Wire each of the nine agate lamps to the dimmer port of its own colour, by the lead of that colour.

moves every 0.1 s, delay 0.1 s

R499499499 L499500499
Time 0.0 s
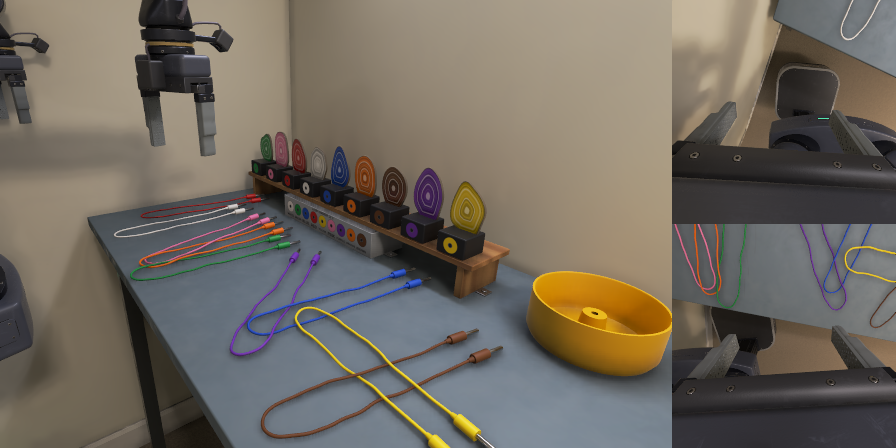C520 R443527401500600500582500443110e389456346 L326527476500600500582500443110e261457433

B502496497
B507487488
B513474476
R504502499 L504499499 B518463467
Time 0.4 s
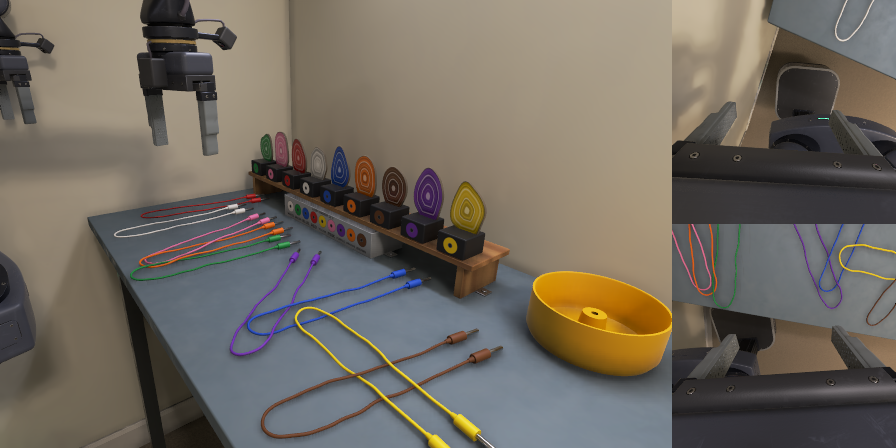C520 R447526398500600500580500441110e392456344 L331527475501600500581500441110e265457433

B522454459
B525448453
B525447452
B524447452
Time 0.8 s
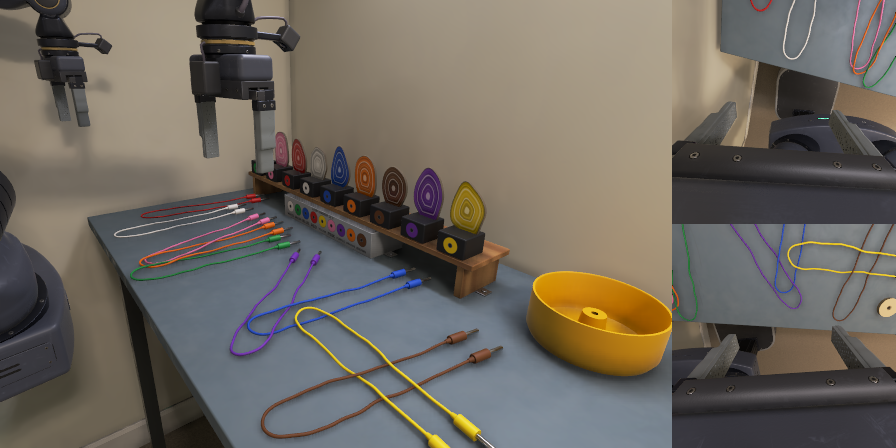C520 R471527377500600500572500431110e407456332 L367527469500600500572500431110e292457436

B522454458
B519461464
B514472474
B508484485
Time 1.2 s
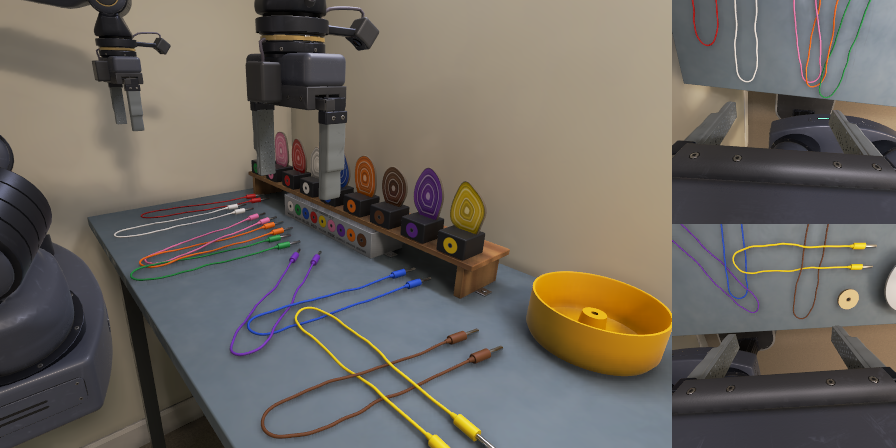C520 R491527355499600500563501422110e423456317 L399527458500600500563500423110e322457435

hold
hold
hold
hold
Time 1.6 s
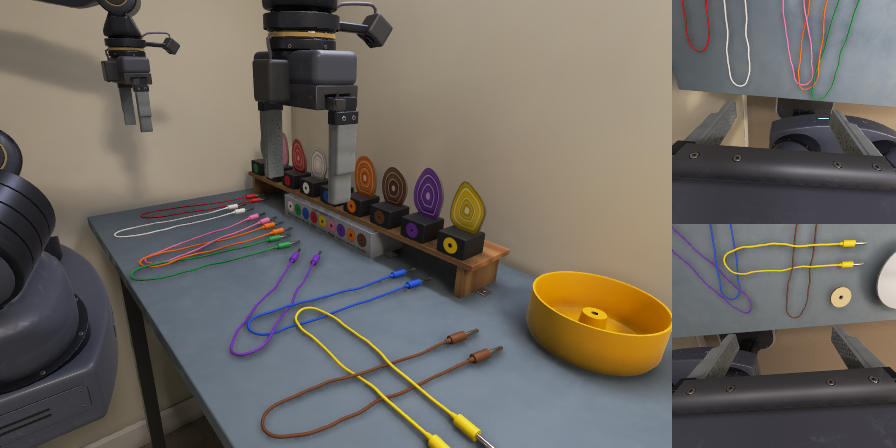C520 R492527352500600500562500421110e425456314 L401527457500600500562500422110e328457434

hold
hold
hold
R494502511502500498460 L504503505502500497460
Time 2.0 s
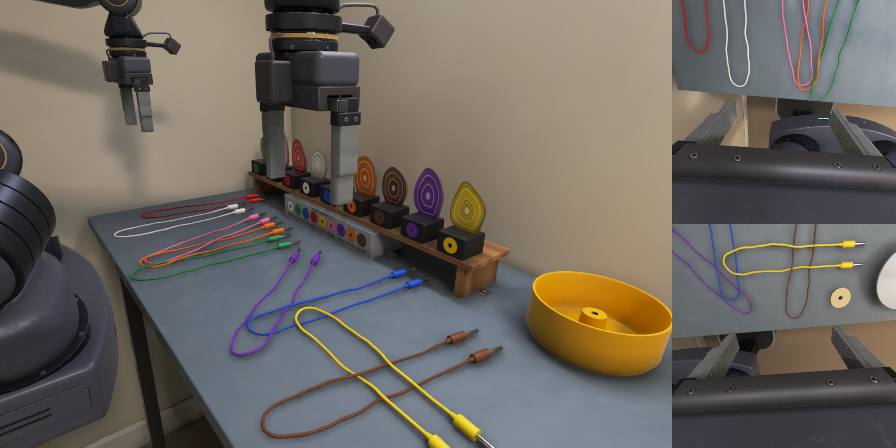C520 R493527352500600500562500421110e425456314 L402527457500600500562500422110e328457435

R489505524503500496460 L509507511504500494460
R484506534504500494460 L512510517506500492460
R482507540506500492500 L516511520508500490460
R480508544507500492500 L517511520508500490460
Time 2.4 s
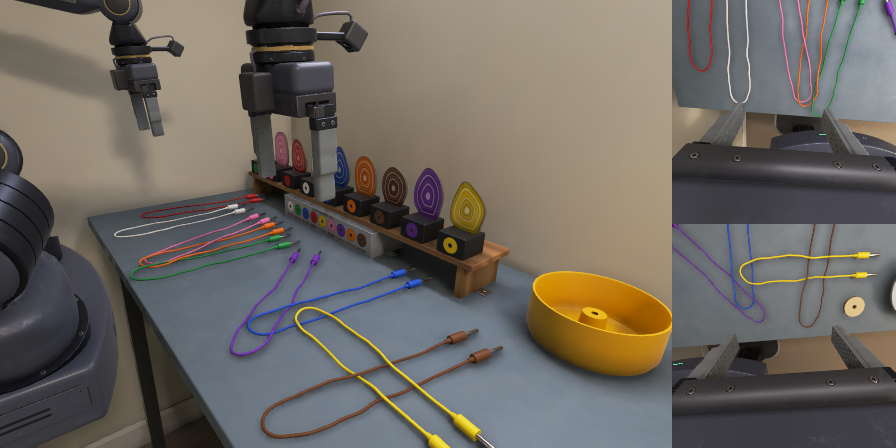C520 R488530363507600505562500421106e424456313 L407530463509599507562500421083e328457435

R480509545506500492460 L515510518507500491460
R482508543506500493460 L511508514506500492461
R482507540506500493460 L508506510504500494500
R486505529505500495500
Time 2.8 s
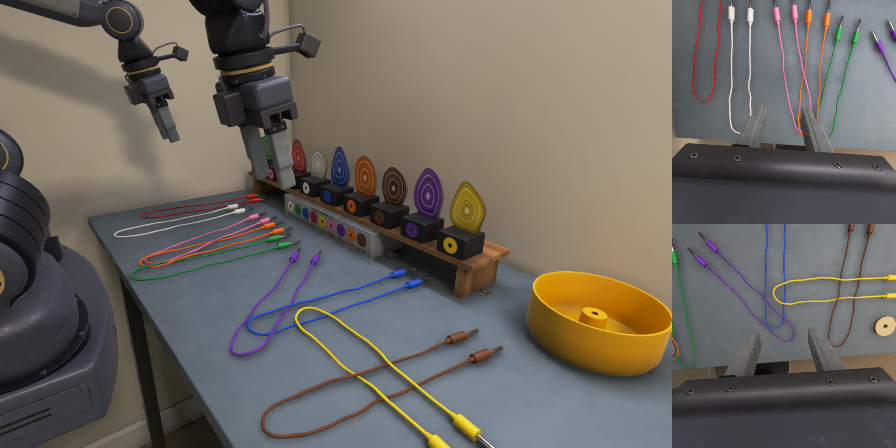C520 R480533383518597514562499421049e425457313 L413535470522596517562500421033e329457435

R490504521504500496500 L501500501501500499500
R495502510
hold
hold
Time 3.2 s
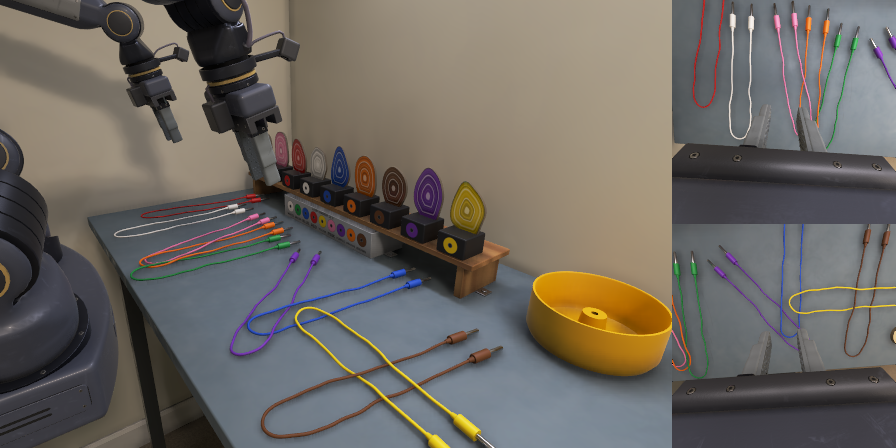C520 R476535390523596518561500421030e428457313 L414535471523596518562500421030e329457436

hold
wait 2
R499499499 L498499499
hold
R499499499
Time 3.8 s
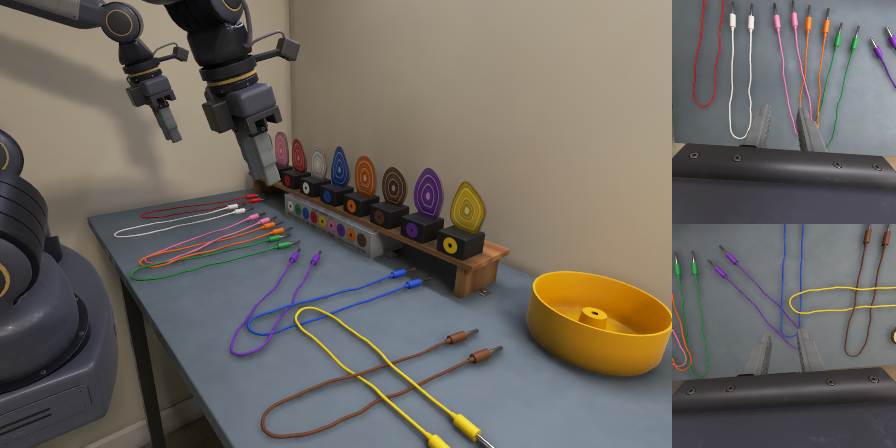C520 R476535390523596518561500421030e428457313 L413535471523596518562500421030e329457435

hold
hold
R503501511500495500500
R507503523500491500500
R510506534500487500500
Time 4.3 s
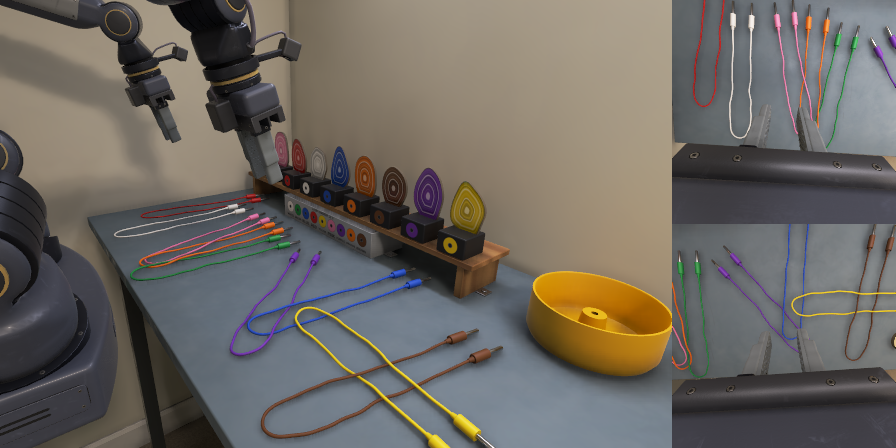C520 R477535394522596519565500424030e430457314 L413535471523596518562500421030e329457435

R512506541500485500500
R512507544500484500500
R512507543501483500500
R512507545501483500500
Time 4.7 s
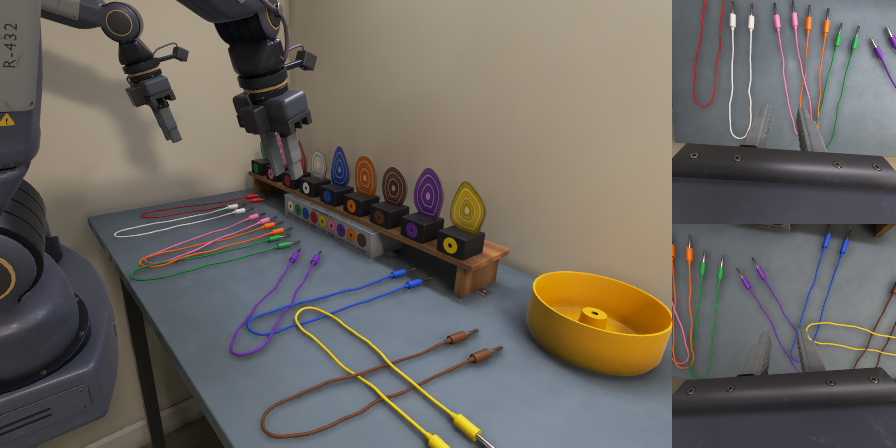C520 R482539412517596523581500441030e447460325 L413535471523596518562500421030e329457435

R512509543501484499500
R511516542500484499500
R510523537500485500500e533524531
R509532531501488500500
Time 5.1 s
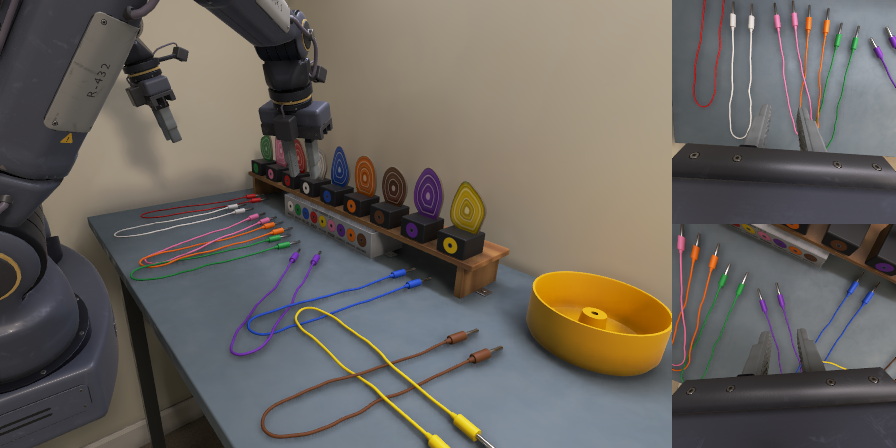C520 R488545431511596526593500463030e462467339 L413535471523596518562500421030e329457435

R507538522501492500500
R504539514501494499500
R502539508501496499500
R500532505
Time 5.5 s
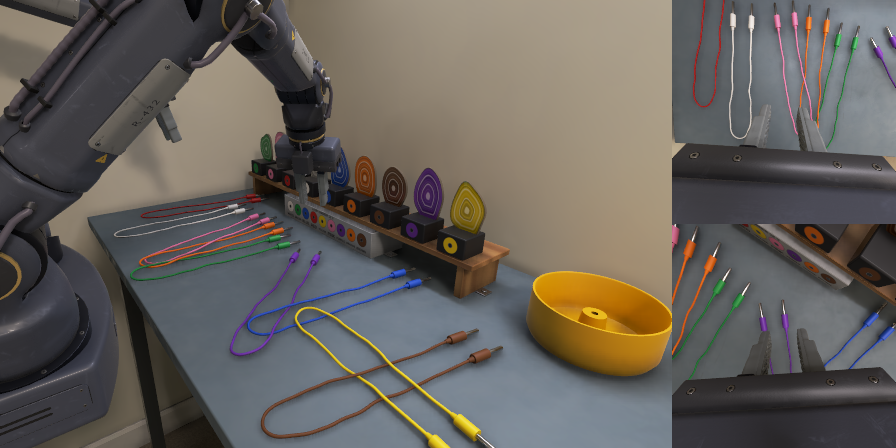C520 R491562440507596528597500475030e473477350 L413535471523596518562500421030e329457435

R500522502500499500500
R500510501
hold
hold
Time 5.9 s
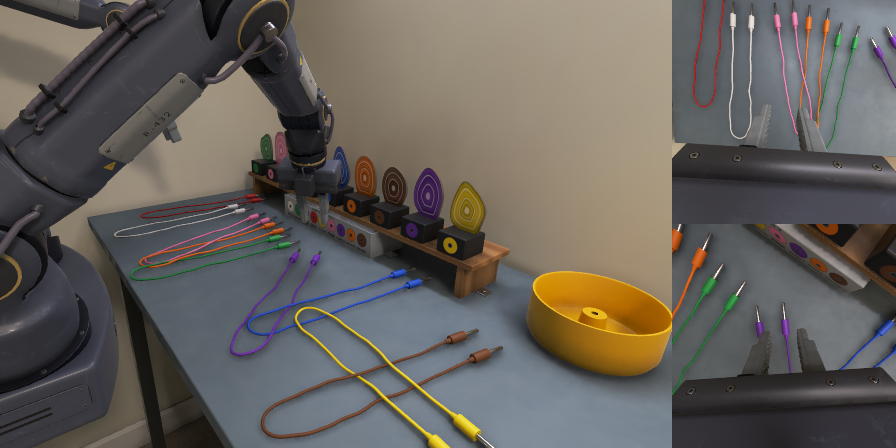C520 R491570442507596528597500476030e476481354 L413535471523596518562500421030e329457435

hold
R499513499
R499527498500499500500
R499534498e510516508
R499535499500499500500
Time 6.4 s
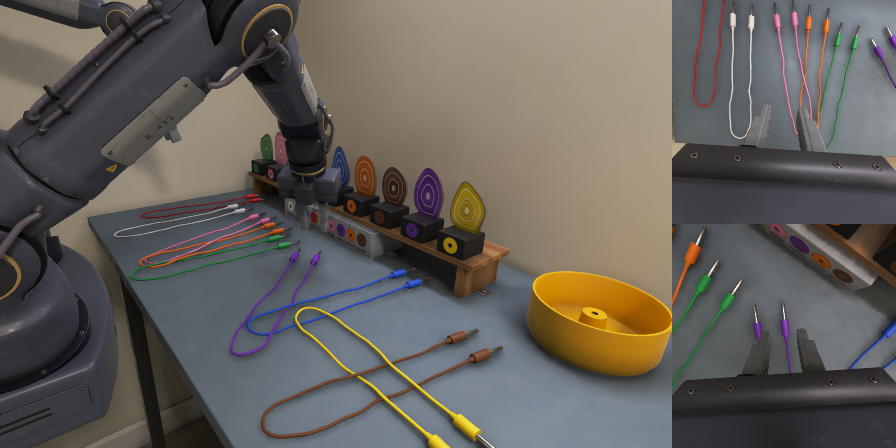C520 R491576441507596528597500477030e477483356 L413535471523596518562500421030e329457435

R499526499
R499517499
R499512499
R499510499
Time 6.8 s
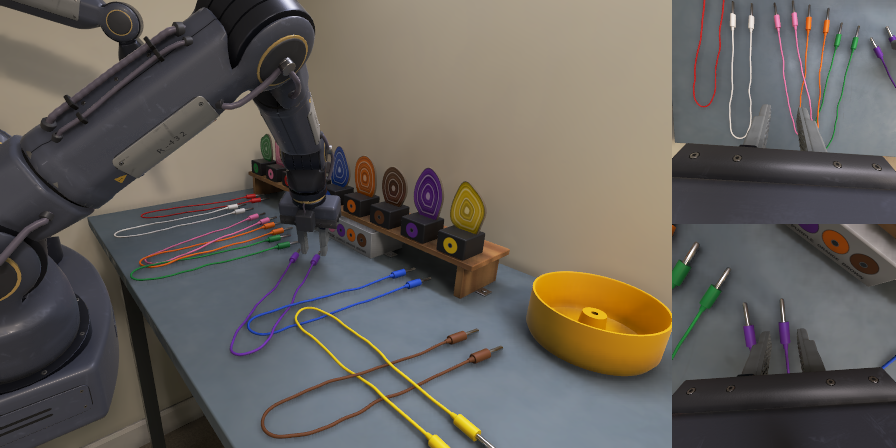C520 R491588441506596528597500478030e480489359 L413535471523596518562500421030e329457435

R499509499
R499508499
R500505500
hold
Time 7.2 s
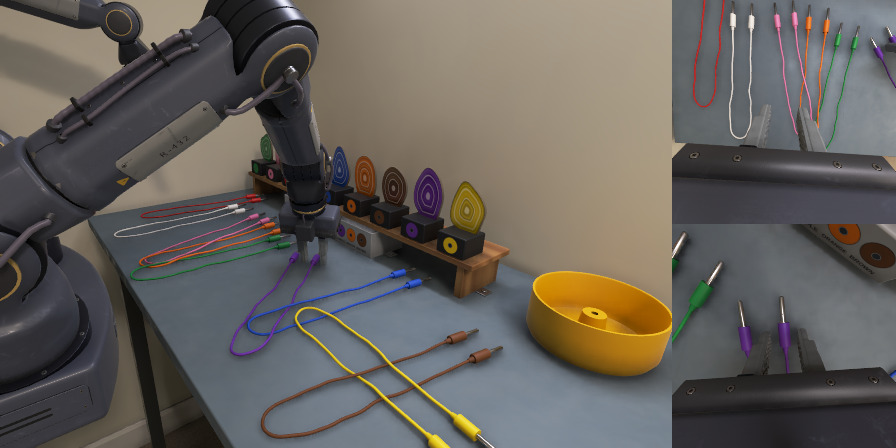C520 R491592441506596528598500478030e481491361 L413535471523596518562500421030e329457435

hold
R499500499500499500470
hold
hold
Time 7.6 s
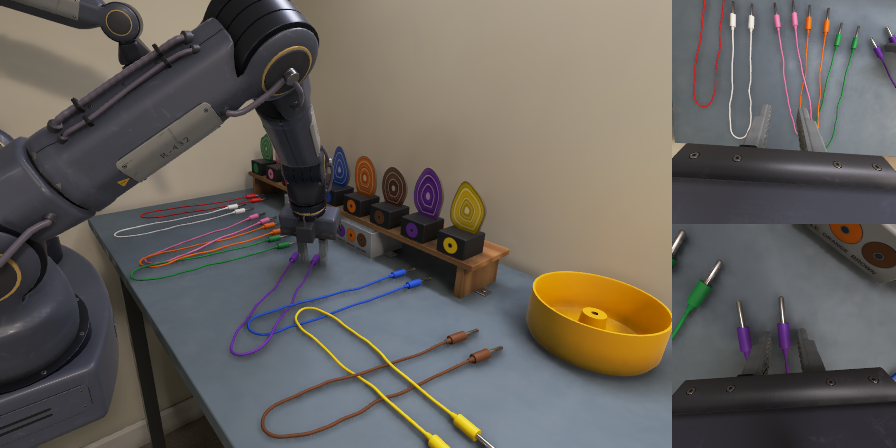C520 R491593441506596528598500479030e481491361 L413535471523596518562500421030e329457435

hold
hold
hold
hold
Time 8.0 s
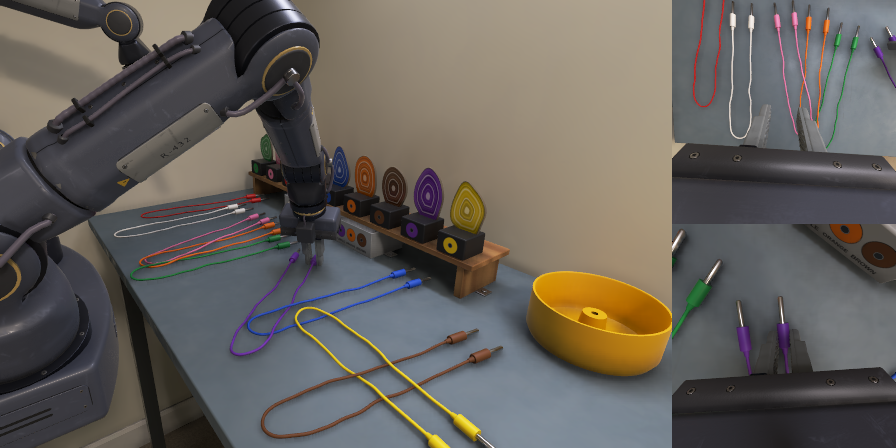C520 R491593441506596528598500479013e481491361 L413535471523596518562500421030e329457435

hold
R506489497500505500500
R514479494500510500500
R523479490501514500500
R528488488500517500500
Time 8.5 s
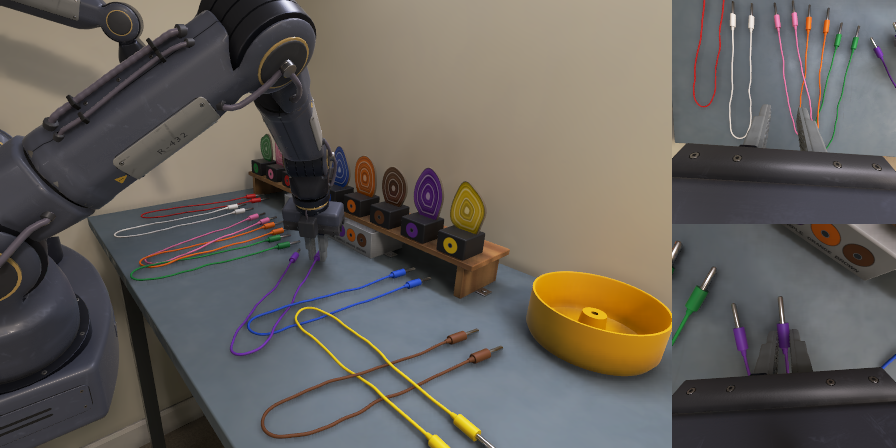C520 R494589440508596528596500472013e480488359 L413535471523596518562500421030e329457435

R530495488500518500500
R531499487500518499500
R529503487500517499500
R525507489500515500500e505506501
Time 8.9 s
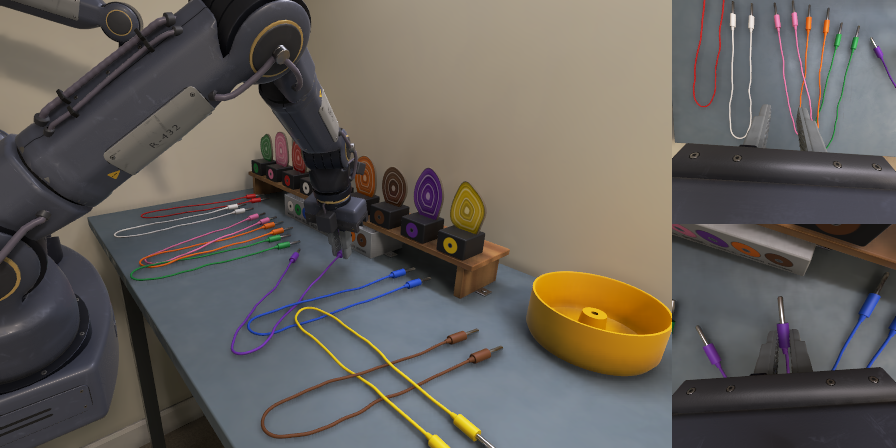C520 R507586435515596525585500447013e479487357 L413535471523596518562500421030e329457435

R518510492500511500500e506508502
R512511495500508499500
R506510497500505499500
R503508498500503500518
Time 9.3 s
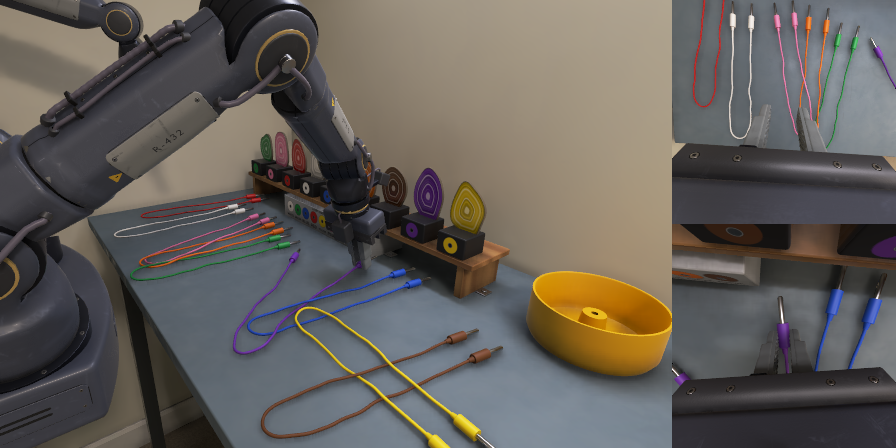C520 R516590431520596521574500433013e481489358 L413535471523596518562500421030e329457435

R502505498
hold
hold
hold
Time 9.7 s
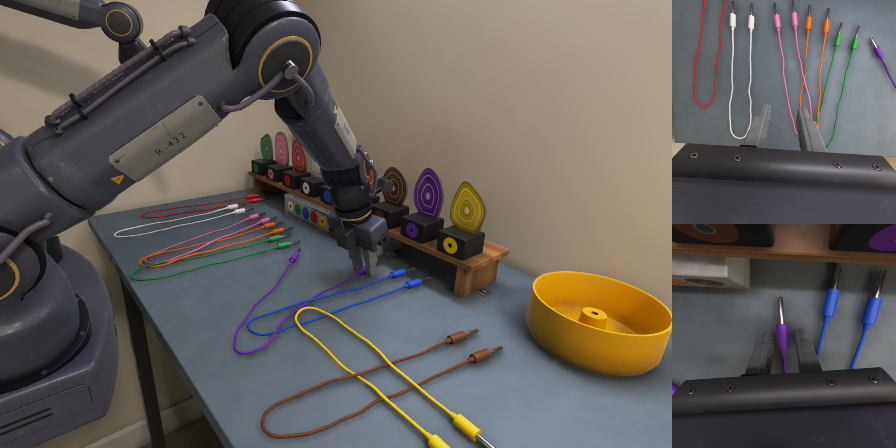C520 R517593431520596521572500431031e482490359 L413535471523596518562500421030e329457435

hold
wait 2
R499485500
R498470500500499500500
R489461503500496500500
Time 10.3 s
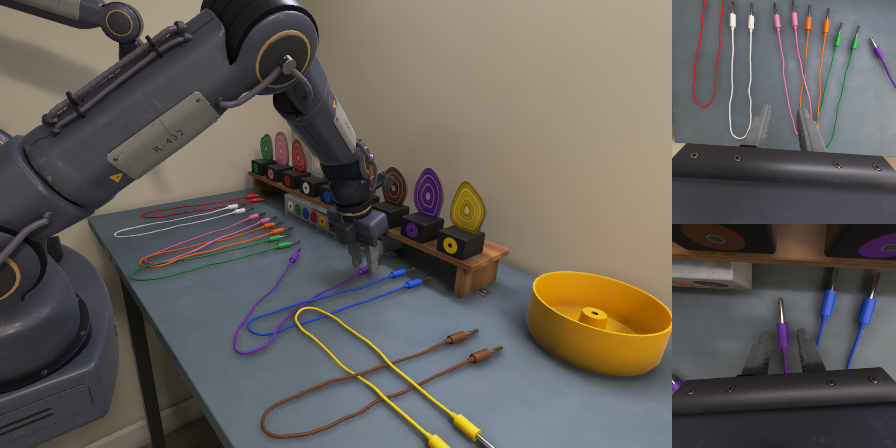C520 R517588431520596521572500431031e481489359 L413535471523596518562500421030e329457435

R478459507500491500500
R468471511500486500500
R460484514500483500500
R456491515500482500500
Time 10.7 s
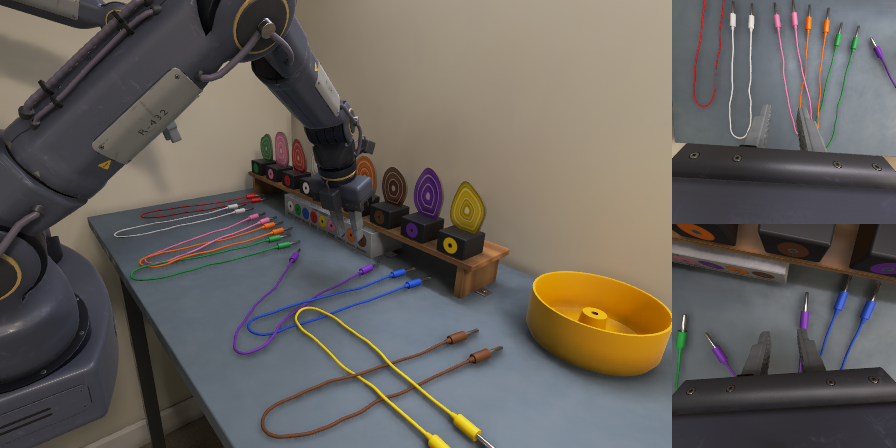C520 R506574435517596524583500444031e476482355 L413535471523596518562500421030e329457435

R457493514500482500500e497498501
R459493513500483500500
R461494512500483500500
R468495510500486500500
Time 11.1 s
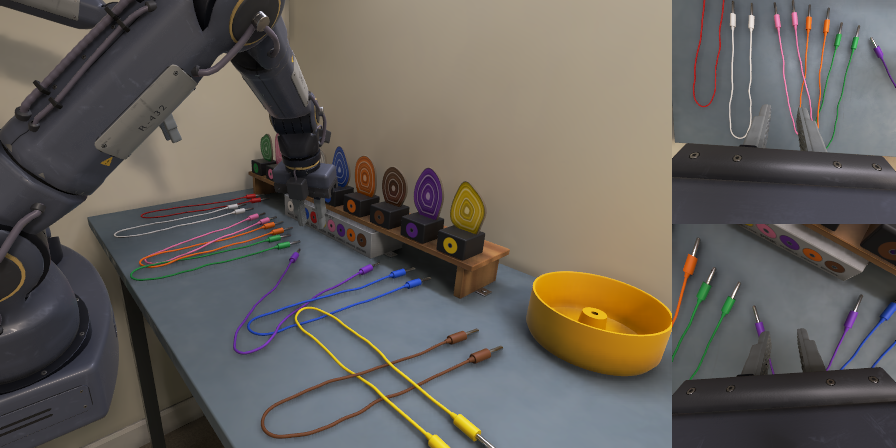C520 R488571441510596527595499468031e474479355 L413535471523596518562500421030e329457435

R477496507500491501500
R489498503500496501500
hold
hold
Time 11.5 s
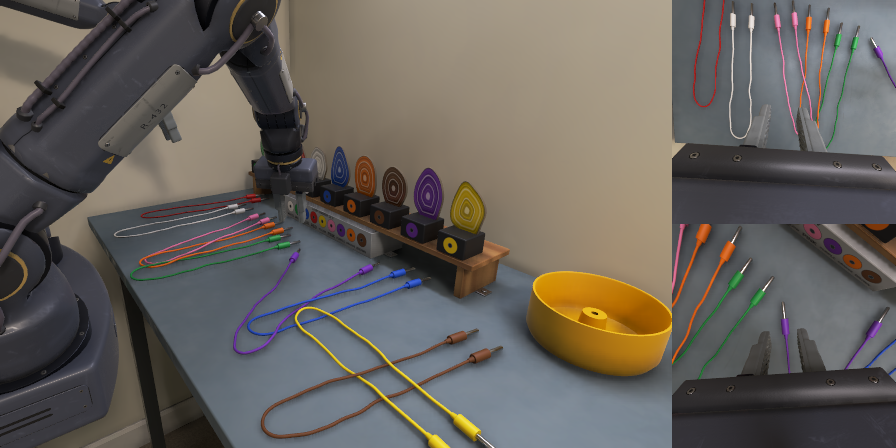C520 R480570444506596528598500479031e473479357 L413535471523596518562500421030e329457435

hold
R499513499
R499527499
R500534499
R500534499
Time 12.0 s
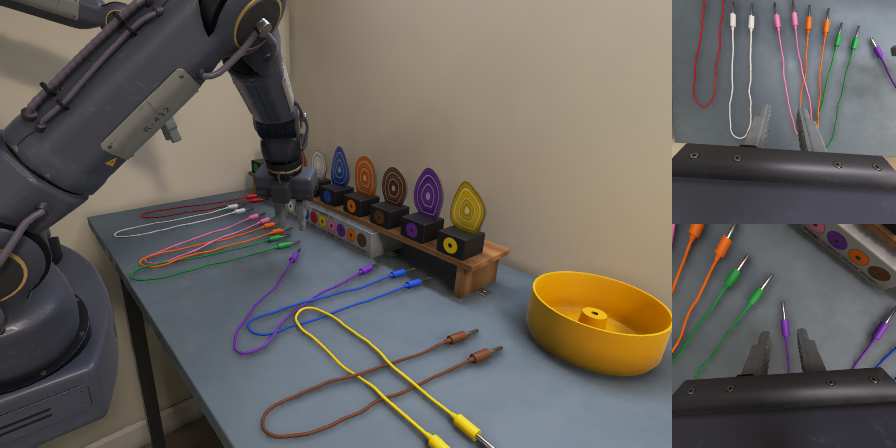C520 R479576444506596528598500479031e474481359 L413535471523596518562500421030e329457435

R499526499
R499517499
R499511499
R499510499
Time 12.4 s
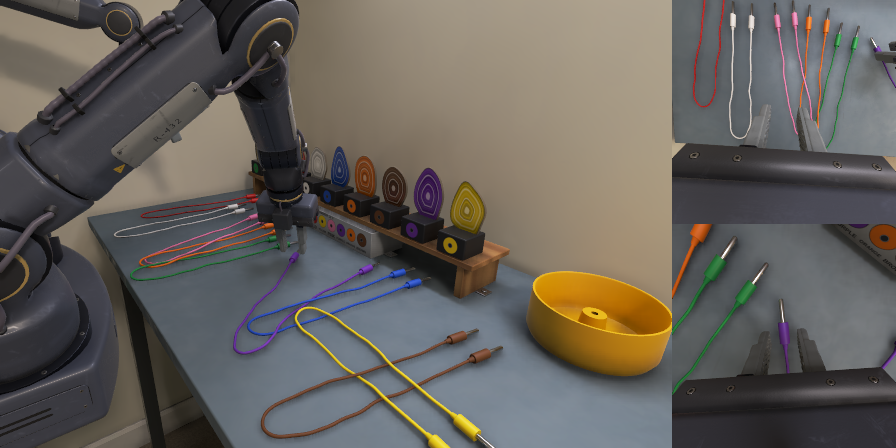C520 R480588444506596528598500479031e476485364 L413535471523596518562500421030e329457435

R500509500
R500508500e505507502
R500505499e504505500
hold
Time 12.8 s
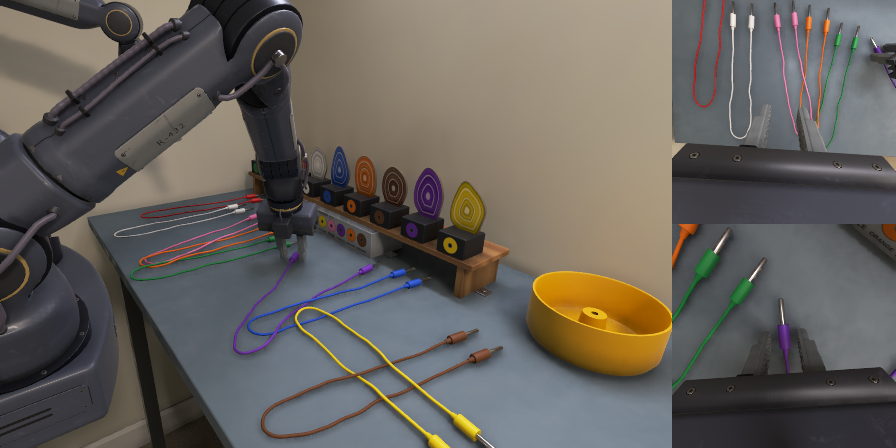C520 R480592444506596528598500479031e477488366 L413535471523596518562500421030e329457435

hold
R499500499500499500470
hold
hold
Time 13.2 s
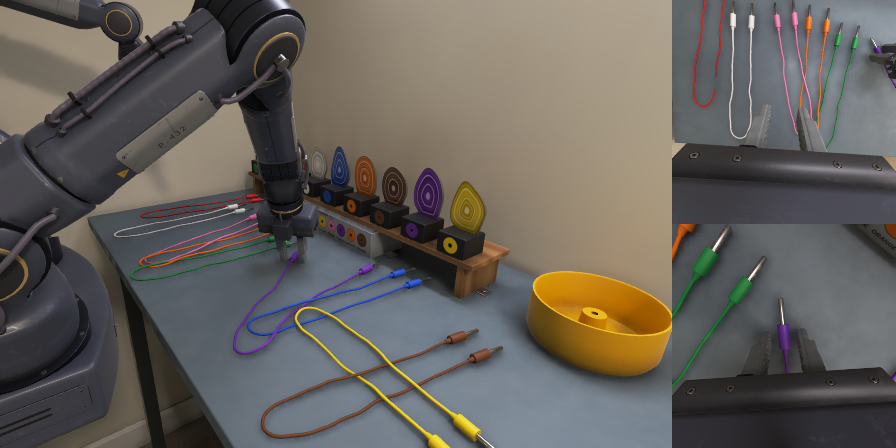C520 R480593444506596528598500480031e477488365 L413535471523596518562500421030e329457435

hold
hold
hold
hold
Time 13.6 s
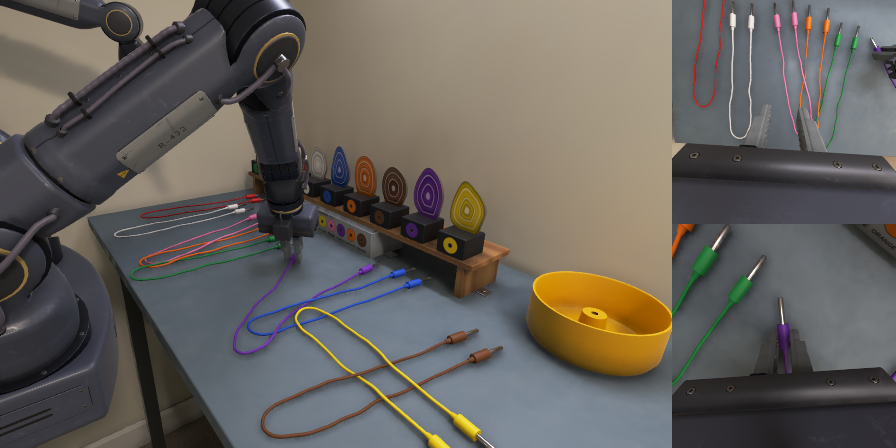C520 R480593444506596528598500480013e478488365 L413535471523596518562500421030e329457435

hold
R500486500500501500500
R500474501500503500500
R502473504501508500500
R504481507501514500500
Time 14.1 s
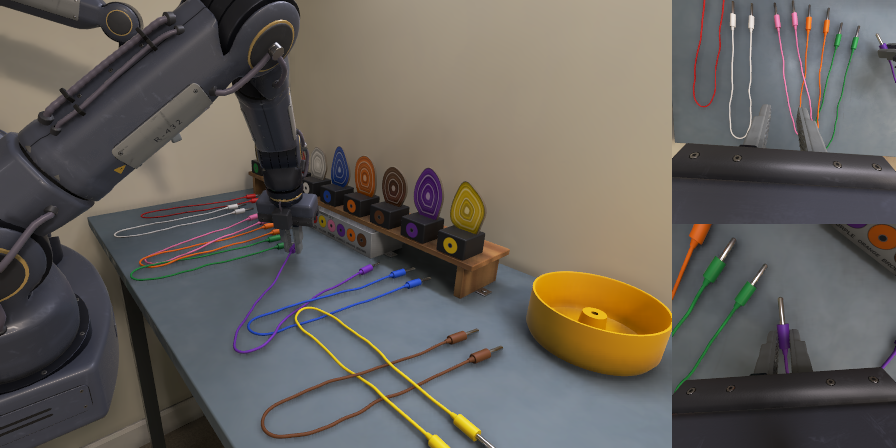C520 R480586444507596528597500476013e476485364 L413535471523596518562500421030e329457435

R506489508500517500500
R506495508500518500500
R505499508500518500500
R505501508500518499500
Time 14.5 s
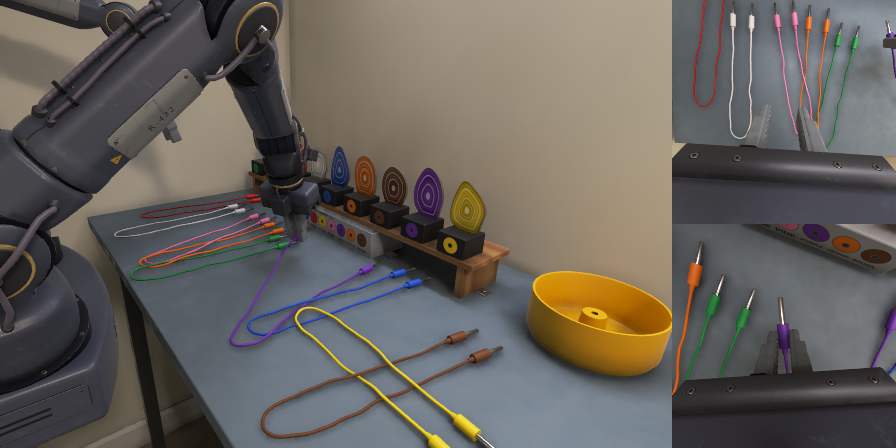C520 R482582448514596526588500452013e472482367 L413535471523596518562500421030e329457435

R506502508500517499500
R508503509500517500500
R511504511500517500500
R514505513500515500500
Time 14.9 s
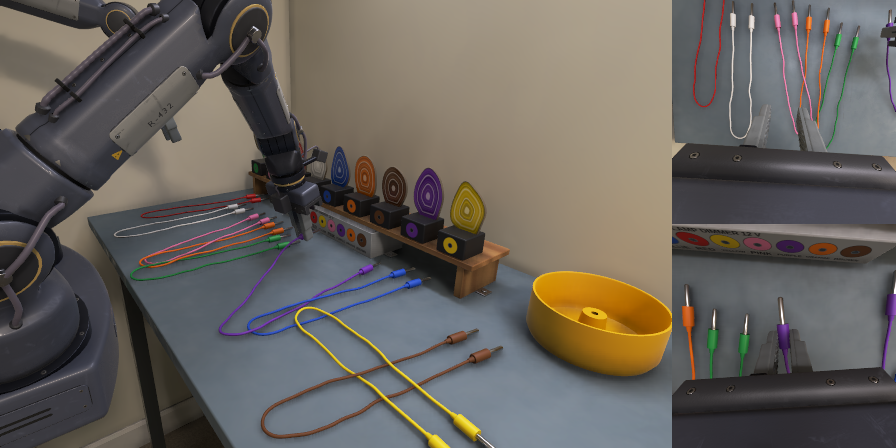C520 R486583452520596521571500430013e468482375 L413535471523596518562500421030e329457435

R515505513501510500500e505515514
R514505511
R509503506500501500500
hold
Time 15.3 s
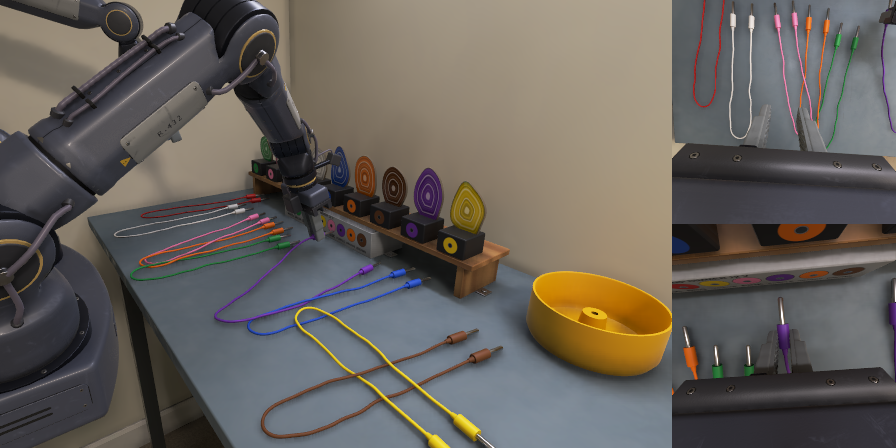C520 R492586458523596518562500422013e469488381 L413535471523596518562500421030e329457435

hold
hold
R503500502
R507500504
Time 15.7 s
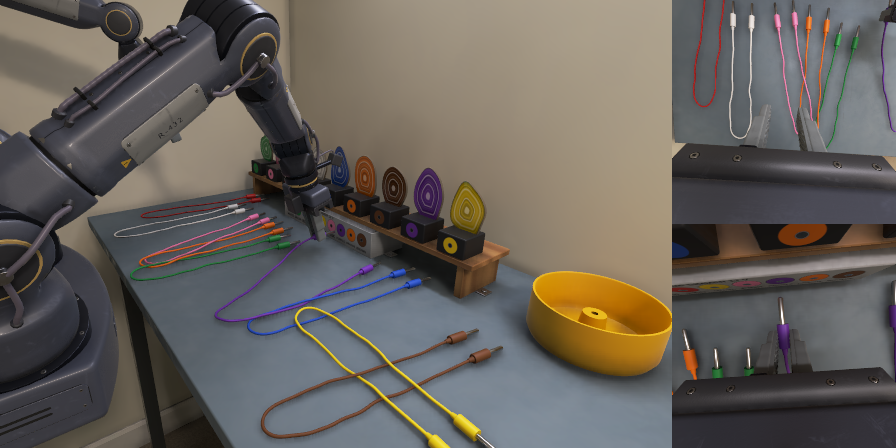C520 R492586458523596518562500422013e469489381 L413535471523596518562500421030e329457435

R507499504
R506499504
R505499504
R505499503
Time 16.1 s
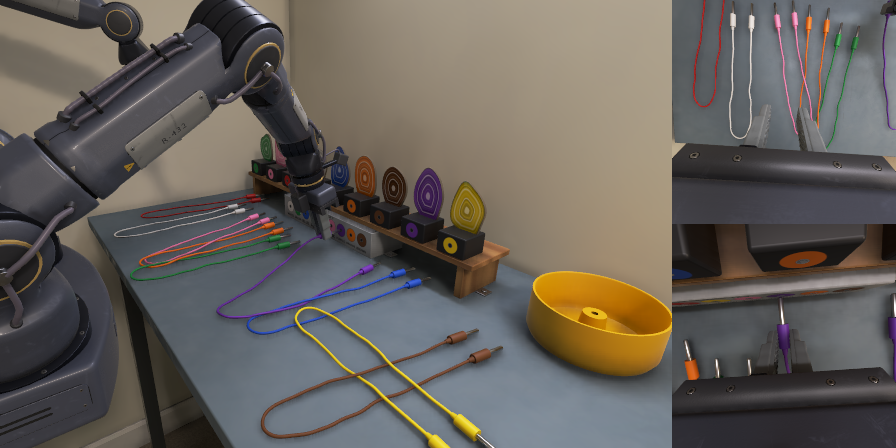C520 R496586461522596518562500422013e470491383 L413535471523596518562500421030e329457435

hold
hold
hold
R504499503
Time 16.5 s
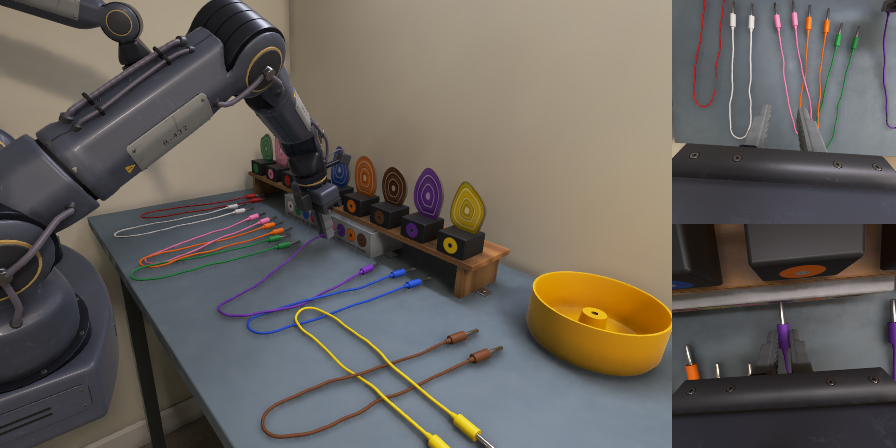C520 R497586461523596518562500422013e470492383 L413535471523596518562500421030e329457435

R508499506
R509499507
R510499508
R510499508
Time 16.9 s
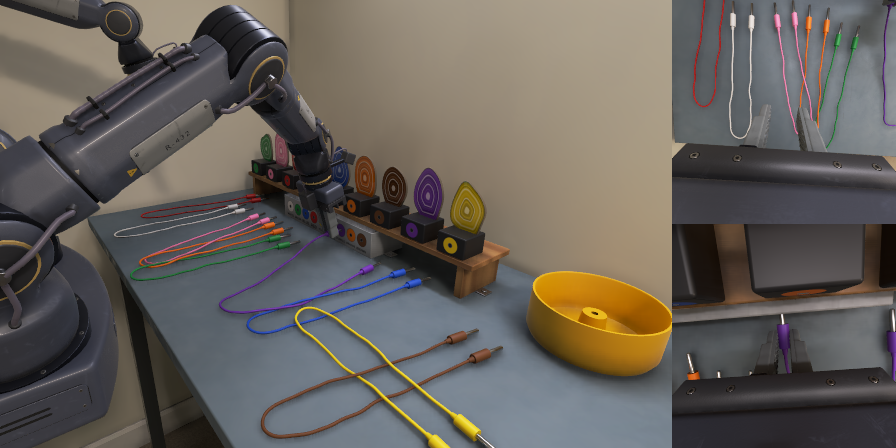C520 R499586463522596517562500422013e471494385 L413535471523596518562500421030e329457435

R512500509
R512500509
R510500507
R510499507502500498500
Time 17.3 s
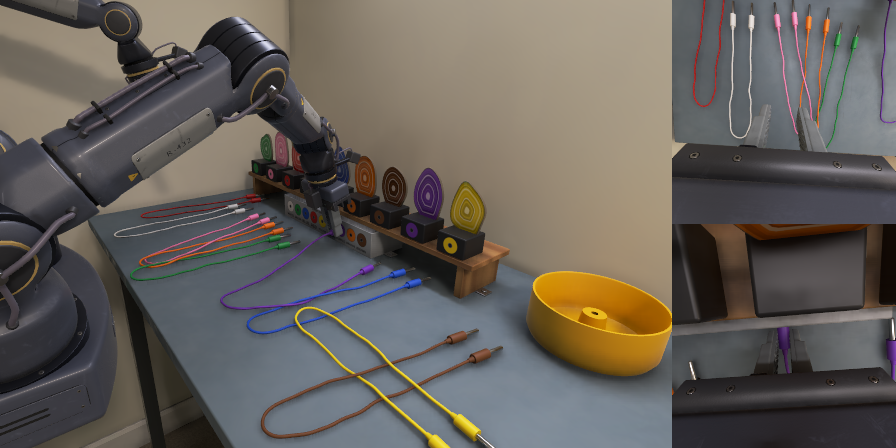C520 R501586465521596516562499422013e471497386 L413535471523596518562500421030e329457435

hold
hold
R505499503
R500499500503500498511
R499499499
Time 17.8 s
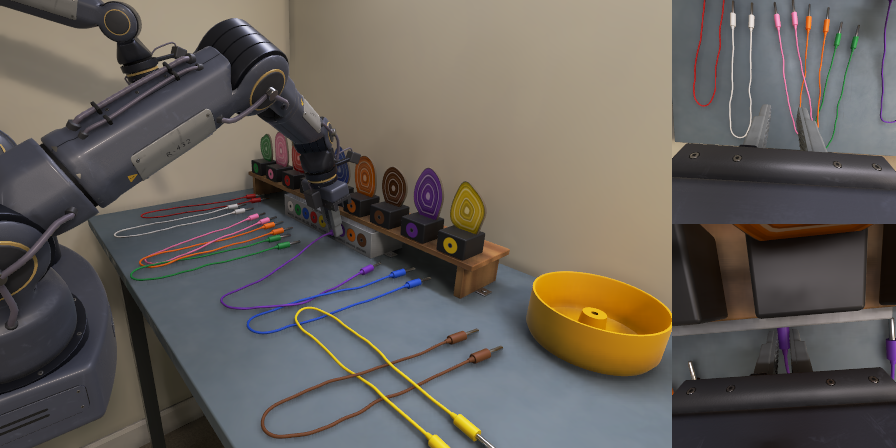C520 R501586465521596516562499422013e471498387 L413535471523596518562500421030e329457435

hold
hold
hold
hold
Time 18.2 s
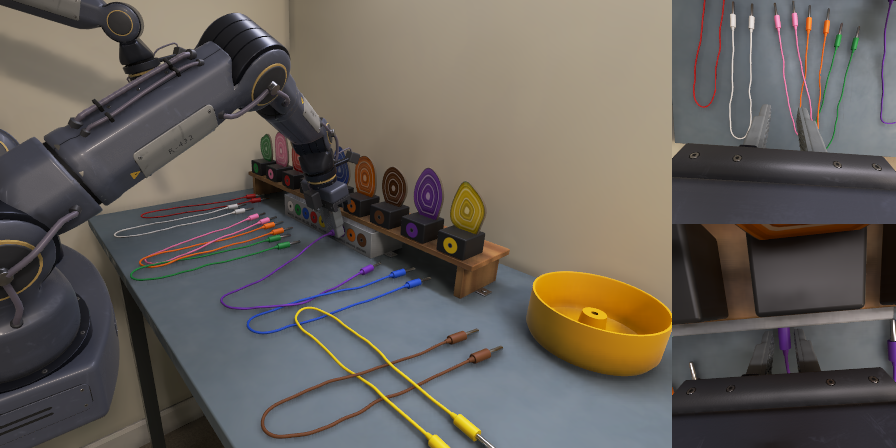C520 R502586465522596518562500422024e471496386 L413535471523596518562500421030e329457435

R498497498 L502500499
R494488495 L512500501
R489478490 L524501503
R481470484 L535502506
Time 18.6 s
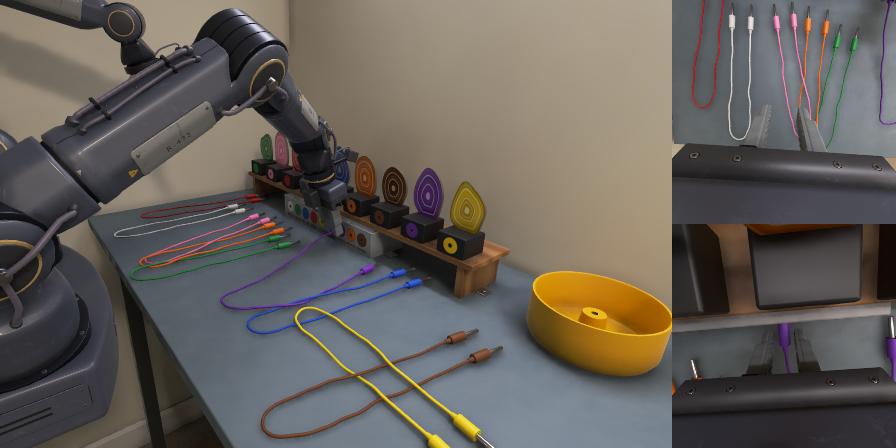C520 R500584464523596518562500422024e470494385 L416535471523596518562500421030e330457437

R475466479 L542503507
R475462476 L546503507501500500500
R480461474e491472471 L547503507
R487460472e492476467 L547504507500500500500
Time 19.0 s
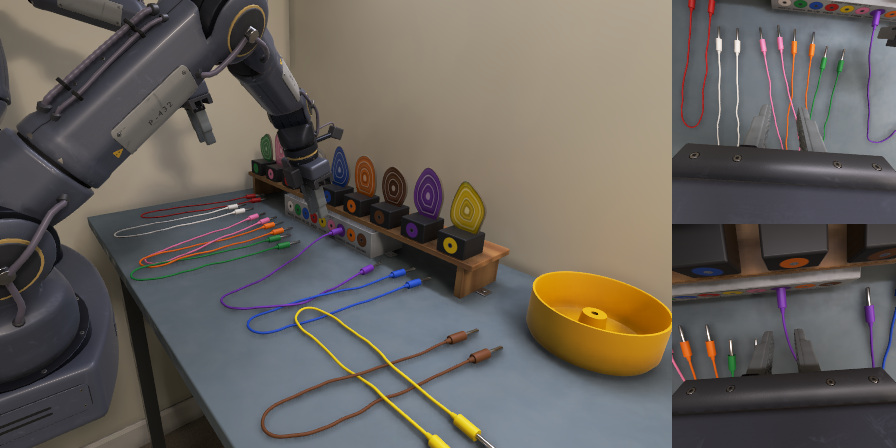C520 R491570456523596518562500422024e465480375 L433537475523596518562500421030e346459450

R495462469500500500507e492478466 L546506507
R499465462 L544512507
R502473457 L539519507
R503479455 L531530505
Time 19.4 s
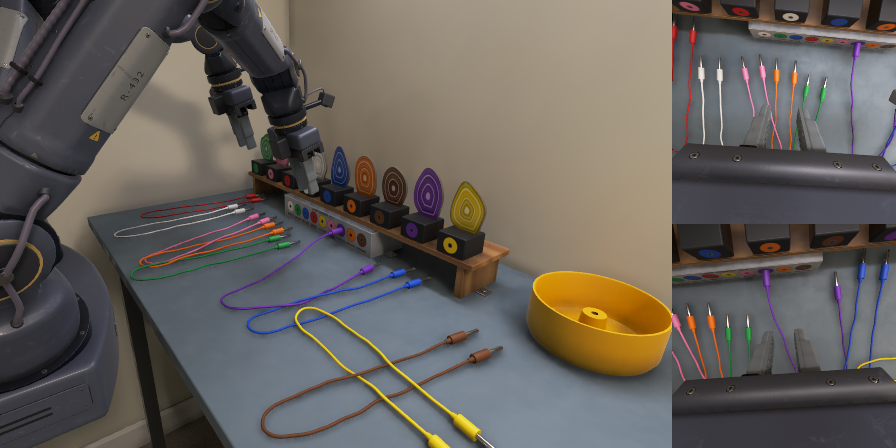C520 R488553442523595519562500422024e461470359 L454540478522596518562500421030e365464459

R504482452 L525538504
R505485450 L516541503
R505486451 L508539501
R505486452 L503531500
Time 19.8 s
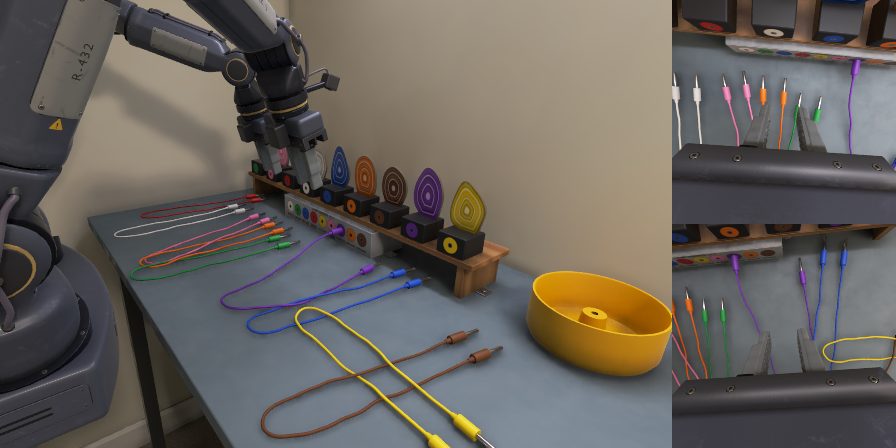C520 R490545422523595519562500422031e455463340 L466556481522596518562500422030e379472464

R505487452499500500500 L502521500
R504487454 L500510500
R504488457 L499503500
R503490465
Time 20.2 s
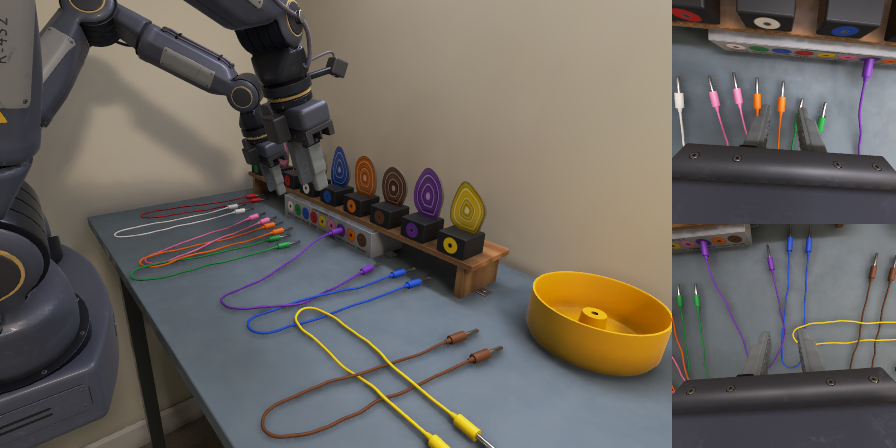C520 R493540401523595519562500422031e444459324 L467566481522596518562500421030e384475465

R502493476
R501497489
R500499497
hold
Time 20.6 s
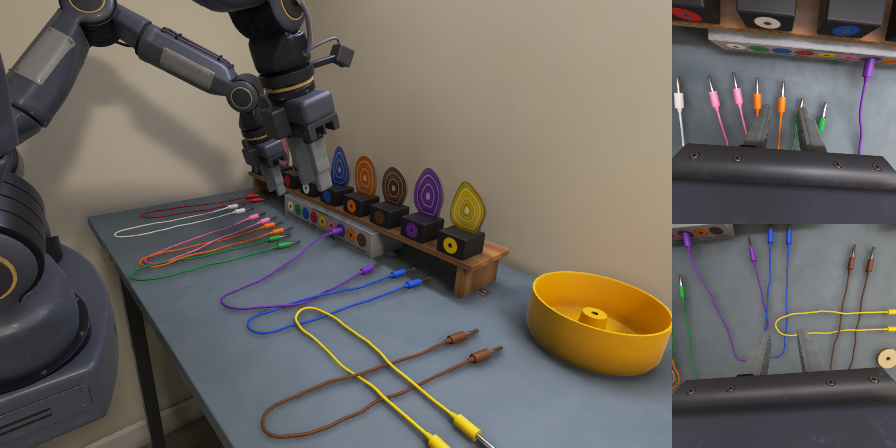C520 R494537390523596518562500422031e437457318 L467566481523596518562500421030e384475465

hold
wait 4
R498499500
hold
hold
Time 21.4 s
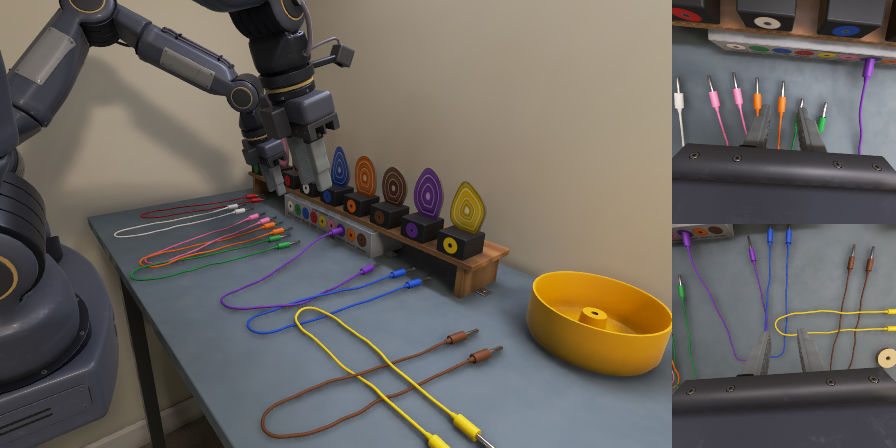C520 R494537390523596518562500422031e437457318 L467566481523596518562500421030e384475465

hold
L499511499
L498523499e507509506
L497533499e510512507
L496537499e512513506
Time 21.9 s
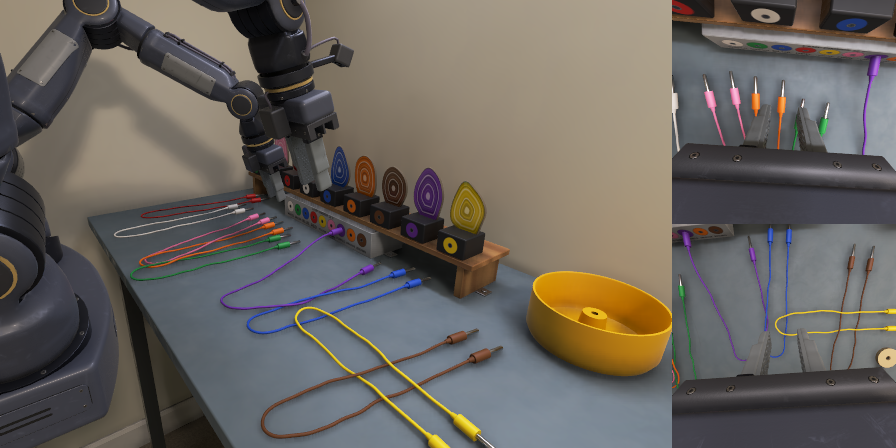C520 R494537390523596518562500422031e437457318 L467571481522596518562500421030e385477466

L496534499
L497526499
L498517499
L499511500
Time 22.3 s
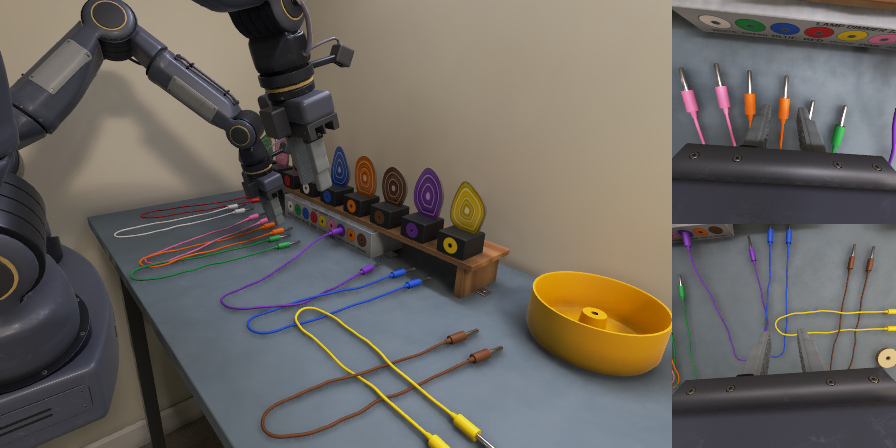C520 R494537390523596518562500422031e437458318 L465586481522596518562500421030e390482468

L499509500
L499508500
L499508500
L499507499
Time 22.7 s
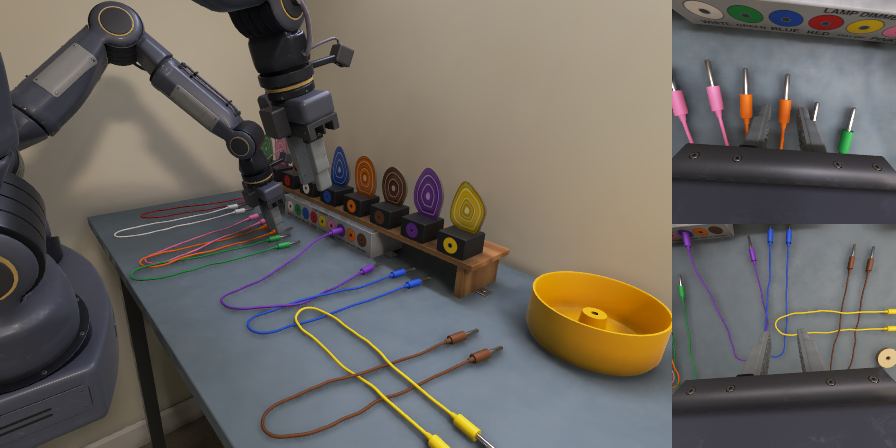C520 R494537390523596518562500422031e437458318 L465591481523596518562500421030e392484469

L499504499
hold
hold
L499502500500500500470
hold
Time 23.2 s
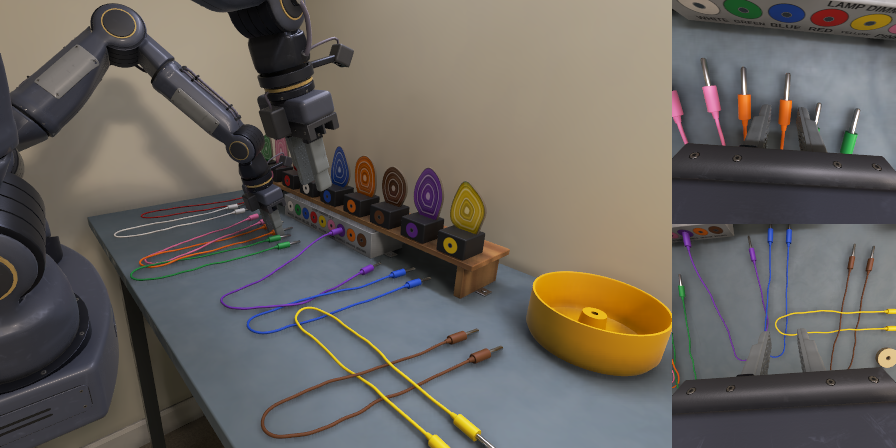C520 R494537390523596518562500422031e437458318 L465592481523596518562500421030e393484469

hold
hold
hold
hold
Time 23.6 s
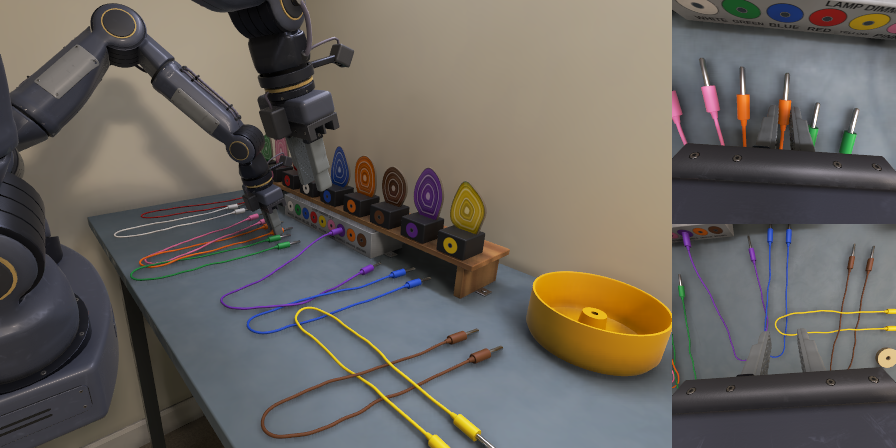C520 R494537390523596518562500422031e437458318 L466592480523596518562500421013e393484469

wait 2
L499489500
L499476500
R499499499 L502463496
L505460490
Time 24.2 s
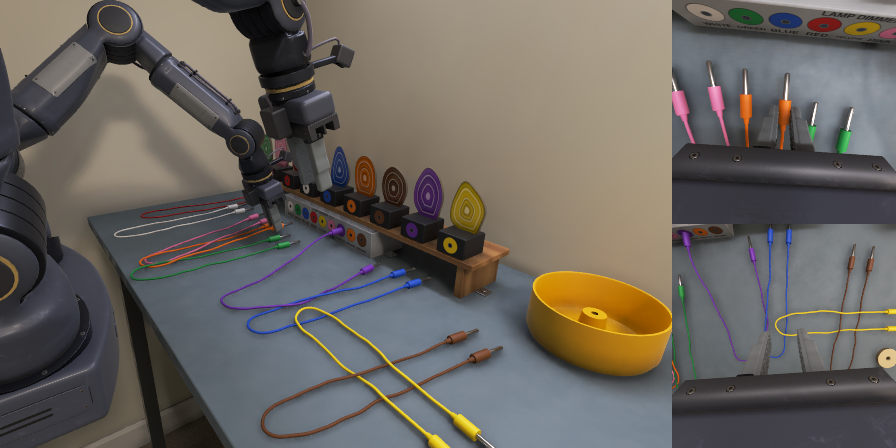C520 R494537390523596518562500422031e437458318 L466588481523596518562500421013e391482468

L514471478
L523486466
L526495461e524505485
L527497460e525507484
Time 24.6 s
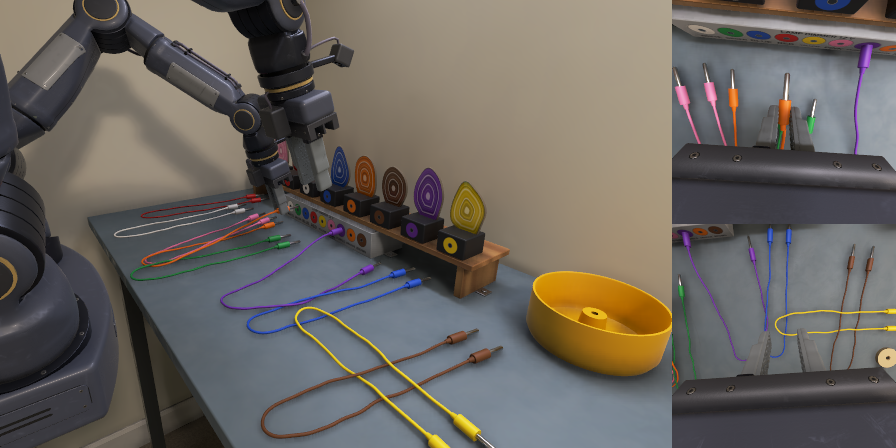C520 R494537390523596518562500422031e437458318 L472576472523596518562500421013e392478463

L526498460e525507482
L526499461e525508480
L526504463e527512480
L526511468e527516482
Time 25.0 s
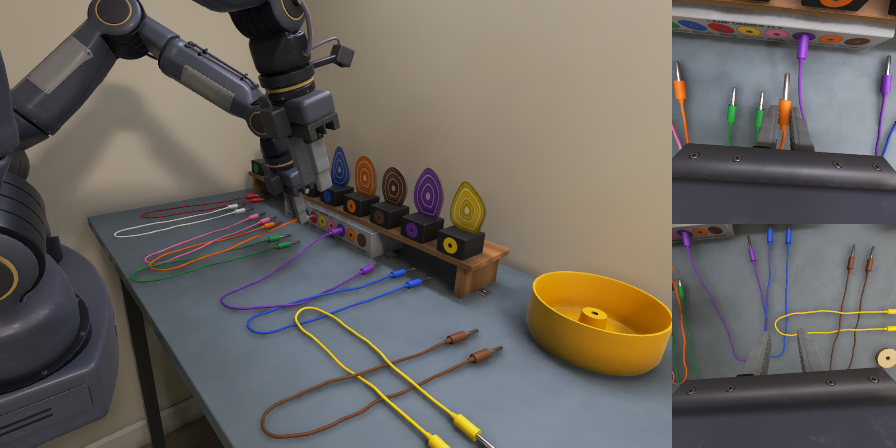C520 R494537390523596518562500422031e437458318 L484575454523596518562500421013e403481455

L523520487e525522491
L521526506
L517520514
L512510512
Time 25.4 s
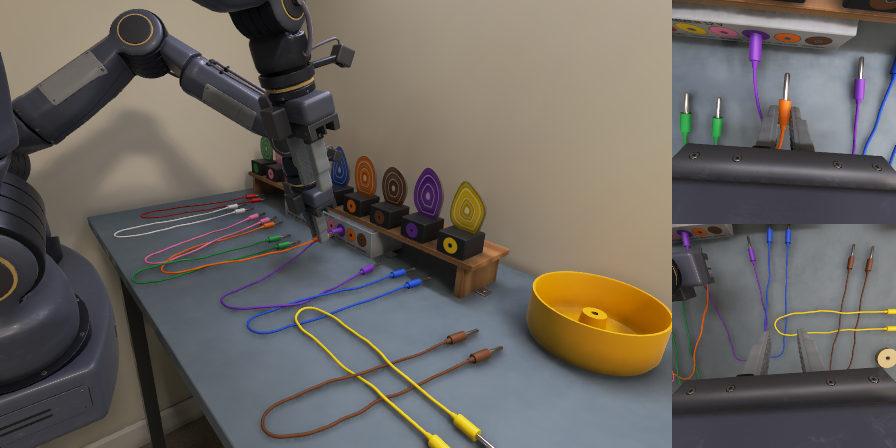C520 R494537390523596518562500422031e437458318 L495583448522596518562500421013e414490450

L506502507
L501499502
L499499500
hold
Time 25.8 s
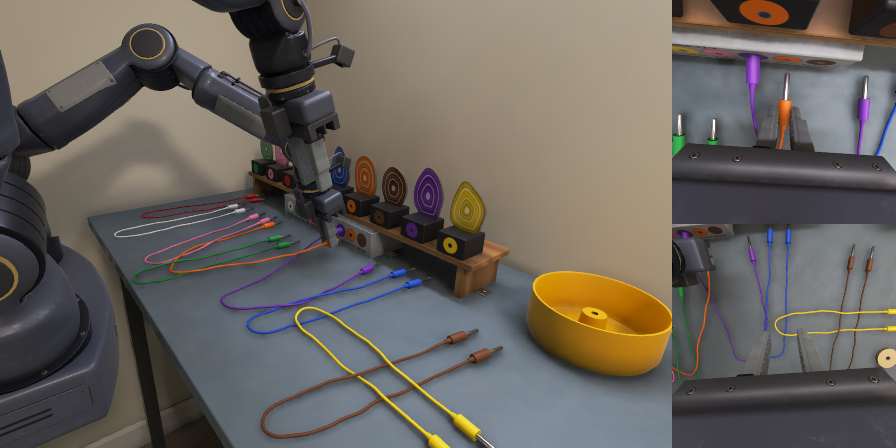C520 R494537390523596518562500422031e437458318 L499586451523596518562500421013e416494451

hold
L501499503
L503498505
L504499506
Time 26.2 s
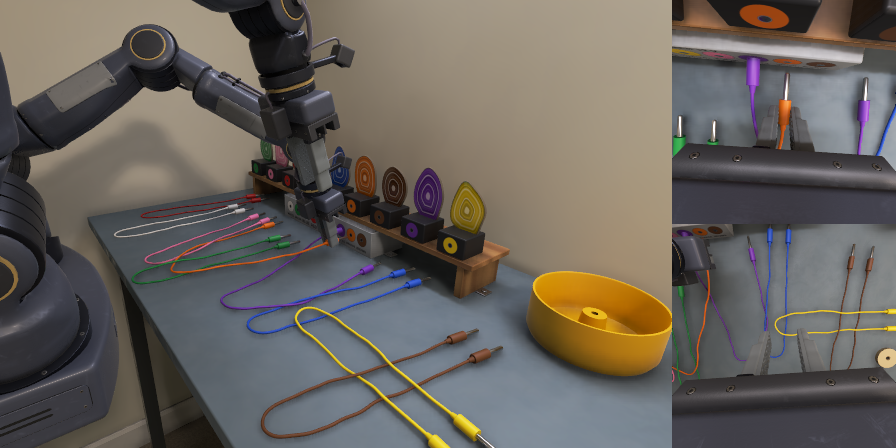C520 R494537390523596518562500422031e437458318 L499586452523596518562500421013e416495451

L505499505
L505499504
L505499505
L506499506
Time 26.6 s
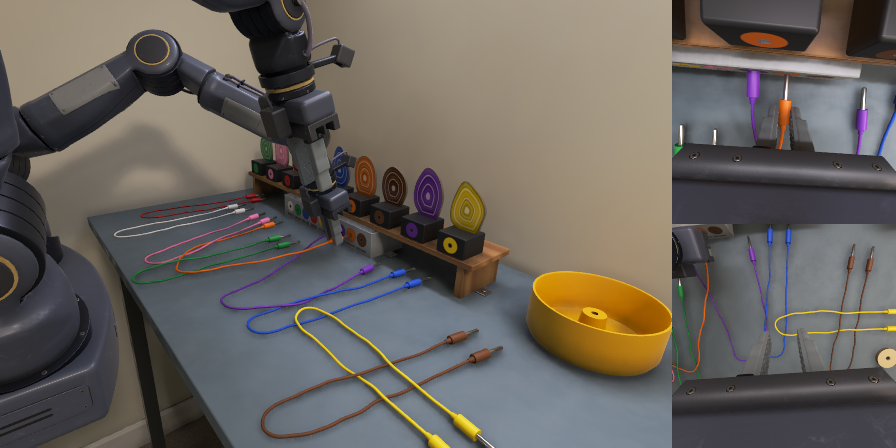C520 R494537390523596518562500422031e437458318 L502586454522596518562500422013e418497452

L508500507
L509500508
L510500509
L509500508
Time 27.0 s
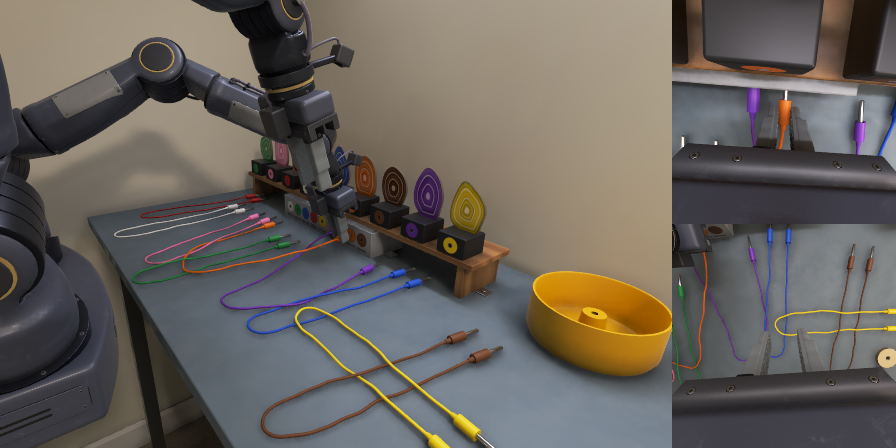C520 R494537390523596518562500422031e437458318 L505586456522596518562500422013e419500452

L511500510
L511500509
L509500508
L510500509
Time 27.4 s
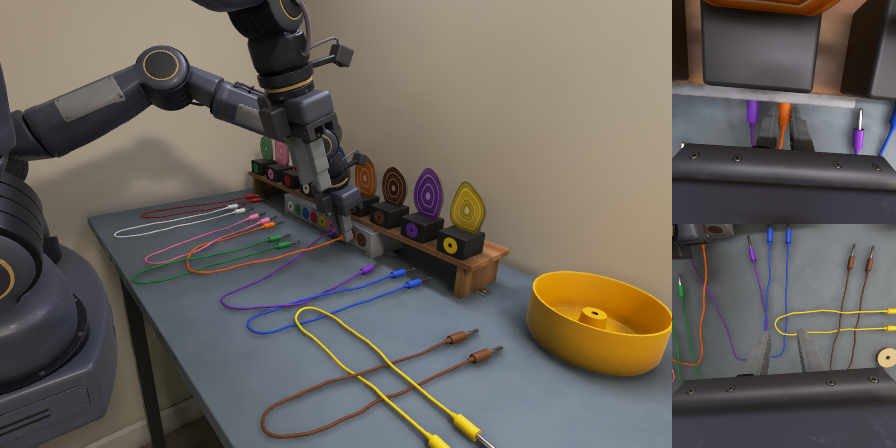C520 R494537390523596518562500422031e437458319 L507586458521596517562501422013e421503451

hold
hold
L505500505
L501500502502500496511
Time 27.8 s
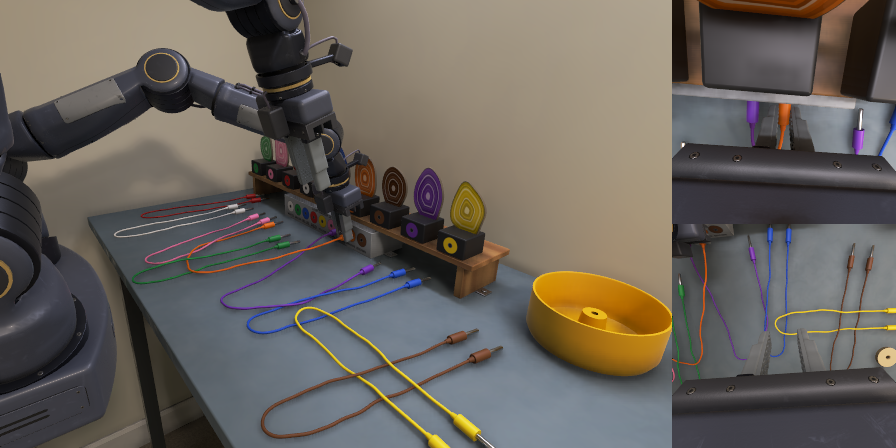C520 R494537390523596518562500422031e437458319 L507586458520597517562501422013e422505451

L501500501
L501500501
hold
hold
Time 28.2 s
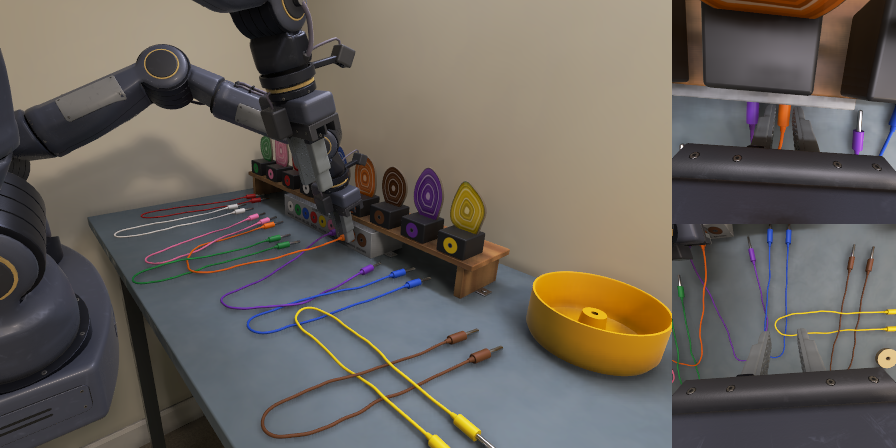C520 R495537390523596518562500422031e437458319 L508586458522596518562500422024e421503452

hold
L497496499
L493487495
L487476491
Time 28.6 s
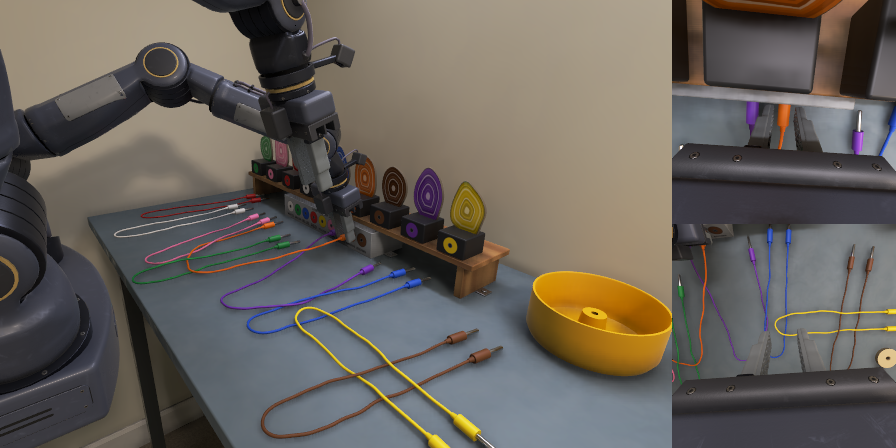C520 R494537390523596518562500422031e437458318 L507585458523596518562500422024e421502451

L478468485
L471464481e477466501
L471460484
L472458492
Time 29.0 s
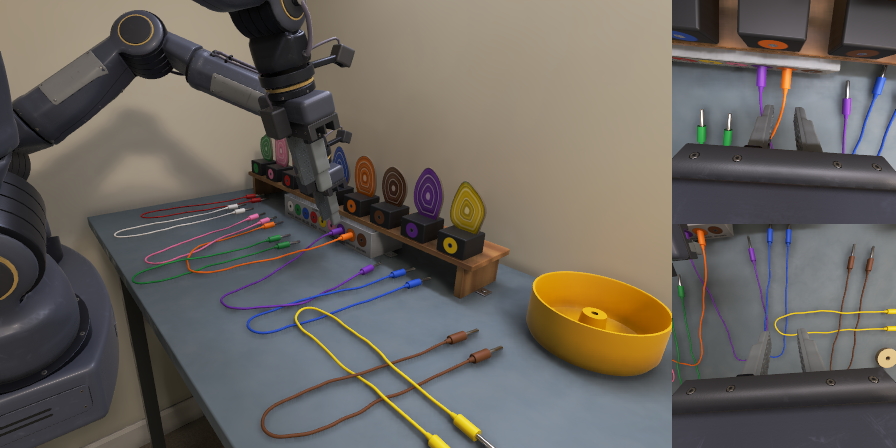C520 R494537390523596518562500422031e437457318 L498571451523596518562500422024e413489451

L472458506
L472464520500500501507
L471476531
L468485538
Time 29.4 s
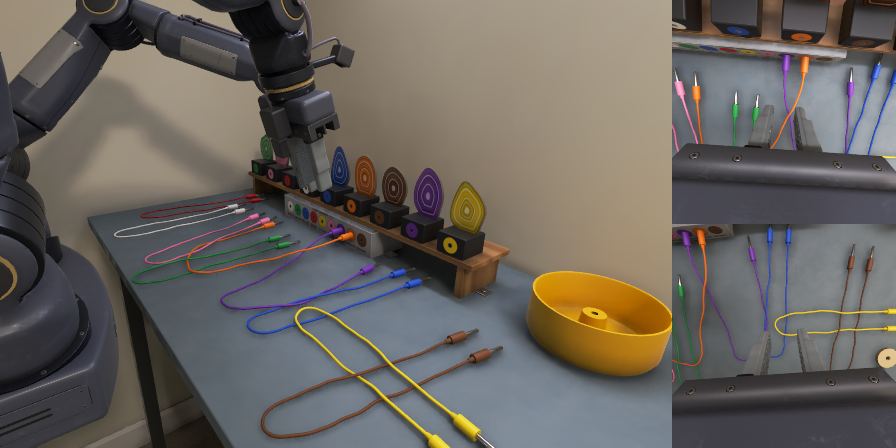C520 R494537390523596518562500422031e437457318 L486554456523596519562500421024e399477453

L468493540
L468498542
L468503543e472498519
L470508540
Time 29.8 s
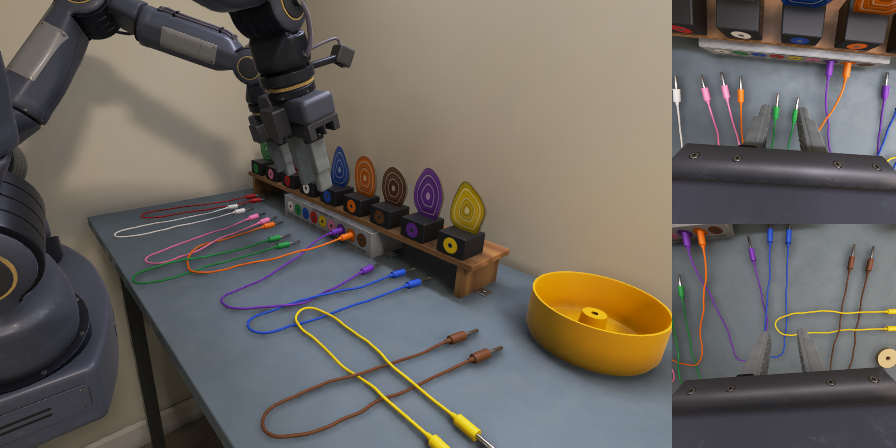C520 R494537390523596518562500422031e437457318 L472552474523596518562500421031e385472460

L473518536
L478526528
L485526518500500500500
L492521509
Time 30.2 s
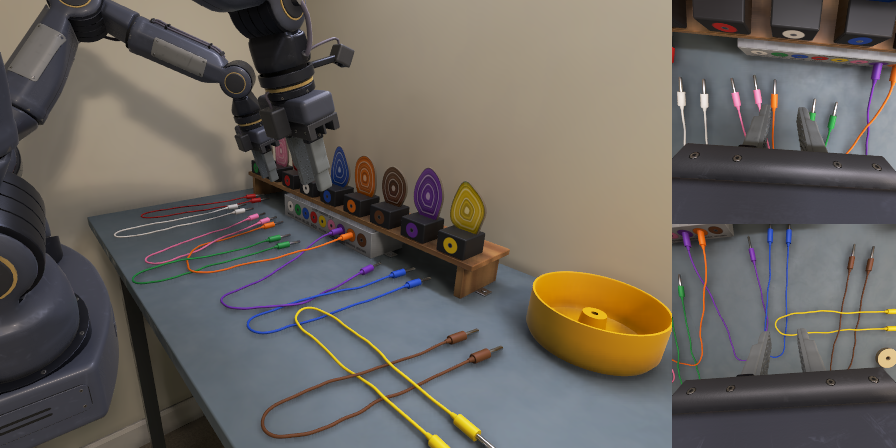C520 R494537390523596518562500422031e437457318 L461561488523596518562500421031e377473467

L497511503
hold
L499499500
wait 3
L499511499500499500495
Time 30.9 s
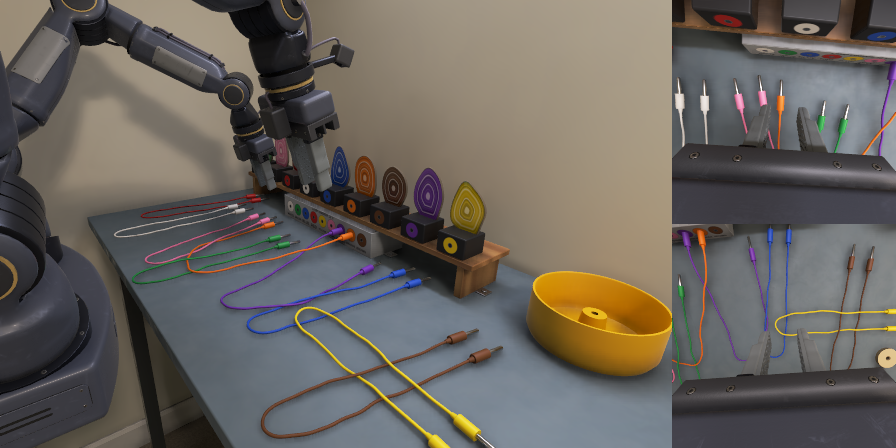C520 R494537390523596518562500422031e437457318 L460566490523596518562500421031e377474468

L498524499500498500500
L497533500500498500500
L497536500500497500500
L498534499
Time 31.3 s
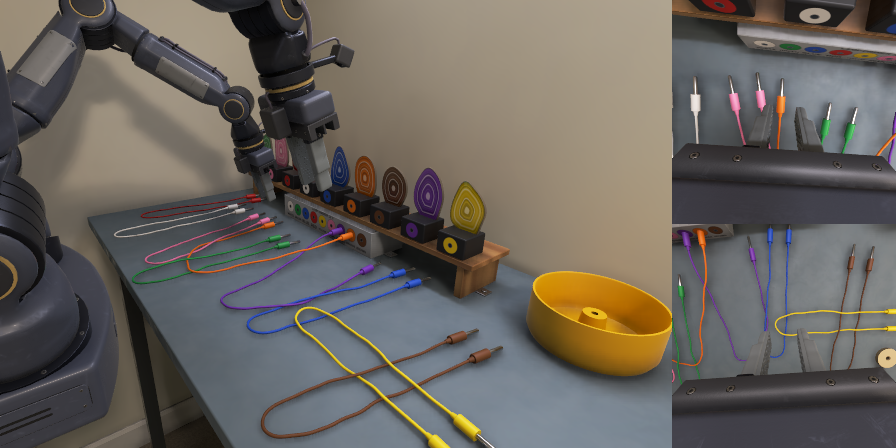C520 R494537390523596518562500422031e437457318 L460575490522596519564500423026e381477469

L499527499500498499500
L499518500
L498511499
L498509499
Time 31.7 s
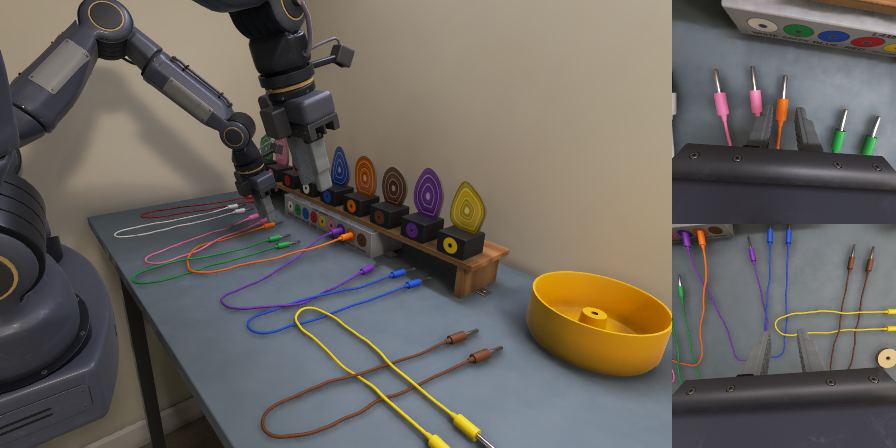C520 R494537390523596518562500422031e437457318 L459587490522596519566500425026e386481471

L499508500e504507504
L500508500e504507504
L499507500e504505502
L499504499e503503501
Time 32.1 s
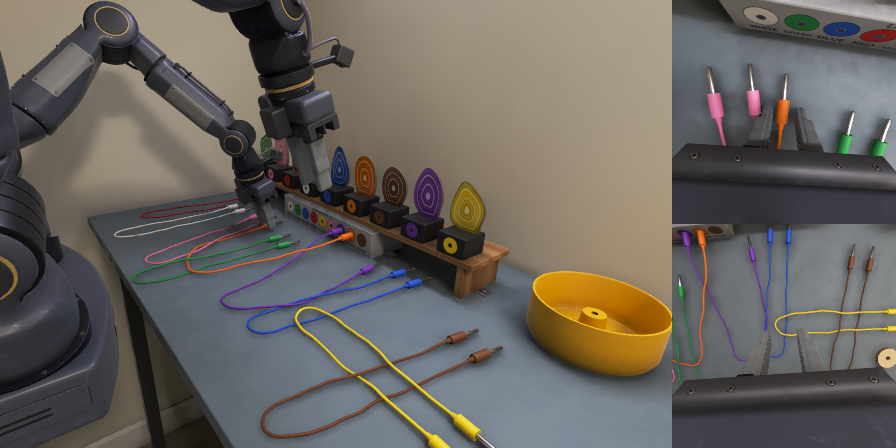C520 R494537390523596518562500422031e437458318 L459592490522596519566500425026e388483472

L499501499
hold
L499501499500500500474
hold
hold
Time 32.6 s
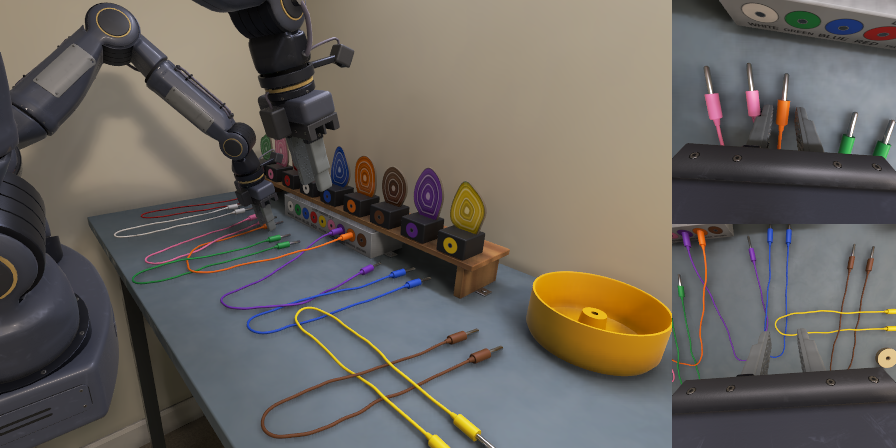C520 R494537390523596518562500422031e437457318 L459592490522596520566500425026e388484472

hold
hold
hold
hold
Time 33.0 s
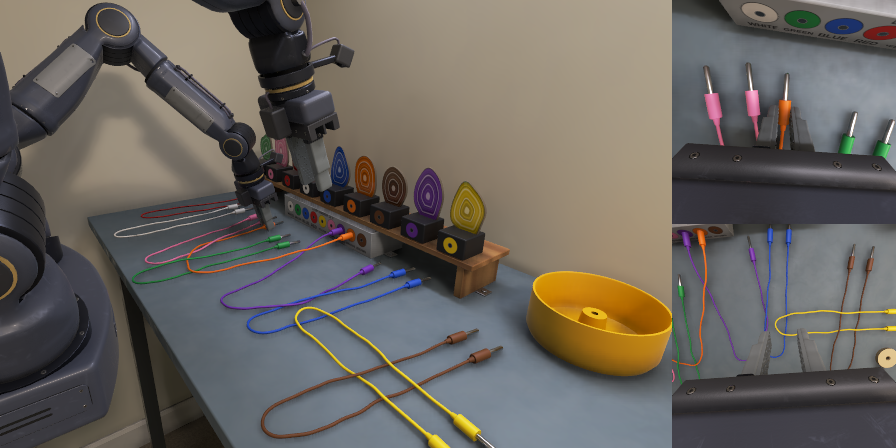C520 R494537390523596518562500422031e437457318 L459592490522596519566500425013e388484472

hold
L499487500
L500472499
L505460494
L512458486
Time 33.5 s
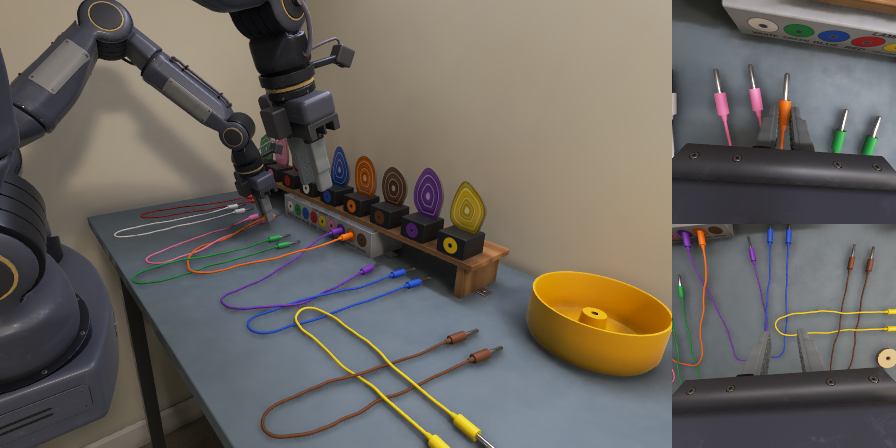C520 R494537390523596518562500422031e437458318 L459585490522596519566500425013e386481471

L522470476500501501500
L532485467500502500500
L536492462500502500500
L536493462e529509486
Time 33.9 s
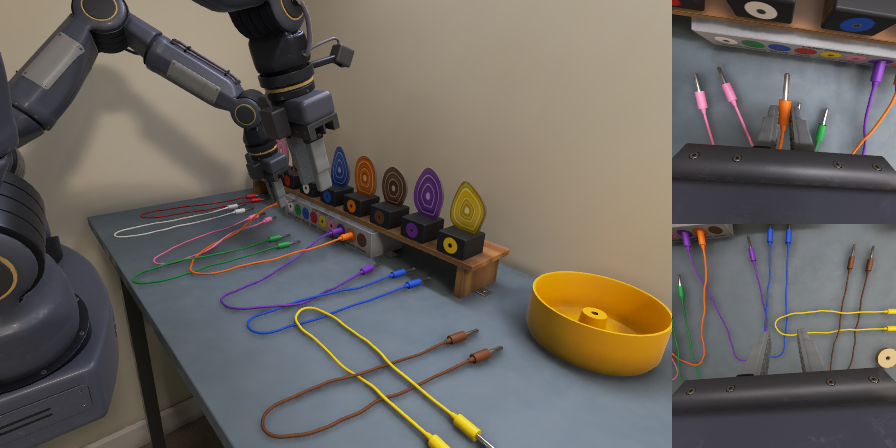C520 R494537390523596518562500422031e437457318 L471574478522596519565500424013e388478466

L535493462500502500500e528511485
L535493463e528511483
L536493464500502499500
L534495470
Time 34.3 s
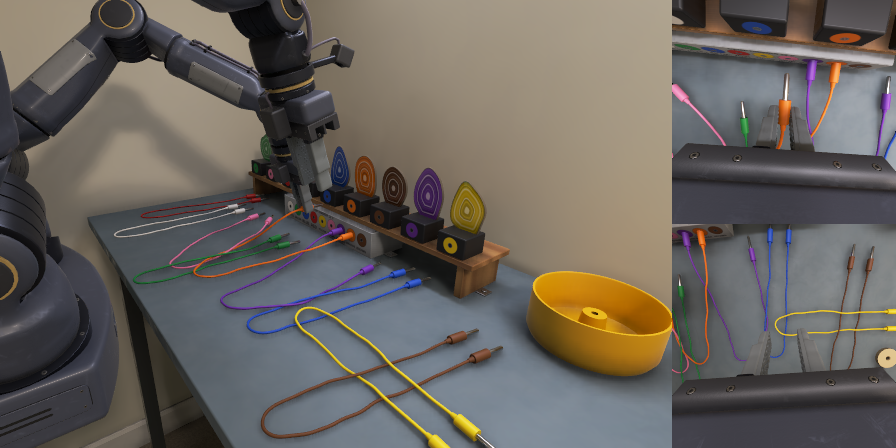C520 R494537390523596518562500422031e437458318 L487571462522596518563500422013e401482458

L528499485
L520501499
L510501503
hold
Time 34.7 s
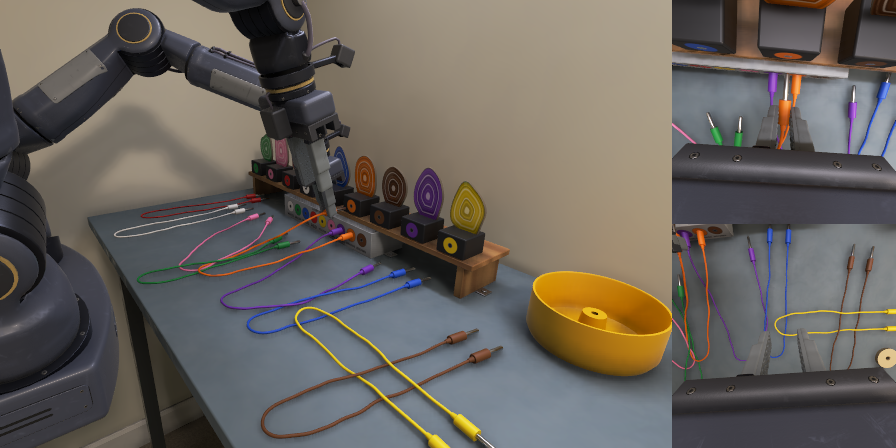C520 R494537390523596518562500422031e437457318 L499571456523596518562500422013e411488453

hold
hold
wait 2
L498499501
hold
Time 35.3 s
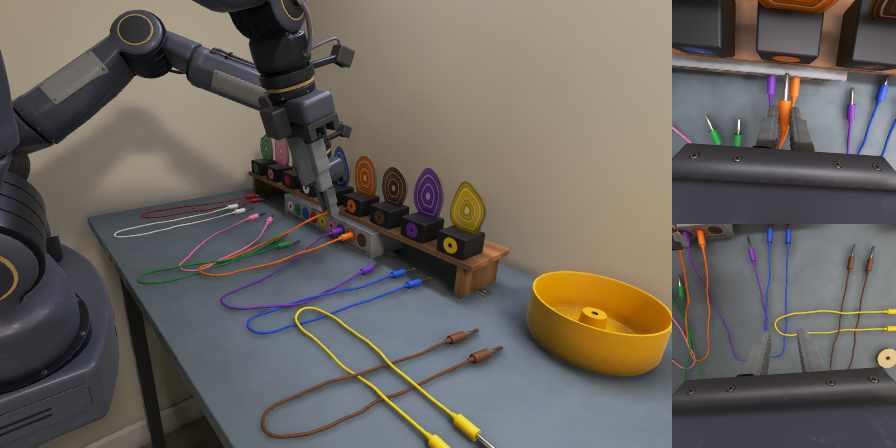C520 R494537390523596518562500422031e437457318 L499571457523596518562500422013e411489453

hold
hold
L501499503
L504498505
L505499506
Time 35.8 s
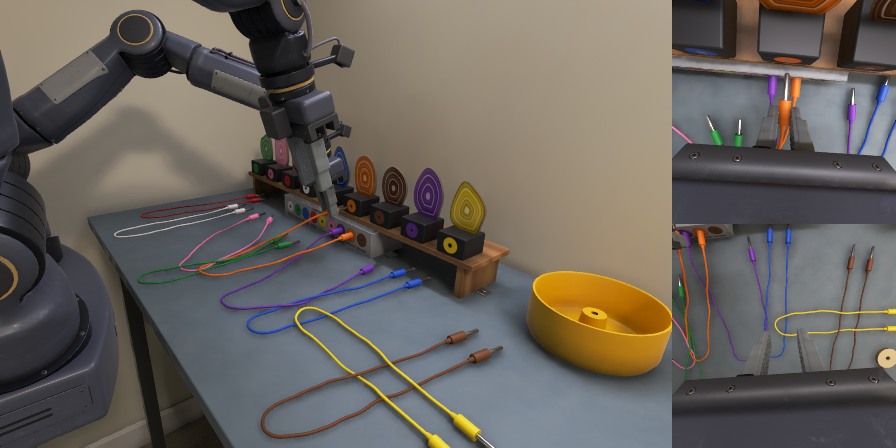C520 R494537390523596518562500422031e437457318 L499571457523596518562500422013e412489453

L505499505
L504499505
L504499504
L506499506
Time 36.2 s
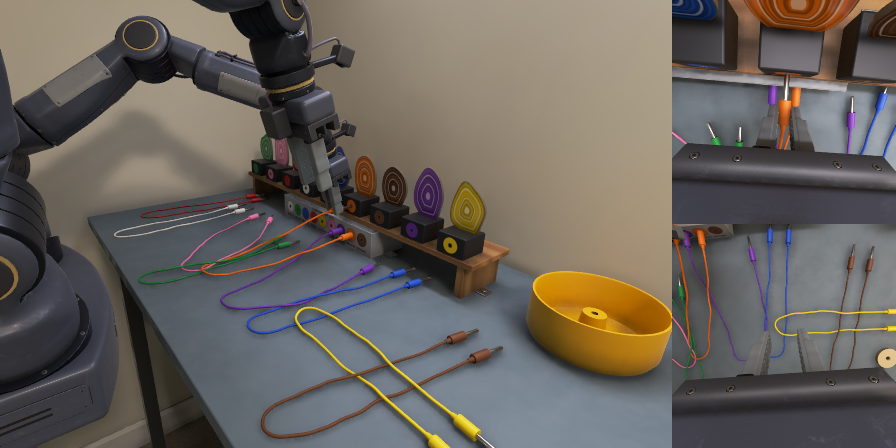C520 R494537390523596518562500422031e437457318 L501571459523596518562500422013e413491453

L508500508
L509499508
L510500508
L509500508
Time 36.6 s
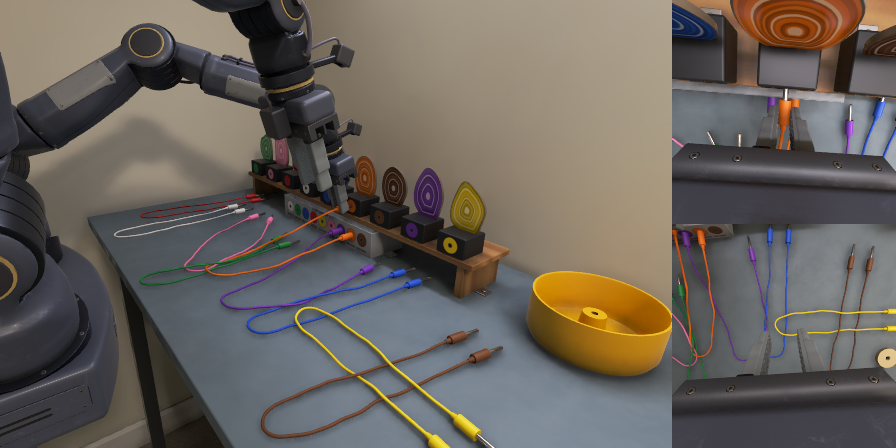C520 R494537390523596518562500422031e437457318 L505570462523596518562500422013e416495453

L510500509
L510500509
L509500509
L510500509
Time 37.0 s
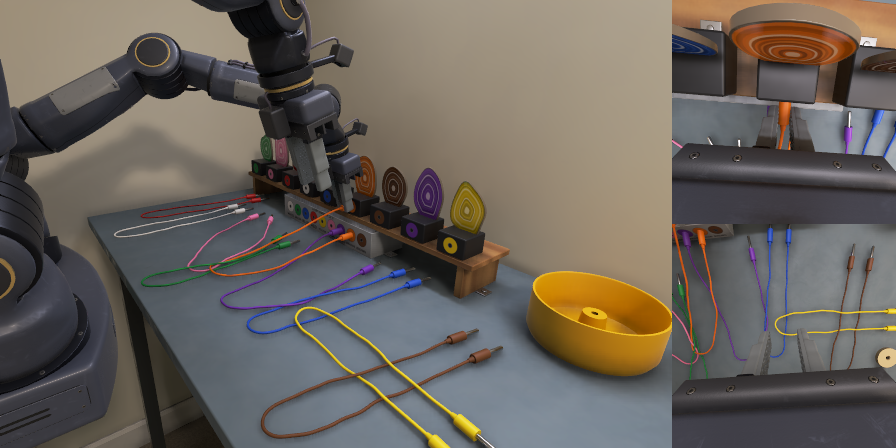C520 R494537390523596518562500422031e437457319 L507570464521596517562500422013e418498452

hold
hold
L505500505
L501500502502500497512
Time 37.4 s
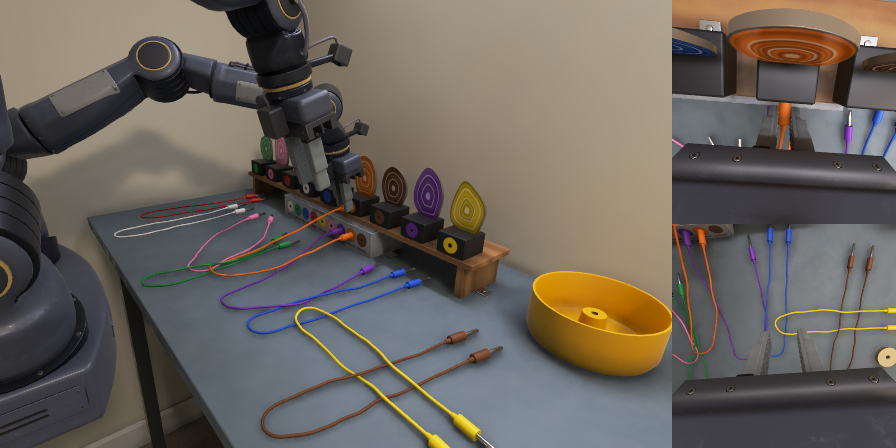C520 R494537390523596518562500422031e437457319 L507570464520597516562501421013e419500452

L500500501
hold
hold
hold
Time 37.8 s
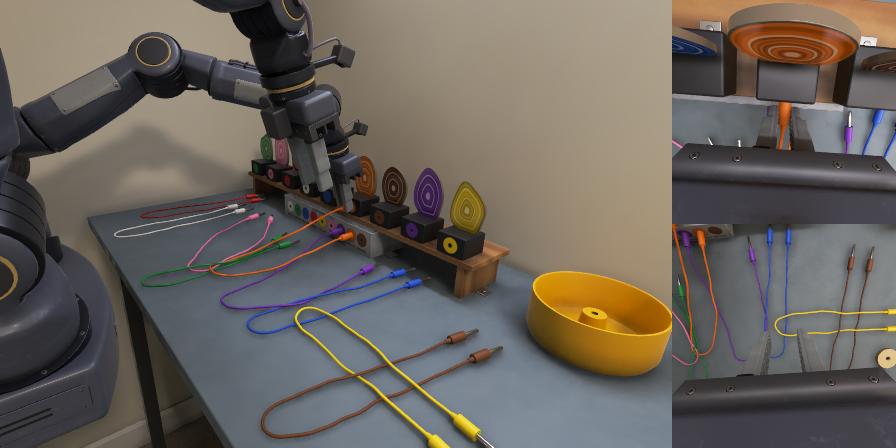C520 R494537390523596518562500422031e437457319 L507570464522596517562500421018e418498452

hold
L497496499
L493487496
L487476491
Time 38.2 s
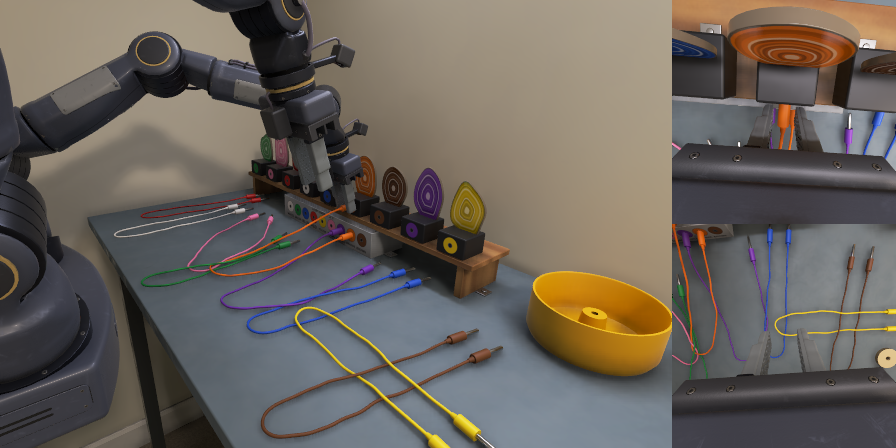C520 R494537390523596518562500422031e437457318 L507570464522596518562500421025e417497452

L478468484
L471467480e474468501
L464470481500501500500e468467503
L459476487500502500500e464469505
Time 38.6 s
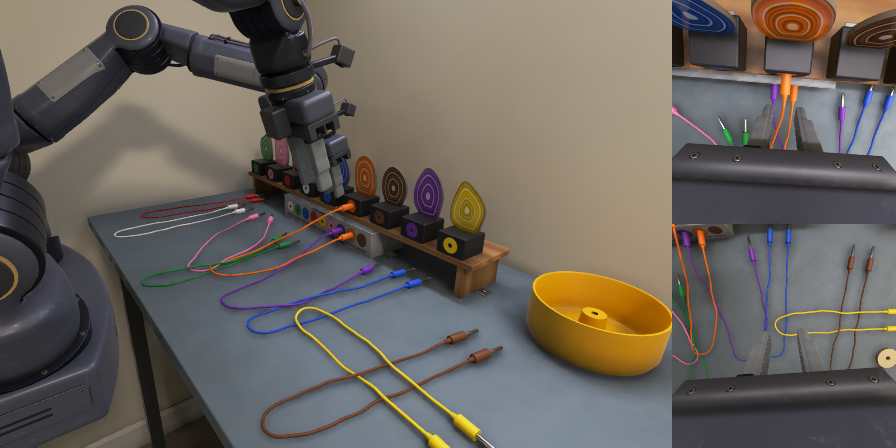C520 R494537390523596518562500422031e437457318 L499558458523596518562500421025e409485452

L455487499500505500500
L455500512499506500506
L461517515499505501500
L471530511500504501500
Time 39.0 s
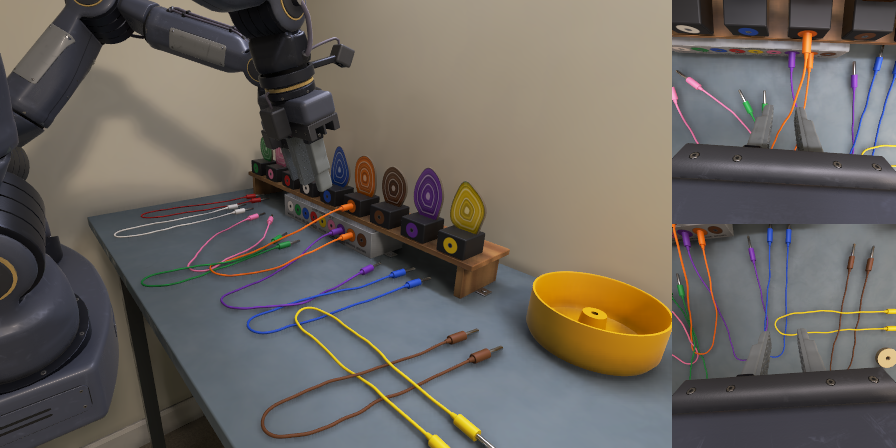C520 R494537390523596518562500422031e437457318 L481553457525595517557500418025e392473456

L484530505500503500500
L492522502
L497512501
hold
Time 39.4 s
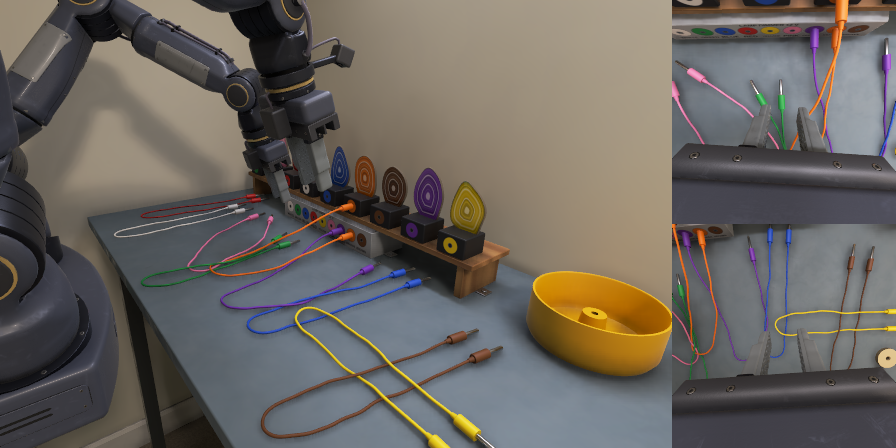C520 R494537390523596518562500422031e437457318 L472565460525596516553500415031e388473459

hold
hold
L499511500500498500496
L499524500500496500500
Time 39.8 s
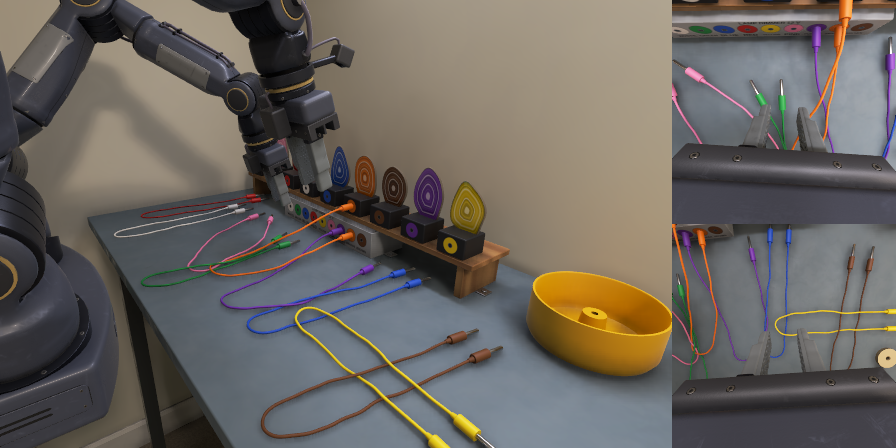C520 R494537390523596518562500422031e437457318 L473566460525596516554500416031e389473459

L499533499500495500500
L499537499500495500500
L499535500500495500500
L499526500e514512501
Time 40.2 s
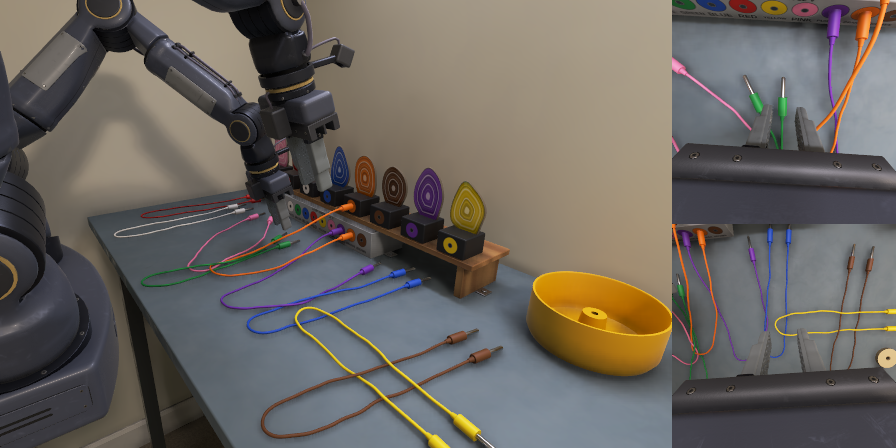C520 R494537390523596518562500422031e437457318 L472581460523596517560500420027e396477459

L498518500500498500500e509509502
L498512500e506506501
L499508500e505505500
L499508500e505504500
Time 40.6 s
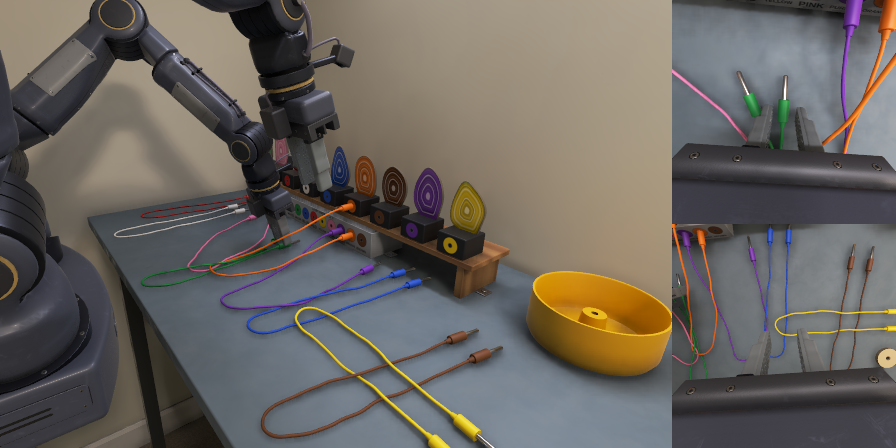C520 R494537390523596518562500422031e437457318 L472589460522596518562500421027e400481459

L499509500e505505500
L499508500e504504500
Le503503500
L499501499
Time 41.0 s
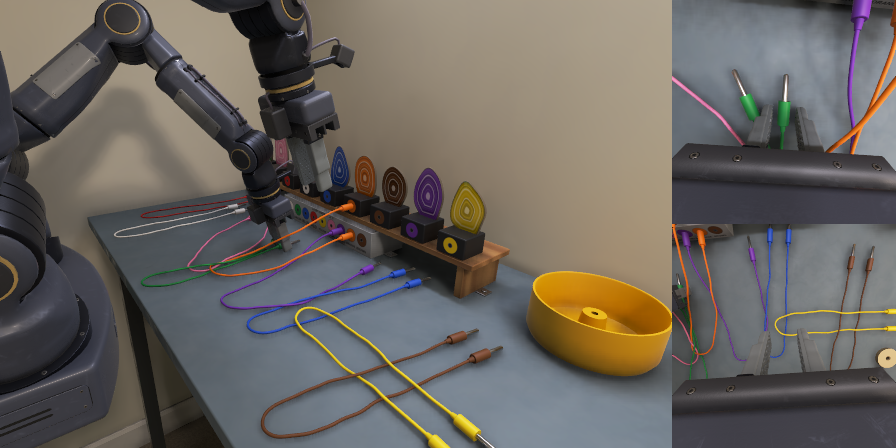C520 R494537390523596518562500422031e437458318 L472592460523596518562500421027e402483458

hold
L499501499500500500474
hold
hold
hold
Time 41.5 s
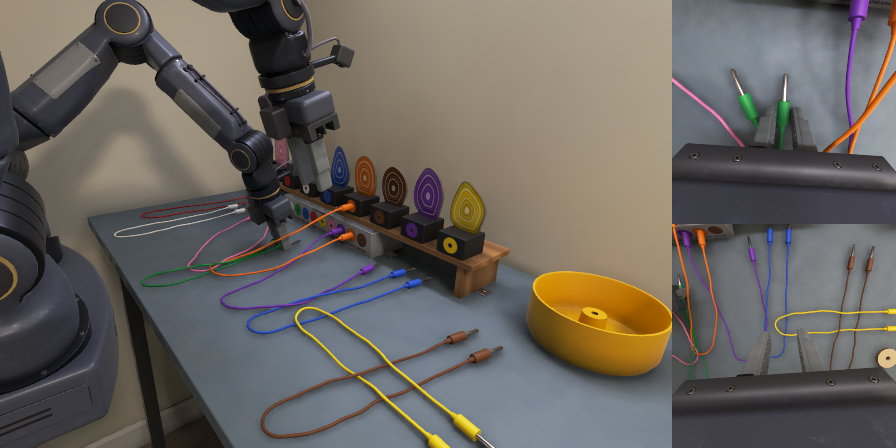C520 R494537390523596518562500422031e437458318 L473592460523596518562500421013e402483458

hold
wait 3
L498486502
L496473505
L491472518
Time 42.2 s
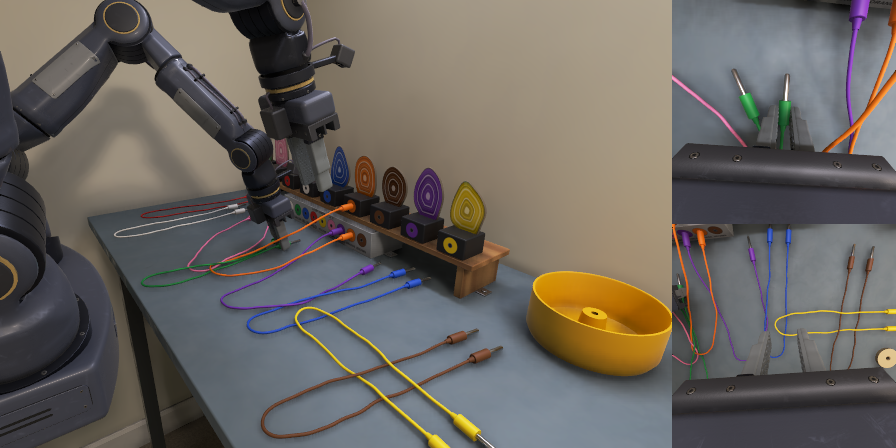C520 R494537390523596518562500422031e437458318 L472590460522596518562500421013e401482458

L483480534
L479491544
L478500548
L483506548e483509524
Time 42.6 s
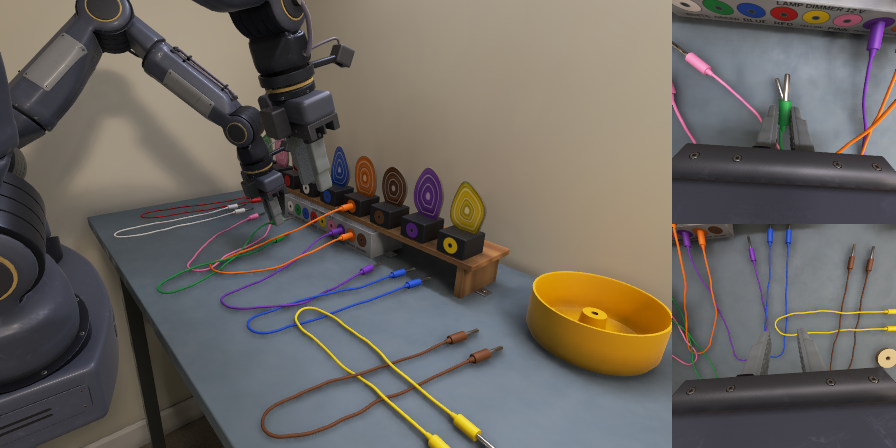C520 R494537390523596518562500422031e437458318 L466582473523596518562500421013e391478464

L492507544
L503507532
L510506520
L508503508
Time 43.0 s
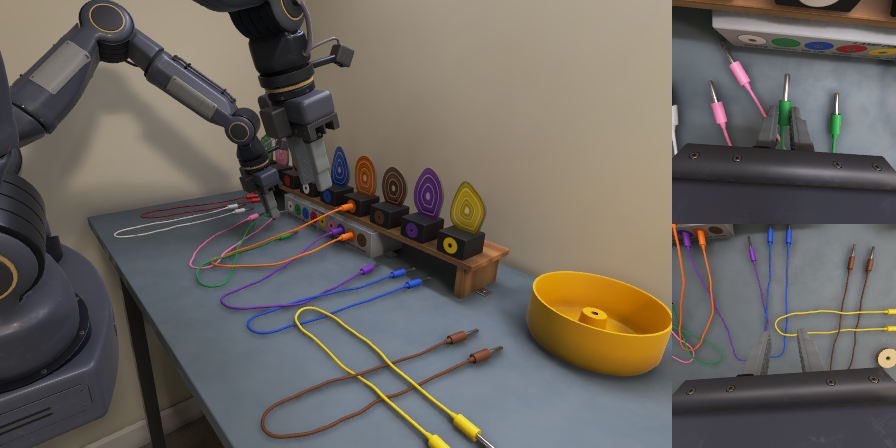C520 R494537390523596518562500422031e437457318 L463585491522596518562500421013e386483473

hold
hold
hold
hold
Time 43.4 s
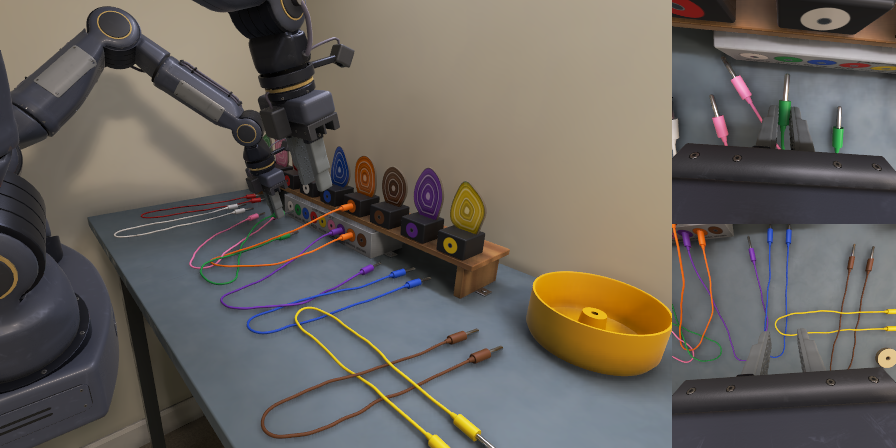C520 R494537390523596518562500422031e437457318 L465586494522596518562500421013e388485474

hold
L500499499
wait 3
L501499502
L503498504
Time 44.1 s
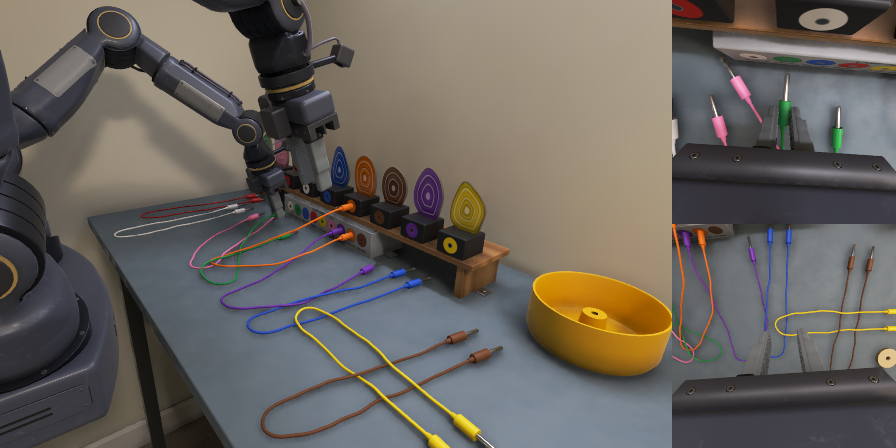C520 R494537390523596518562500422031e437457318 L465586494522596518562500421013e388485473

L505499505
L506499505
L505499504
L505499504
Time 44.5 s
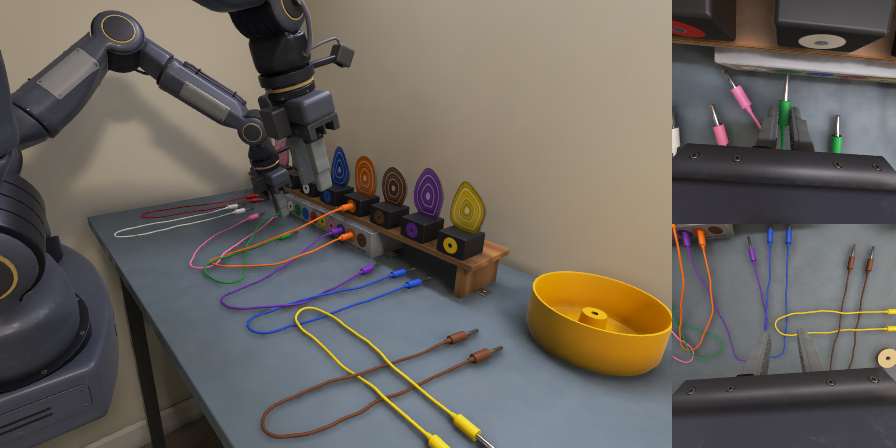C520 R494537390523596518562500422031e437457318 L468586496522596518562500421013e389487474

L506499505
L508499506
L509499507500500499500
L510499507
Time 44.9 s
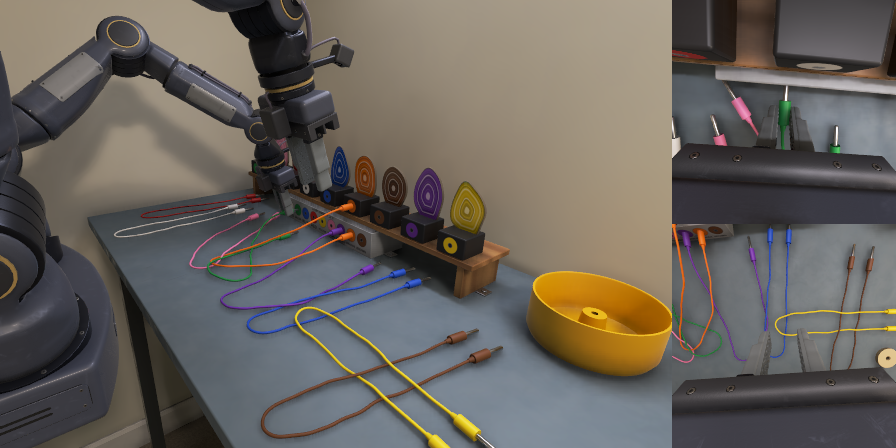C520 R494537390523596518562500422031e437457318 L471586498522596518562500422013e391489475

L510499508
L511500509
L511500509
L510500508
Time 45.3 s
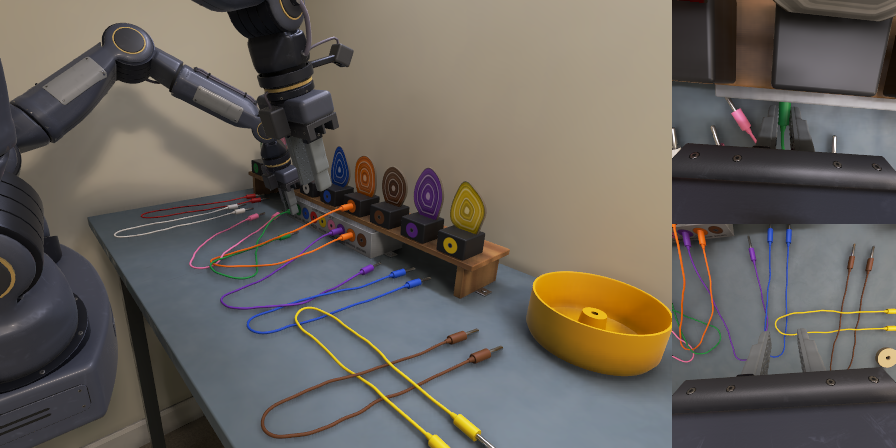C520 R494537390523596518562500422031e437457319 L474586501522596517562500421013e393492476

L509499507
hold
L509499507
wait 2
L505499504
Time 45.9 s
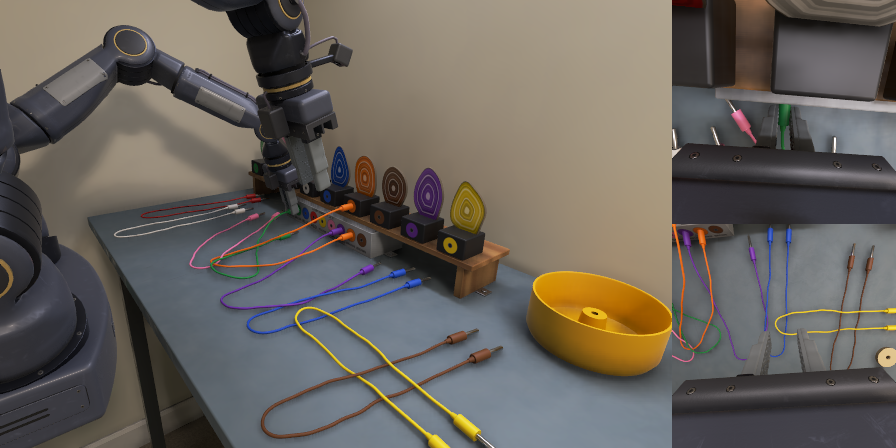C520 R494537390523596518562500422031e437457319 L474586501520597517562500421013e394493476

L501499501502500497511
L501499500
L501499500
hold
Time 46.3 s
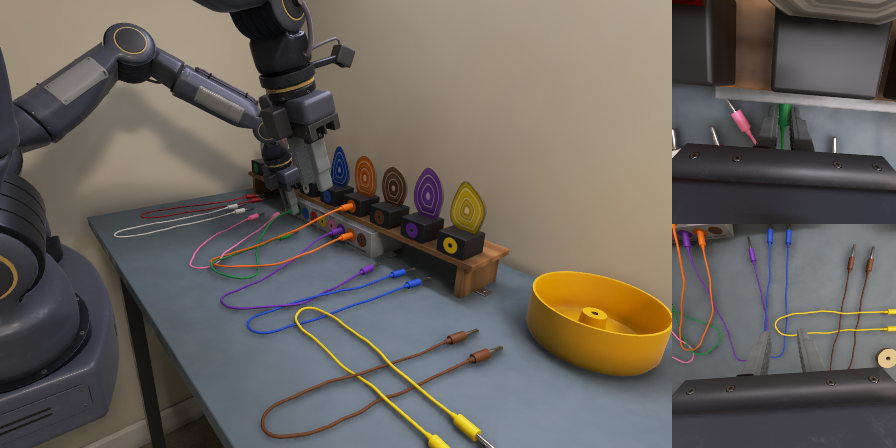C520 R494537390523596518562500422031e437457319 L474586501521596517562500422013e394492476

hold
hold
L498497499
L494488496
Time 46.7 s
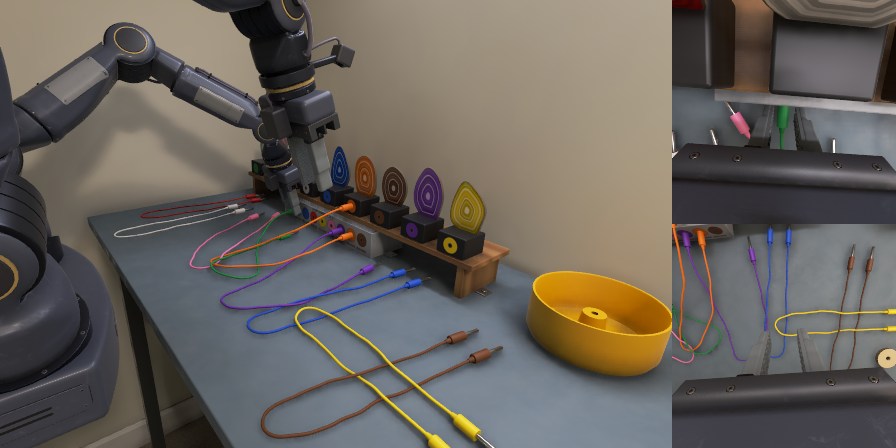C520 R494537390523596518562500422031e437457318 L474586501523596518562500421024e394492475

L488478491
L480469485
L474466480e472472491
L474462481e470473490
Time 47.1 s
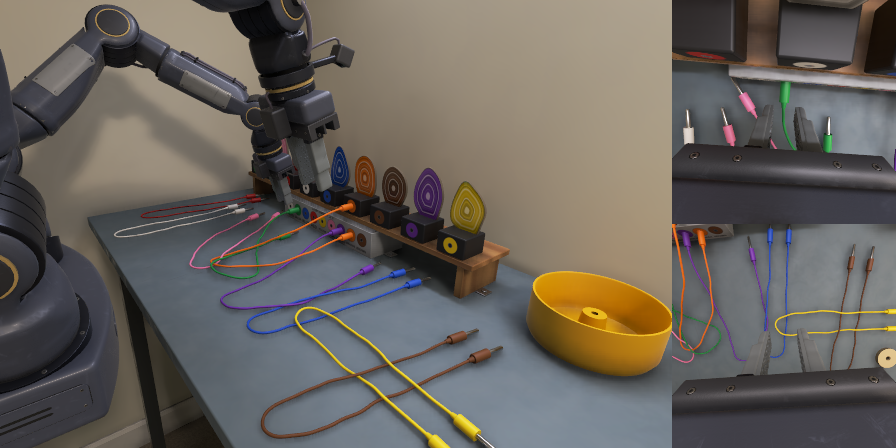C520 R494537390523596518562500422031e437457318 L468575496523596518562500421024e388484473

L477458486500498500500e472475488
L484456496500495500500
L490458507500492501507
L495472520499488501500
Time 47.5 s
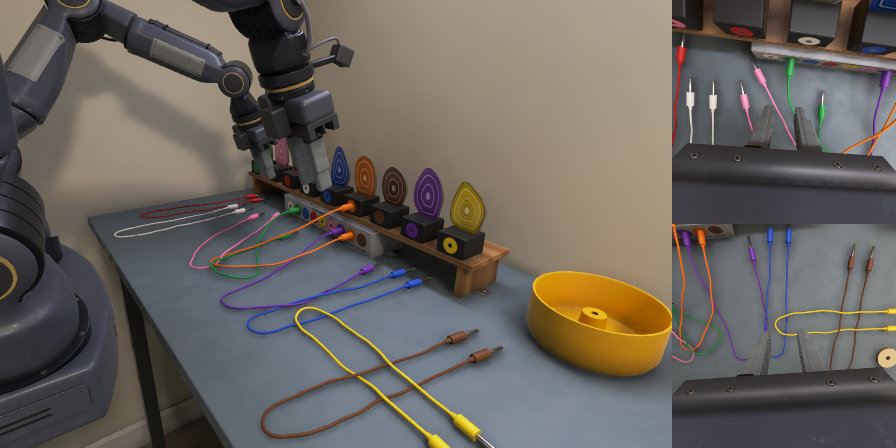C520 R494537390523596518562500422031e437458318 L459557492522595520566500425024e375473468

L498492528499485500500
L499515528500486500500
L500529522501489500500
L500529512501494500500
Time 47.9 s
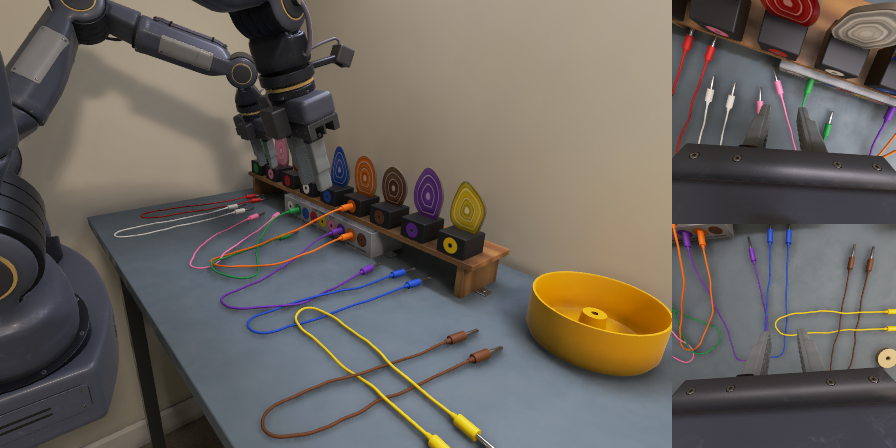C520 R494537390523596518562500422031e437458319 L459557503517596523579500439031e377474468

L499522505500497500500
L498511501
L499503500
hold
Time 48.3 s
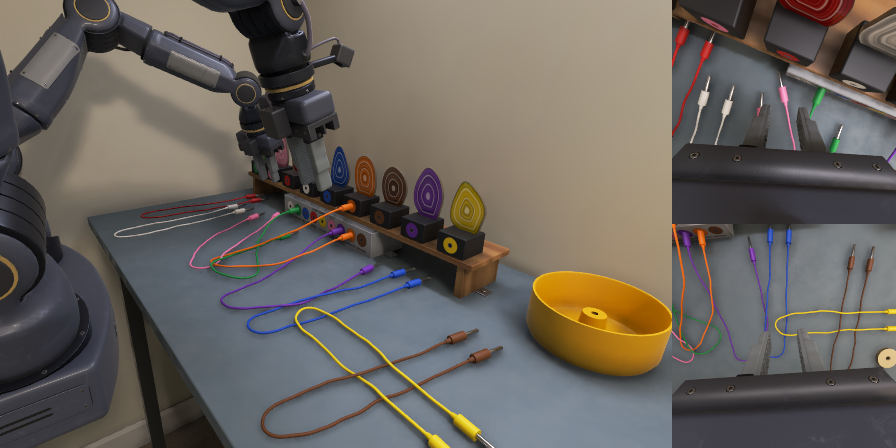C520 R494537390523596518562500422031e437457318 L459565505516596524582500443031e381478470

hold
L501510501500500499503
L502523503
L503533506
L504537506e514520511
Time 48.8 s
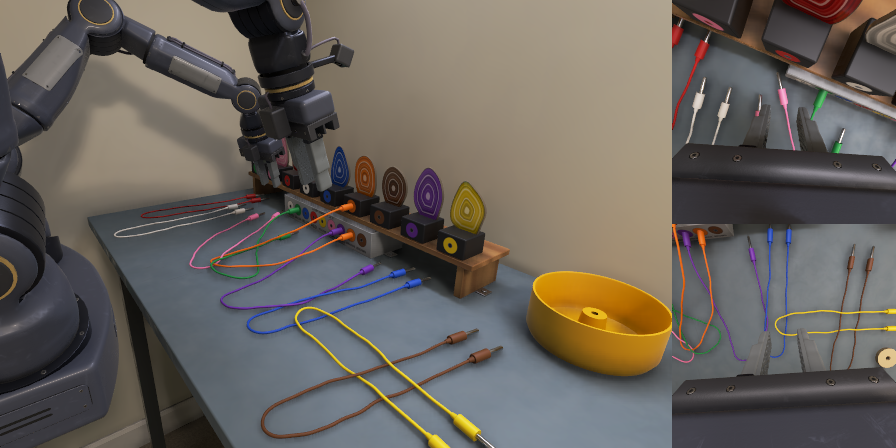C520 R494537390523596518562500422031e437458318 L460571506517596524582500443031e382480471

L503534505e513519510
L501527503e511515507
L500519501e508511504
L500512500e505507503
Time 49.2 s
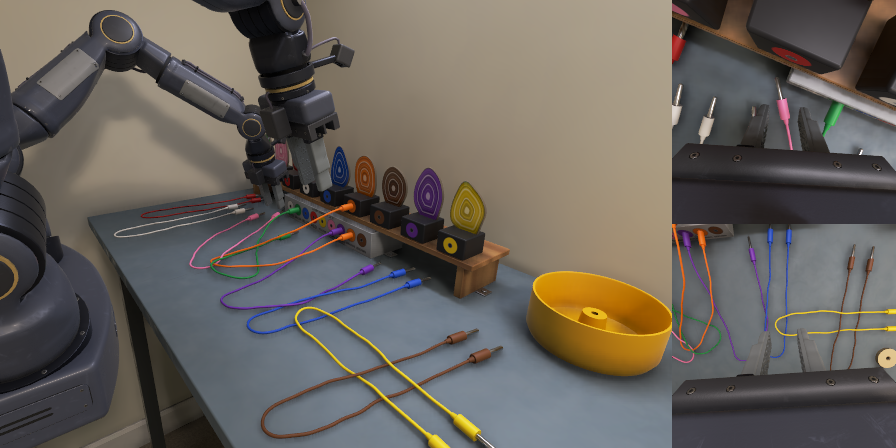C520 R494537390523596518562500422031e437457318 L461585509517596524582500443034e388487475

L500509500e504506502
L499508500e504505501
L499509499e504505501
L499507499e504505502
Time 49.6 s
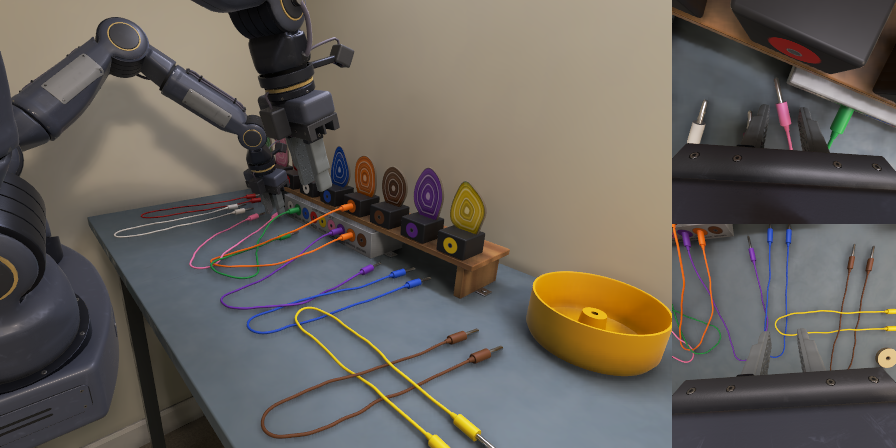C520 R494537390523596518562500422031e437458318 L461590509517596524582500443034e390490476

L499504499e502503501
Le501502501
hold
L499500500500500500466
hold
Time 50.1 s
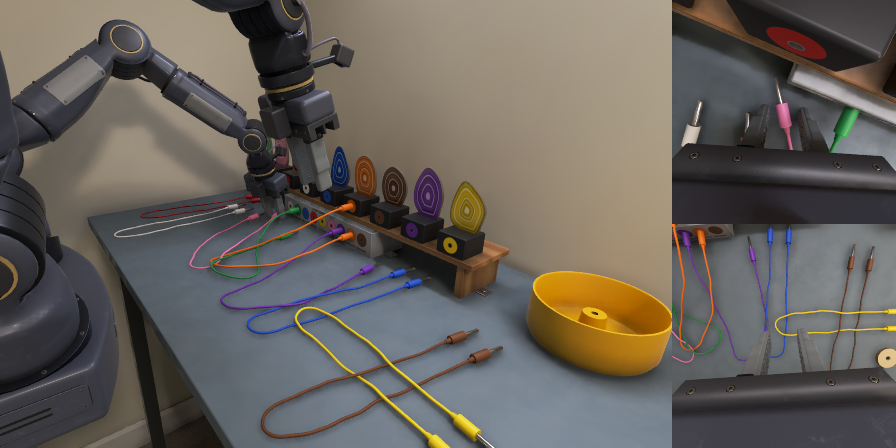C520 R494537390523596518562500422031e437458318 L461592509517596524582500443034e390490477

hold
hold
hold
hold
hold
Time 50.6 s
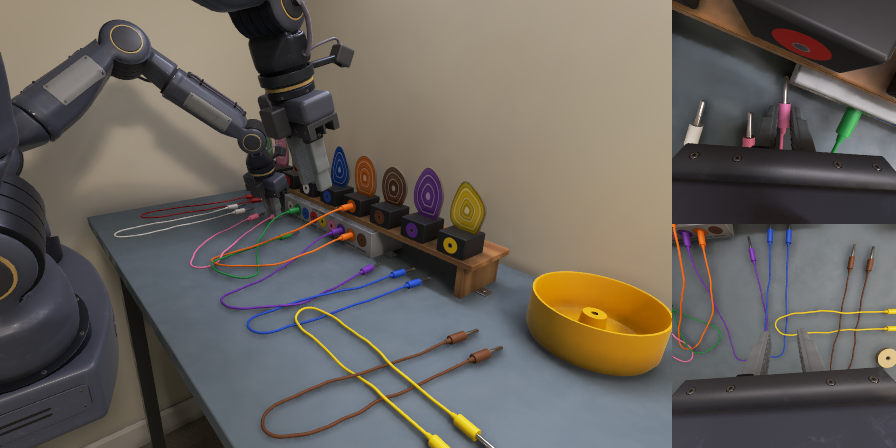C520 R494537390523596518562500422031e437458318 L461592509516596524582500443013e390490477

hold
L494493489500502500500
L486485479500504500500
L484474471500506500500
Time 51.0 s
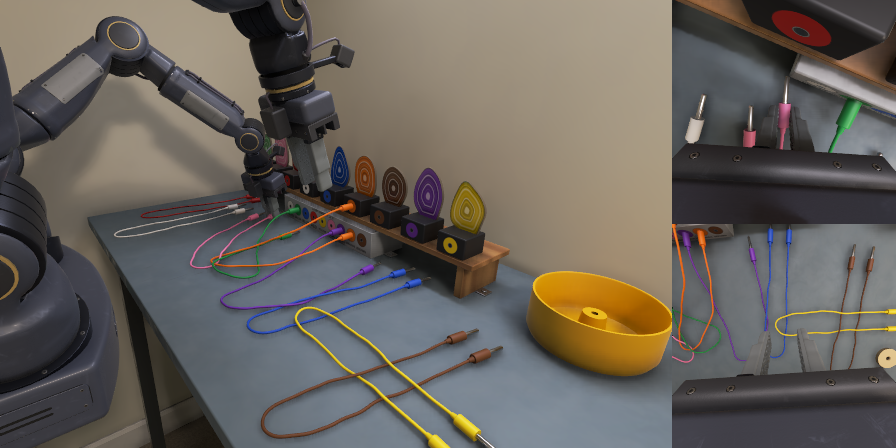C520 R494537391523596518562500422031e437458318 L459591506517596524581500442013e389489476

L488468466500508500500
L498467461500509500500
L509473460500509500500
L520483458500508501500
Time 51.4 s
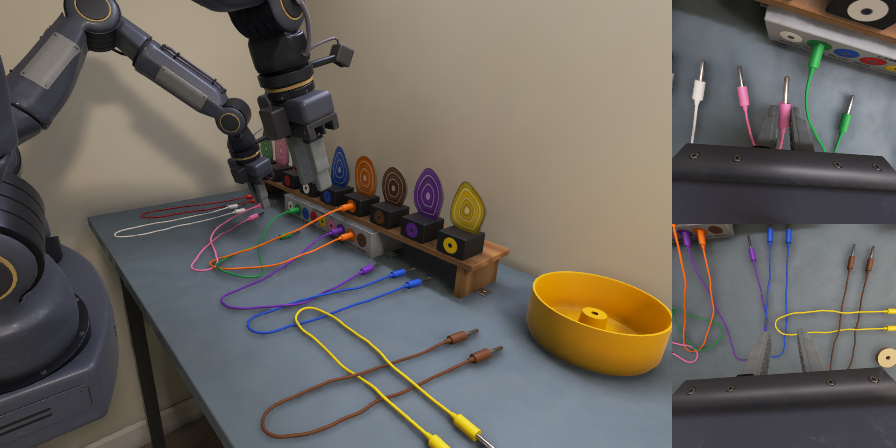C520 R494537390523596518562500422031e437458318 L456578491520595522574500432013e382477469

L528493457500506501500
L532498458500505500500e525507490
L532498459500506499500
L532501459499506499500
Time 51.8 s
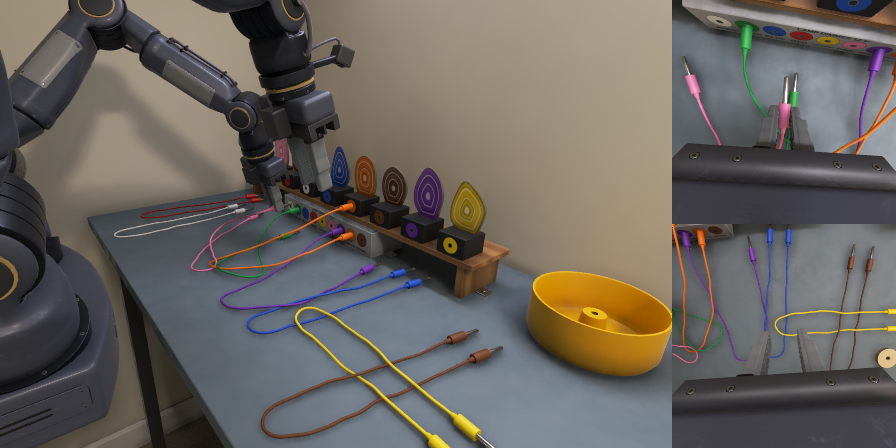C520 R494537390523596518562500422031e437458318 L469575473521596520567501426013e389477464

L531506462499505500500
L527518482500503500500
L523528501
L519523512
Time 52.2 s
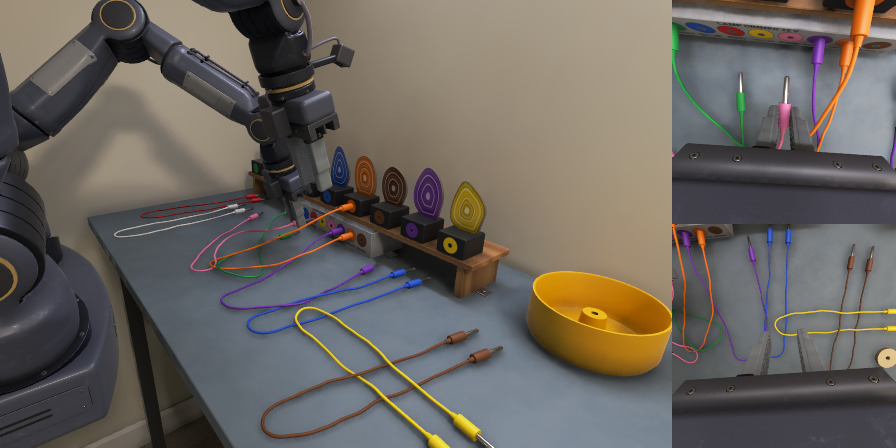C520 R494537390523596518562500422031e437458318 L482580461522596518562501422013e401482459

L515513513
L508504508
hold
hold
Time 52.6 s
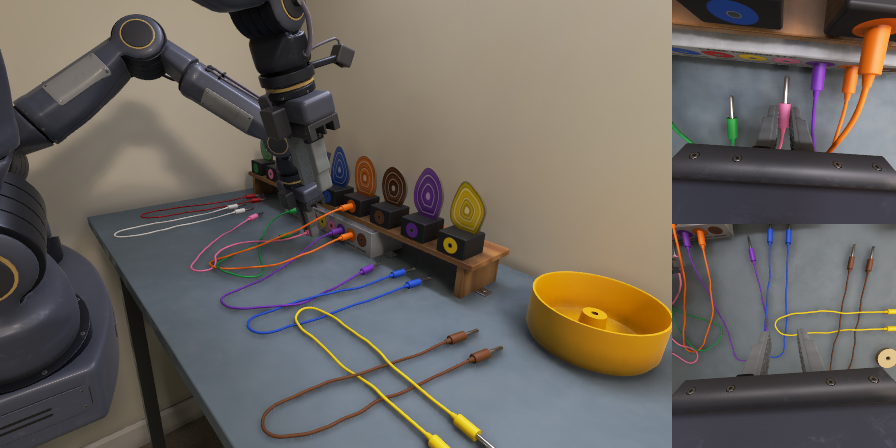C520 R494537390523596518562500422031e437458318 L488586465523596518562500422013e407490460

hold
L501498503
L503497505
L504498505
L504499505
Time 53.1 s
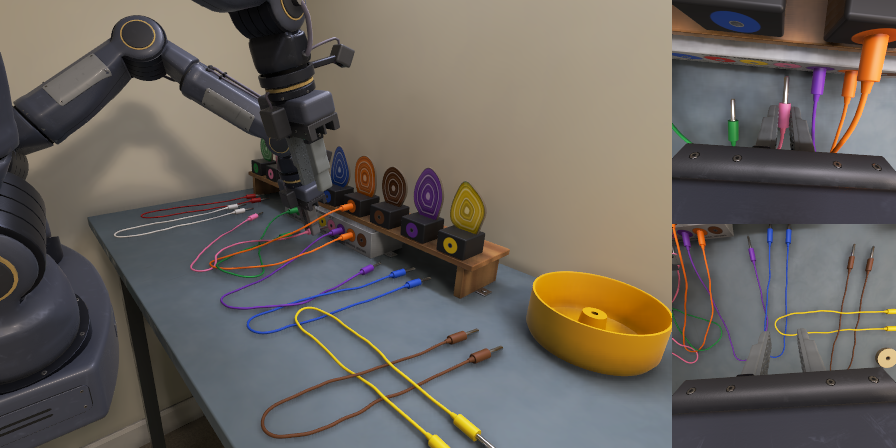C520 R494537390523596518562500422031e437458318 L489585466523596518562500422013e408490460

L505499505
L505499504
L506499505
L508499508
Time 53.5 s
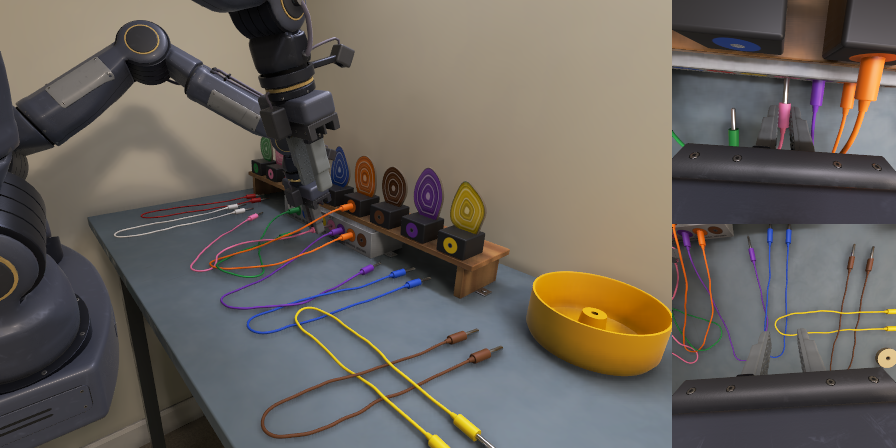C520 R494537390523596518562500422031e437458318 L491585468522596518562500422013e409492461

L509498508
L509498508
L509498508
L509498508
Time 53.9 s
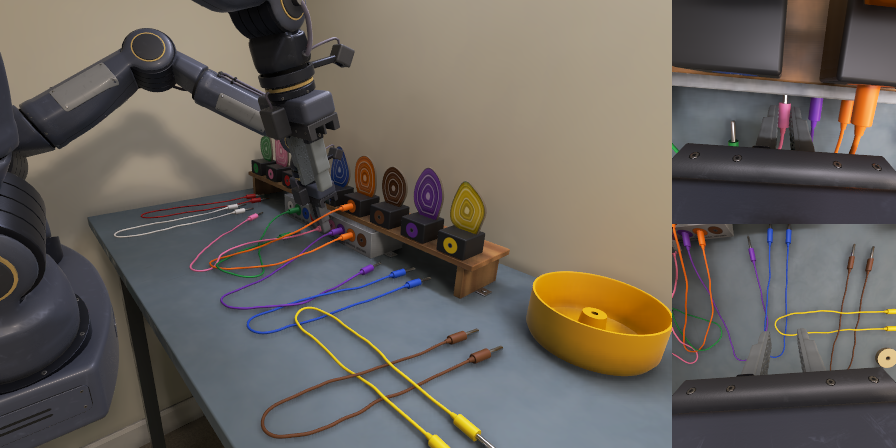C520 R494537390523596518562500422031e437458318 L495585471522596518562500422013e411496461

L510498509
L510498509
L508498507
hold
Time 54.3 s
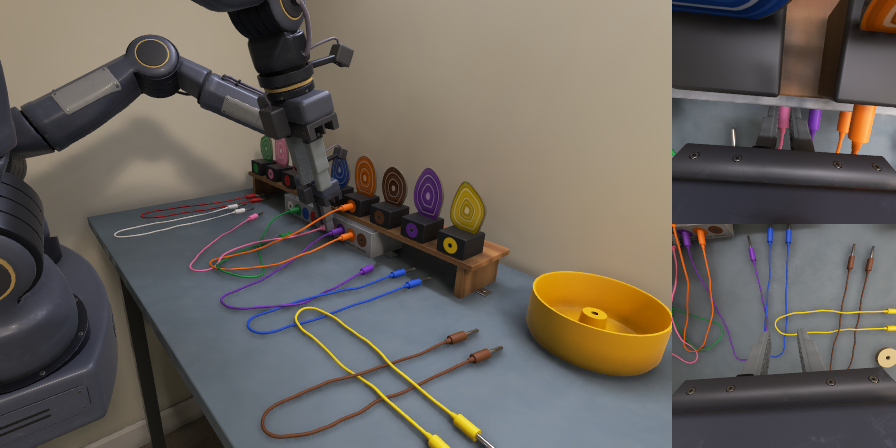C520 R494537390523596518562500422031e437458319 L497586473521596517562501422013e413498461

hold
L504498504
L501498502501500497511
L500498501
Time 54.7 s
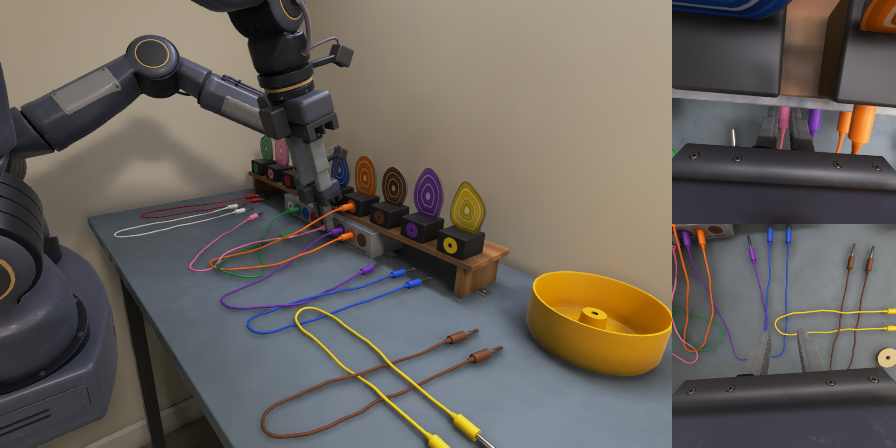C520 R494537390523596518562500422031e437458319 L497586473521596517562500422013e413498461

L500498501
hold
hold
hold
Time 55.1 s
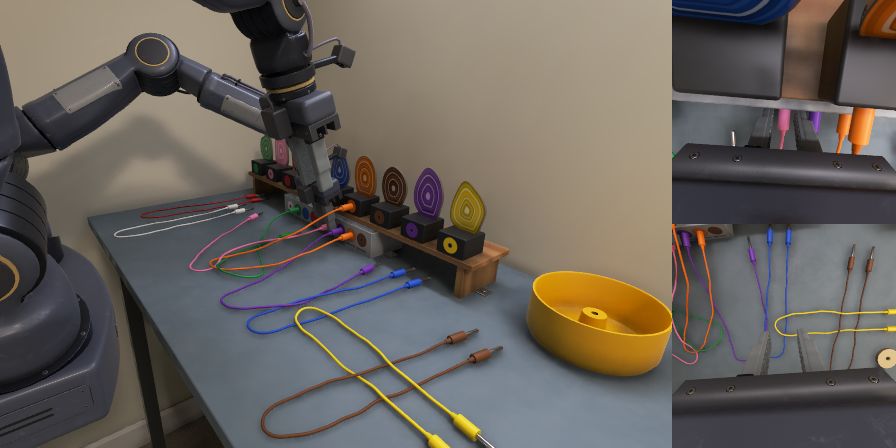C520 R494537390523596518562500422031e437458319 L497585473522596518562500422024e412497461

L498497499
L494488495e494493502
L488478491
L480471485
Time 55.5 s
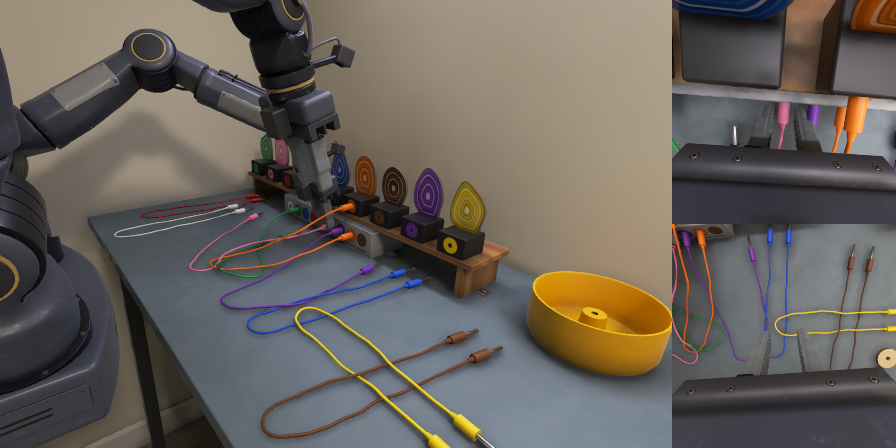C520 R494537390523596518562500422031e437458318 L496582472523596518562500422024e411496462

L473466481
L470463484
L470461491
L471461503
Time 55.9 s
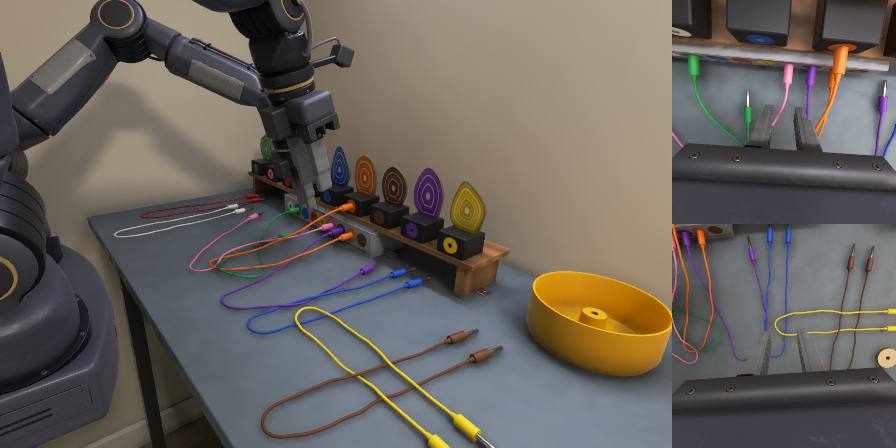C520 R494537390523596518562500422031e437457318 L484567465523596518562500422024e400482460

L472464514500500501507
L470473525
L468483532500500500500
L467490537e468494513
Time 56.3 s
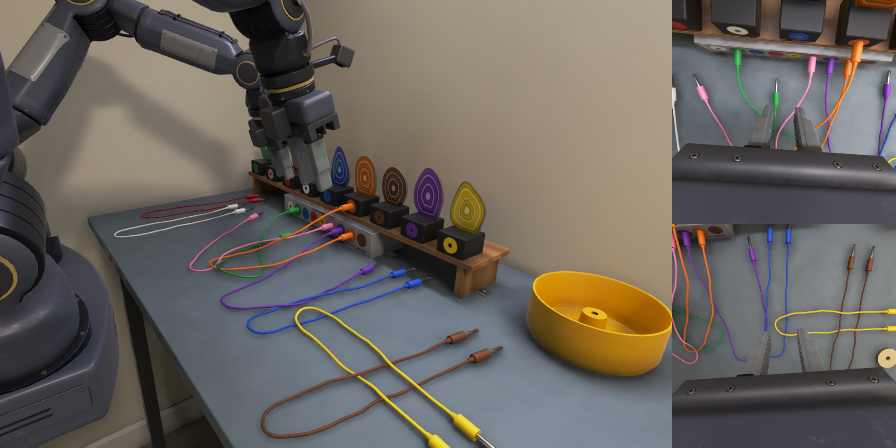C520 R494537390523596518562500422031e437458318 L472553473523596518562500422024e386473461

L467495538
L468498538
L468499539
L469500538
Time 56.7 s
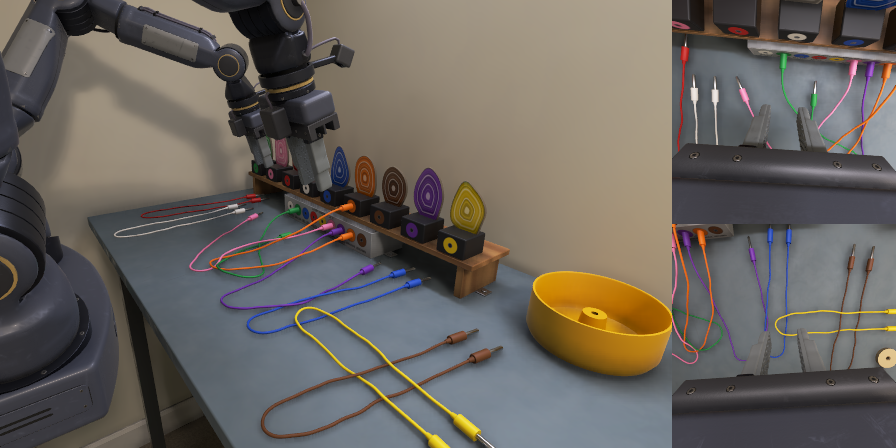C520 R494537390523596518562500422031e437458318 L457551490523596518562500421031e372470465

L468501538
L468505539
L470511537
L475519531
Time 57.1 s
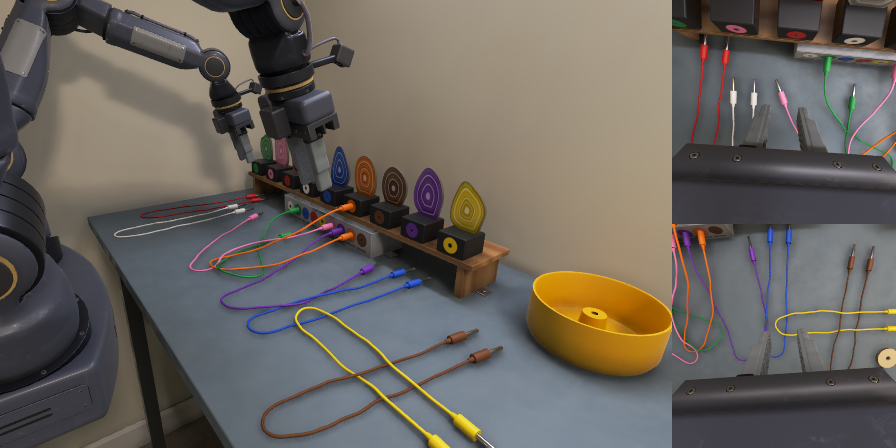C520 R494537390523596518562500422031e437458318 L444553507523596518562500421031e363470468

L478525526
L485524516
L491519509
L496510504
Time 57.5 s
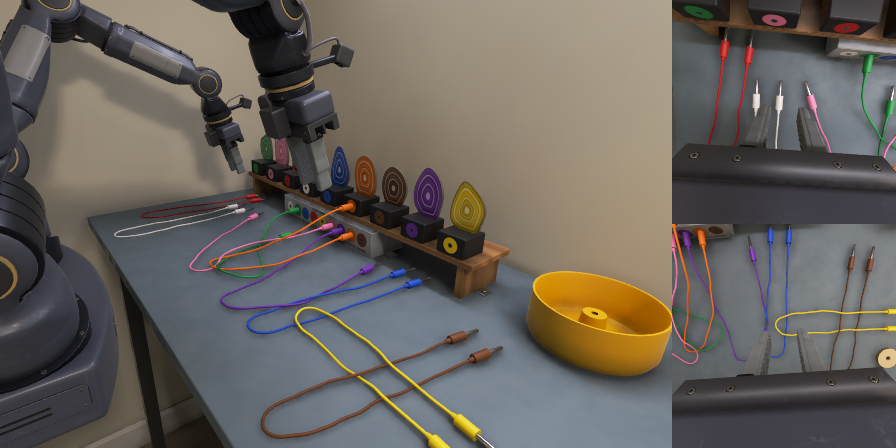C520 R494537390523596518562500422031e437458318 L436564516523596518562500421031e360473472

hold
hold
hold
hold
L499510499e501506506
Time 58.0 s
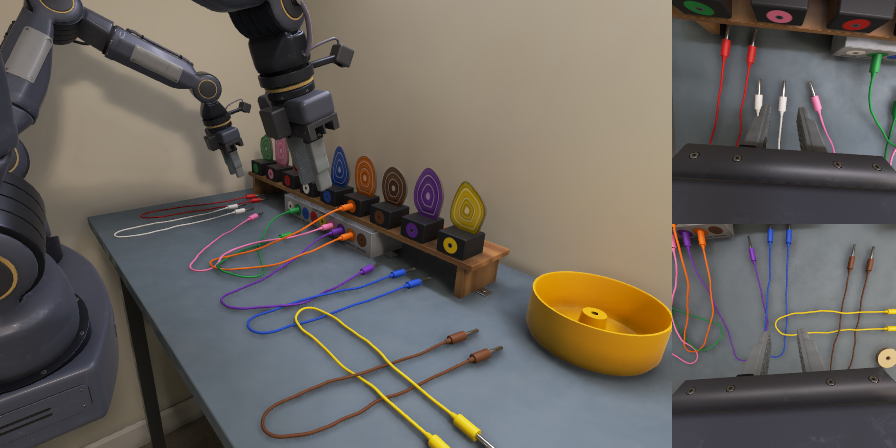C520 R494537390523596518562500422031e437458318 L435565517523596518562500422031e360474473

L499523498500501500500
L498534498
L497537498
L498535498
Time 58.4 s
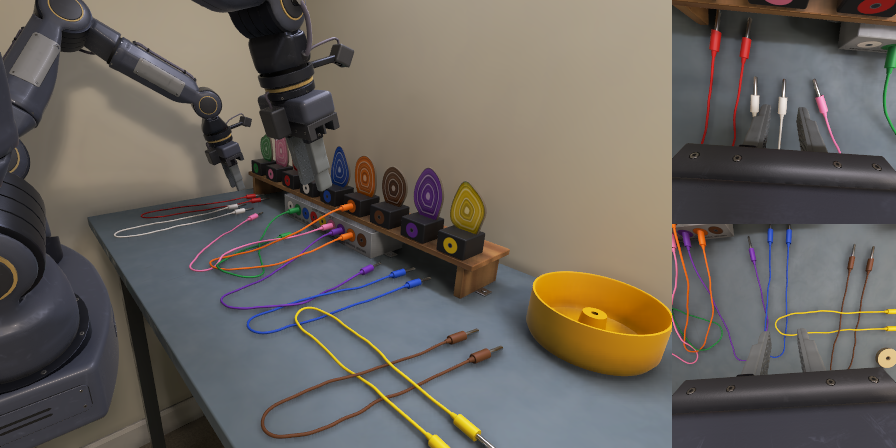C520 R494537390523596518562500422031e437458318 L435577517523596518561500421031e362477477

L499526499
L499518499500501500500
L498512499
L499508499
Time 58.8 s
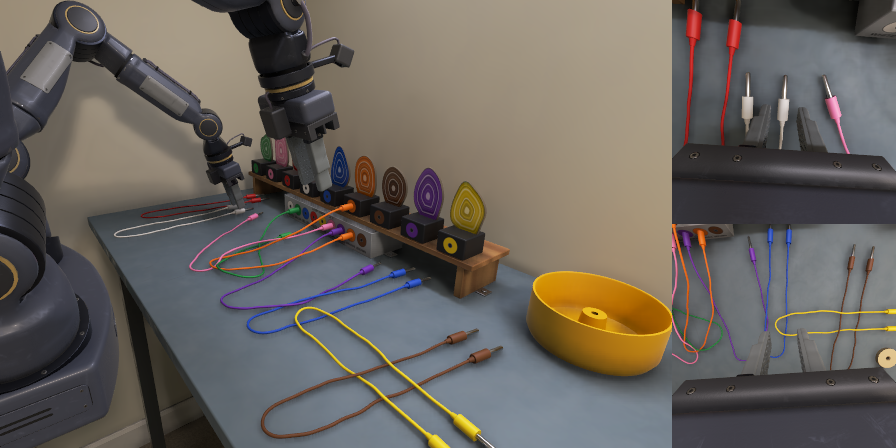C520 R494537390523596518562500422031e437458318 L435588517523596518561500421031e366482480

L499508499
L499508499
L500508500
L500504500
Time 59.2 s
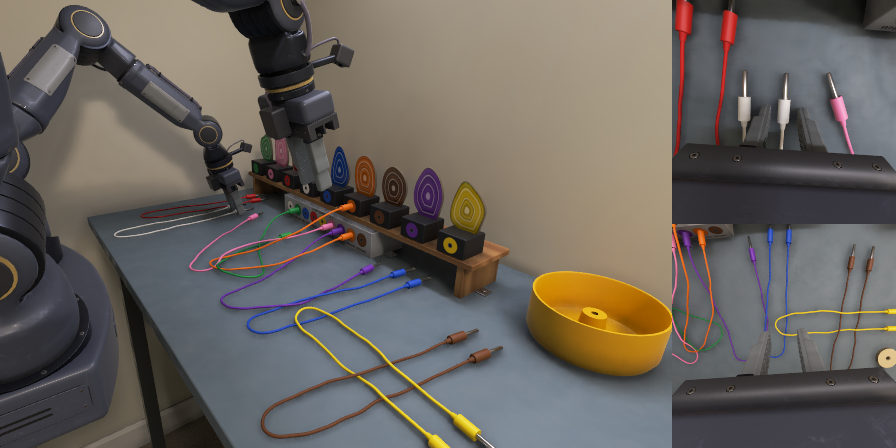C520 R494537390523596518562500422031e437458318 L434592516523596518561500421031e367484481

hold
hold
L499500499500500500469
hold
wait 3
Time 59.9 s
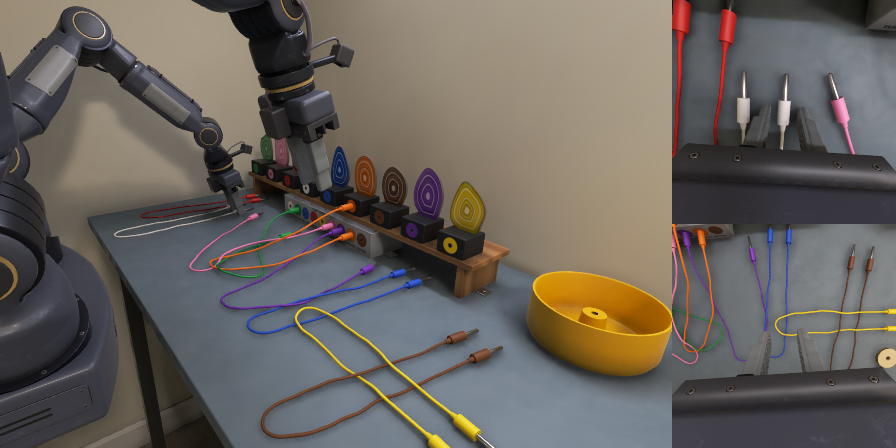C520 R494537390523596518562500422031e437458318 L434592517523596518561500420027e367484482

hold
hold
hold
L500487499
L502474497
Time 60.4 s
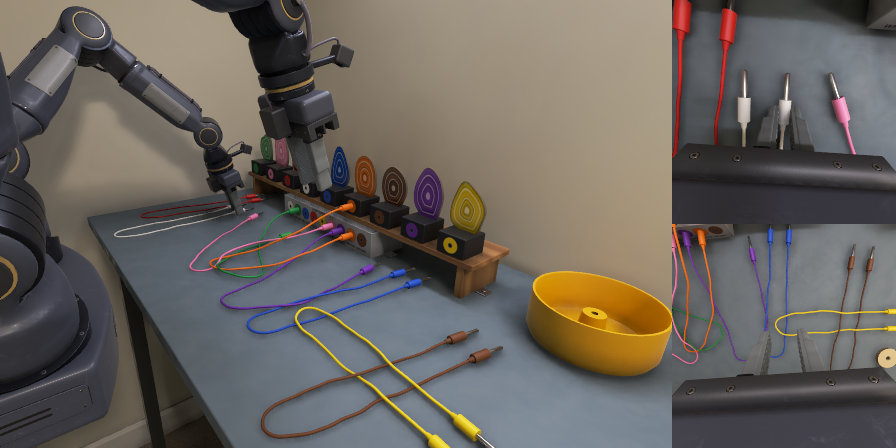C520 R494537390523596518562500422031e437458318 L434592517523596518561500421013e367484482

L511472487
L522478475500499500500
L529490467e519494490
L533499464e525500492
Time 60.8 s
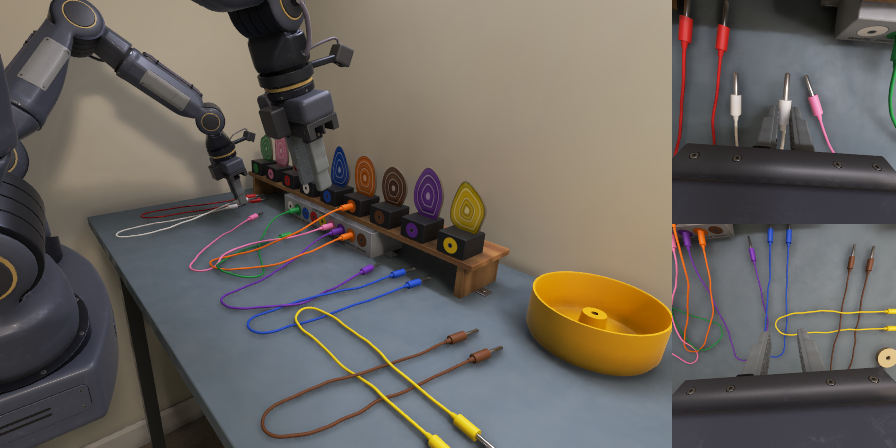C520 R494537390523596518562500422031e437458318 L439582511523596518561500421013e368479477

L534506471
L534507481
L527507494
L519506504
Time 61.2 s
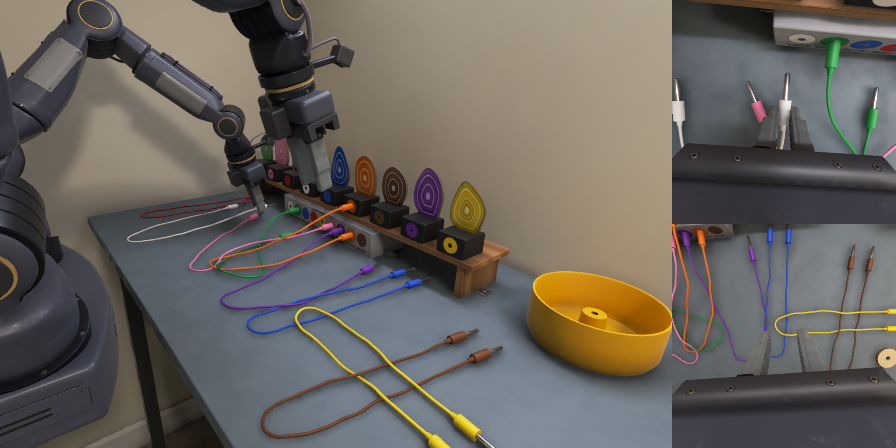C520 R494537390523596518562500422031e437458318 L454584499522596518561500421013e380481474

L509503505
hold
hold
L499499500
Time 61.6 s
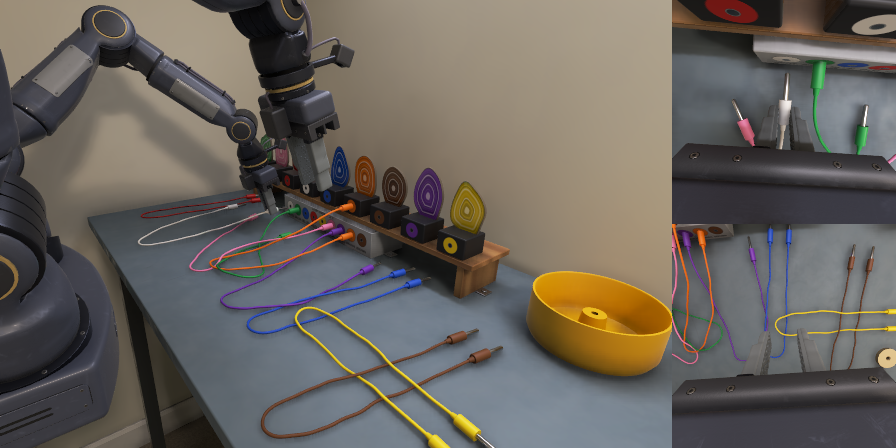C520 R494537390523596518562500422031e437458318 L460586500523596518561500421013e384484475

L500499501
L501499503500499500500
L503499505
L504499505
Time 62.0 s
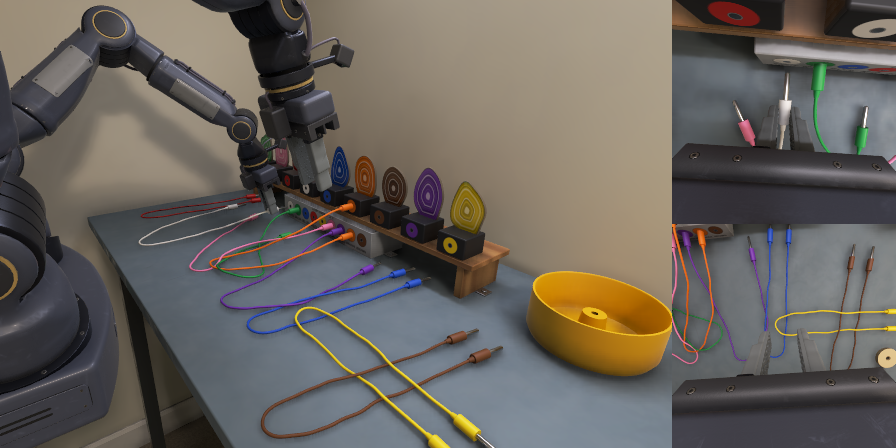C520 R494537390523596518562500422031e437458318 L460586501523596518562500421013e384485475

L505499505
L505499504
L505499504
L506499505
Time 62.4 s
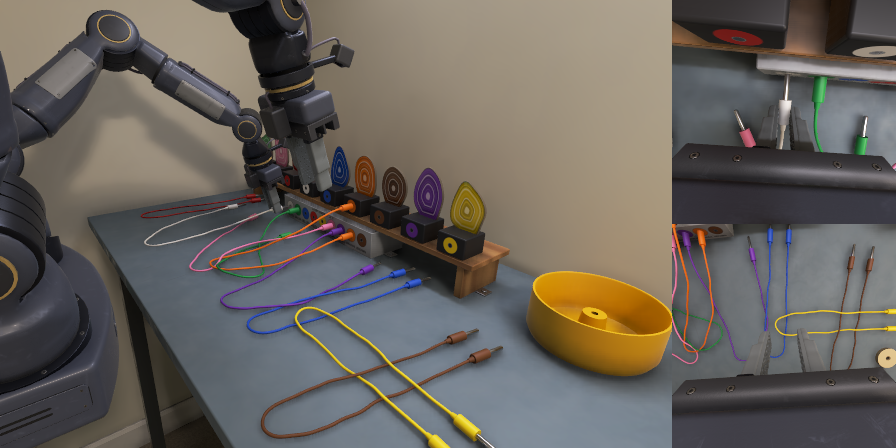C520 R494537390523596518562500422031e437458318 L463586503523596518562500422013e386487476

L508499507
L509499508
L510499508
L510499508501500499500
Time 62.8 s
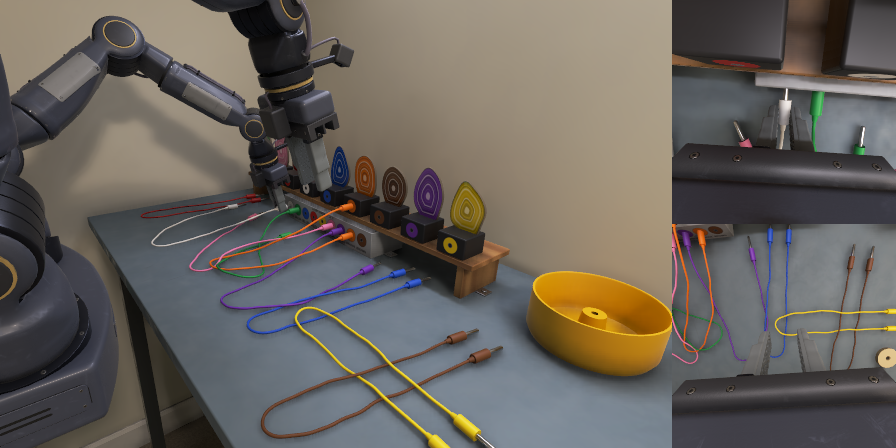C520 R494537390523596518562500422031e437458318 L466586506522596517562500421013e388489477

L512500510
L511500510
L509499508
L510499509
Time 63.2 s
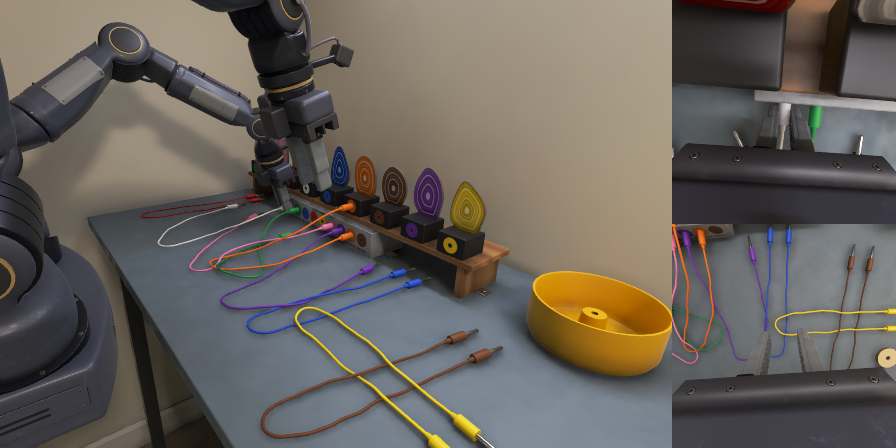C520 R494537390523596518562500422031e437458319 L468586508521596517562500421013e390492478

hold
hold
hold
L505499505
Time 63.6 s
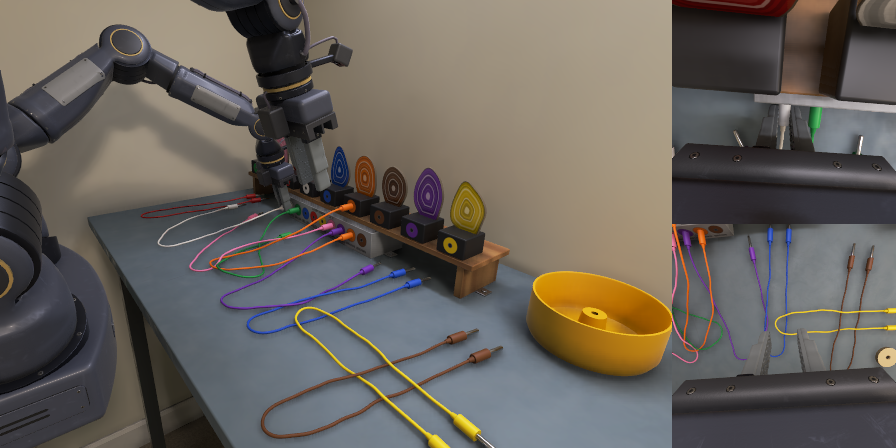C520 R494537390523596518562500422031e437458319 L468586508520597516562500421013e391493478

L501499502503500496512
L500499501
hold
hold
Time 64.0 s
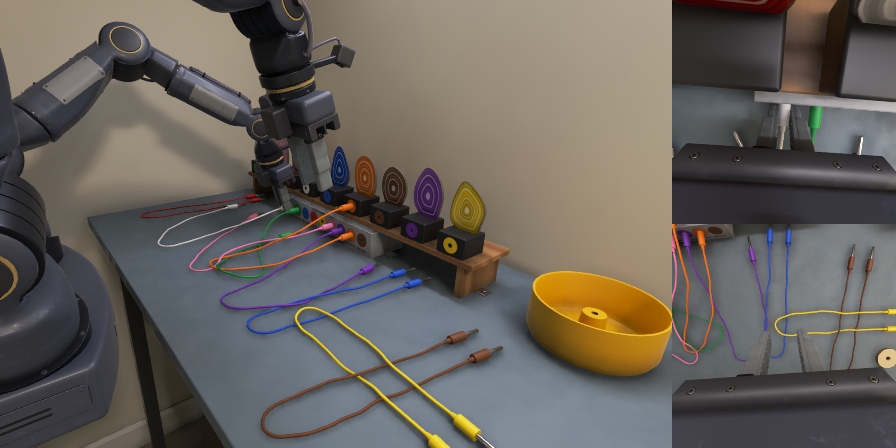C520 R494537390523596518562500422031e437458319 L468586508522596517562500421014e390491478

hold
hold
L498497499
L494488496500500500500
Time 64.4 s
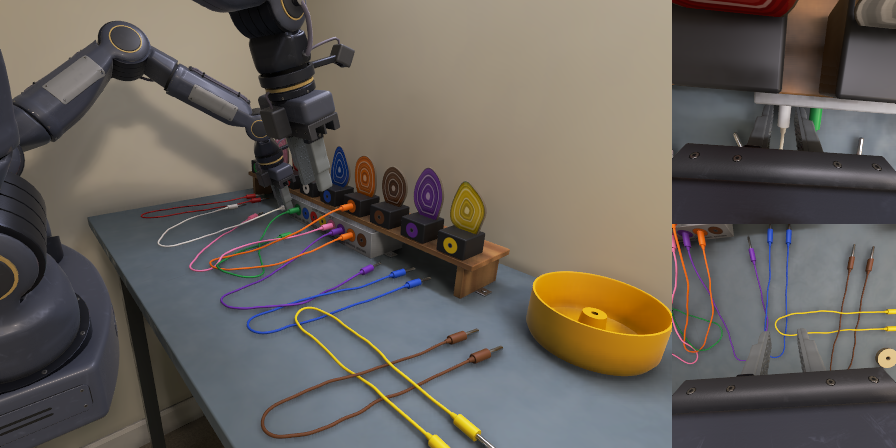C520 R494537390523596518562500422031e437458318 L468586508523596518562500421025e390491477

L489478491
L481471485
L475468481e473473491
L473463483e469473490
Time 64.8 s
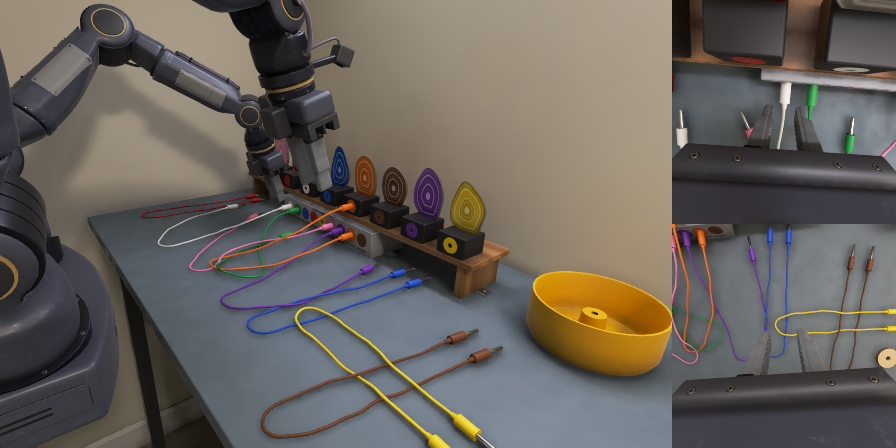C520 R494537390523596518562500422031e437458318 L462576503523596518562500421025e384484475

L475460490
L480459501
L482461513500500500506
L482470528
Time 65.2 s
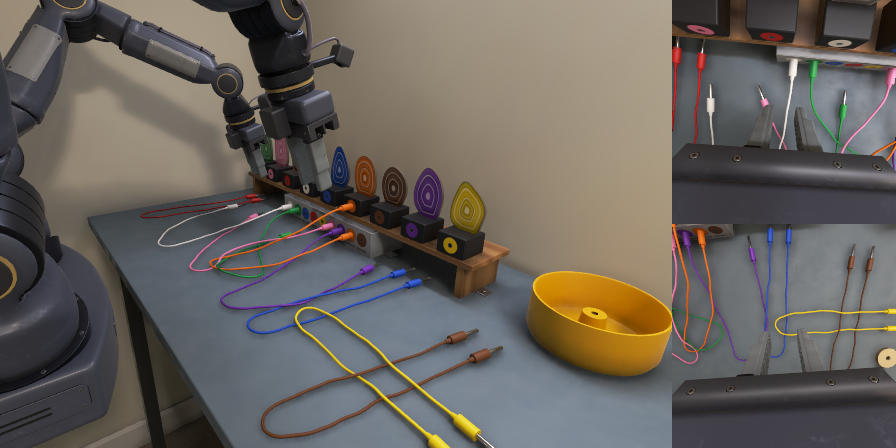C520 R494537390523596518562500422031e437457318 L453559501523595518562500421025e371473470

L483482538
L483492544
L483498545
L483503545
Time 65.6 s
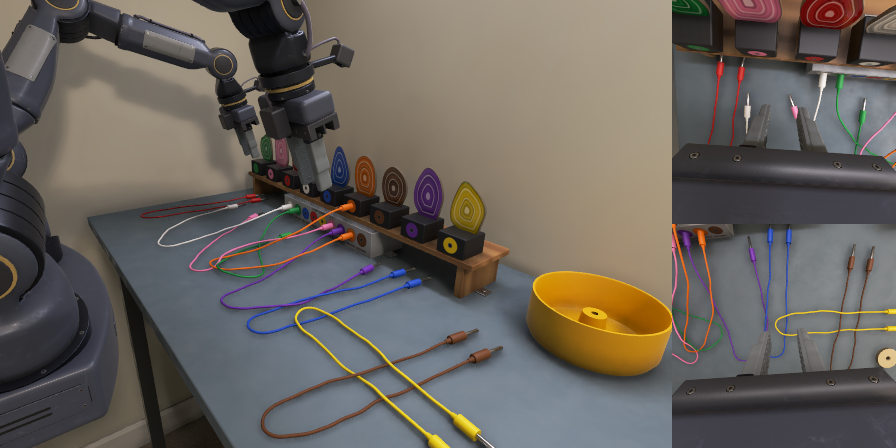C520 R494537390523596518562500422031e437457319 L445552518523596518562500421031e365473472

L485510542
L487519536500500500500
L489526529
L493525519
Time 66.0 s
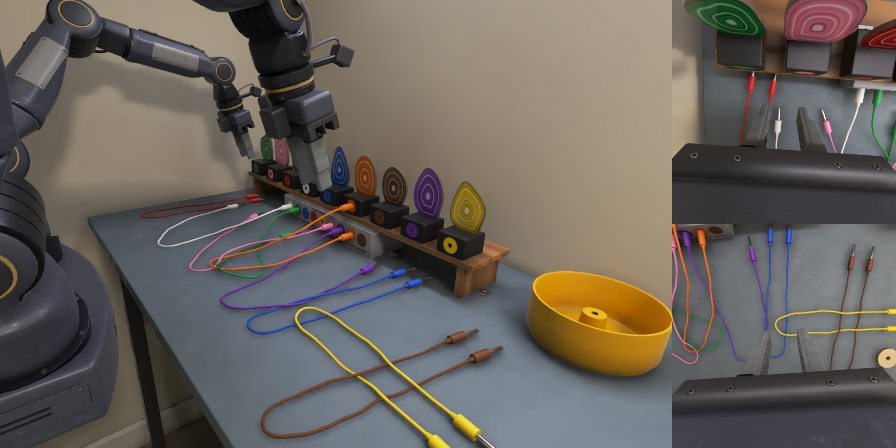C520 R494537390523596518562500422031e437457318 L439558536523596518562500421031e365480479

L496519508
L498510502
L499502500
hold
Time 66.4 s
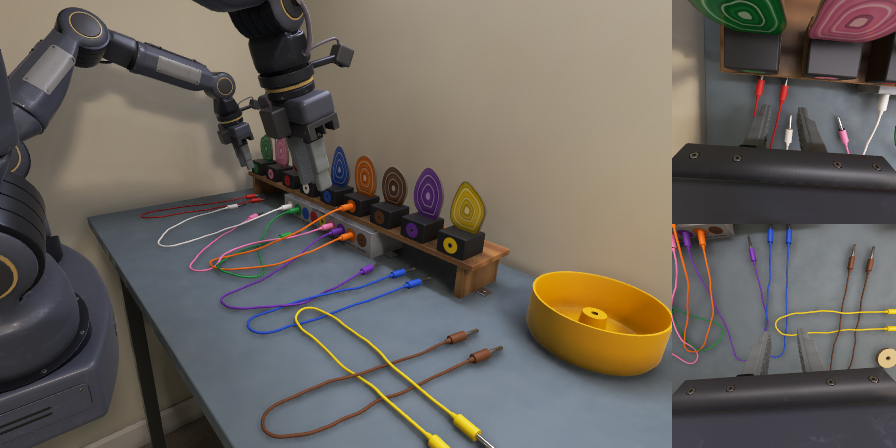C520 R494537390523596518562500422031e437457318 L438565540523596518562500421031e366485483

hold
L502511501e502509506
L504523502
L505533504
L506536504
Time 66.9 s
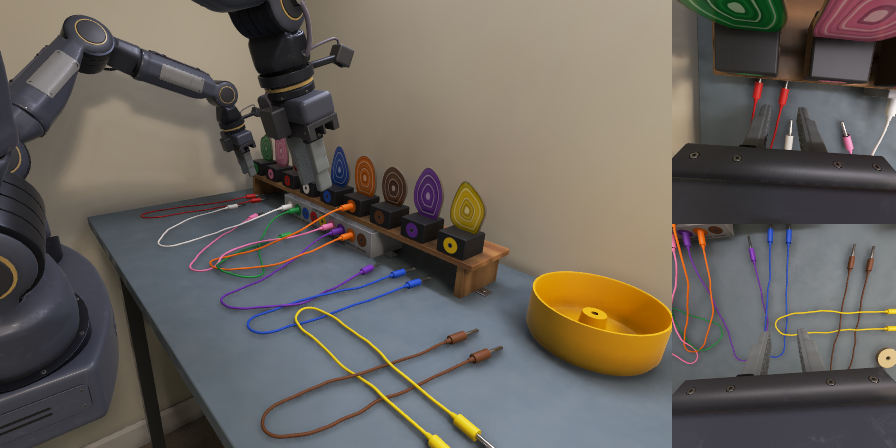C520 R494537390523596518562500422031e437457318 L439572541523596518562500421031e367488485

L505534503
L504528502
L502518501
L500512500
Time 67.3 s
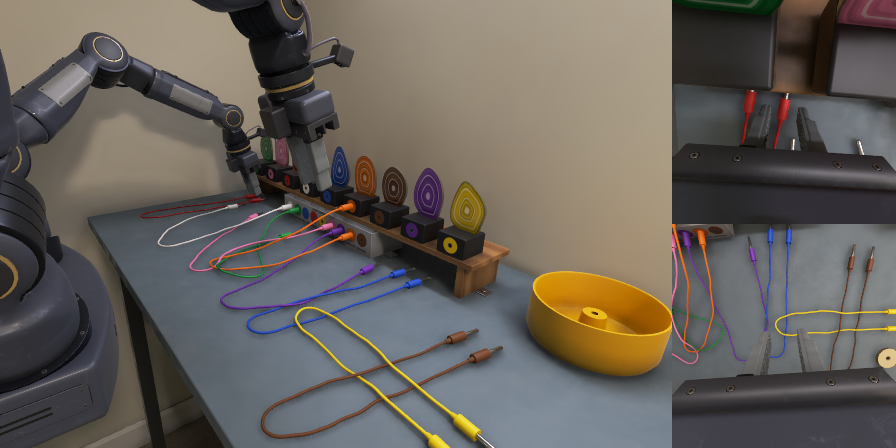C520 R494537390523596518562500422031e437457318 L441586542523596518562500421031e371496488

L500509500
L499508500
L499508500
L500507499
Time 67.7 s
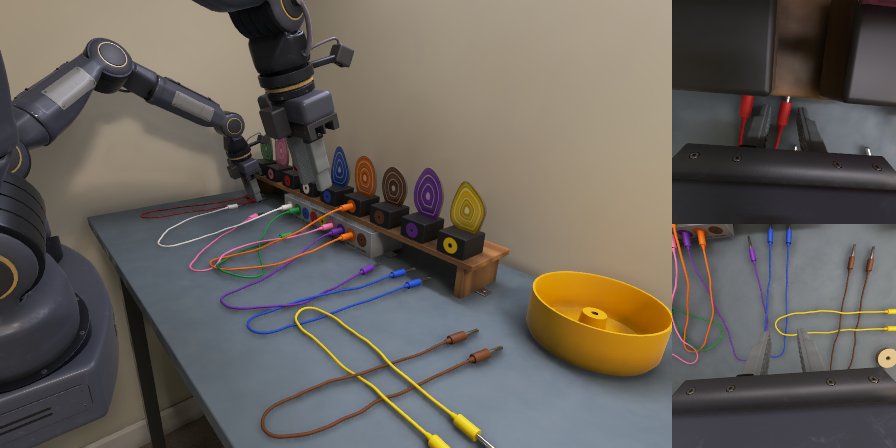C520 R494537390523596518562500422031e437457318 L441591543523596518562500421031e372498490

L500504499
hold
L499500499500500500470
hold
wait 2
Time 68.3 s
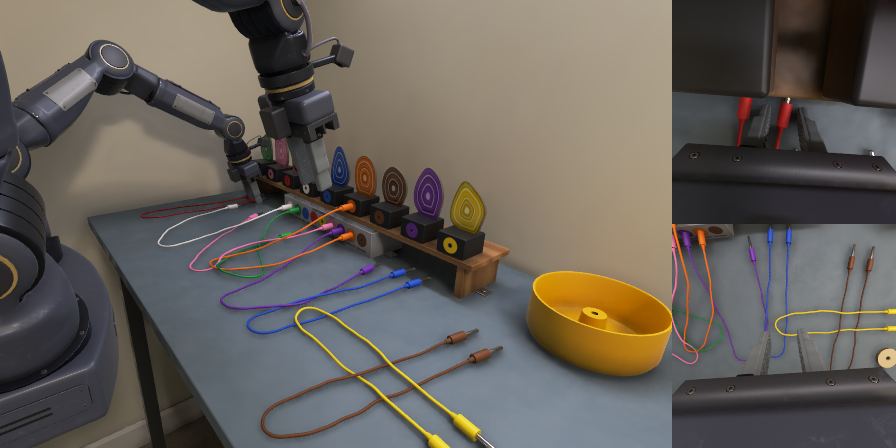C520 R494537390523596518562500422031e437457318 L441592543523596518562500421030e373499490

hold
hold
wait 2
L492492493
L484483486
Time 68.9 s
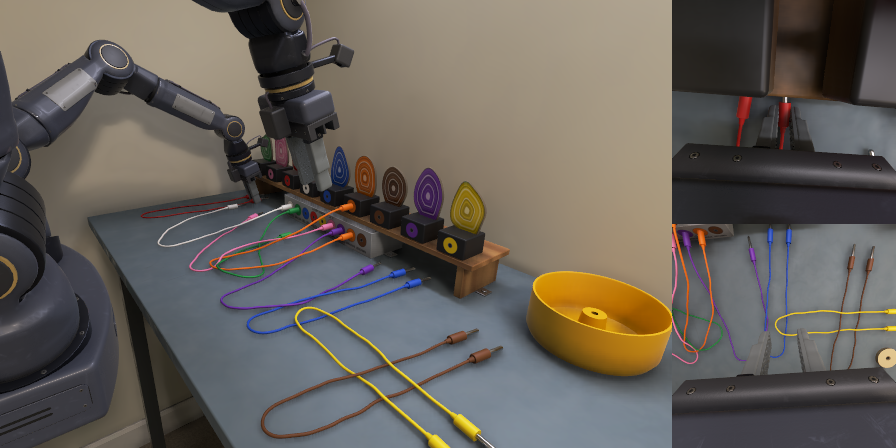C520 R494537390523596518562500422031e437457318 L441592543523596518562500421013e373499490

L481471479
L482465473
L486463470
L491465467
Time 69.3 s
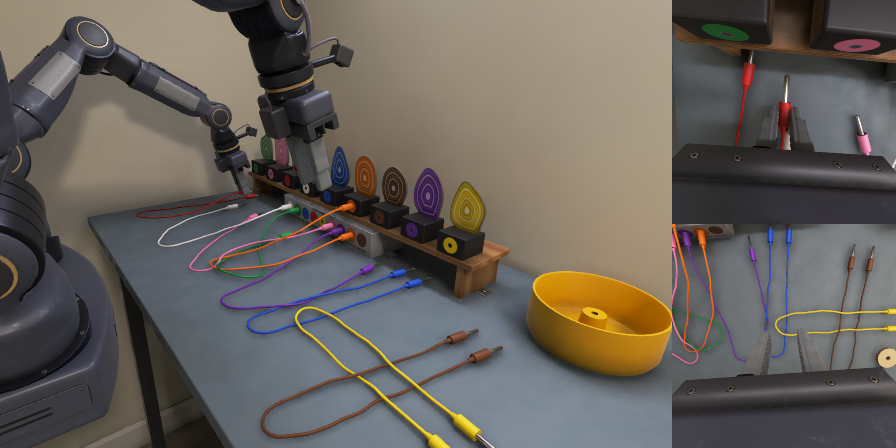C520 R494537390523596518562500422031e437457318 L434582534523595519562500421013e365486484

L503474463e493479482
L515483458e503485485
L523494458e513491488
L527501459e519495491
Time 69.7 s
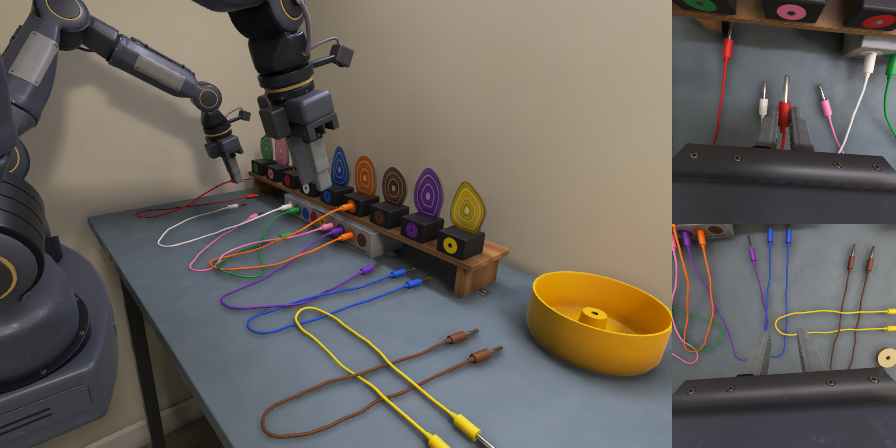C520 R494537390523596518562500422031e437457318 L435570518523596518562500421013e361476475

L529504459e523498492
L529503459e524499491
L529503459
L529503459
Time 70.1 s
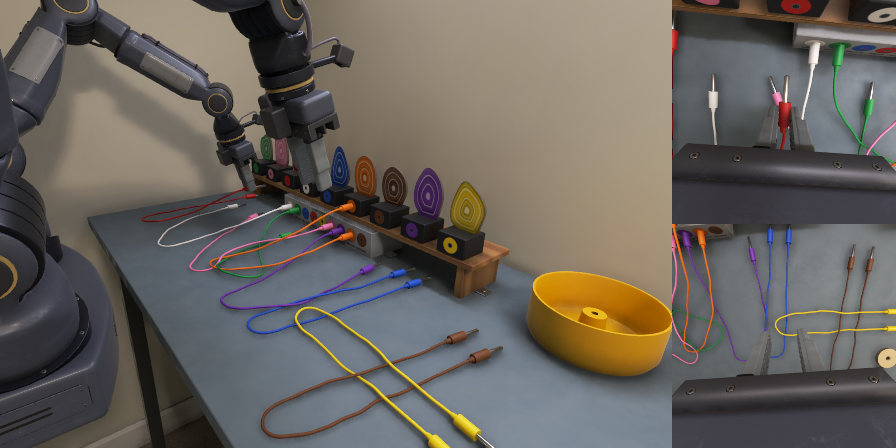C520 R494537390523596518562500422031e437457319 L448572501523596518562500421013e371474471

L528503460
L528504461
L529507462
L528513468
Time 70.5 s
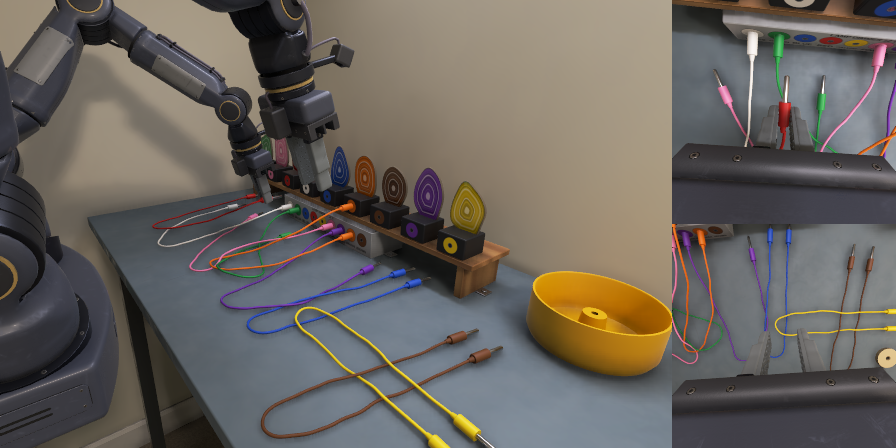C520 R494537390523596518562500422031e437457318 L461573483523596518562500421013e382474466

L524522487
L521528504
L517521512e518523510
L514511512
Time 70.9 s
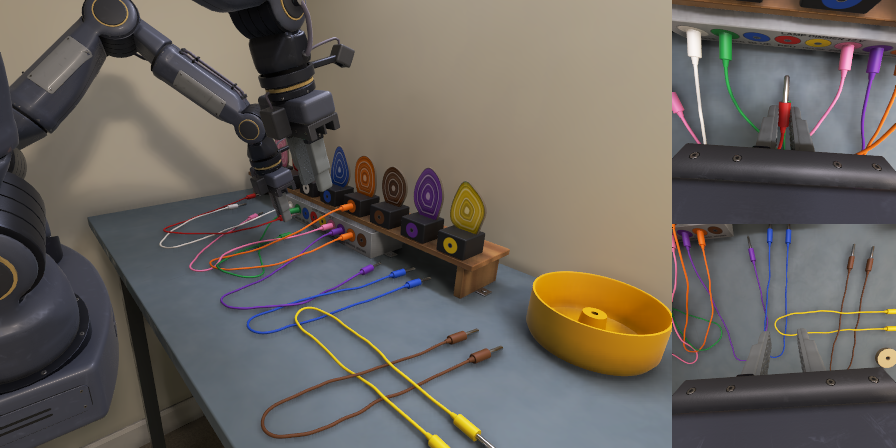C520 R494537390523596518562500422031e437457318 L473583476523596518562500421013e395481464

L507503507
hold
hold
hold
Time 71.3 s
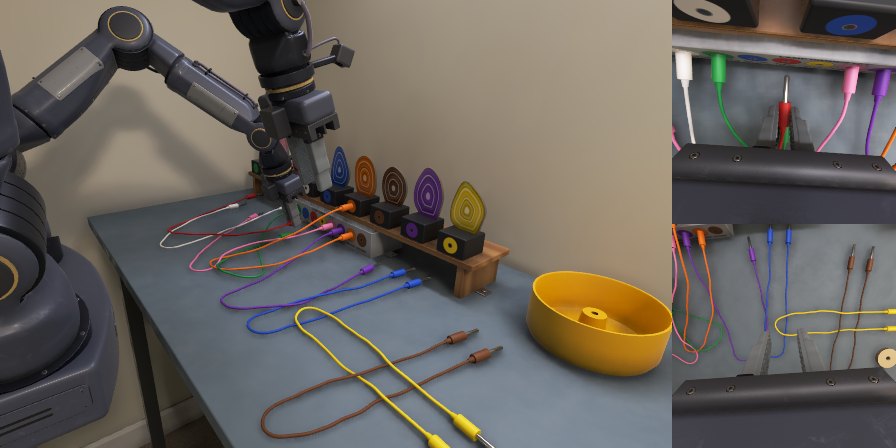C520 R494537390523596518562500422031e437458318 L477586479523596518562500421013e398486466

L501499503
L504498505
L505499505
L505499505
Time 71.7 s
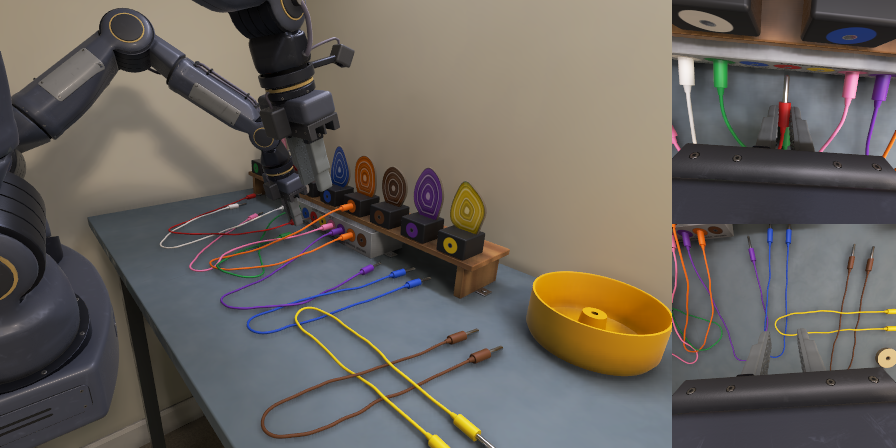C520 R494537390523596518562500422031e437458318 L478586481523596518562500421013e399486466

L505499505
L505499504
L506499505
L508499507
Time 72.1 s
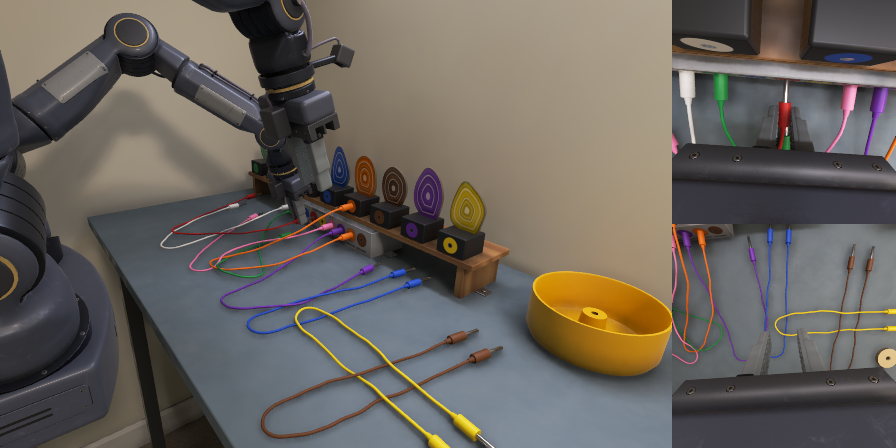C520 R494537390523596518562500422031e437458318 L481586483523596518562500421013e400488467

L509499507
L510499508
L510499508
L512499510
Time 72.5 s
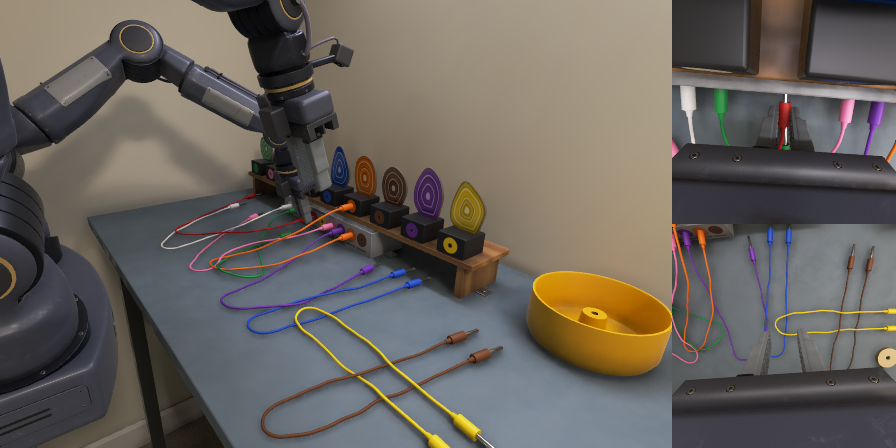C520 R494537390523596518562500422031e437458318 L483585485521596517562500421013e402491468

L514499512
L513499511
L509499508
hold
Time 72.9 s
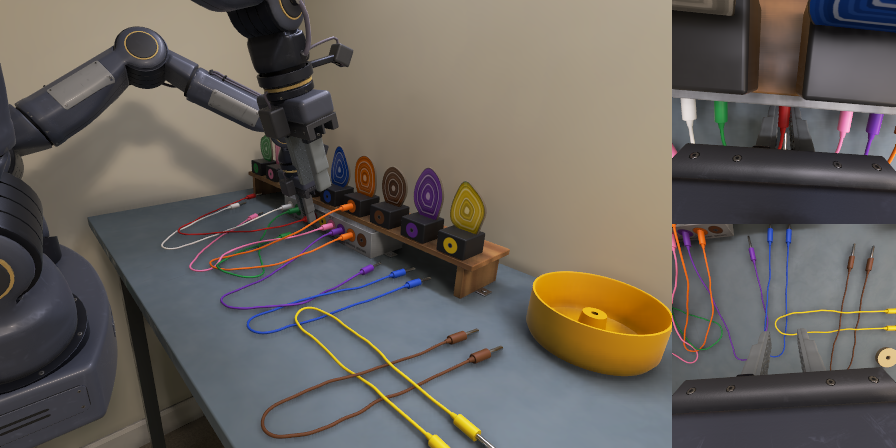C520 R494537390523596518562500422031e437458319 L485586487520597516562500421013e404494468

hold
L505499504
L501499502502500497512
L500499501
hold
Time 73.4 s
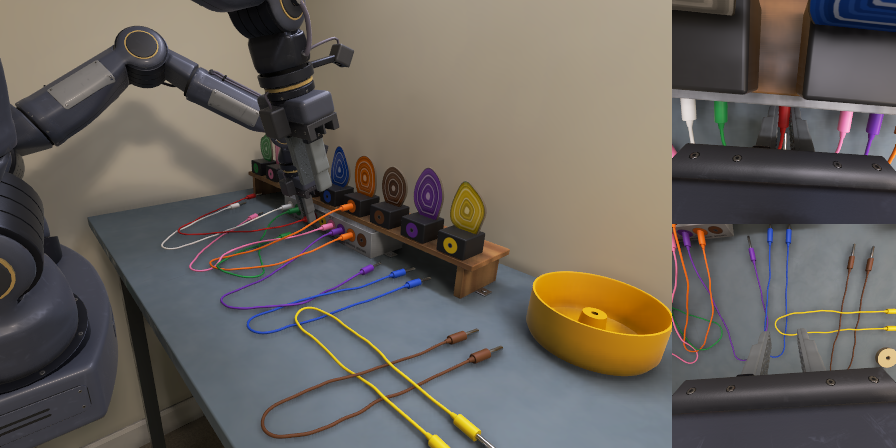C520 R494537390523596518562500422031e437458319 L485586487521596517562500421013e404494468

hold
L498497499
L494486495
L488476490
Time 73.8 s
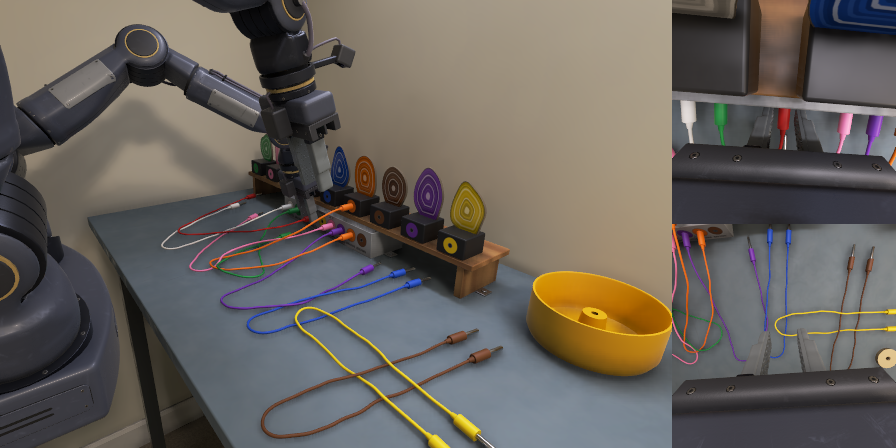C520 R494537390523596518562500422031e437458318 L486585487522596518562500421025e403493468

L479469484
L473466480
L472462483500499500500
L473458488
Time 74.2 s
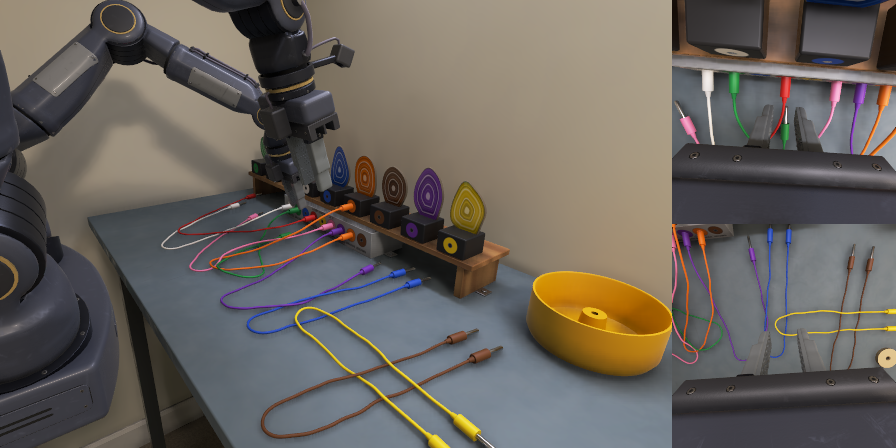C520 R494537390523596518562500422031e437458318 L478573481523596518562500421025e394481465

L475458500500497500500e469480497
L474461513500495500506
L472474526499493501500
L469486535499491501500
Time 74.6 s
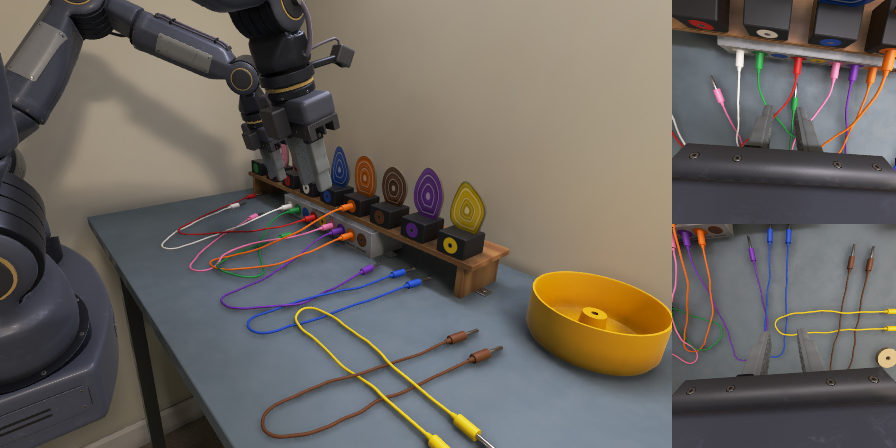C520 R494537390523596518562500422031e437458318 L466555481522595520565500424025e380471462

L469498540500491500500
L469506540501491500500
L473518535500492500500
L480527526500494500500
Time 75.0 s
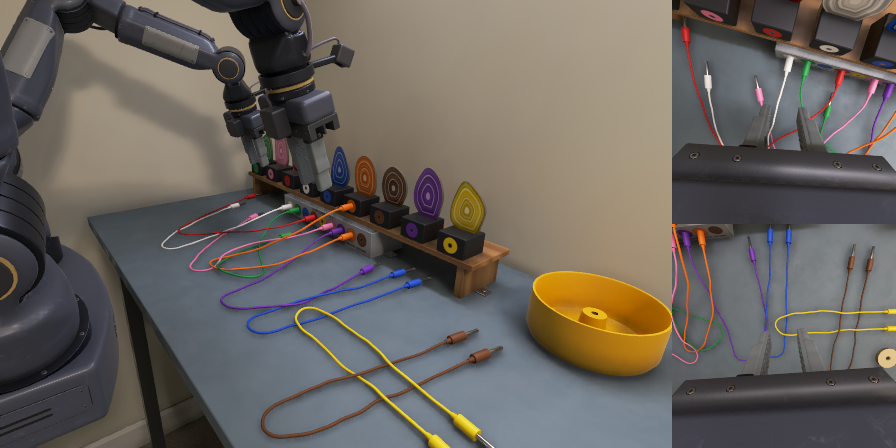C520 R494537390523596518562500422031e437458318 L453553497519596522575500434031e371469464

L487527516500496500500
L493520507
L497511502
hold
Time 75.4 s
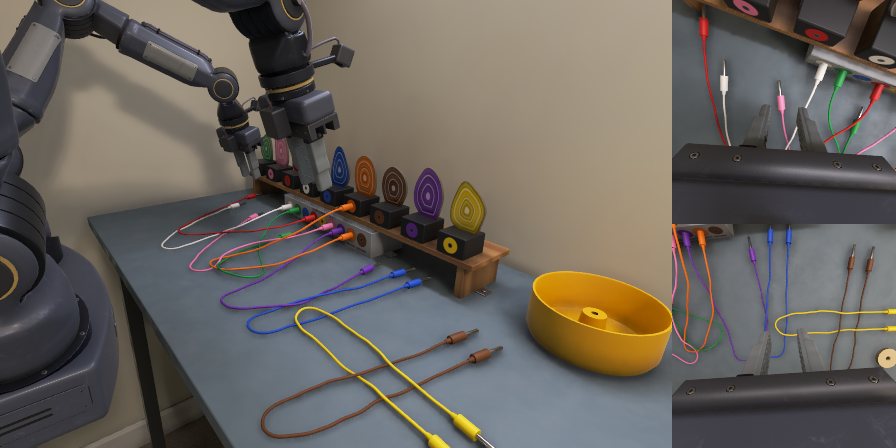C520 R494537390523596518562500422031e437458318 L447564505518596523579500439031e371472468

hold
hold
L499511499500496500500
L498523499500493500500
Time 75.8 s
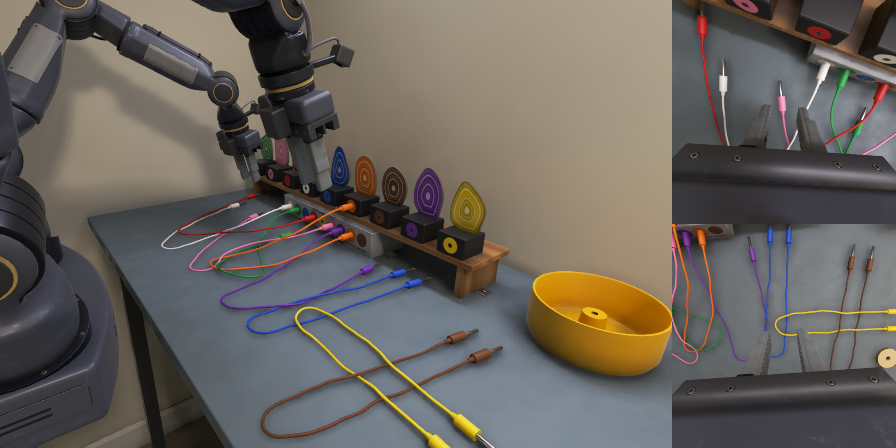C520 R494537390523596518562500422031e437458318 L447566506518596523579500439031e371472468

L499533499500491500500
L499538499501490500500
L498535498500492500500e519513506
L498526498500495500500e513511506
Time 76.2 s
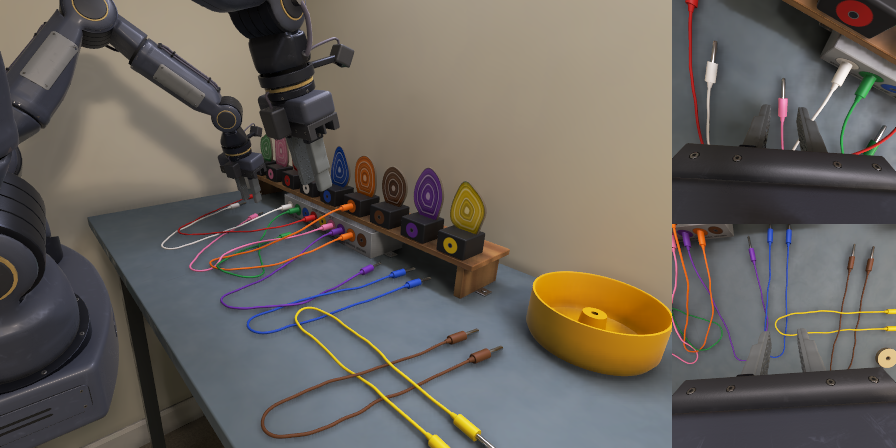C520 R494537390523596518562500422031e437458318 L447581505514596526587501451031e379476469

L498519499500497499500
L500511499
L499508500500499500500
L499508500
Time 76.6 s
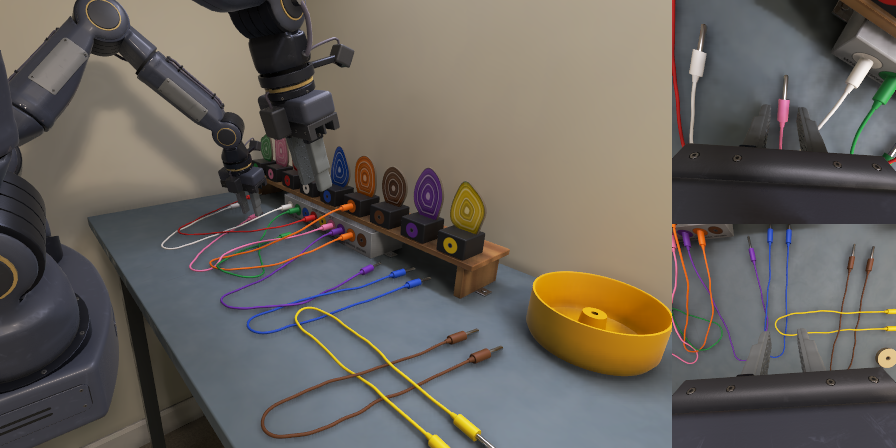C520 R494537390523596518562500422031e437457318 L446589505513596526589500454031e383479471

L499508499
L499508499
hold
L499501500
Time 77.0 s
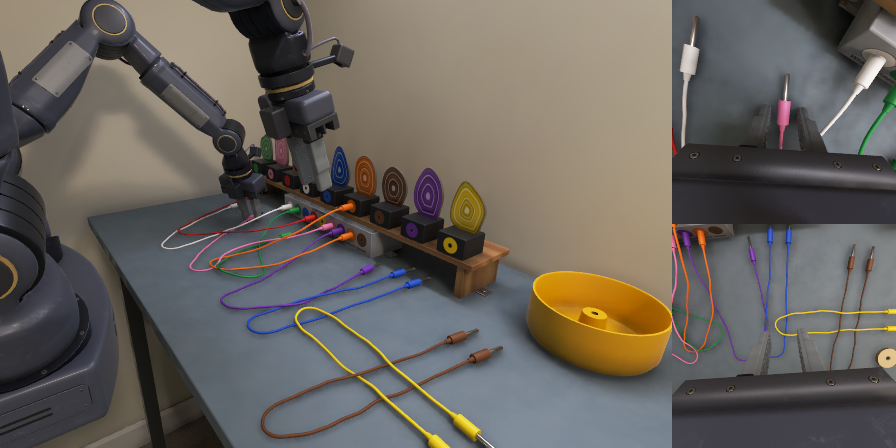C520 R494537390523596518562500422031e437457318 L446592505513596526589500455031e385481471

hold
L499500500500500500470
hold
hold
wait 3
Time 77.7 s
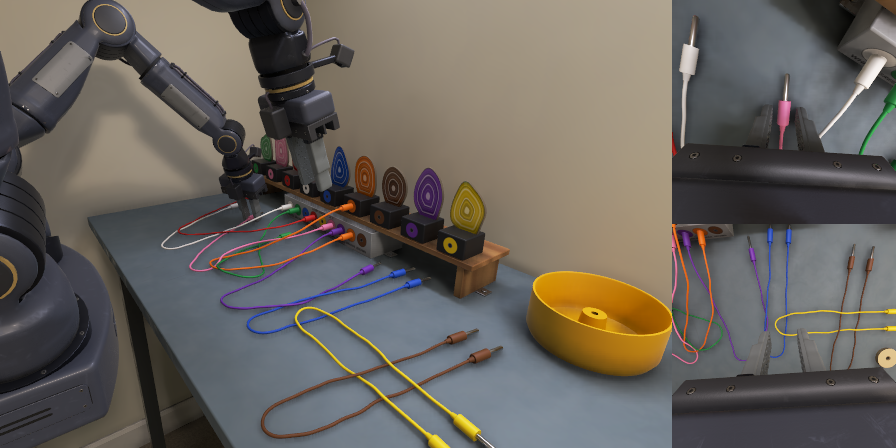C520 R494537390523596518562500422031e437457318 L446592505513596526589500455019e385481472

L499500500
hold
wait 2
L499485500
L498471503501502500500
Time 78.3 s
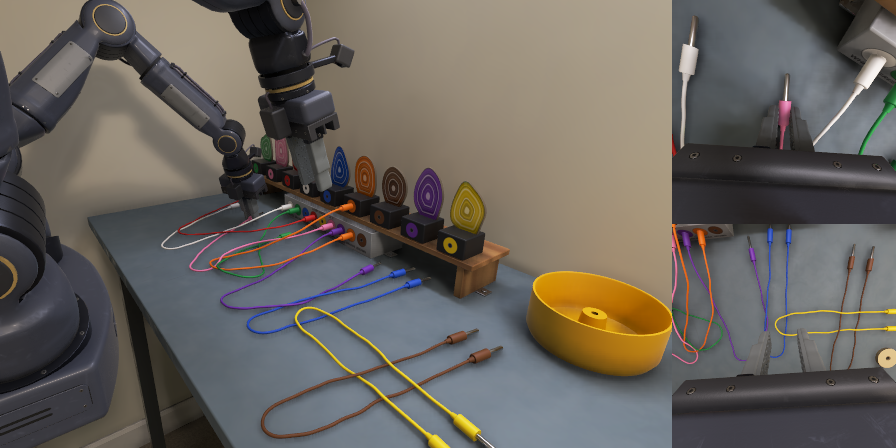C520 R494537390523596518562500422031e437457318 L446592505513596526589500455013e385481472

L496463511500507500500
L492464520500513500500
L490471526500517500500
L489479527500518500500
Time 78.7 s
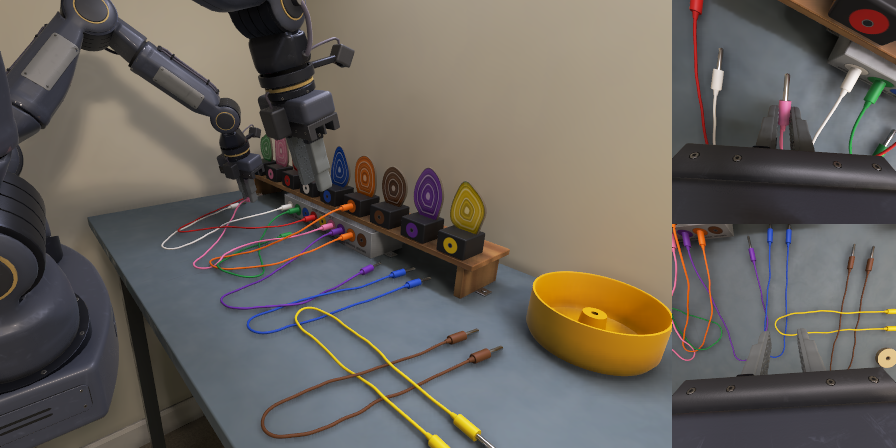C520 R494537390523596518562500422031e437457318 L444578510516596525584500445013e376477472

L491483528500518500500
L493485528500517500500
L501492523500512500500
L508498518500506500500
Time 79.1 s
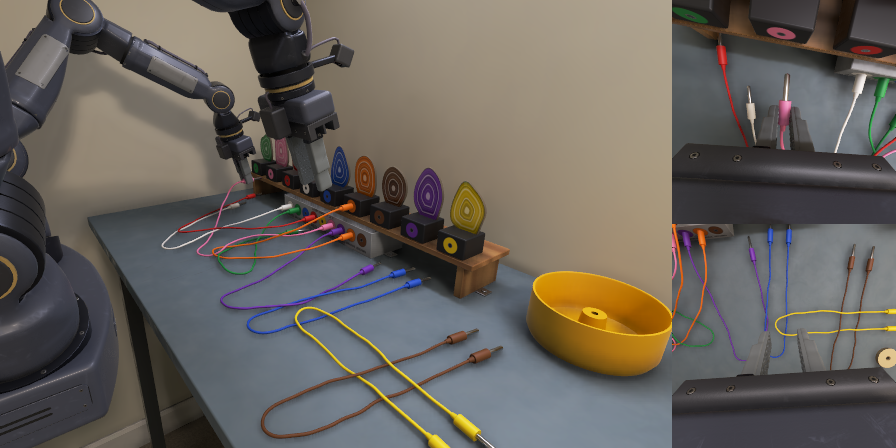C520 R494537390523596518562500422031e437457318 L441571522521596519566500425013e367479477

L507500509
L502500503501501500500
hold
hold
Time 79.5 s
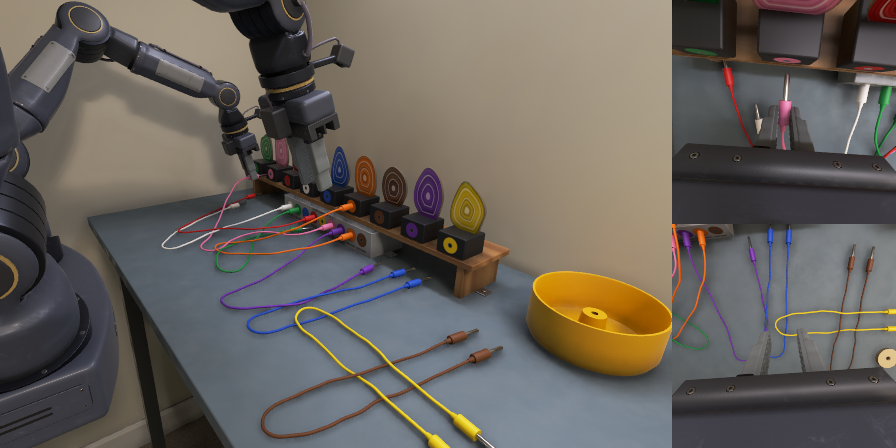C520 R494537390523596518562500422031e437457318 L443570528522596518562500422013e368482480

L501499501
L502499504
L504499505
L505499504
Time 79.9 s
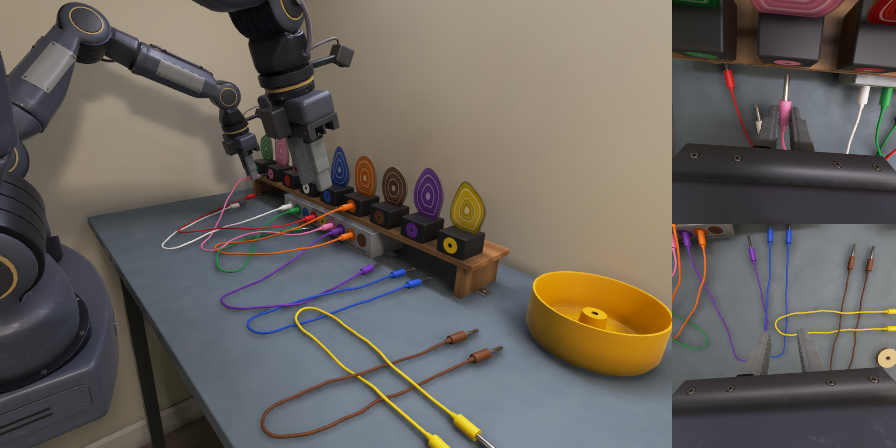C520 R494537390523596518562500422031e437457318 L444570528522596518562501421013e369483480

L505499503
L505499504
L507499505
L508499506
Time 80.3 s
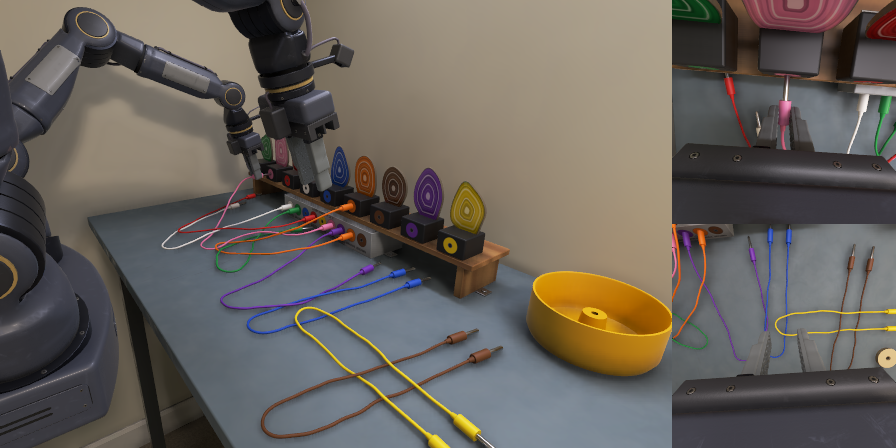C520 R494537390523596518562500422031e437457318 L446570530522596518562501421013e371485481

L509499506
L510499508500500499500
L510499508
L511499509
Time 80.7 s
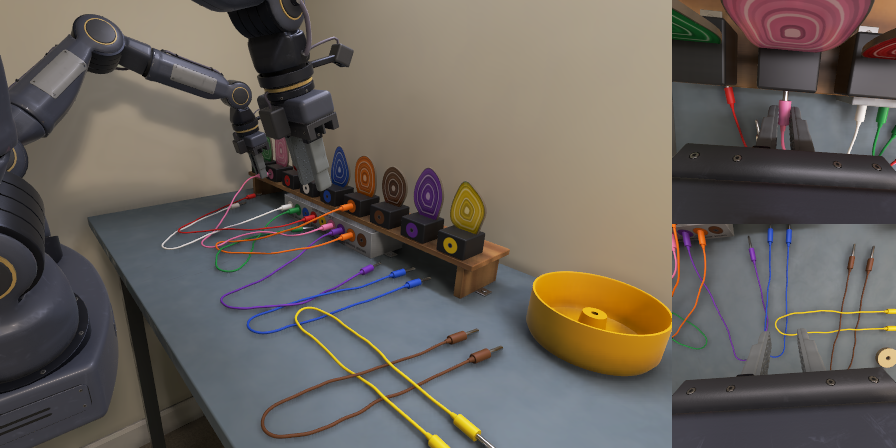C520 R494537390523596518562500422031e437457319 L449570533522596517562500421013e374488483

L512499510
L511499509
L509499507
hold
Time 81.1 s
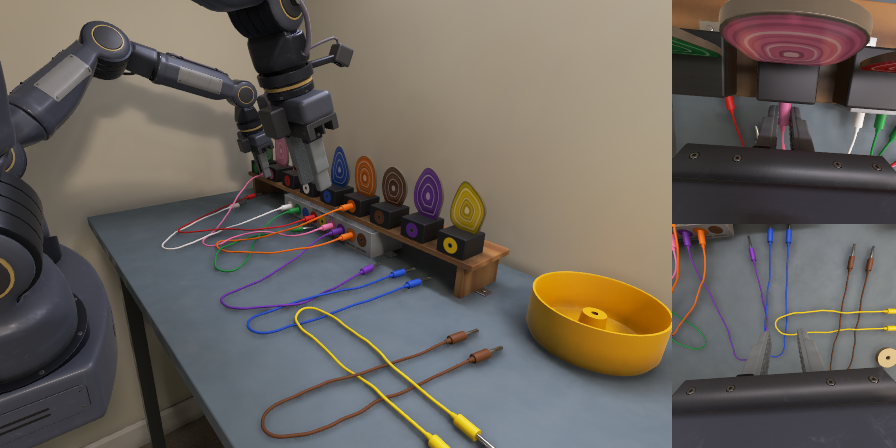C520 R494537390523596518562500422031e437457319 L451570535521596516562500421013e377491484

hold
L505499504
L501499501503500497512
L501499500e493498501
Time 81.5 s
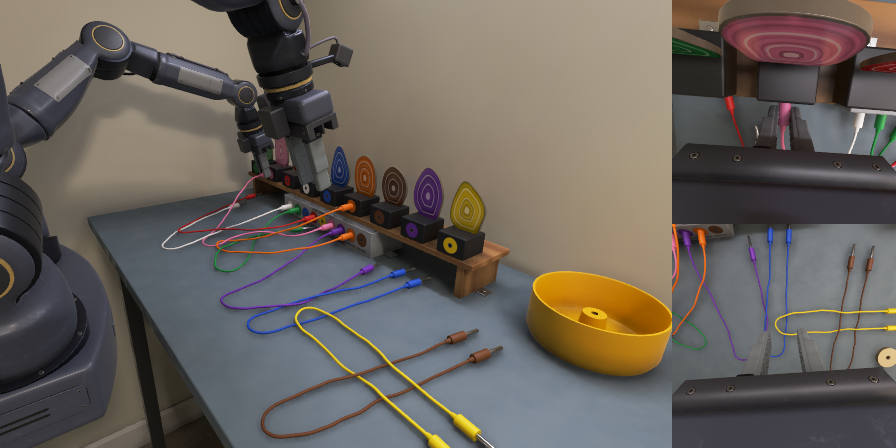C520 R494537390523596518562500422031e437457319 L451570535521596517562500421013e377491484

L501499500501500498500e496501502
hold
hold
hold
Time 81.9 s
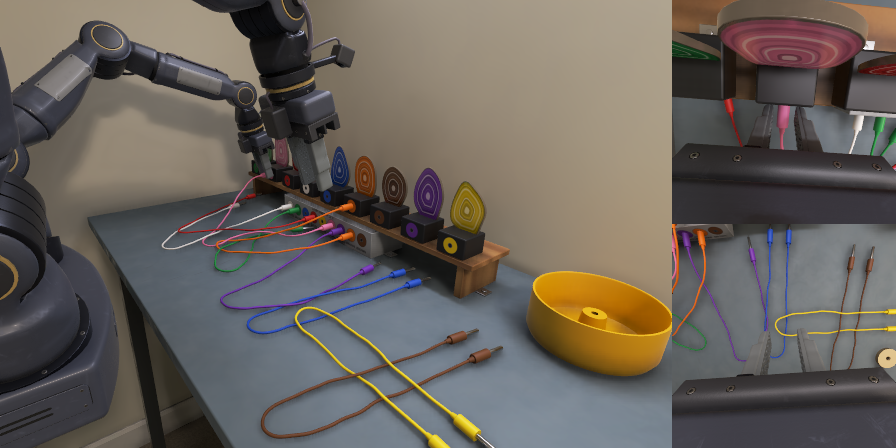C520 R494537390523596518562500422031e437458319 L452571535522596518562500421025e376491484

L497496499
L493487495
L487476490
L478467483
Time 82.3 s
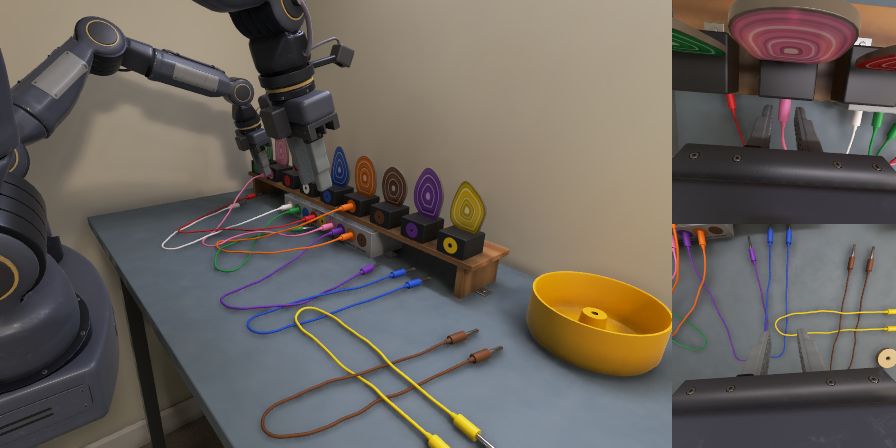C520 R494537390523596518562500422031e437458318 L450567534523596518562500421025e374489483

L472466480
L469470490
L470477505
L478489527500499500500
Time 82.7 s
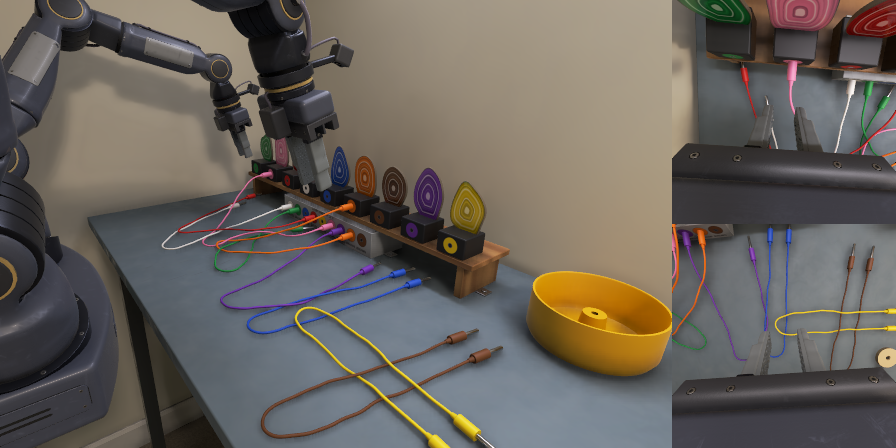C520 R494537390523596518562500422031e437458318 L438553529523596518562500421025e363477476

L486501543500499500506
L491518541
L493529532
L496528518
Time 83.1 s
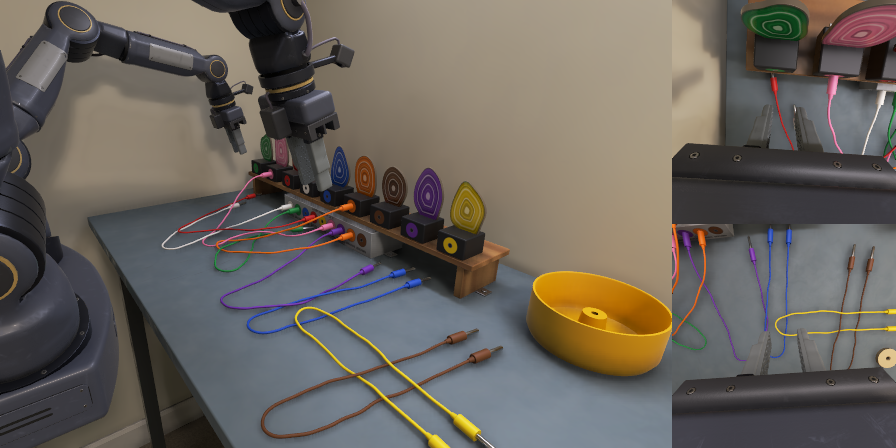C520 R494537391523596518562500422031e437458318 L432557545523596518562500422030e362482481

L498522508
L498511502
L499503499
L500499499
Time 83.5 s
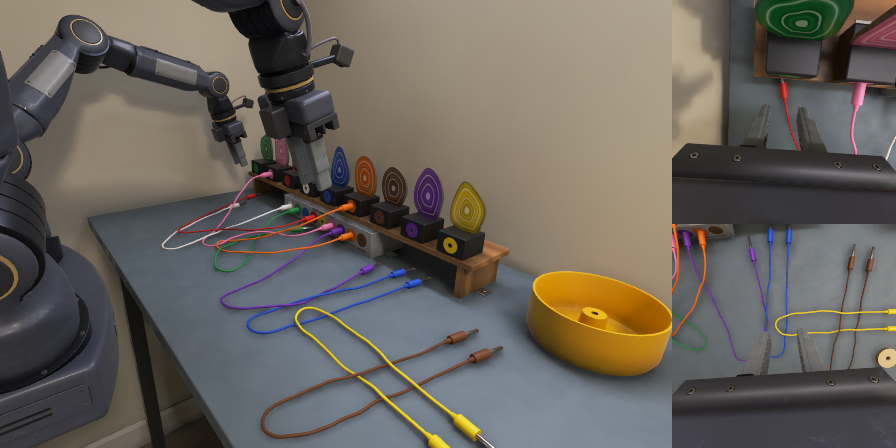C520 R494537390523596518562500422031e437458318 L431565549523596518562500422031e363488485

hold
L500501499
L502510500
L504522502
L506532505e508521512
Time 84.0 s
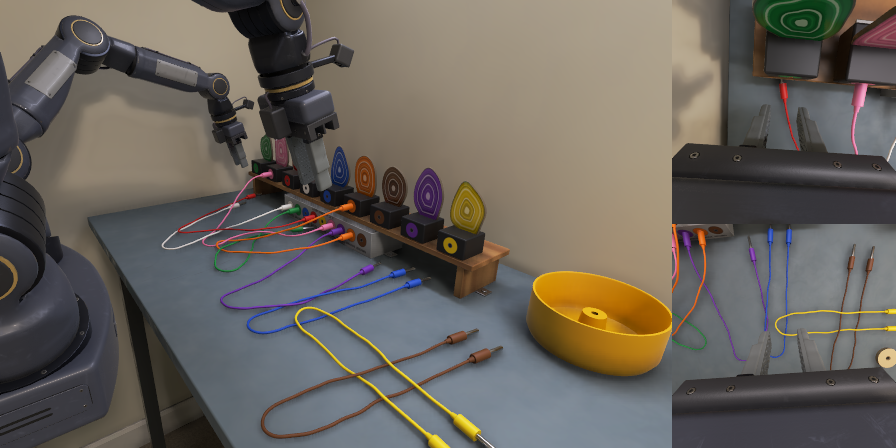C520 R494537390523596518562500422031e437458318 L432567549523596518562500422031e364489486

L506537506
L505534504
L503527502
L501517501
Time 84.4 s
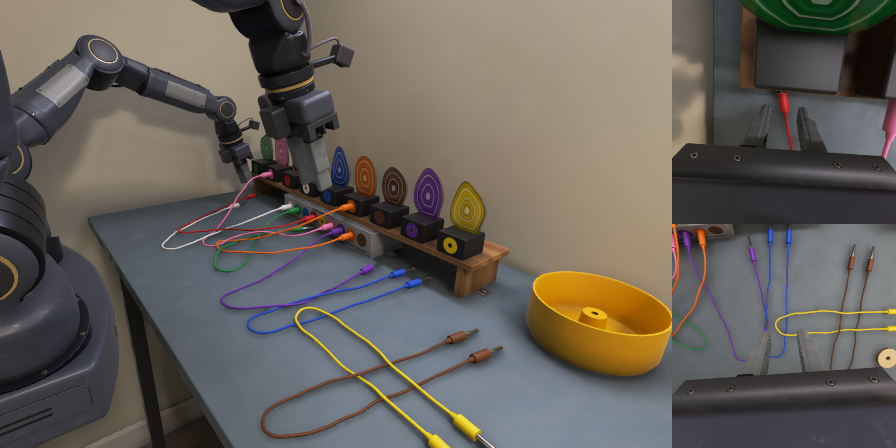C520 R494537391523596518562500422031e437458318 L434583551523596518562500422031e367498490

L500511500
L500509499
L500509499
L500508500
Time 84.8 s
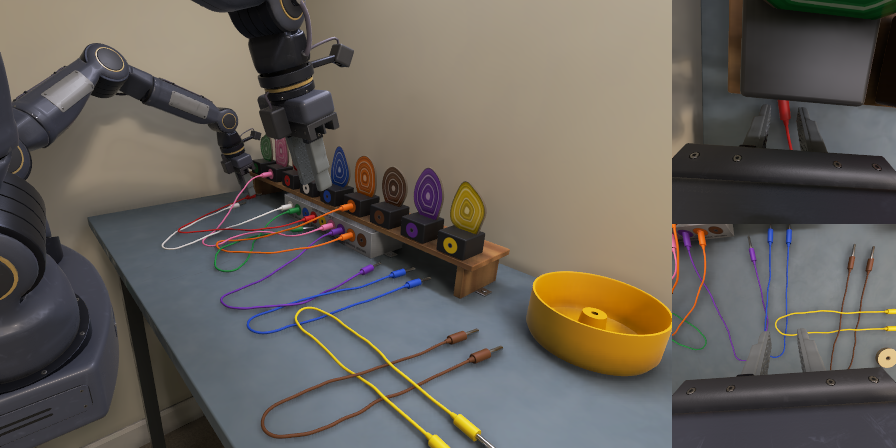C520 R494537390523596518562500422031e437458318 L435589552523596518562500422031e369501492

L499507500
L499504499
hold
hold
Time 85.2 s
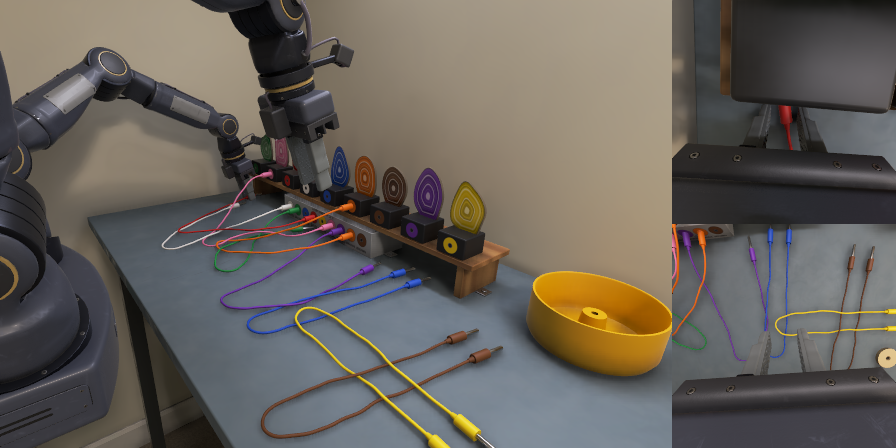C520 R494537390523596518562500422031e437458318 L435592552523596519562500422031e369503492

L500500499500500500470
hold
hold
hold
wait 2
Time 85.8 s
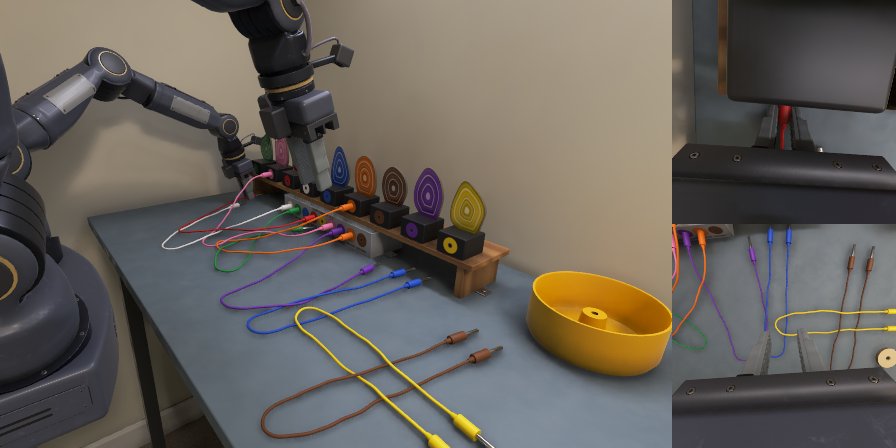C520 R494537390523596518562500422031e437458318 L435592552523596518562500422013e369503492

hold
hold
L489493491
L479484483
L475470478500501500500
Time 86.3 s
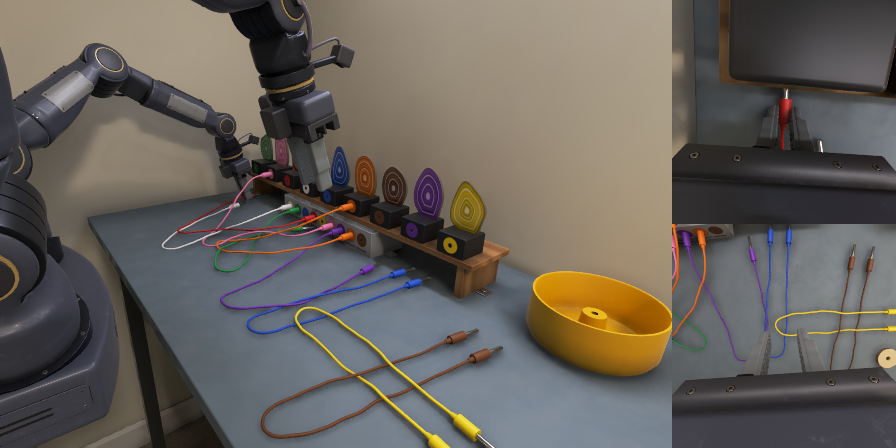C520 R494537391523596518562500422031e437458318 L432591549523596519563500422013e368501492

L477461475
L482455476
L489452477
L496454474e485473478
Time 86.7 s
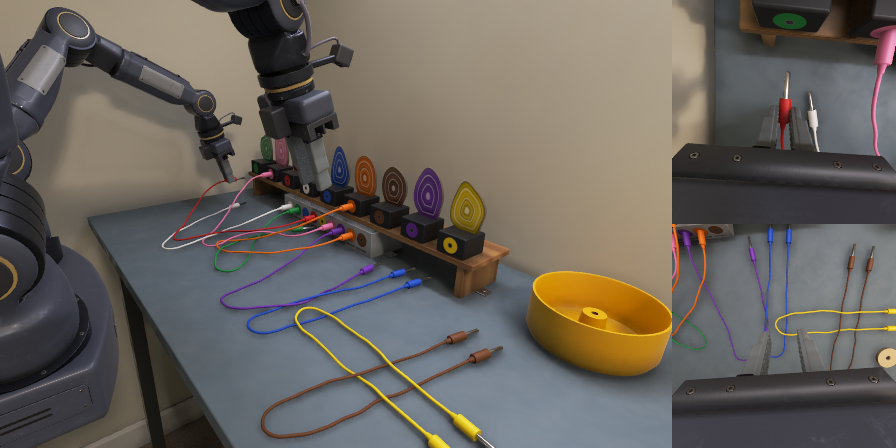C520 R494537390523596518562500422031e437458318 L423574539523596519562500422013e358485483

L503458469
L515473464
L527486458
L533495456
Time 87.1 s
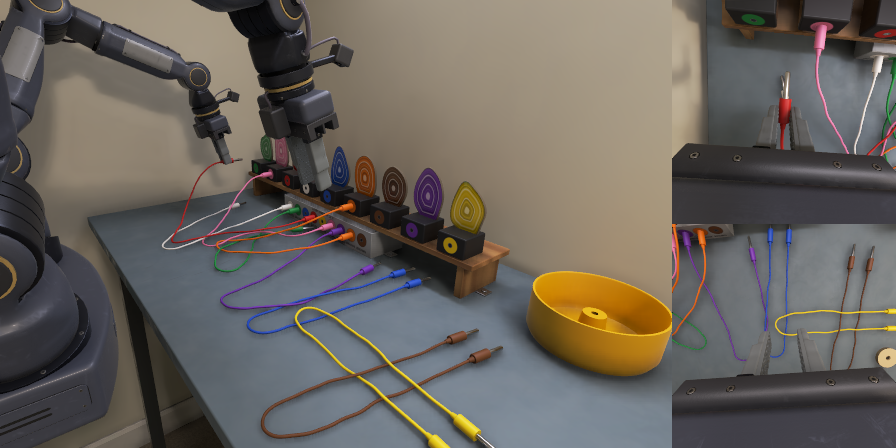C520 R494537390523596518562500422031e437458318 L427559525523596518562500421013e354474474

L534497457
L535502460
L536508466
L534520483
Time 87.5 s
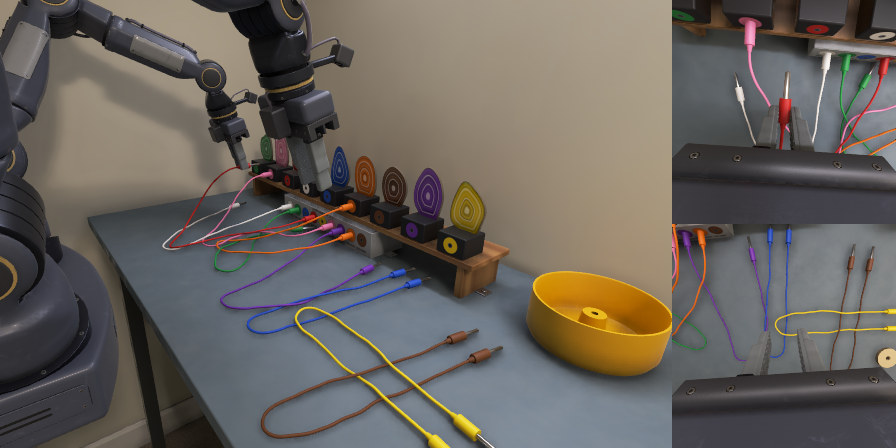C520 R494537390523596518562500422031e437458318 L443559507523596518562500421013e362471470

L529529502e529522516
L523525511
L516513512
L508504507
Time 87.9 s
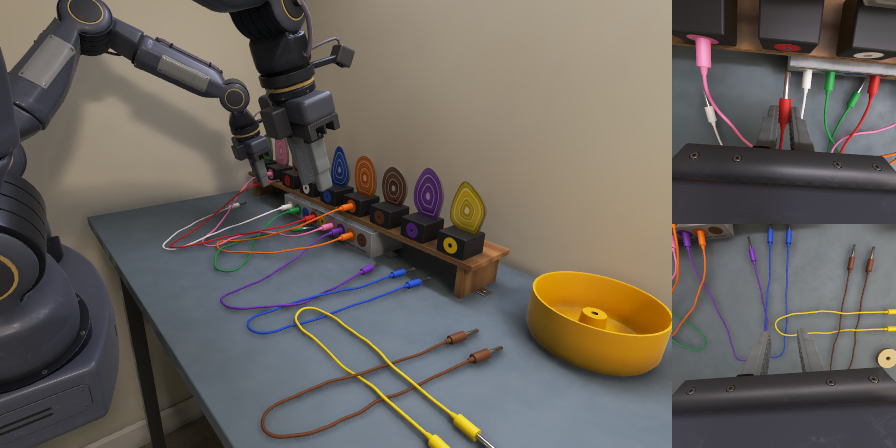C520 R494537391523596518562500422031e437457318 L455570508523596518562500421013e374479475

hold
hold
hold
L501499502
L503499505
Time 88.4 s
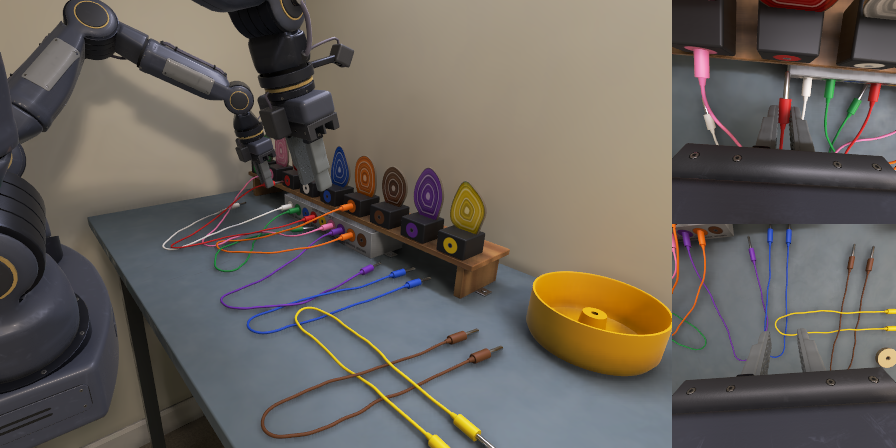C520 R494537390523596518562500422031e437457318 L457570509523596518562500421013e376481476

L504499505
L505499504
L505499504
L505499504
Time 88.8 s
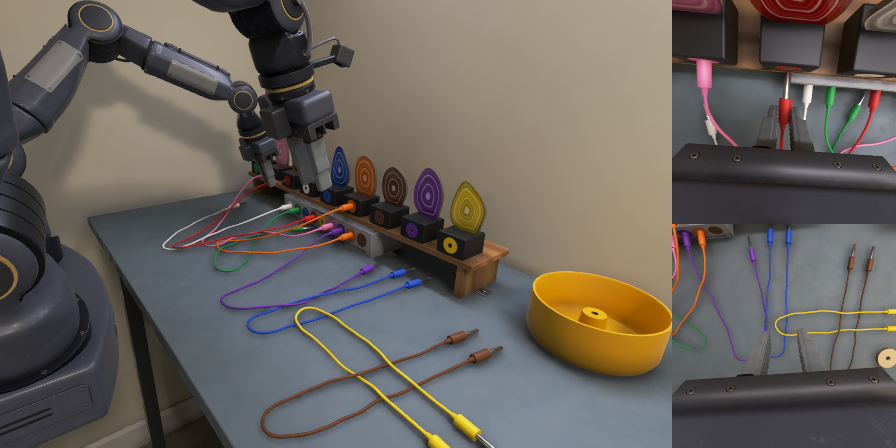C520 R494537390523596518562500422031e437457318 L459570512523596518562500421013e378482477

L506499505
L508499506
L509499507
L511500508
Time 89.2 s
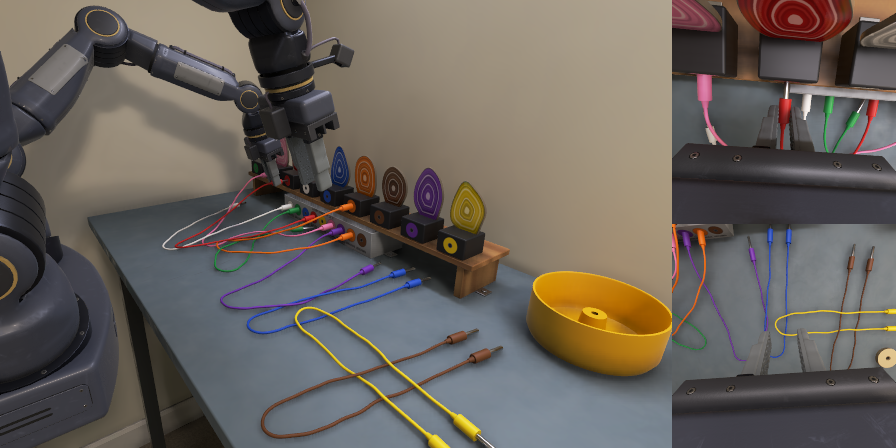C520 R494537390523596518562500422031e437457318 L461570514523596518562500421013e380485478

L511500508
L512500509
L513500511
L512500510
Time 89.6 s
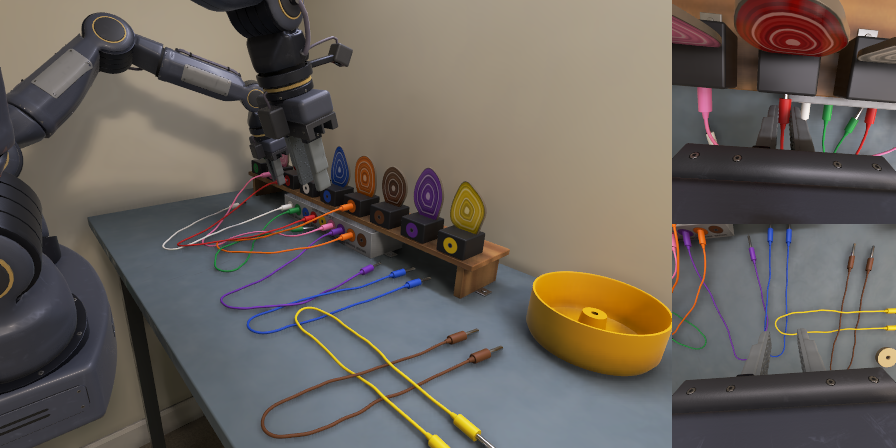C520 R494537390523596518562500422031e437458319 L464570516522596517562500421013e383488478

hold
hold
hold
L505499504
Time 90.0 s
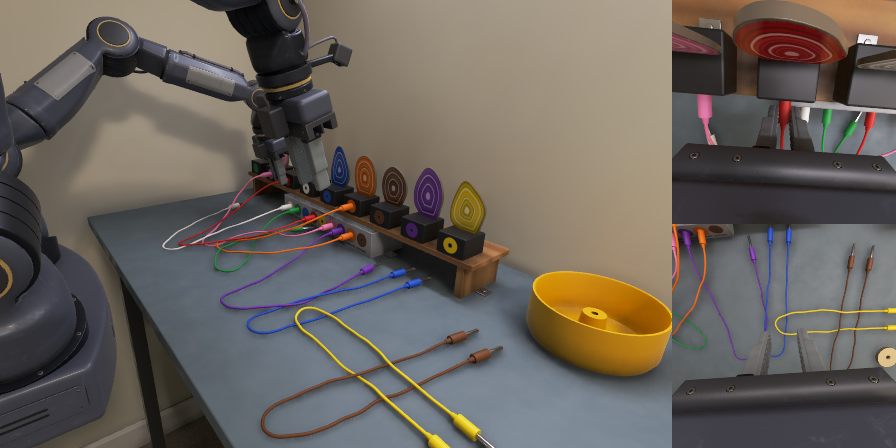C520 R494537390523596518562500422031e437458319 L465570517520597516562500421013e385489479

L501500502502500497511
L501499501
L501499501
hold
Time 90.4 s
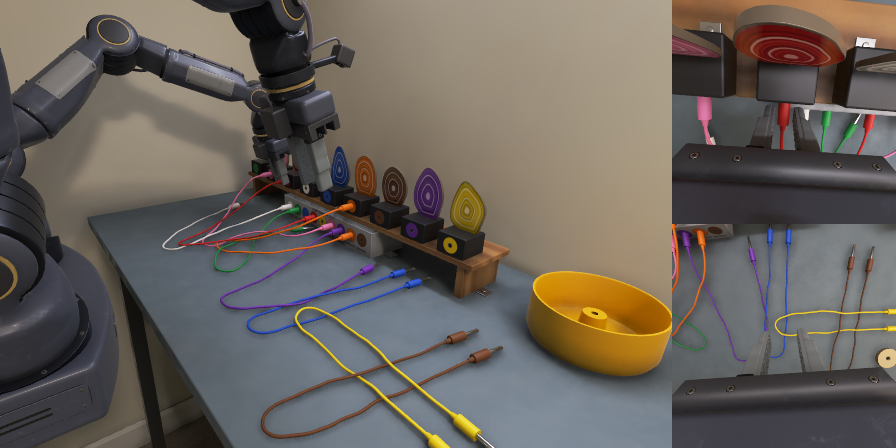C520 R494537390523596518562500422031e437458319 L466570517522596517562500421024e384488479

L497497498
L493487495
L488477490
L480469483
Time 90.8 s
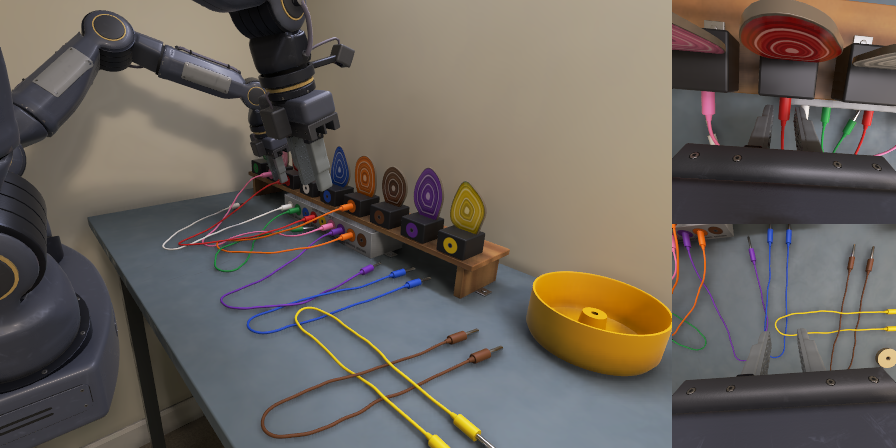C520 R494537390523596518562500422031e437457318 L464567516523596518562500421024e382486478

L475468477
L478473466
L485482457
L495492452e491485484
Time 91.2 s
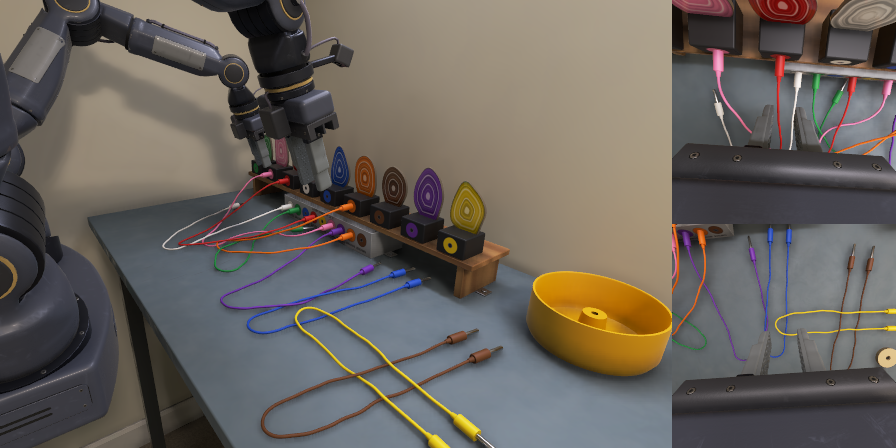C520 R494537390523596518562500422031e437457318 L455555503523596518562500421024e372474471

L502499451500500500507e500491487
L505502451e505492487
L505502455e508494489
L505502464
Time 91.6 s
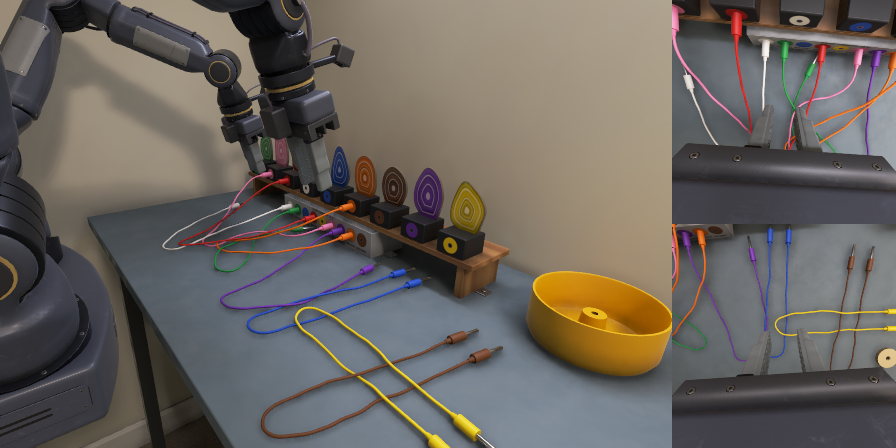C520 R494537390523596518562500422031e437458318 L456555482523596518562500421024e370469464

L503501475
L501500488
L499500496
hold
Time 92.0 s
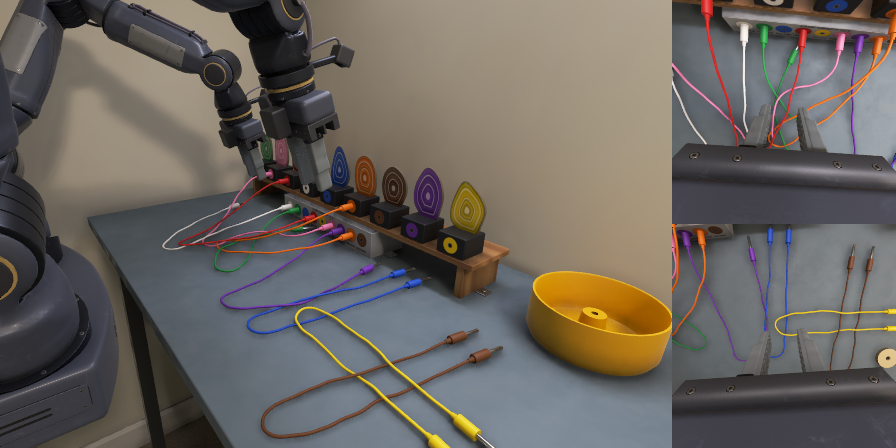C520 R494537390523596518562500422031e437458318 L457555473523596518562500421031e372467461

L499499500
hold
hold
hold
L506505506500504500492
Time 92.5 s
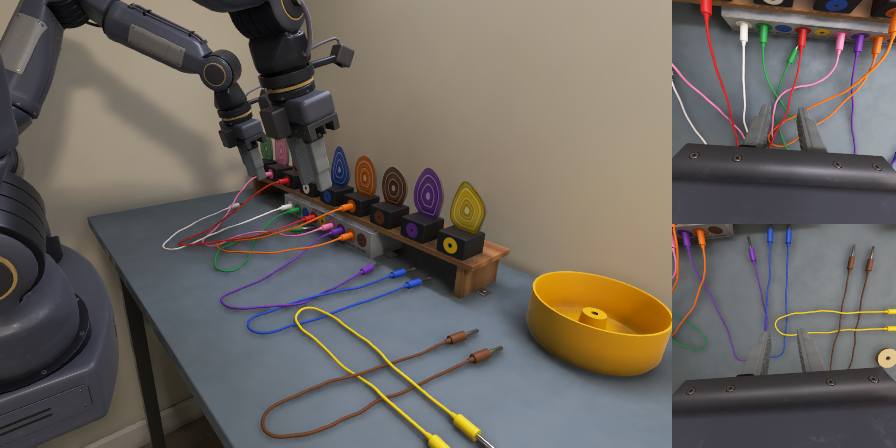C520 R494537390523596518562500422031e437458318 L457555473523596518562500421031e372467461

L514510512500508500500
L519513516500511500500
L520513516500512500500
L519513517500512500500
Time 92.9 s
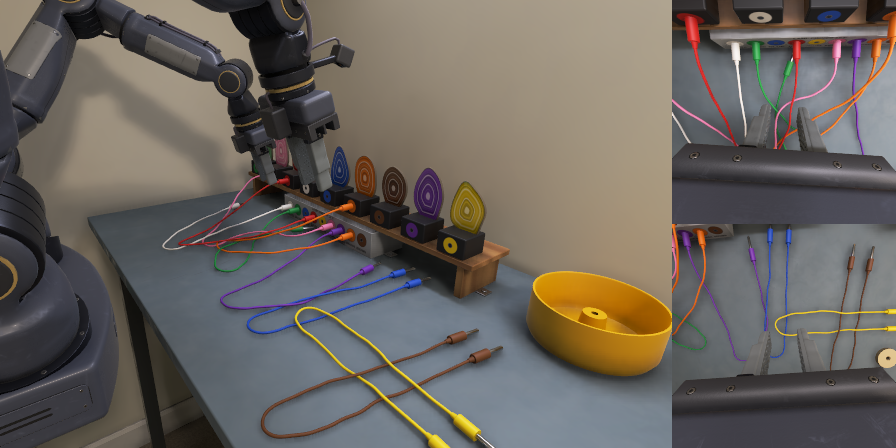C520 R494537390523596518562500422031e437458319 L464560479525596515551500414024e377471465

L520514517500512500500
L519516516500511499500
L517518515501510499500
L511522510501507499500
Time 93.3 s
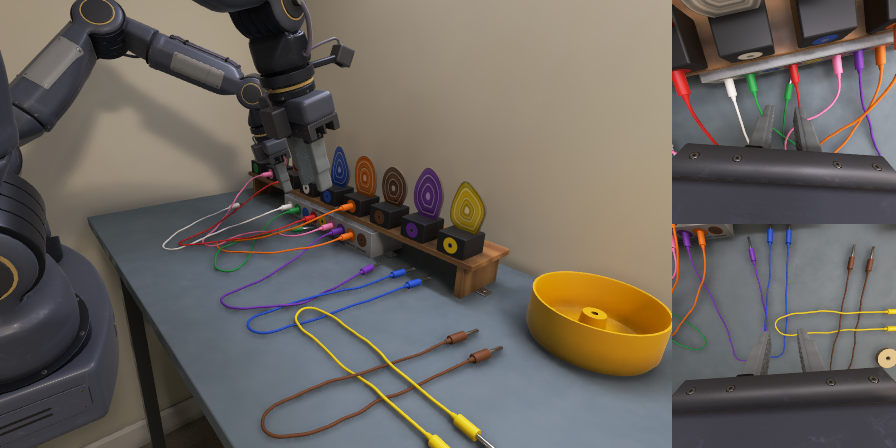C520 R494537390523596518562500422031e437457318 L473567486527596510535500406023e384480472

L505526504500504500500
L501527502
L500525501
L499520499
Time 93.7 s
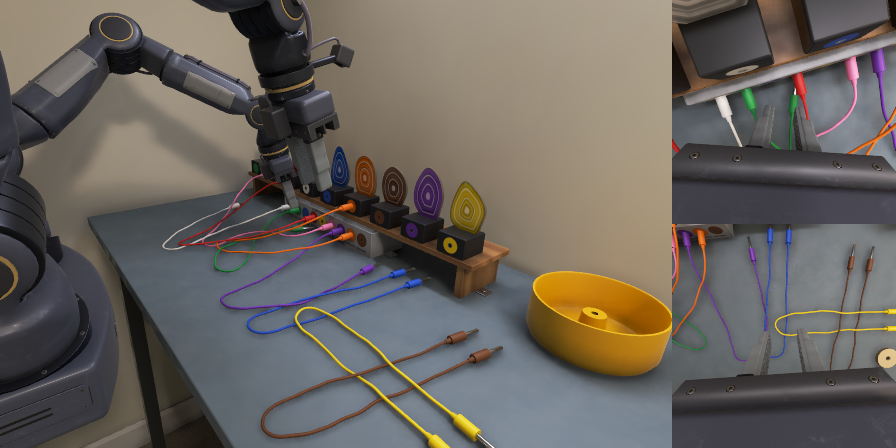C520 R494537390523596518562500422031e437457318 L475579489527596509530500405023e389488475

L499515499e503509505
L499511499
L499509499
L500508497
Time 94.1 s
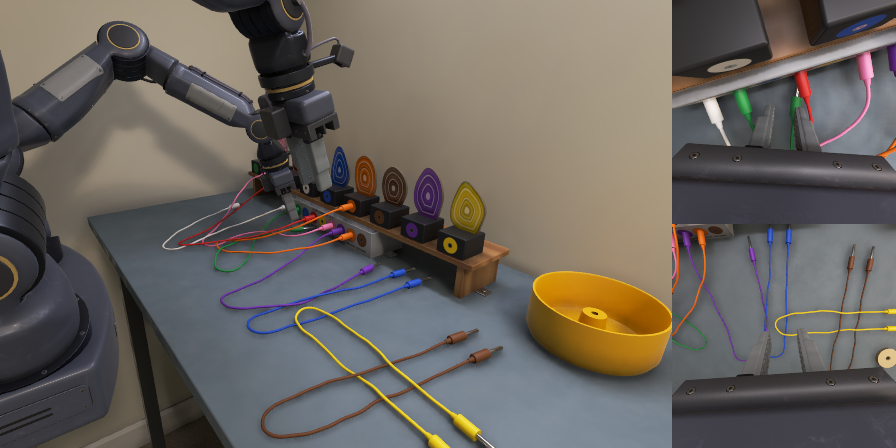C520 R494537390523596518562500422031e437457318 L475585488527596509530500405023e390491477

L501507495
L501504493
L501503492
L501505492
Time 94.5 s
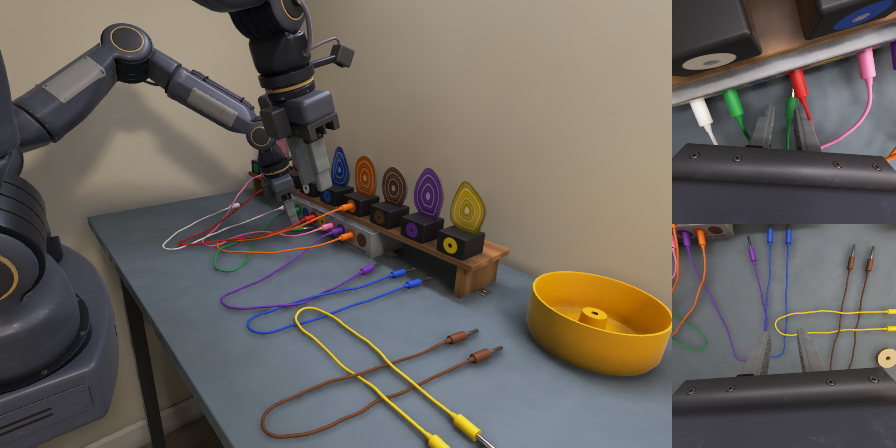C520 R494537390523596518562500422031e437457318 L476588487528596509530500405022e392492476

L500509493
L500511494
L500511497
L500507498
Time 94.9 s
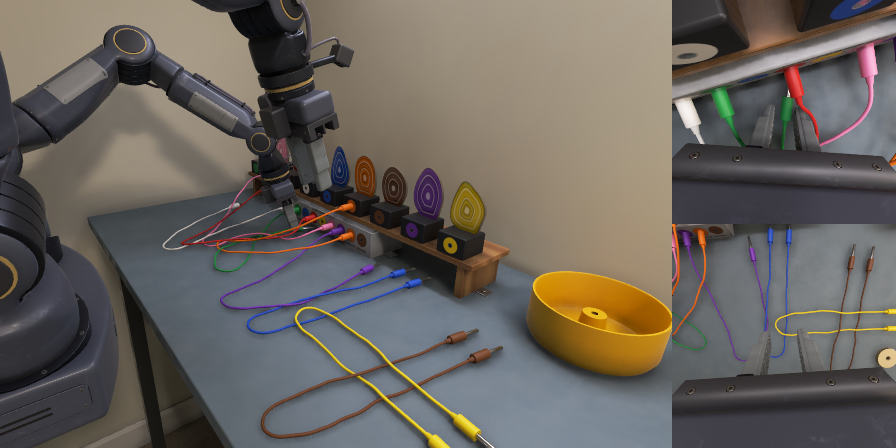C520 R494537390523596518562500422031e437457318 L476591485528596509530500405022e394493476

hold
hold
L499500499500500500478
hold
hold
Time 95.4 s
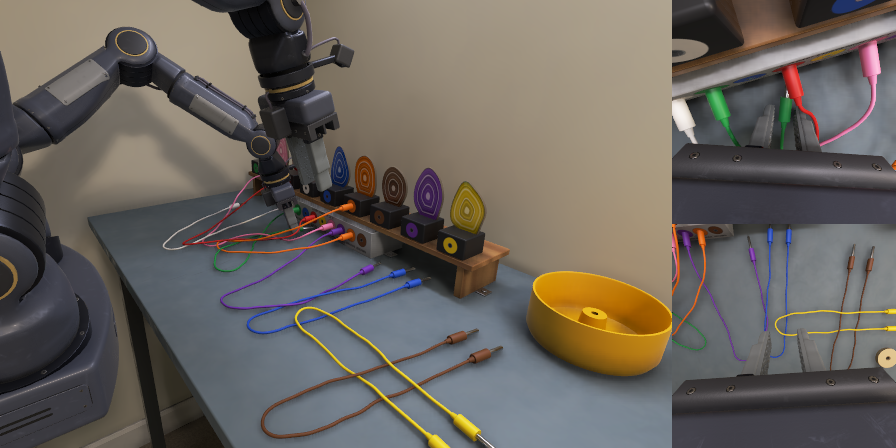C520 R494537390523596518562500422031e437458318 L476592485528596509530500405021e394494476

hold
hold
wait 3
L493496501500495500500
L486491502500489500500
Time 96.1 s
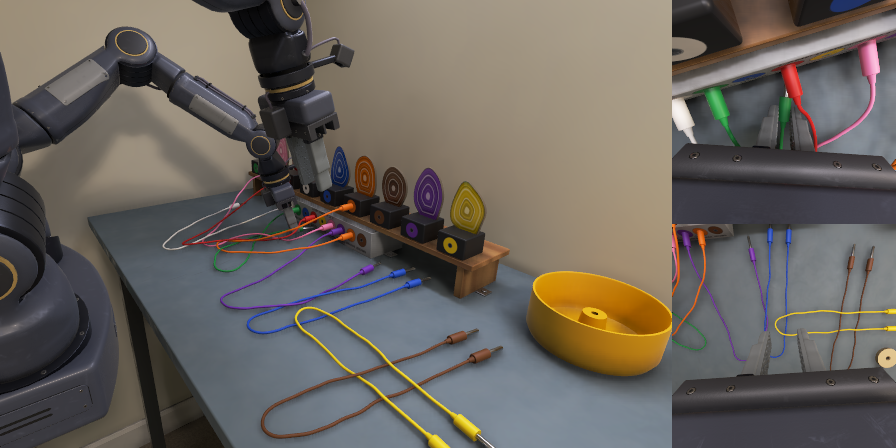C520 R494537390523596518562500422031e437458318 L476592485527596509531500405013e394494476

L483486501500486500500
L484483500500485500500
L487474499500488500500
L492466497500492500500
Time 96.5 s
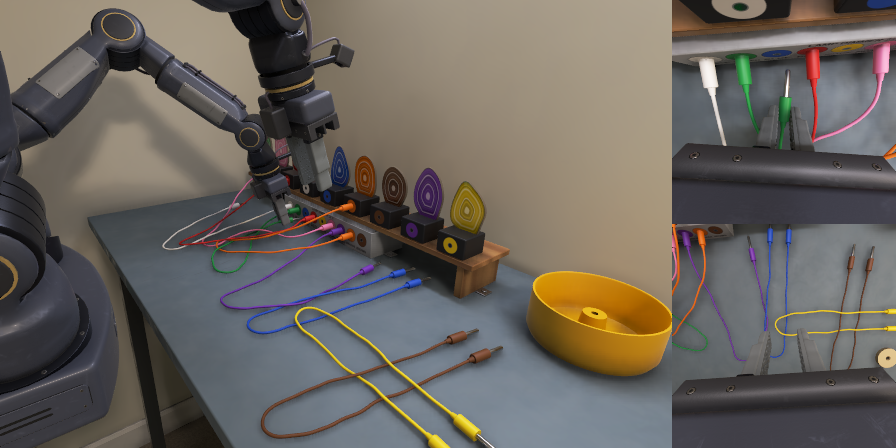C520 R494537390523596518562500422031e437458318 L469586485525596514550500413013e391486472

L494461496500494500500
L494460497500494500500
L491462501500495500500
L487466507500495500500
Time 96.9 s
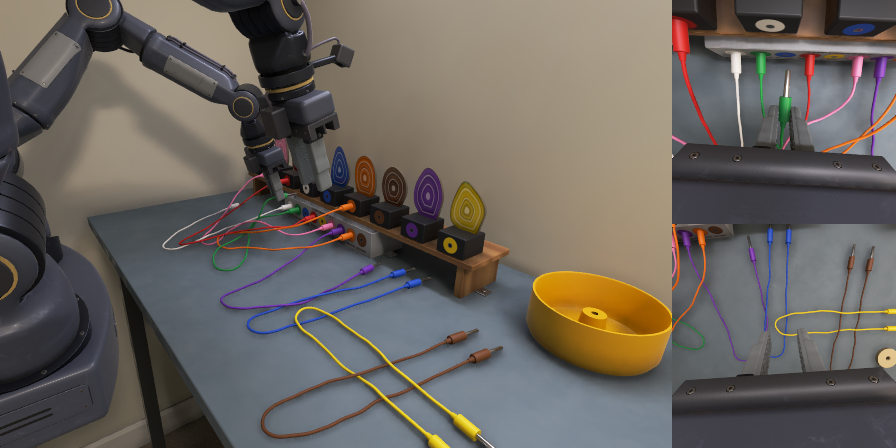C520 R494537390523596518562500422031e437458318 L467569484524596517558500419013e385477467

L481474516
L476483523500498500500e477495506
L474491527
L473495530
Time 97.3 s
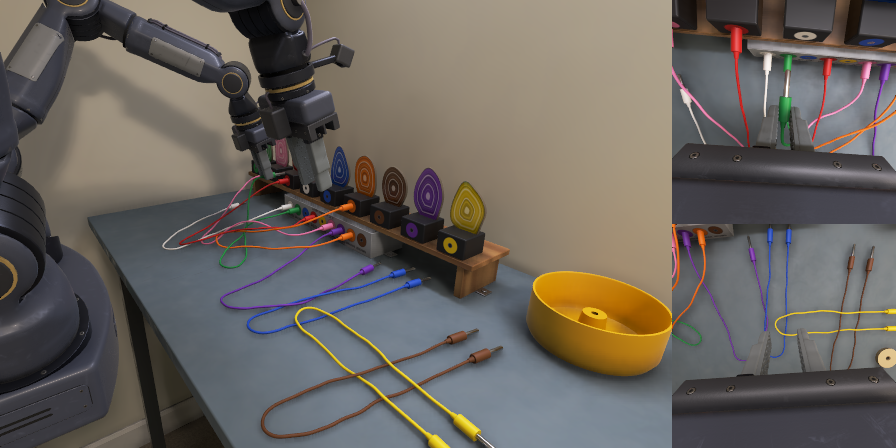C520 R494537390523596518562500422031e437458318 L458559492523596518562500421013e375472467

L474497530
L475496529
L474496529
L474496528
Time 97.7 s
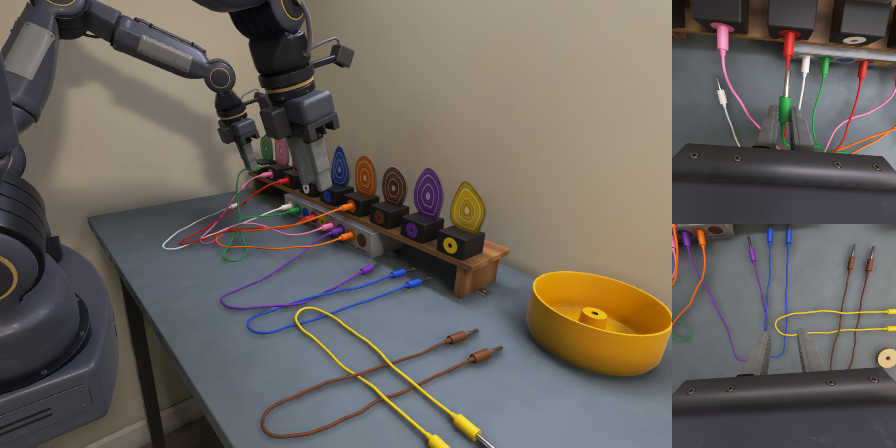C520 R494537390523596518562500422031e437458318 L447558505523596518562500421013e366472469

L474496528
L475496527
L481498520
L487498514
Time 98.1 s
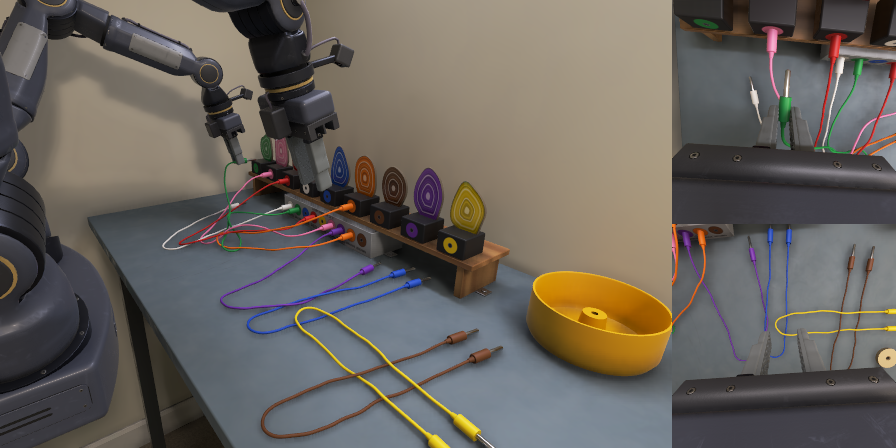C520 R494537390523596518562500422031e437458318 L436557517523596518562500421013e359472471

L493498507
hold
hold
hold
L491500508
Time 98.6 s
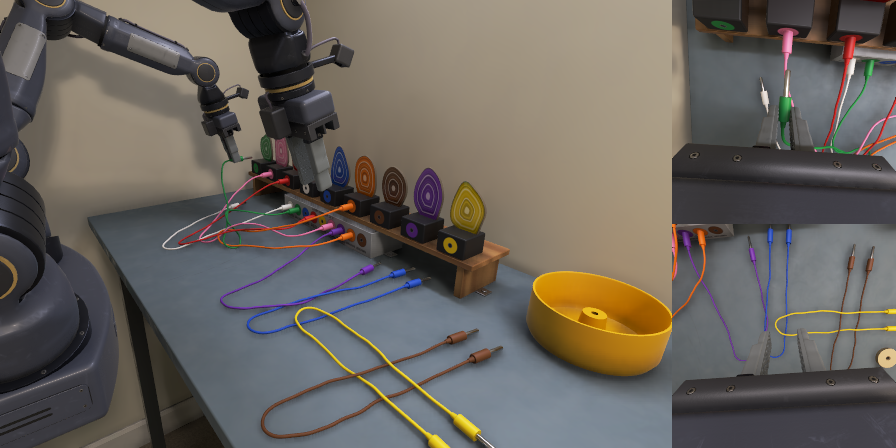C520 R494537390523596518562500422031e437458318 L434557520523596518562500421013e358472471

L482501519
L476501526
L475503529
L480510530
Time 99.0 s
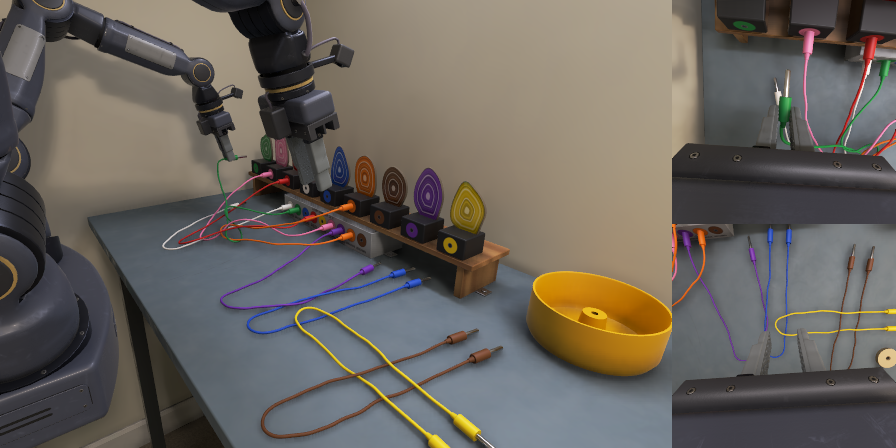C520 R494537390523596518562500422031e437458318 L427557527523596518562500421013e355473473

L488518529
L501524524e508522520
L513525517e514523520
L516518513
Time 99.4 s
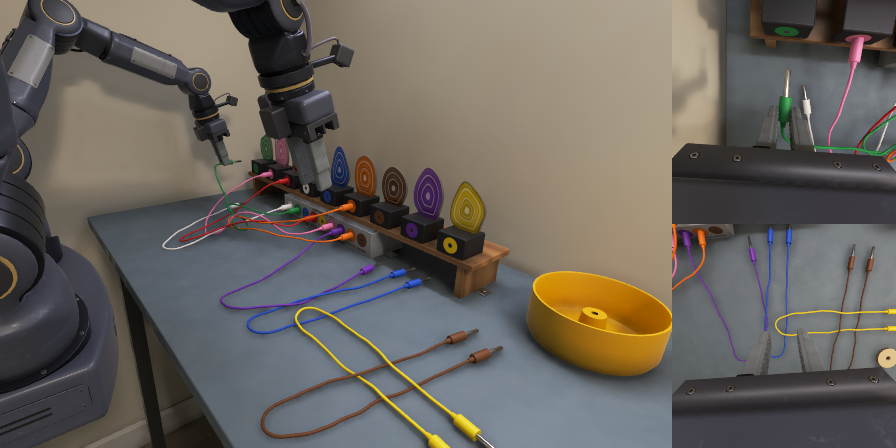C520 R494537390523596518562500422031e437458318 L423565540523596518562500421013e355480480

L515509510501500500500
L507503505
hold
hold
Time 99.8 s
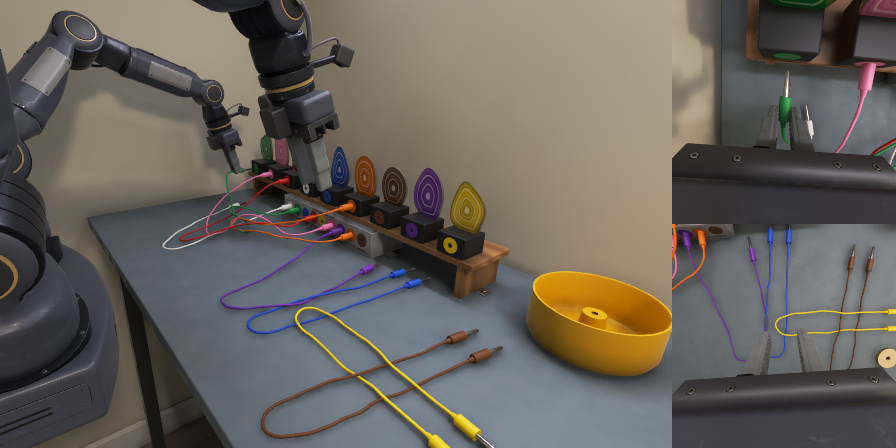C520 R494537390523596518562500422031e437457318 L428570545523596518562500421013e361486485

L500499499
hold
L502499501
L503499504
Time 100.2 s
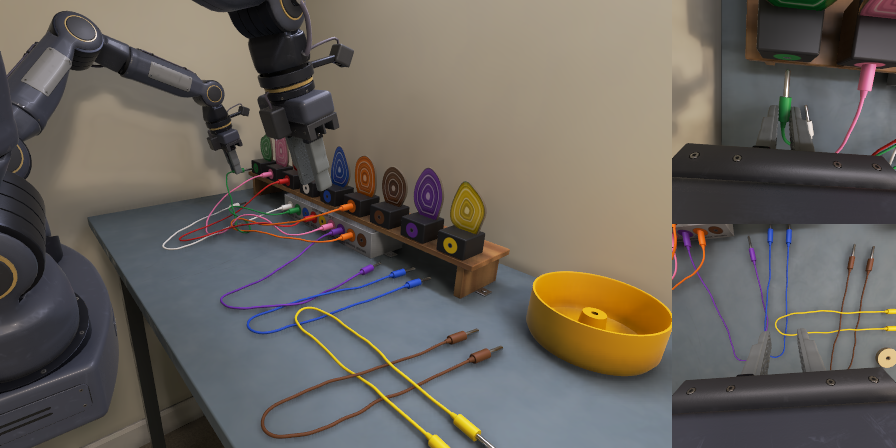C520 R494537390523596518562500422031e437457318 L429571545523596518562500421013e361486485

L504499505
L505499504
L506499504
L505499504
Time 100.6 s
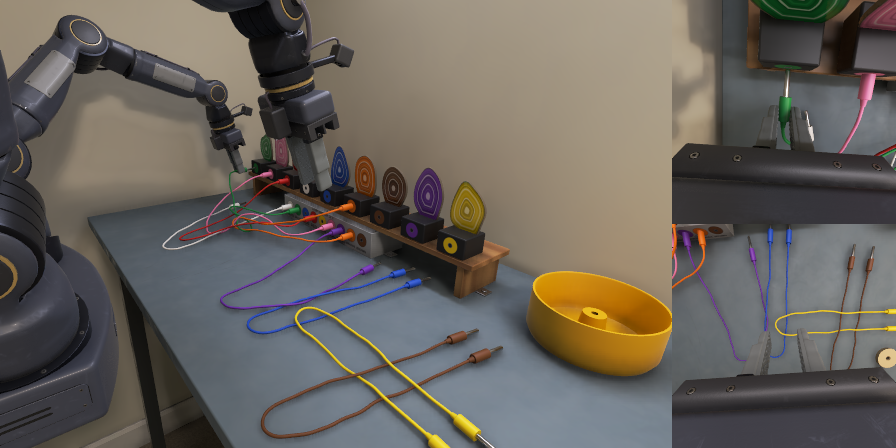C520 R494537390523596518562500422031e437457318 L431570547523596518562500421013e363488486

L507499505
L508499505
L509499506
L511499507
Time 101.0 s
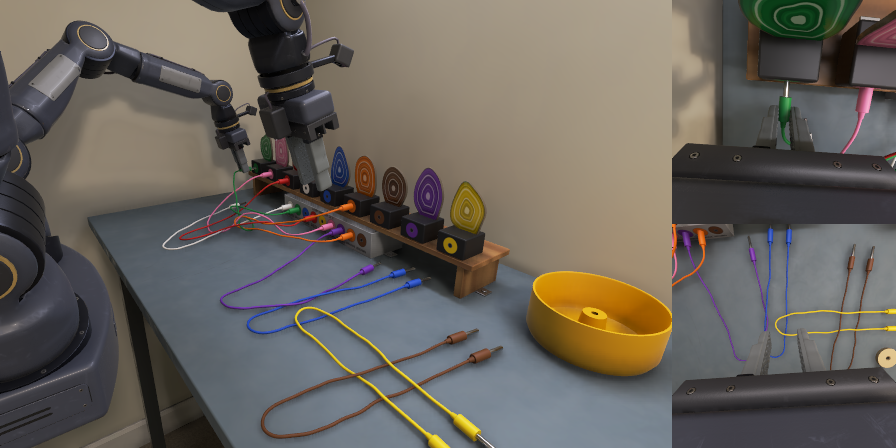C520 R494537390523596518562500422031e437457318 L433570549523596518562500421013e366491487

L511499507
L511500508
L510500507
L510500507
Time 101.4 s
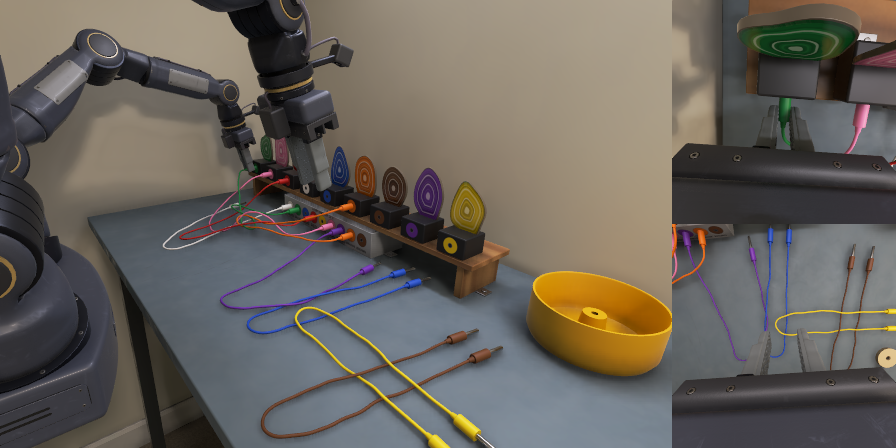C520 R494537390523596518562500422031e437457319 L436570552522596517562500421013e370495488

L510500508
hold
hold
L505499504
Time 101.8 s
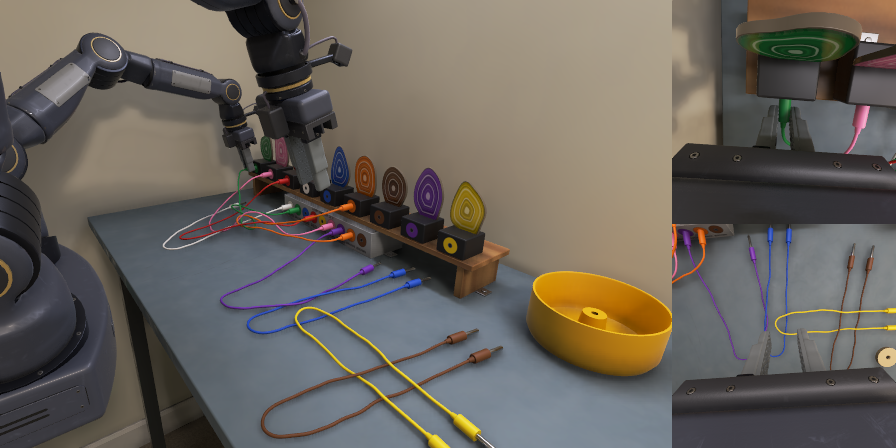C520 R494537390523596518562500422031e437457319 L437570552520597516562500421013e371496489

L502499501503500497511
L501499500
hold
hold
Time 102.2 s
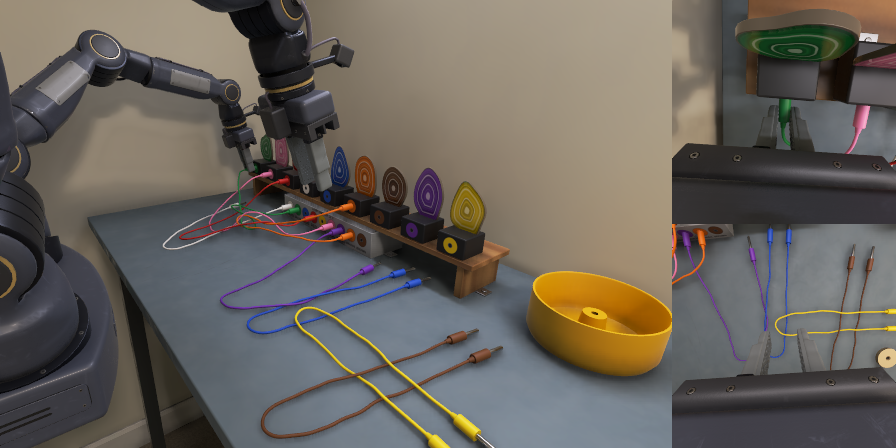C520 R494537390523596518562500422031e437457319 L437570552521596517562500421013e370494488

hold
hold
R500499500 L498497498
R510501505 L494487495
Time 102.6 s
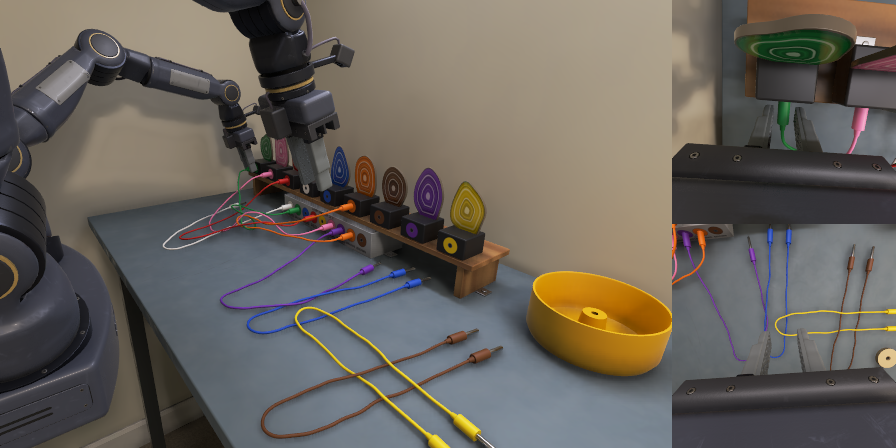C520 R494537390523596518562500422031e437457318 L437570552523596518562500421024e370494488

R521503512 L487475490
R530505517 L478468482
R536505521 L472468473500499500500
R539505523500500500500 L473474464500497500500
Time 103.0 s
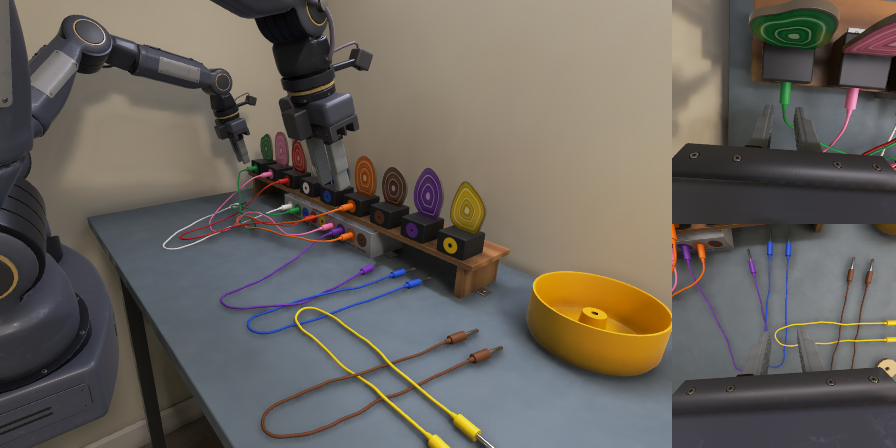C520 R503538396523596518562500422031e445459324 L432562548523596518562500421024e363486484

R540507523 L477482456499495500500
R540511523 L482491452499493500500
R538516522e534523525 L487498452500492500507e484478474
R532525519 L492501461500493500500
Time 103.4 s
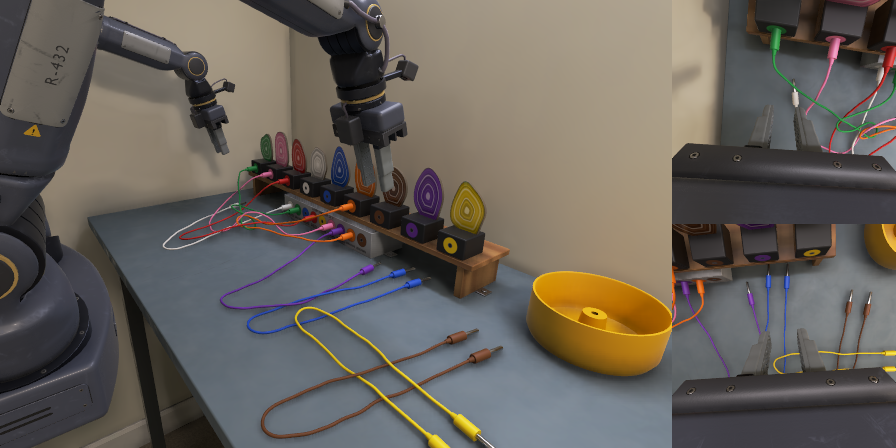C520 R520542406522596518562500422031e460466336 L422554530522596520567500426024e352471470

R526533515 L495500473499495500500
R518538511 L496500485
R511539506
R505530503
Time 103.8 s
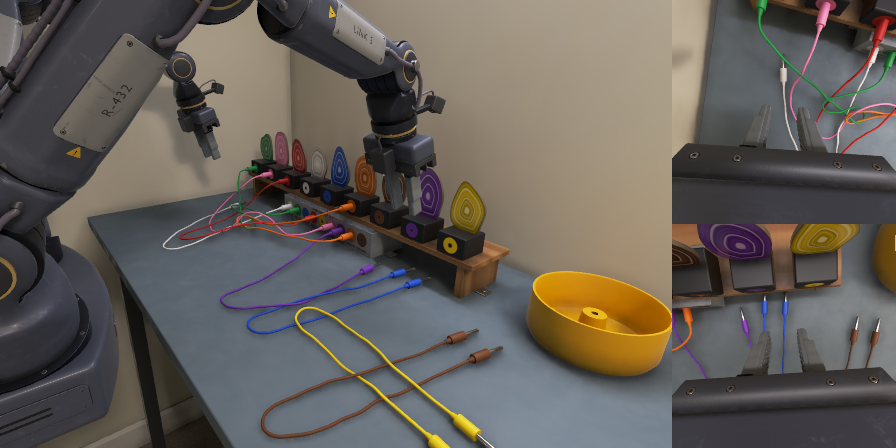C520 R532556413522596518562500422031e472475345 L419554517520596521573500432031e348466464

R502520501
R500510500
hold
hold
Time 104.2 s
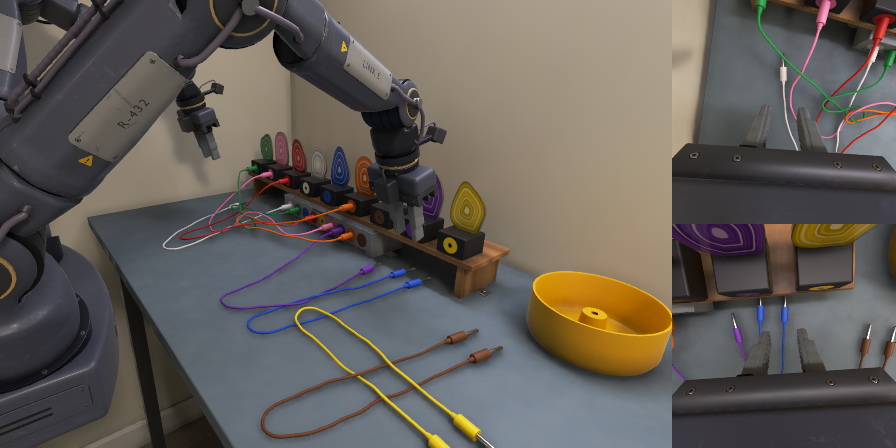C520 R534566415523596518562500422031e475479347 L419554517520596521573500431031e348466464

hold
R498506511
R497514522
R495524528
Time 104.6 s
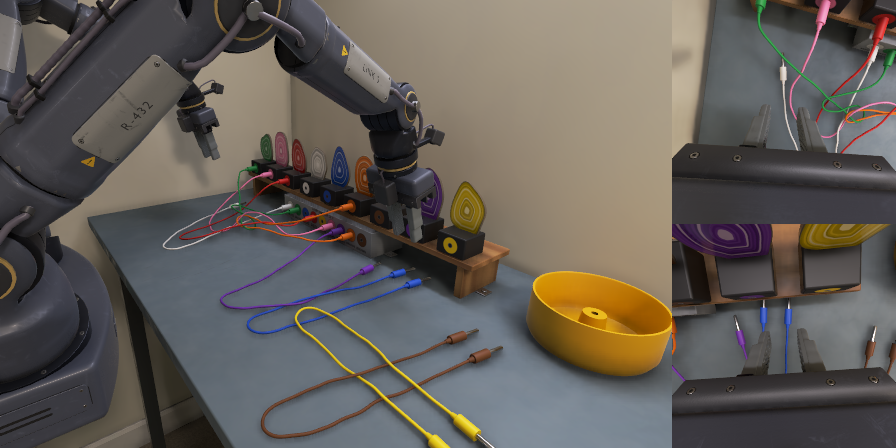C520 R533568418523596518562500422031e476480349 L419554517520596521573500431031e348466464

R495531527500501500500
R496534517
R498534506
R499527499
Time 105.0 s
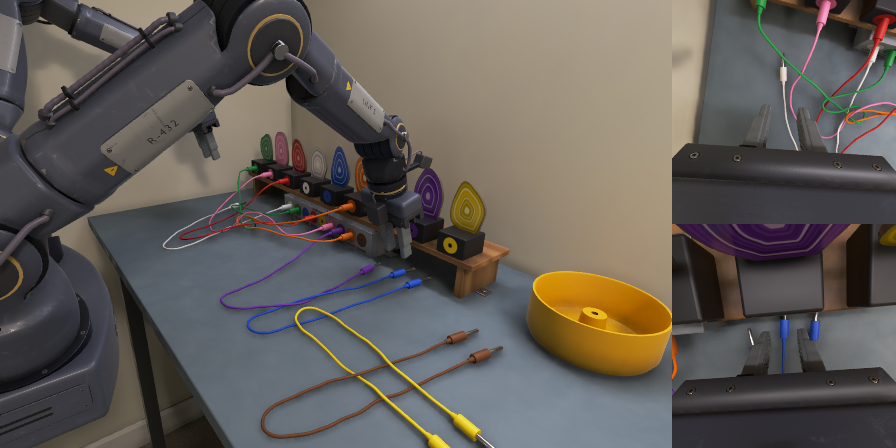C520 R532582427523596517561500421031e479487359 L419554518520596521573500431031e348466464

R500516499
R500511499
R499510499
R499509499
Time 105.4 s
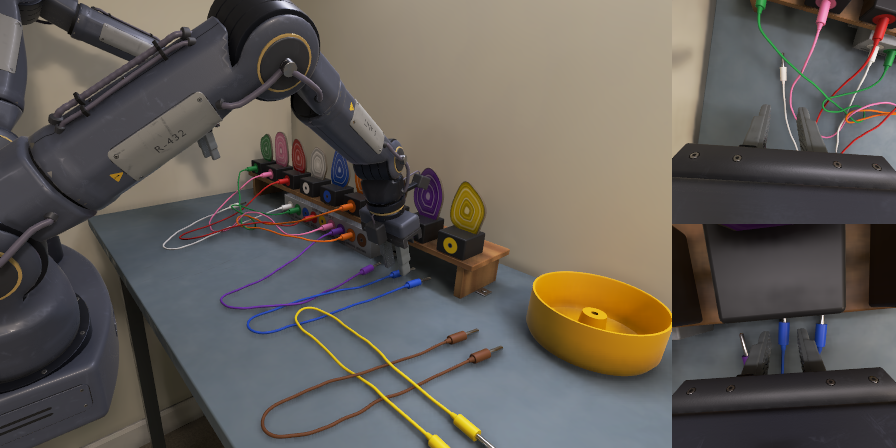C520 R532590427523596518561500421031e481491361 L419554517520596521573500431031e348466464

R499508499
R500504499
hold
hold
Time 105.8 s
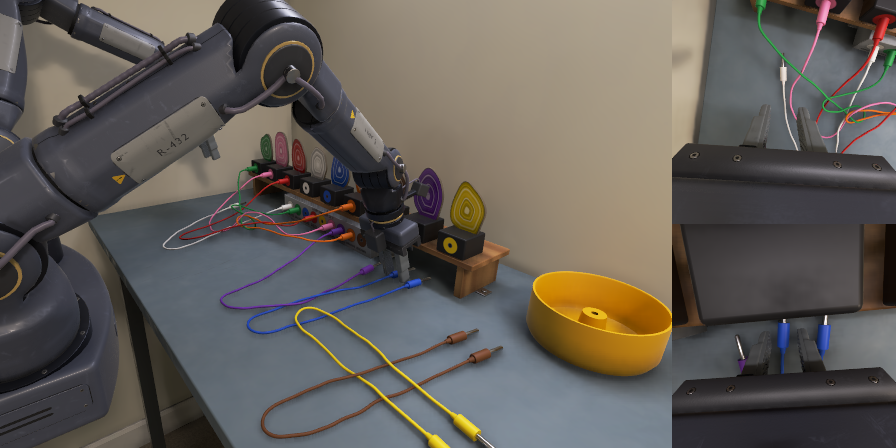C520 R532593427523596518561500421031e482493362 L419554517520596521573500431031e348466464

R499499500500500500469
hold
hold
hold
hold
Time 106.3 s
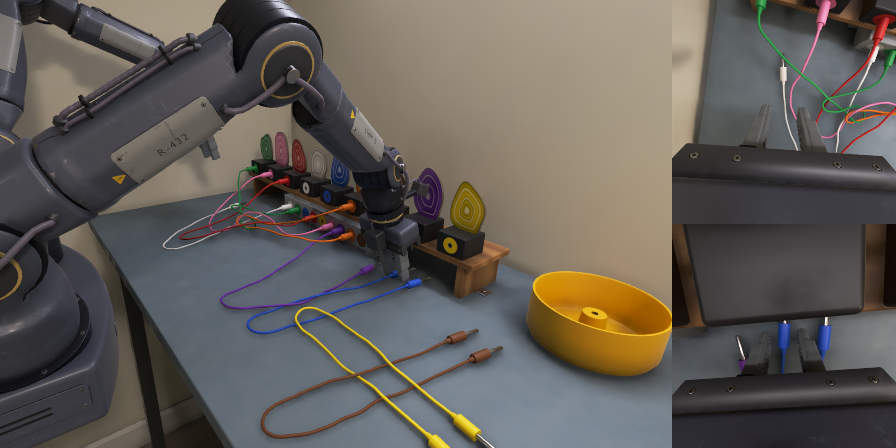C520 R532593427523596518561500421024e482493363 L419554517520596521573500431031e348466464

hold
hold
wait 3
R500500498
hold
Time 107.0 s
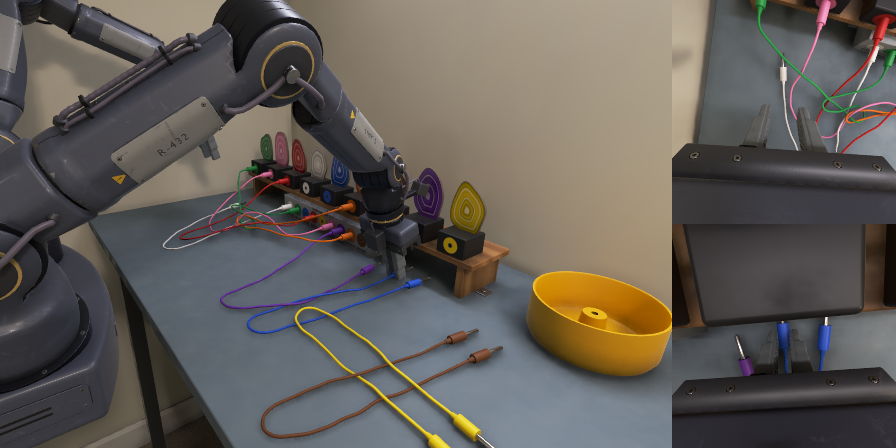C520 R532593427523596518561500421013e482493363 L419554517520596521573500431031e348466464

hold
hold
R491493492
R481485485e492481484
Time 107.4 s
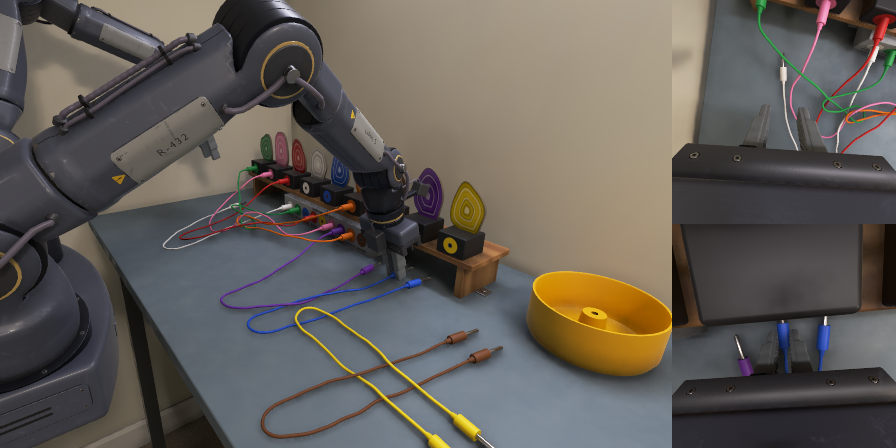C520 R532593427523596518561500421013e482493362 L419554518520596521573500431031e348466464

R475473482e487473479
R473466483e481470479
R475459489
R478455494
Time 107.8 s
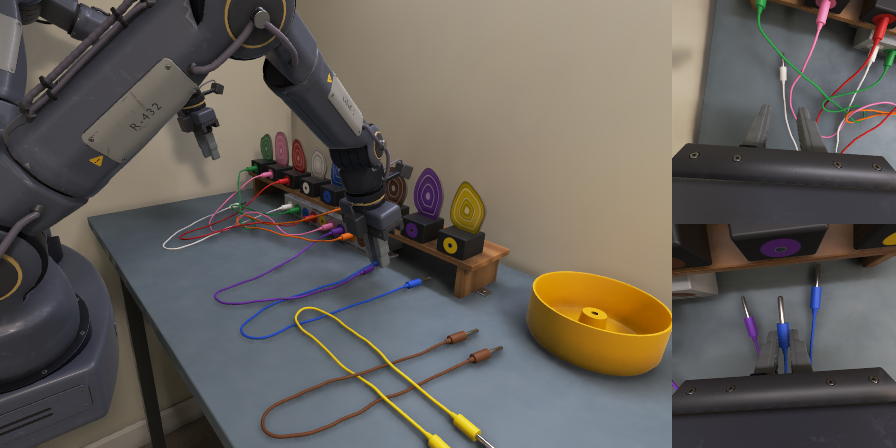C520 R521580420523596518561500421013e476481354 L419554517520596521573500431031e348466464

R478454498
R476457504
R474468516
R471480530
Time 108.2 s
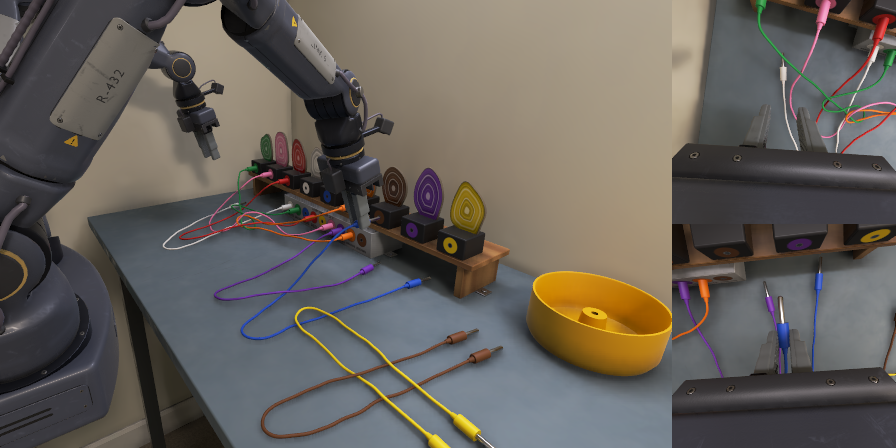C520 R511561421523596518561500421013e466471348 L419554517520596521573500431031e348466464

R470491538
R471497541
R472499542
R472499542
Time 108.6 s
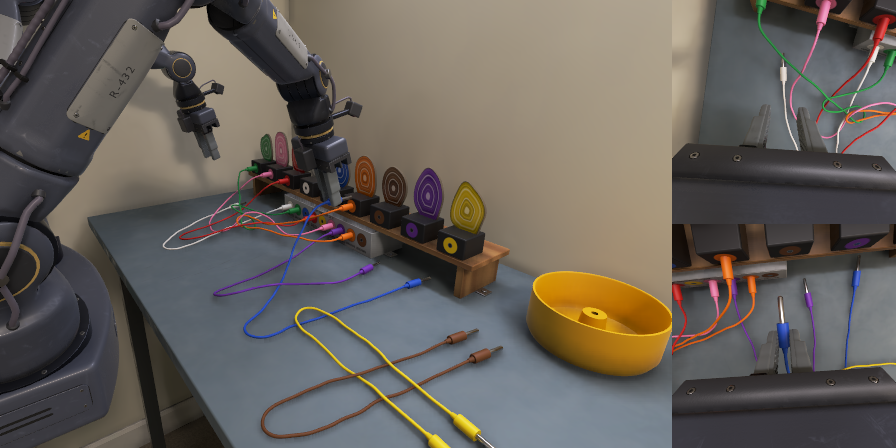C520 R499558437523596517561500421013e463470357 L419554518520596521573500431031e349466464

R472499541501500500500
R472499542e495511532
R472499541
R472499541
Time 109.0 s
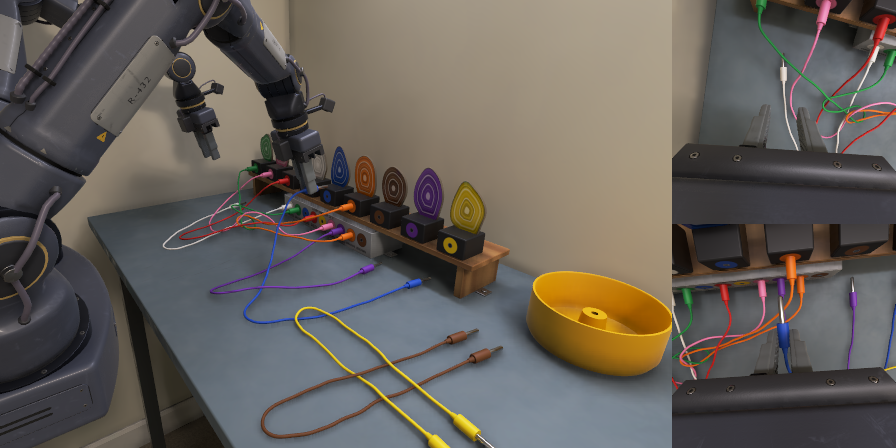C520 R486558456523596518561500421013e460474371 L419554518520596521573500431031e348466464

R473499540
R472500541
R474504540
R476511538
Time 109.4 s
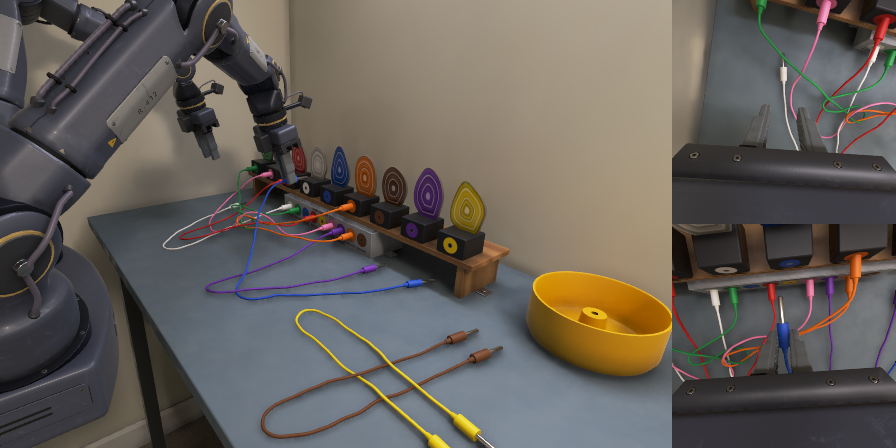C520 R474558475523596518561500421013e454480387 L419554518520596521573500431031e348466464

R488526527
R498540517
R504546508
R504543502
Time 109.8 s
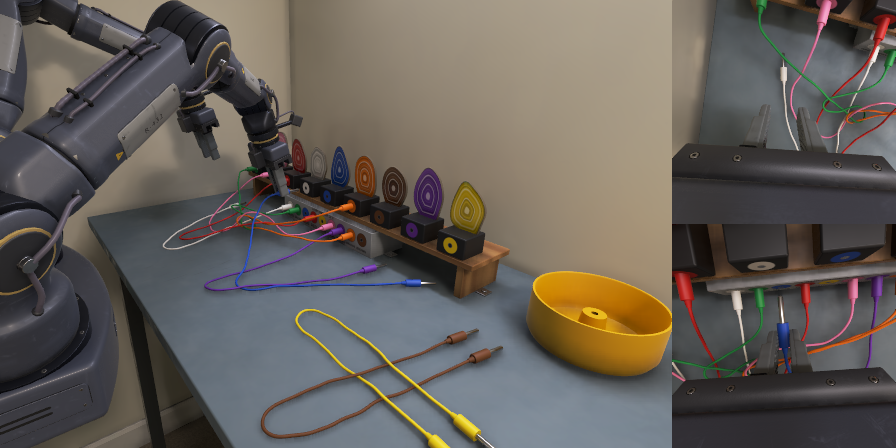C520 R469572486523596518561500421013e450491400 L419554518520596521573500431031e348466464

R502535499e507518508
R500523499
R500511499
hold
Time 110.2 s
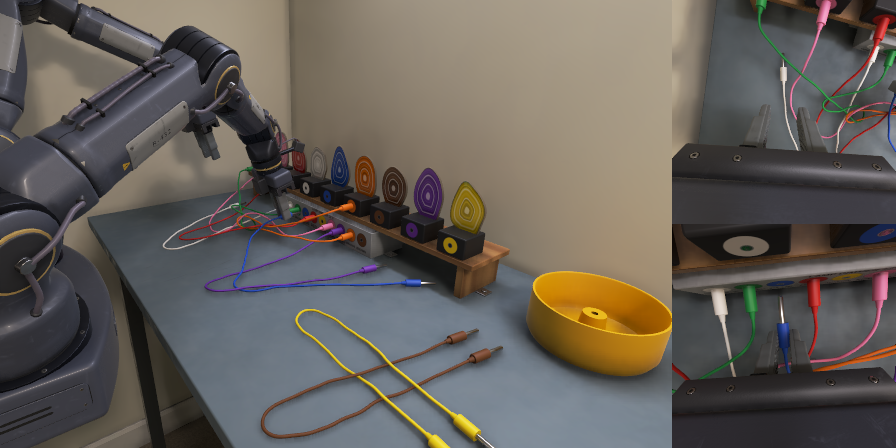C520 R470585487523596518562500421013e452498404 L419554518520596521573500431031e348466464

hold
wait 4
R500498498
hold
hold
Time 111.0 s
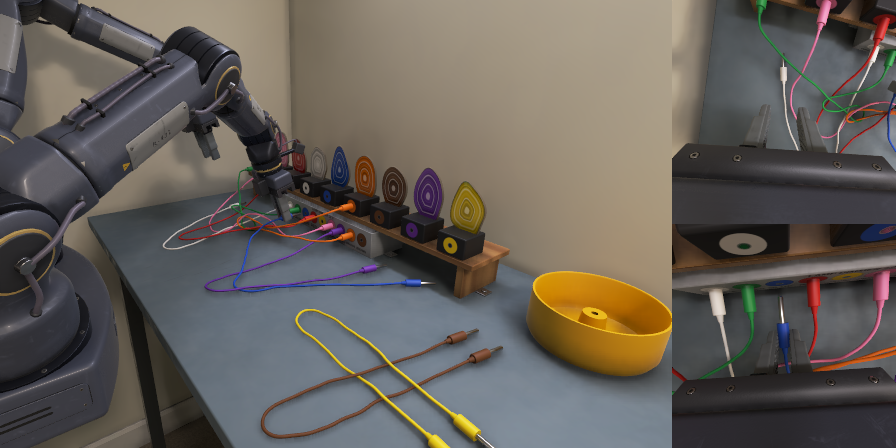C520 R470585487523596518561500421013e452499404 L419554518520596521573500431031e348466464

hold
R502500501
R504501502500499500500
R506501503
R506500503
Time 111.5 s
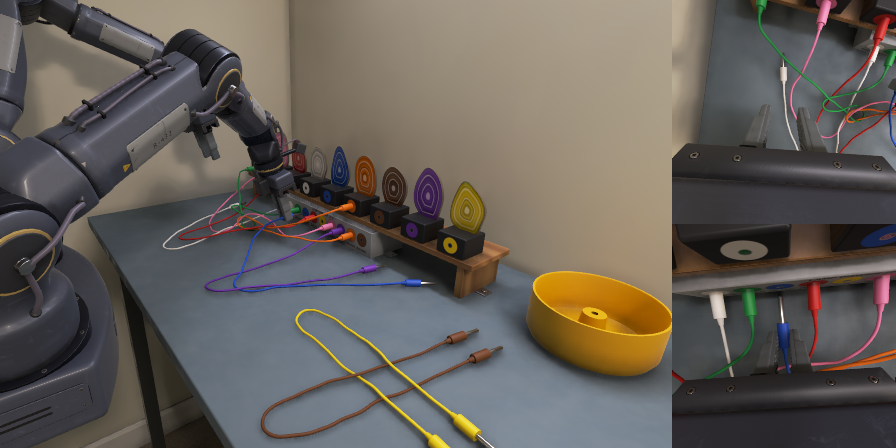C520 R471586487523596518562500421013e452500404 L419554518520596521573500431031e348466464

R505499503
R505498503
R507499504
R509499506
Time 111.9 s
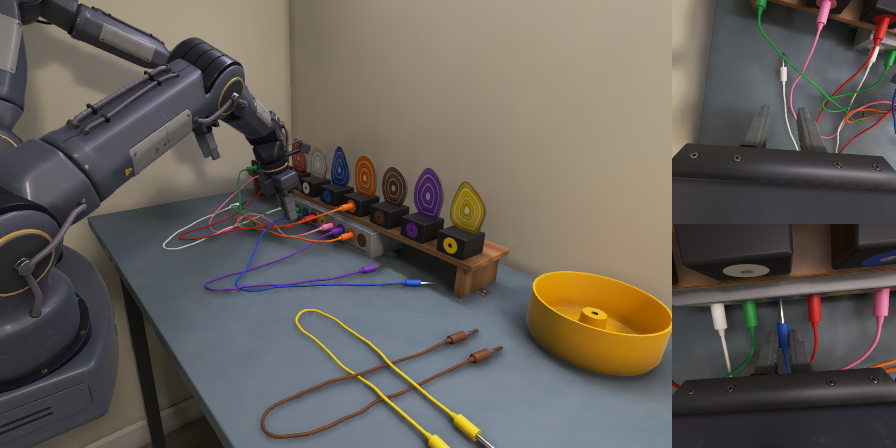C520 R474586489523596518562500422013e452502405 L419554518520596521573500431031e348466464

R509499507
R511499508
R511499508
R513499509
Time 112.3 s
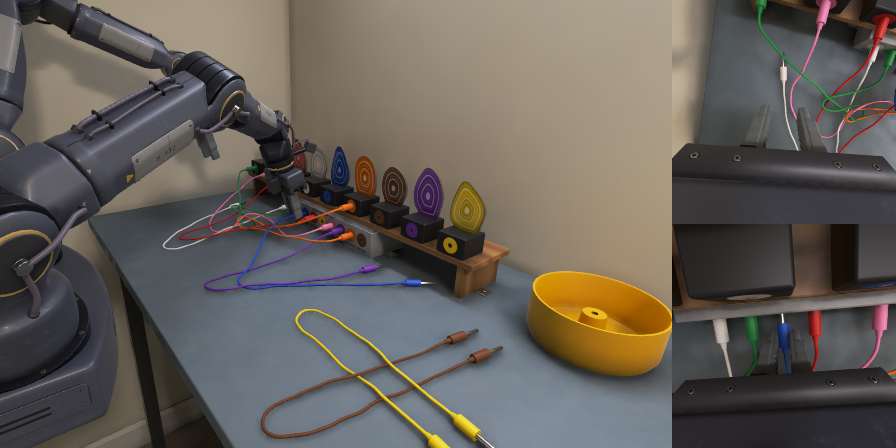C520 R477586492522596517562499421013e452507407 L419554517520596521573500431031e349466464

R515499510
R513499509
R510499506
hold
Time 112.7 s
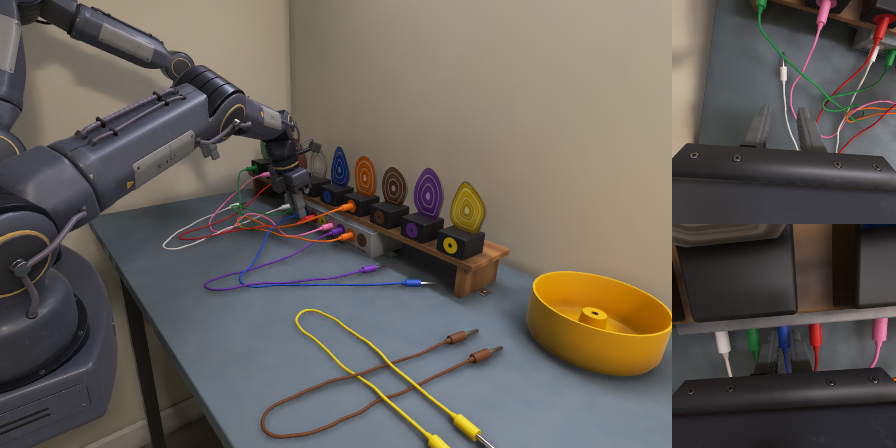C520 R479586493521597515562499421013e452512409 L419554517520596521573500431031e349466464

hold
R505499503
R501499500503500498512
R500499499
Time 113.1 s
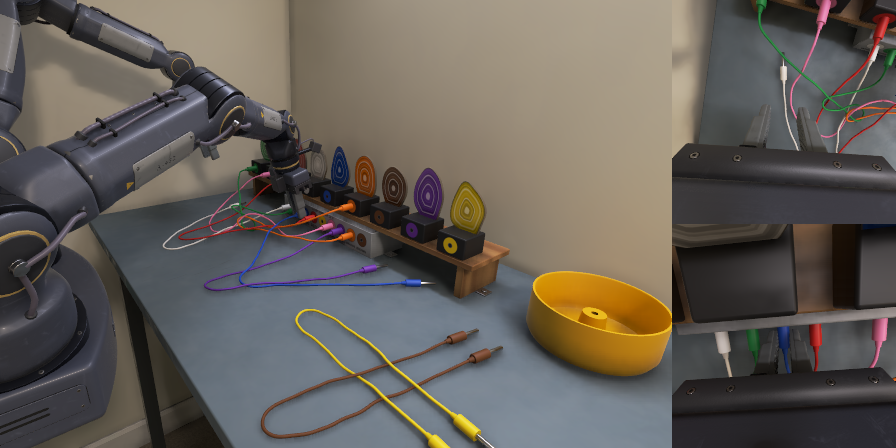C520 R479586493521596516562499422013e452511409 L419554517520596521573500431031e349466464

hold
hold
hold
hold
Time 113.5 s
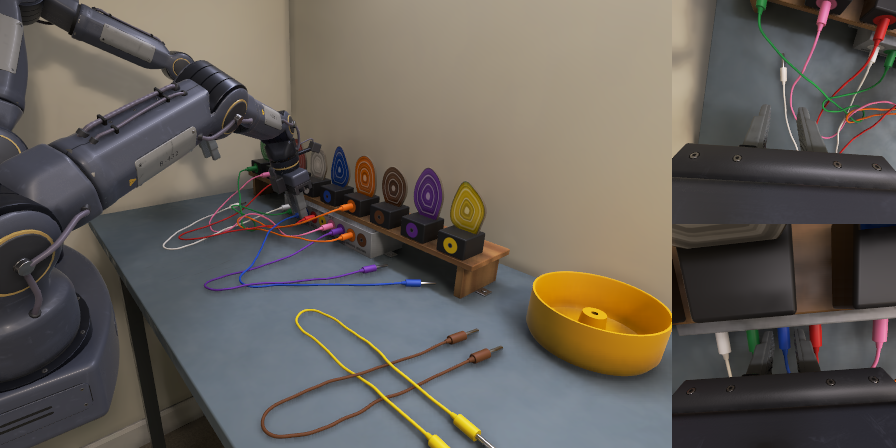C520 R479586494522596517562500421025e453509408 L419554518520596521573500431031e349466464

R499497498 L500500500
R494487494 L500509506501498500500
R488476489 L499519513500496500500
R480468483 L499521514500496500500
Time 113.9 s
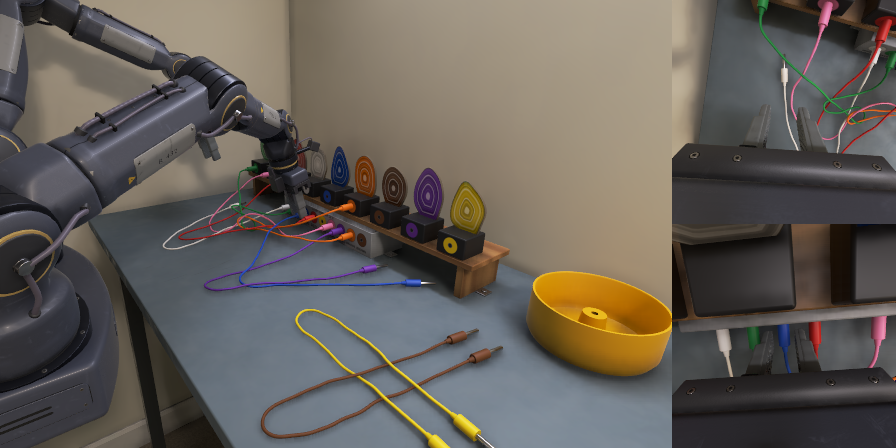C520 R478584493522596518562500421025e452507407 L419556519520596522574500432031e349467465

R475465476 L499517513500496500500
R480463469500503500500 L499509506
R490462464500506500500
R501464461500509500500e502468468 L500499499501500500500
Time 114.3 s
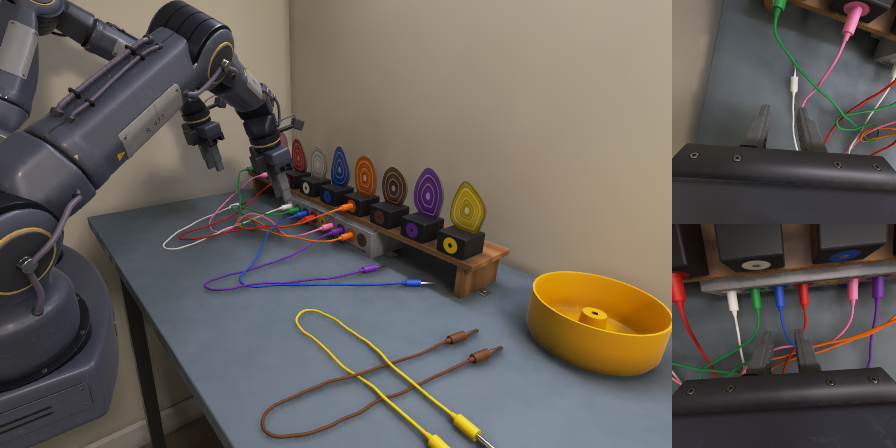C520 R469569483523596518561500420025e450489398 L419564525519596522577499436031e352470470

R510468458500511500506
R516474455499513500500
R519480452499514500500
R522488452500515500500
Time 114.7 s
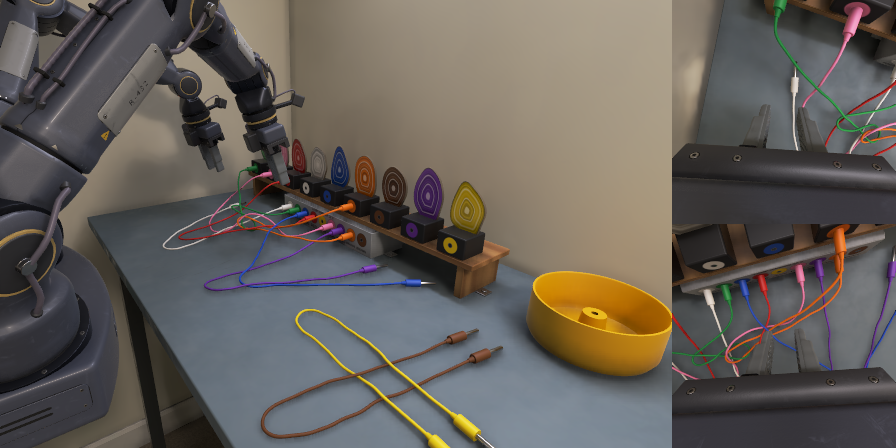C520 R473556465526596514547500412025e451475383 L419564525519596522577500436031e353470470

R524492451500515500500
R524495450499515501500
R525498450499516501500
R524500452500515500500
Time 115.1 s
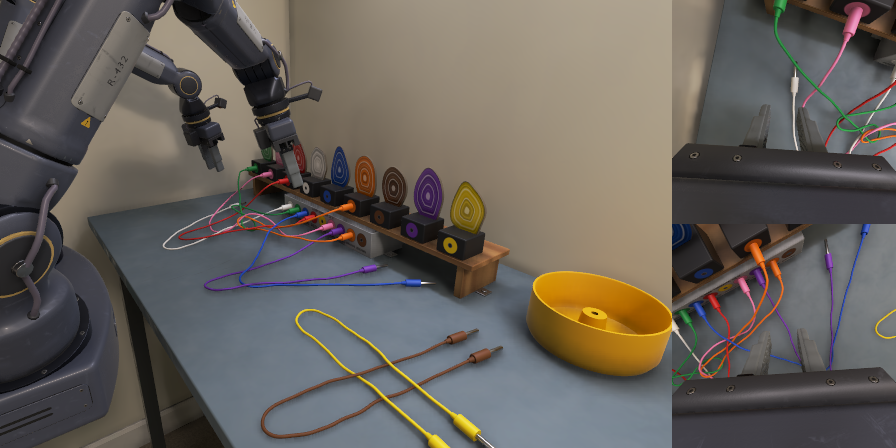C520 R483552445528596508526500404031e452467368 L419564525519596522577500436031e353470470

R525499451500515500500
R524499452499515500500
R524500453499515500500
R524500452500515500500e502496476
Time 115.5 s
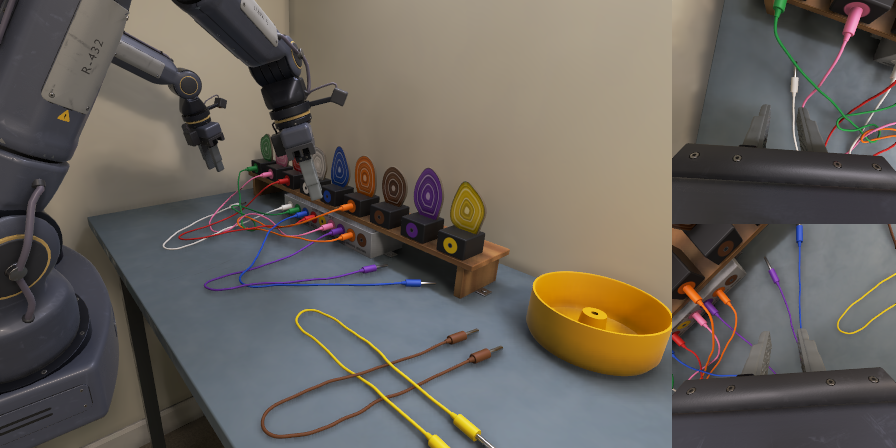C520 R494552424529596501503500400031e452463356 L419564525519596523577500436031e353470470

R524499451500515500500e502497476
R524499451500515500500
R524499452500515500500
R524499453499515500500
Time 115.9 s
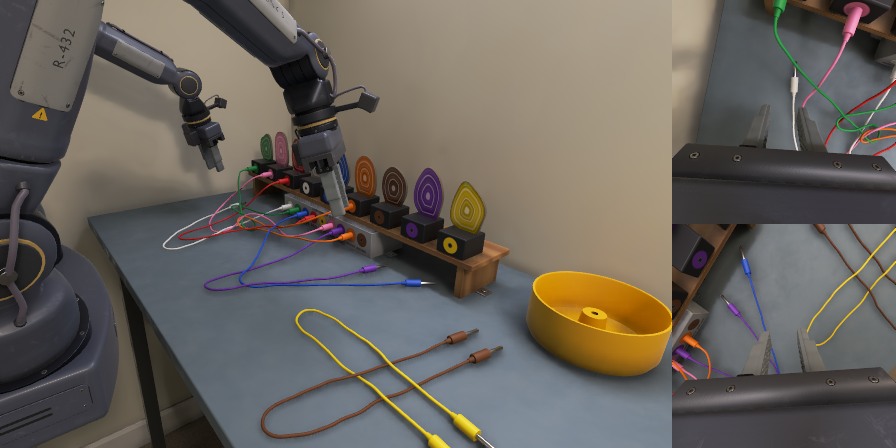C520 R505552403528596495480500402031e452461345 L419564525519596523577500436031e353470470

R523500453499515500500
R523500452500515499500
R523499453500515499500
R523499452500515500500
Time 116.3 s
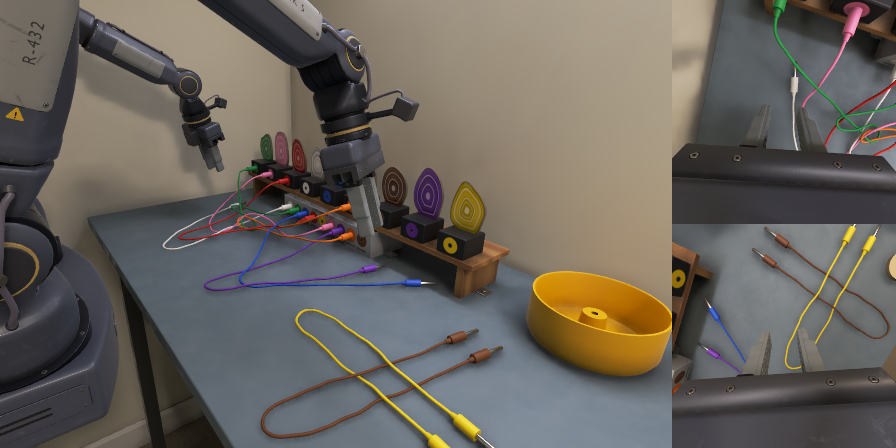C520 R516552382526596488458500409031e451461338 L419564525519596523577500436031e353470470

R523500453500514500500
R523502453499514500500
R523506454499515500500
R522513456500514500500
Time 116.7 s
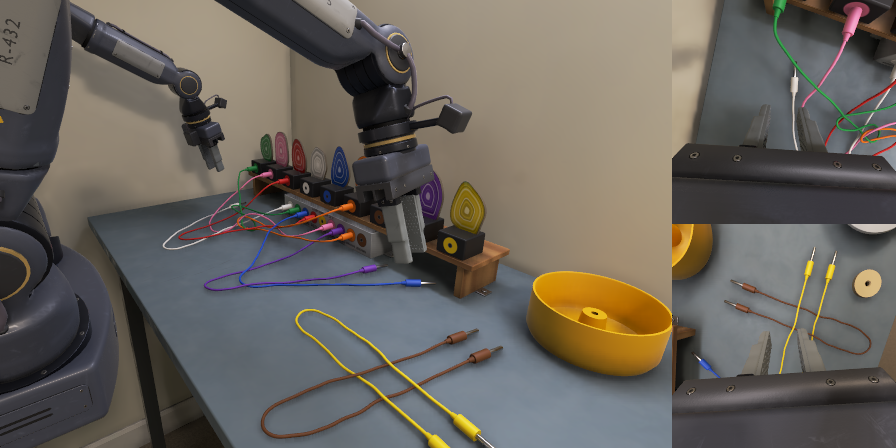C520 R526552361523596482439500421031e453462334 L419564524519596523577500436031e353470470

R521521458500513499500
R518528463500511499500
R514530469500510500500
R510526477500507500500
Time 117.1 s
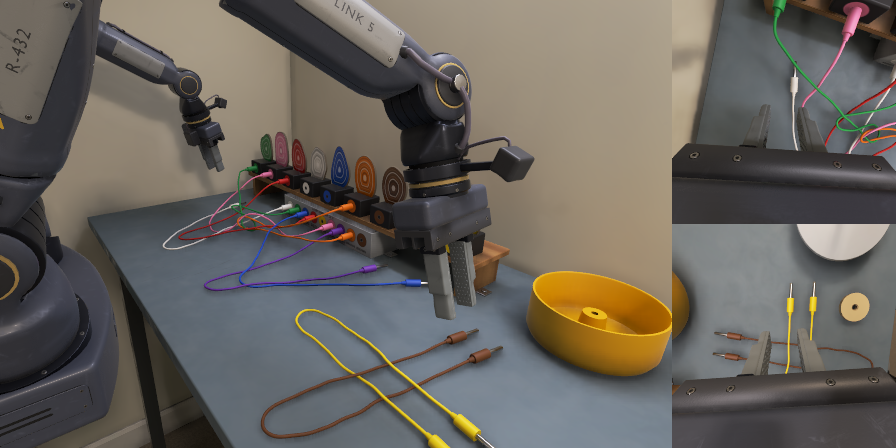C520 R536561343519596478424500435031e460466335 L419564524519596523577500436031e353470470

R507519486500504500500 L499499499
R503509493500502499500
hold
hold
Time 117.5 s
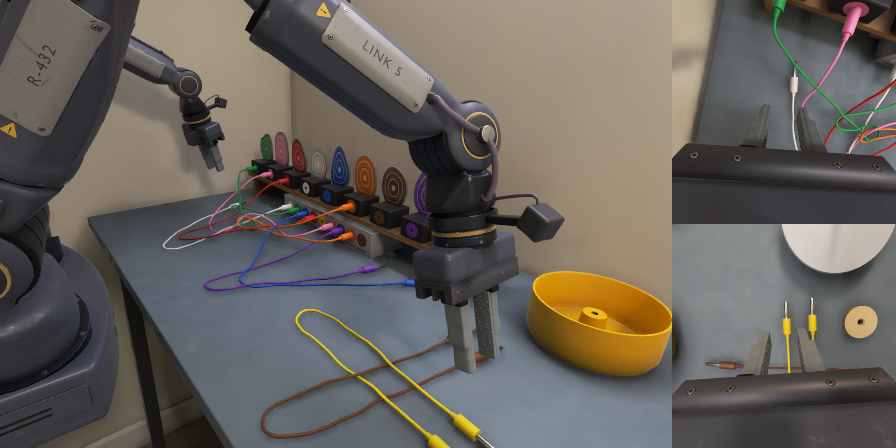C520 R540570336517596477419500441031e466470336 L419563524519596523577500436031e353470470

hold
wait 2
R499500500
R499500501
hold
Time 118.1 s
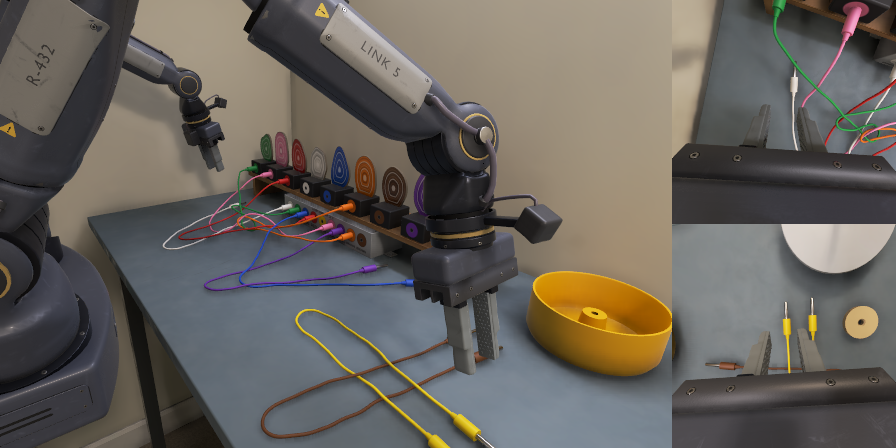C520 R539570336517596477420500441031e466470336 L419563524519596523577500436031e353470470

hold
hold
L500509500500498500494
L501520501500497500500
L501527500500497500500
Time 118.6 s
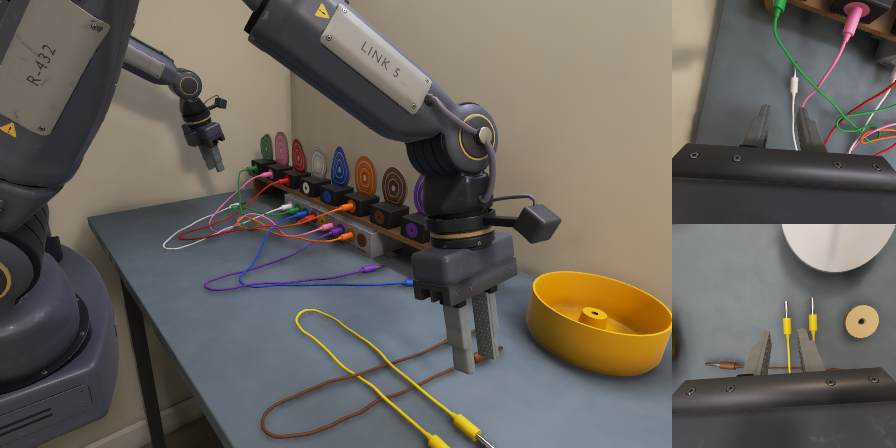C520 R539570337517596477420500441031e466470336 L419565524518596523578500437031e353471470

L500528500
L500529499
L499529499
L500527500
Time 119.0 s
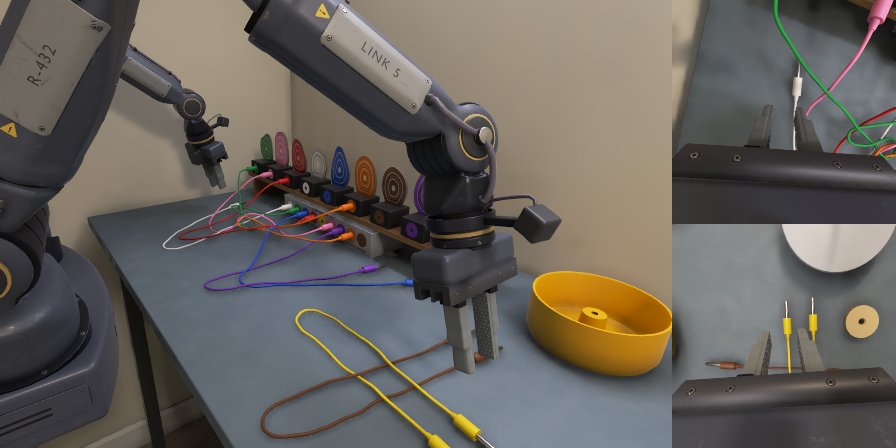C520 R539570337517596477420500441031e466470336 L420578525518596523579500439025e358475475

L501522501
L504513501
L507505502
L509501503
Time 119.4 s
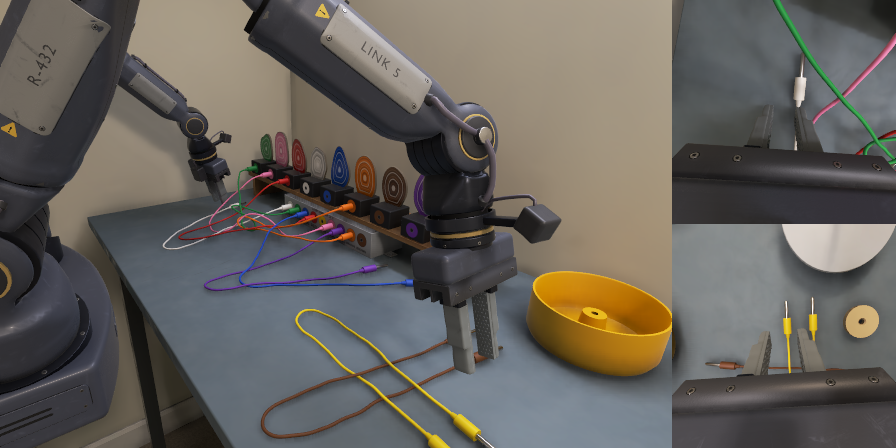C520 R539570337517596477420500441031e466470336 L421587525518596523579500439025e362479478

L509499503
L509499503
L509499503
L508500503
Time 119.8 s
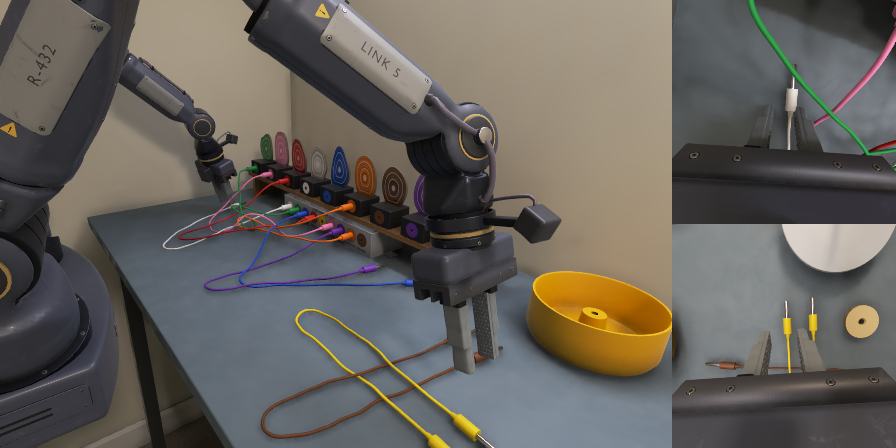C520 R539570337517596477420500441031e466470336 L425588527518596523579500439025e365481479

L507502503
L504505501
L501507500
L500508500e502507506
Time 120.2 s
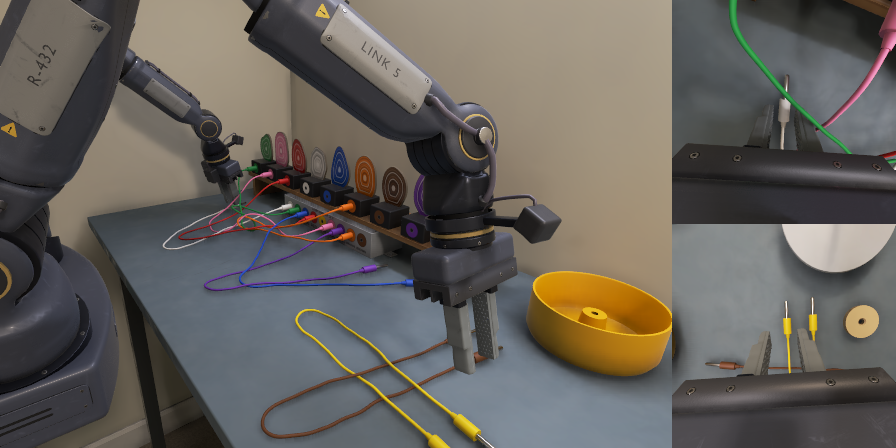C520 R539570337517596477420500441031e466470336 L428589528518596523579500439025e367483481

L500508500
L499505500
hold
L499500499
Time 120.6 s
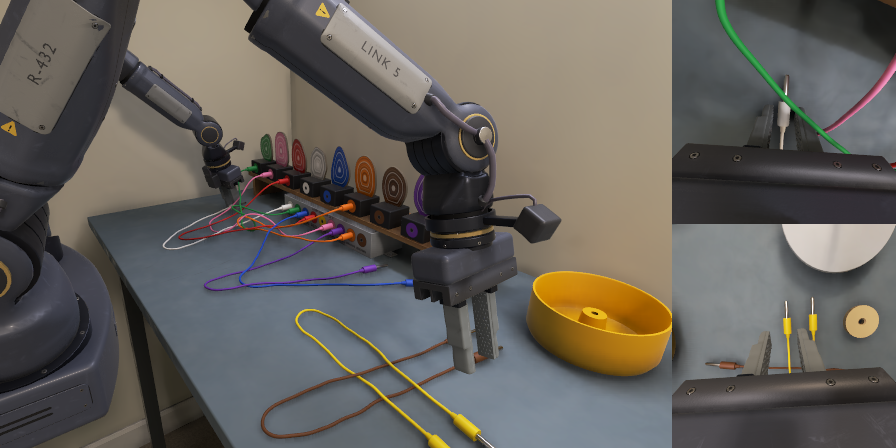C520 R539570337517596477420500441031e466470336 L429592528518596523579500439025e368485482

L499500499500500500475
hold
hold
hold
hold
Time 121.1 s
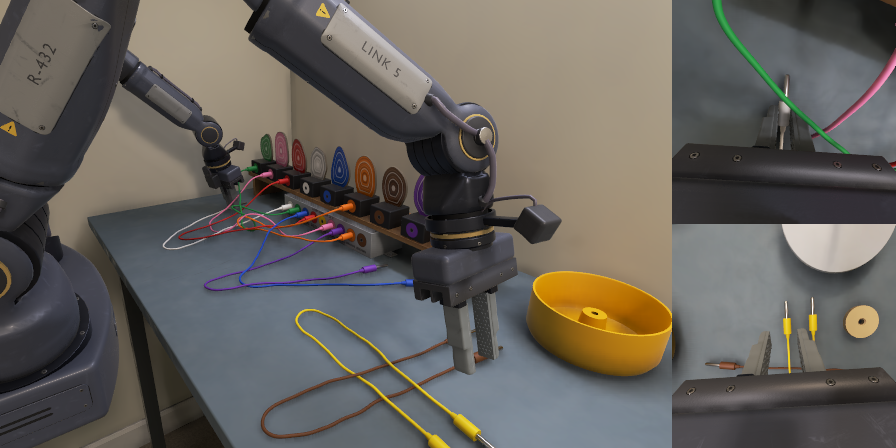C520 R539570337517596477420500441031e466470336 L429592528518596523579500439013e368485482

hold
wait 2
L491492495
L481483490
R498499499 L472478484
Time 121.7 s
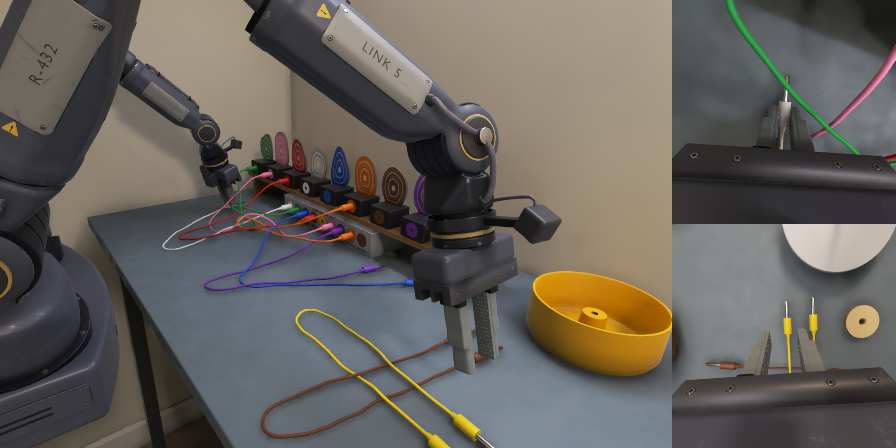C520 R540570337517596477420500441031e466470336 L426590527518596523579500439013e367484481

L469476480
L479465484
L494454491
L503450494
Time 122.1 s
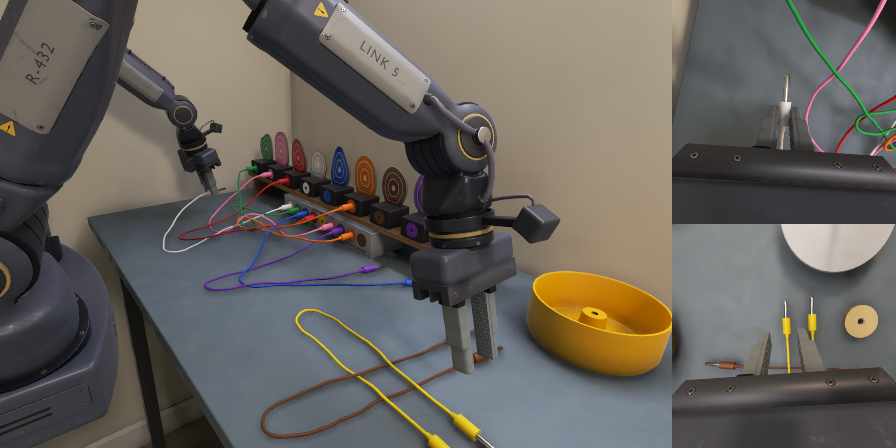C520 R539570337517596477420500441031e466470336 L416577520518595524579500439013e356473473

L508451493500501500500
L518463485500503500500
L529476476500505500500
L536488471500506500500
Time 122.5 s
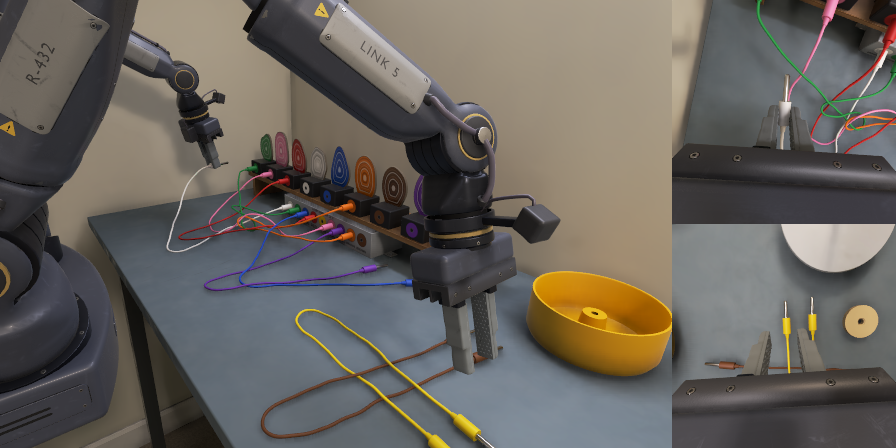C520 R539570337517596477420500441031e466470336 L422559515518596523577500437013e352466465

L540497468500506500500
L540501468500506500500e522507506
L541501467500507500500
L539501468500507499500
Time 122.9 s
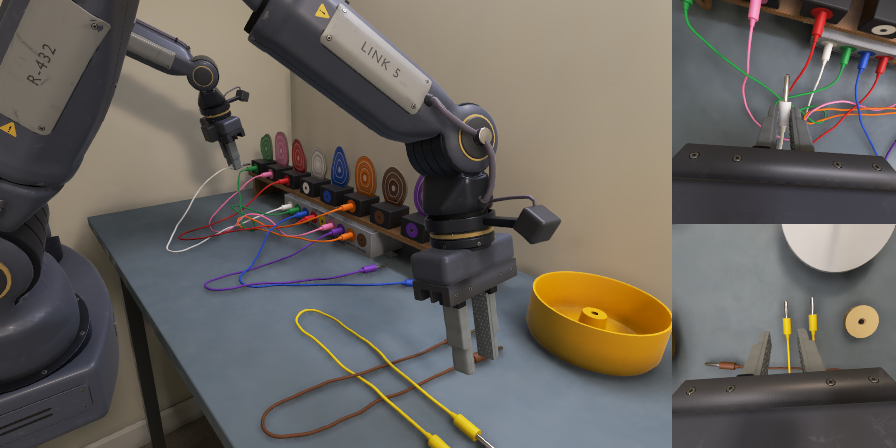C520 R539570337517596477420500441031e466470336 L440557501520596521571501430013e360467465

L540501468500507499500
L542506472500507500500
L540513479500506500500
L534523493
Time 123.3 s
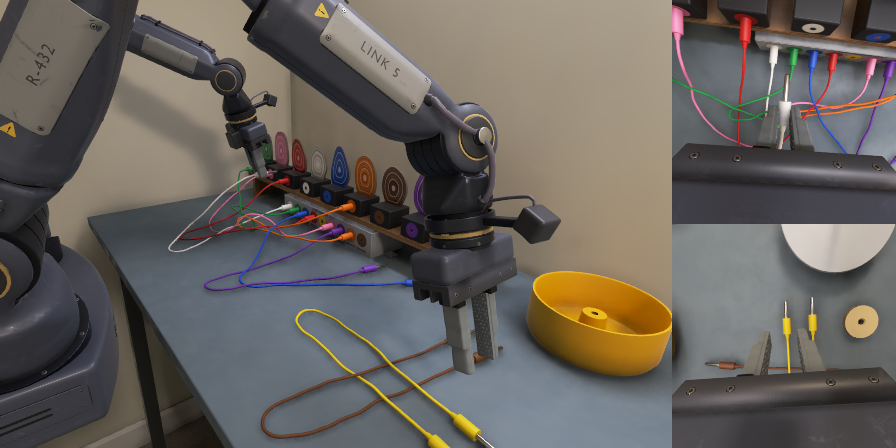C520 R539570336517596477420500441031e466470336 L459560488522596519563501423013e372471466

L526528508500501499500
L520523513
L514512512
L507504507
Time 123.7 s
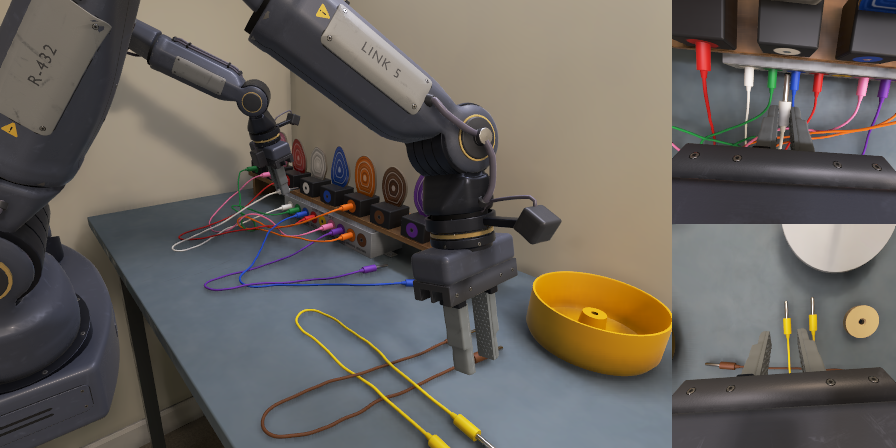C520 R539570337517596477420500441031e466470336 L470570491523596518562500422013e386479469

hold
L499499500
hold
hold
L501499502
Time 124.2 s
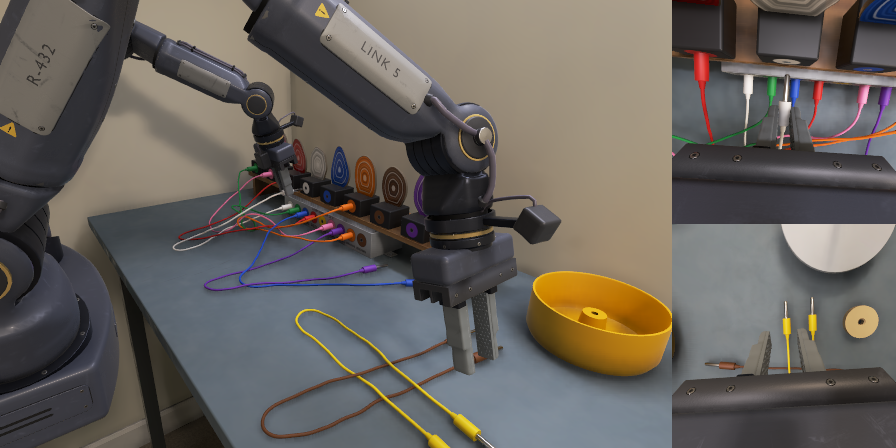C520 R539570336517596477420500441031e466470336 L471570492523596518562500422013e387481470

L502499505
L504499506
L505499505
L505499504
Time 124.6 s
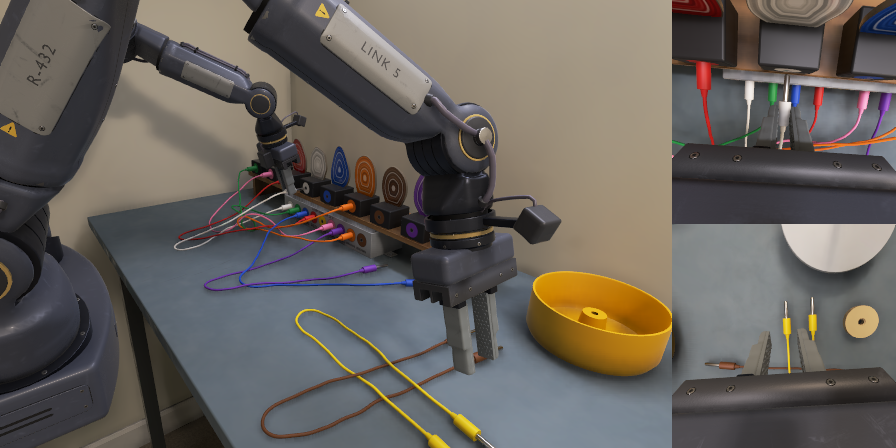C520 R539570337517596477420500441031e466470336 L473570494523596518562500422013e389482471

L504499504
L506499506
L507499507
L509499507
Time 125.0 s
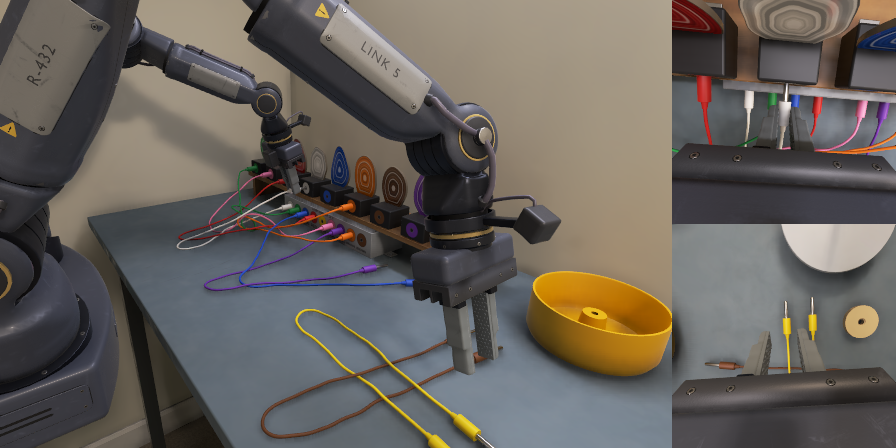C520 R539570336517596477420500441031e466470336 L476570497523596518562500422013e391485471

L510500508
L510500508
L511500510
L510500509
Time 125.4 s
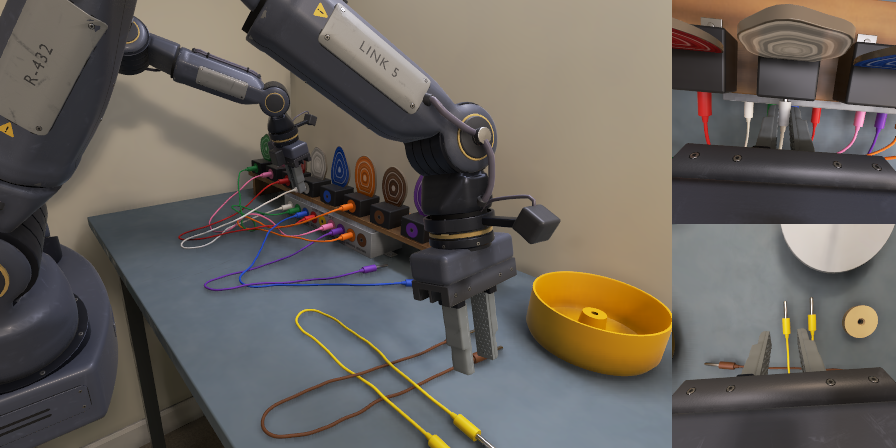C520 R539570336517596477420500441031e466470336 L479570499522596518562500422013e394488472

L509500508
L510500509
hold
hold
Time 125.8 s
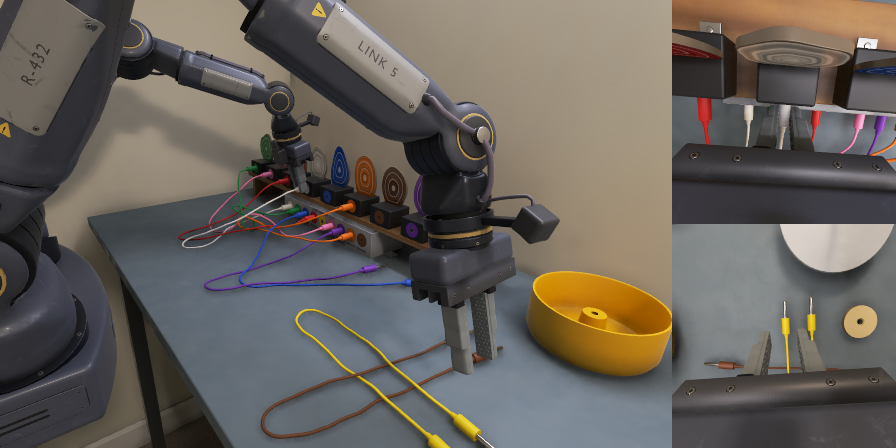C520 R539570336517596477420500441031e466470336 L480570500520597516562500422013e396490472

hold
R500513501
R500527500
R500534500e515513504
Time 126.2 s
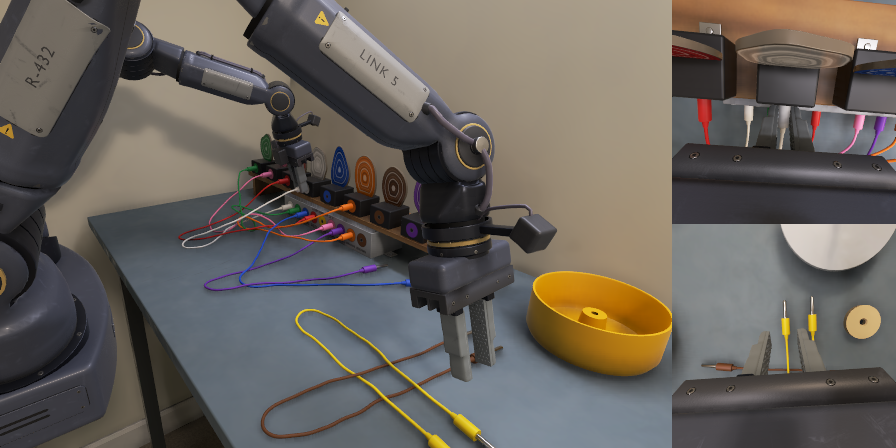C520 R539574336517596477420500441031e467471337 L480570500520597516562500422013e396490472

R499535500499499500500e516514504
R499526501
R500517501
R500512500
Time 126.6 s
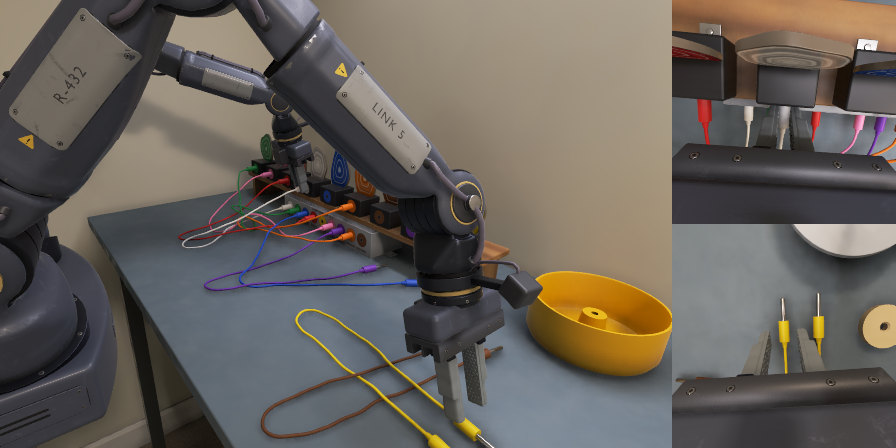C520 R539587336517596476420500440031e473476339 L480570500520597516562501422013e396490472

R500510500
R501509501
R500509501
R500506501
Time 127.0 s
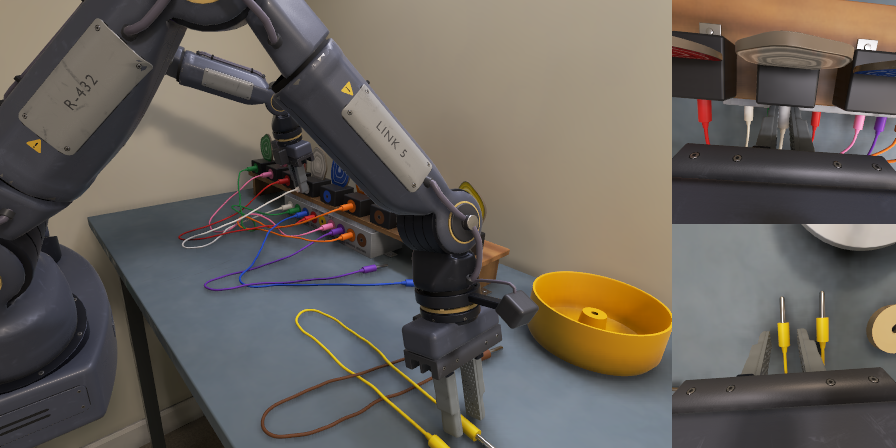C520 R539592336517596476420500440031e476479340 L480570500520597516562501422013e396490472

hold
hold
R500500501500500500470
hold
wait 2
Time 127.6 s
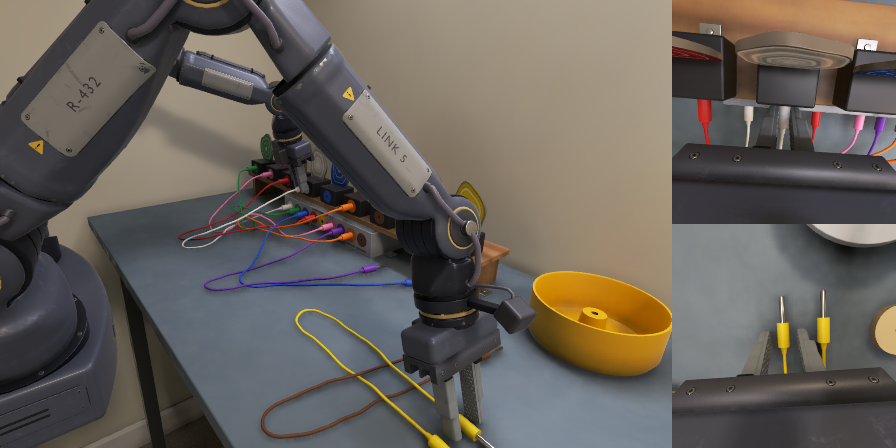C520 R538593336518596476420500440031e476479340 L480570500520597516562501422013e396490472

hold
hold
hold
hold
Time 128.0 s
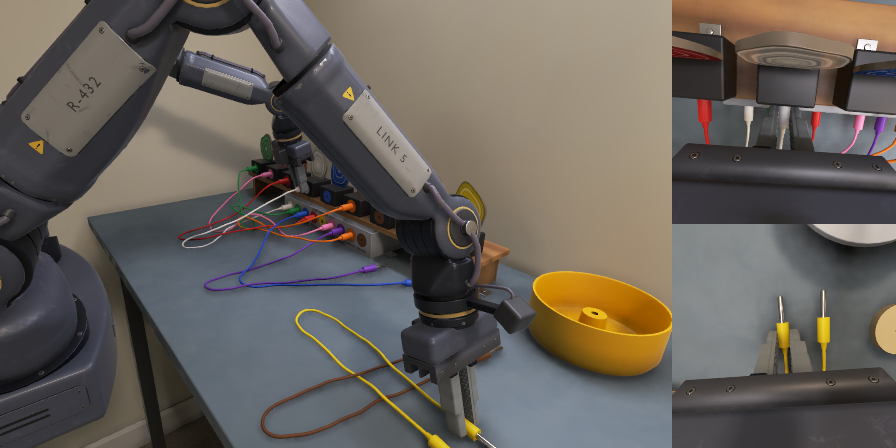C520 R538593336518596476420500440013e476479341 L480570500520597516562501422013e396490472

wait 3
R501500500
R502501501
hold
hold
R499486503 L505499504
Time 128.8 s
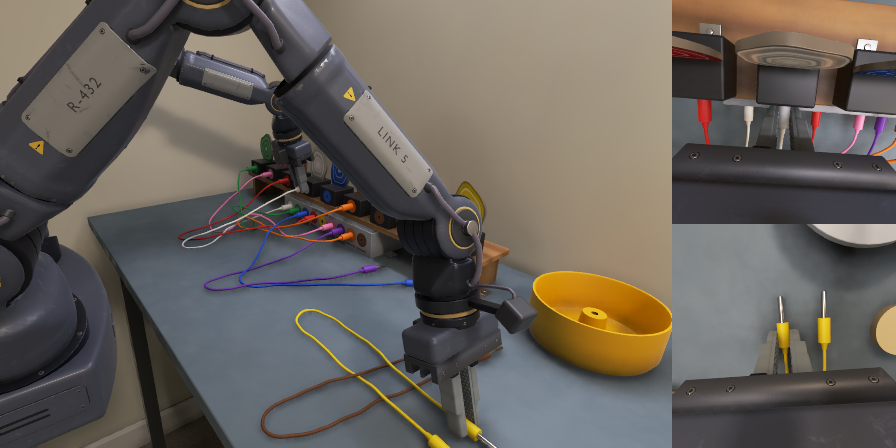C520 R539593336517596476420500440013e476479341 L480570500520597516562501422013e396490472

R498471505 L501499501502500496512
R494457508500498500500 L500499501
R490451511500494501500 L500497500
R487449516500490500500 L494487496e491492500
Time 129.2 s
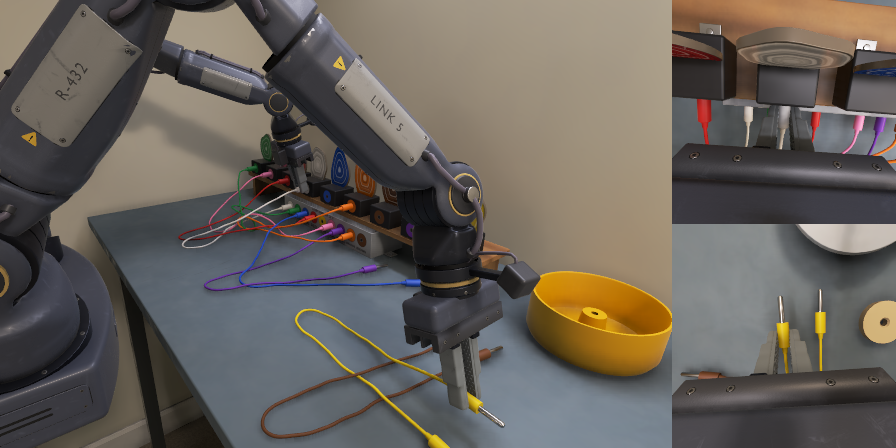C520 R538582338518596476421500439013e470473339 L480570500522596517562500422015e395489472

R484451520500486500500 L486475490
R482453523500484500500 L477468484
R482455525500483500500 L469466480
R480459530500481501500 L462467482
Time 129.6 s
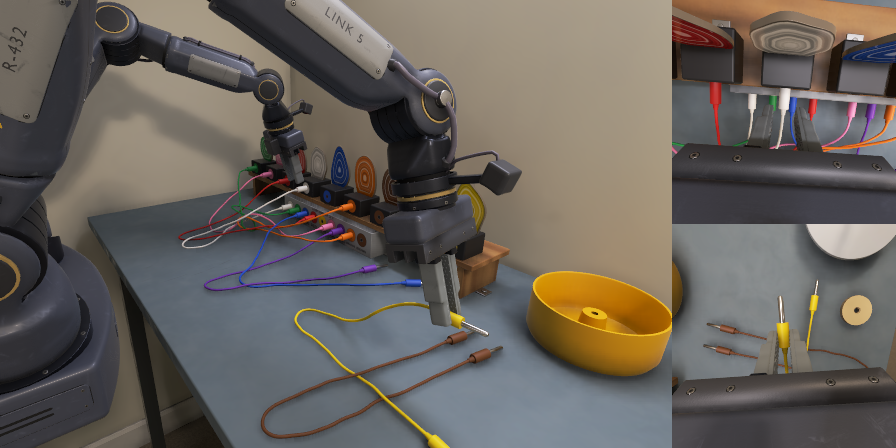C520 R532560347522596480434500425013e456464333 L475562496523596518562500422025e388482470

R479465535500481501500 L458471488
R478473541500480500500 L454474495
R477480546500480500500 L451475499500500501526
R477489547500481500500 L451478501
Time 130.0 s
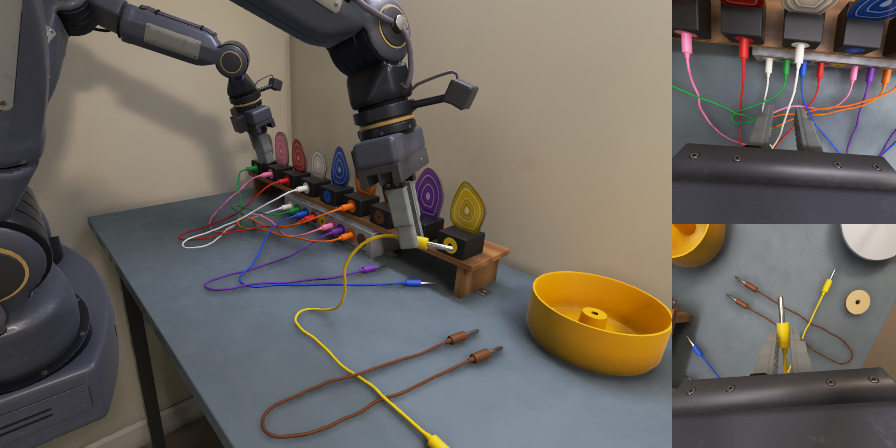C520 R523545362526596488460499408013e447459329 L457548490524595518562500422025e370469464

R477496549501481500500 L451478502
R477499550501481500500 L451478502
R478500550500482500500 L452478502
R477500551500481500500 L453479502
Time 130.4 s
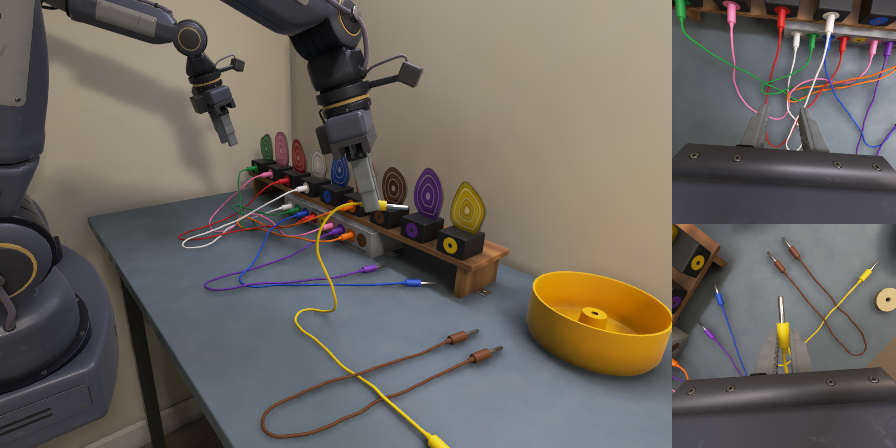C520 R513542384529596496488500401013e446459332 L436539491523596519562500422042e350461456

R477500550501481501500 L456480502
R477499550501481501500 L464484501
R477500549500482500500 L476489500
R477502550500483500500 L487494500
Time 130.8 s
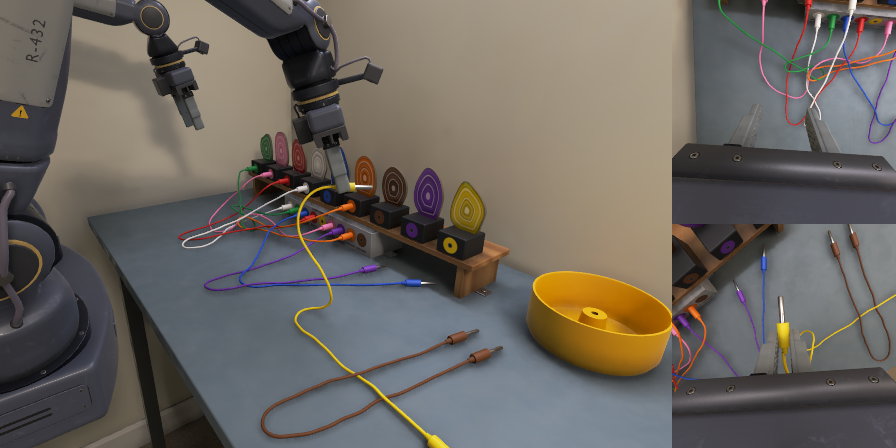C520 R503542406528596504517500401013e449460340 L417530492523595519562500421051e337458444

R478503550501484500500e511508526
R480506550501485500500
R481509548501487500500
R481512549501489500500
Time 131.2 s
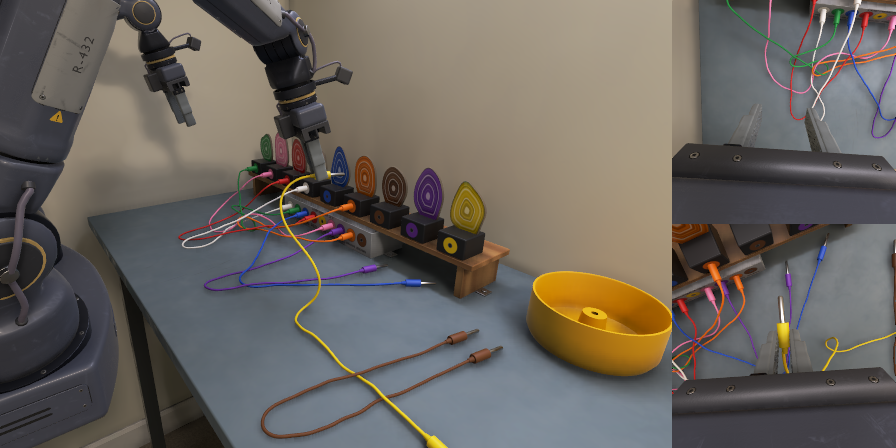C520 R493544429526596511541499409013e453463352 L414529492523596518562500421051e335457442

R482515549501490500500
R484517548501492500500
R485518546501493499500
R485521546500493499500
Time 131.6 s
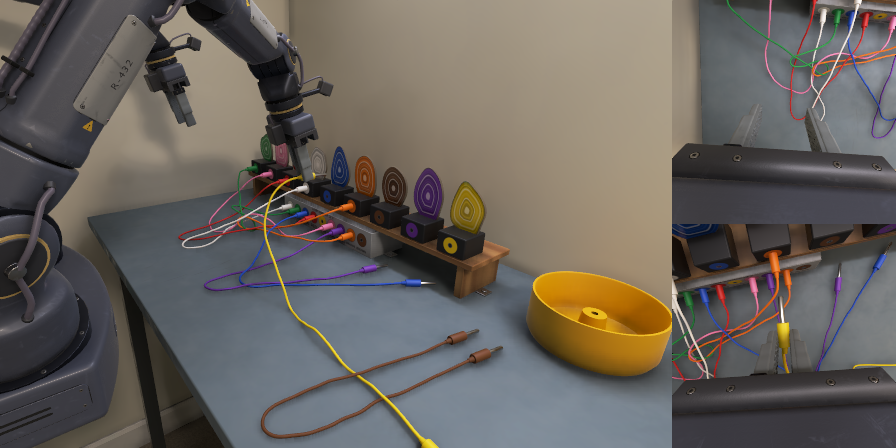C520 R485551451524596515554500416013e455470369 L414529492523596518562501422051e335457442

R487525544500494500500
R494535533501496500500
R501545521501498500500
R505548510501499500500
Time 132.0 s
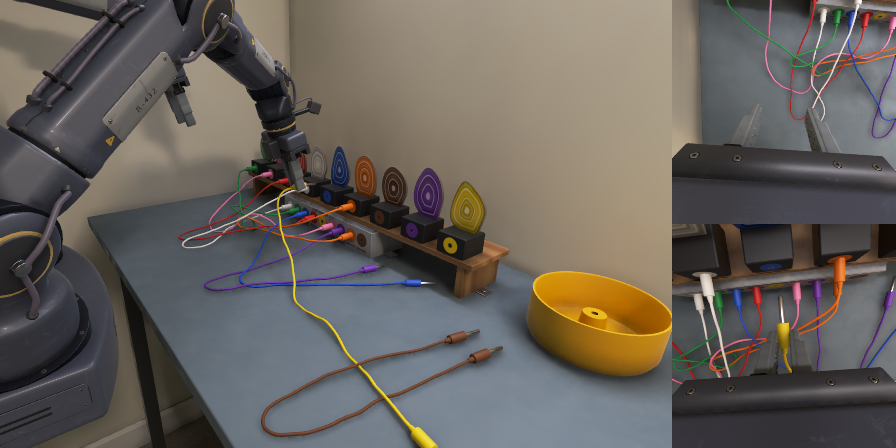C520 R480563470523596517561499421013e455481386 L414529492523596518562500422051e335457442

R505547504
R503538500e508519510
R500525498
R499513498
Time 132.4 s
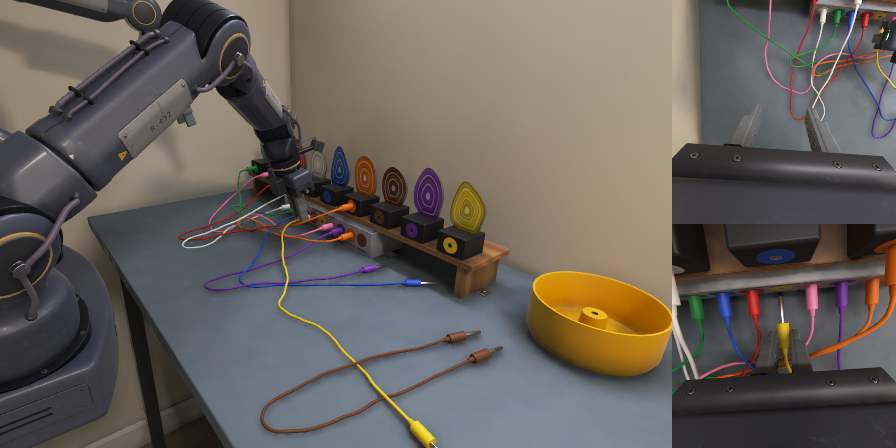C520 R482583473523596517562500421013e458490394 L414529492523596518562500421051e335457441

hold
hold
hold
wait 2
R500498497
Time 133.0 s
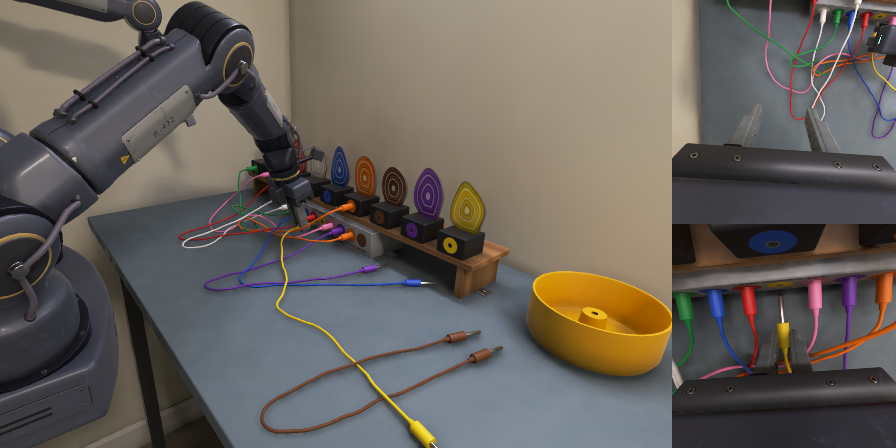C520 R482586473522596518562500421013e458492394 L414529492523596518562500422051e335457441

hold
hold
hold
R501499500
R503498502
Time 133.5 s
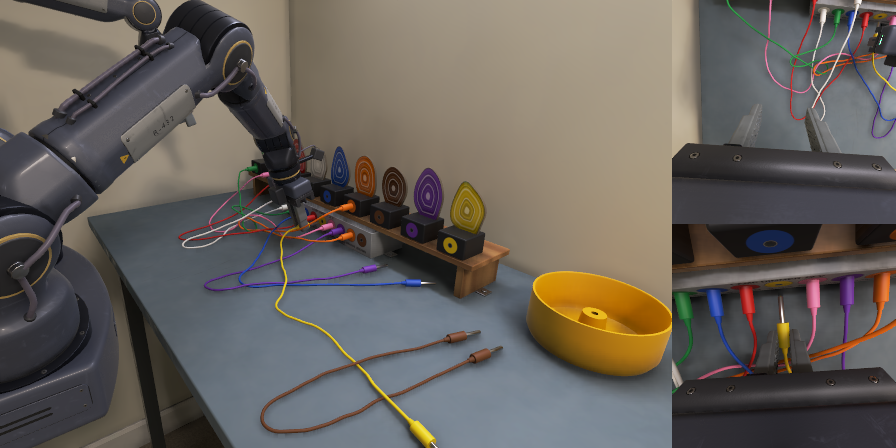C520 R482586472522596518562500421013e459491394 L414529492523596518562500421051e335457441

R505499503
R505499503
R505499503
R505499504
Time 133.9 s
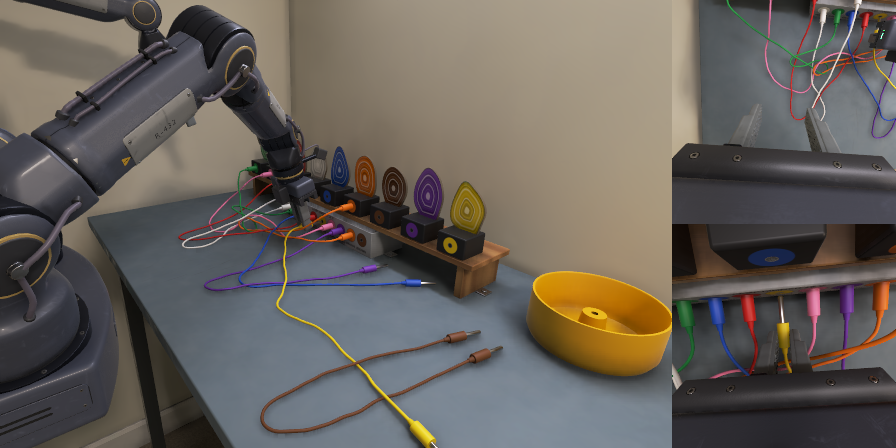C520 R484586474522596518562500421013e459493395 L414529492523596518562500421051e335457441

R507499505
R508500505
R509499506
R510500507
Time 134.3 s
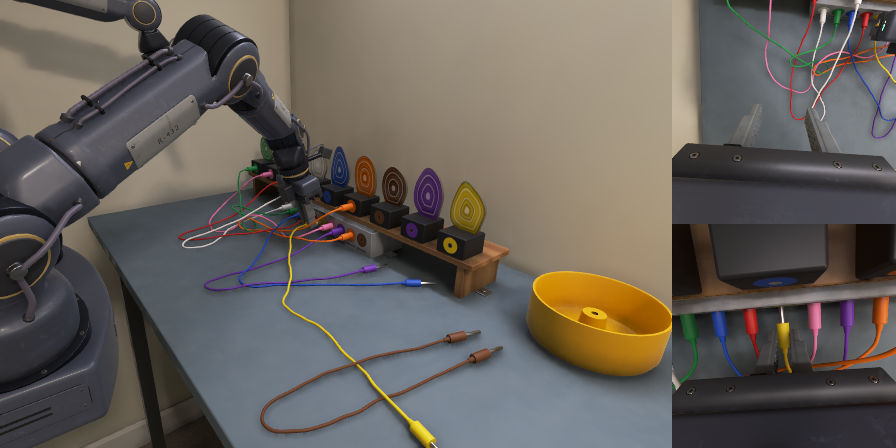C520 R487586476522596517562500421013e460496396 L414529492523596518562500422051e335457441

R511500507501500499500
R512499508
R512499508
R511499507
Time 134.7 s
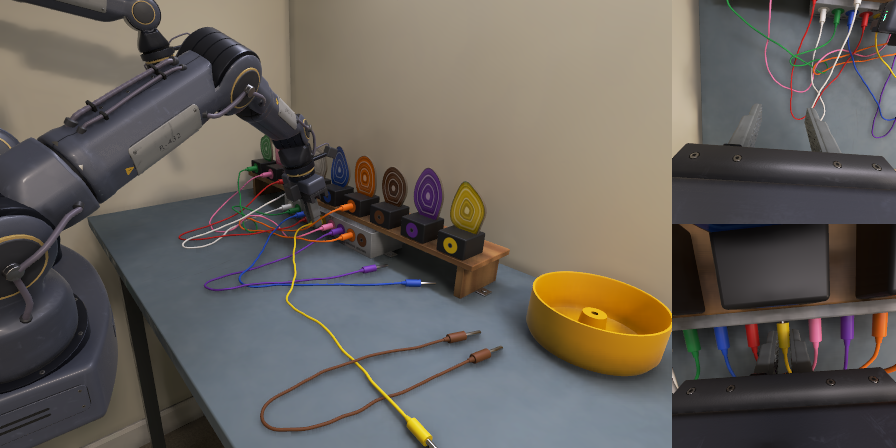C520 R490586479522596517562500421013e460500398 L414529492523596518562500422051e335457442

hold
hold
hold
R505499503
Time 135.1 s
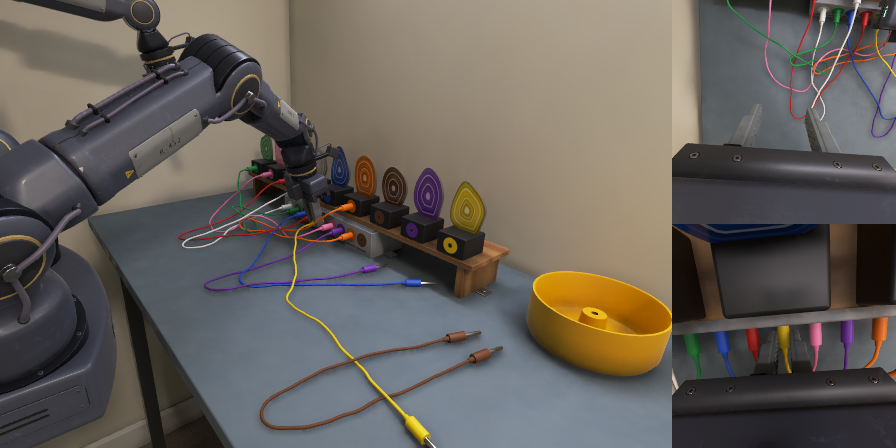C520 R490586479521596516562499421013e461501399 L414529492523596519562500421051e335457442

R501499500503500498511
R500499499
hold
hold
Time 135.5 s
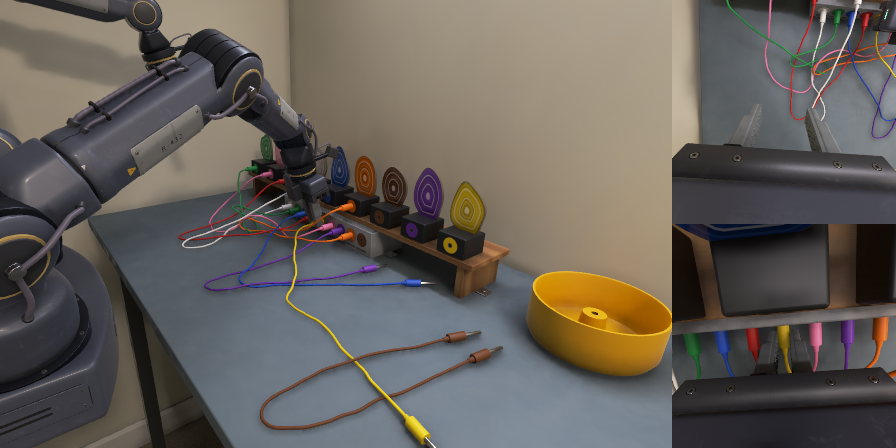C520 R490586479522596517562500421015e461499398 L414529492523596518562500422051e335457442

R498496498
R494487494 L499499498
R488477490
R480469483
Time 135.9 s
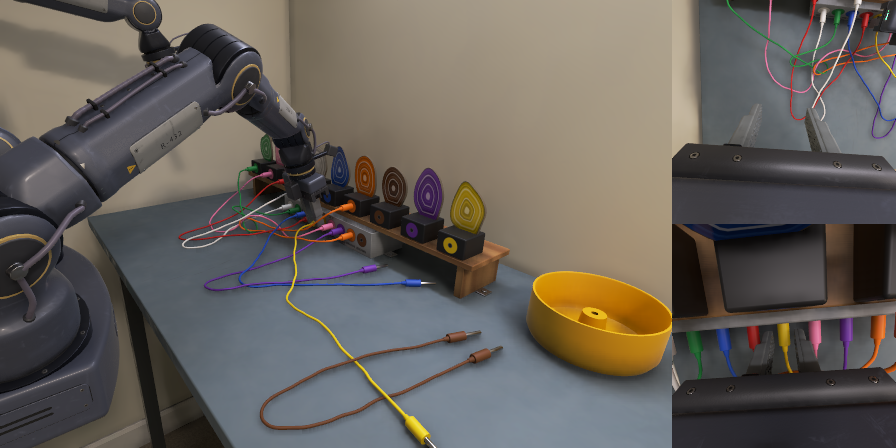C520 R489584478523596518562500421024e460497397 L414529492523596518562500421051e335457441

R475465478
R479460475
R488458474
R503460473499501500500e502477470
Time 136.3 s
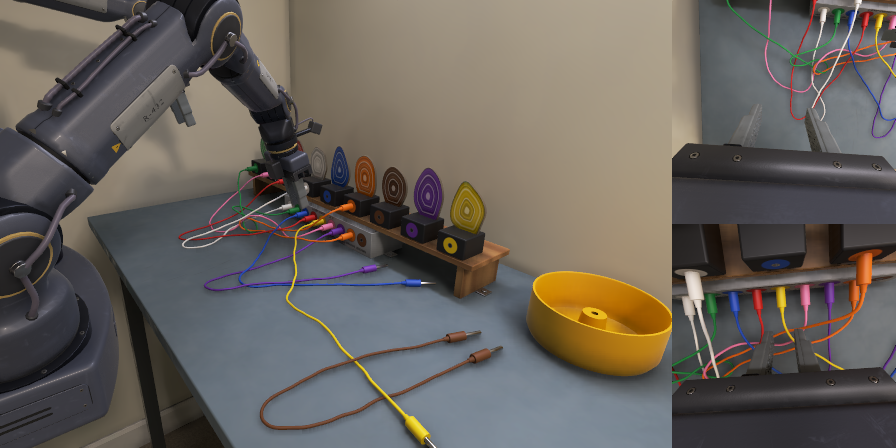C520 R480569470523595519562500421024e456482388 L414529492523596518562500421051e335457441

R516464471499502500507e506483470
R527474467500503501500
R532484465500503501500
R536491463500503500500
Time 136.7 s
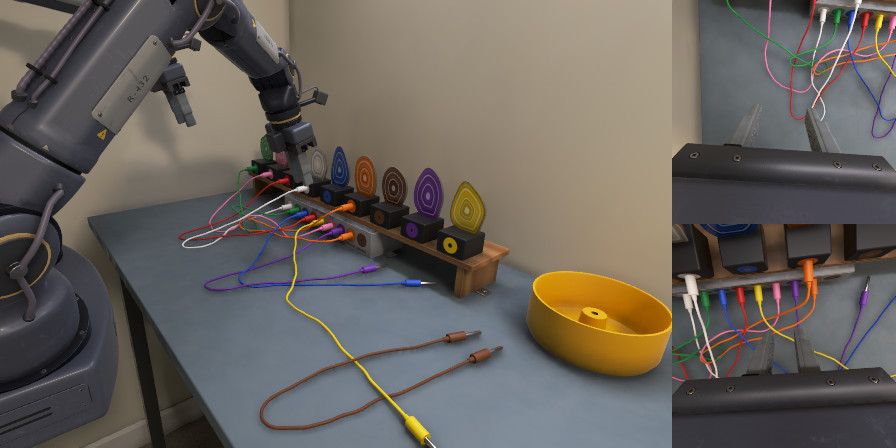C520 R486554458523596518560500420024e457473374 L414529492523596518562500421051e335457442

R537495464500503500500
R537498464500503500500
R537499465499503500500
R538500463499503500500
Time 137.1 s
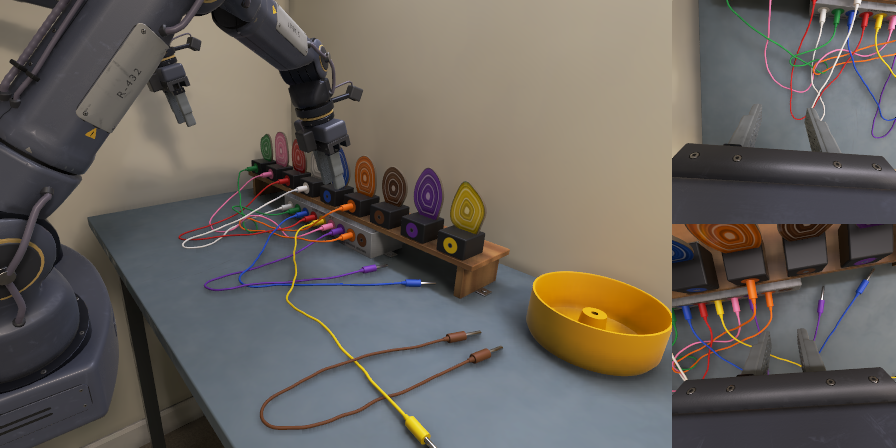C520 R502552442524596517556501417031e462471363 L414529492523596518562500421051e335457441

R538501464500503500500
R537505465
R535510466500502499500
R531519469500503499500
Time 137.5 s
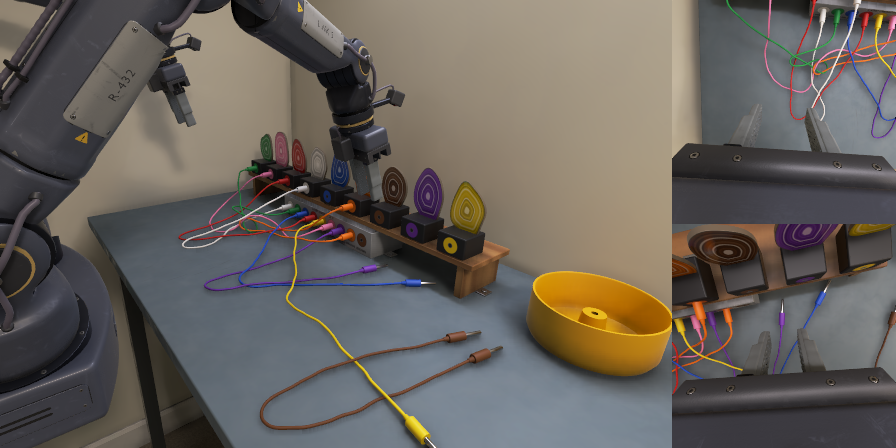C520 R519553427524596515553500415031e466472354 L414529492523596518562500421051e335457441

R525526475500503500500
R517526483
R509519490
R503509496
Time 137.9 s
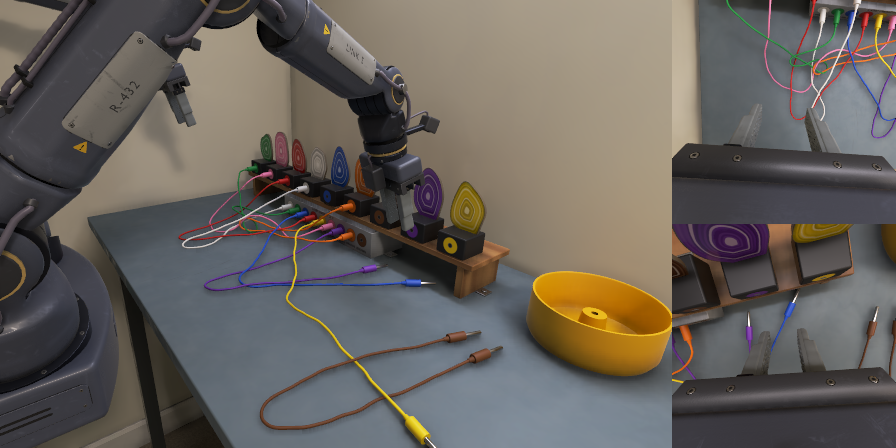C520 R531563416525596515550500413031e471475351 L414529492523596518562501421051e335457441

hold
R499499500
Re502502498
hold
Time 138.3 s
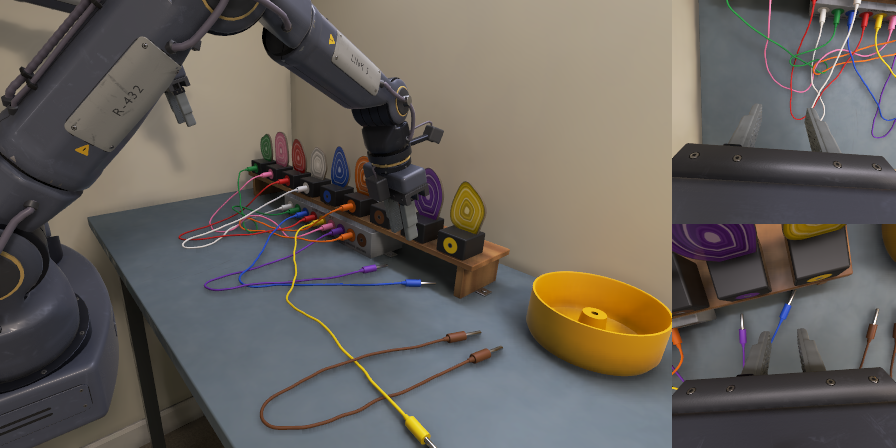C520 R532566415525596514550500413031e472476351 L414529492523596518562501421051e335457441

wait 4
R499499500
hold
hold
R499500499
hold
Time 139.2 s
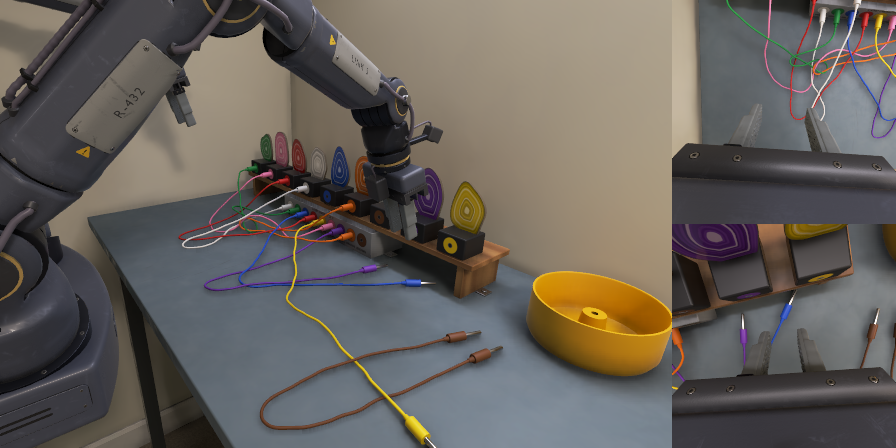C520 R532565416525596515550500413031e472477351 L414529492523596518562501421051e335457441

R503504501500499500506
R510513504500497500500
R514524505500496500500
R514535505500496500500
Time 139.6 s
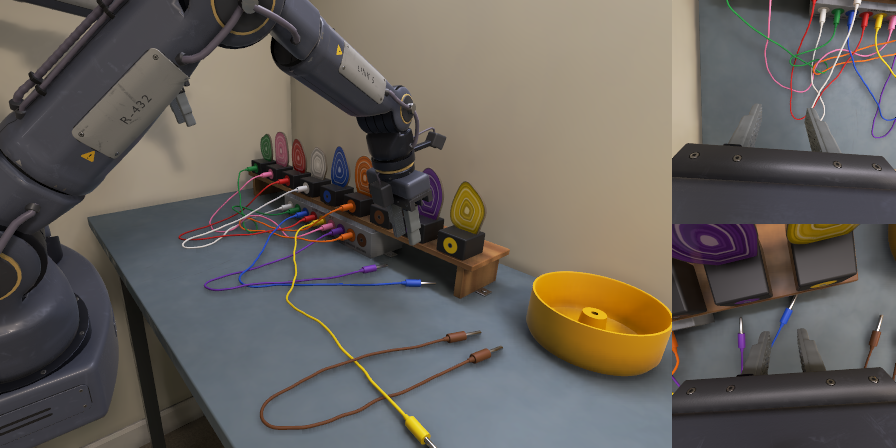C520 R535570417525596515553500415031e474479352 L414529492523596518562500422051e335457441

R509536503
R503534501501499499500
R500525500
R499516499500500500500
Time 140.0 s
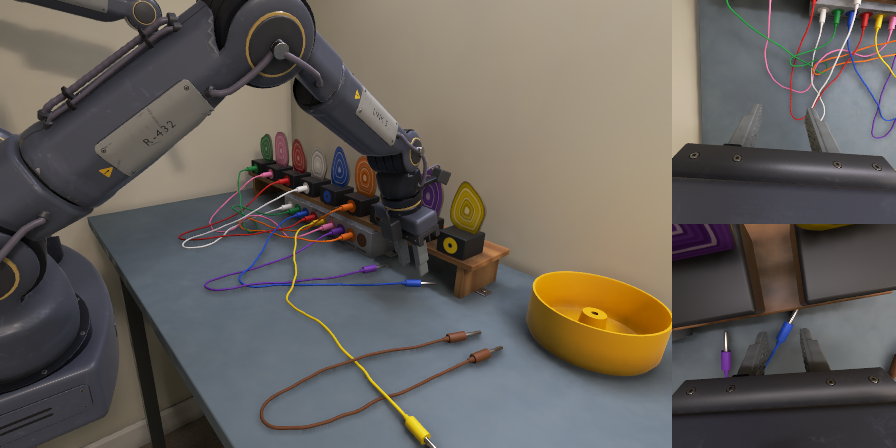C520 R538585418524596516555500417037e480488357 L414529492523596518562501421051e335457441

R499511499
R499509499
R499508499
R499508500
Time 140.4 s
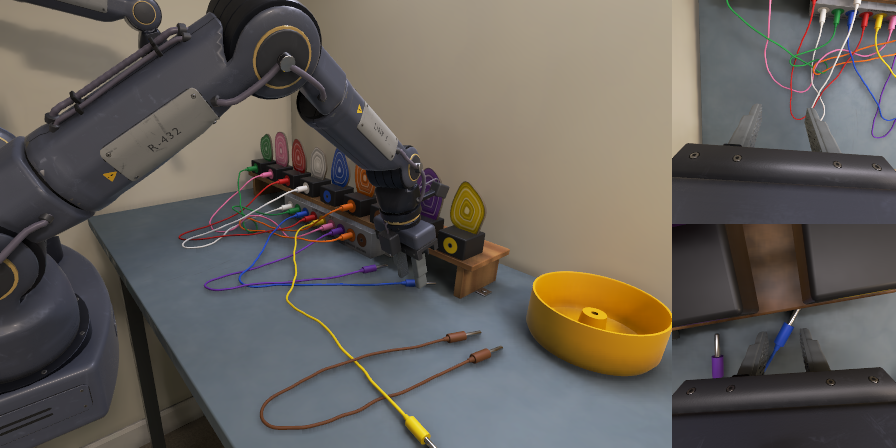C520 R538591418524596516555500417037e482490358 L414529492523596518562501421051e335457441

R500506500
hold
R499500499
R499500499500500500463
hold
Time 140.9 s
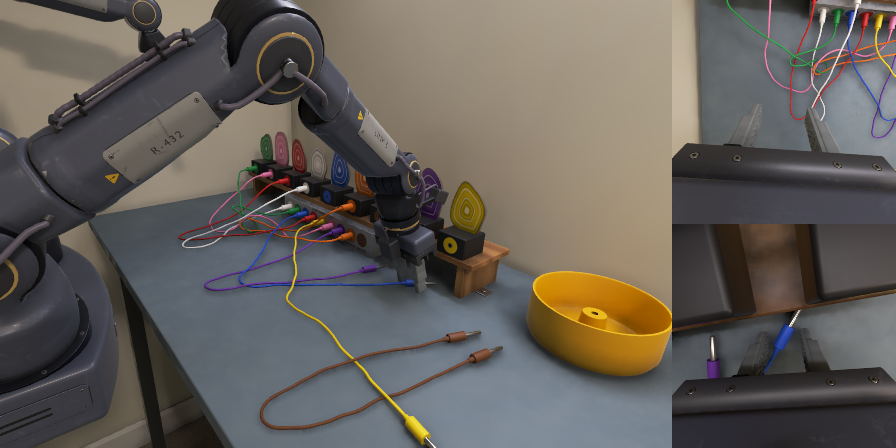C520 R538593418524596516555500417037e483492359 L414529492523596518562501421051e335457441

hold
hold
hold
hold
hold
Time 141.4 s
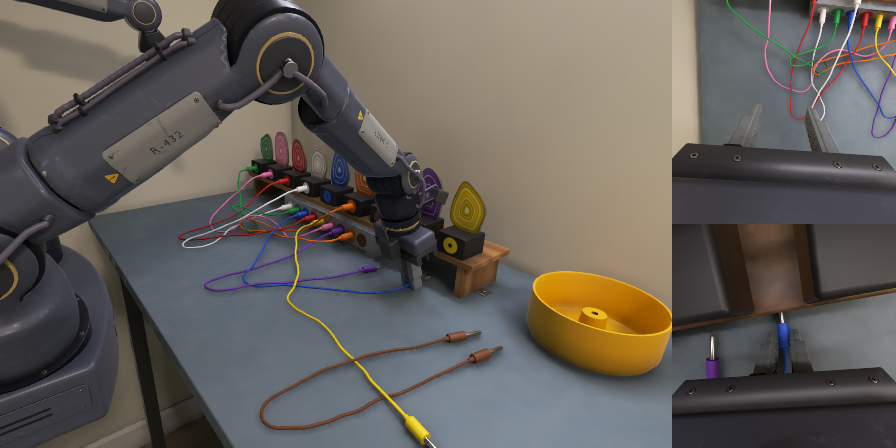C520 R538593418524596516555500417013e483492359 L414529492523596518562501421051e335457441

hold
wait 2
R489493492500497500500
R479484485500495500500
R475472483501495499500
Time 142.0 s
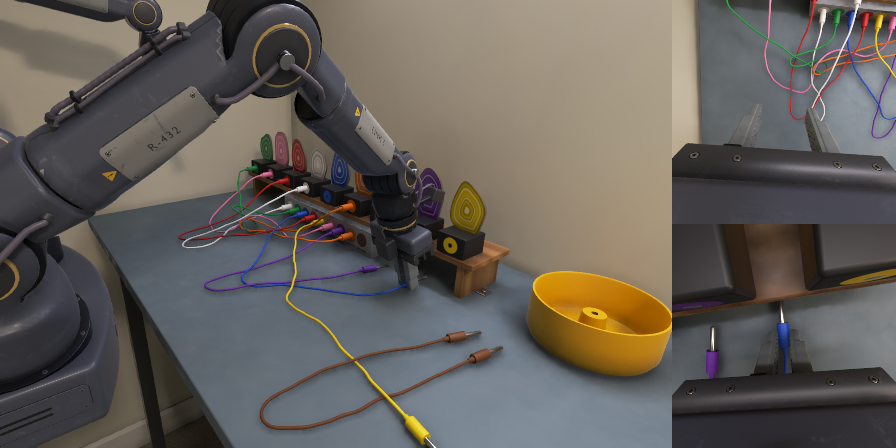C520 R535591416524596516558500418013e482490358 L414529492522596518562501421051e335457441

R473464484500495500500
R475456489
R478452495
R477451501e478478483
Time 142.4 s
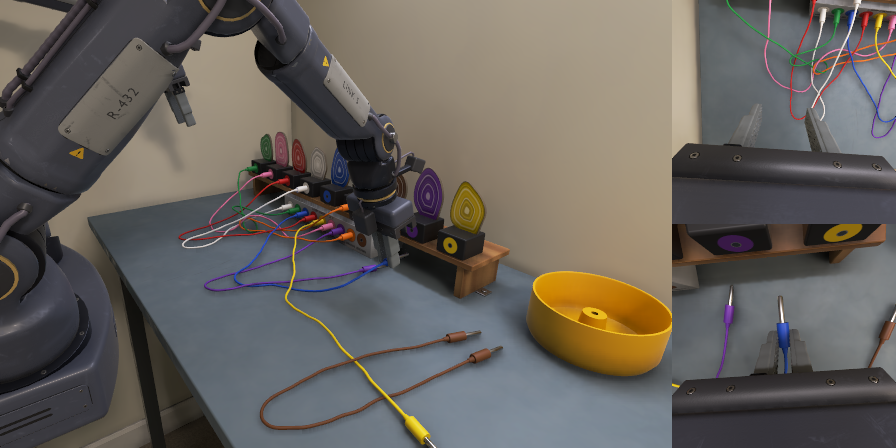C520 R524575410523596518562500421013e473477348 L414529492523596518562501422051e335457441

R475456507
R471471520
R468485533
R467494540
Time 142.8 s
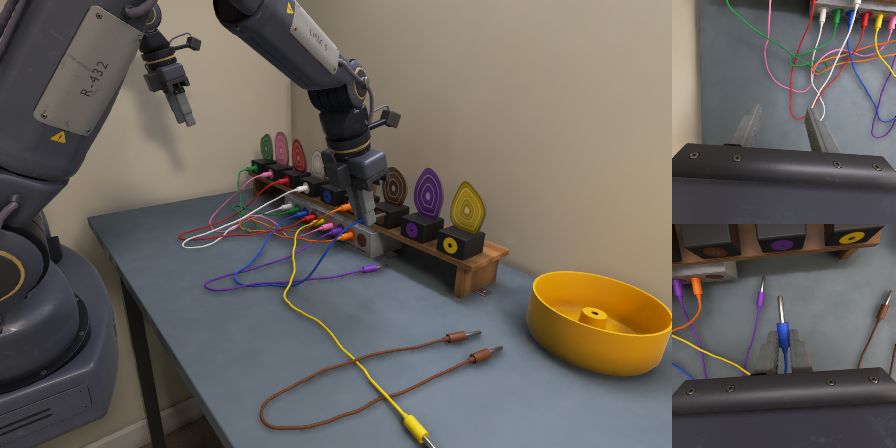C520 R512559417523596518562500421013e464469344 L414529492523596518562501422051e335457442

R468498540
R467499542
R467500542
R468500541
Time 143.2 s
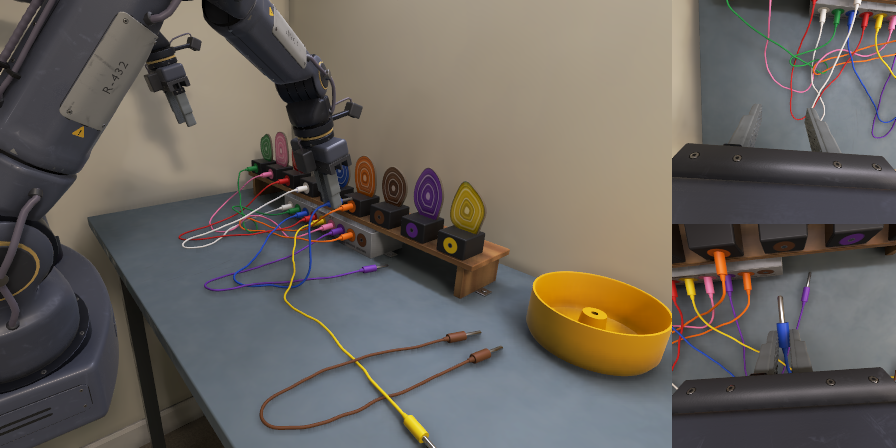C520 R498558435523596517562500421013e461469355 L414529492523596518562501422051e335457442

R468499541
R468499541
R468500541
R471504542
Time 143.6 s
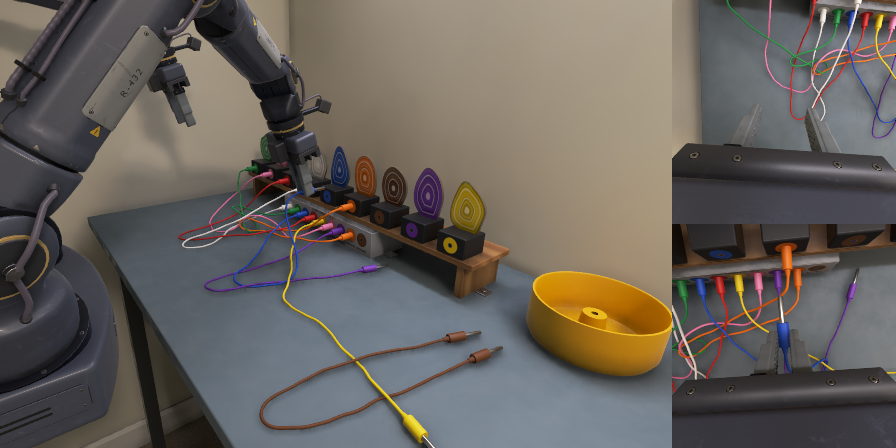C520 R484558453523596517562500421013e458471370 L414529492523596518562501422051e335457441

R478510540501500500500e495519535
R494522533
R511530525
R518524517
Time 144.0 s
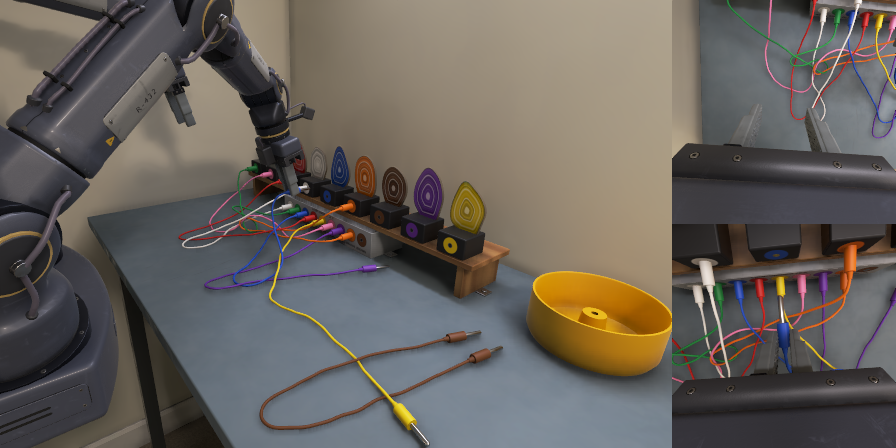C520 R478565470523596517562500421013e455479385 L414529492523596518562500422051e335457441

R516512511
R509504505
hold
hold
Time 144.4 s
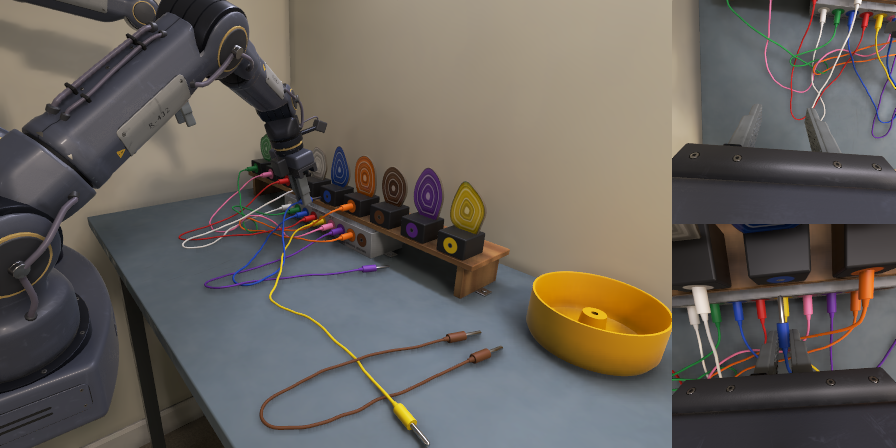C520 R484571474523596518562500421013e458487391 L414529492523596518562500422051e335457441

hold
R500499499
hold
R503499501
R507498502
R508498503
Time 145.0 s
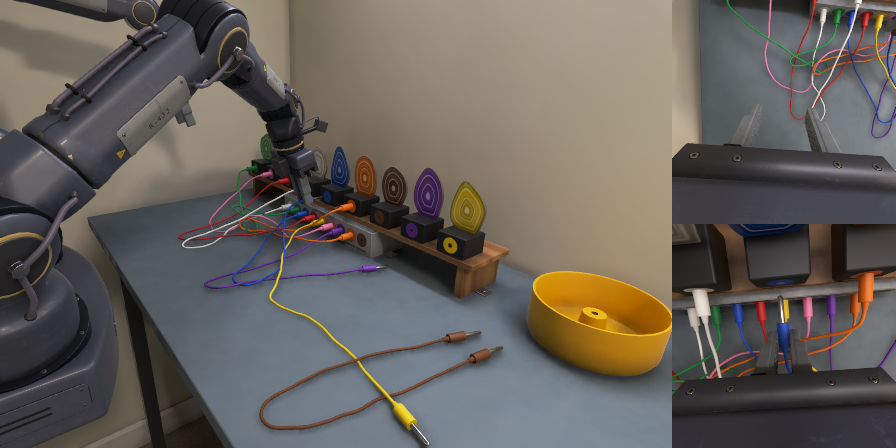C520 R485571475523596518562500421013e458488391 L414529492523596518562500422051e335457441

R506499504
R505500504
R505499503
R507499504
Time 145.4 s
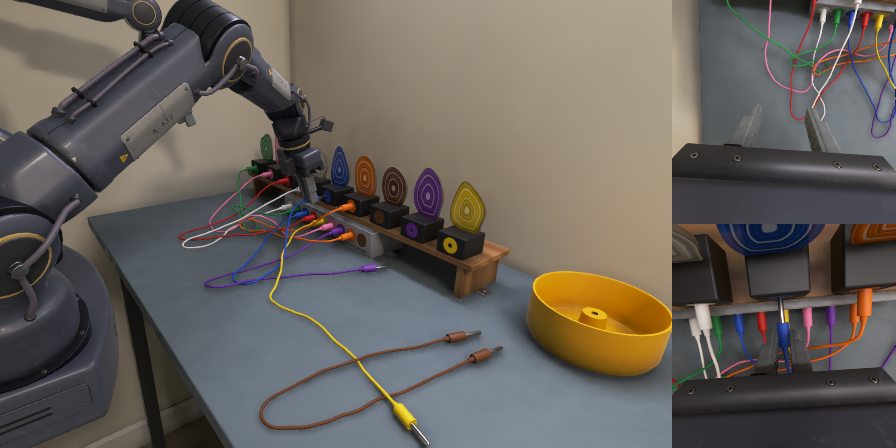C520 R488571477523596518562500421013e459490393 L414529492523596518562500421051e335457441

R509499506
R509499507
R511499508
R511499508
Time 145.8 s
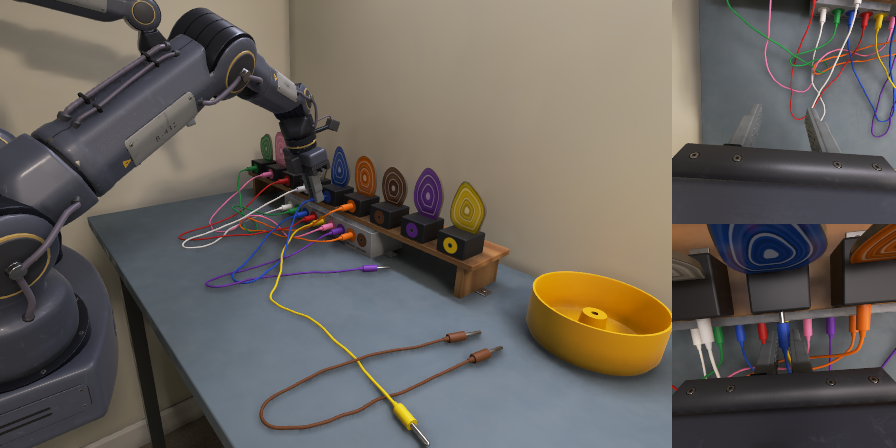C520 R491571479522596517562500421013e459494395 L414529492523596518562500421051e335457441

R513499508
R515499510
R514499509
hold
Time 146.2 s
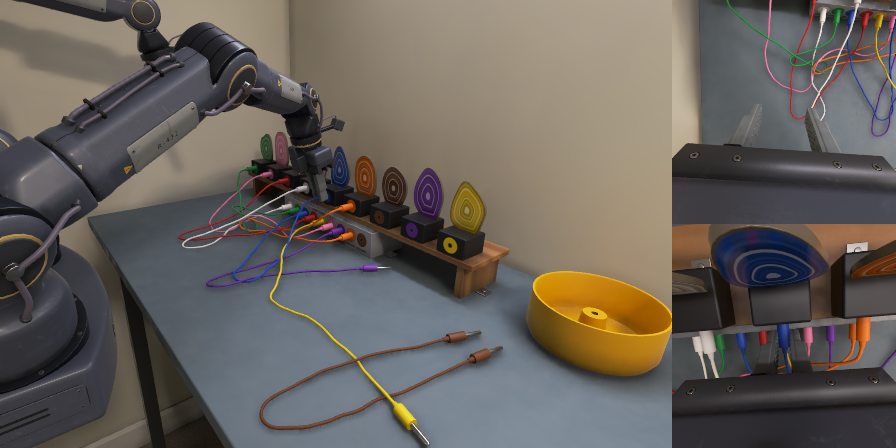C520 R493571481521596516562499421013e459498398 L414529492523596518562500421051e335457442

R510499507
hold
hold
R505499503
R501499500503500498511
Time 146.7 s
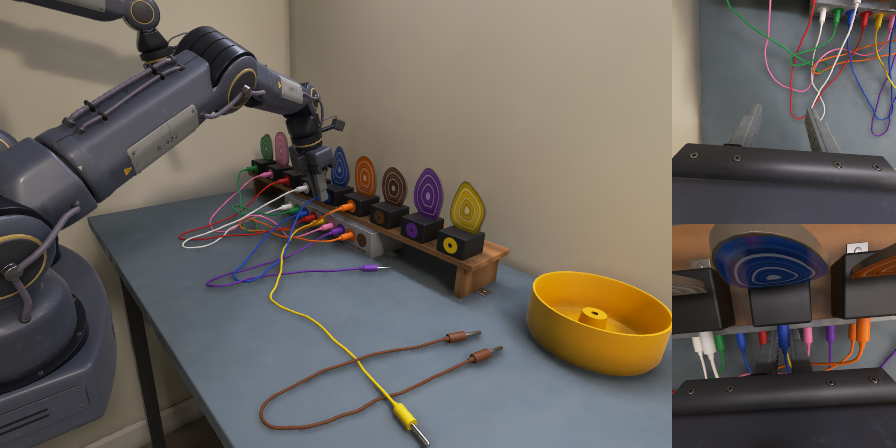C520 R493571481521597515562499421013e459499399 L414529491523596519562500421051e335457442

R500499499
hold
hold
R498496497
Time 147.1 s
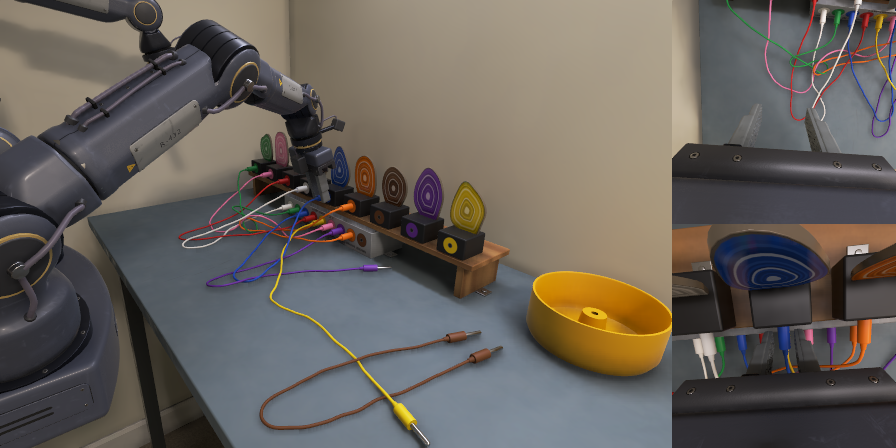C520 R493571482522596517562500421024e460497397 L414529492523596518562500422051e335457442

R493486494
R487475489
R478467482
R474466475
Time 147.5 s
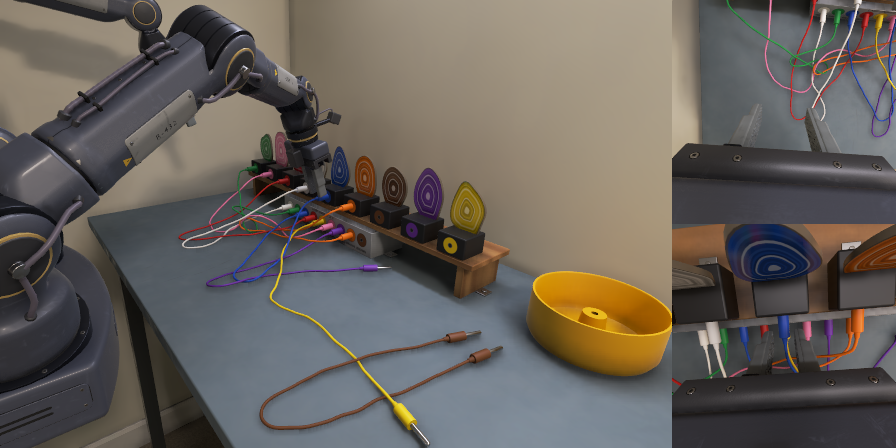C520 R490565479523596518562500421024e458491394 L414529492523596518562500422051e335457441

R485470466500502500500e497468468
R502478461500504500500e503475466
R521488459500505500500e508483468
R533495459500506500507
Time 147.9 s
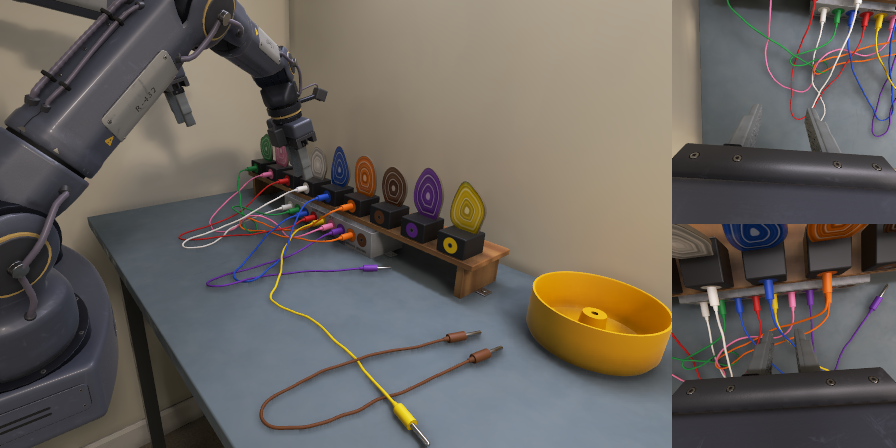C520 R484553466524596518560500420024e456477381 L414529492523596518562500421051e335457441

R539499460499506500500
R540500461499506500500
R539503462500506500500
R538508463500507500500
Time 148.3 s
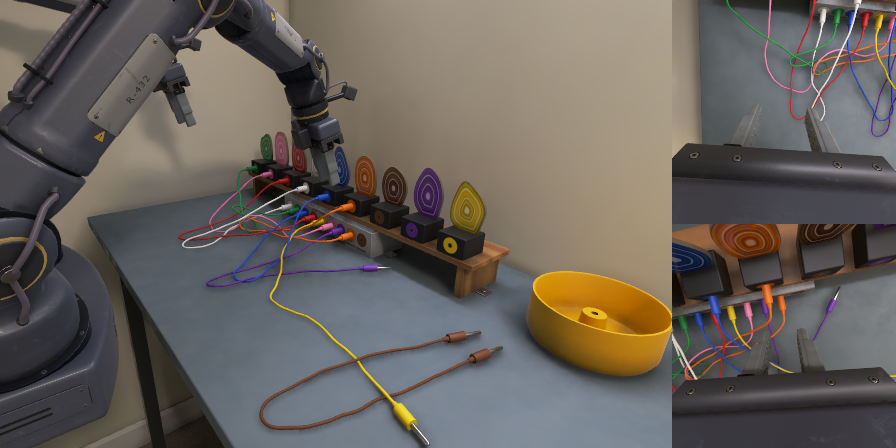C520 R500552449525596515552500415031e461473369 L414529492523596518562500421051e335457442

R533518468500506500500
R528527473500504500500
R518526482500503500500
R509522490
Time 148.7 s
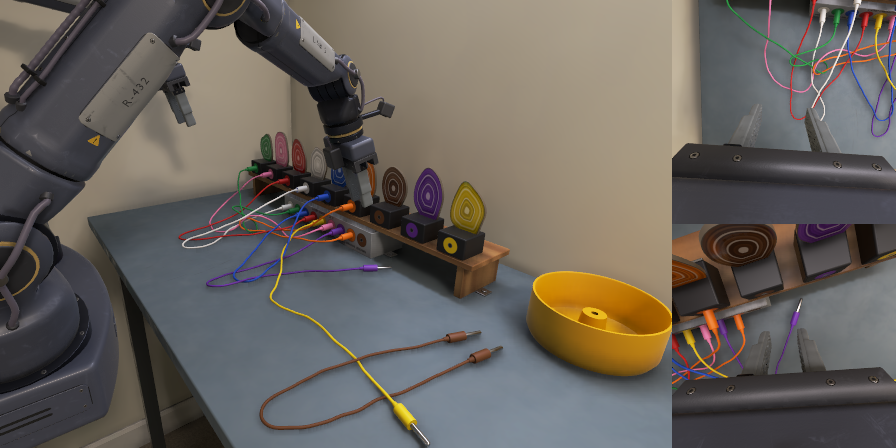C520 R516559435526596513545500411031e466475363 L414529492523596518562500421051e335457441

R503512496
hold
hold
hold
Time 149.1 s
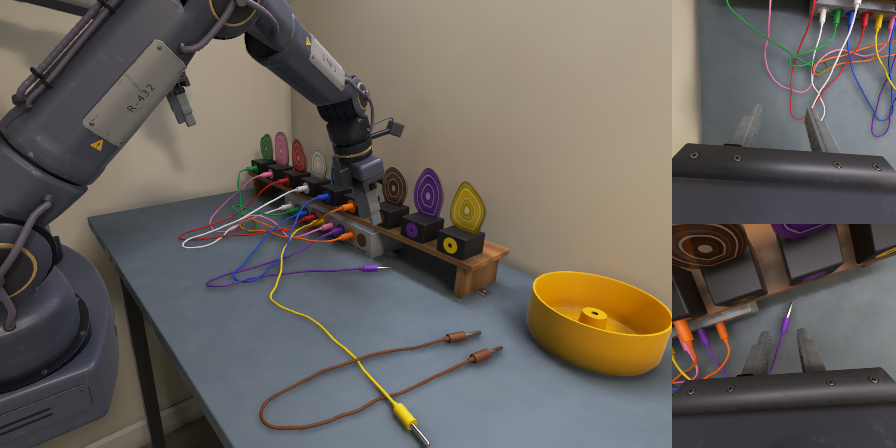C520 R518566433526596513544500410031e468477363 L414529492523596518562500421051e335457441

R500510500500501500503
R500523500500502500500
R500534500500503500500e510514511
R501538500500504500500
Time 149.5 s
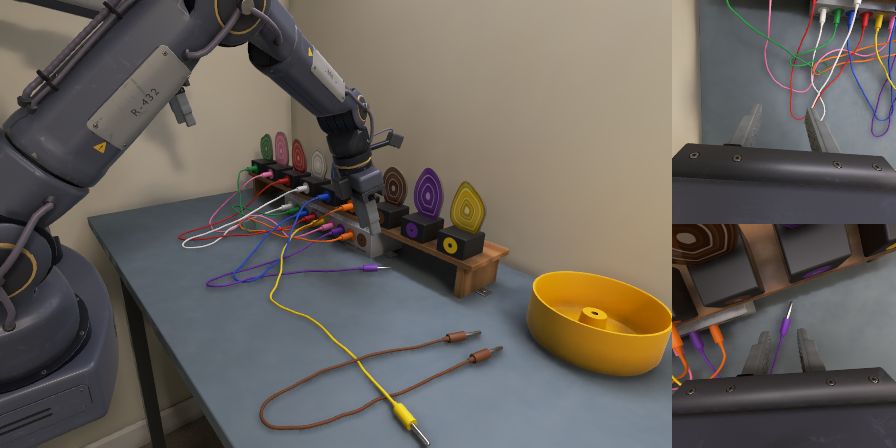C520 R518572433526596512542500409031e469478365 L414529492523596518562500421051e335457441

R501535500500503500500
R500526500500502500500
R499518499
R499512499
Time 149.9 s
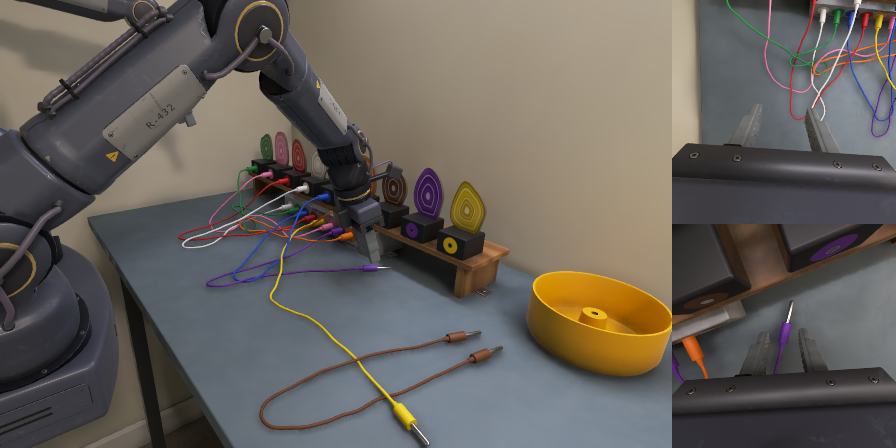C520 R519587433527596511538500407034e473484370 L414529492523596518562500422051e335457441

R500509499
R500508499
R500508499
R499508499
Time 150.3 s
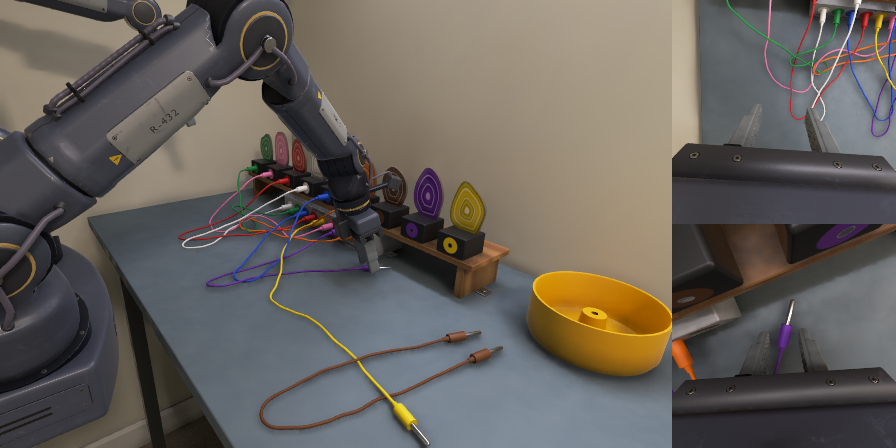C520 R519591433527596511538500407034e474487372 L414529492523596518562500422051e335457441

hold
hold
hold
R500500499500501500467
hold
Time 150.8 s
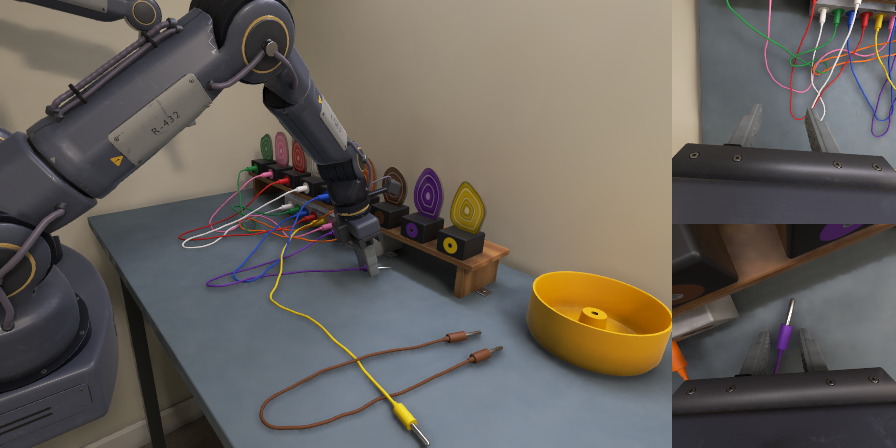C520 R519593433527596511538500407034e474488373 L414529492523596518562500421051e335457441

hold
hold
hold
hold
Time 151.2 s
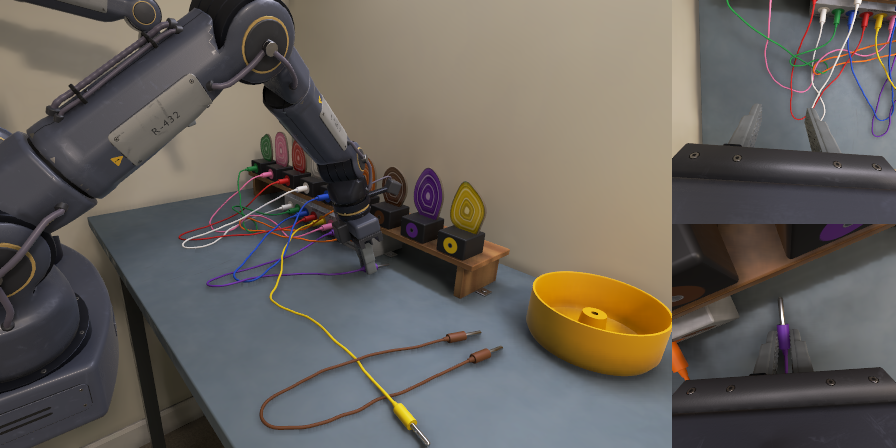C520 R519593433527596511537500407013e474488373 L414529492523596518562500422051e335457442

hold
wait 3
R497489493500495500500
R495477486500491500500
R497466480501488500500
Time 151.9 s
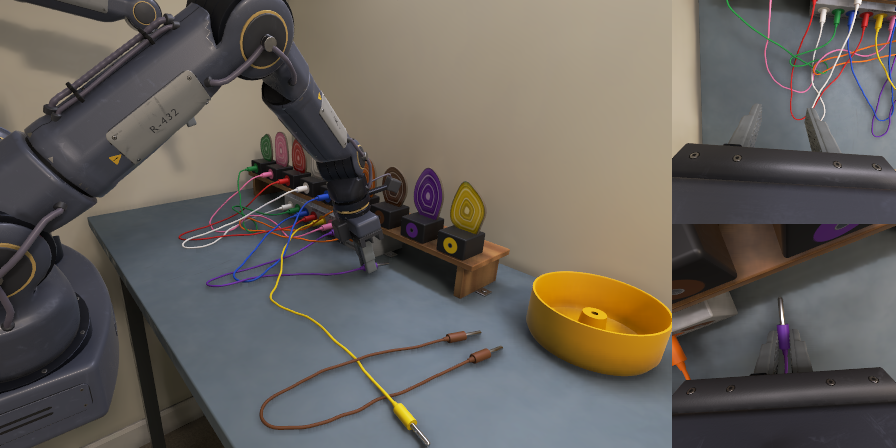C520 R518590431526596512542500409013e474486371 L414529492523596518562500421051e335457441

R501462477500487500500
R508463477500487500500
R514467480500489500500
R517480491500493500500
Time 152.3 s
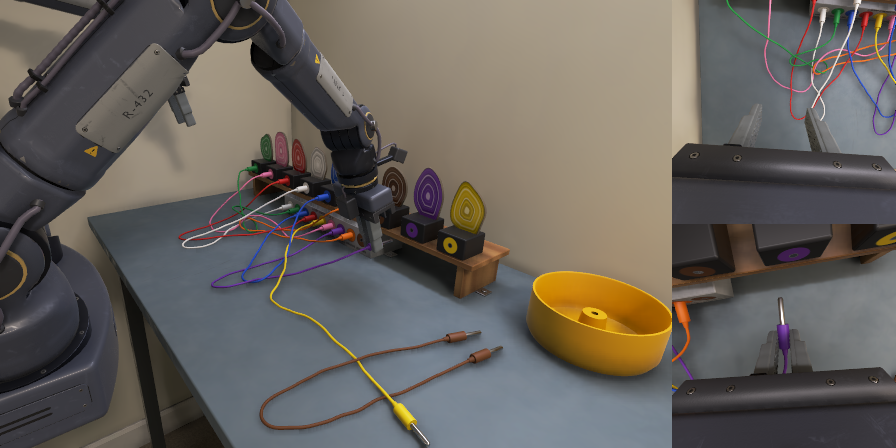C520 R520574422524596517558500419013e472478356 L414529492523596518562500421051e335457441

R516492501500497500500
R509499504
hold
hold
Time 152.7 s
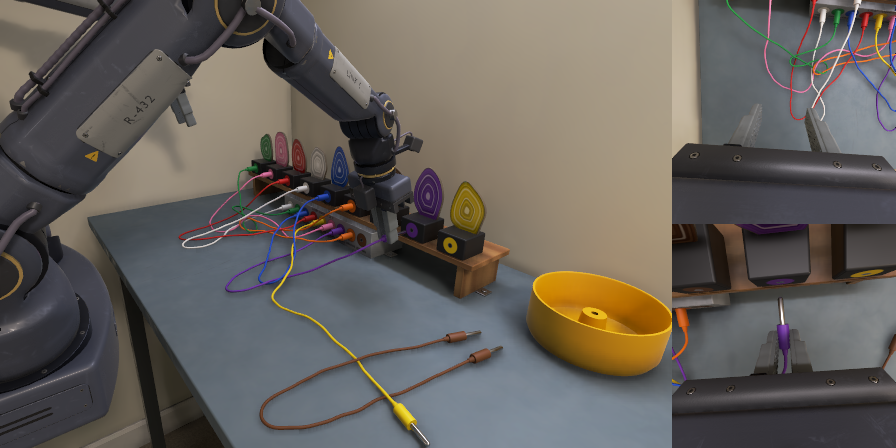C520 R526571422523596518562500421013e474479353 L414529492523596518562500422051e335457442

hold
R503499501
R507499503
R507500504
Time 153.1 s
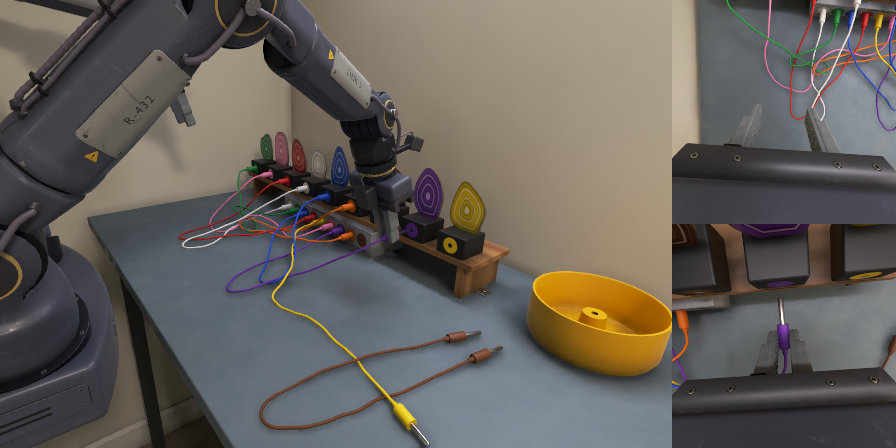C520 R527571422523596518562500421013e474479353 L414529492523596518562501421051e335457441

R506500504
R505499504
R505499504
R506499505
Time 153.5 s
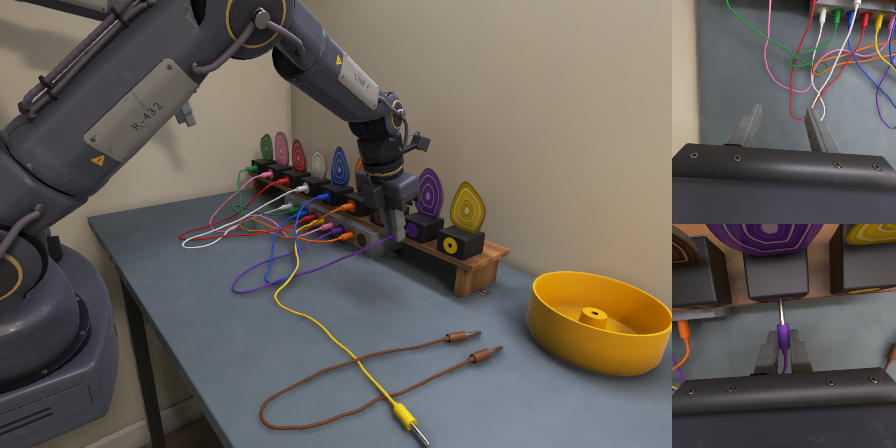C520 R530571424523596518562500421013e476481355 L414529492523596518562501421051e335457441

R508499506
R509499507
R510499507
R510499507
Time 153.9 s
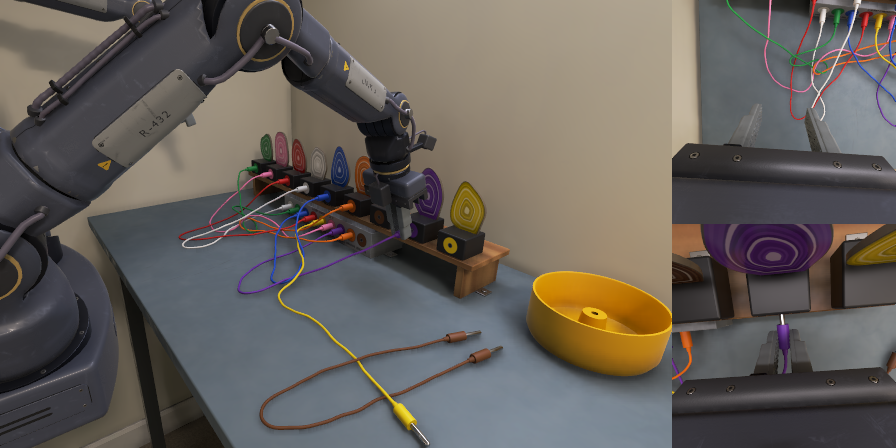C520 R533571427522596517562500421013e477484357 L414529492523596518562501421051e335457441

R511499508
R510499507
R509499507
R510499507
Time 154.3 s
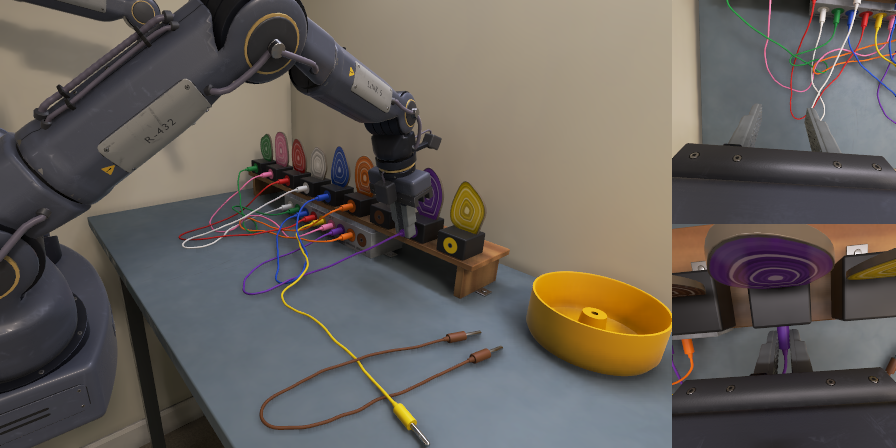C520 R535571428521596517562500421013e479487360 L414529492523596518562500421051e335457442

hold
hold
R505499503
R501499500502500497511e499496492
R500499499
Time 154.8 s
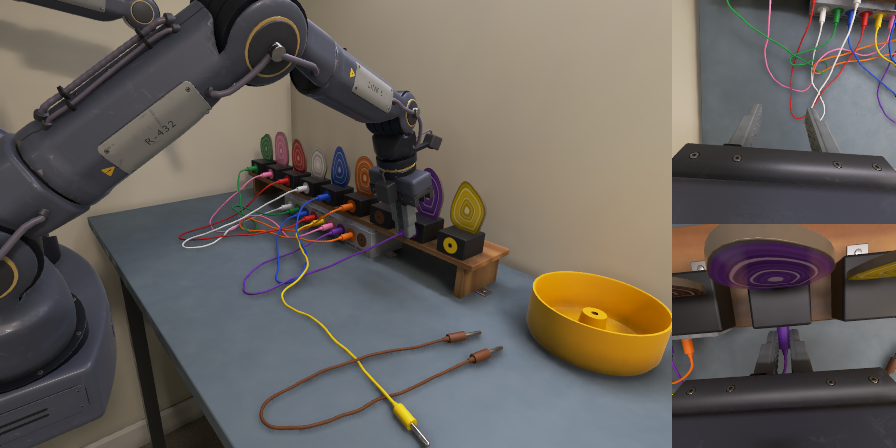C520 R535571428521596516562500421013e479487360 L414529492523596519562501421051e335457442

R500499500502500498500
hold
hold
hold
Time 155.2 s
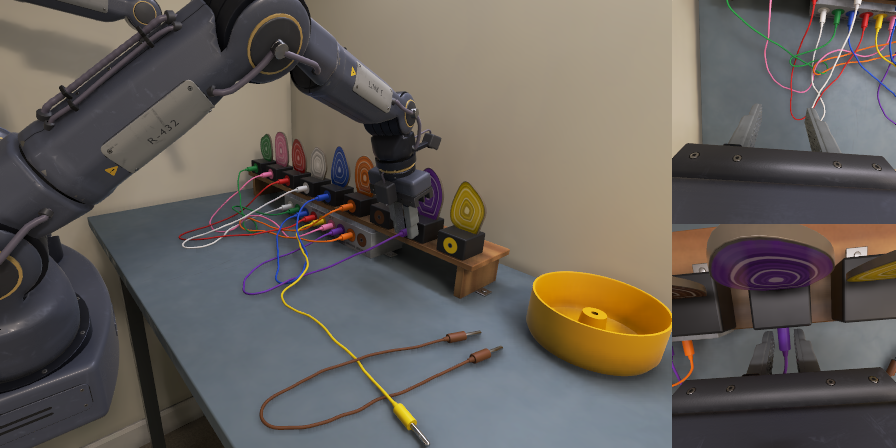C520 R535571429522596518562500421024e479487359 L414529492523596518562501422051e335457442

R498497498
R493487495
R487475490
R478467483
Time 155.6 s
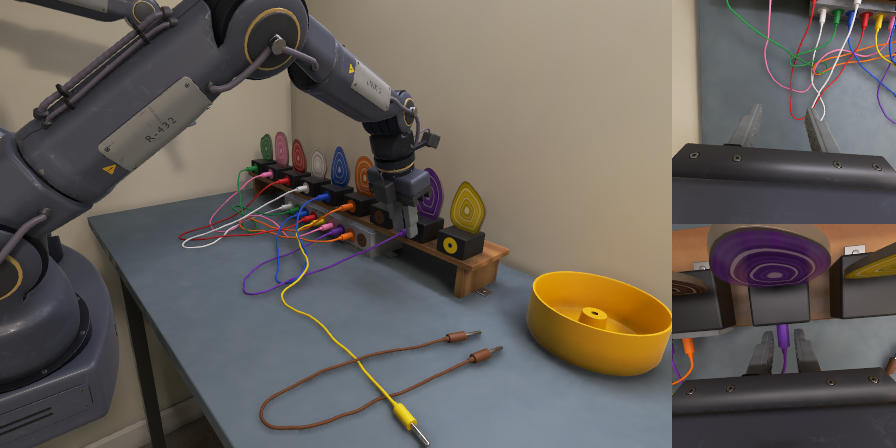C520 R534569428523596518562500421024e478485357 L414529492523596518562501422051e335457441

R473466476
R479470467500501500500
R491477460500503500500
R508487455500505501500
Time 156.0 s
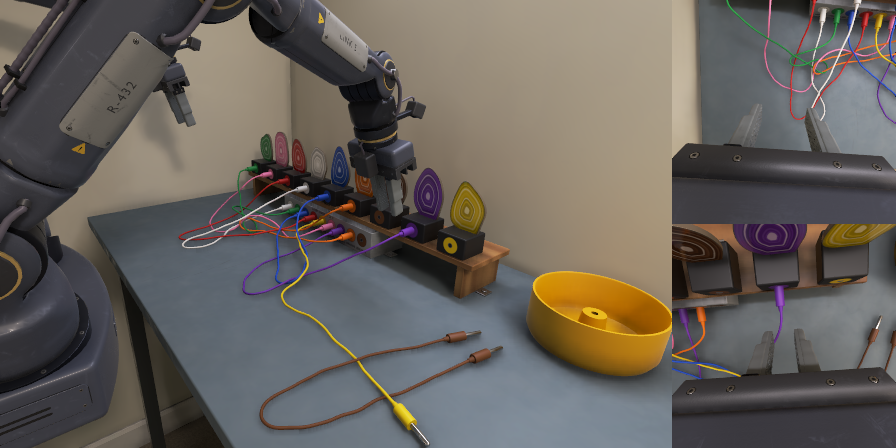C520 R525555418524595518561500421024e469473346 L414529492523596518562500421051e335457441

R521495453499506501507
R528500454499506500500
R529502455500506500500
R528508456500507500500
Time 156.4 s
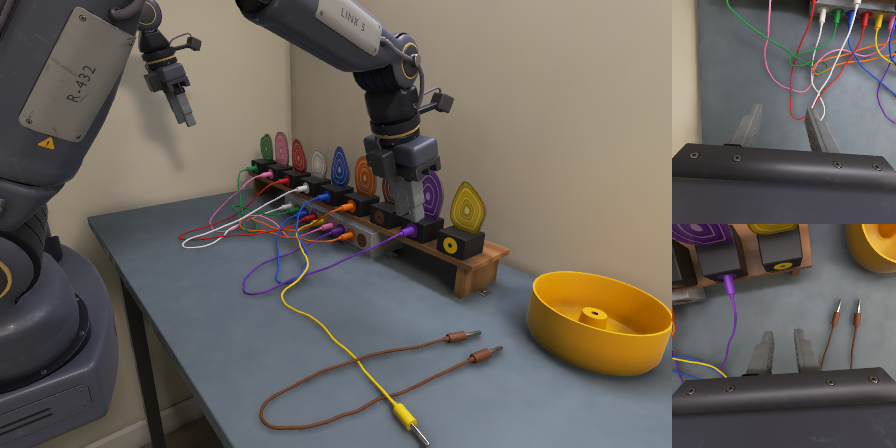C520 R533552398524596516555500416024e466470336 L414529492523596518562500421051e335457442

R527516459500506500500
R522527467500505500500
R516535475500504499500
R508532485
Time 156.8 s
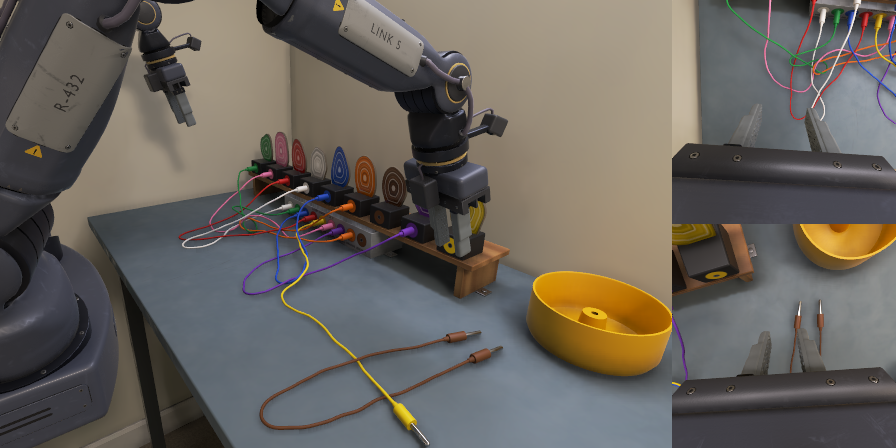C520 R545559381525596514547500412031e470473331 L414529492523596518562501421051e335457442

R504522493500501500500
R501511497
R499503499
hold
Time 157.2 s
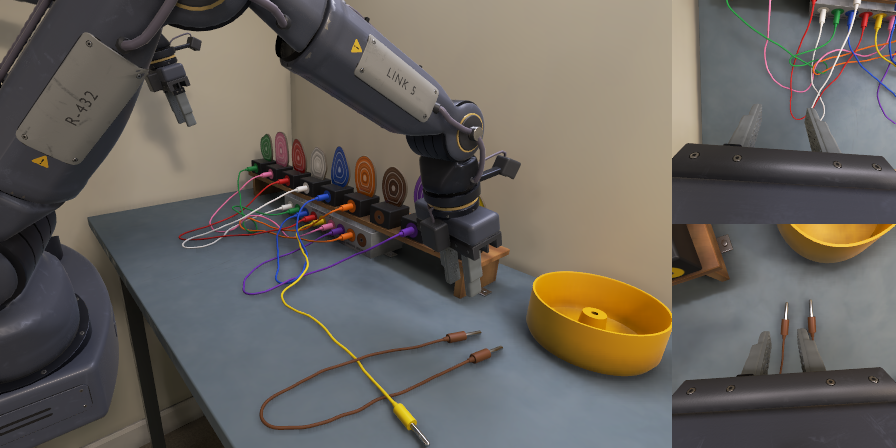C520 R547570377526596513545500411031e474477331 L414529492523596518562501421051e335457442

hold
R499512500500503500500e505506502
R498526500500507500500e509510506
R498535500500509500500e511511511
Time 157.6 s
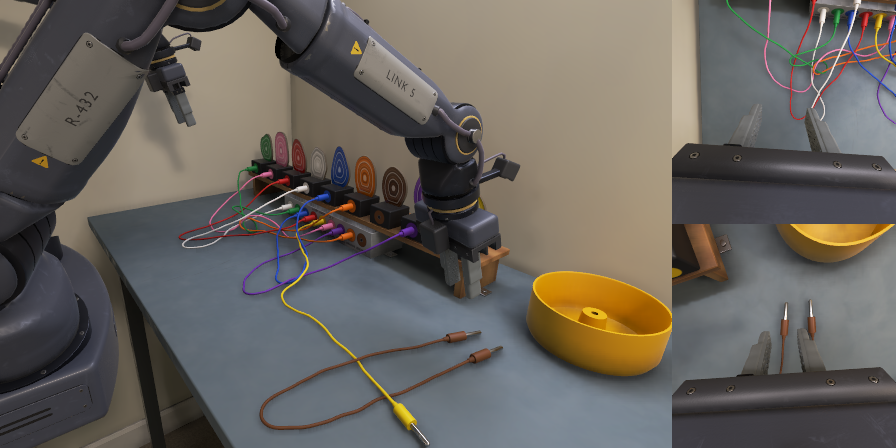C520 R547572377526596513543500410031e474478332 L414529492523596518562501422051e335457442

R498534500500509499500e511511513
R497527500500506500500
R498516500500503500500
R499510500
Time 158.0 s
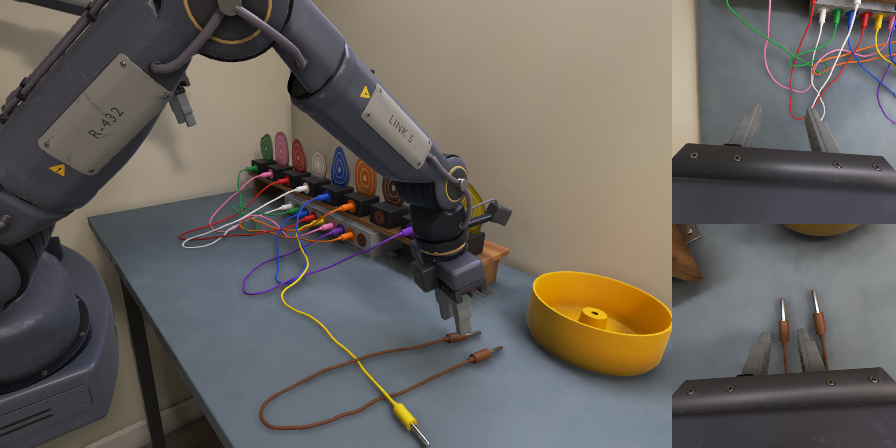C520 R546587377527596509532500405031e479483336 L414529492523596518562501421051e335457441

R499510499
R500510499
R500508500
R499504500
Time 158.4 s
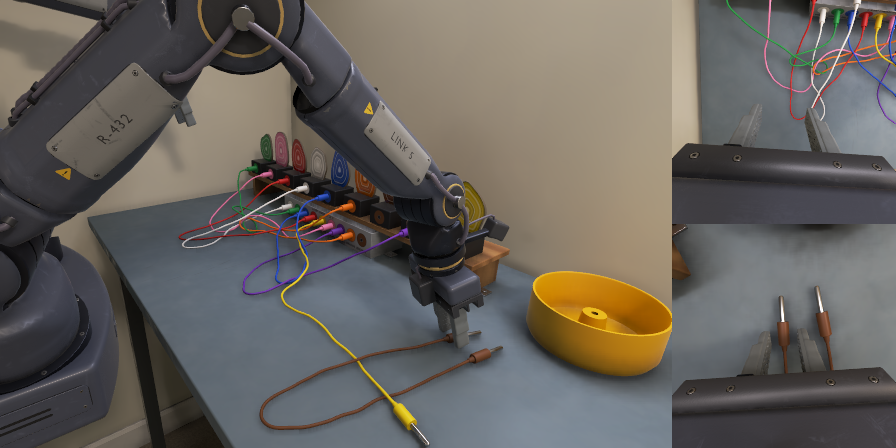C520 R547592377527596509531500405031e481485338 L414529492523596518562501421051e335457441

hold
hold
R499500500500500500469
hold
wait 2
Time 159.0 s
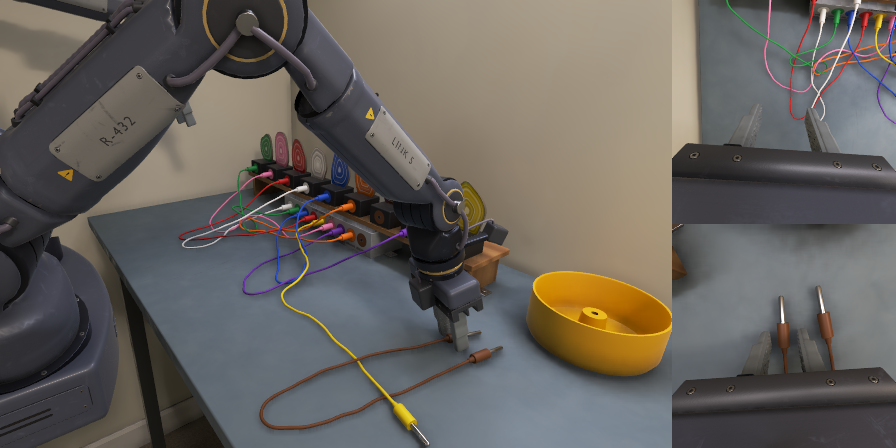C520 R547593377528596509531500405031e481485338 L414529492523596518562501421051e335457441

hold
hold
R499500499
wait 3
R499486499
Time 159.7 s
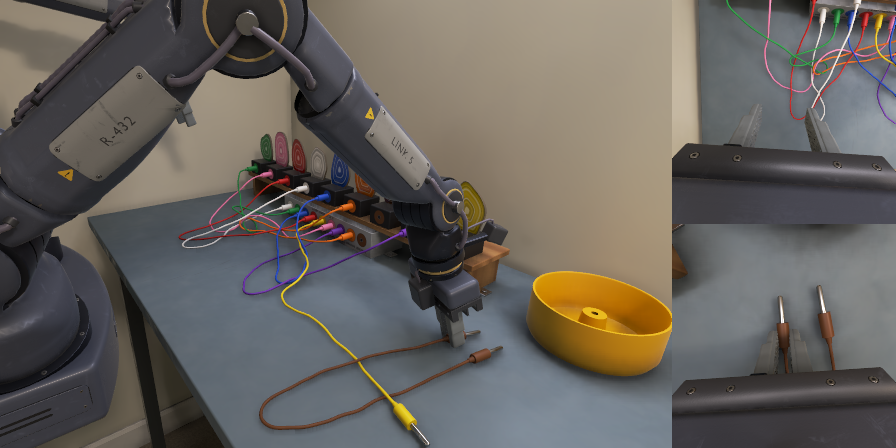C520 R547593377528596509531500405013e481485338 L414529492523596518562501422051e335457442

R498470500
R494456505500499500500
R489451510500498500500
R485451515500498500500
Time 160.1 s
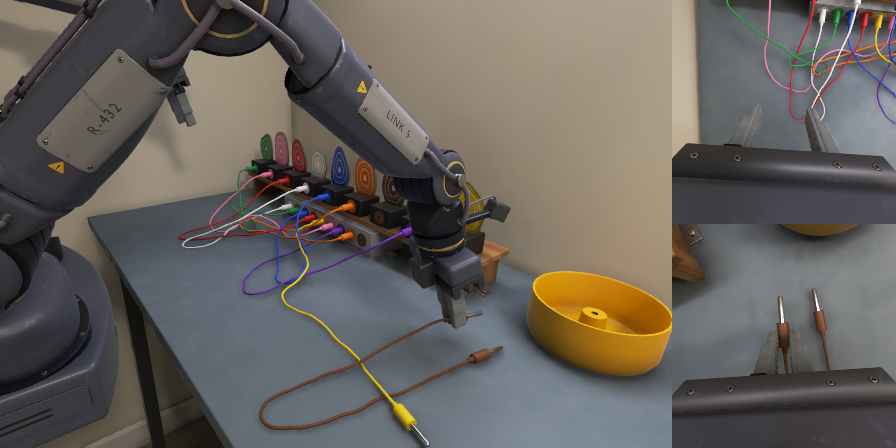C520 R546582378528596509532500405013e476480336 L414529492523596518562501421051e335457441

R481455520500497500500
R475464526500495500500
R469473531500494500500
R466483536500494500500
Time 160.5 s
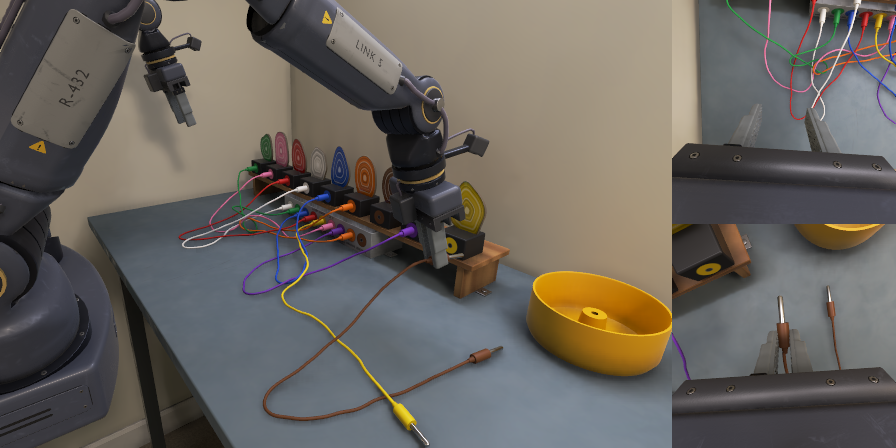C520 R537563387527596511537500407013e467471336 L414529492523596518562501422051e335457442

R464491538500494500500
R463497539500493501500e496497511
R462500539500493500500e498498512
R463502538500493500500
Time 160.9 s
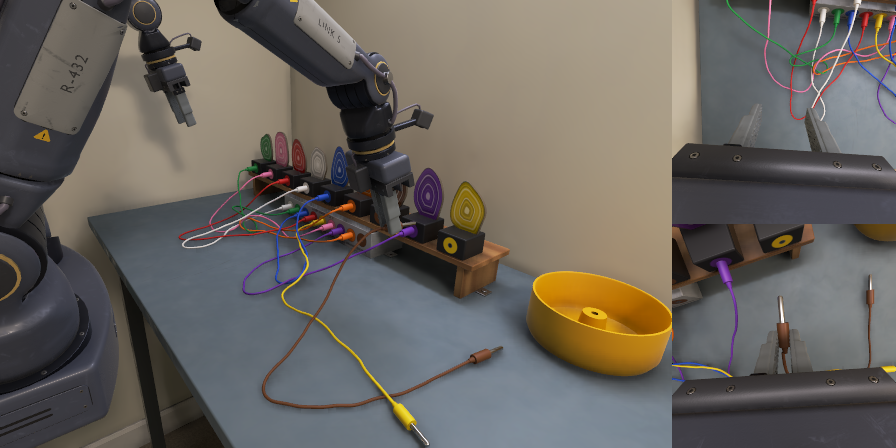C520 R522558403526596513546500411013e463468340 L414529492523596518562501422051e335457442

R463501538500493500500
R463501538501493500500
R463503538501493500500
R467510537500494501500
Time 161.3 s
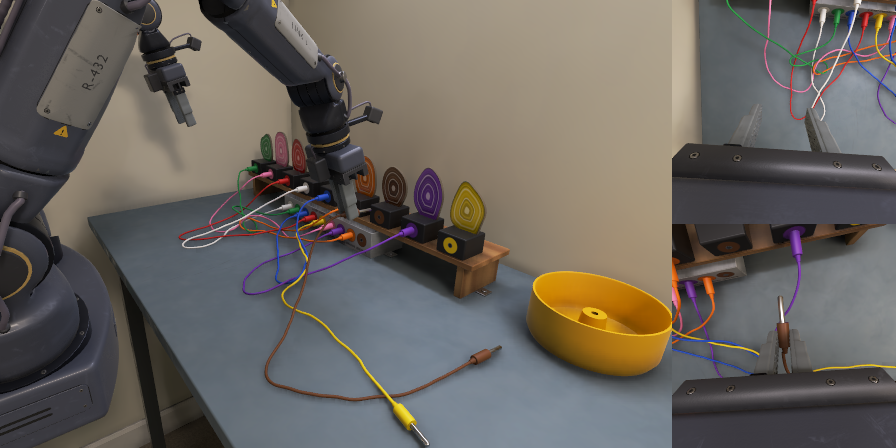C520 R505559420525596516555500416013e461467347 L414529492523596518562501422051e335457442

R474520535500494501500
R487534527
R501544518501498500500
R512545515
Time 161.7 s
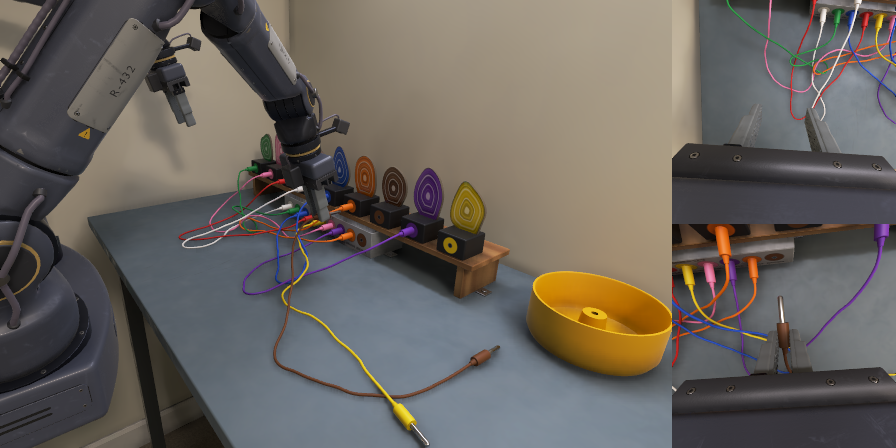C520 R494568435523596517561500421013e463471360 L414529492523596518562501422051e335457442

R518538513500500499500
R518525513
R516513511
R509504506
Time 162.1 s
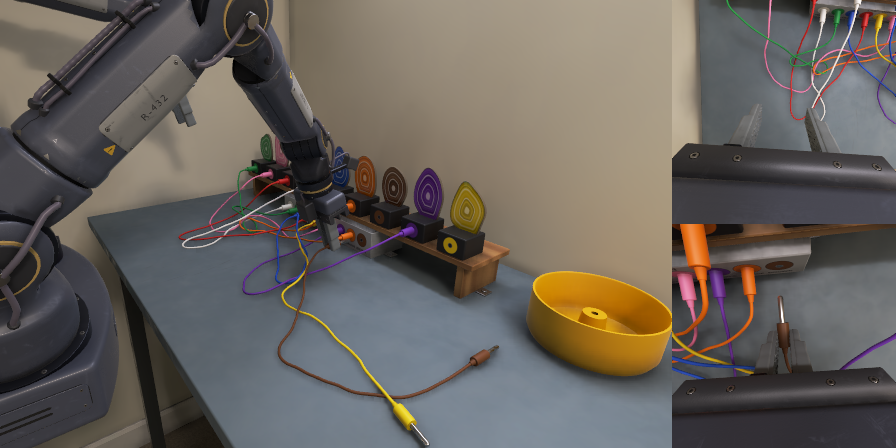C520 R501585442523596518562500422013e469482372 L414529492523596518562501422051e335457441

R503500501
hold
hold
R502499501
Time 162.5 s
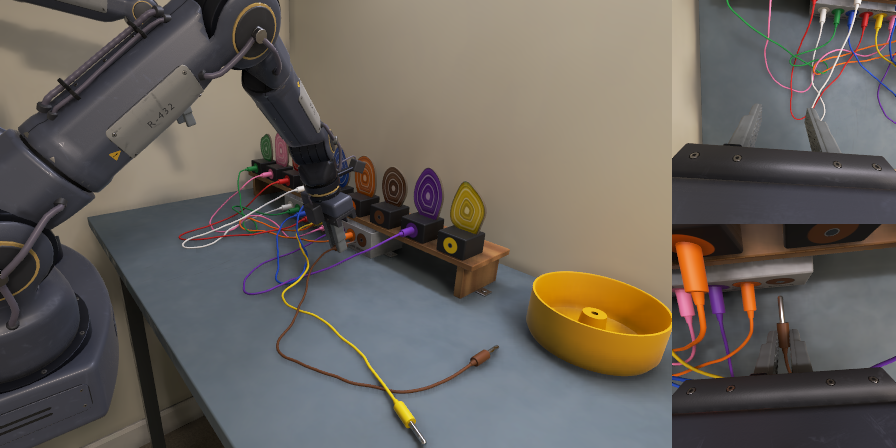C520 R503586444523596518562500422013e470484373 L414529492523596518562500421051e335457441

R505499503
R506499503
R506499503e506507500
R506499504
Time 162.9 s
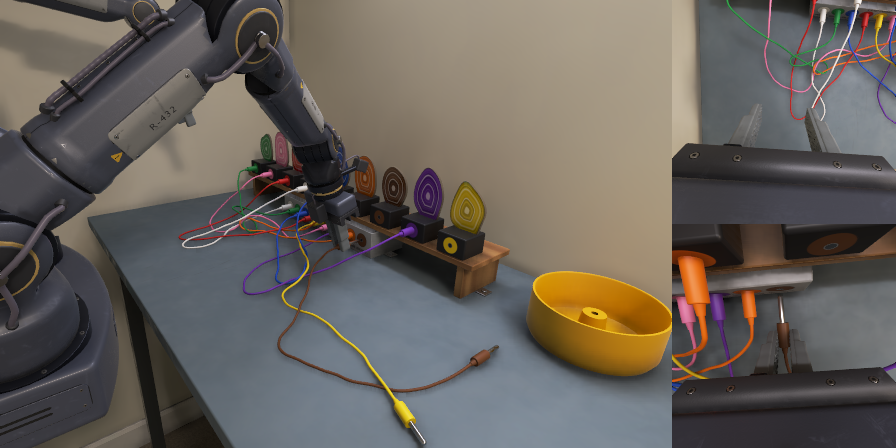C520 R505586445523596518562500422013e471485374 L414529492523596518562500422051e335457441

R506499504
R506499504
R508499506
R509499507
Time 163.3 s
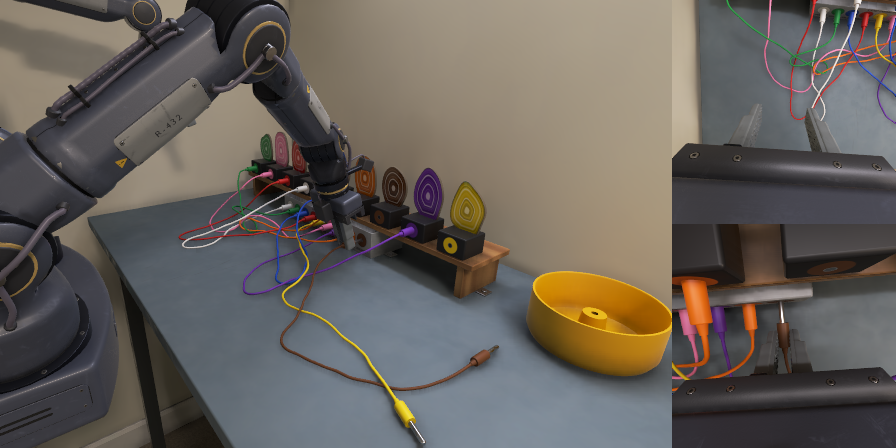C520 R508586447523596518562500422013e473488374 L414529492523596518562500422051e335457441

R510499507
R510499508
R511499508
R512499508
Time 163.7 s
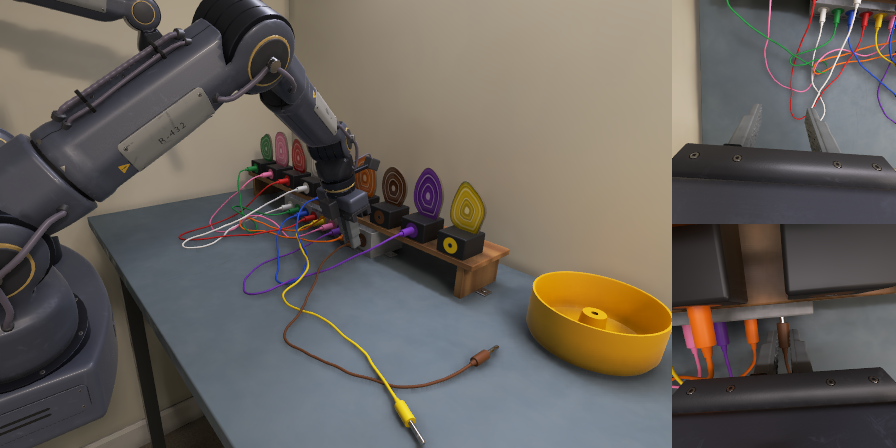C520 R511586450522596517562499421013e474491376 L414529492523596518562500421051e335457442

R511499508
R510499507
hold
hold
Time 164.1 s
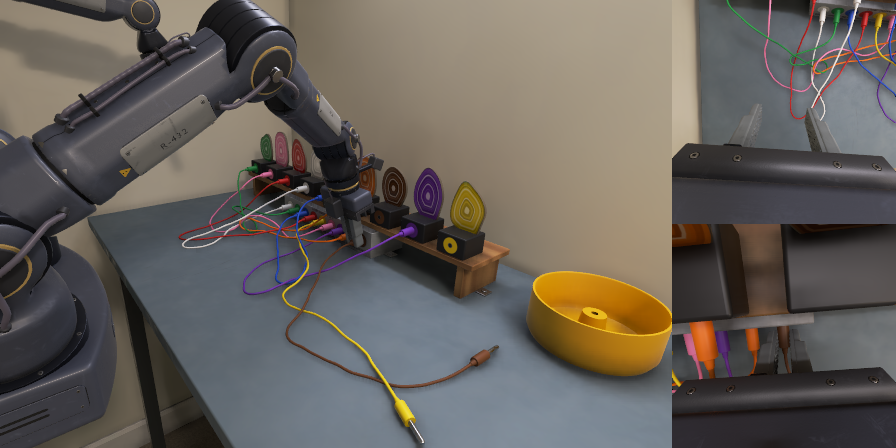C520 R512586451521596516562499422013e475493377 L414529491523596519562500421051e335457442

R505499503
R501499500503500498511
R500499499
hold
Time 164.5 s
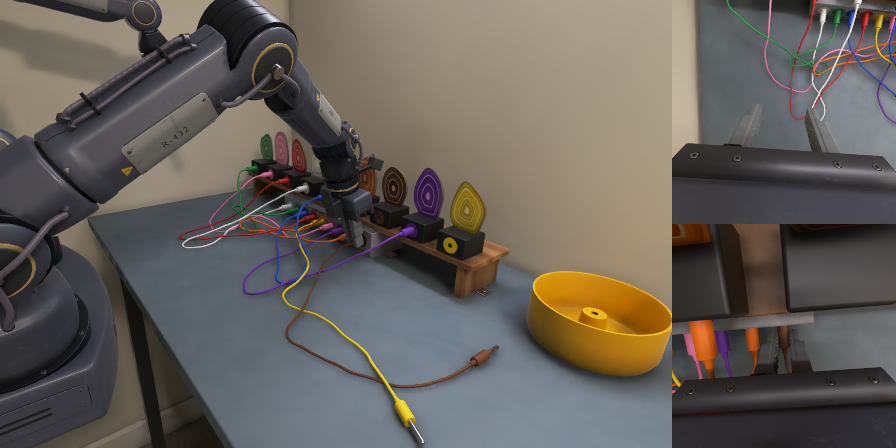C520 R512586451521596517562500422013e475492377 L414529492523596518562500422051e335457442

hold
hold
hold
R498497498
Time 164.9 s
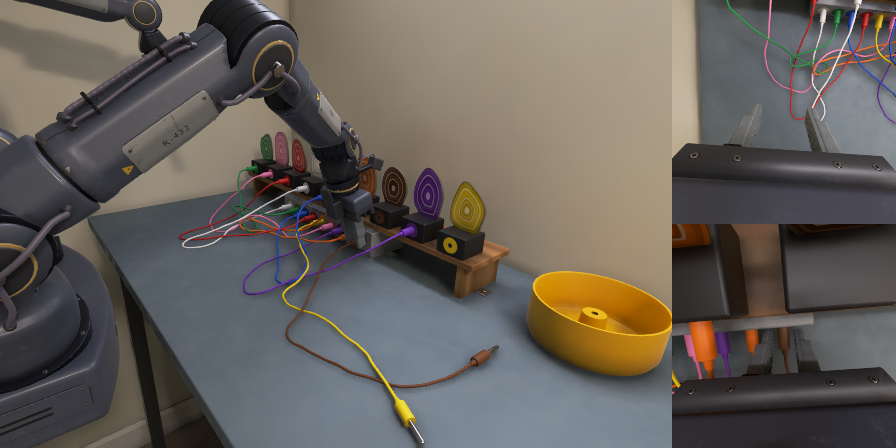C520 R513586451522596518562500422024e474491376 L414529492523596518562500422051e335457442

R493487495
R487475490
R479468483
R474465477500501500500
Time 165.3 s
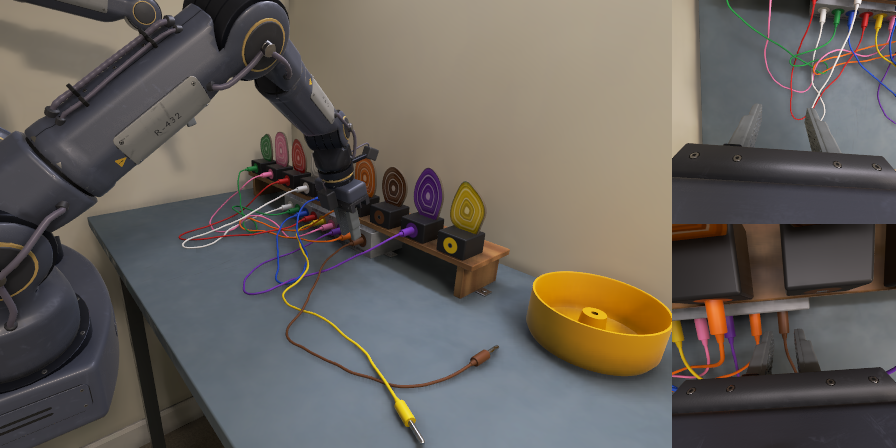C520 R509579448523596518562500422024e472486373 L414529492523596518562500422051e335457441

R476462472500505500500
R482460468500509500500
R492463464499515500500
R500465459499520500507
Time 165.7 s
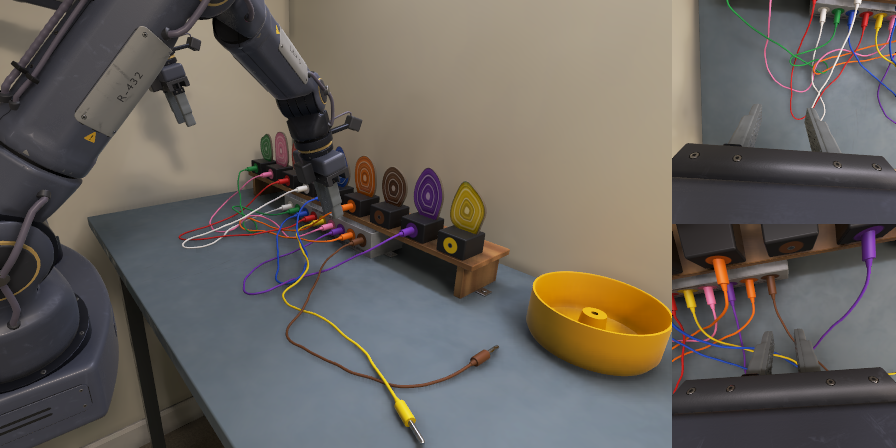C520 R500562435525595516554500416024e464472361 L414529492523596518562500421051e335457441

R506475454500524501500
R510484449500528501500
R512491448499529500500e491491477
R512495449499529500500
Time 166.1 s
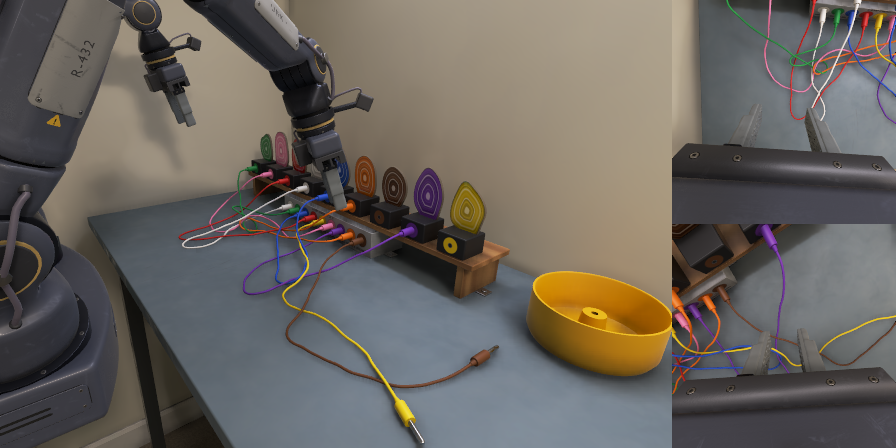C520 R503553415528596506518500402031e456464349 L414529492523596518562500421051e335457442

R513498448500530500500
R512499450500529500500
R513499448500529500500
R512499449500529500500
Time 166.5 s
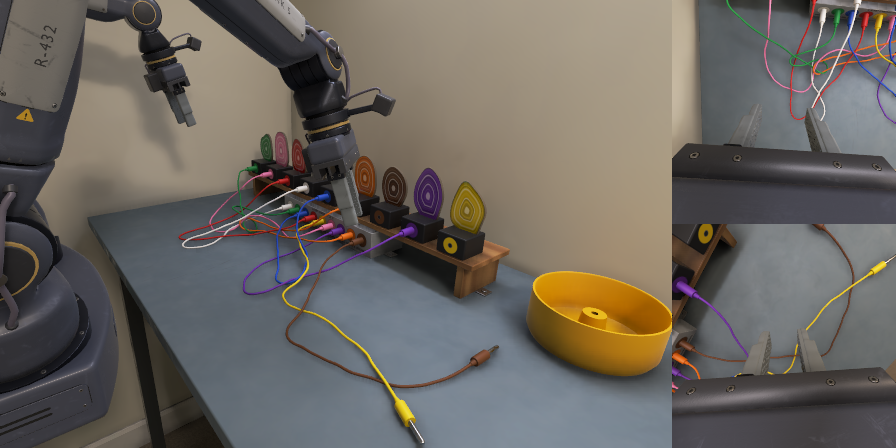C520 R509552393528596493474500404031e452461340 L414529492523596518562500421051e335457442

R512499448499530500500
R511500450499529500500
R511501449500529500500
R512503449500529500500
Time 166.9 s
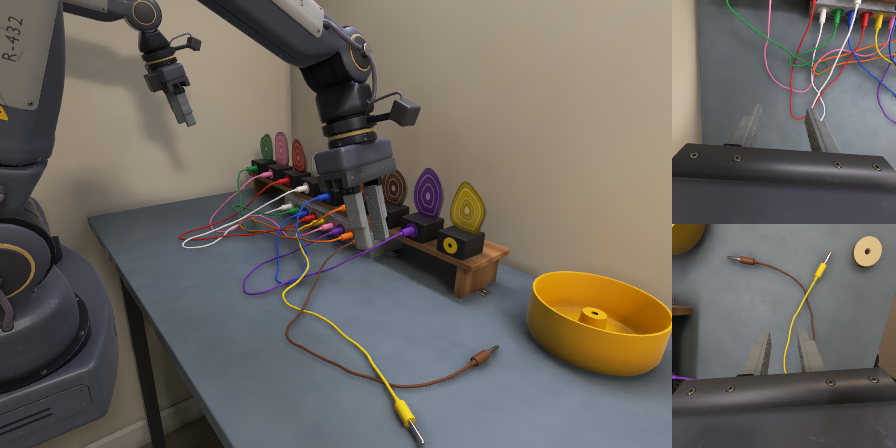C520 R515552370522596481434500425031e450460335 L414529492523596518562500421051e335457442

R511510451500528500500
R511519453499527500500
R509528460499523500500
R508533468500518500500
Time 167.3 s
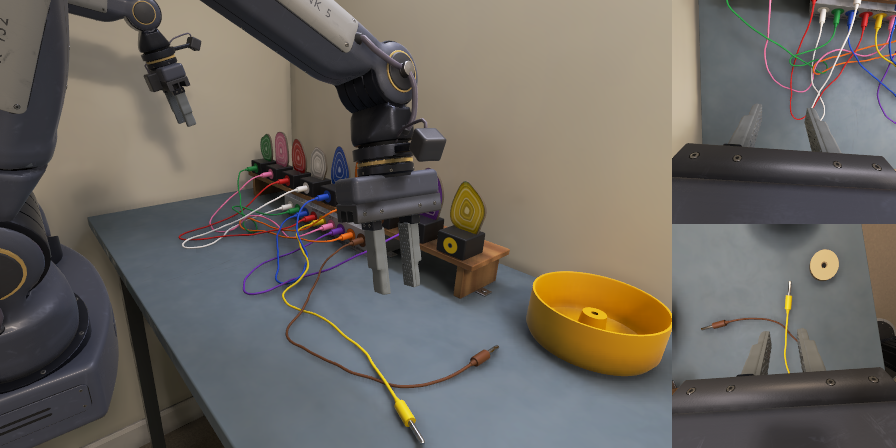C520 R520558349512596473409499458031e452461333 L414529492523596518562501421051e335457442

R505529479500512499500
R502521487500507499500
R500511494
hold
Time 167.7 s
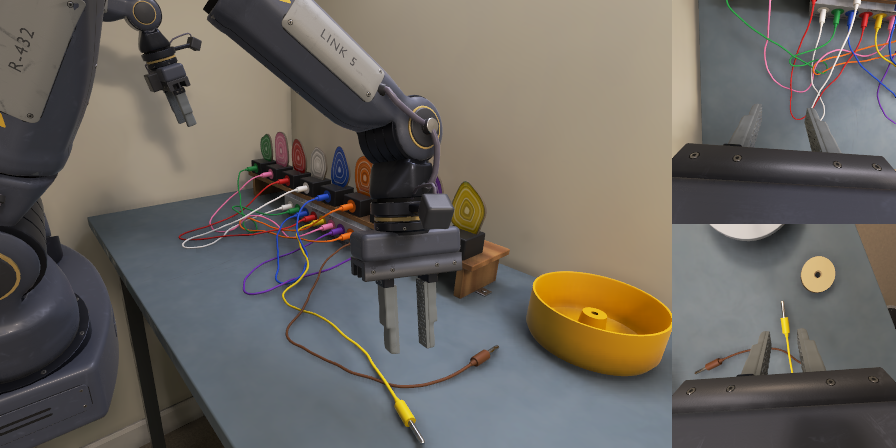C520 R522570341508596472403500474031e459465336 L414529492523596518562501421051e335457442

hold
R499499500500500500500
R499501500
R499513500500499500500
R499526499500497500500
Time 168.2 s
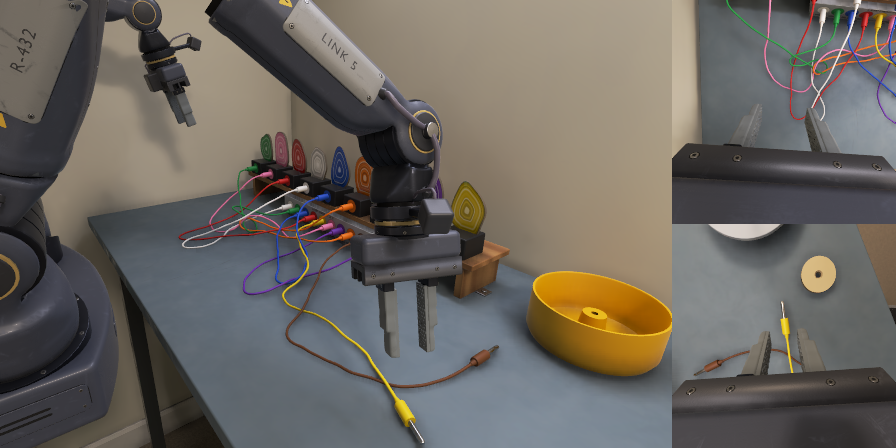C520 R522571341508596472404500474031e460465336 L414529492523596518562501421051e335457442

R498533498500497500500
R498533499500497500500
R498526500
R499517499
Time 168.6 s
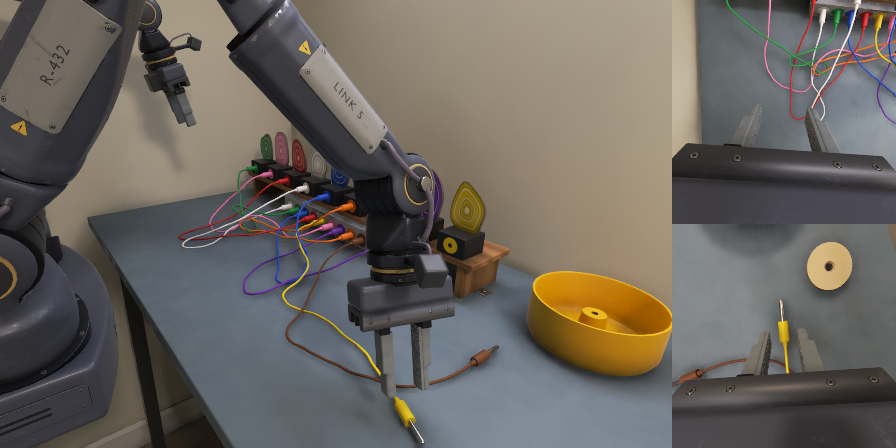C520 R522585341508596472405499469031e466470340 L414529492523596518562501421051e335457442

R499511499
R499510500e506506500
R499509500
R500508500
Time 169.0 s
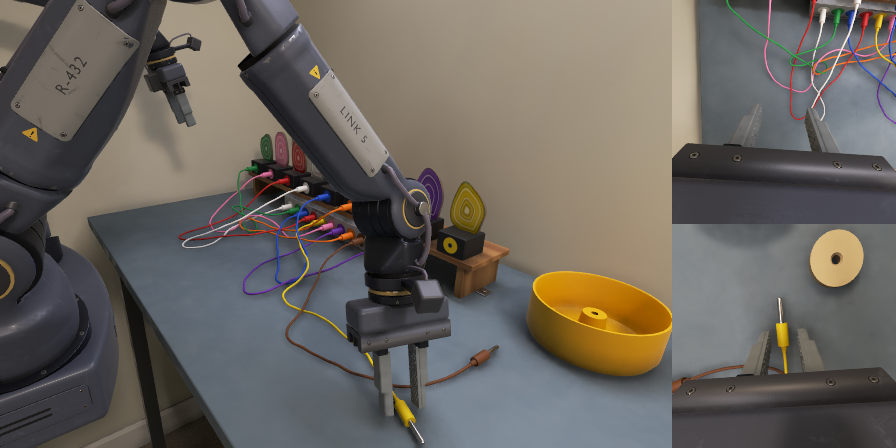C520 R522591341509596472405499469031e470473342 L414529492523596518562501422051e335457442

R500504500
R499501500
R499500499500500500470
hold
hold
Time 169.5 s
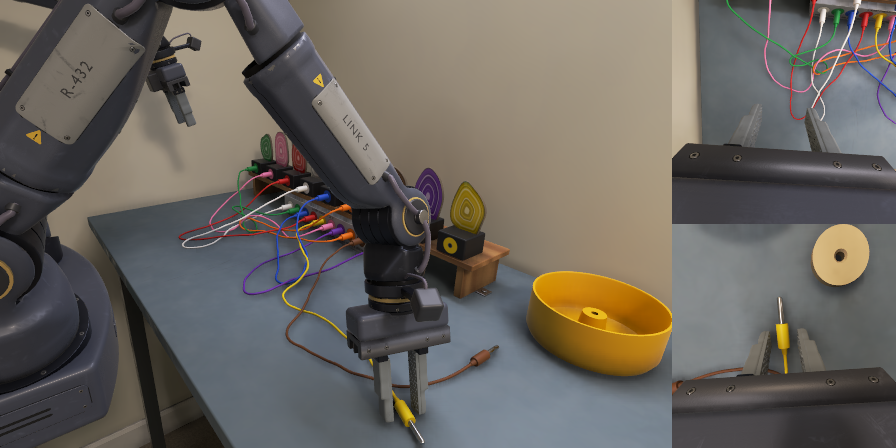C520 R522593341509596472405500469031e471474342 L414529492523596518562501421051e335457442

hold
hold
hold
hold
hold
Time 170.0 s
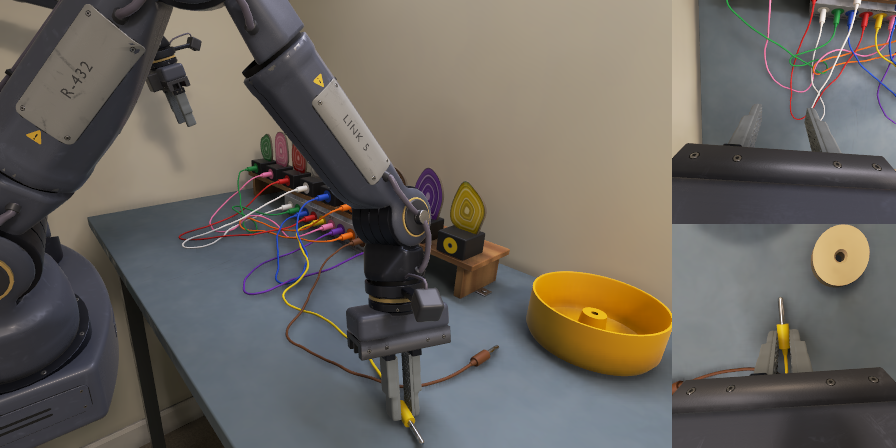C520 R522593341509596472405500469013e471474342 L414529492523596518562501422051e335457442

R497488505500495500500
R496475512500489500500
R497466519500483500500
R498465525500477500500
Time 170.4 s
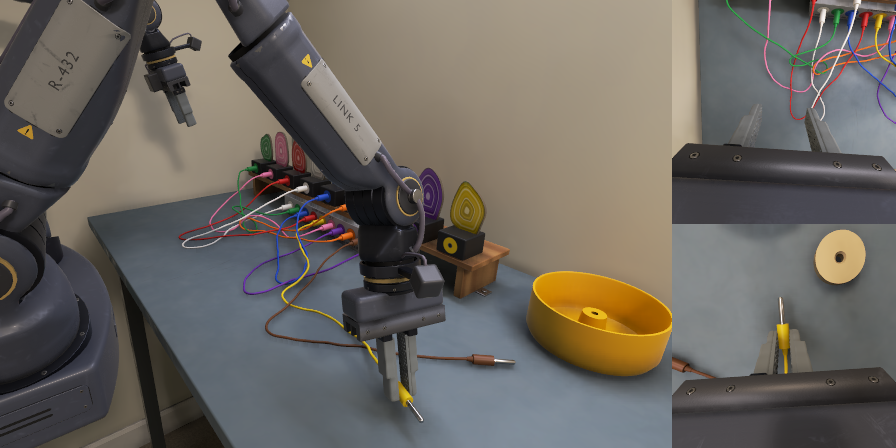C520 R521586344512596473409500458013e468471341 L414529492523596518562501422051e335457442

R500473527500474500500
R503482527500471500500
R505489526500471500500
R505492526500472500500
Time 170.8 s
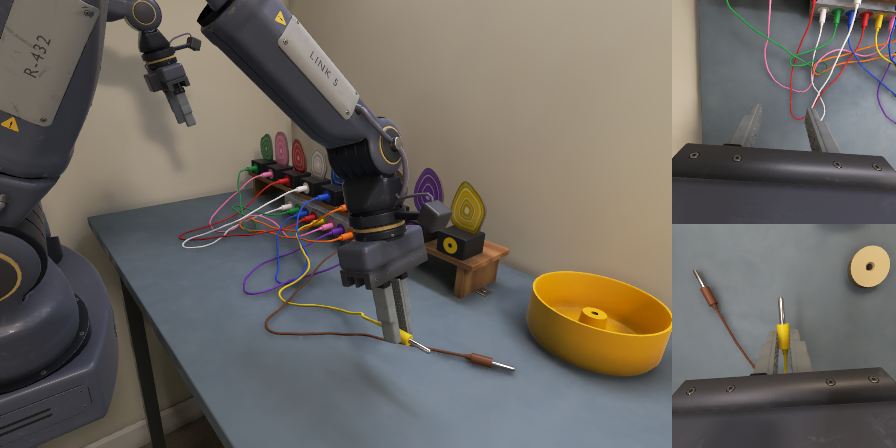C520 R522575356521596480433499426013e460466338 L414529492523596518562501422051e335457442

R505493527501471500500
R505493526501471500500
R504493526501471500500
R504494526500472500500
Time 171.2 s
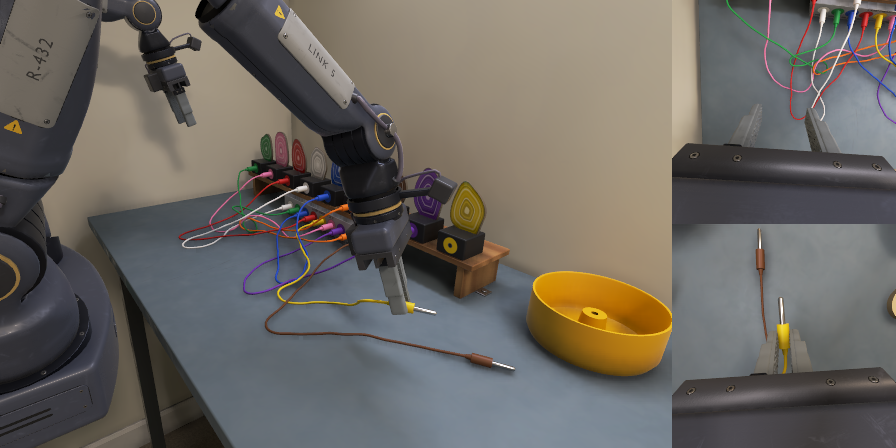C520 R524572368528596492471500404013e460466336 L414529492523596518562501421051e335457442

R504494526500472499500
R504494526500471499500
R504493526500471500500
R505494527501472500500
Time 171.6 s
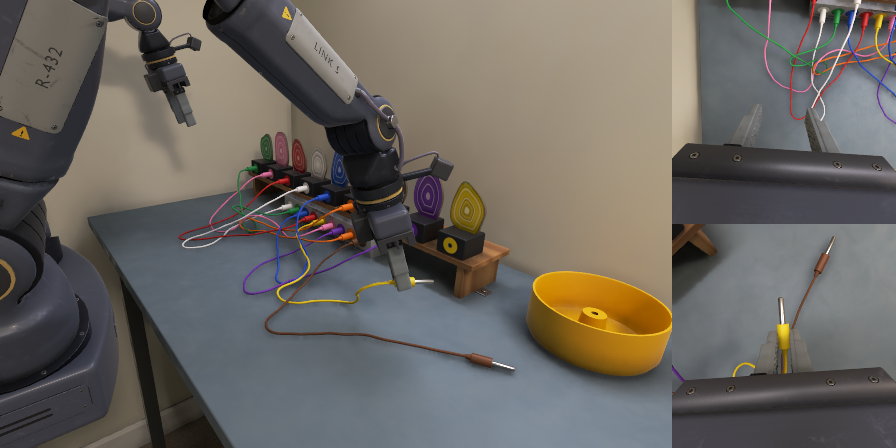C520 R526570380529596504515500401013e462467335 L414529492523596518562501421051e335457442

R507495530501471500500
R511497531500473500500e520515501
R519500534500478500500e526521508
R525504533500486500500e526524516
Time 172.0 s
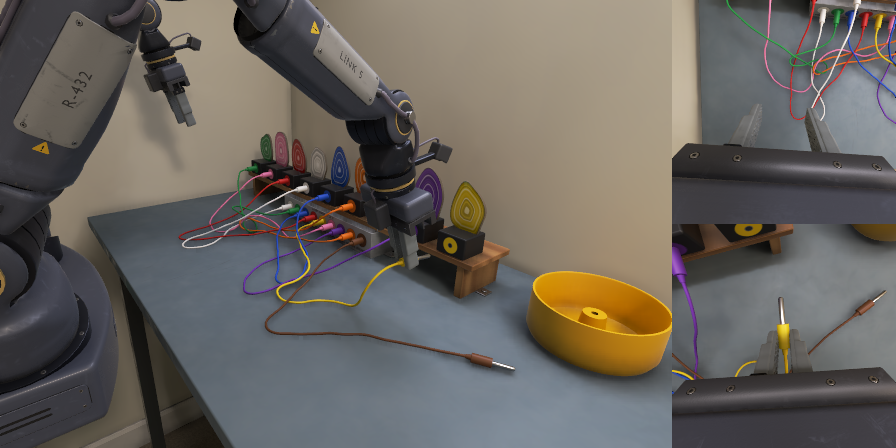C520 R531568394524596516554500416013e468472335 L414529492523596518562501421051e335457442

R522505526500493500500e521521517
R516504516
R508501507
R502500501500500499500
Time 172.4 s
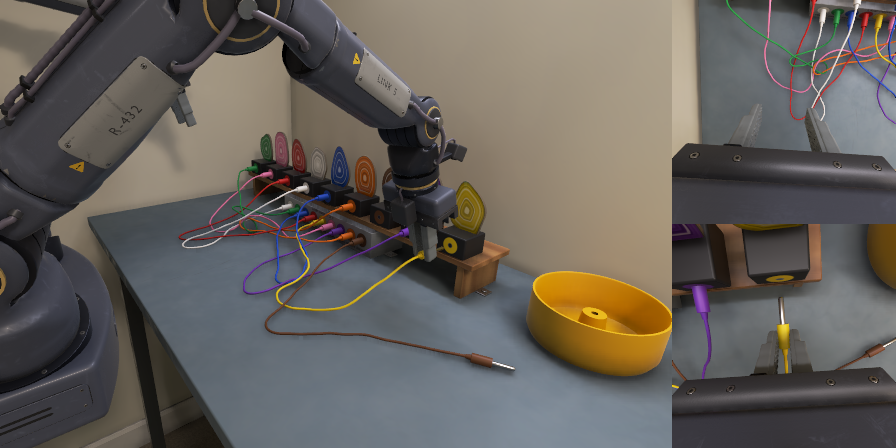C520 R540571404522596518562500421013e477480341 L414529492523596518562501421051e335457441

hold
hold
R502499502
R505498503
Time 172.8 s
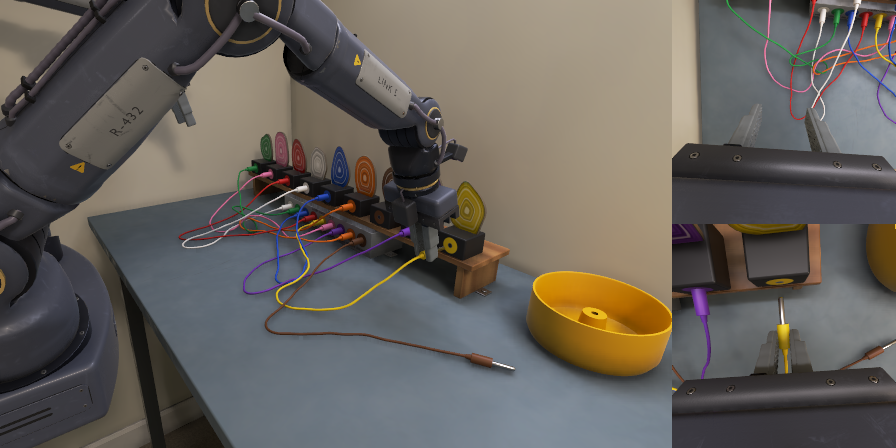C520 R540571404523596518562500421013e477481342 L414529492523596518562501421051e335457441

R506498504
R506499504
R505499504
R505499504
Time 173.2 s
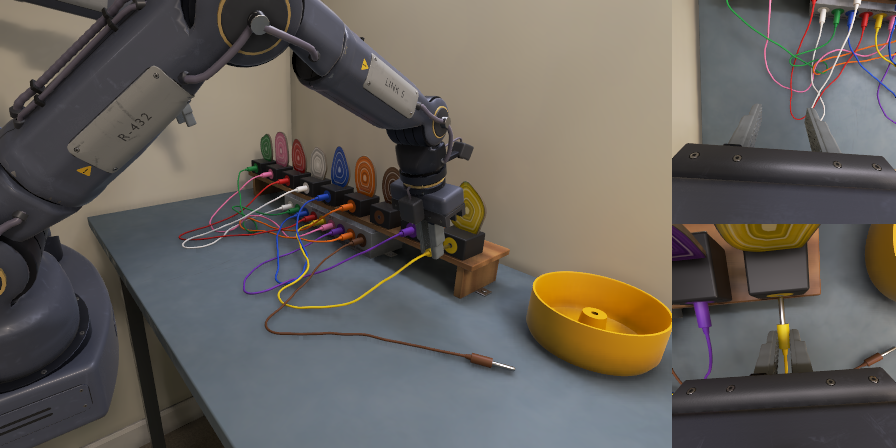C520 R543571406523596518562500421013e479483344 L414529492523596518562501422051e335457441

R506499505
R508499506
R509499507
R510499508
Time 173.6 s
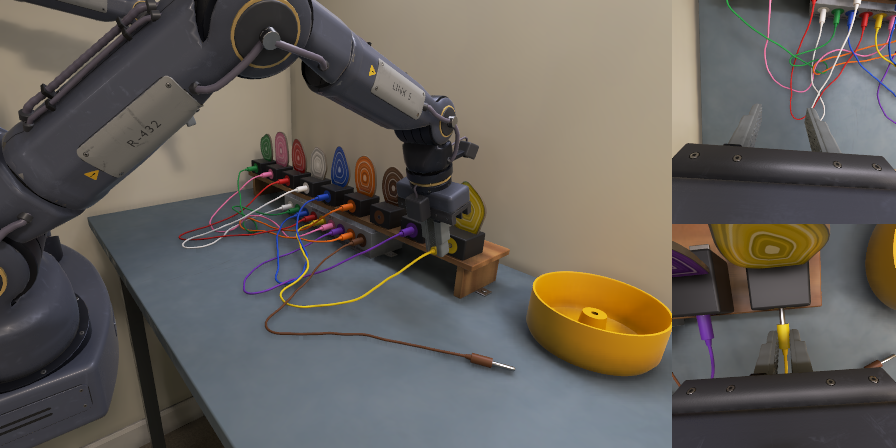C520 R546571408522596517562500421013e481485346 L414529492523596518562501421051e335457441

R510499508
R512498509
R513498509
R512498509
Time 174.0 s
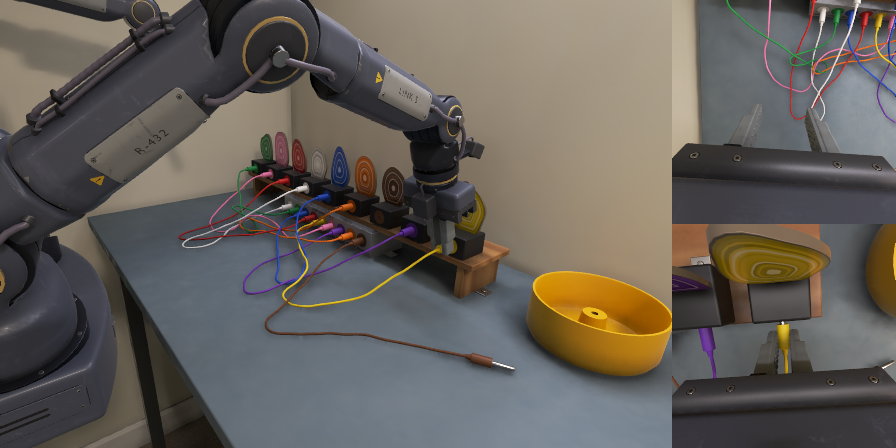C520 R549571410521596517562500422013e483488349 L414529492523596518562501421051e335457442

R509498507
hold
hold
R504498503
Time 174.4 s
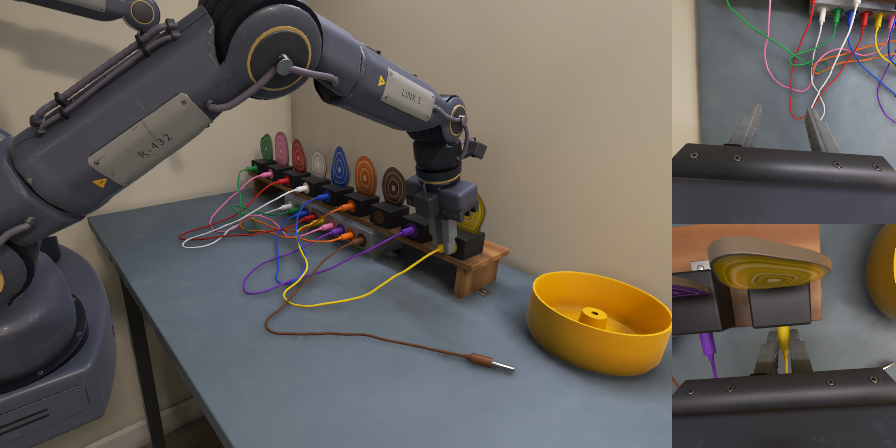C520 R549571411520597516562500421013e483490350 L414529491523596519562501421051e335457442

R500498500503500497512
R499498500
hold
hold
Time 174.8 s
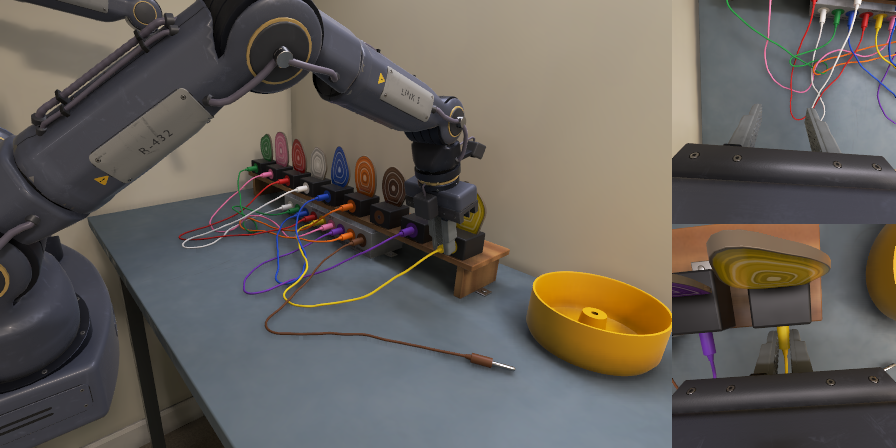C520 R549571411522596517562500421013e483488349 L414529492522596518562501422051e335457442

hold
hold
hold
hold
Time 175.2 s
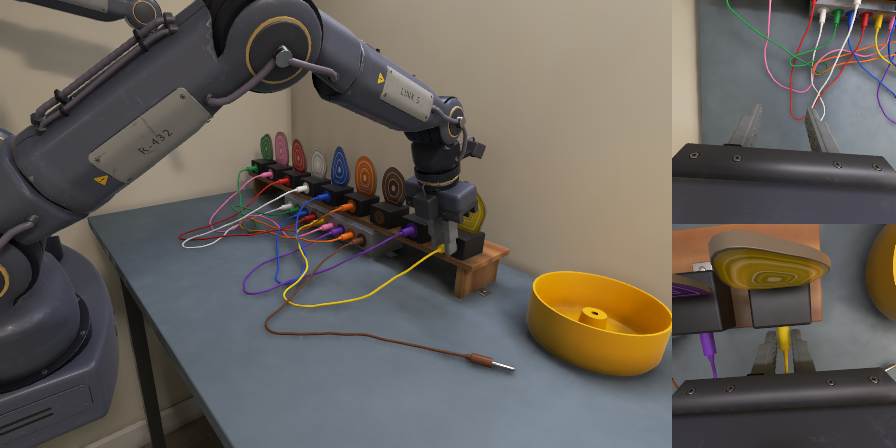C520 R549571411522596518562500421024e483488349 L414529492523596518562501422051e335457442

R498497498
R494487494
R487476489
R478468483
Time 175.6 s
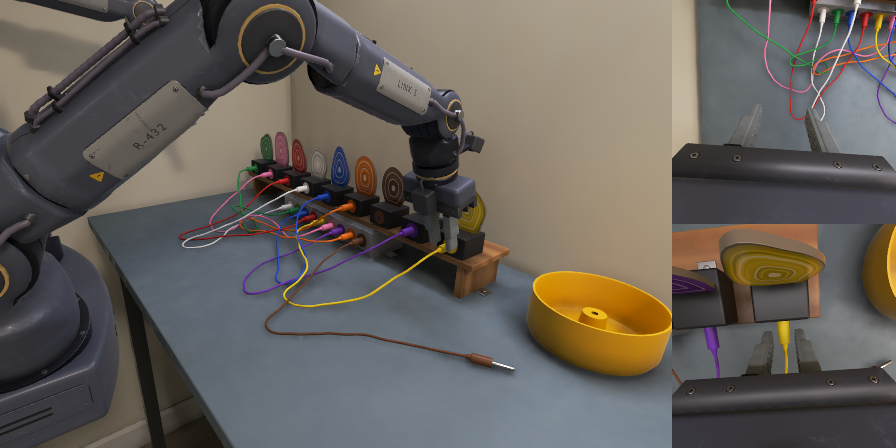C520 R547567410523596518562500421025e481486347 L414529492523596518562501422051e335457441

R472465476499501500500
R475470471499506500500
R484479469500511500500
R496489469500515501500
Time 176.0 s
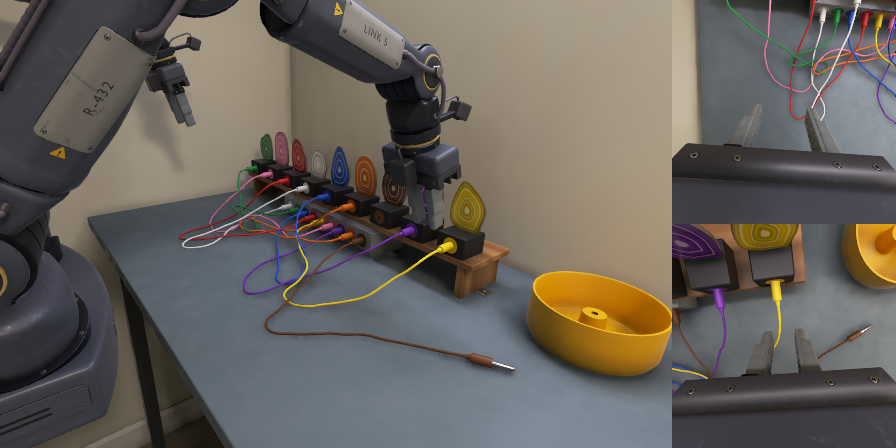C520 R537554399525596516557500418025e471474338 L414529492523596518562501421051e335457441

R506496472500518501506
R510499475500518500500
R511499476500518500500
R511499476500519500500
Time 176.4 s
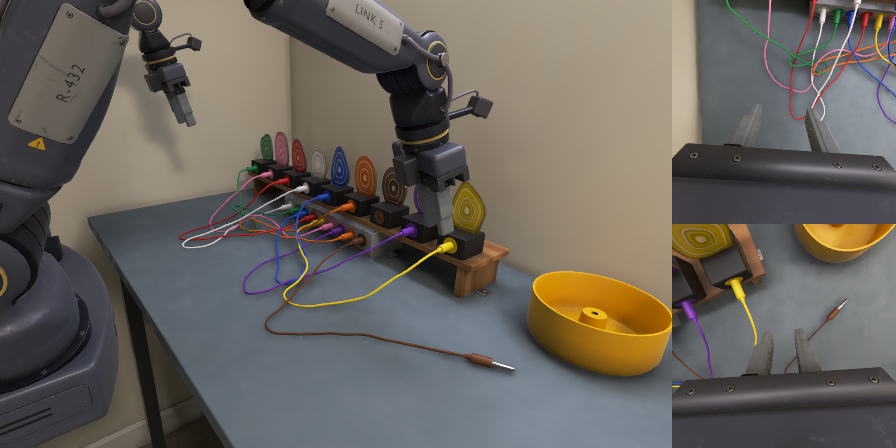C520 R540552387527596510533500406029e466470334 L414529492523596518562501421051e335457442

R511500477500518500500e503502499
R511501477500518500500e504503499
R512504476500519500500e504504501
R512509476499519500500
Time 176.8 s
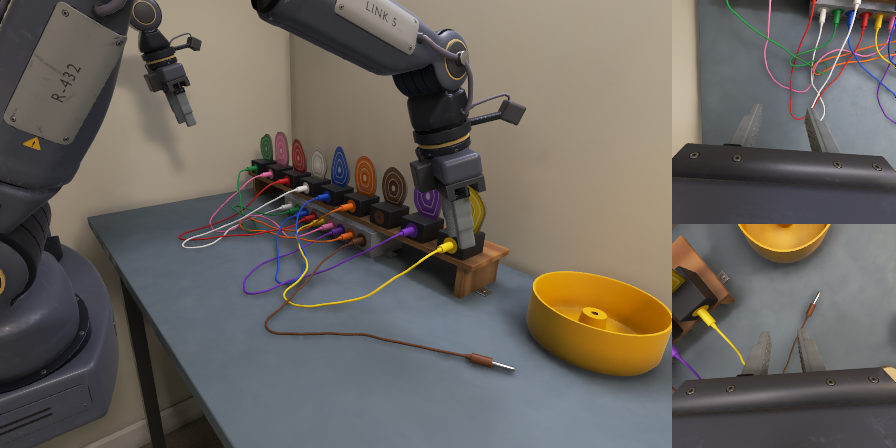C520 R546553377529596502505500400031e467470334 L414529492523596518562501421051e335457442

R511515477499518500500
R510524479500516499500
R509532481500515499500
R505532486500510500500
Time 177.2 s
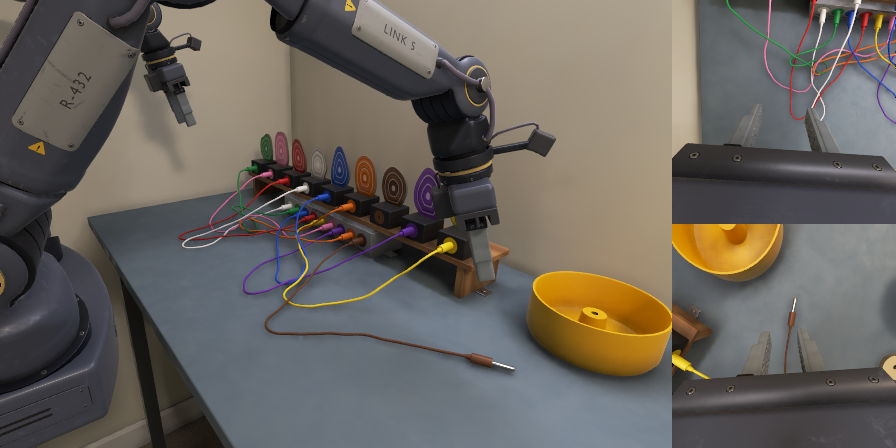C520 R551561367529596494479500402031e470473336 L414529492523596518562501421051e335457442

R503524492500505500500
R500511497
hold
R499499500
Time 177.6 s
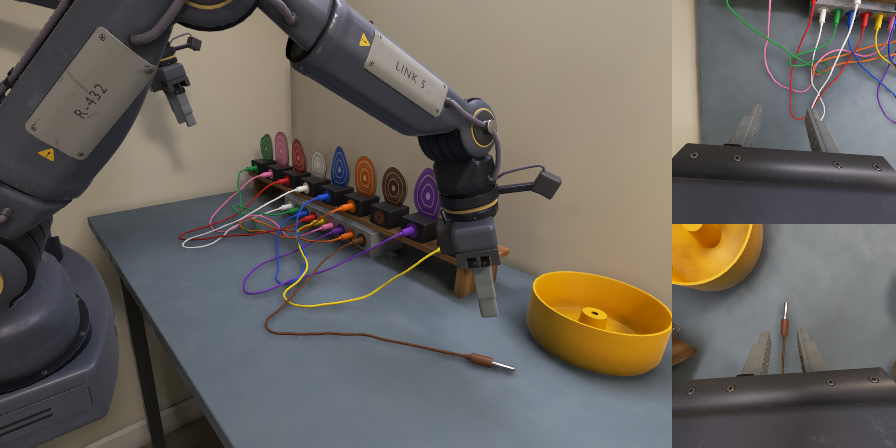C520 R552570364528596492471500404031e474477337 L414529492523596518562501421051e335457441

R499499500500500500500
R499501500500501500500
R499512500500503500500
R499525500500506500500
R499533501500507500500
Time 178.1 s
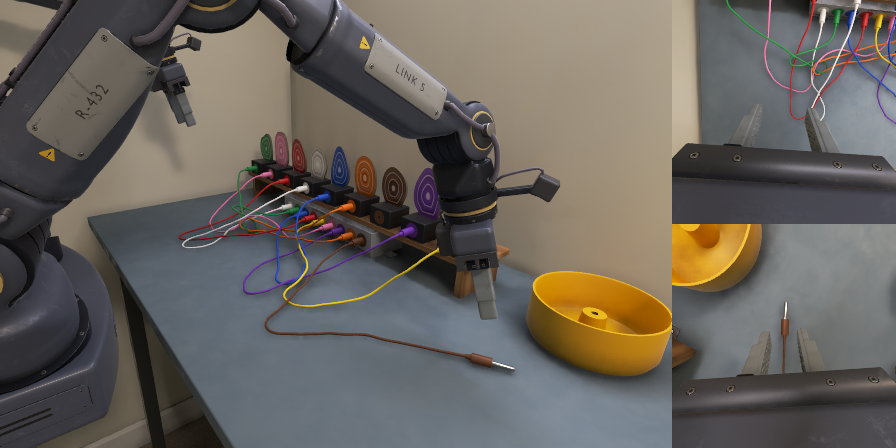C520 R552573364528596491469500405031e475478338 L414529492523596518562501421051e335457441

R498534501500507500500
R498526500
R498517499500502499500
R498511499
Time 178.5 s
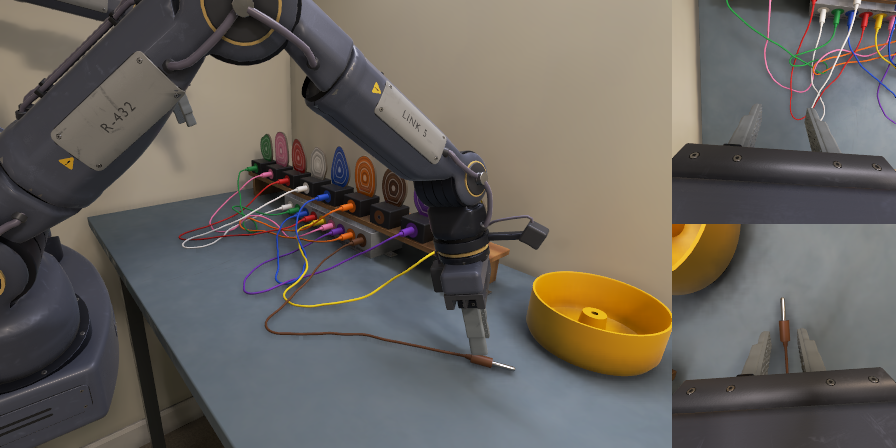C520 R552586365526596488461500408031e480484343 L414529492523596518562501421051e335457441

R499510500
R500509500
R500508500
R499504499
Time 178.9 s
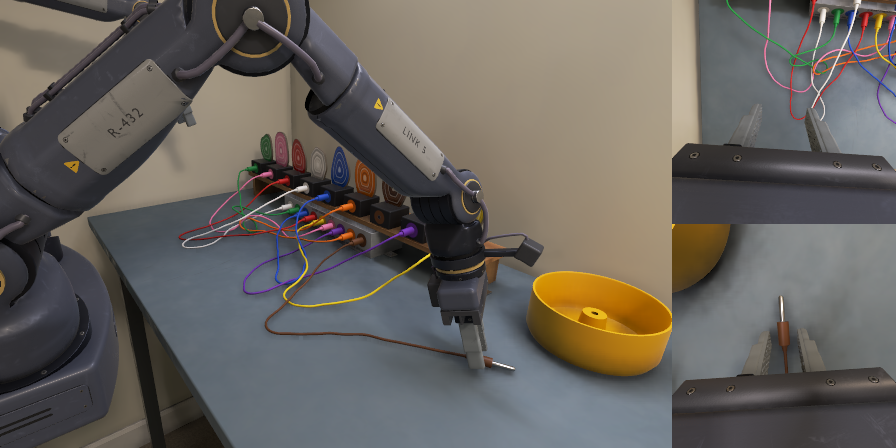C520 R552592365527596488460500408031e481486345 L414529492523596518562501422051e335457441

R499501499
hold
R499500499500501500470
hold
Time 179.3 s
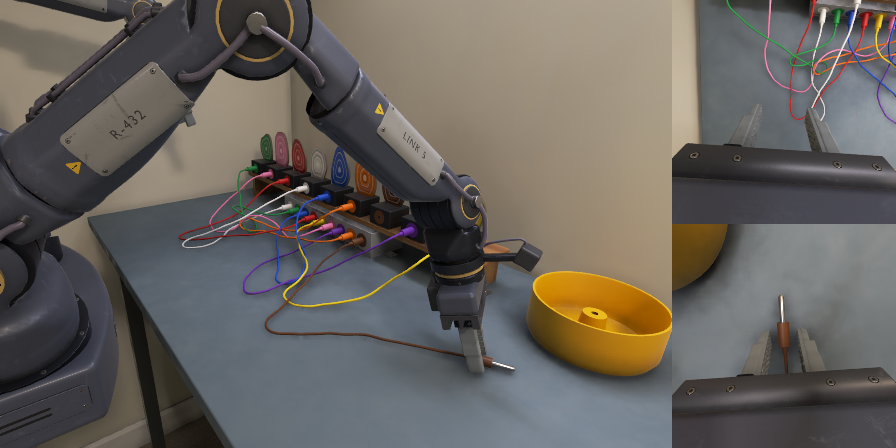C520 R552593365527596488460500408031e482486345 L414529492523596518562501422051e335457441

hold
hold
R499500500
hold
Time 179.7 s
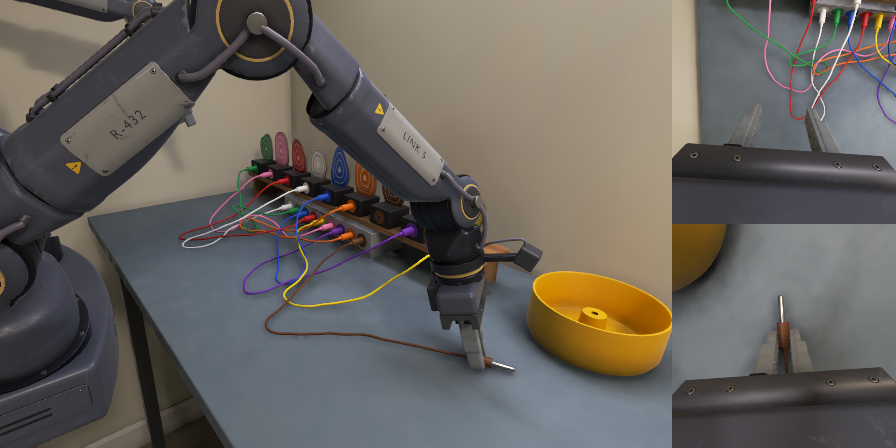C520 R552593364527596488459500409013e482486345 L414529492523596518562501421051e335457442

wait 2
R499486500
R498470502500499500500e491488490
R494457507500497500500e486481489
R490451511500494500500
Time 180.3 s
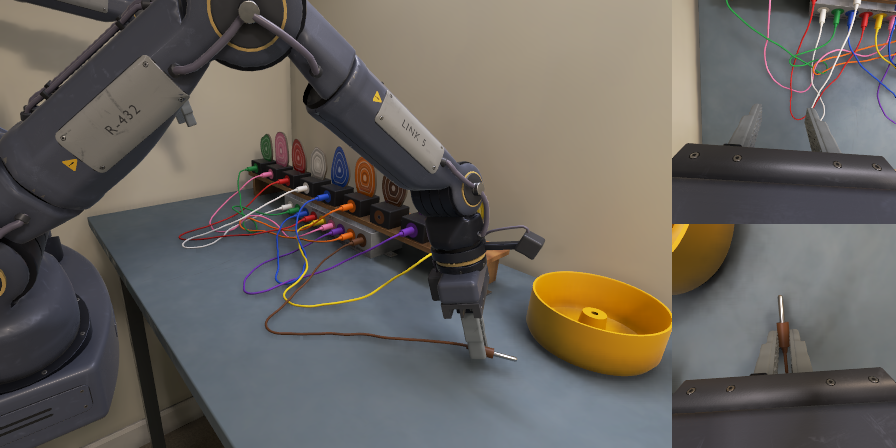C520 R552587365527596488460500408013e480483343 L414529492522596518562501421051e335457441

R486450518500491500500
R482455522500490501500
R477463529500487501500
R473473535500483500500
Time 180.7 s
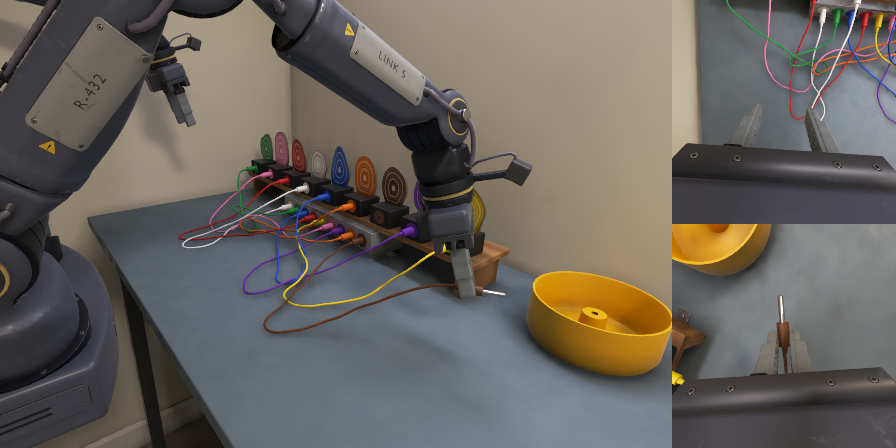C520 R546566372528596491471500404013e471474340 L414529492523596518562501422051e335457442

R469482541500481500500
R468490543500480500500
R467496545500479500500
R467499544500479500500
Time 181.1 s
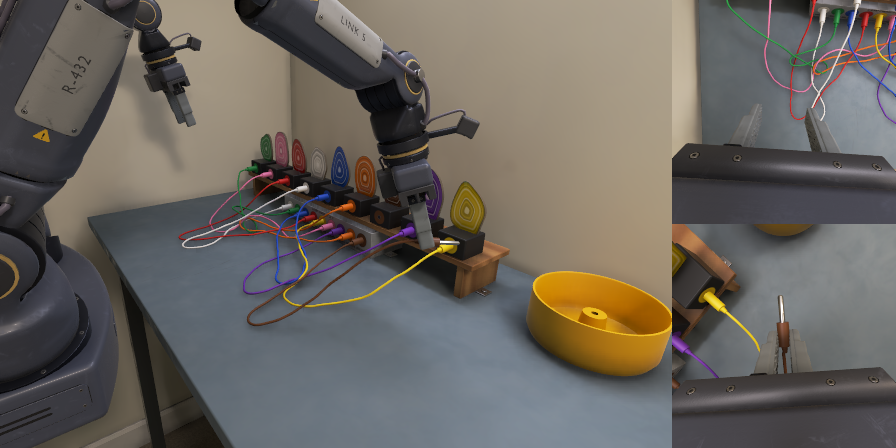C520 R533558389529596499499500400013e464468341 L414529492523596518562501422051e335457442

R466500545501479500500
R467500544501480500500
R466501544500480501500
R467502543500480501500e505506514
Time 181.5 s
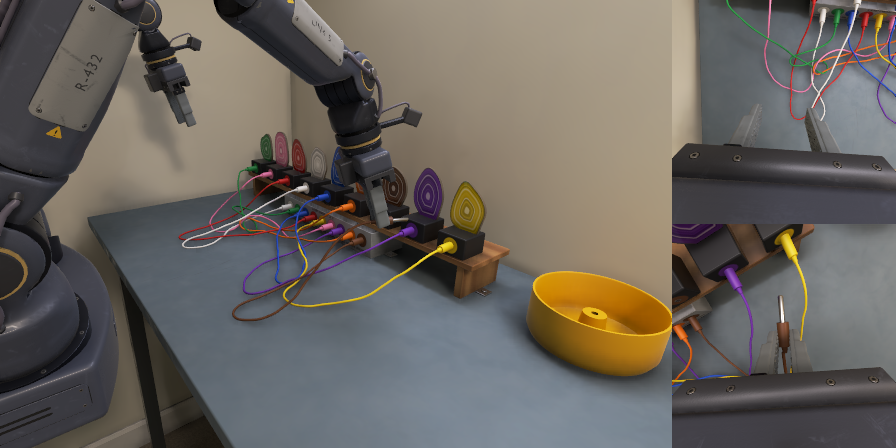C520 R519558409528596509530500405013e463468345 L414529492523596518562501422051e335457442

R470504544500480500500
R475510544501481500500
R492521535501488500500
R509530526500494500500
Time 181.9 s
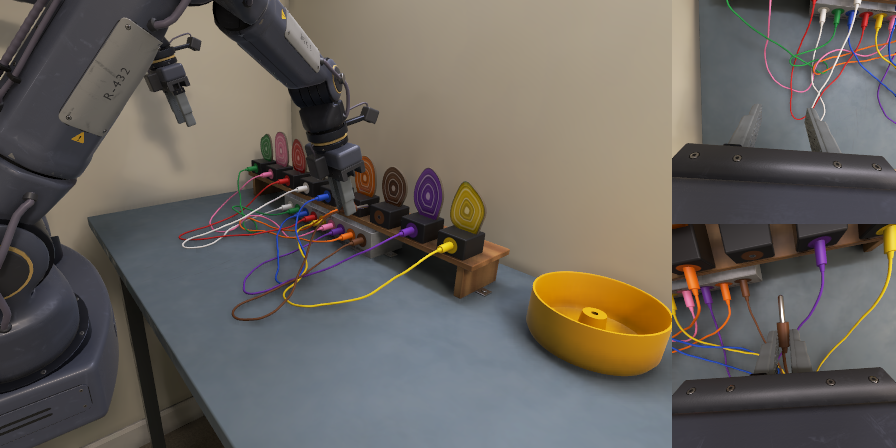C520 R506560429524596516557500418013e465471353 L414529492523596518562501422051e335457442

R517524519
R516513512
R509505506
R503501501
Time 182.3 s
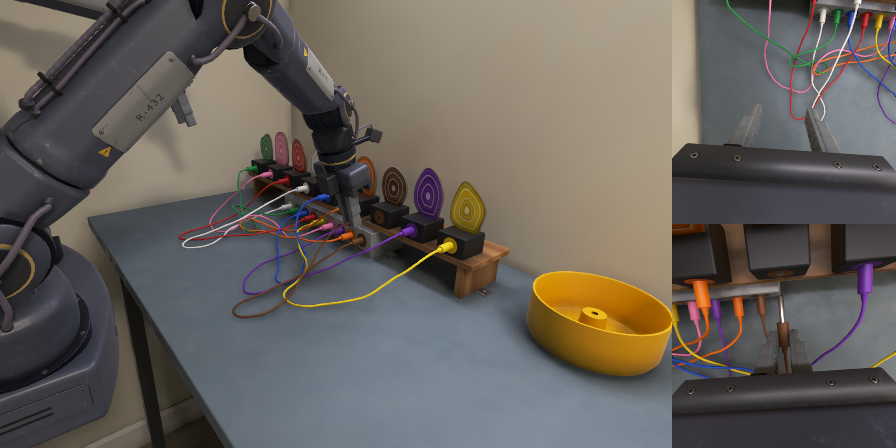C520 R511570439523596517562500421013e471479363 L414529492523596518562501421051e335457441

hold
hold
hold
R503499501
R506499502
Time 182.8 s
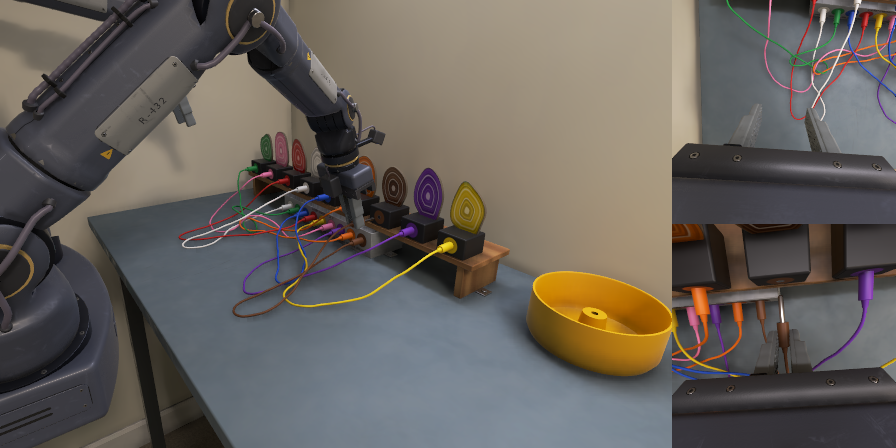C520 R512571439523596518562500421013e471480364 L414529492523596518562500422051e335457441

R506499503
R506499504
R506499504
R505499504
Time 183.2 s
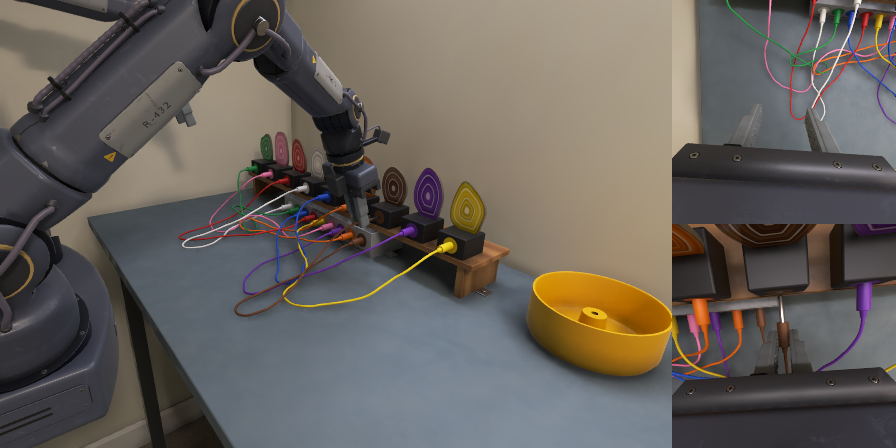C520 R514571441523596518562500421013e473482365 L414529492523596518562500421051e335457441

R506498505
R508499506
R509499506
R510499507501500499500
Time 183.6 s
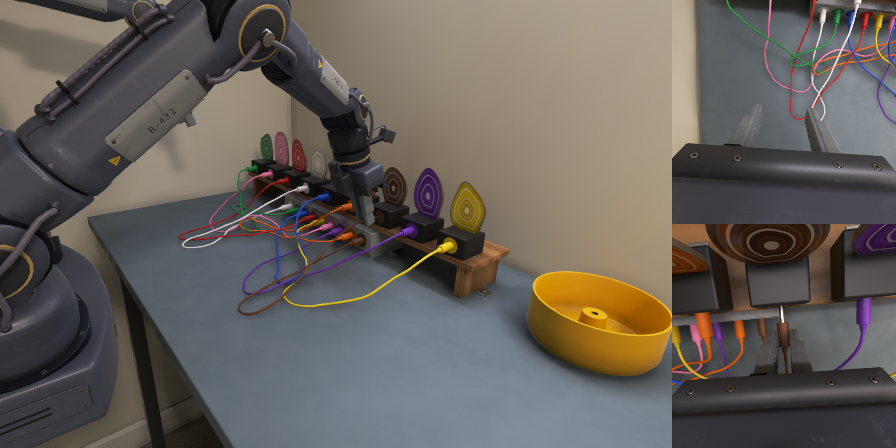C520 R517571443523596517562500421013e474484367 L414529492523596518562500421051e335457441

R510499507
R511499508
R511499508
R510499507
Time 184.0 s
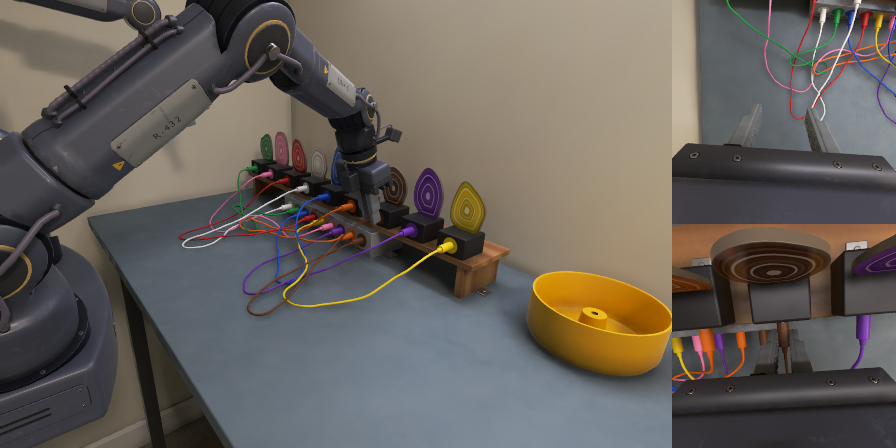C520 R521571446522596517562500421013e475487370 L414529492523596518562500421051e335457442

hold
R510499507
hold
R510499507503500497500
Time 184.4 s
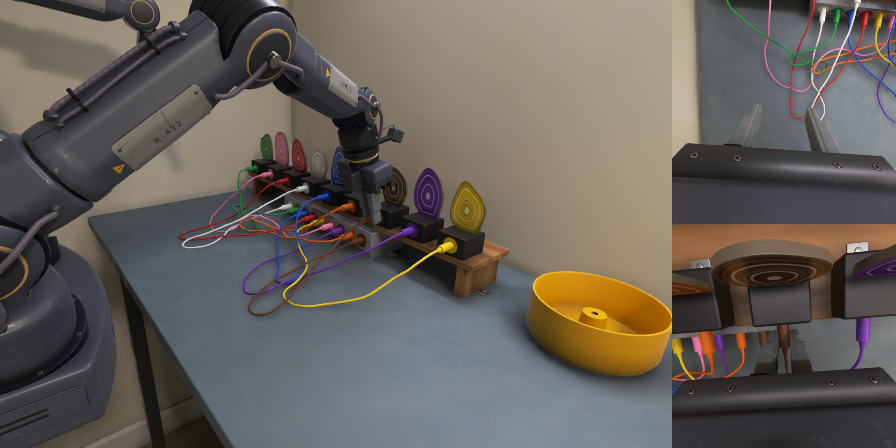C520 R521571446521597516562499421013e475489371 L414529491523596519562500421051e335457442

hold
hold
R505499503
R501499500503500497512
R500499500
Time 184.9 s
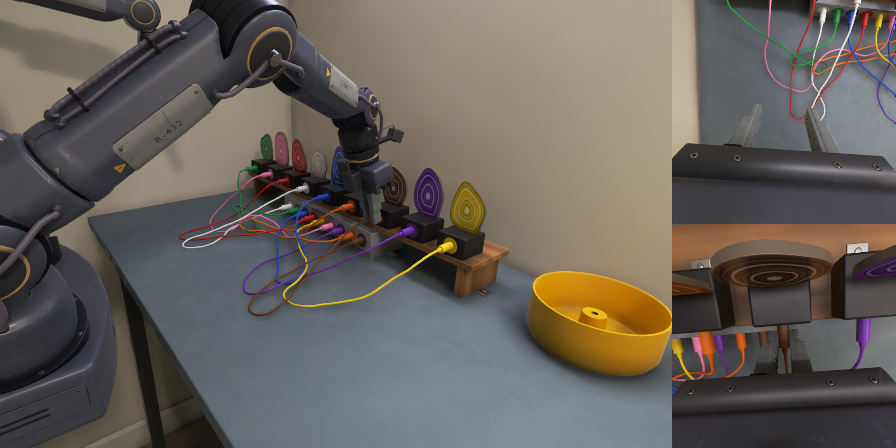C520 R521571446521596516562500421013e475488371 L414529492523596518562500422051e335457442

R500499500
hold
hold
hold
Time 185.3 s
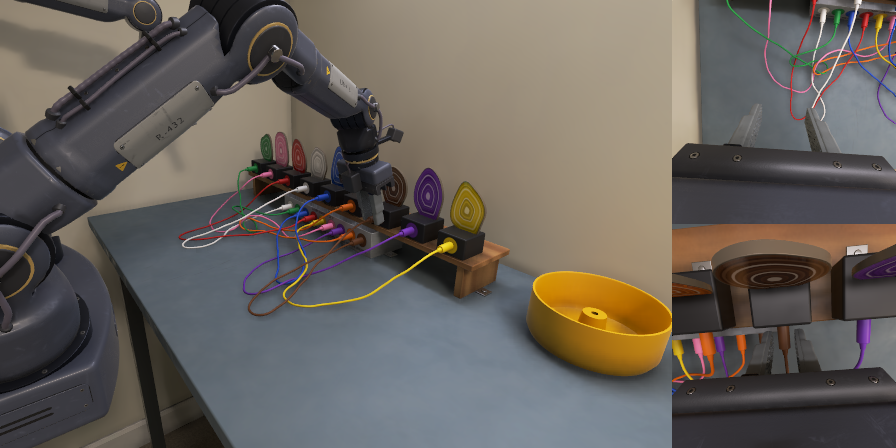C520 R521571446522596517562500421025e475487370 L414529492523596518562500422051e335457442

R498496498
R495488495
R489479492
R482472486e491480481
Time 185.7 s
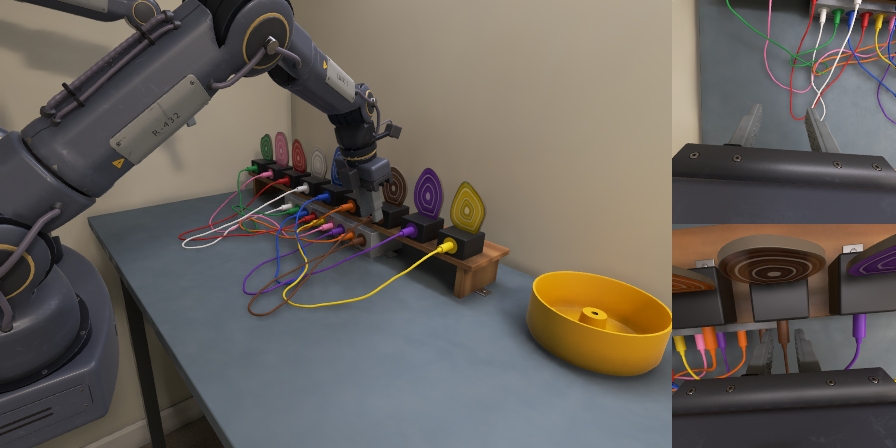C520 R520568445523596518562500421025e474485368 L414529492523596518562500422051e335457441

R476468480
R474468476
R473469475
R475469473
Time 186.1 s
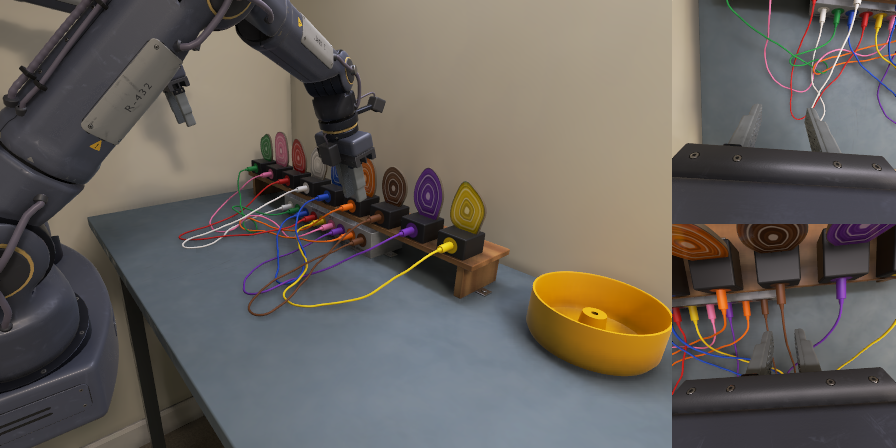C520 R509554436523596518562500421025e468475358 L414529492523596518562500421051e335457441

R476469472500500500526
R477469471
R478469471
R479471472
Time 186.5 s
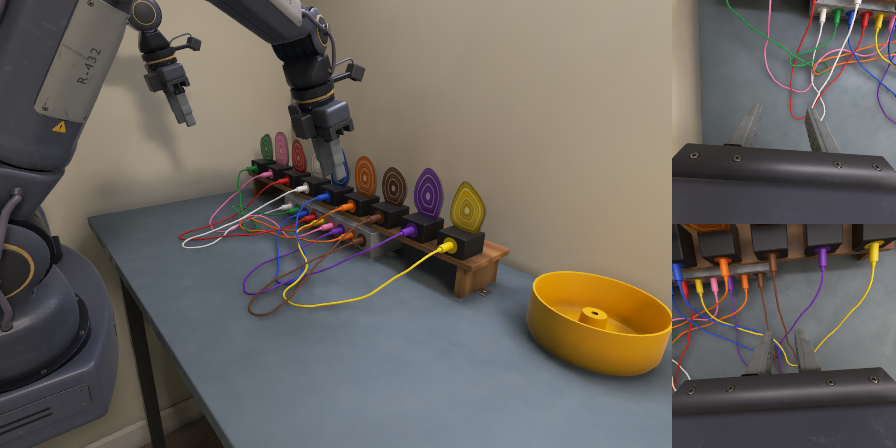C520 R499541424524595519562500421032e458465344 L414529492523596518562500421051e335457442

R481473474
R486480480
R490485486
R494492492
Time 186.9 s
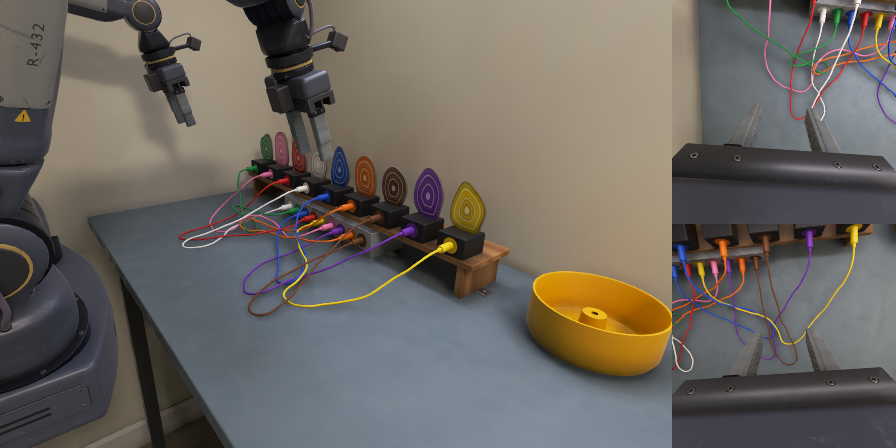C520 R492530414523595518562500422051e449460333 L414529492523596518562500421051e335457442

hold
hold
hold
hold
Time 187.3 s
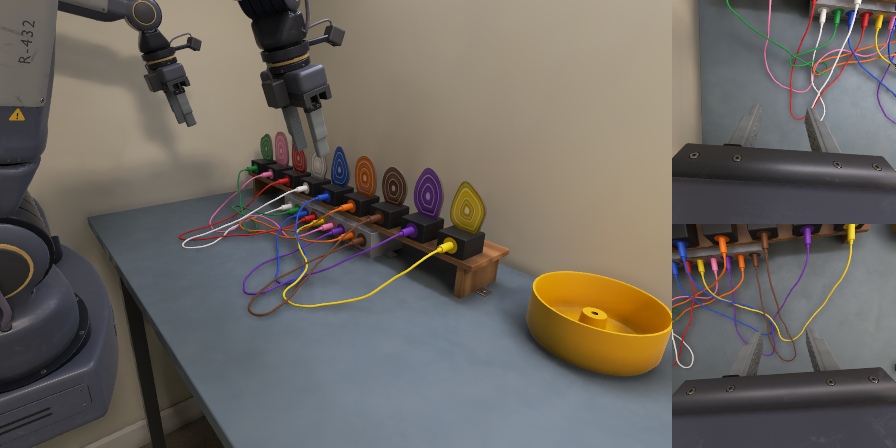C520 R491529413523596518562500422051e448459331 L414529492523596518562500421051e335457442

hold
hold
hold
hold
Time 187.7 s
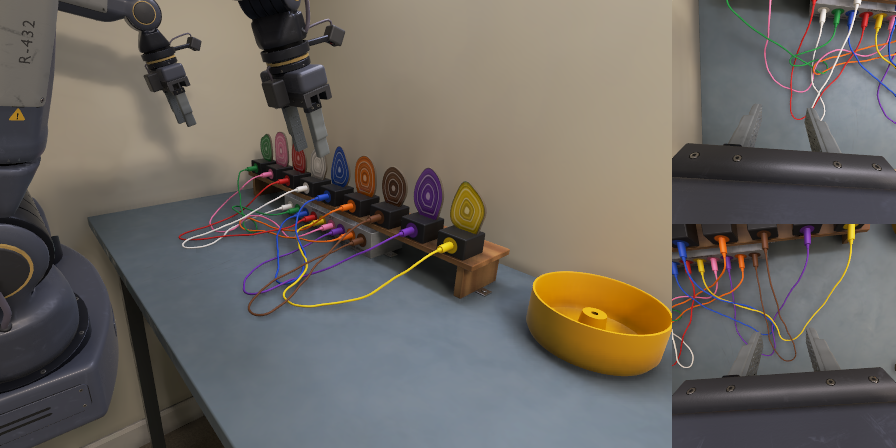C520 R491529413523596518562500421051e448459331 L414529492523596518562501421051e335457442

hold
hold
hold
hold
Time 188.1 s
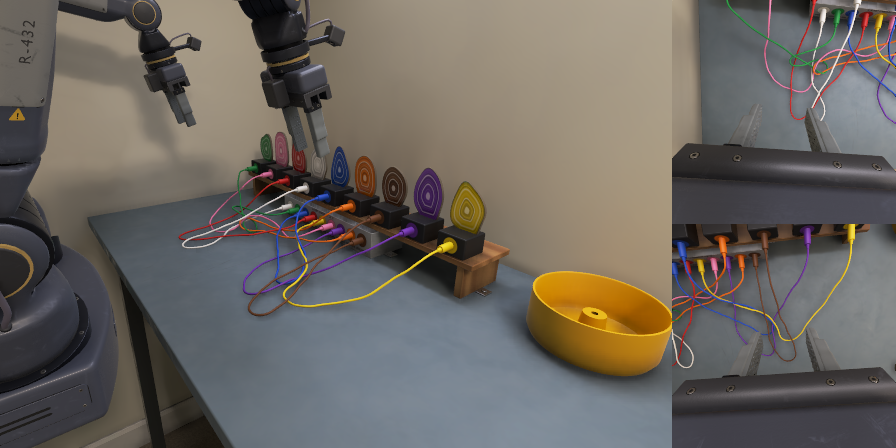C520 R491529413523596518562500421051e448459331 L414529492523596518562501421051e335457442

done
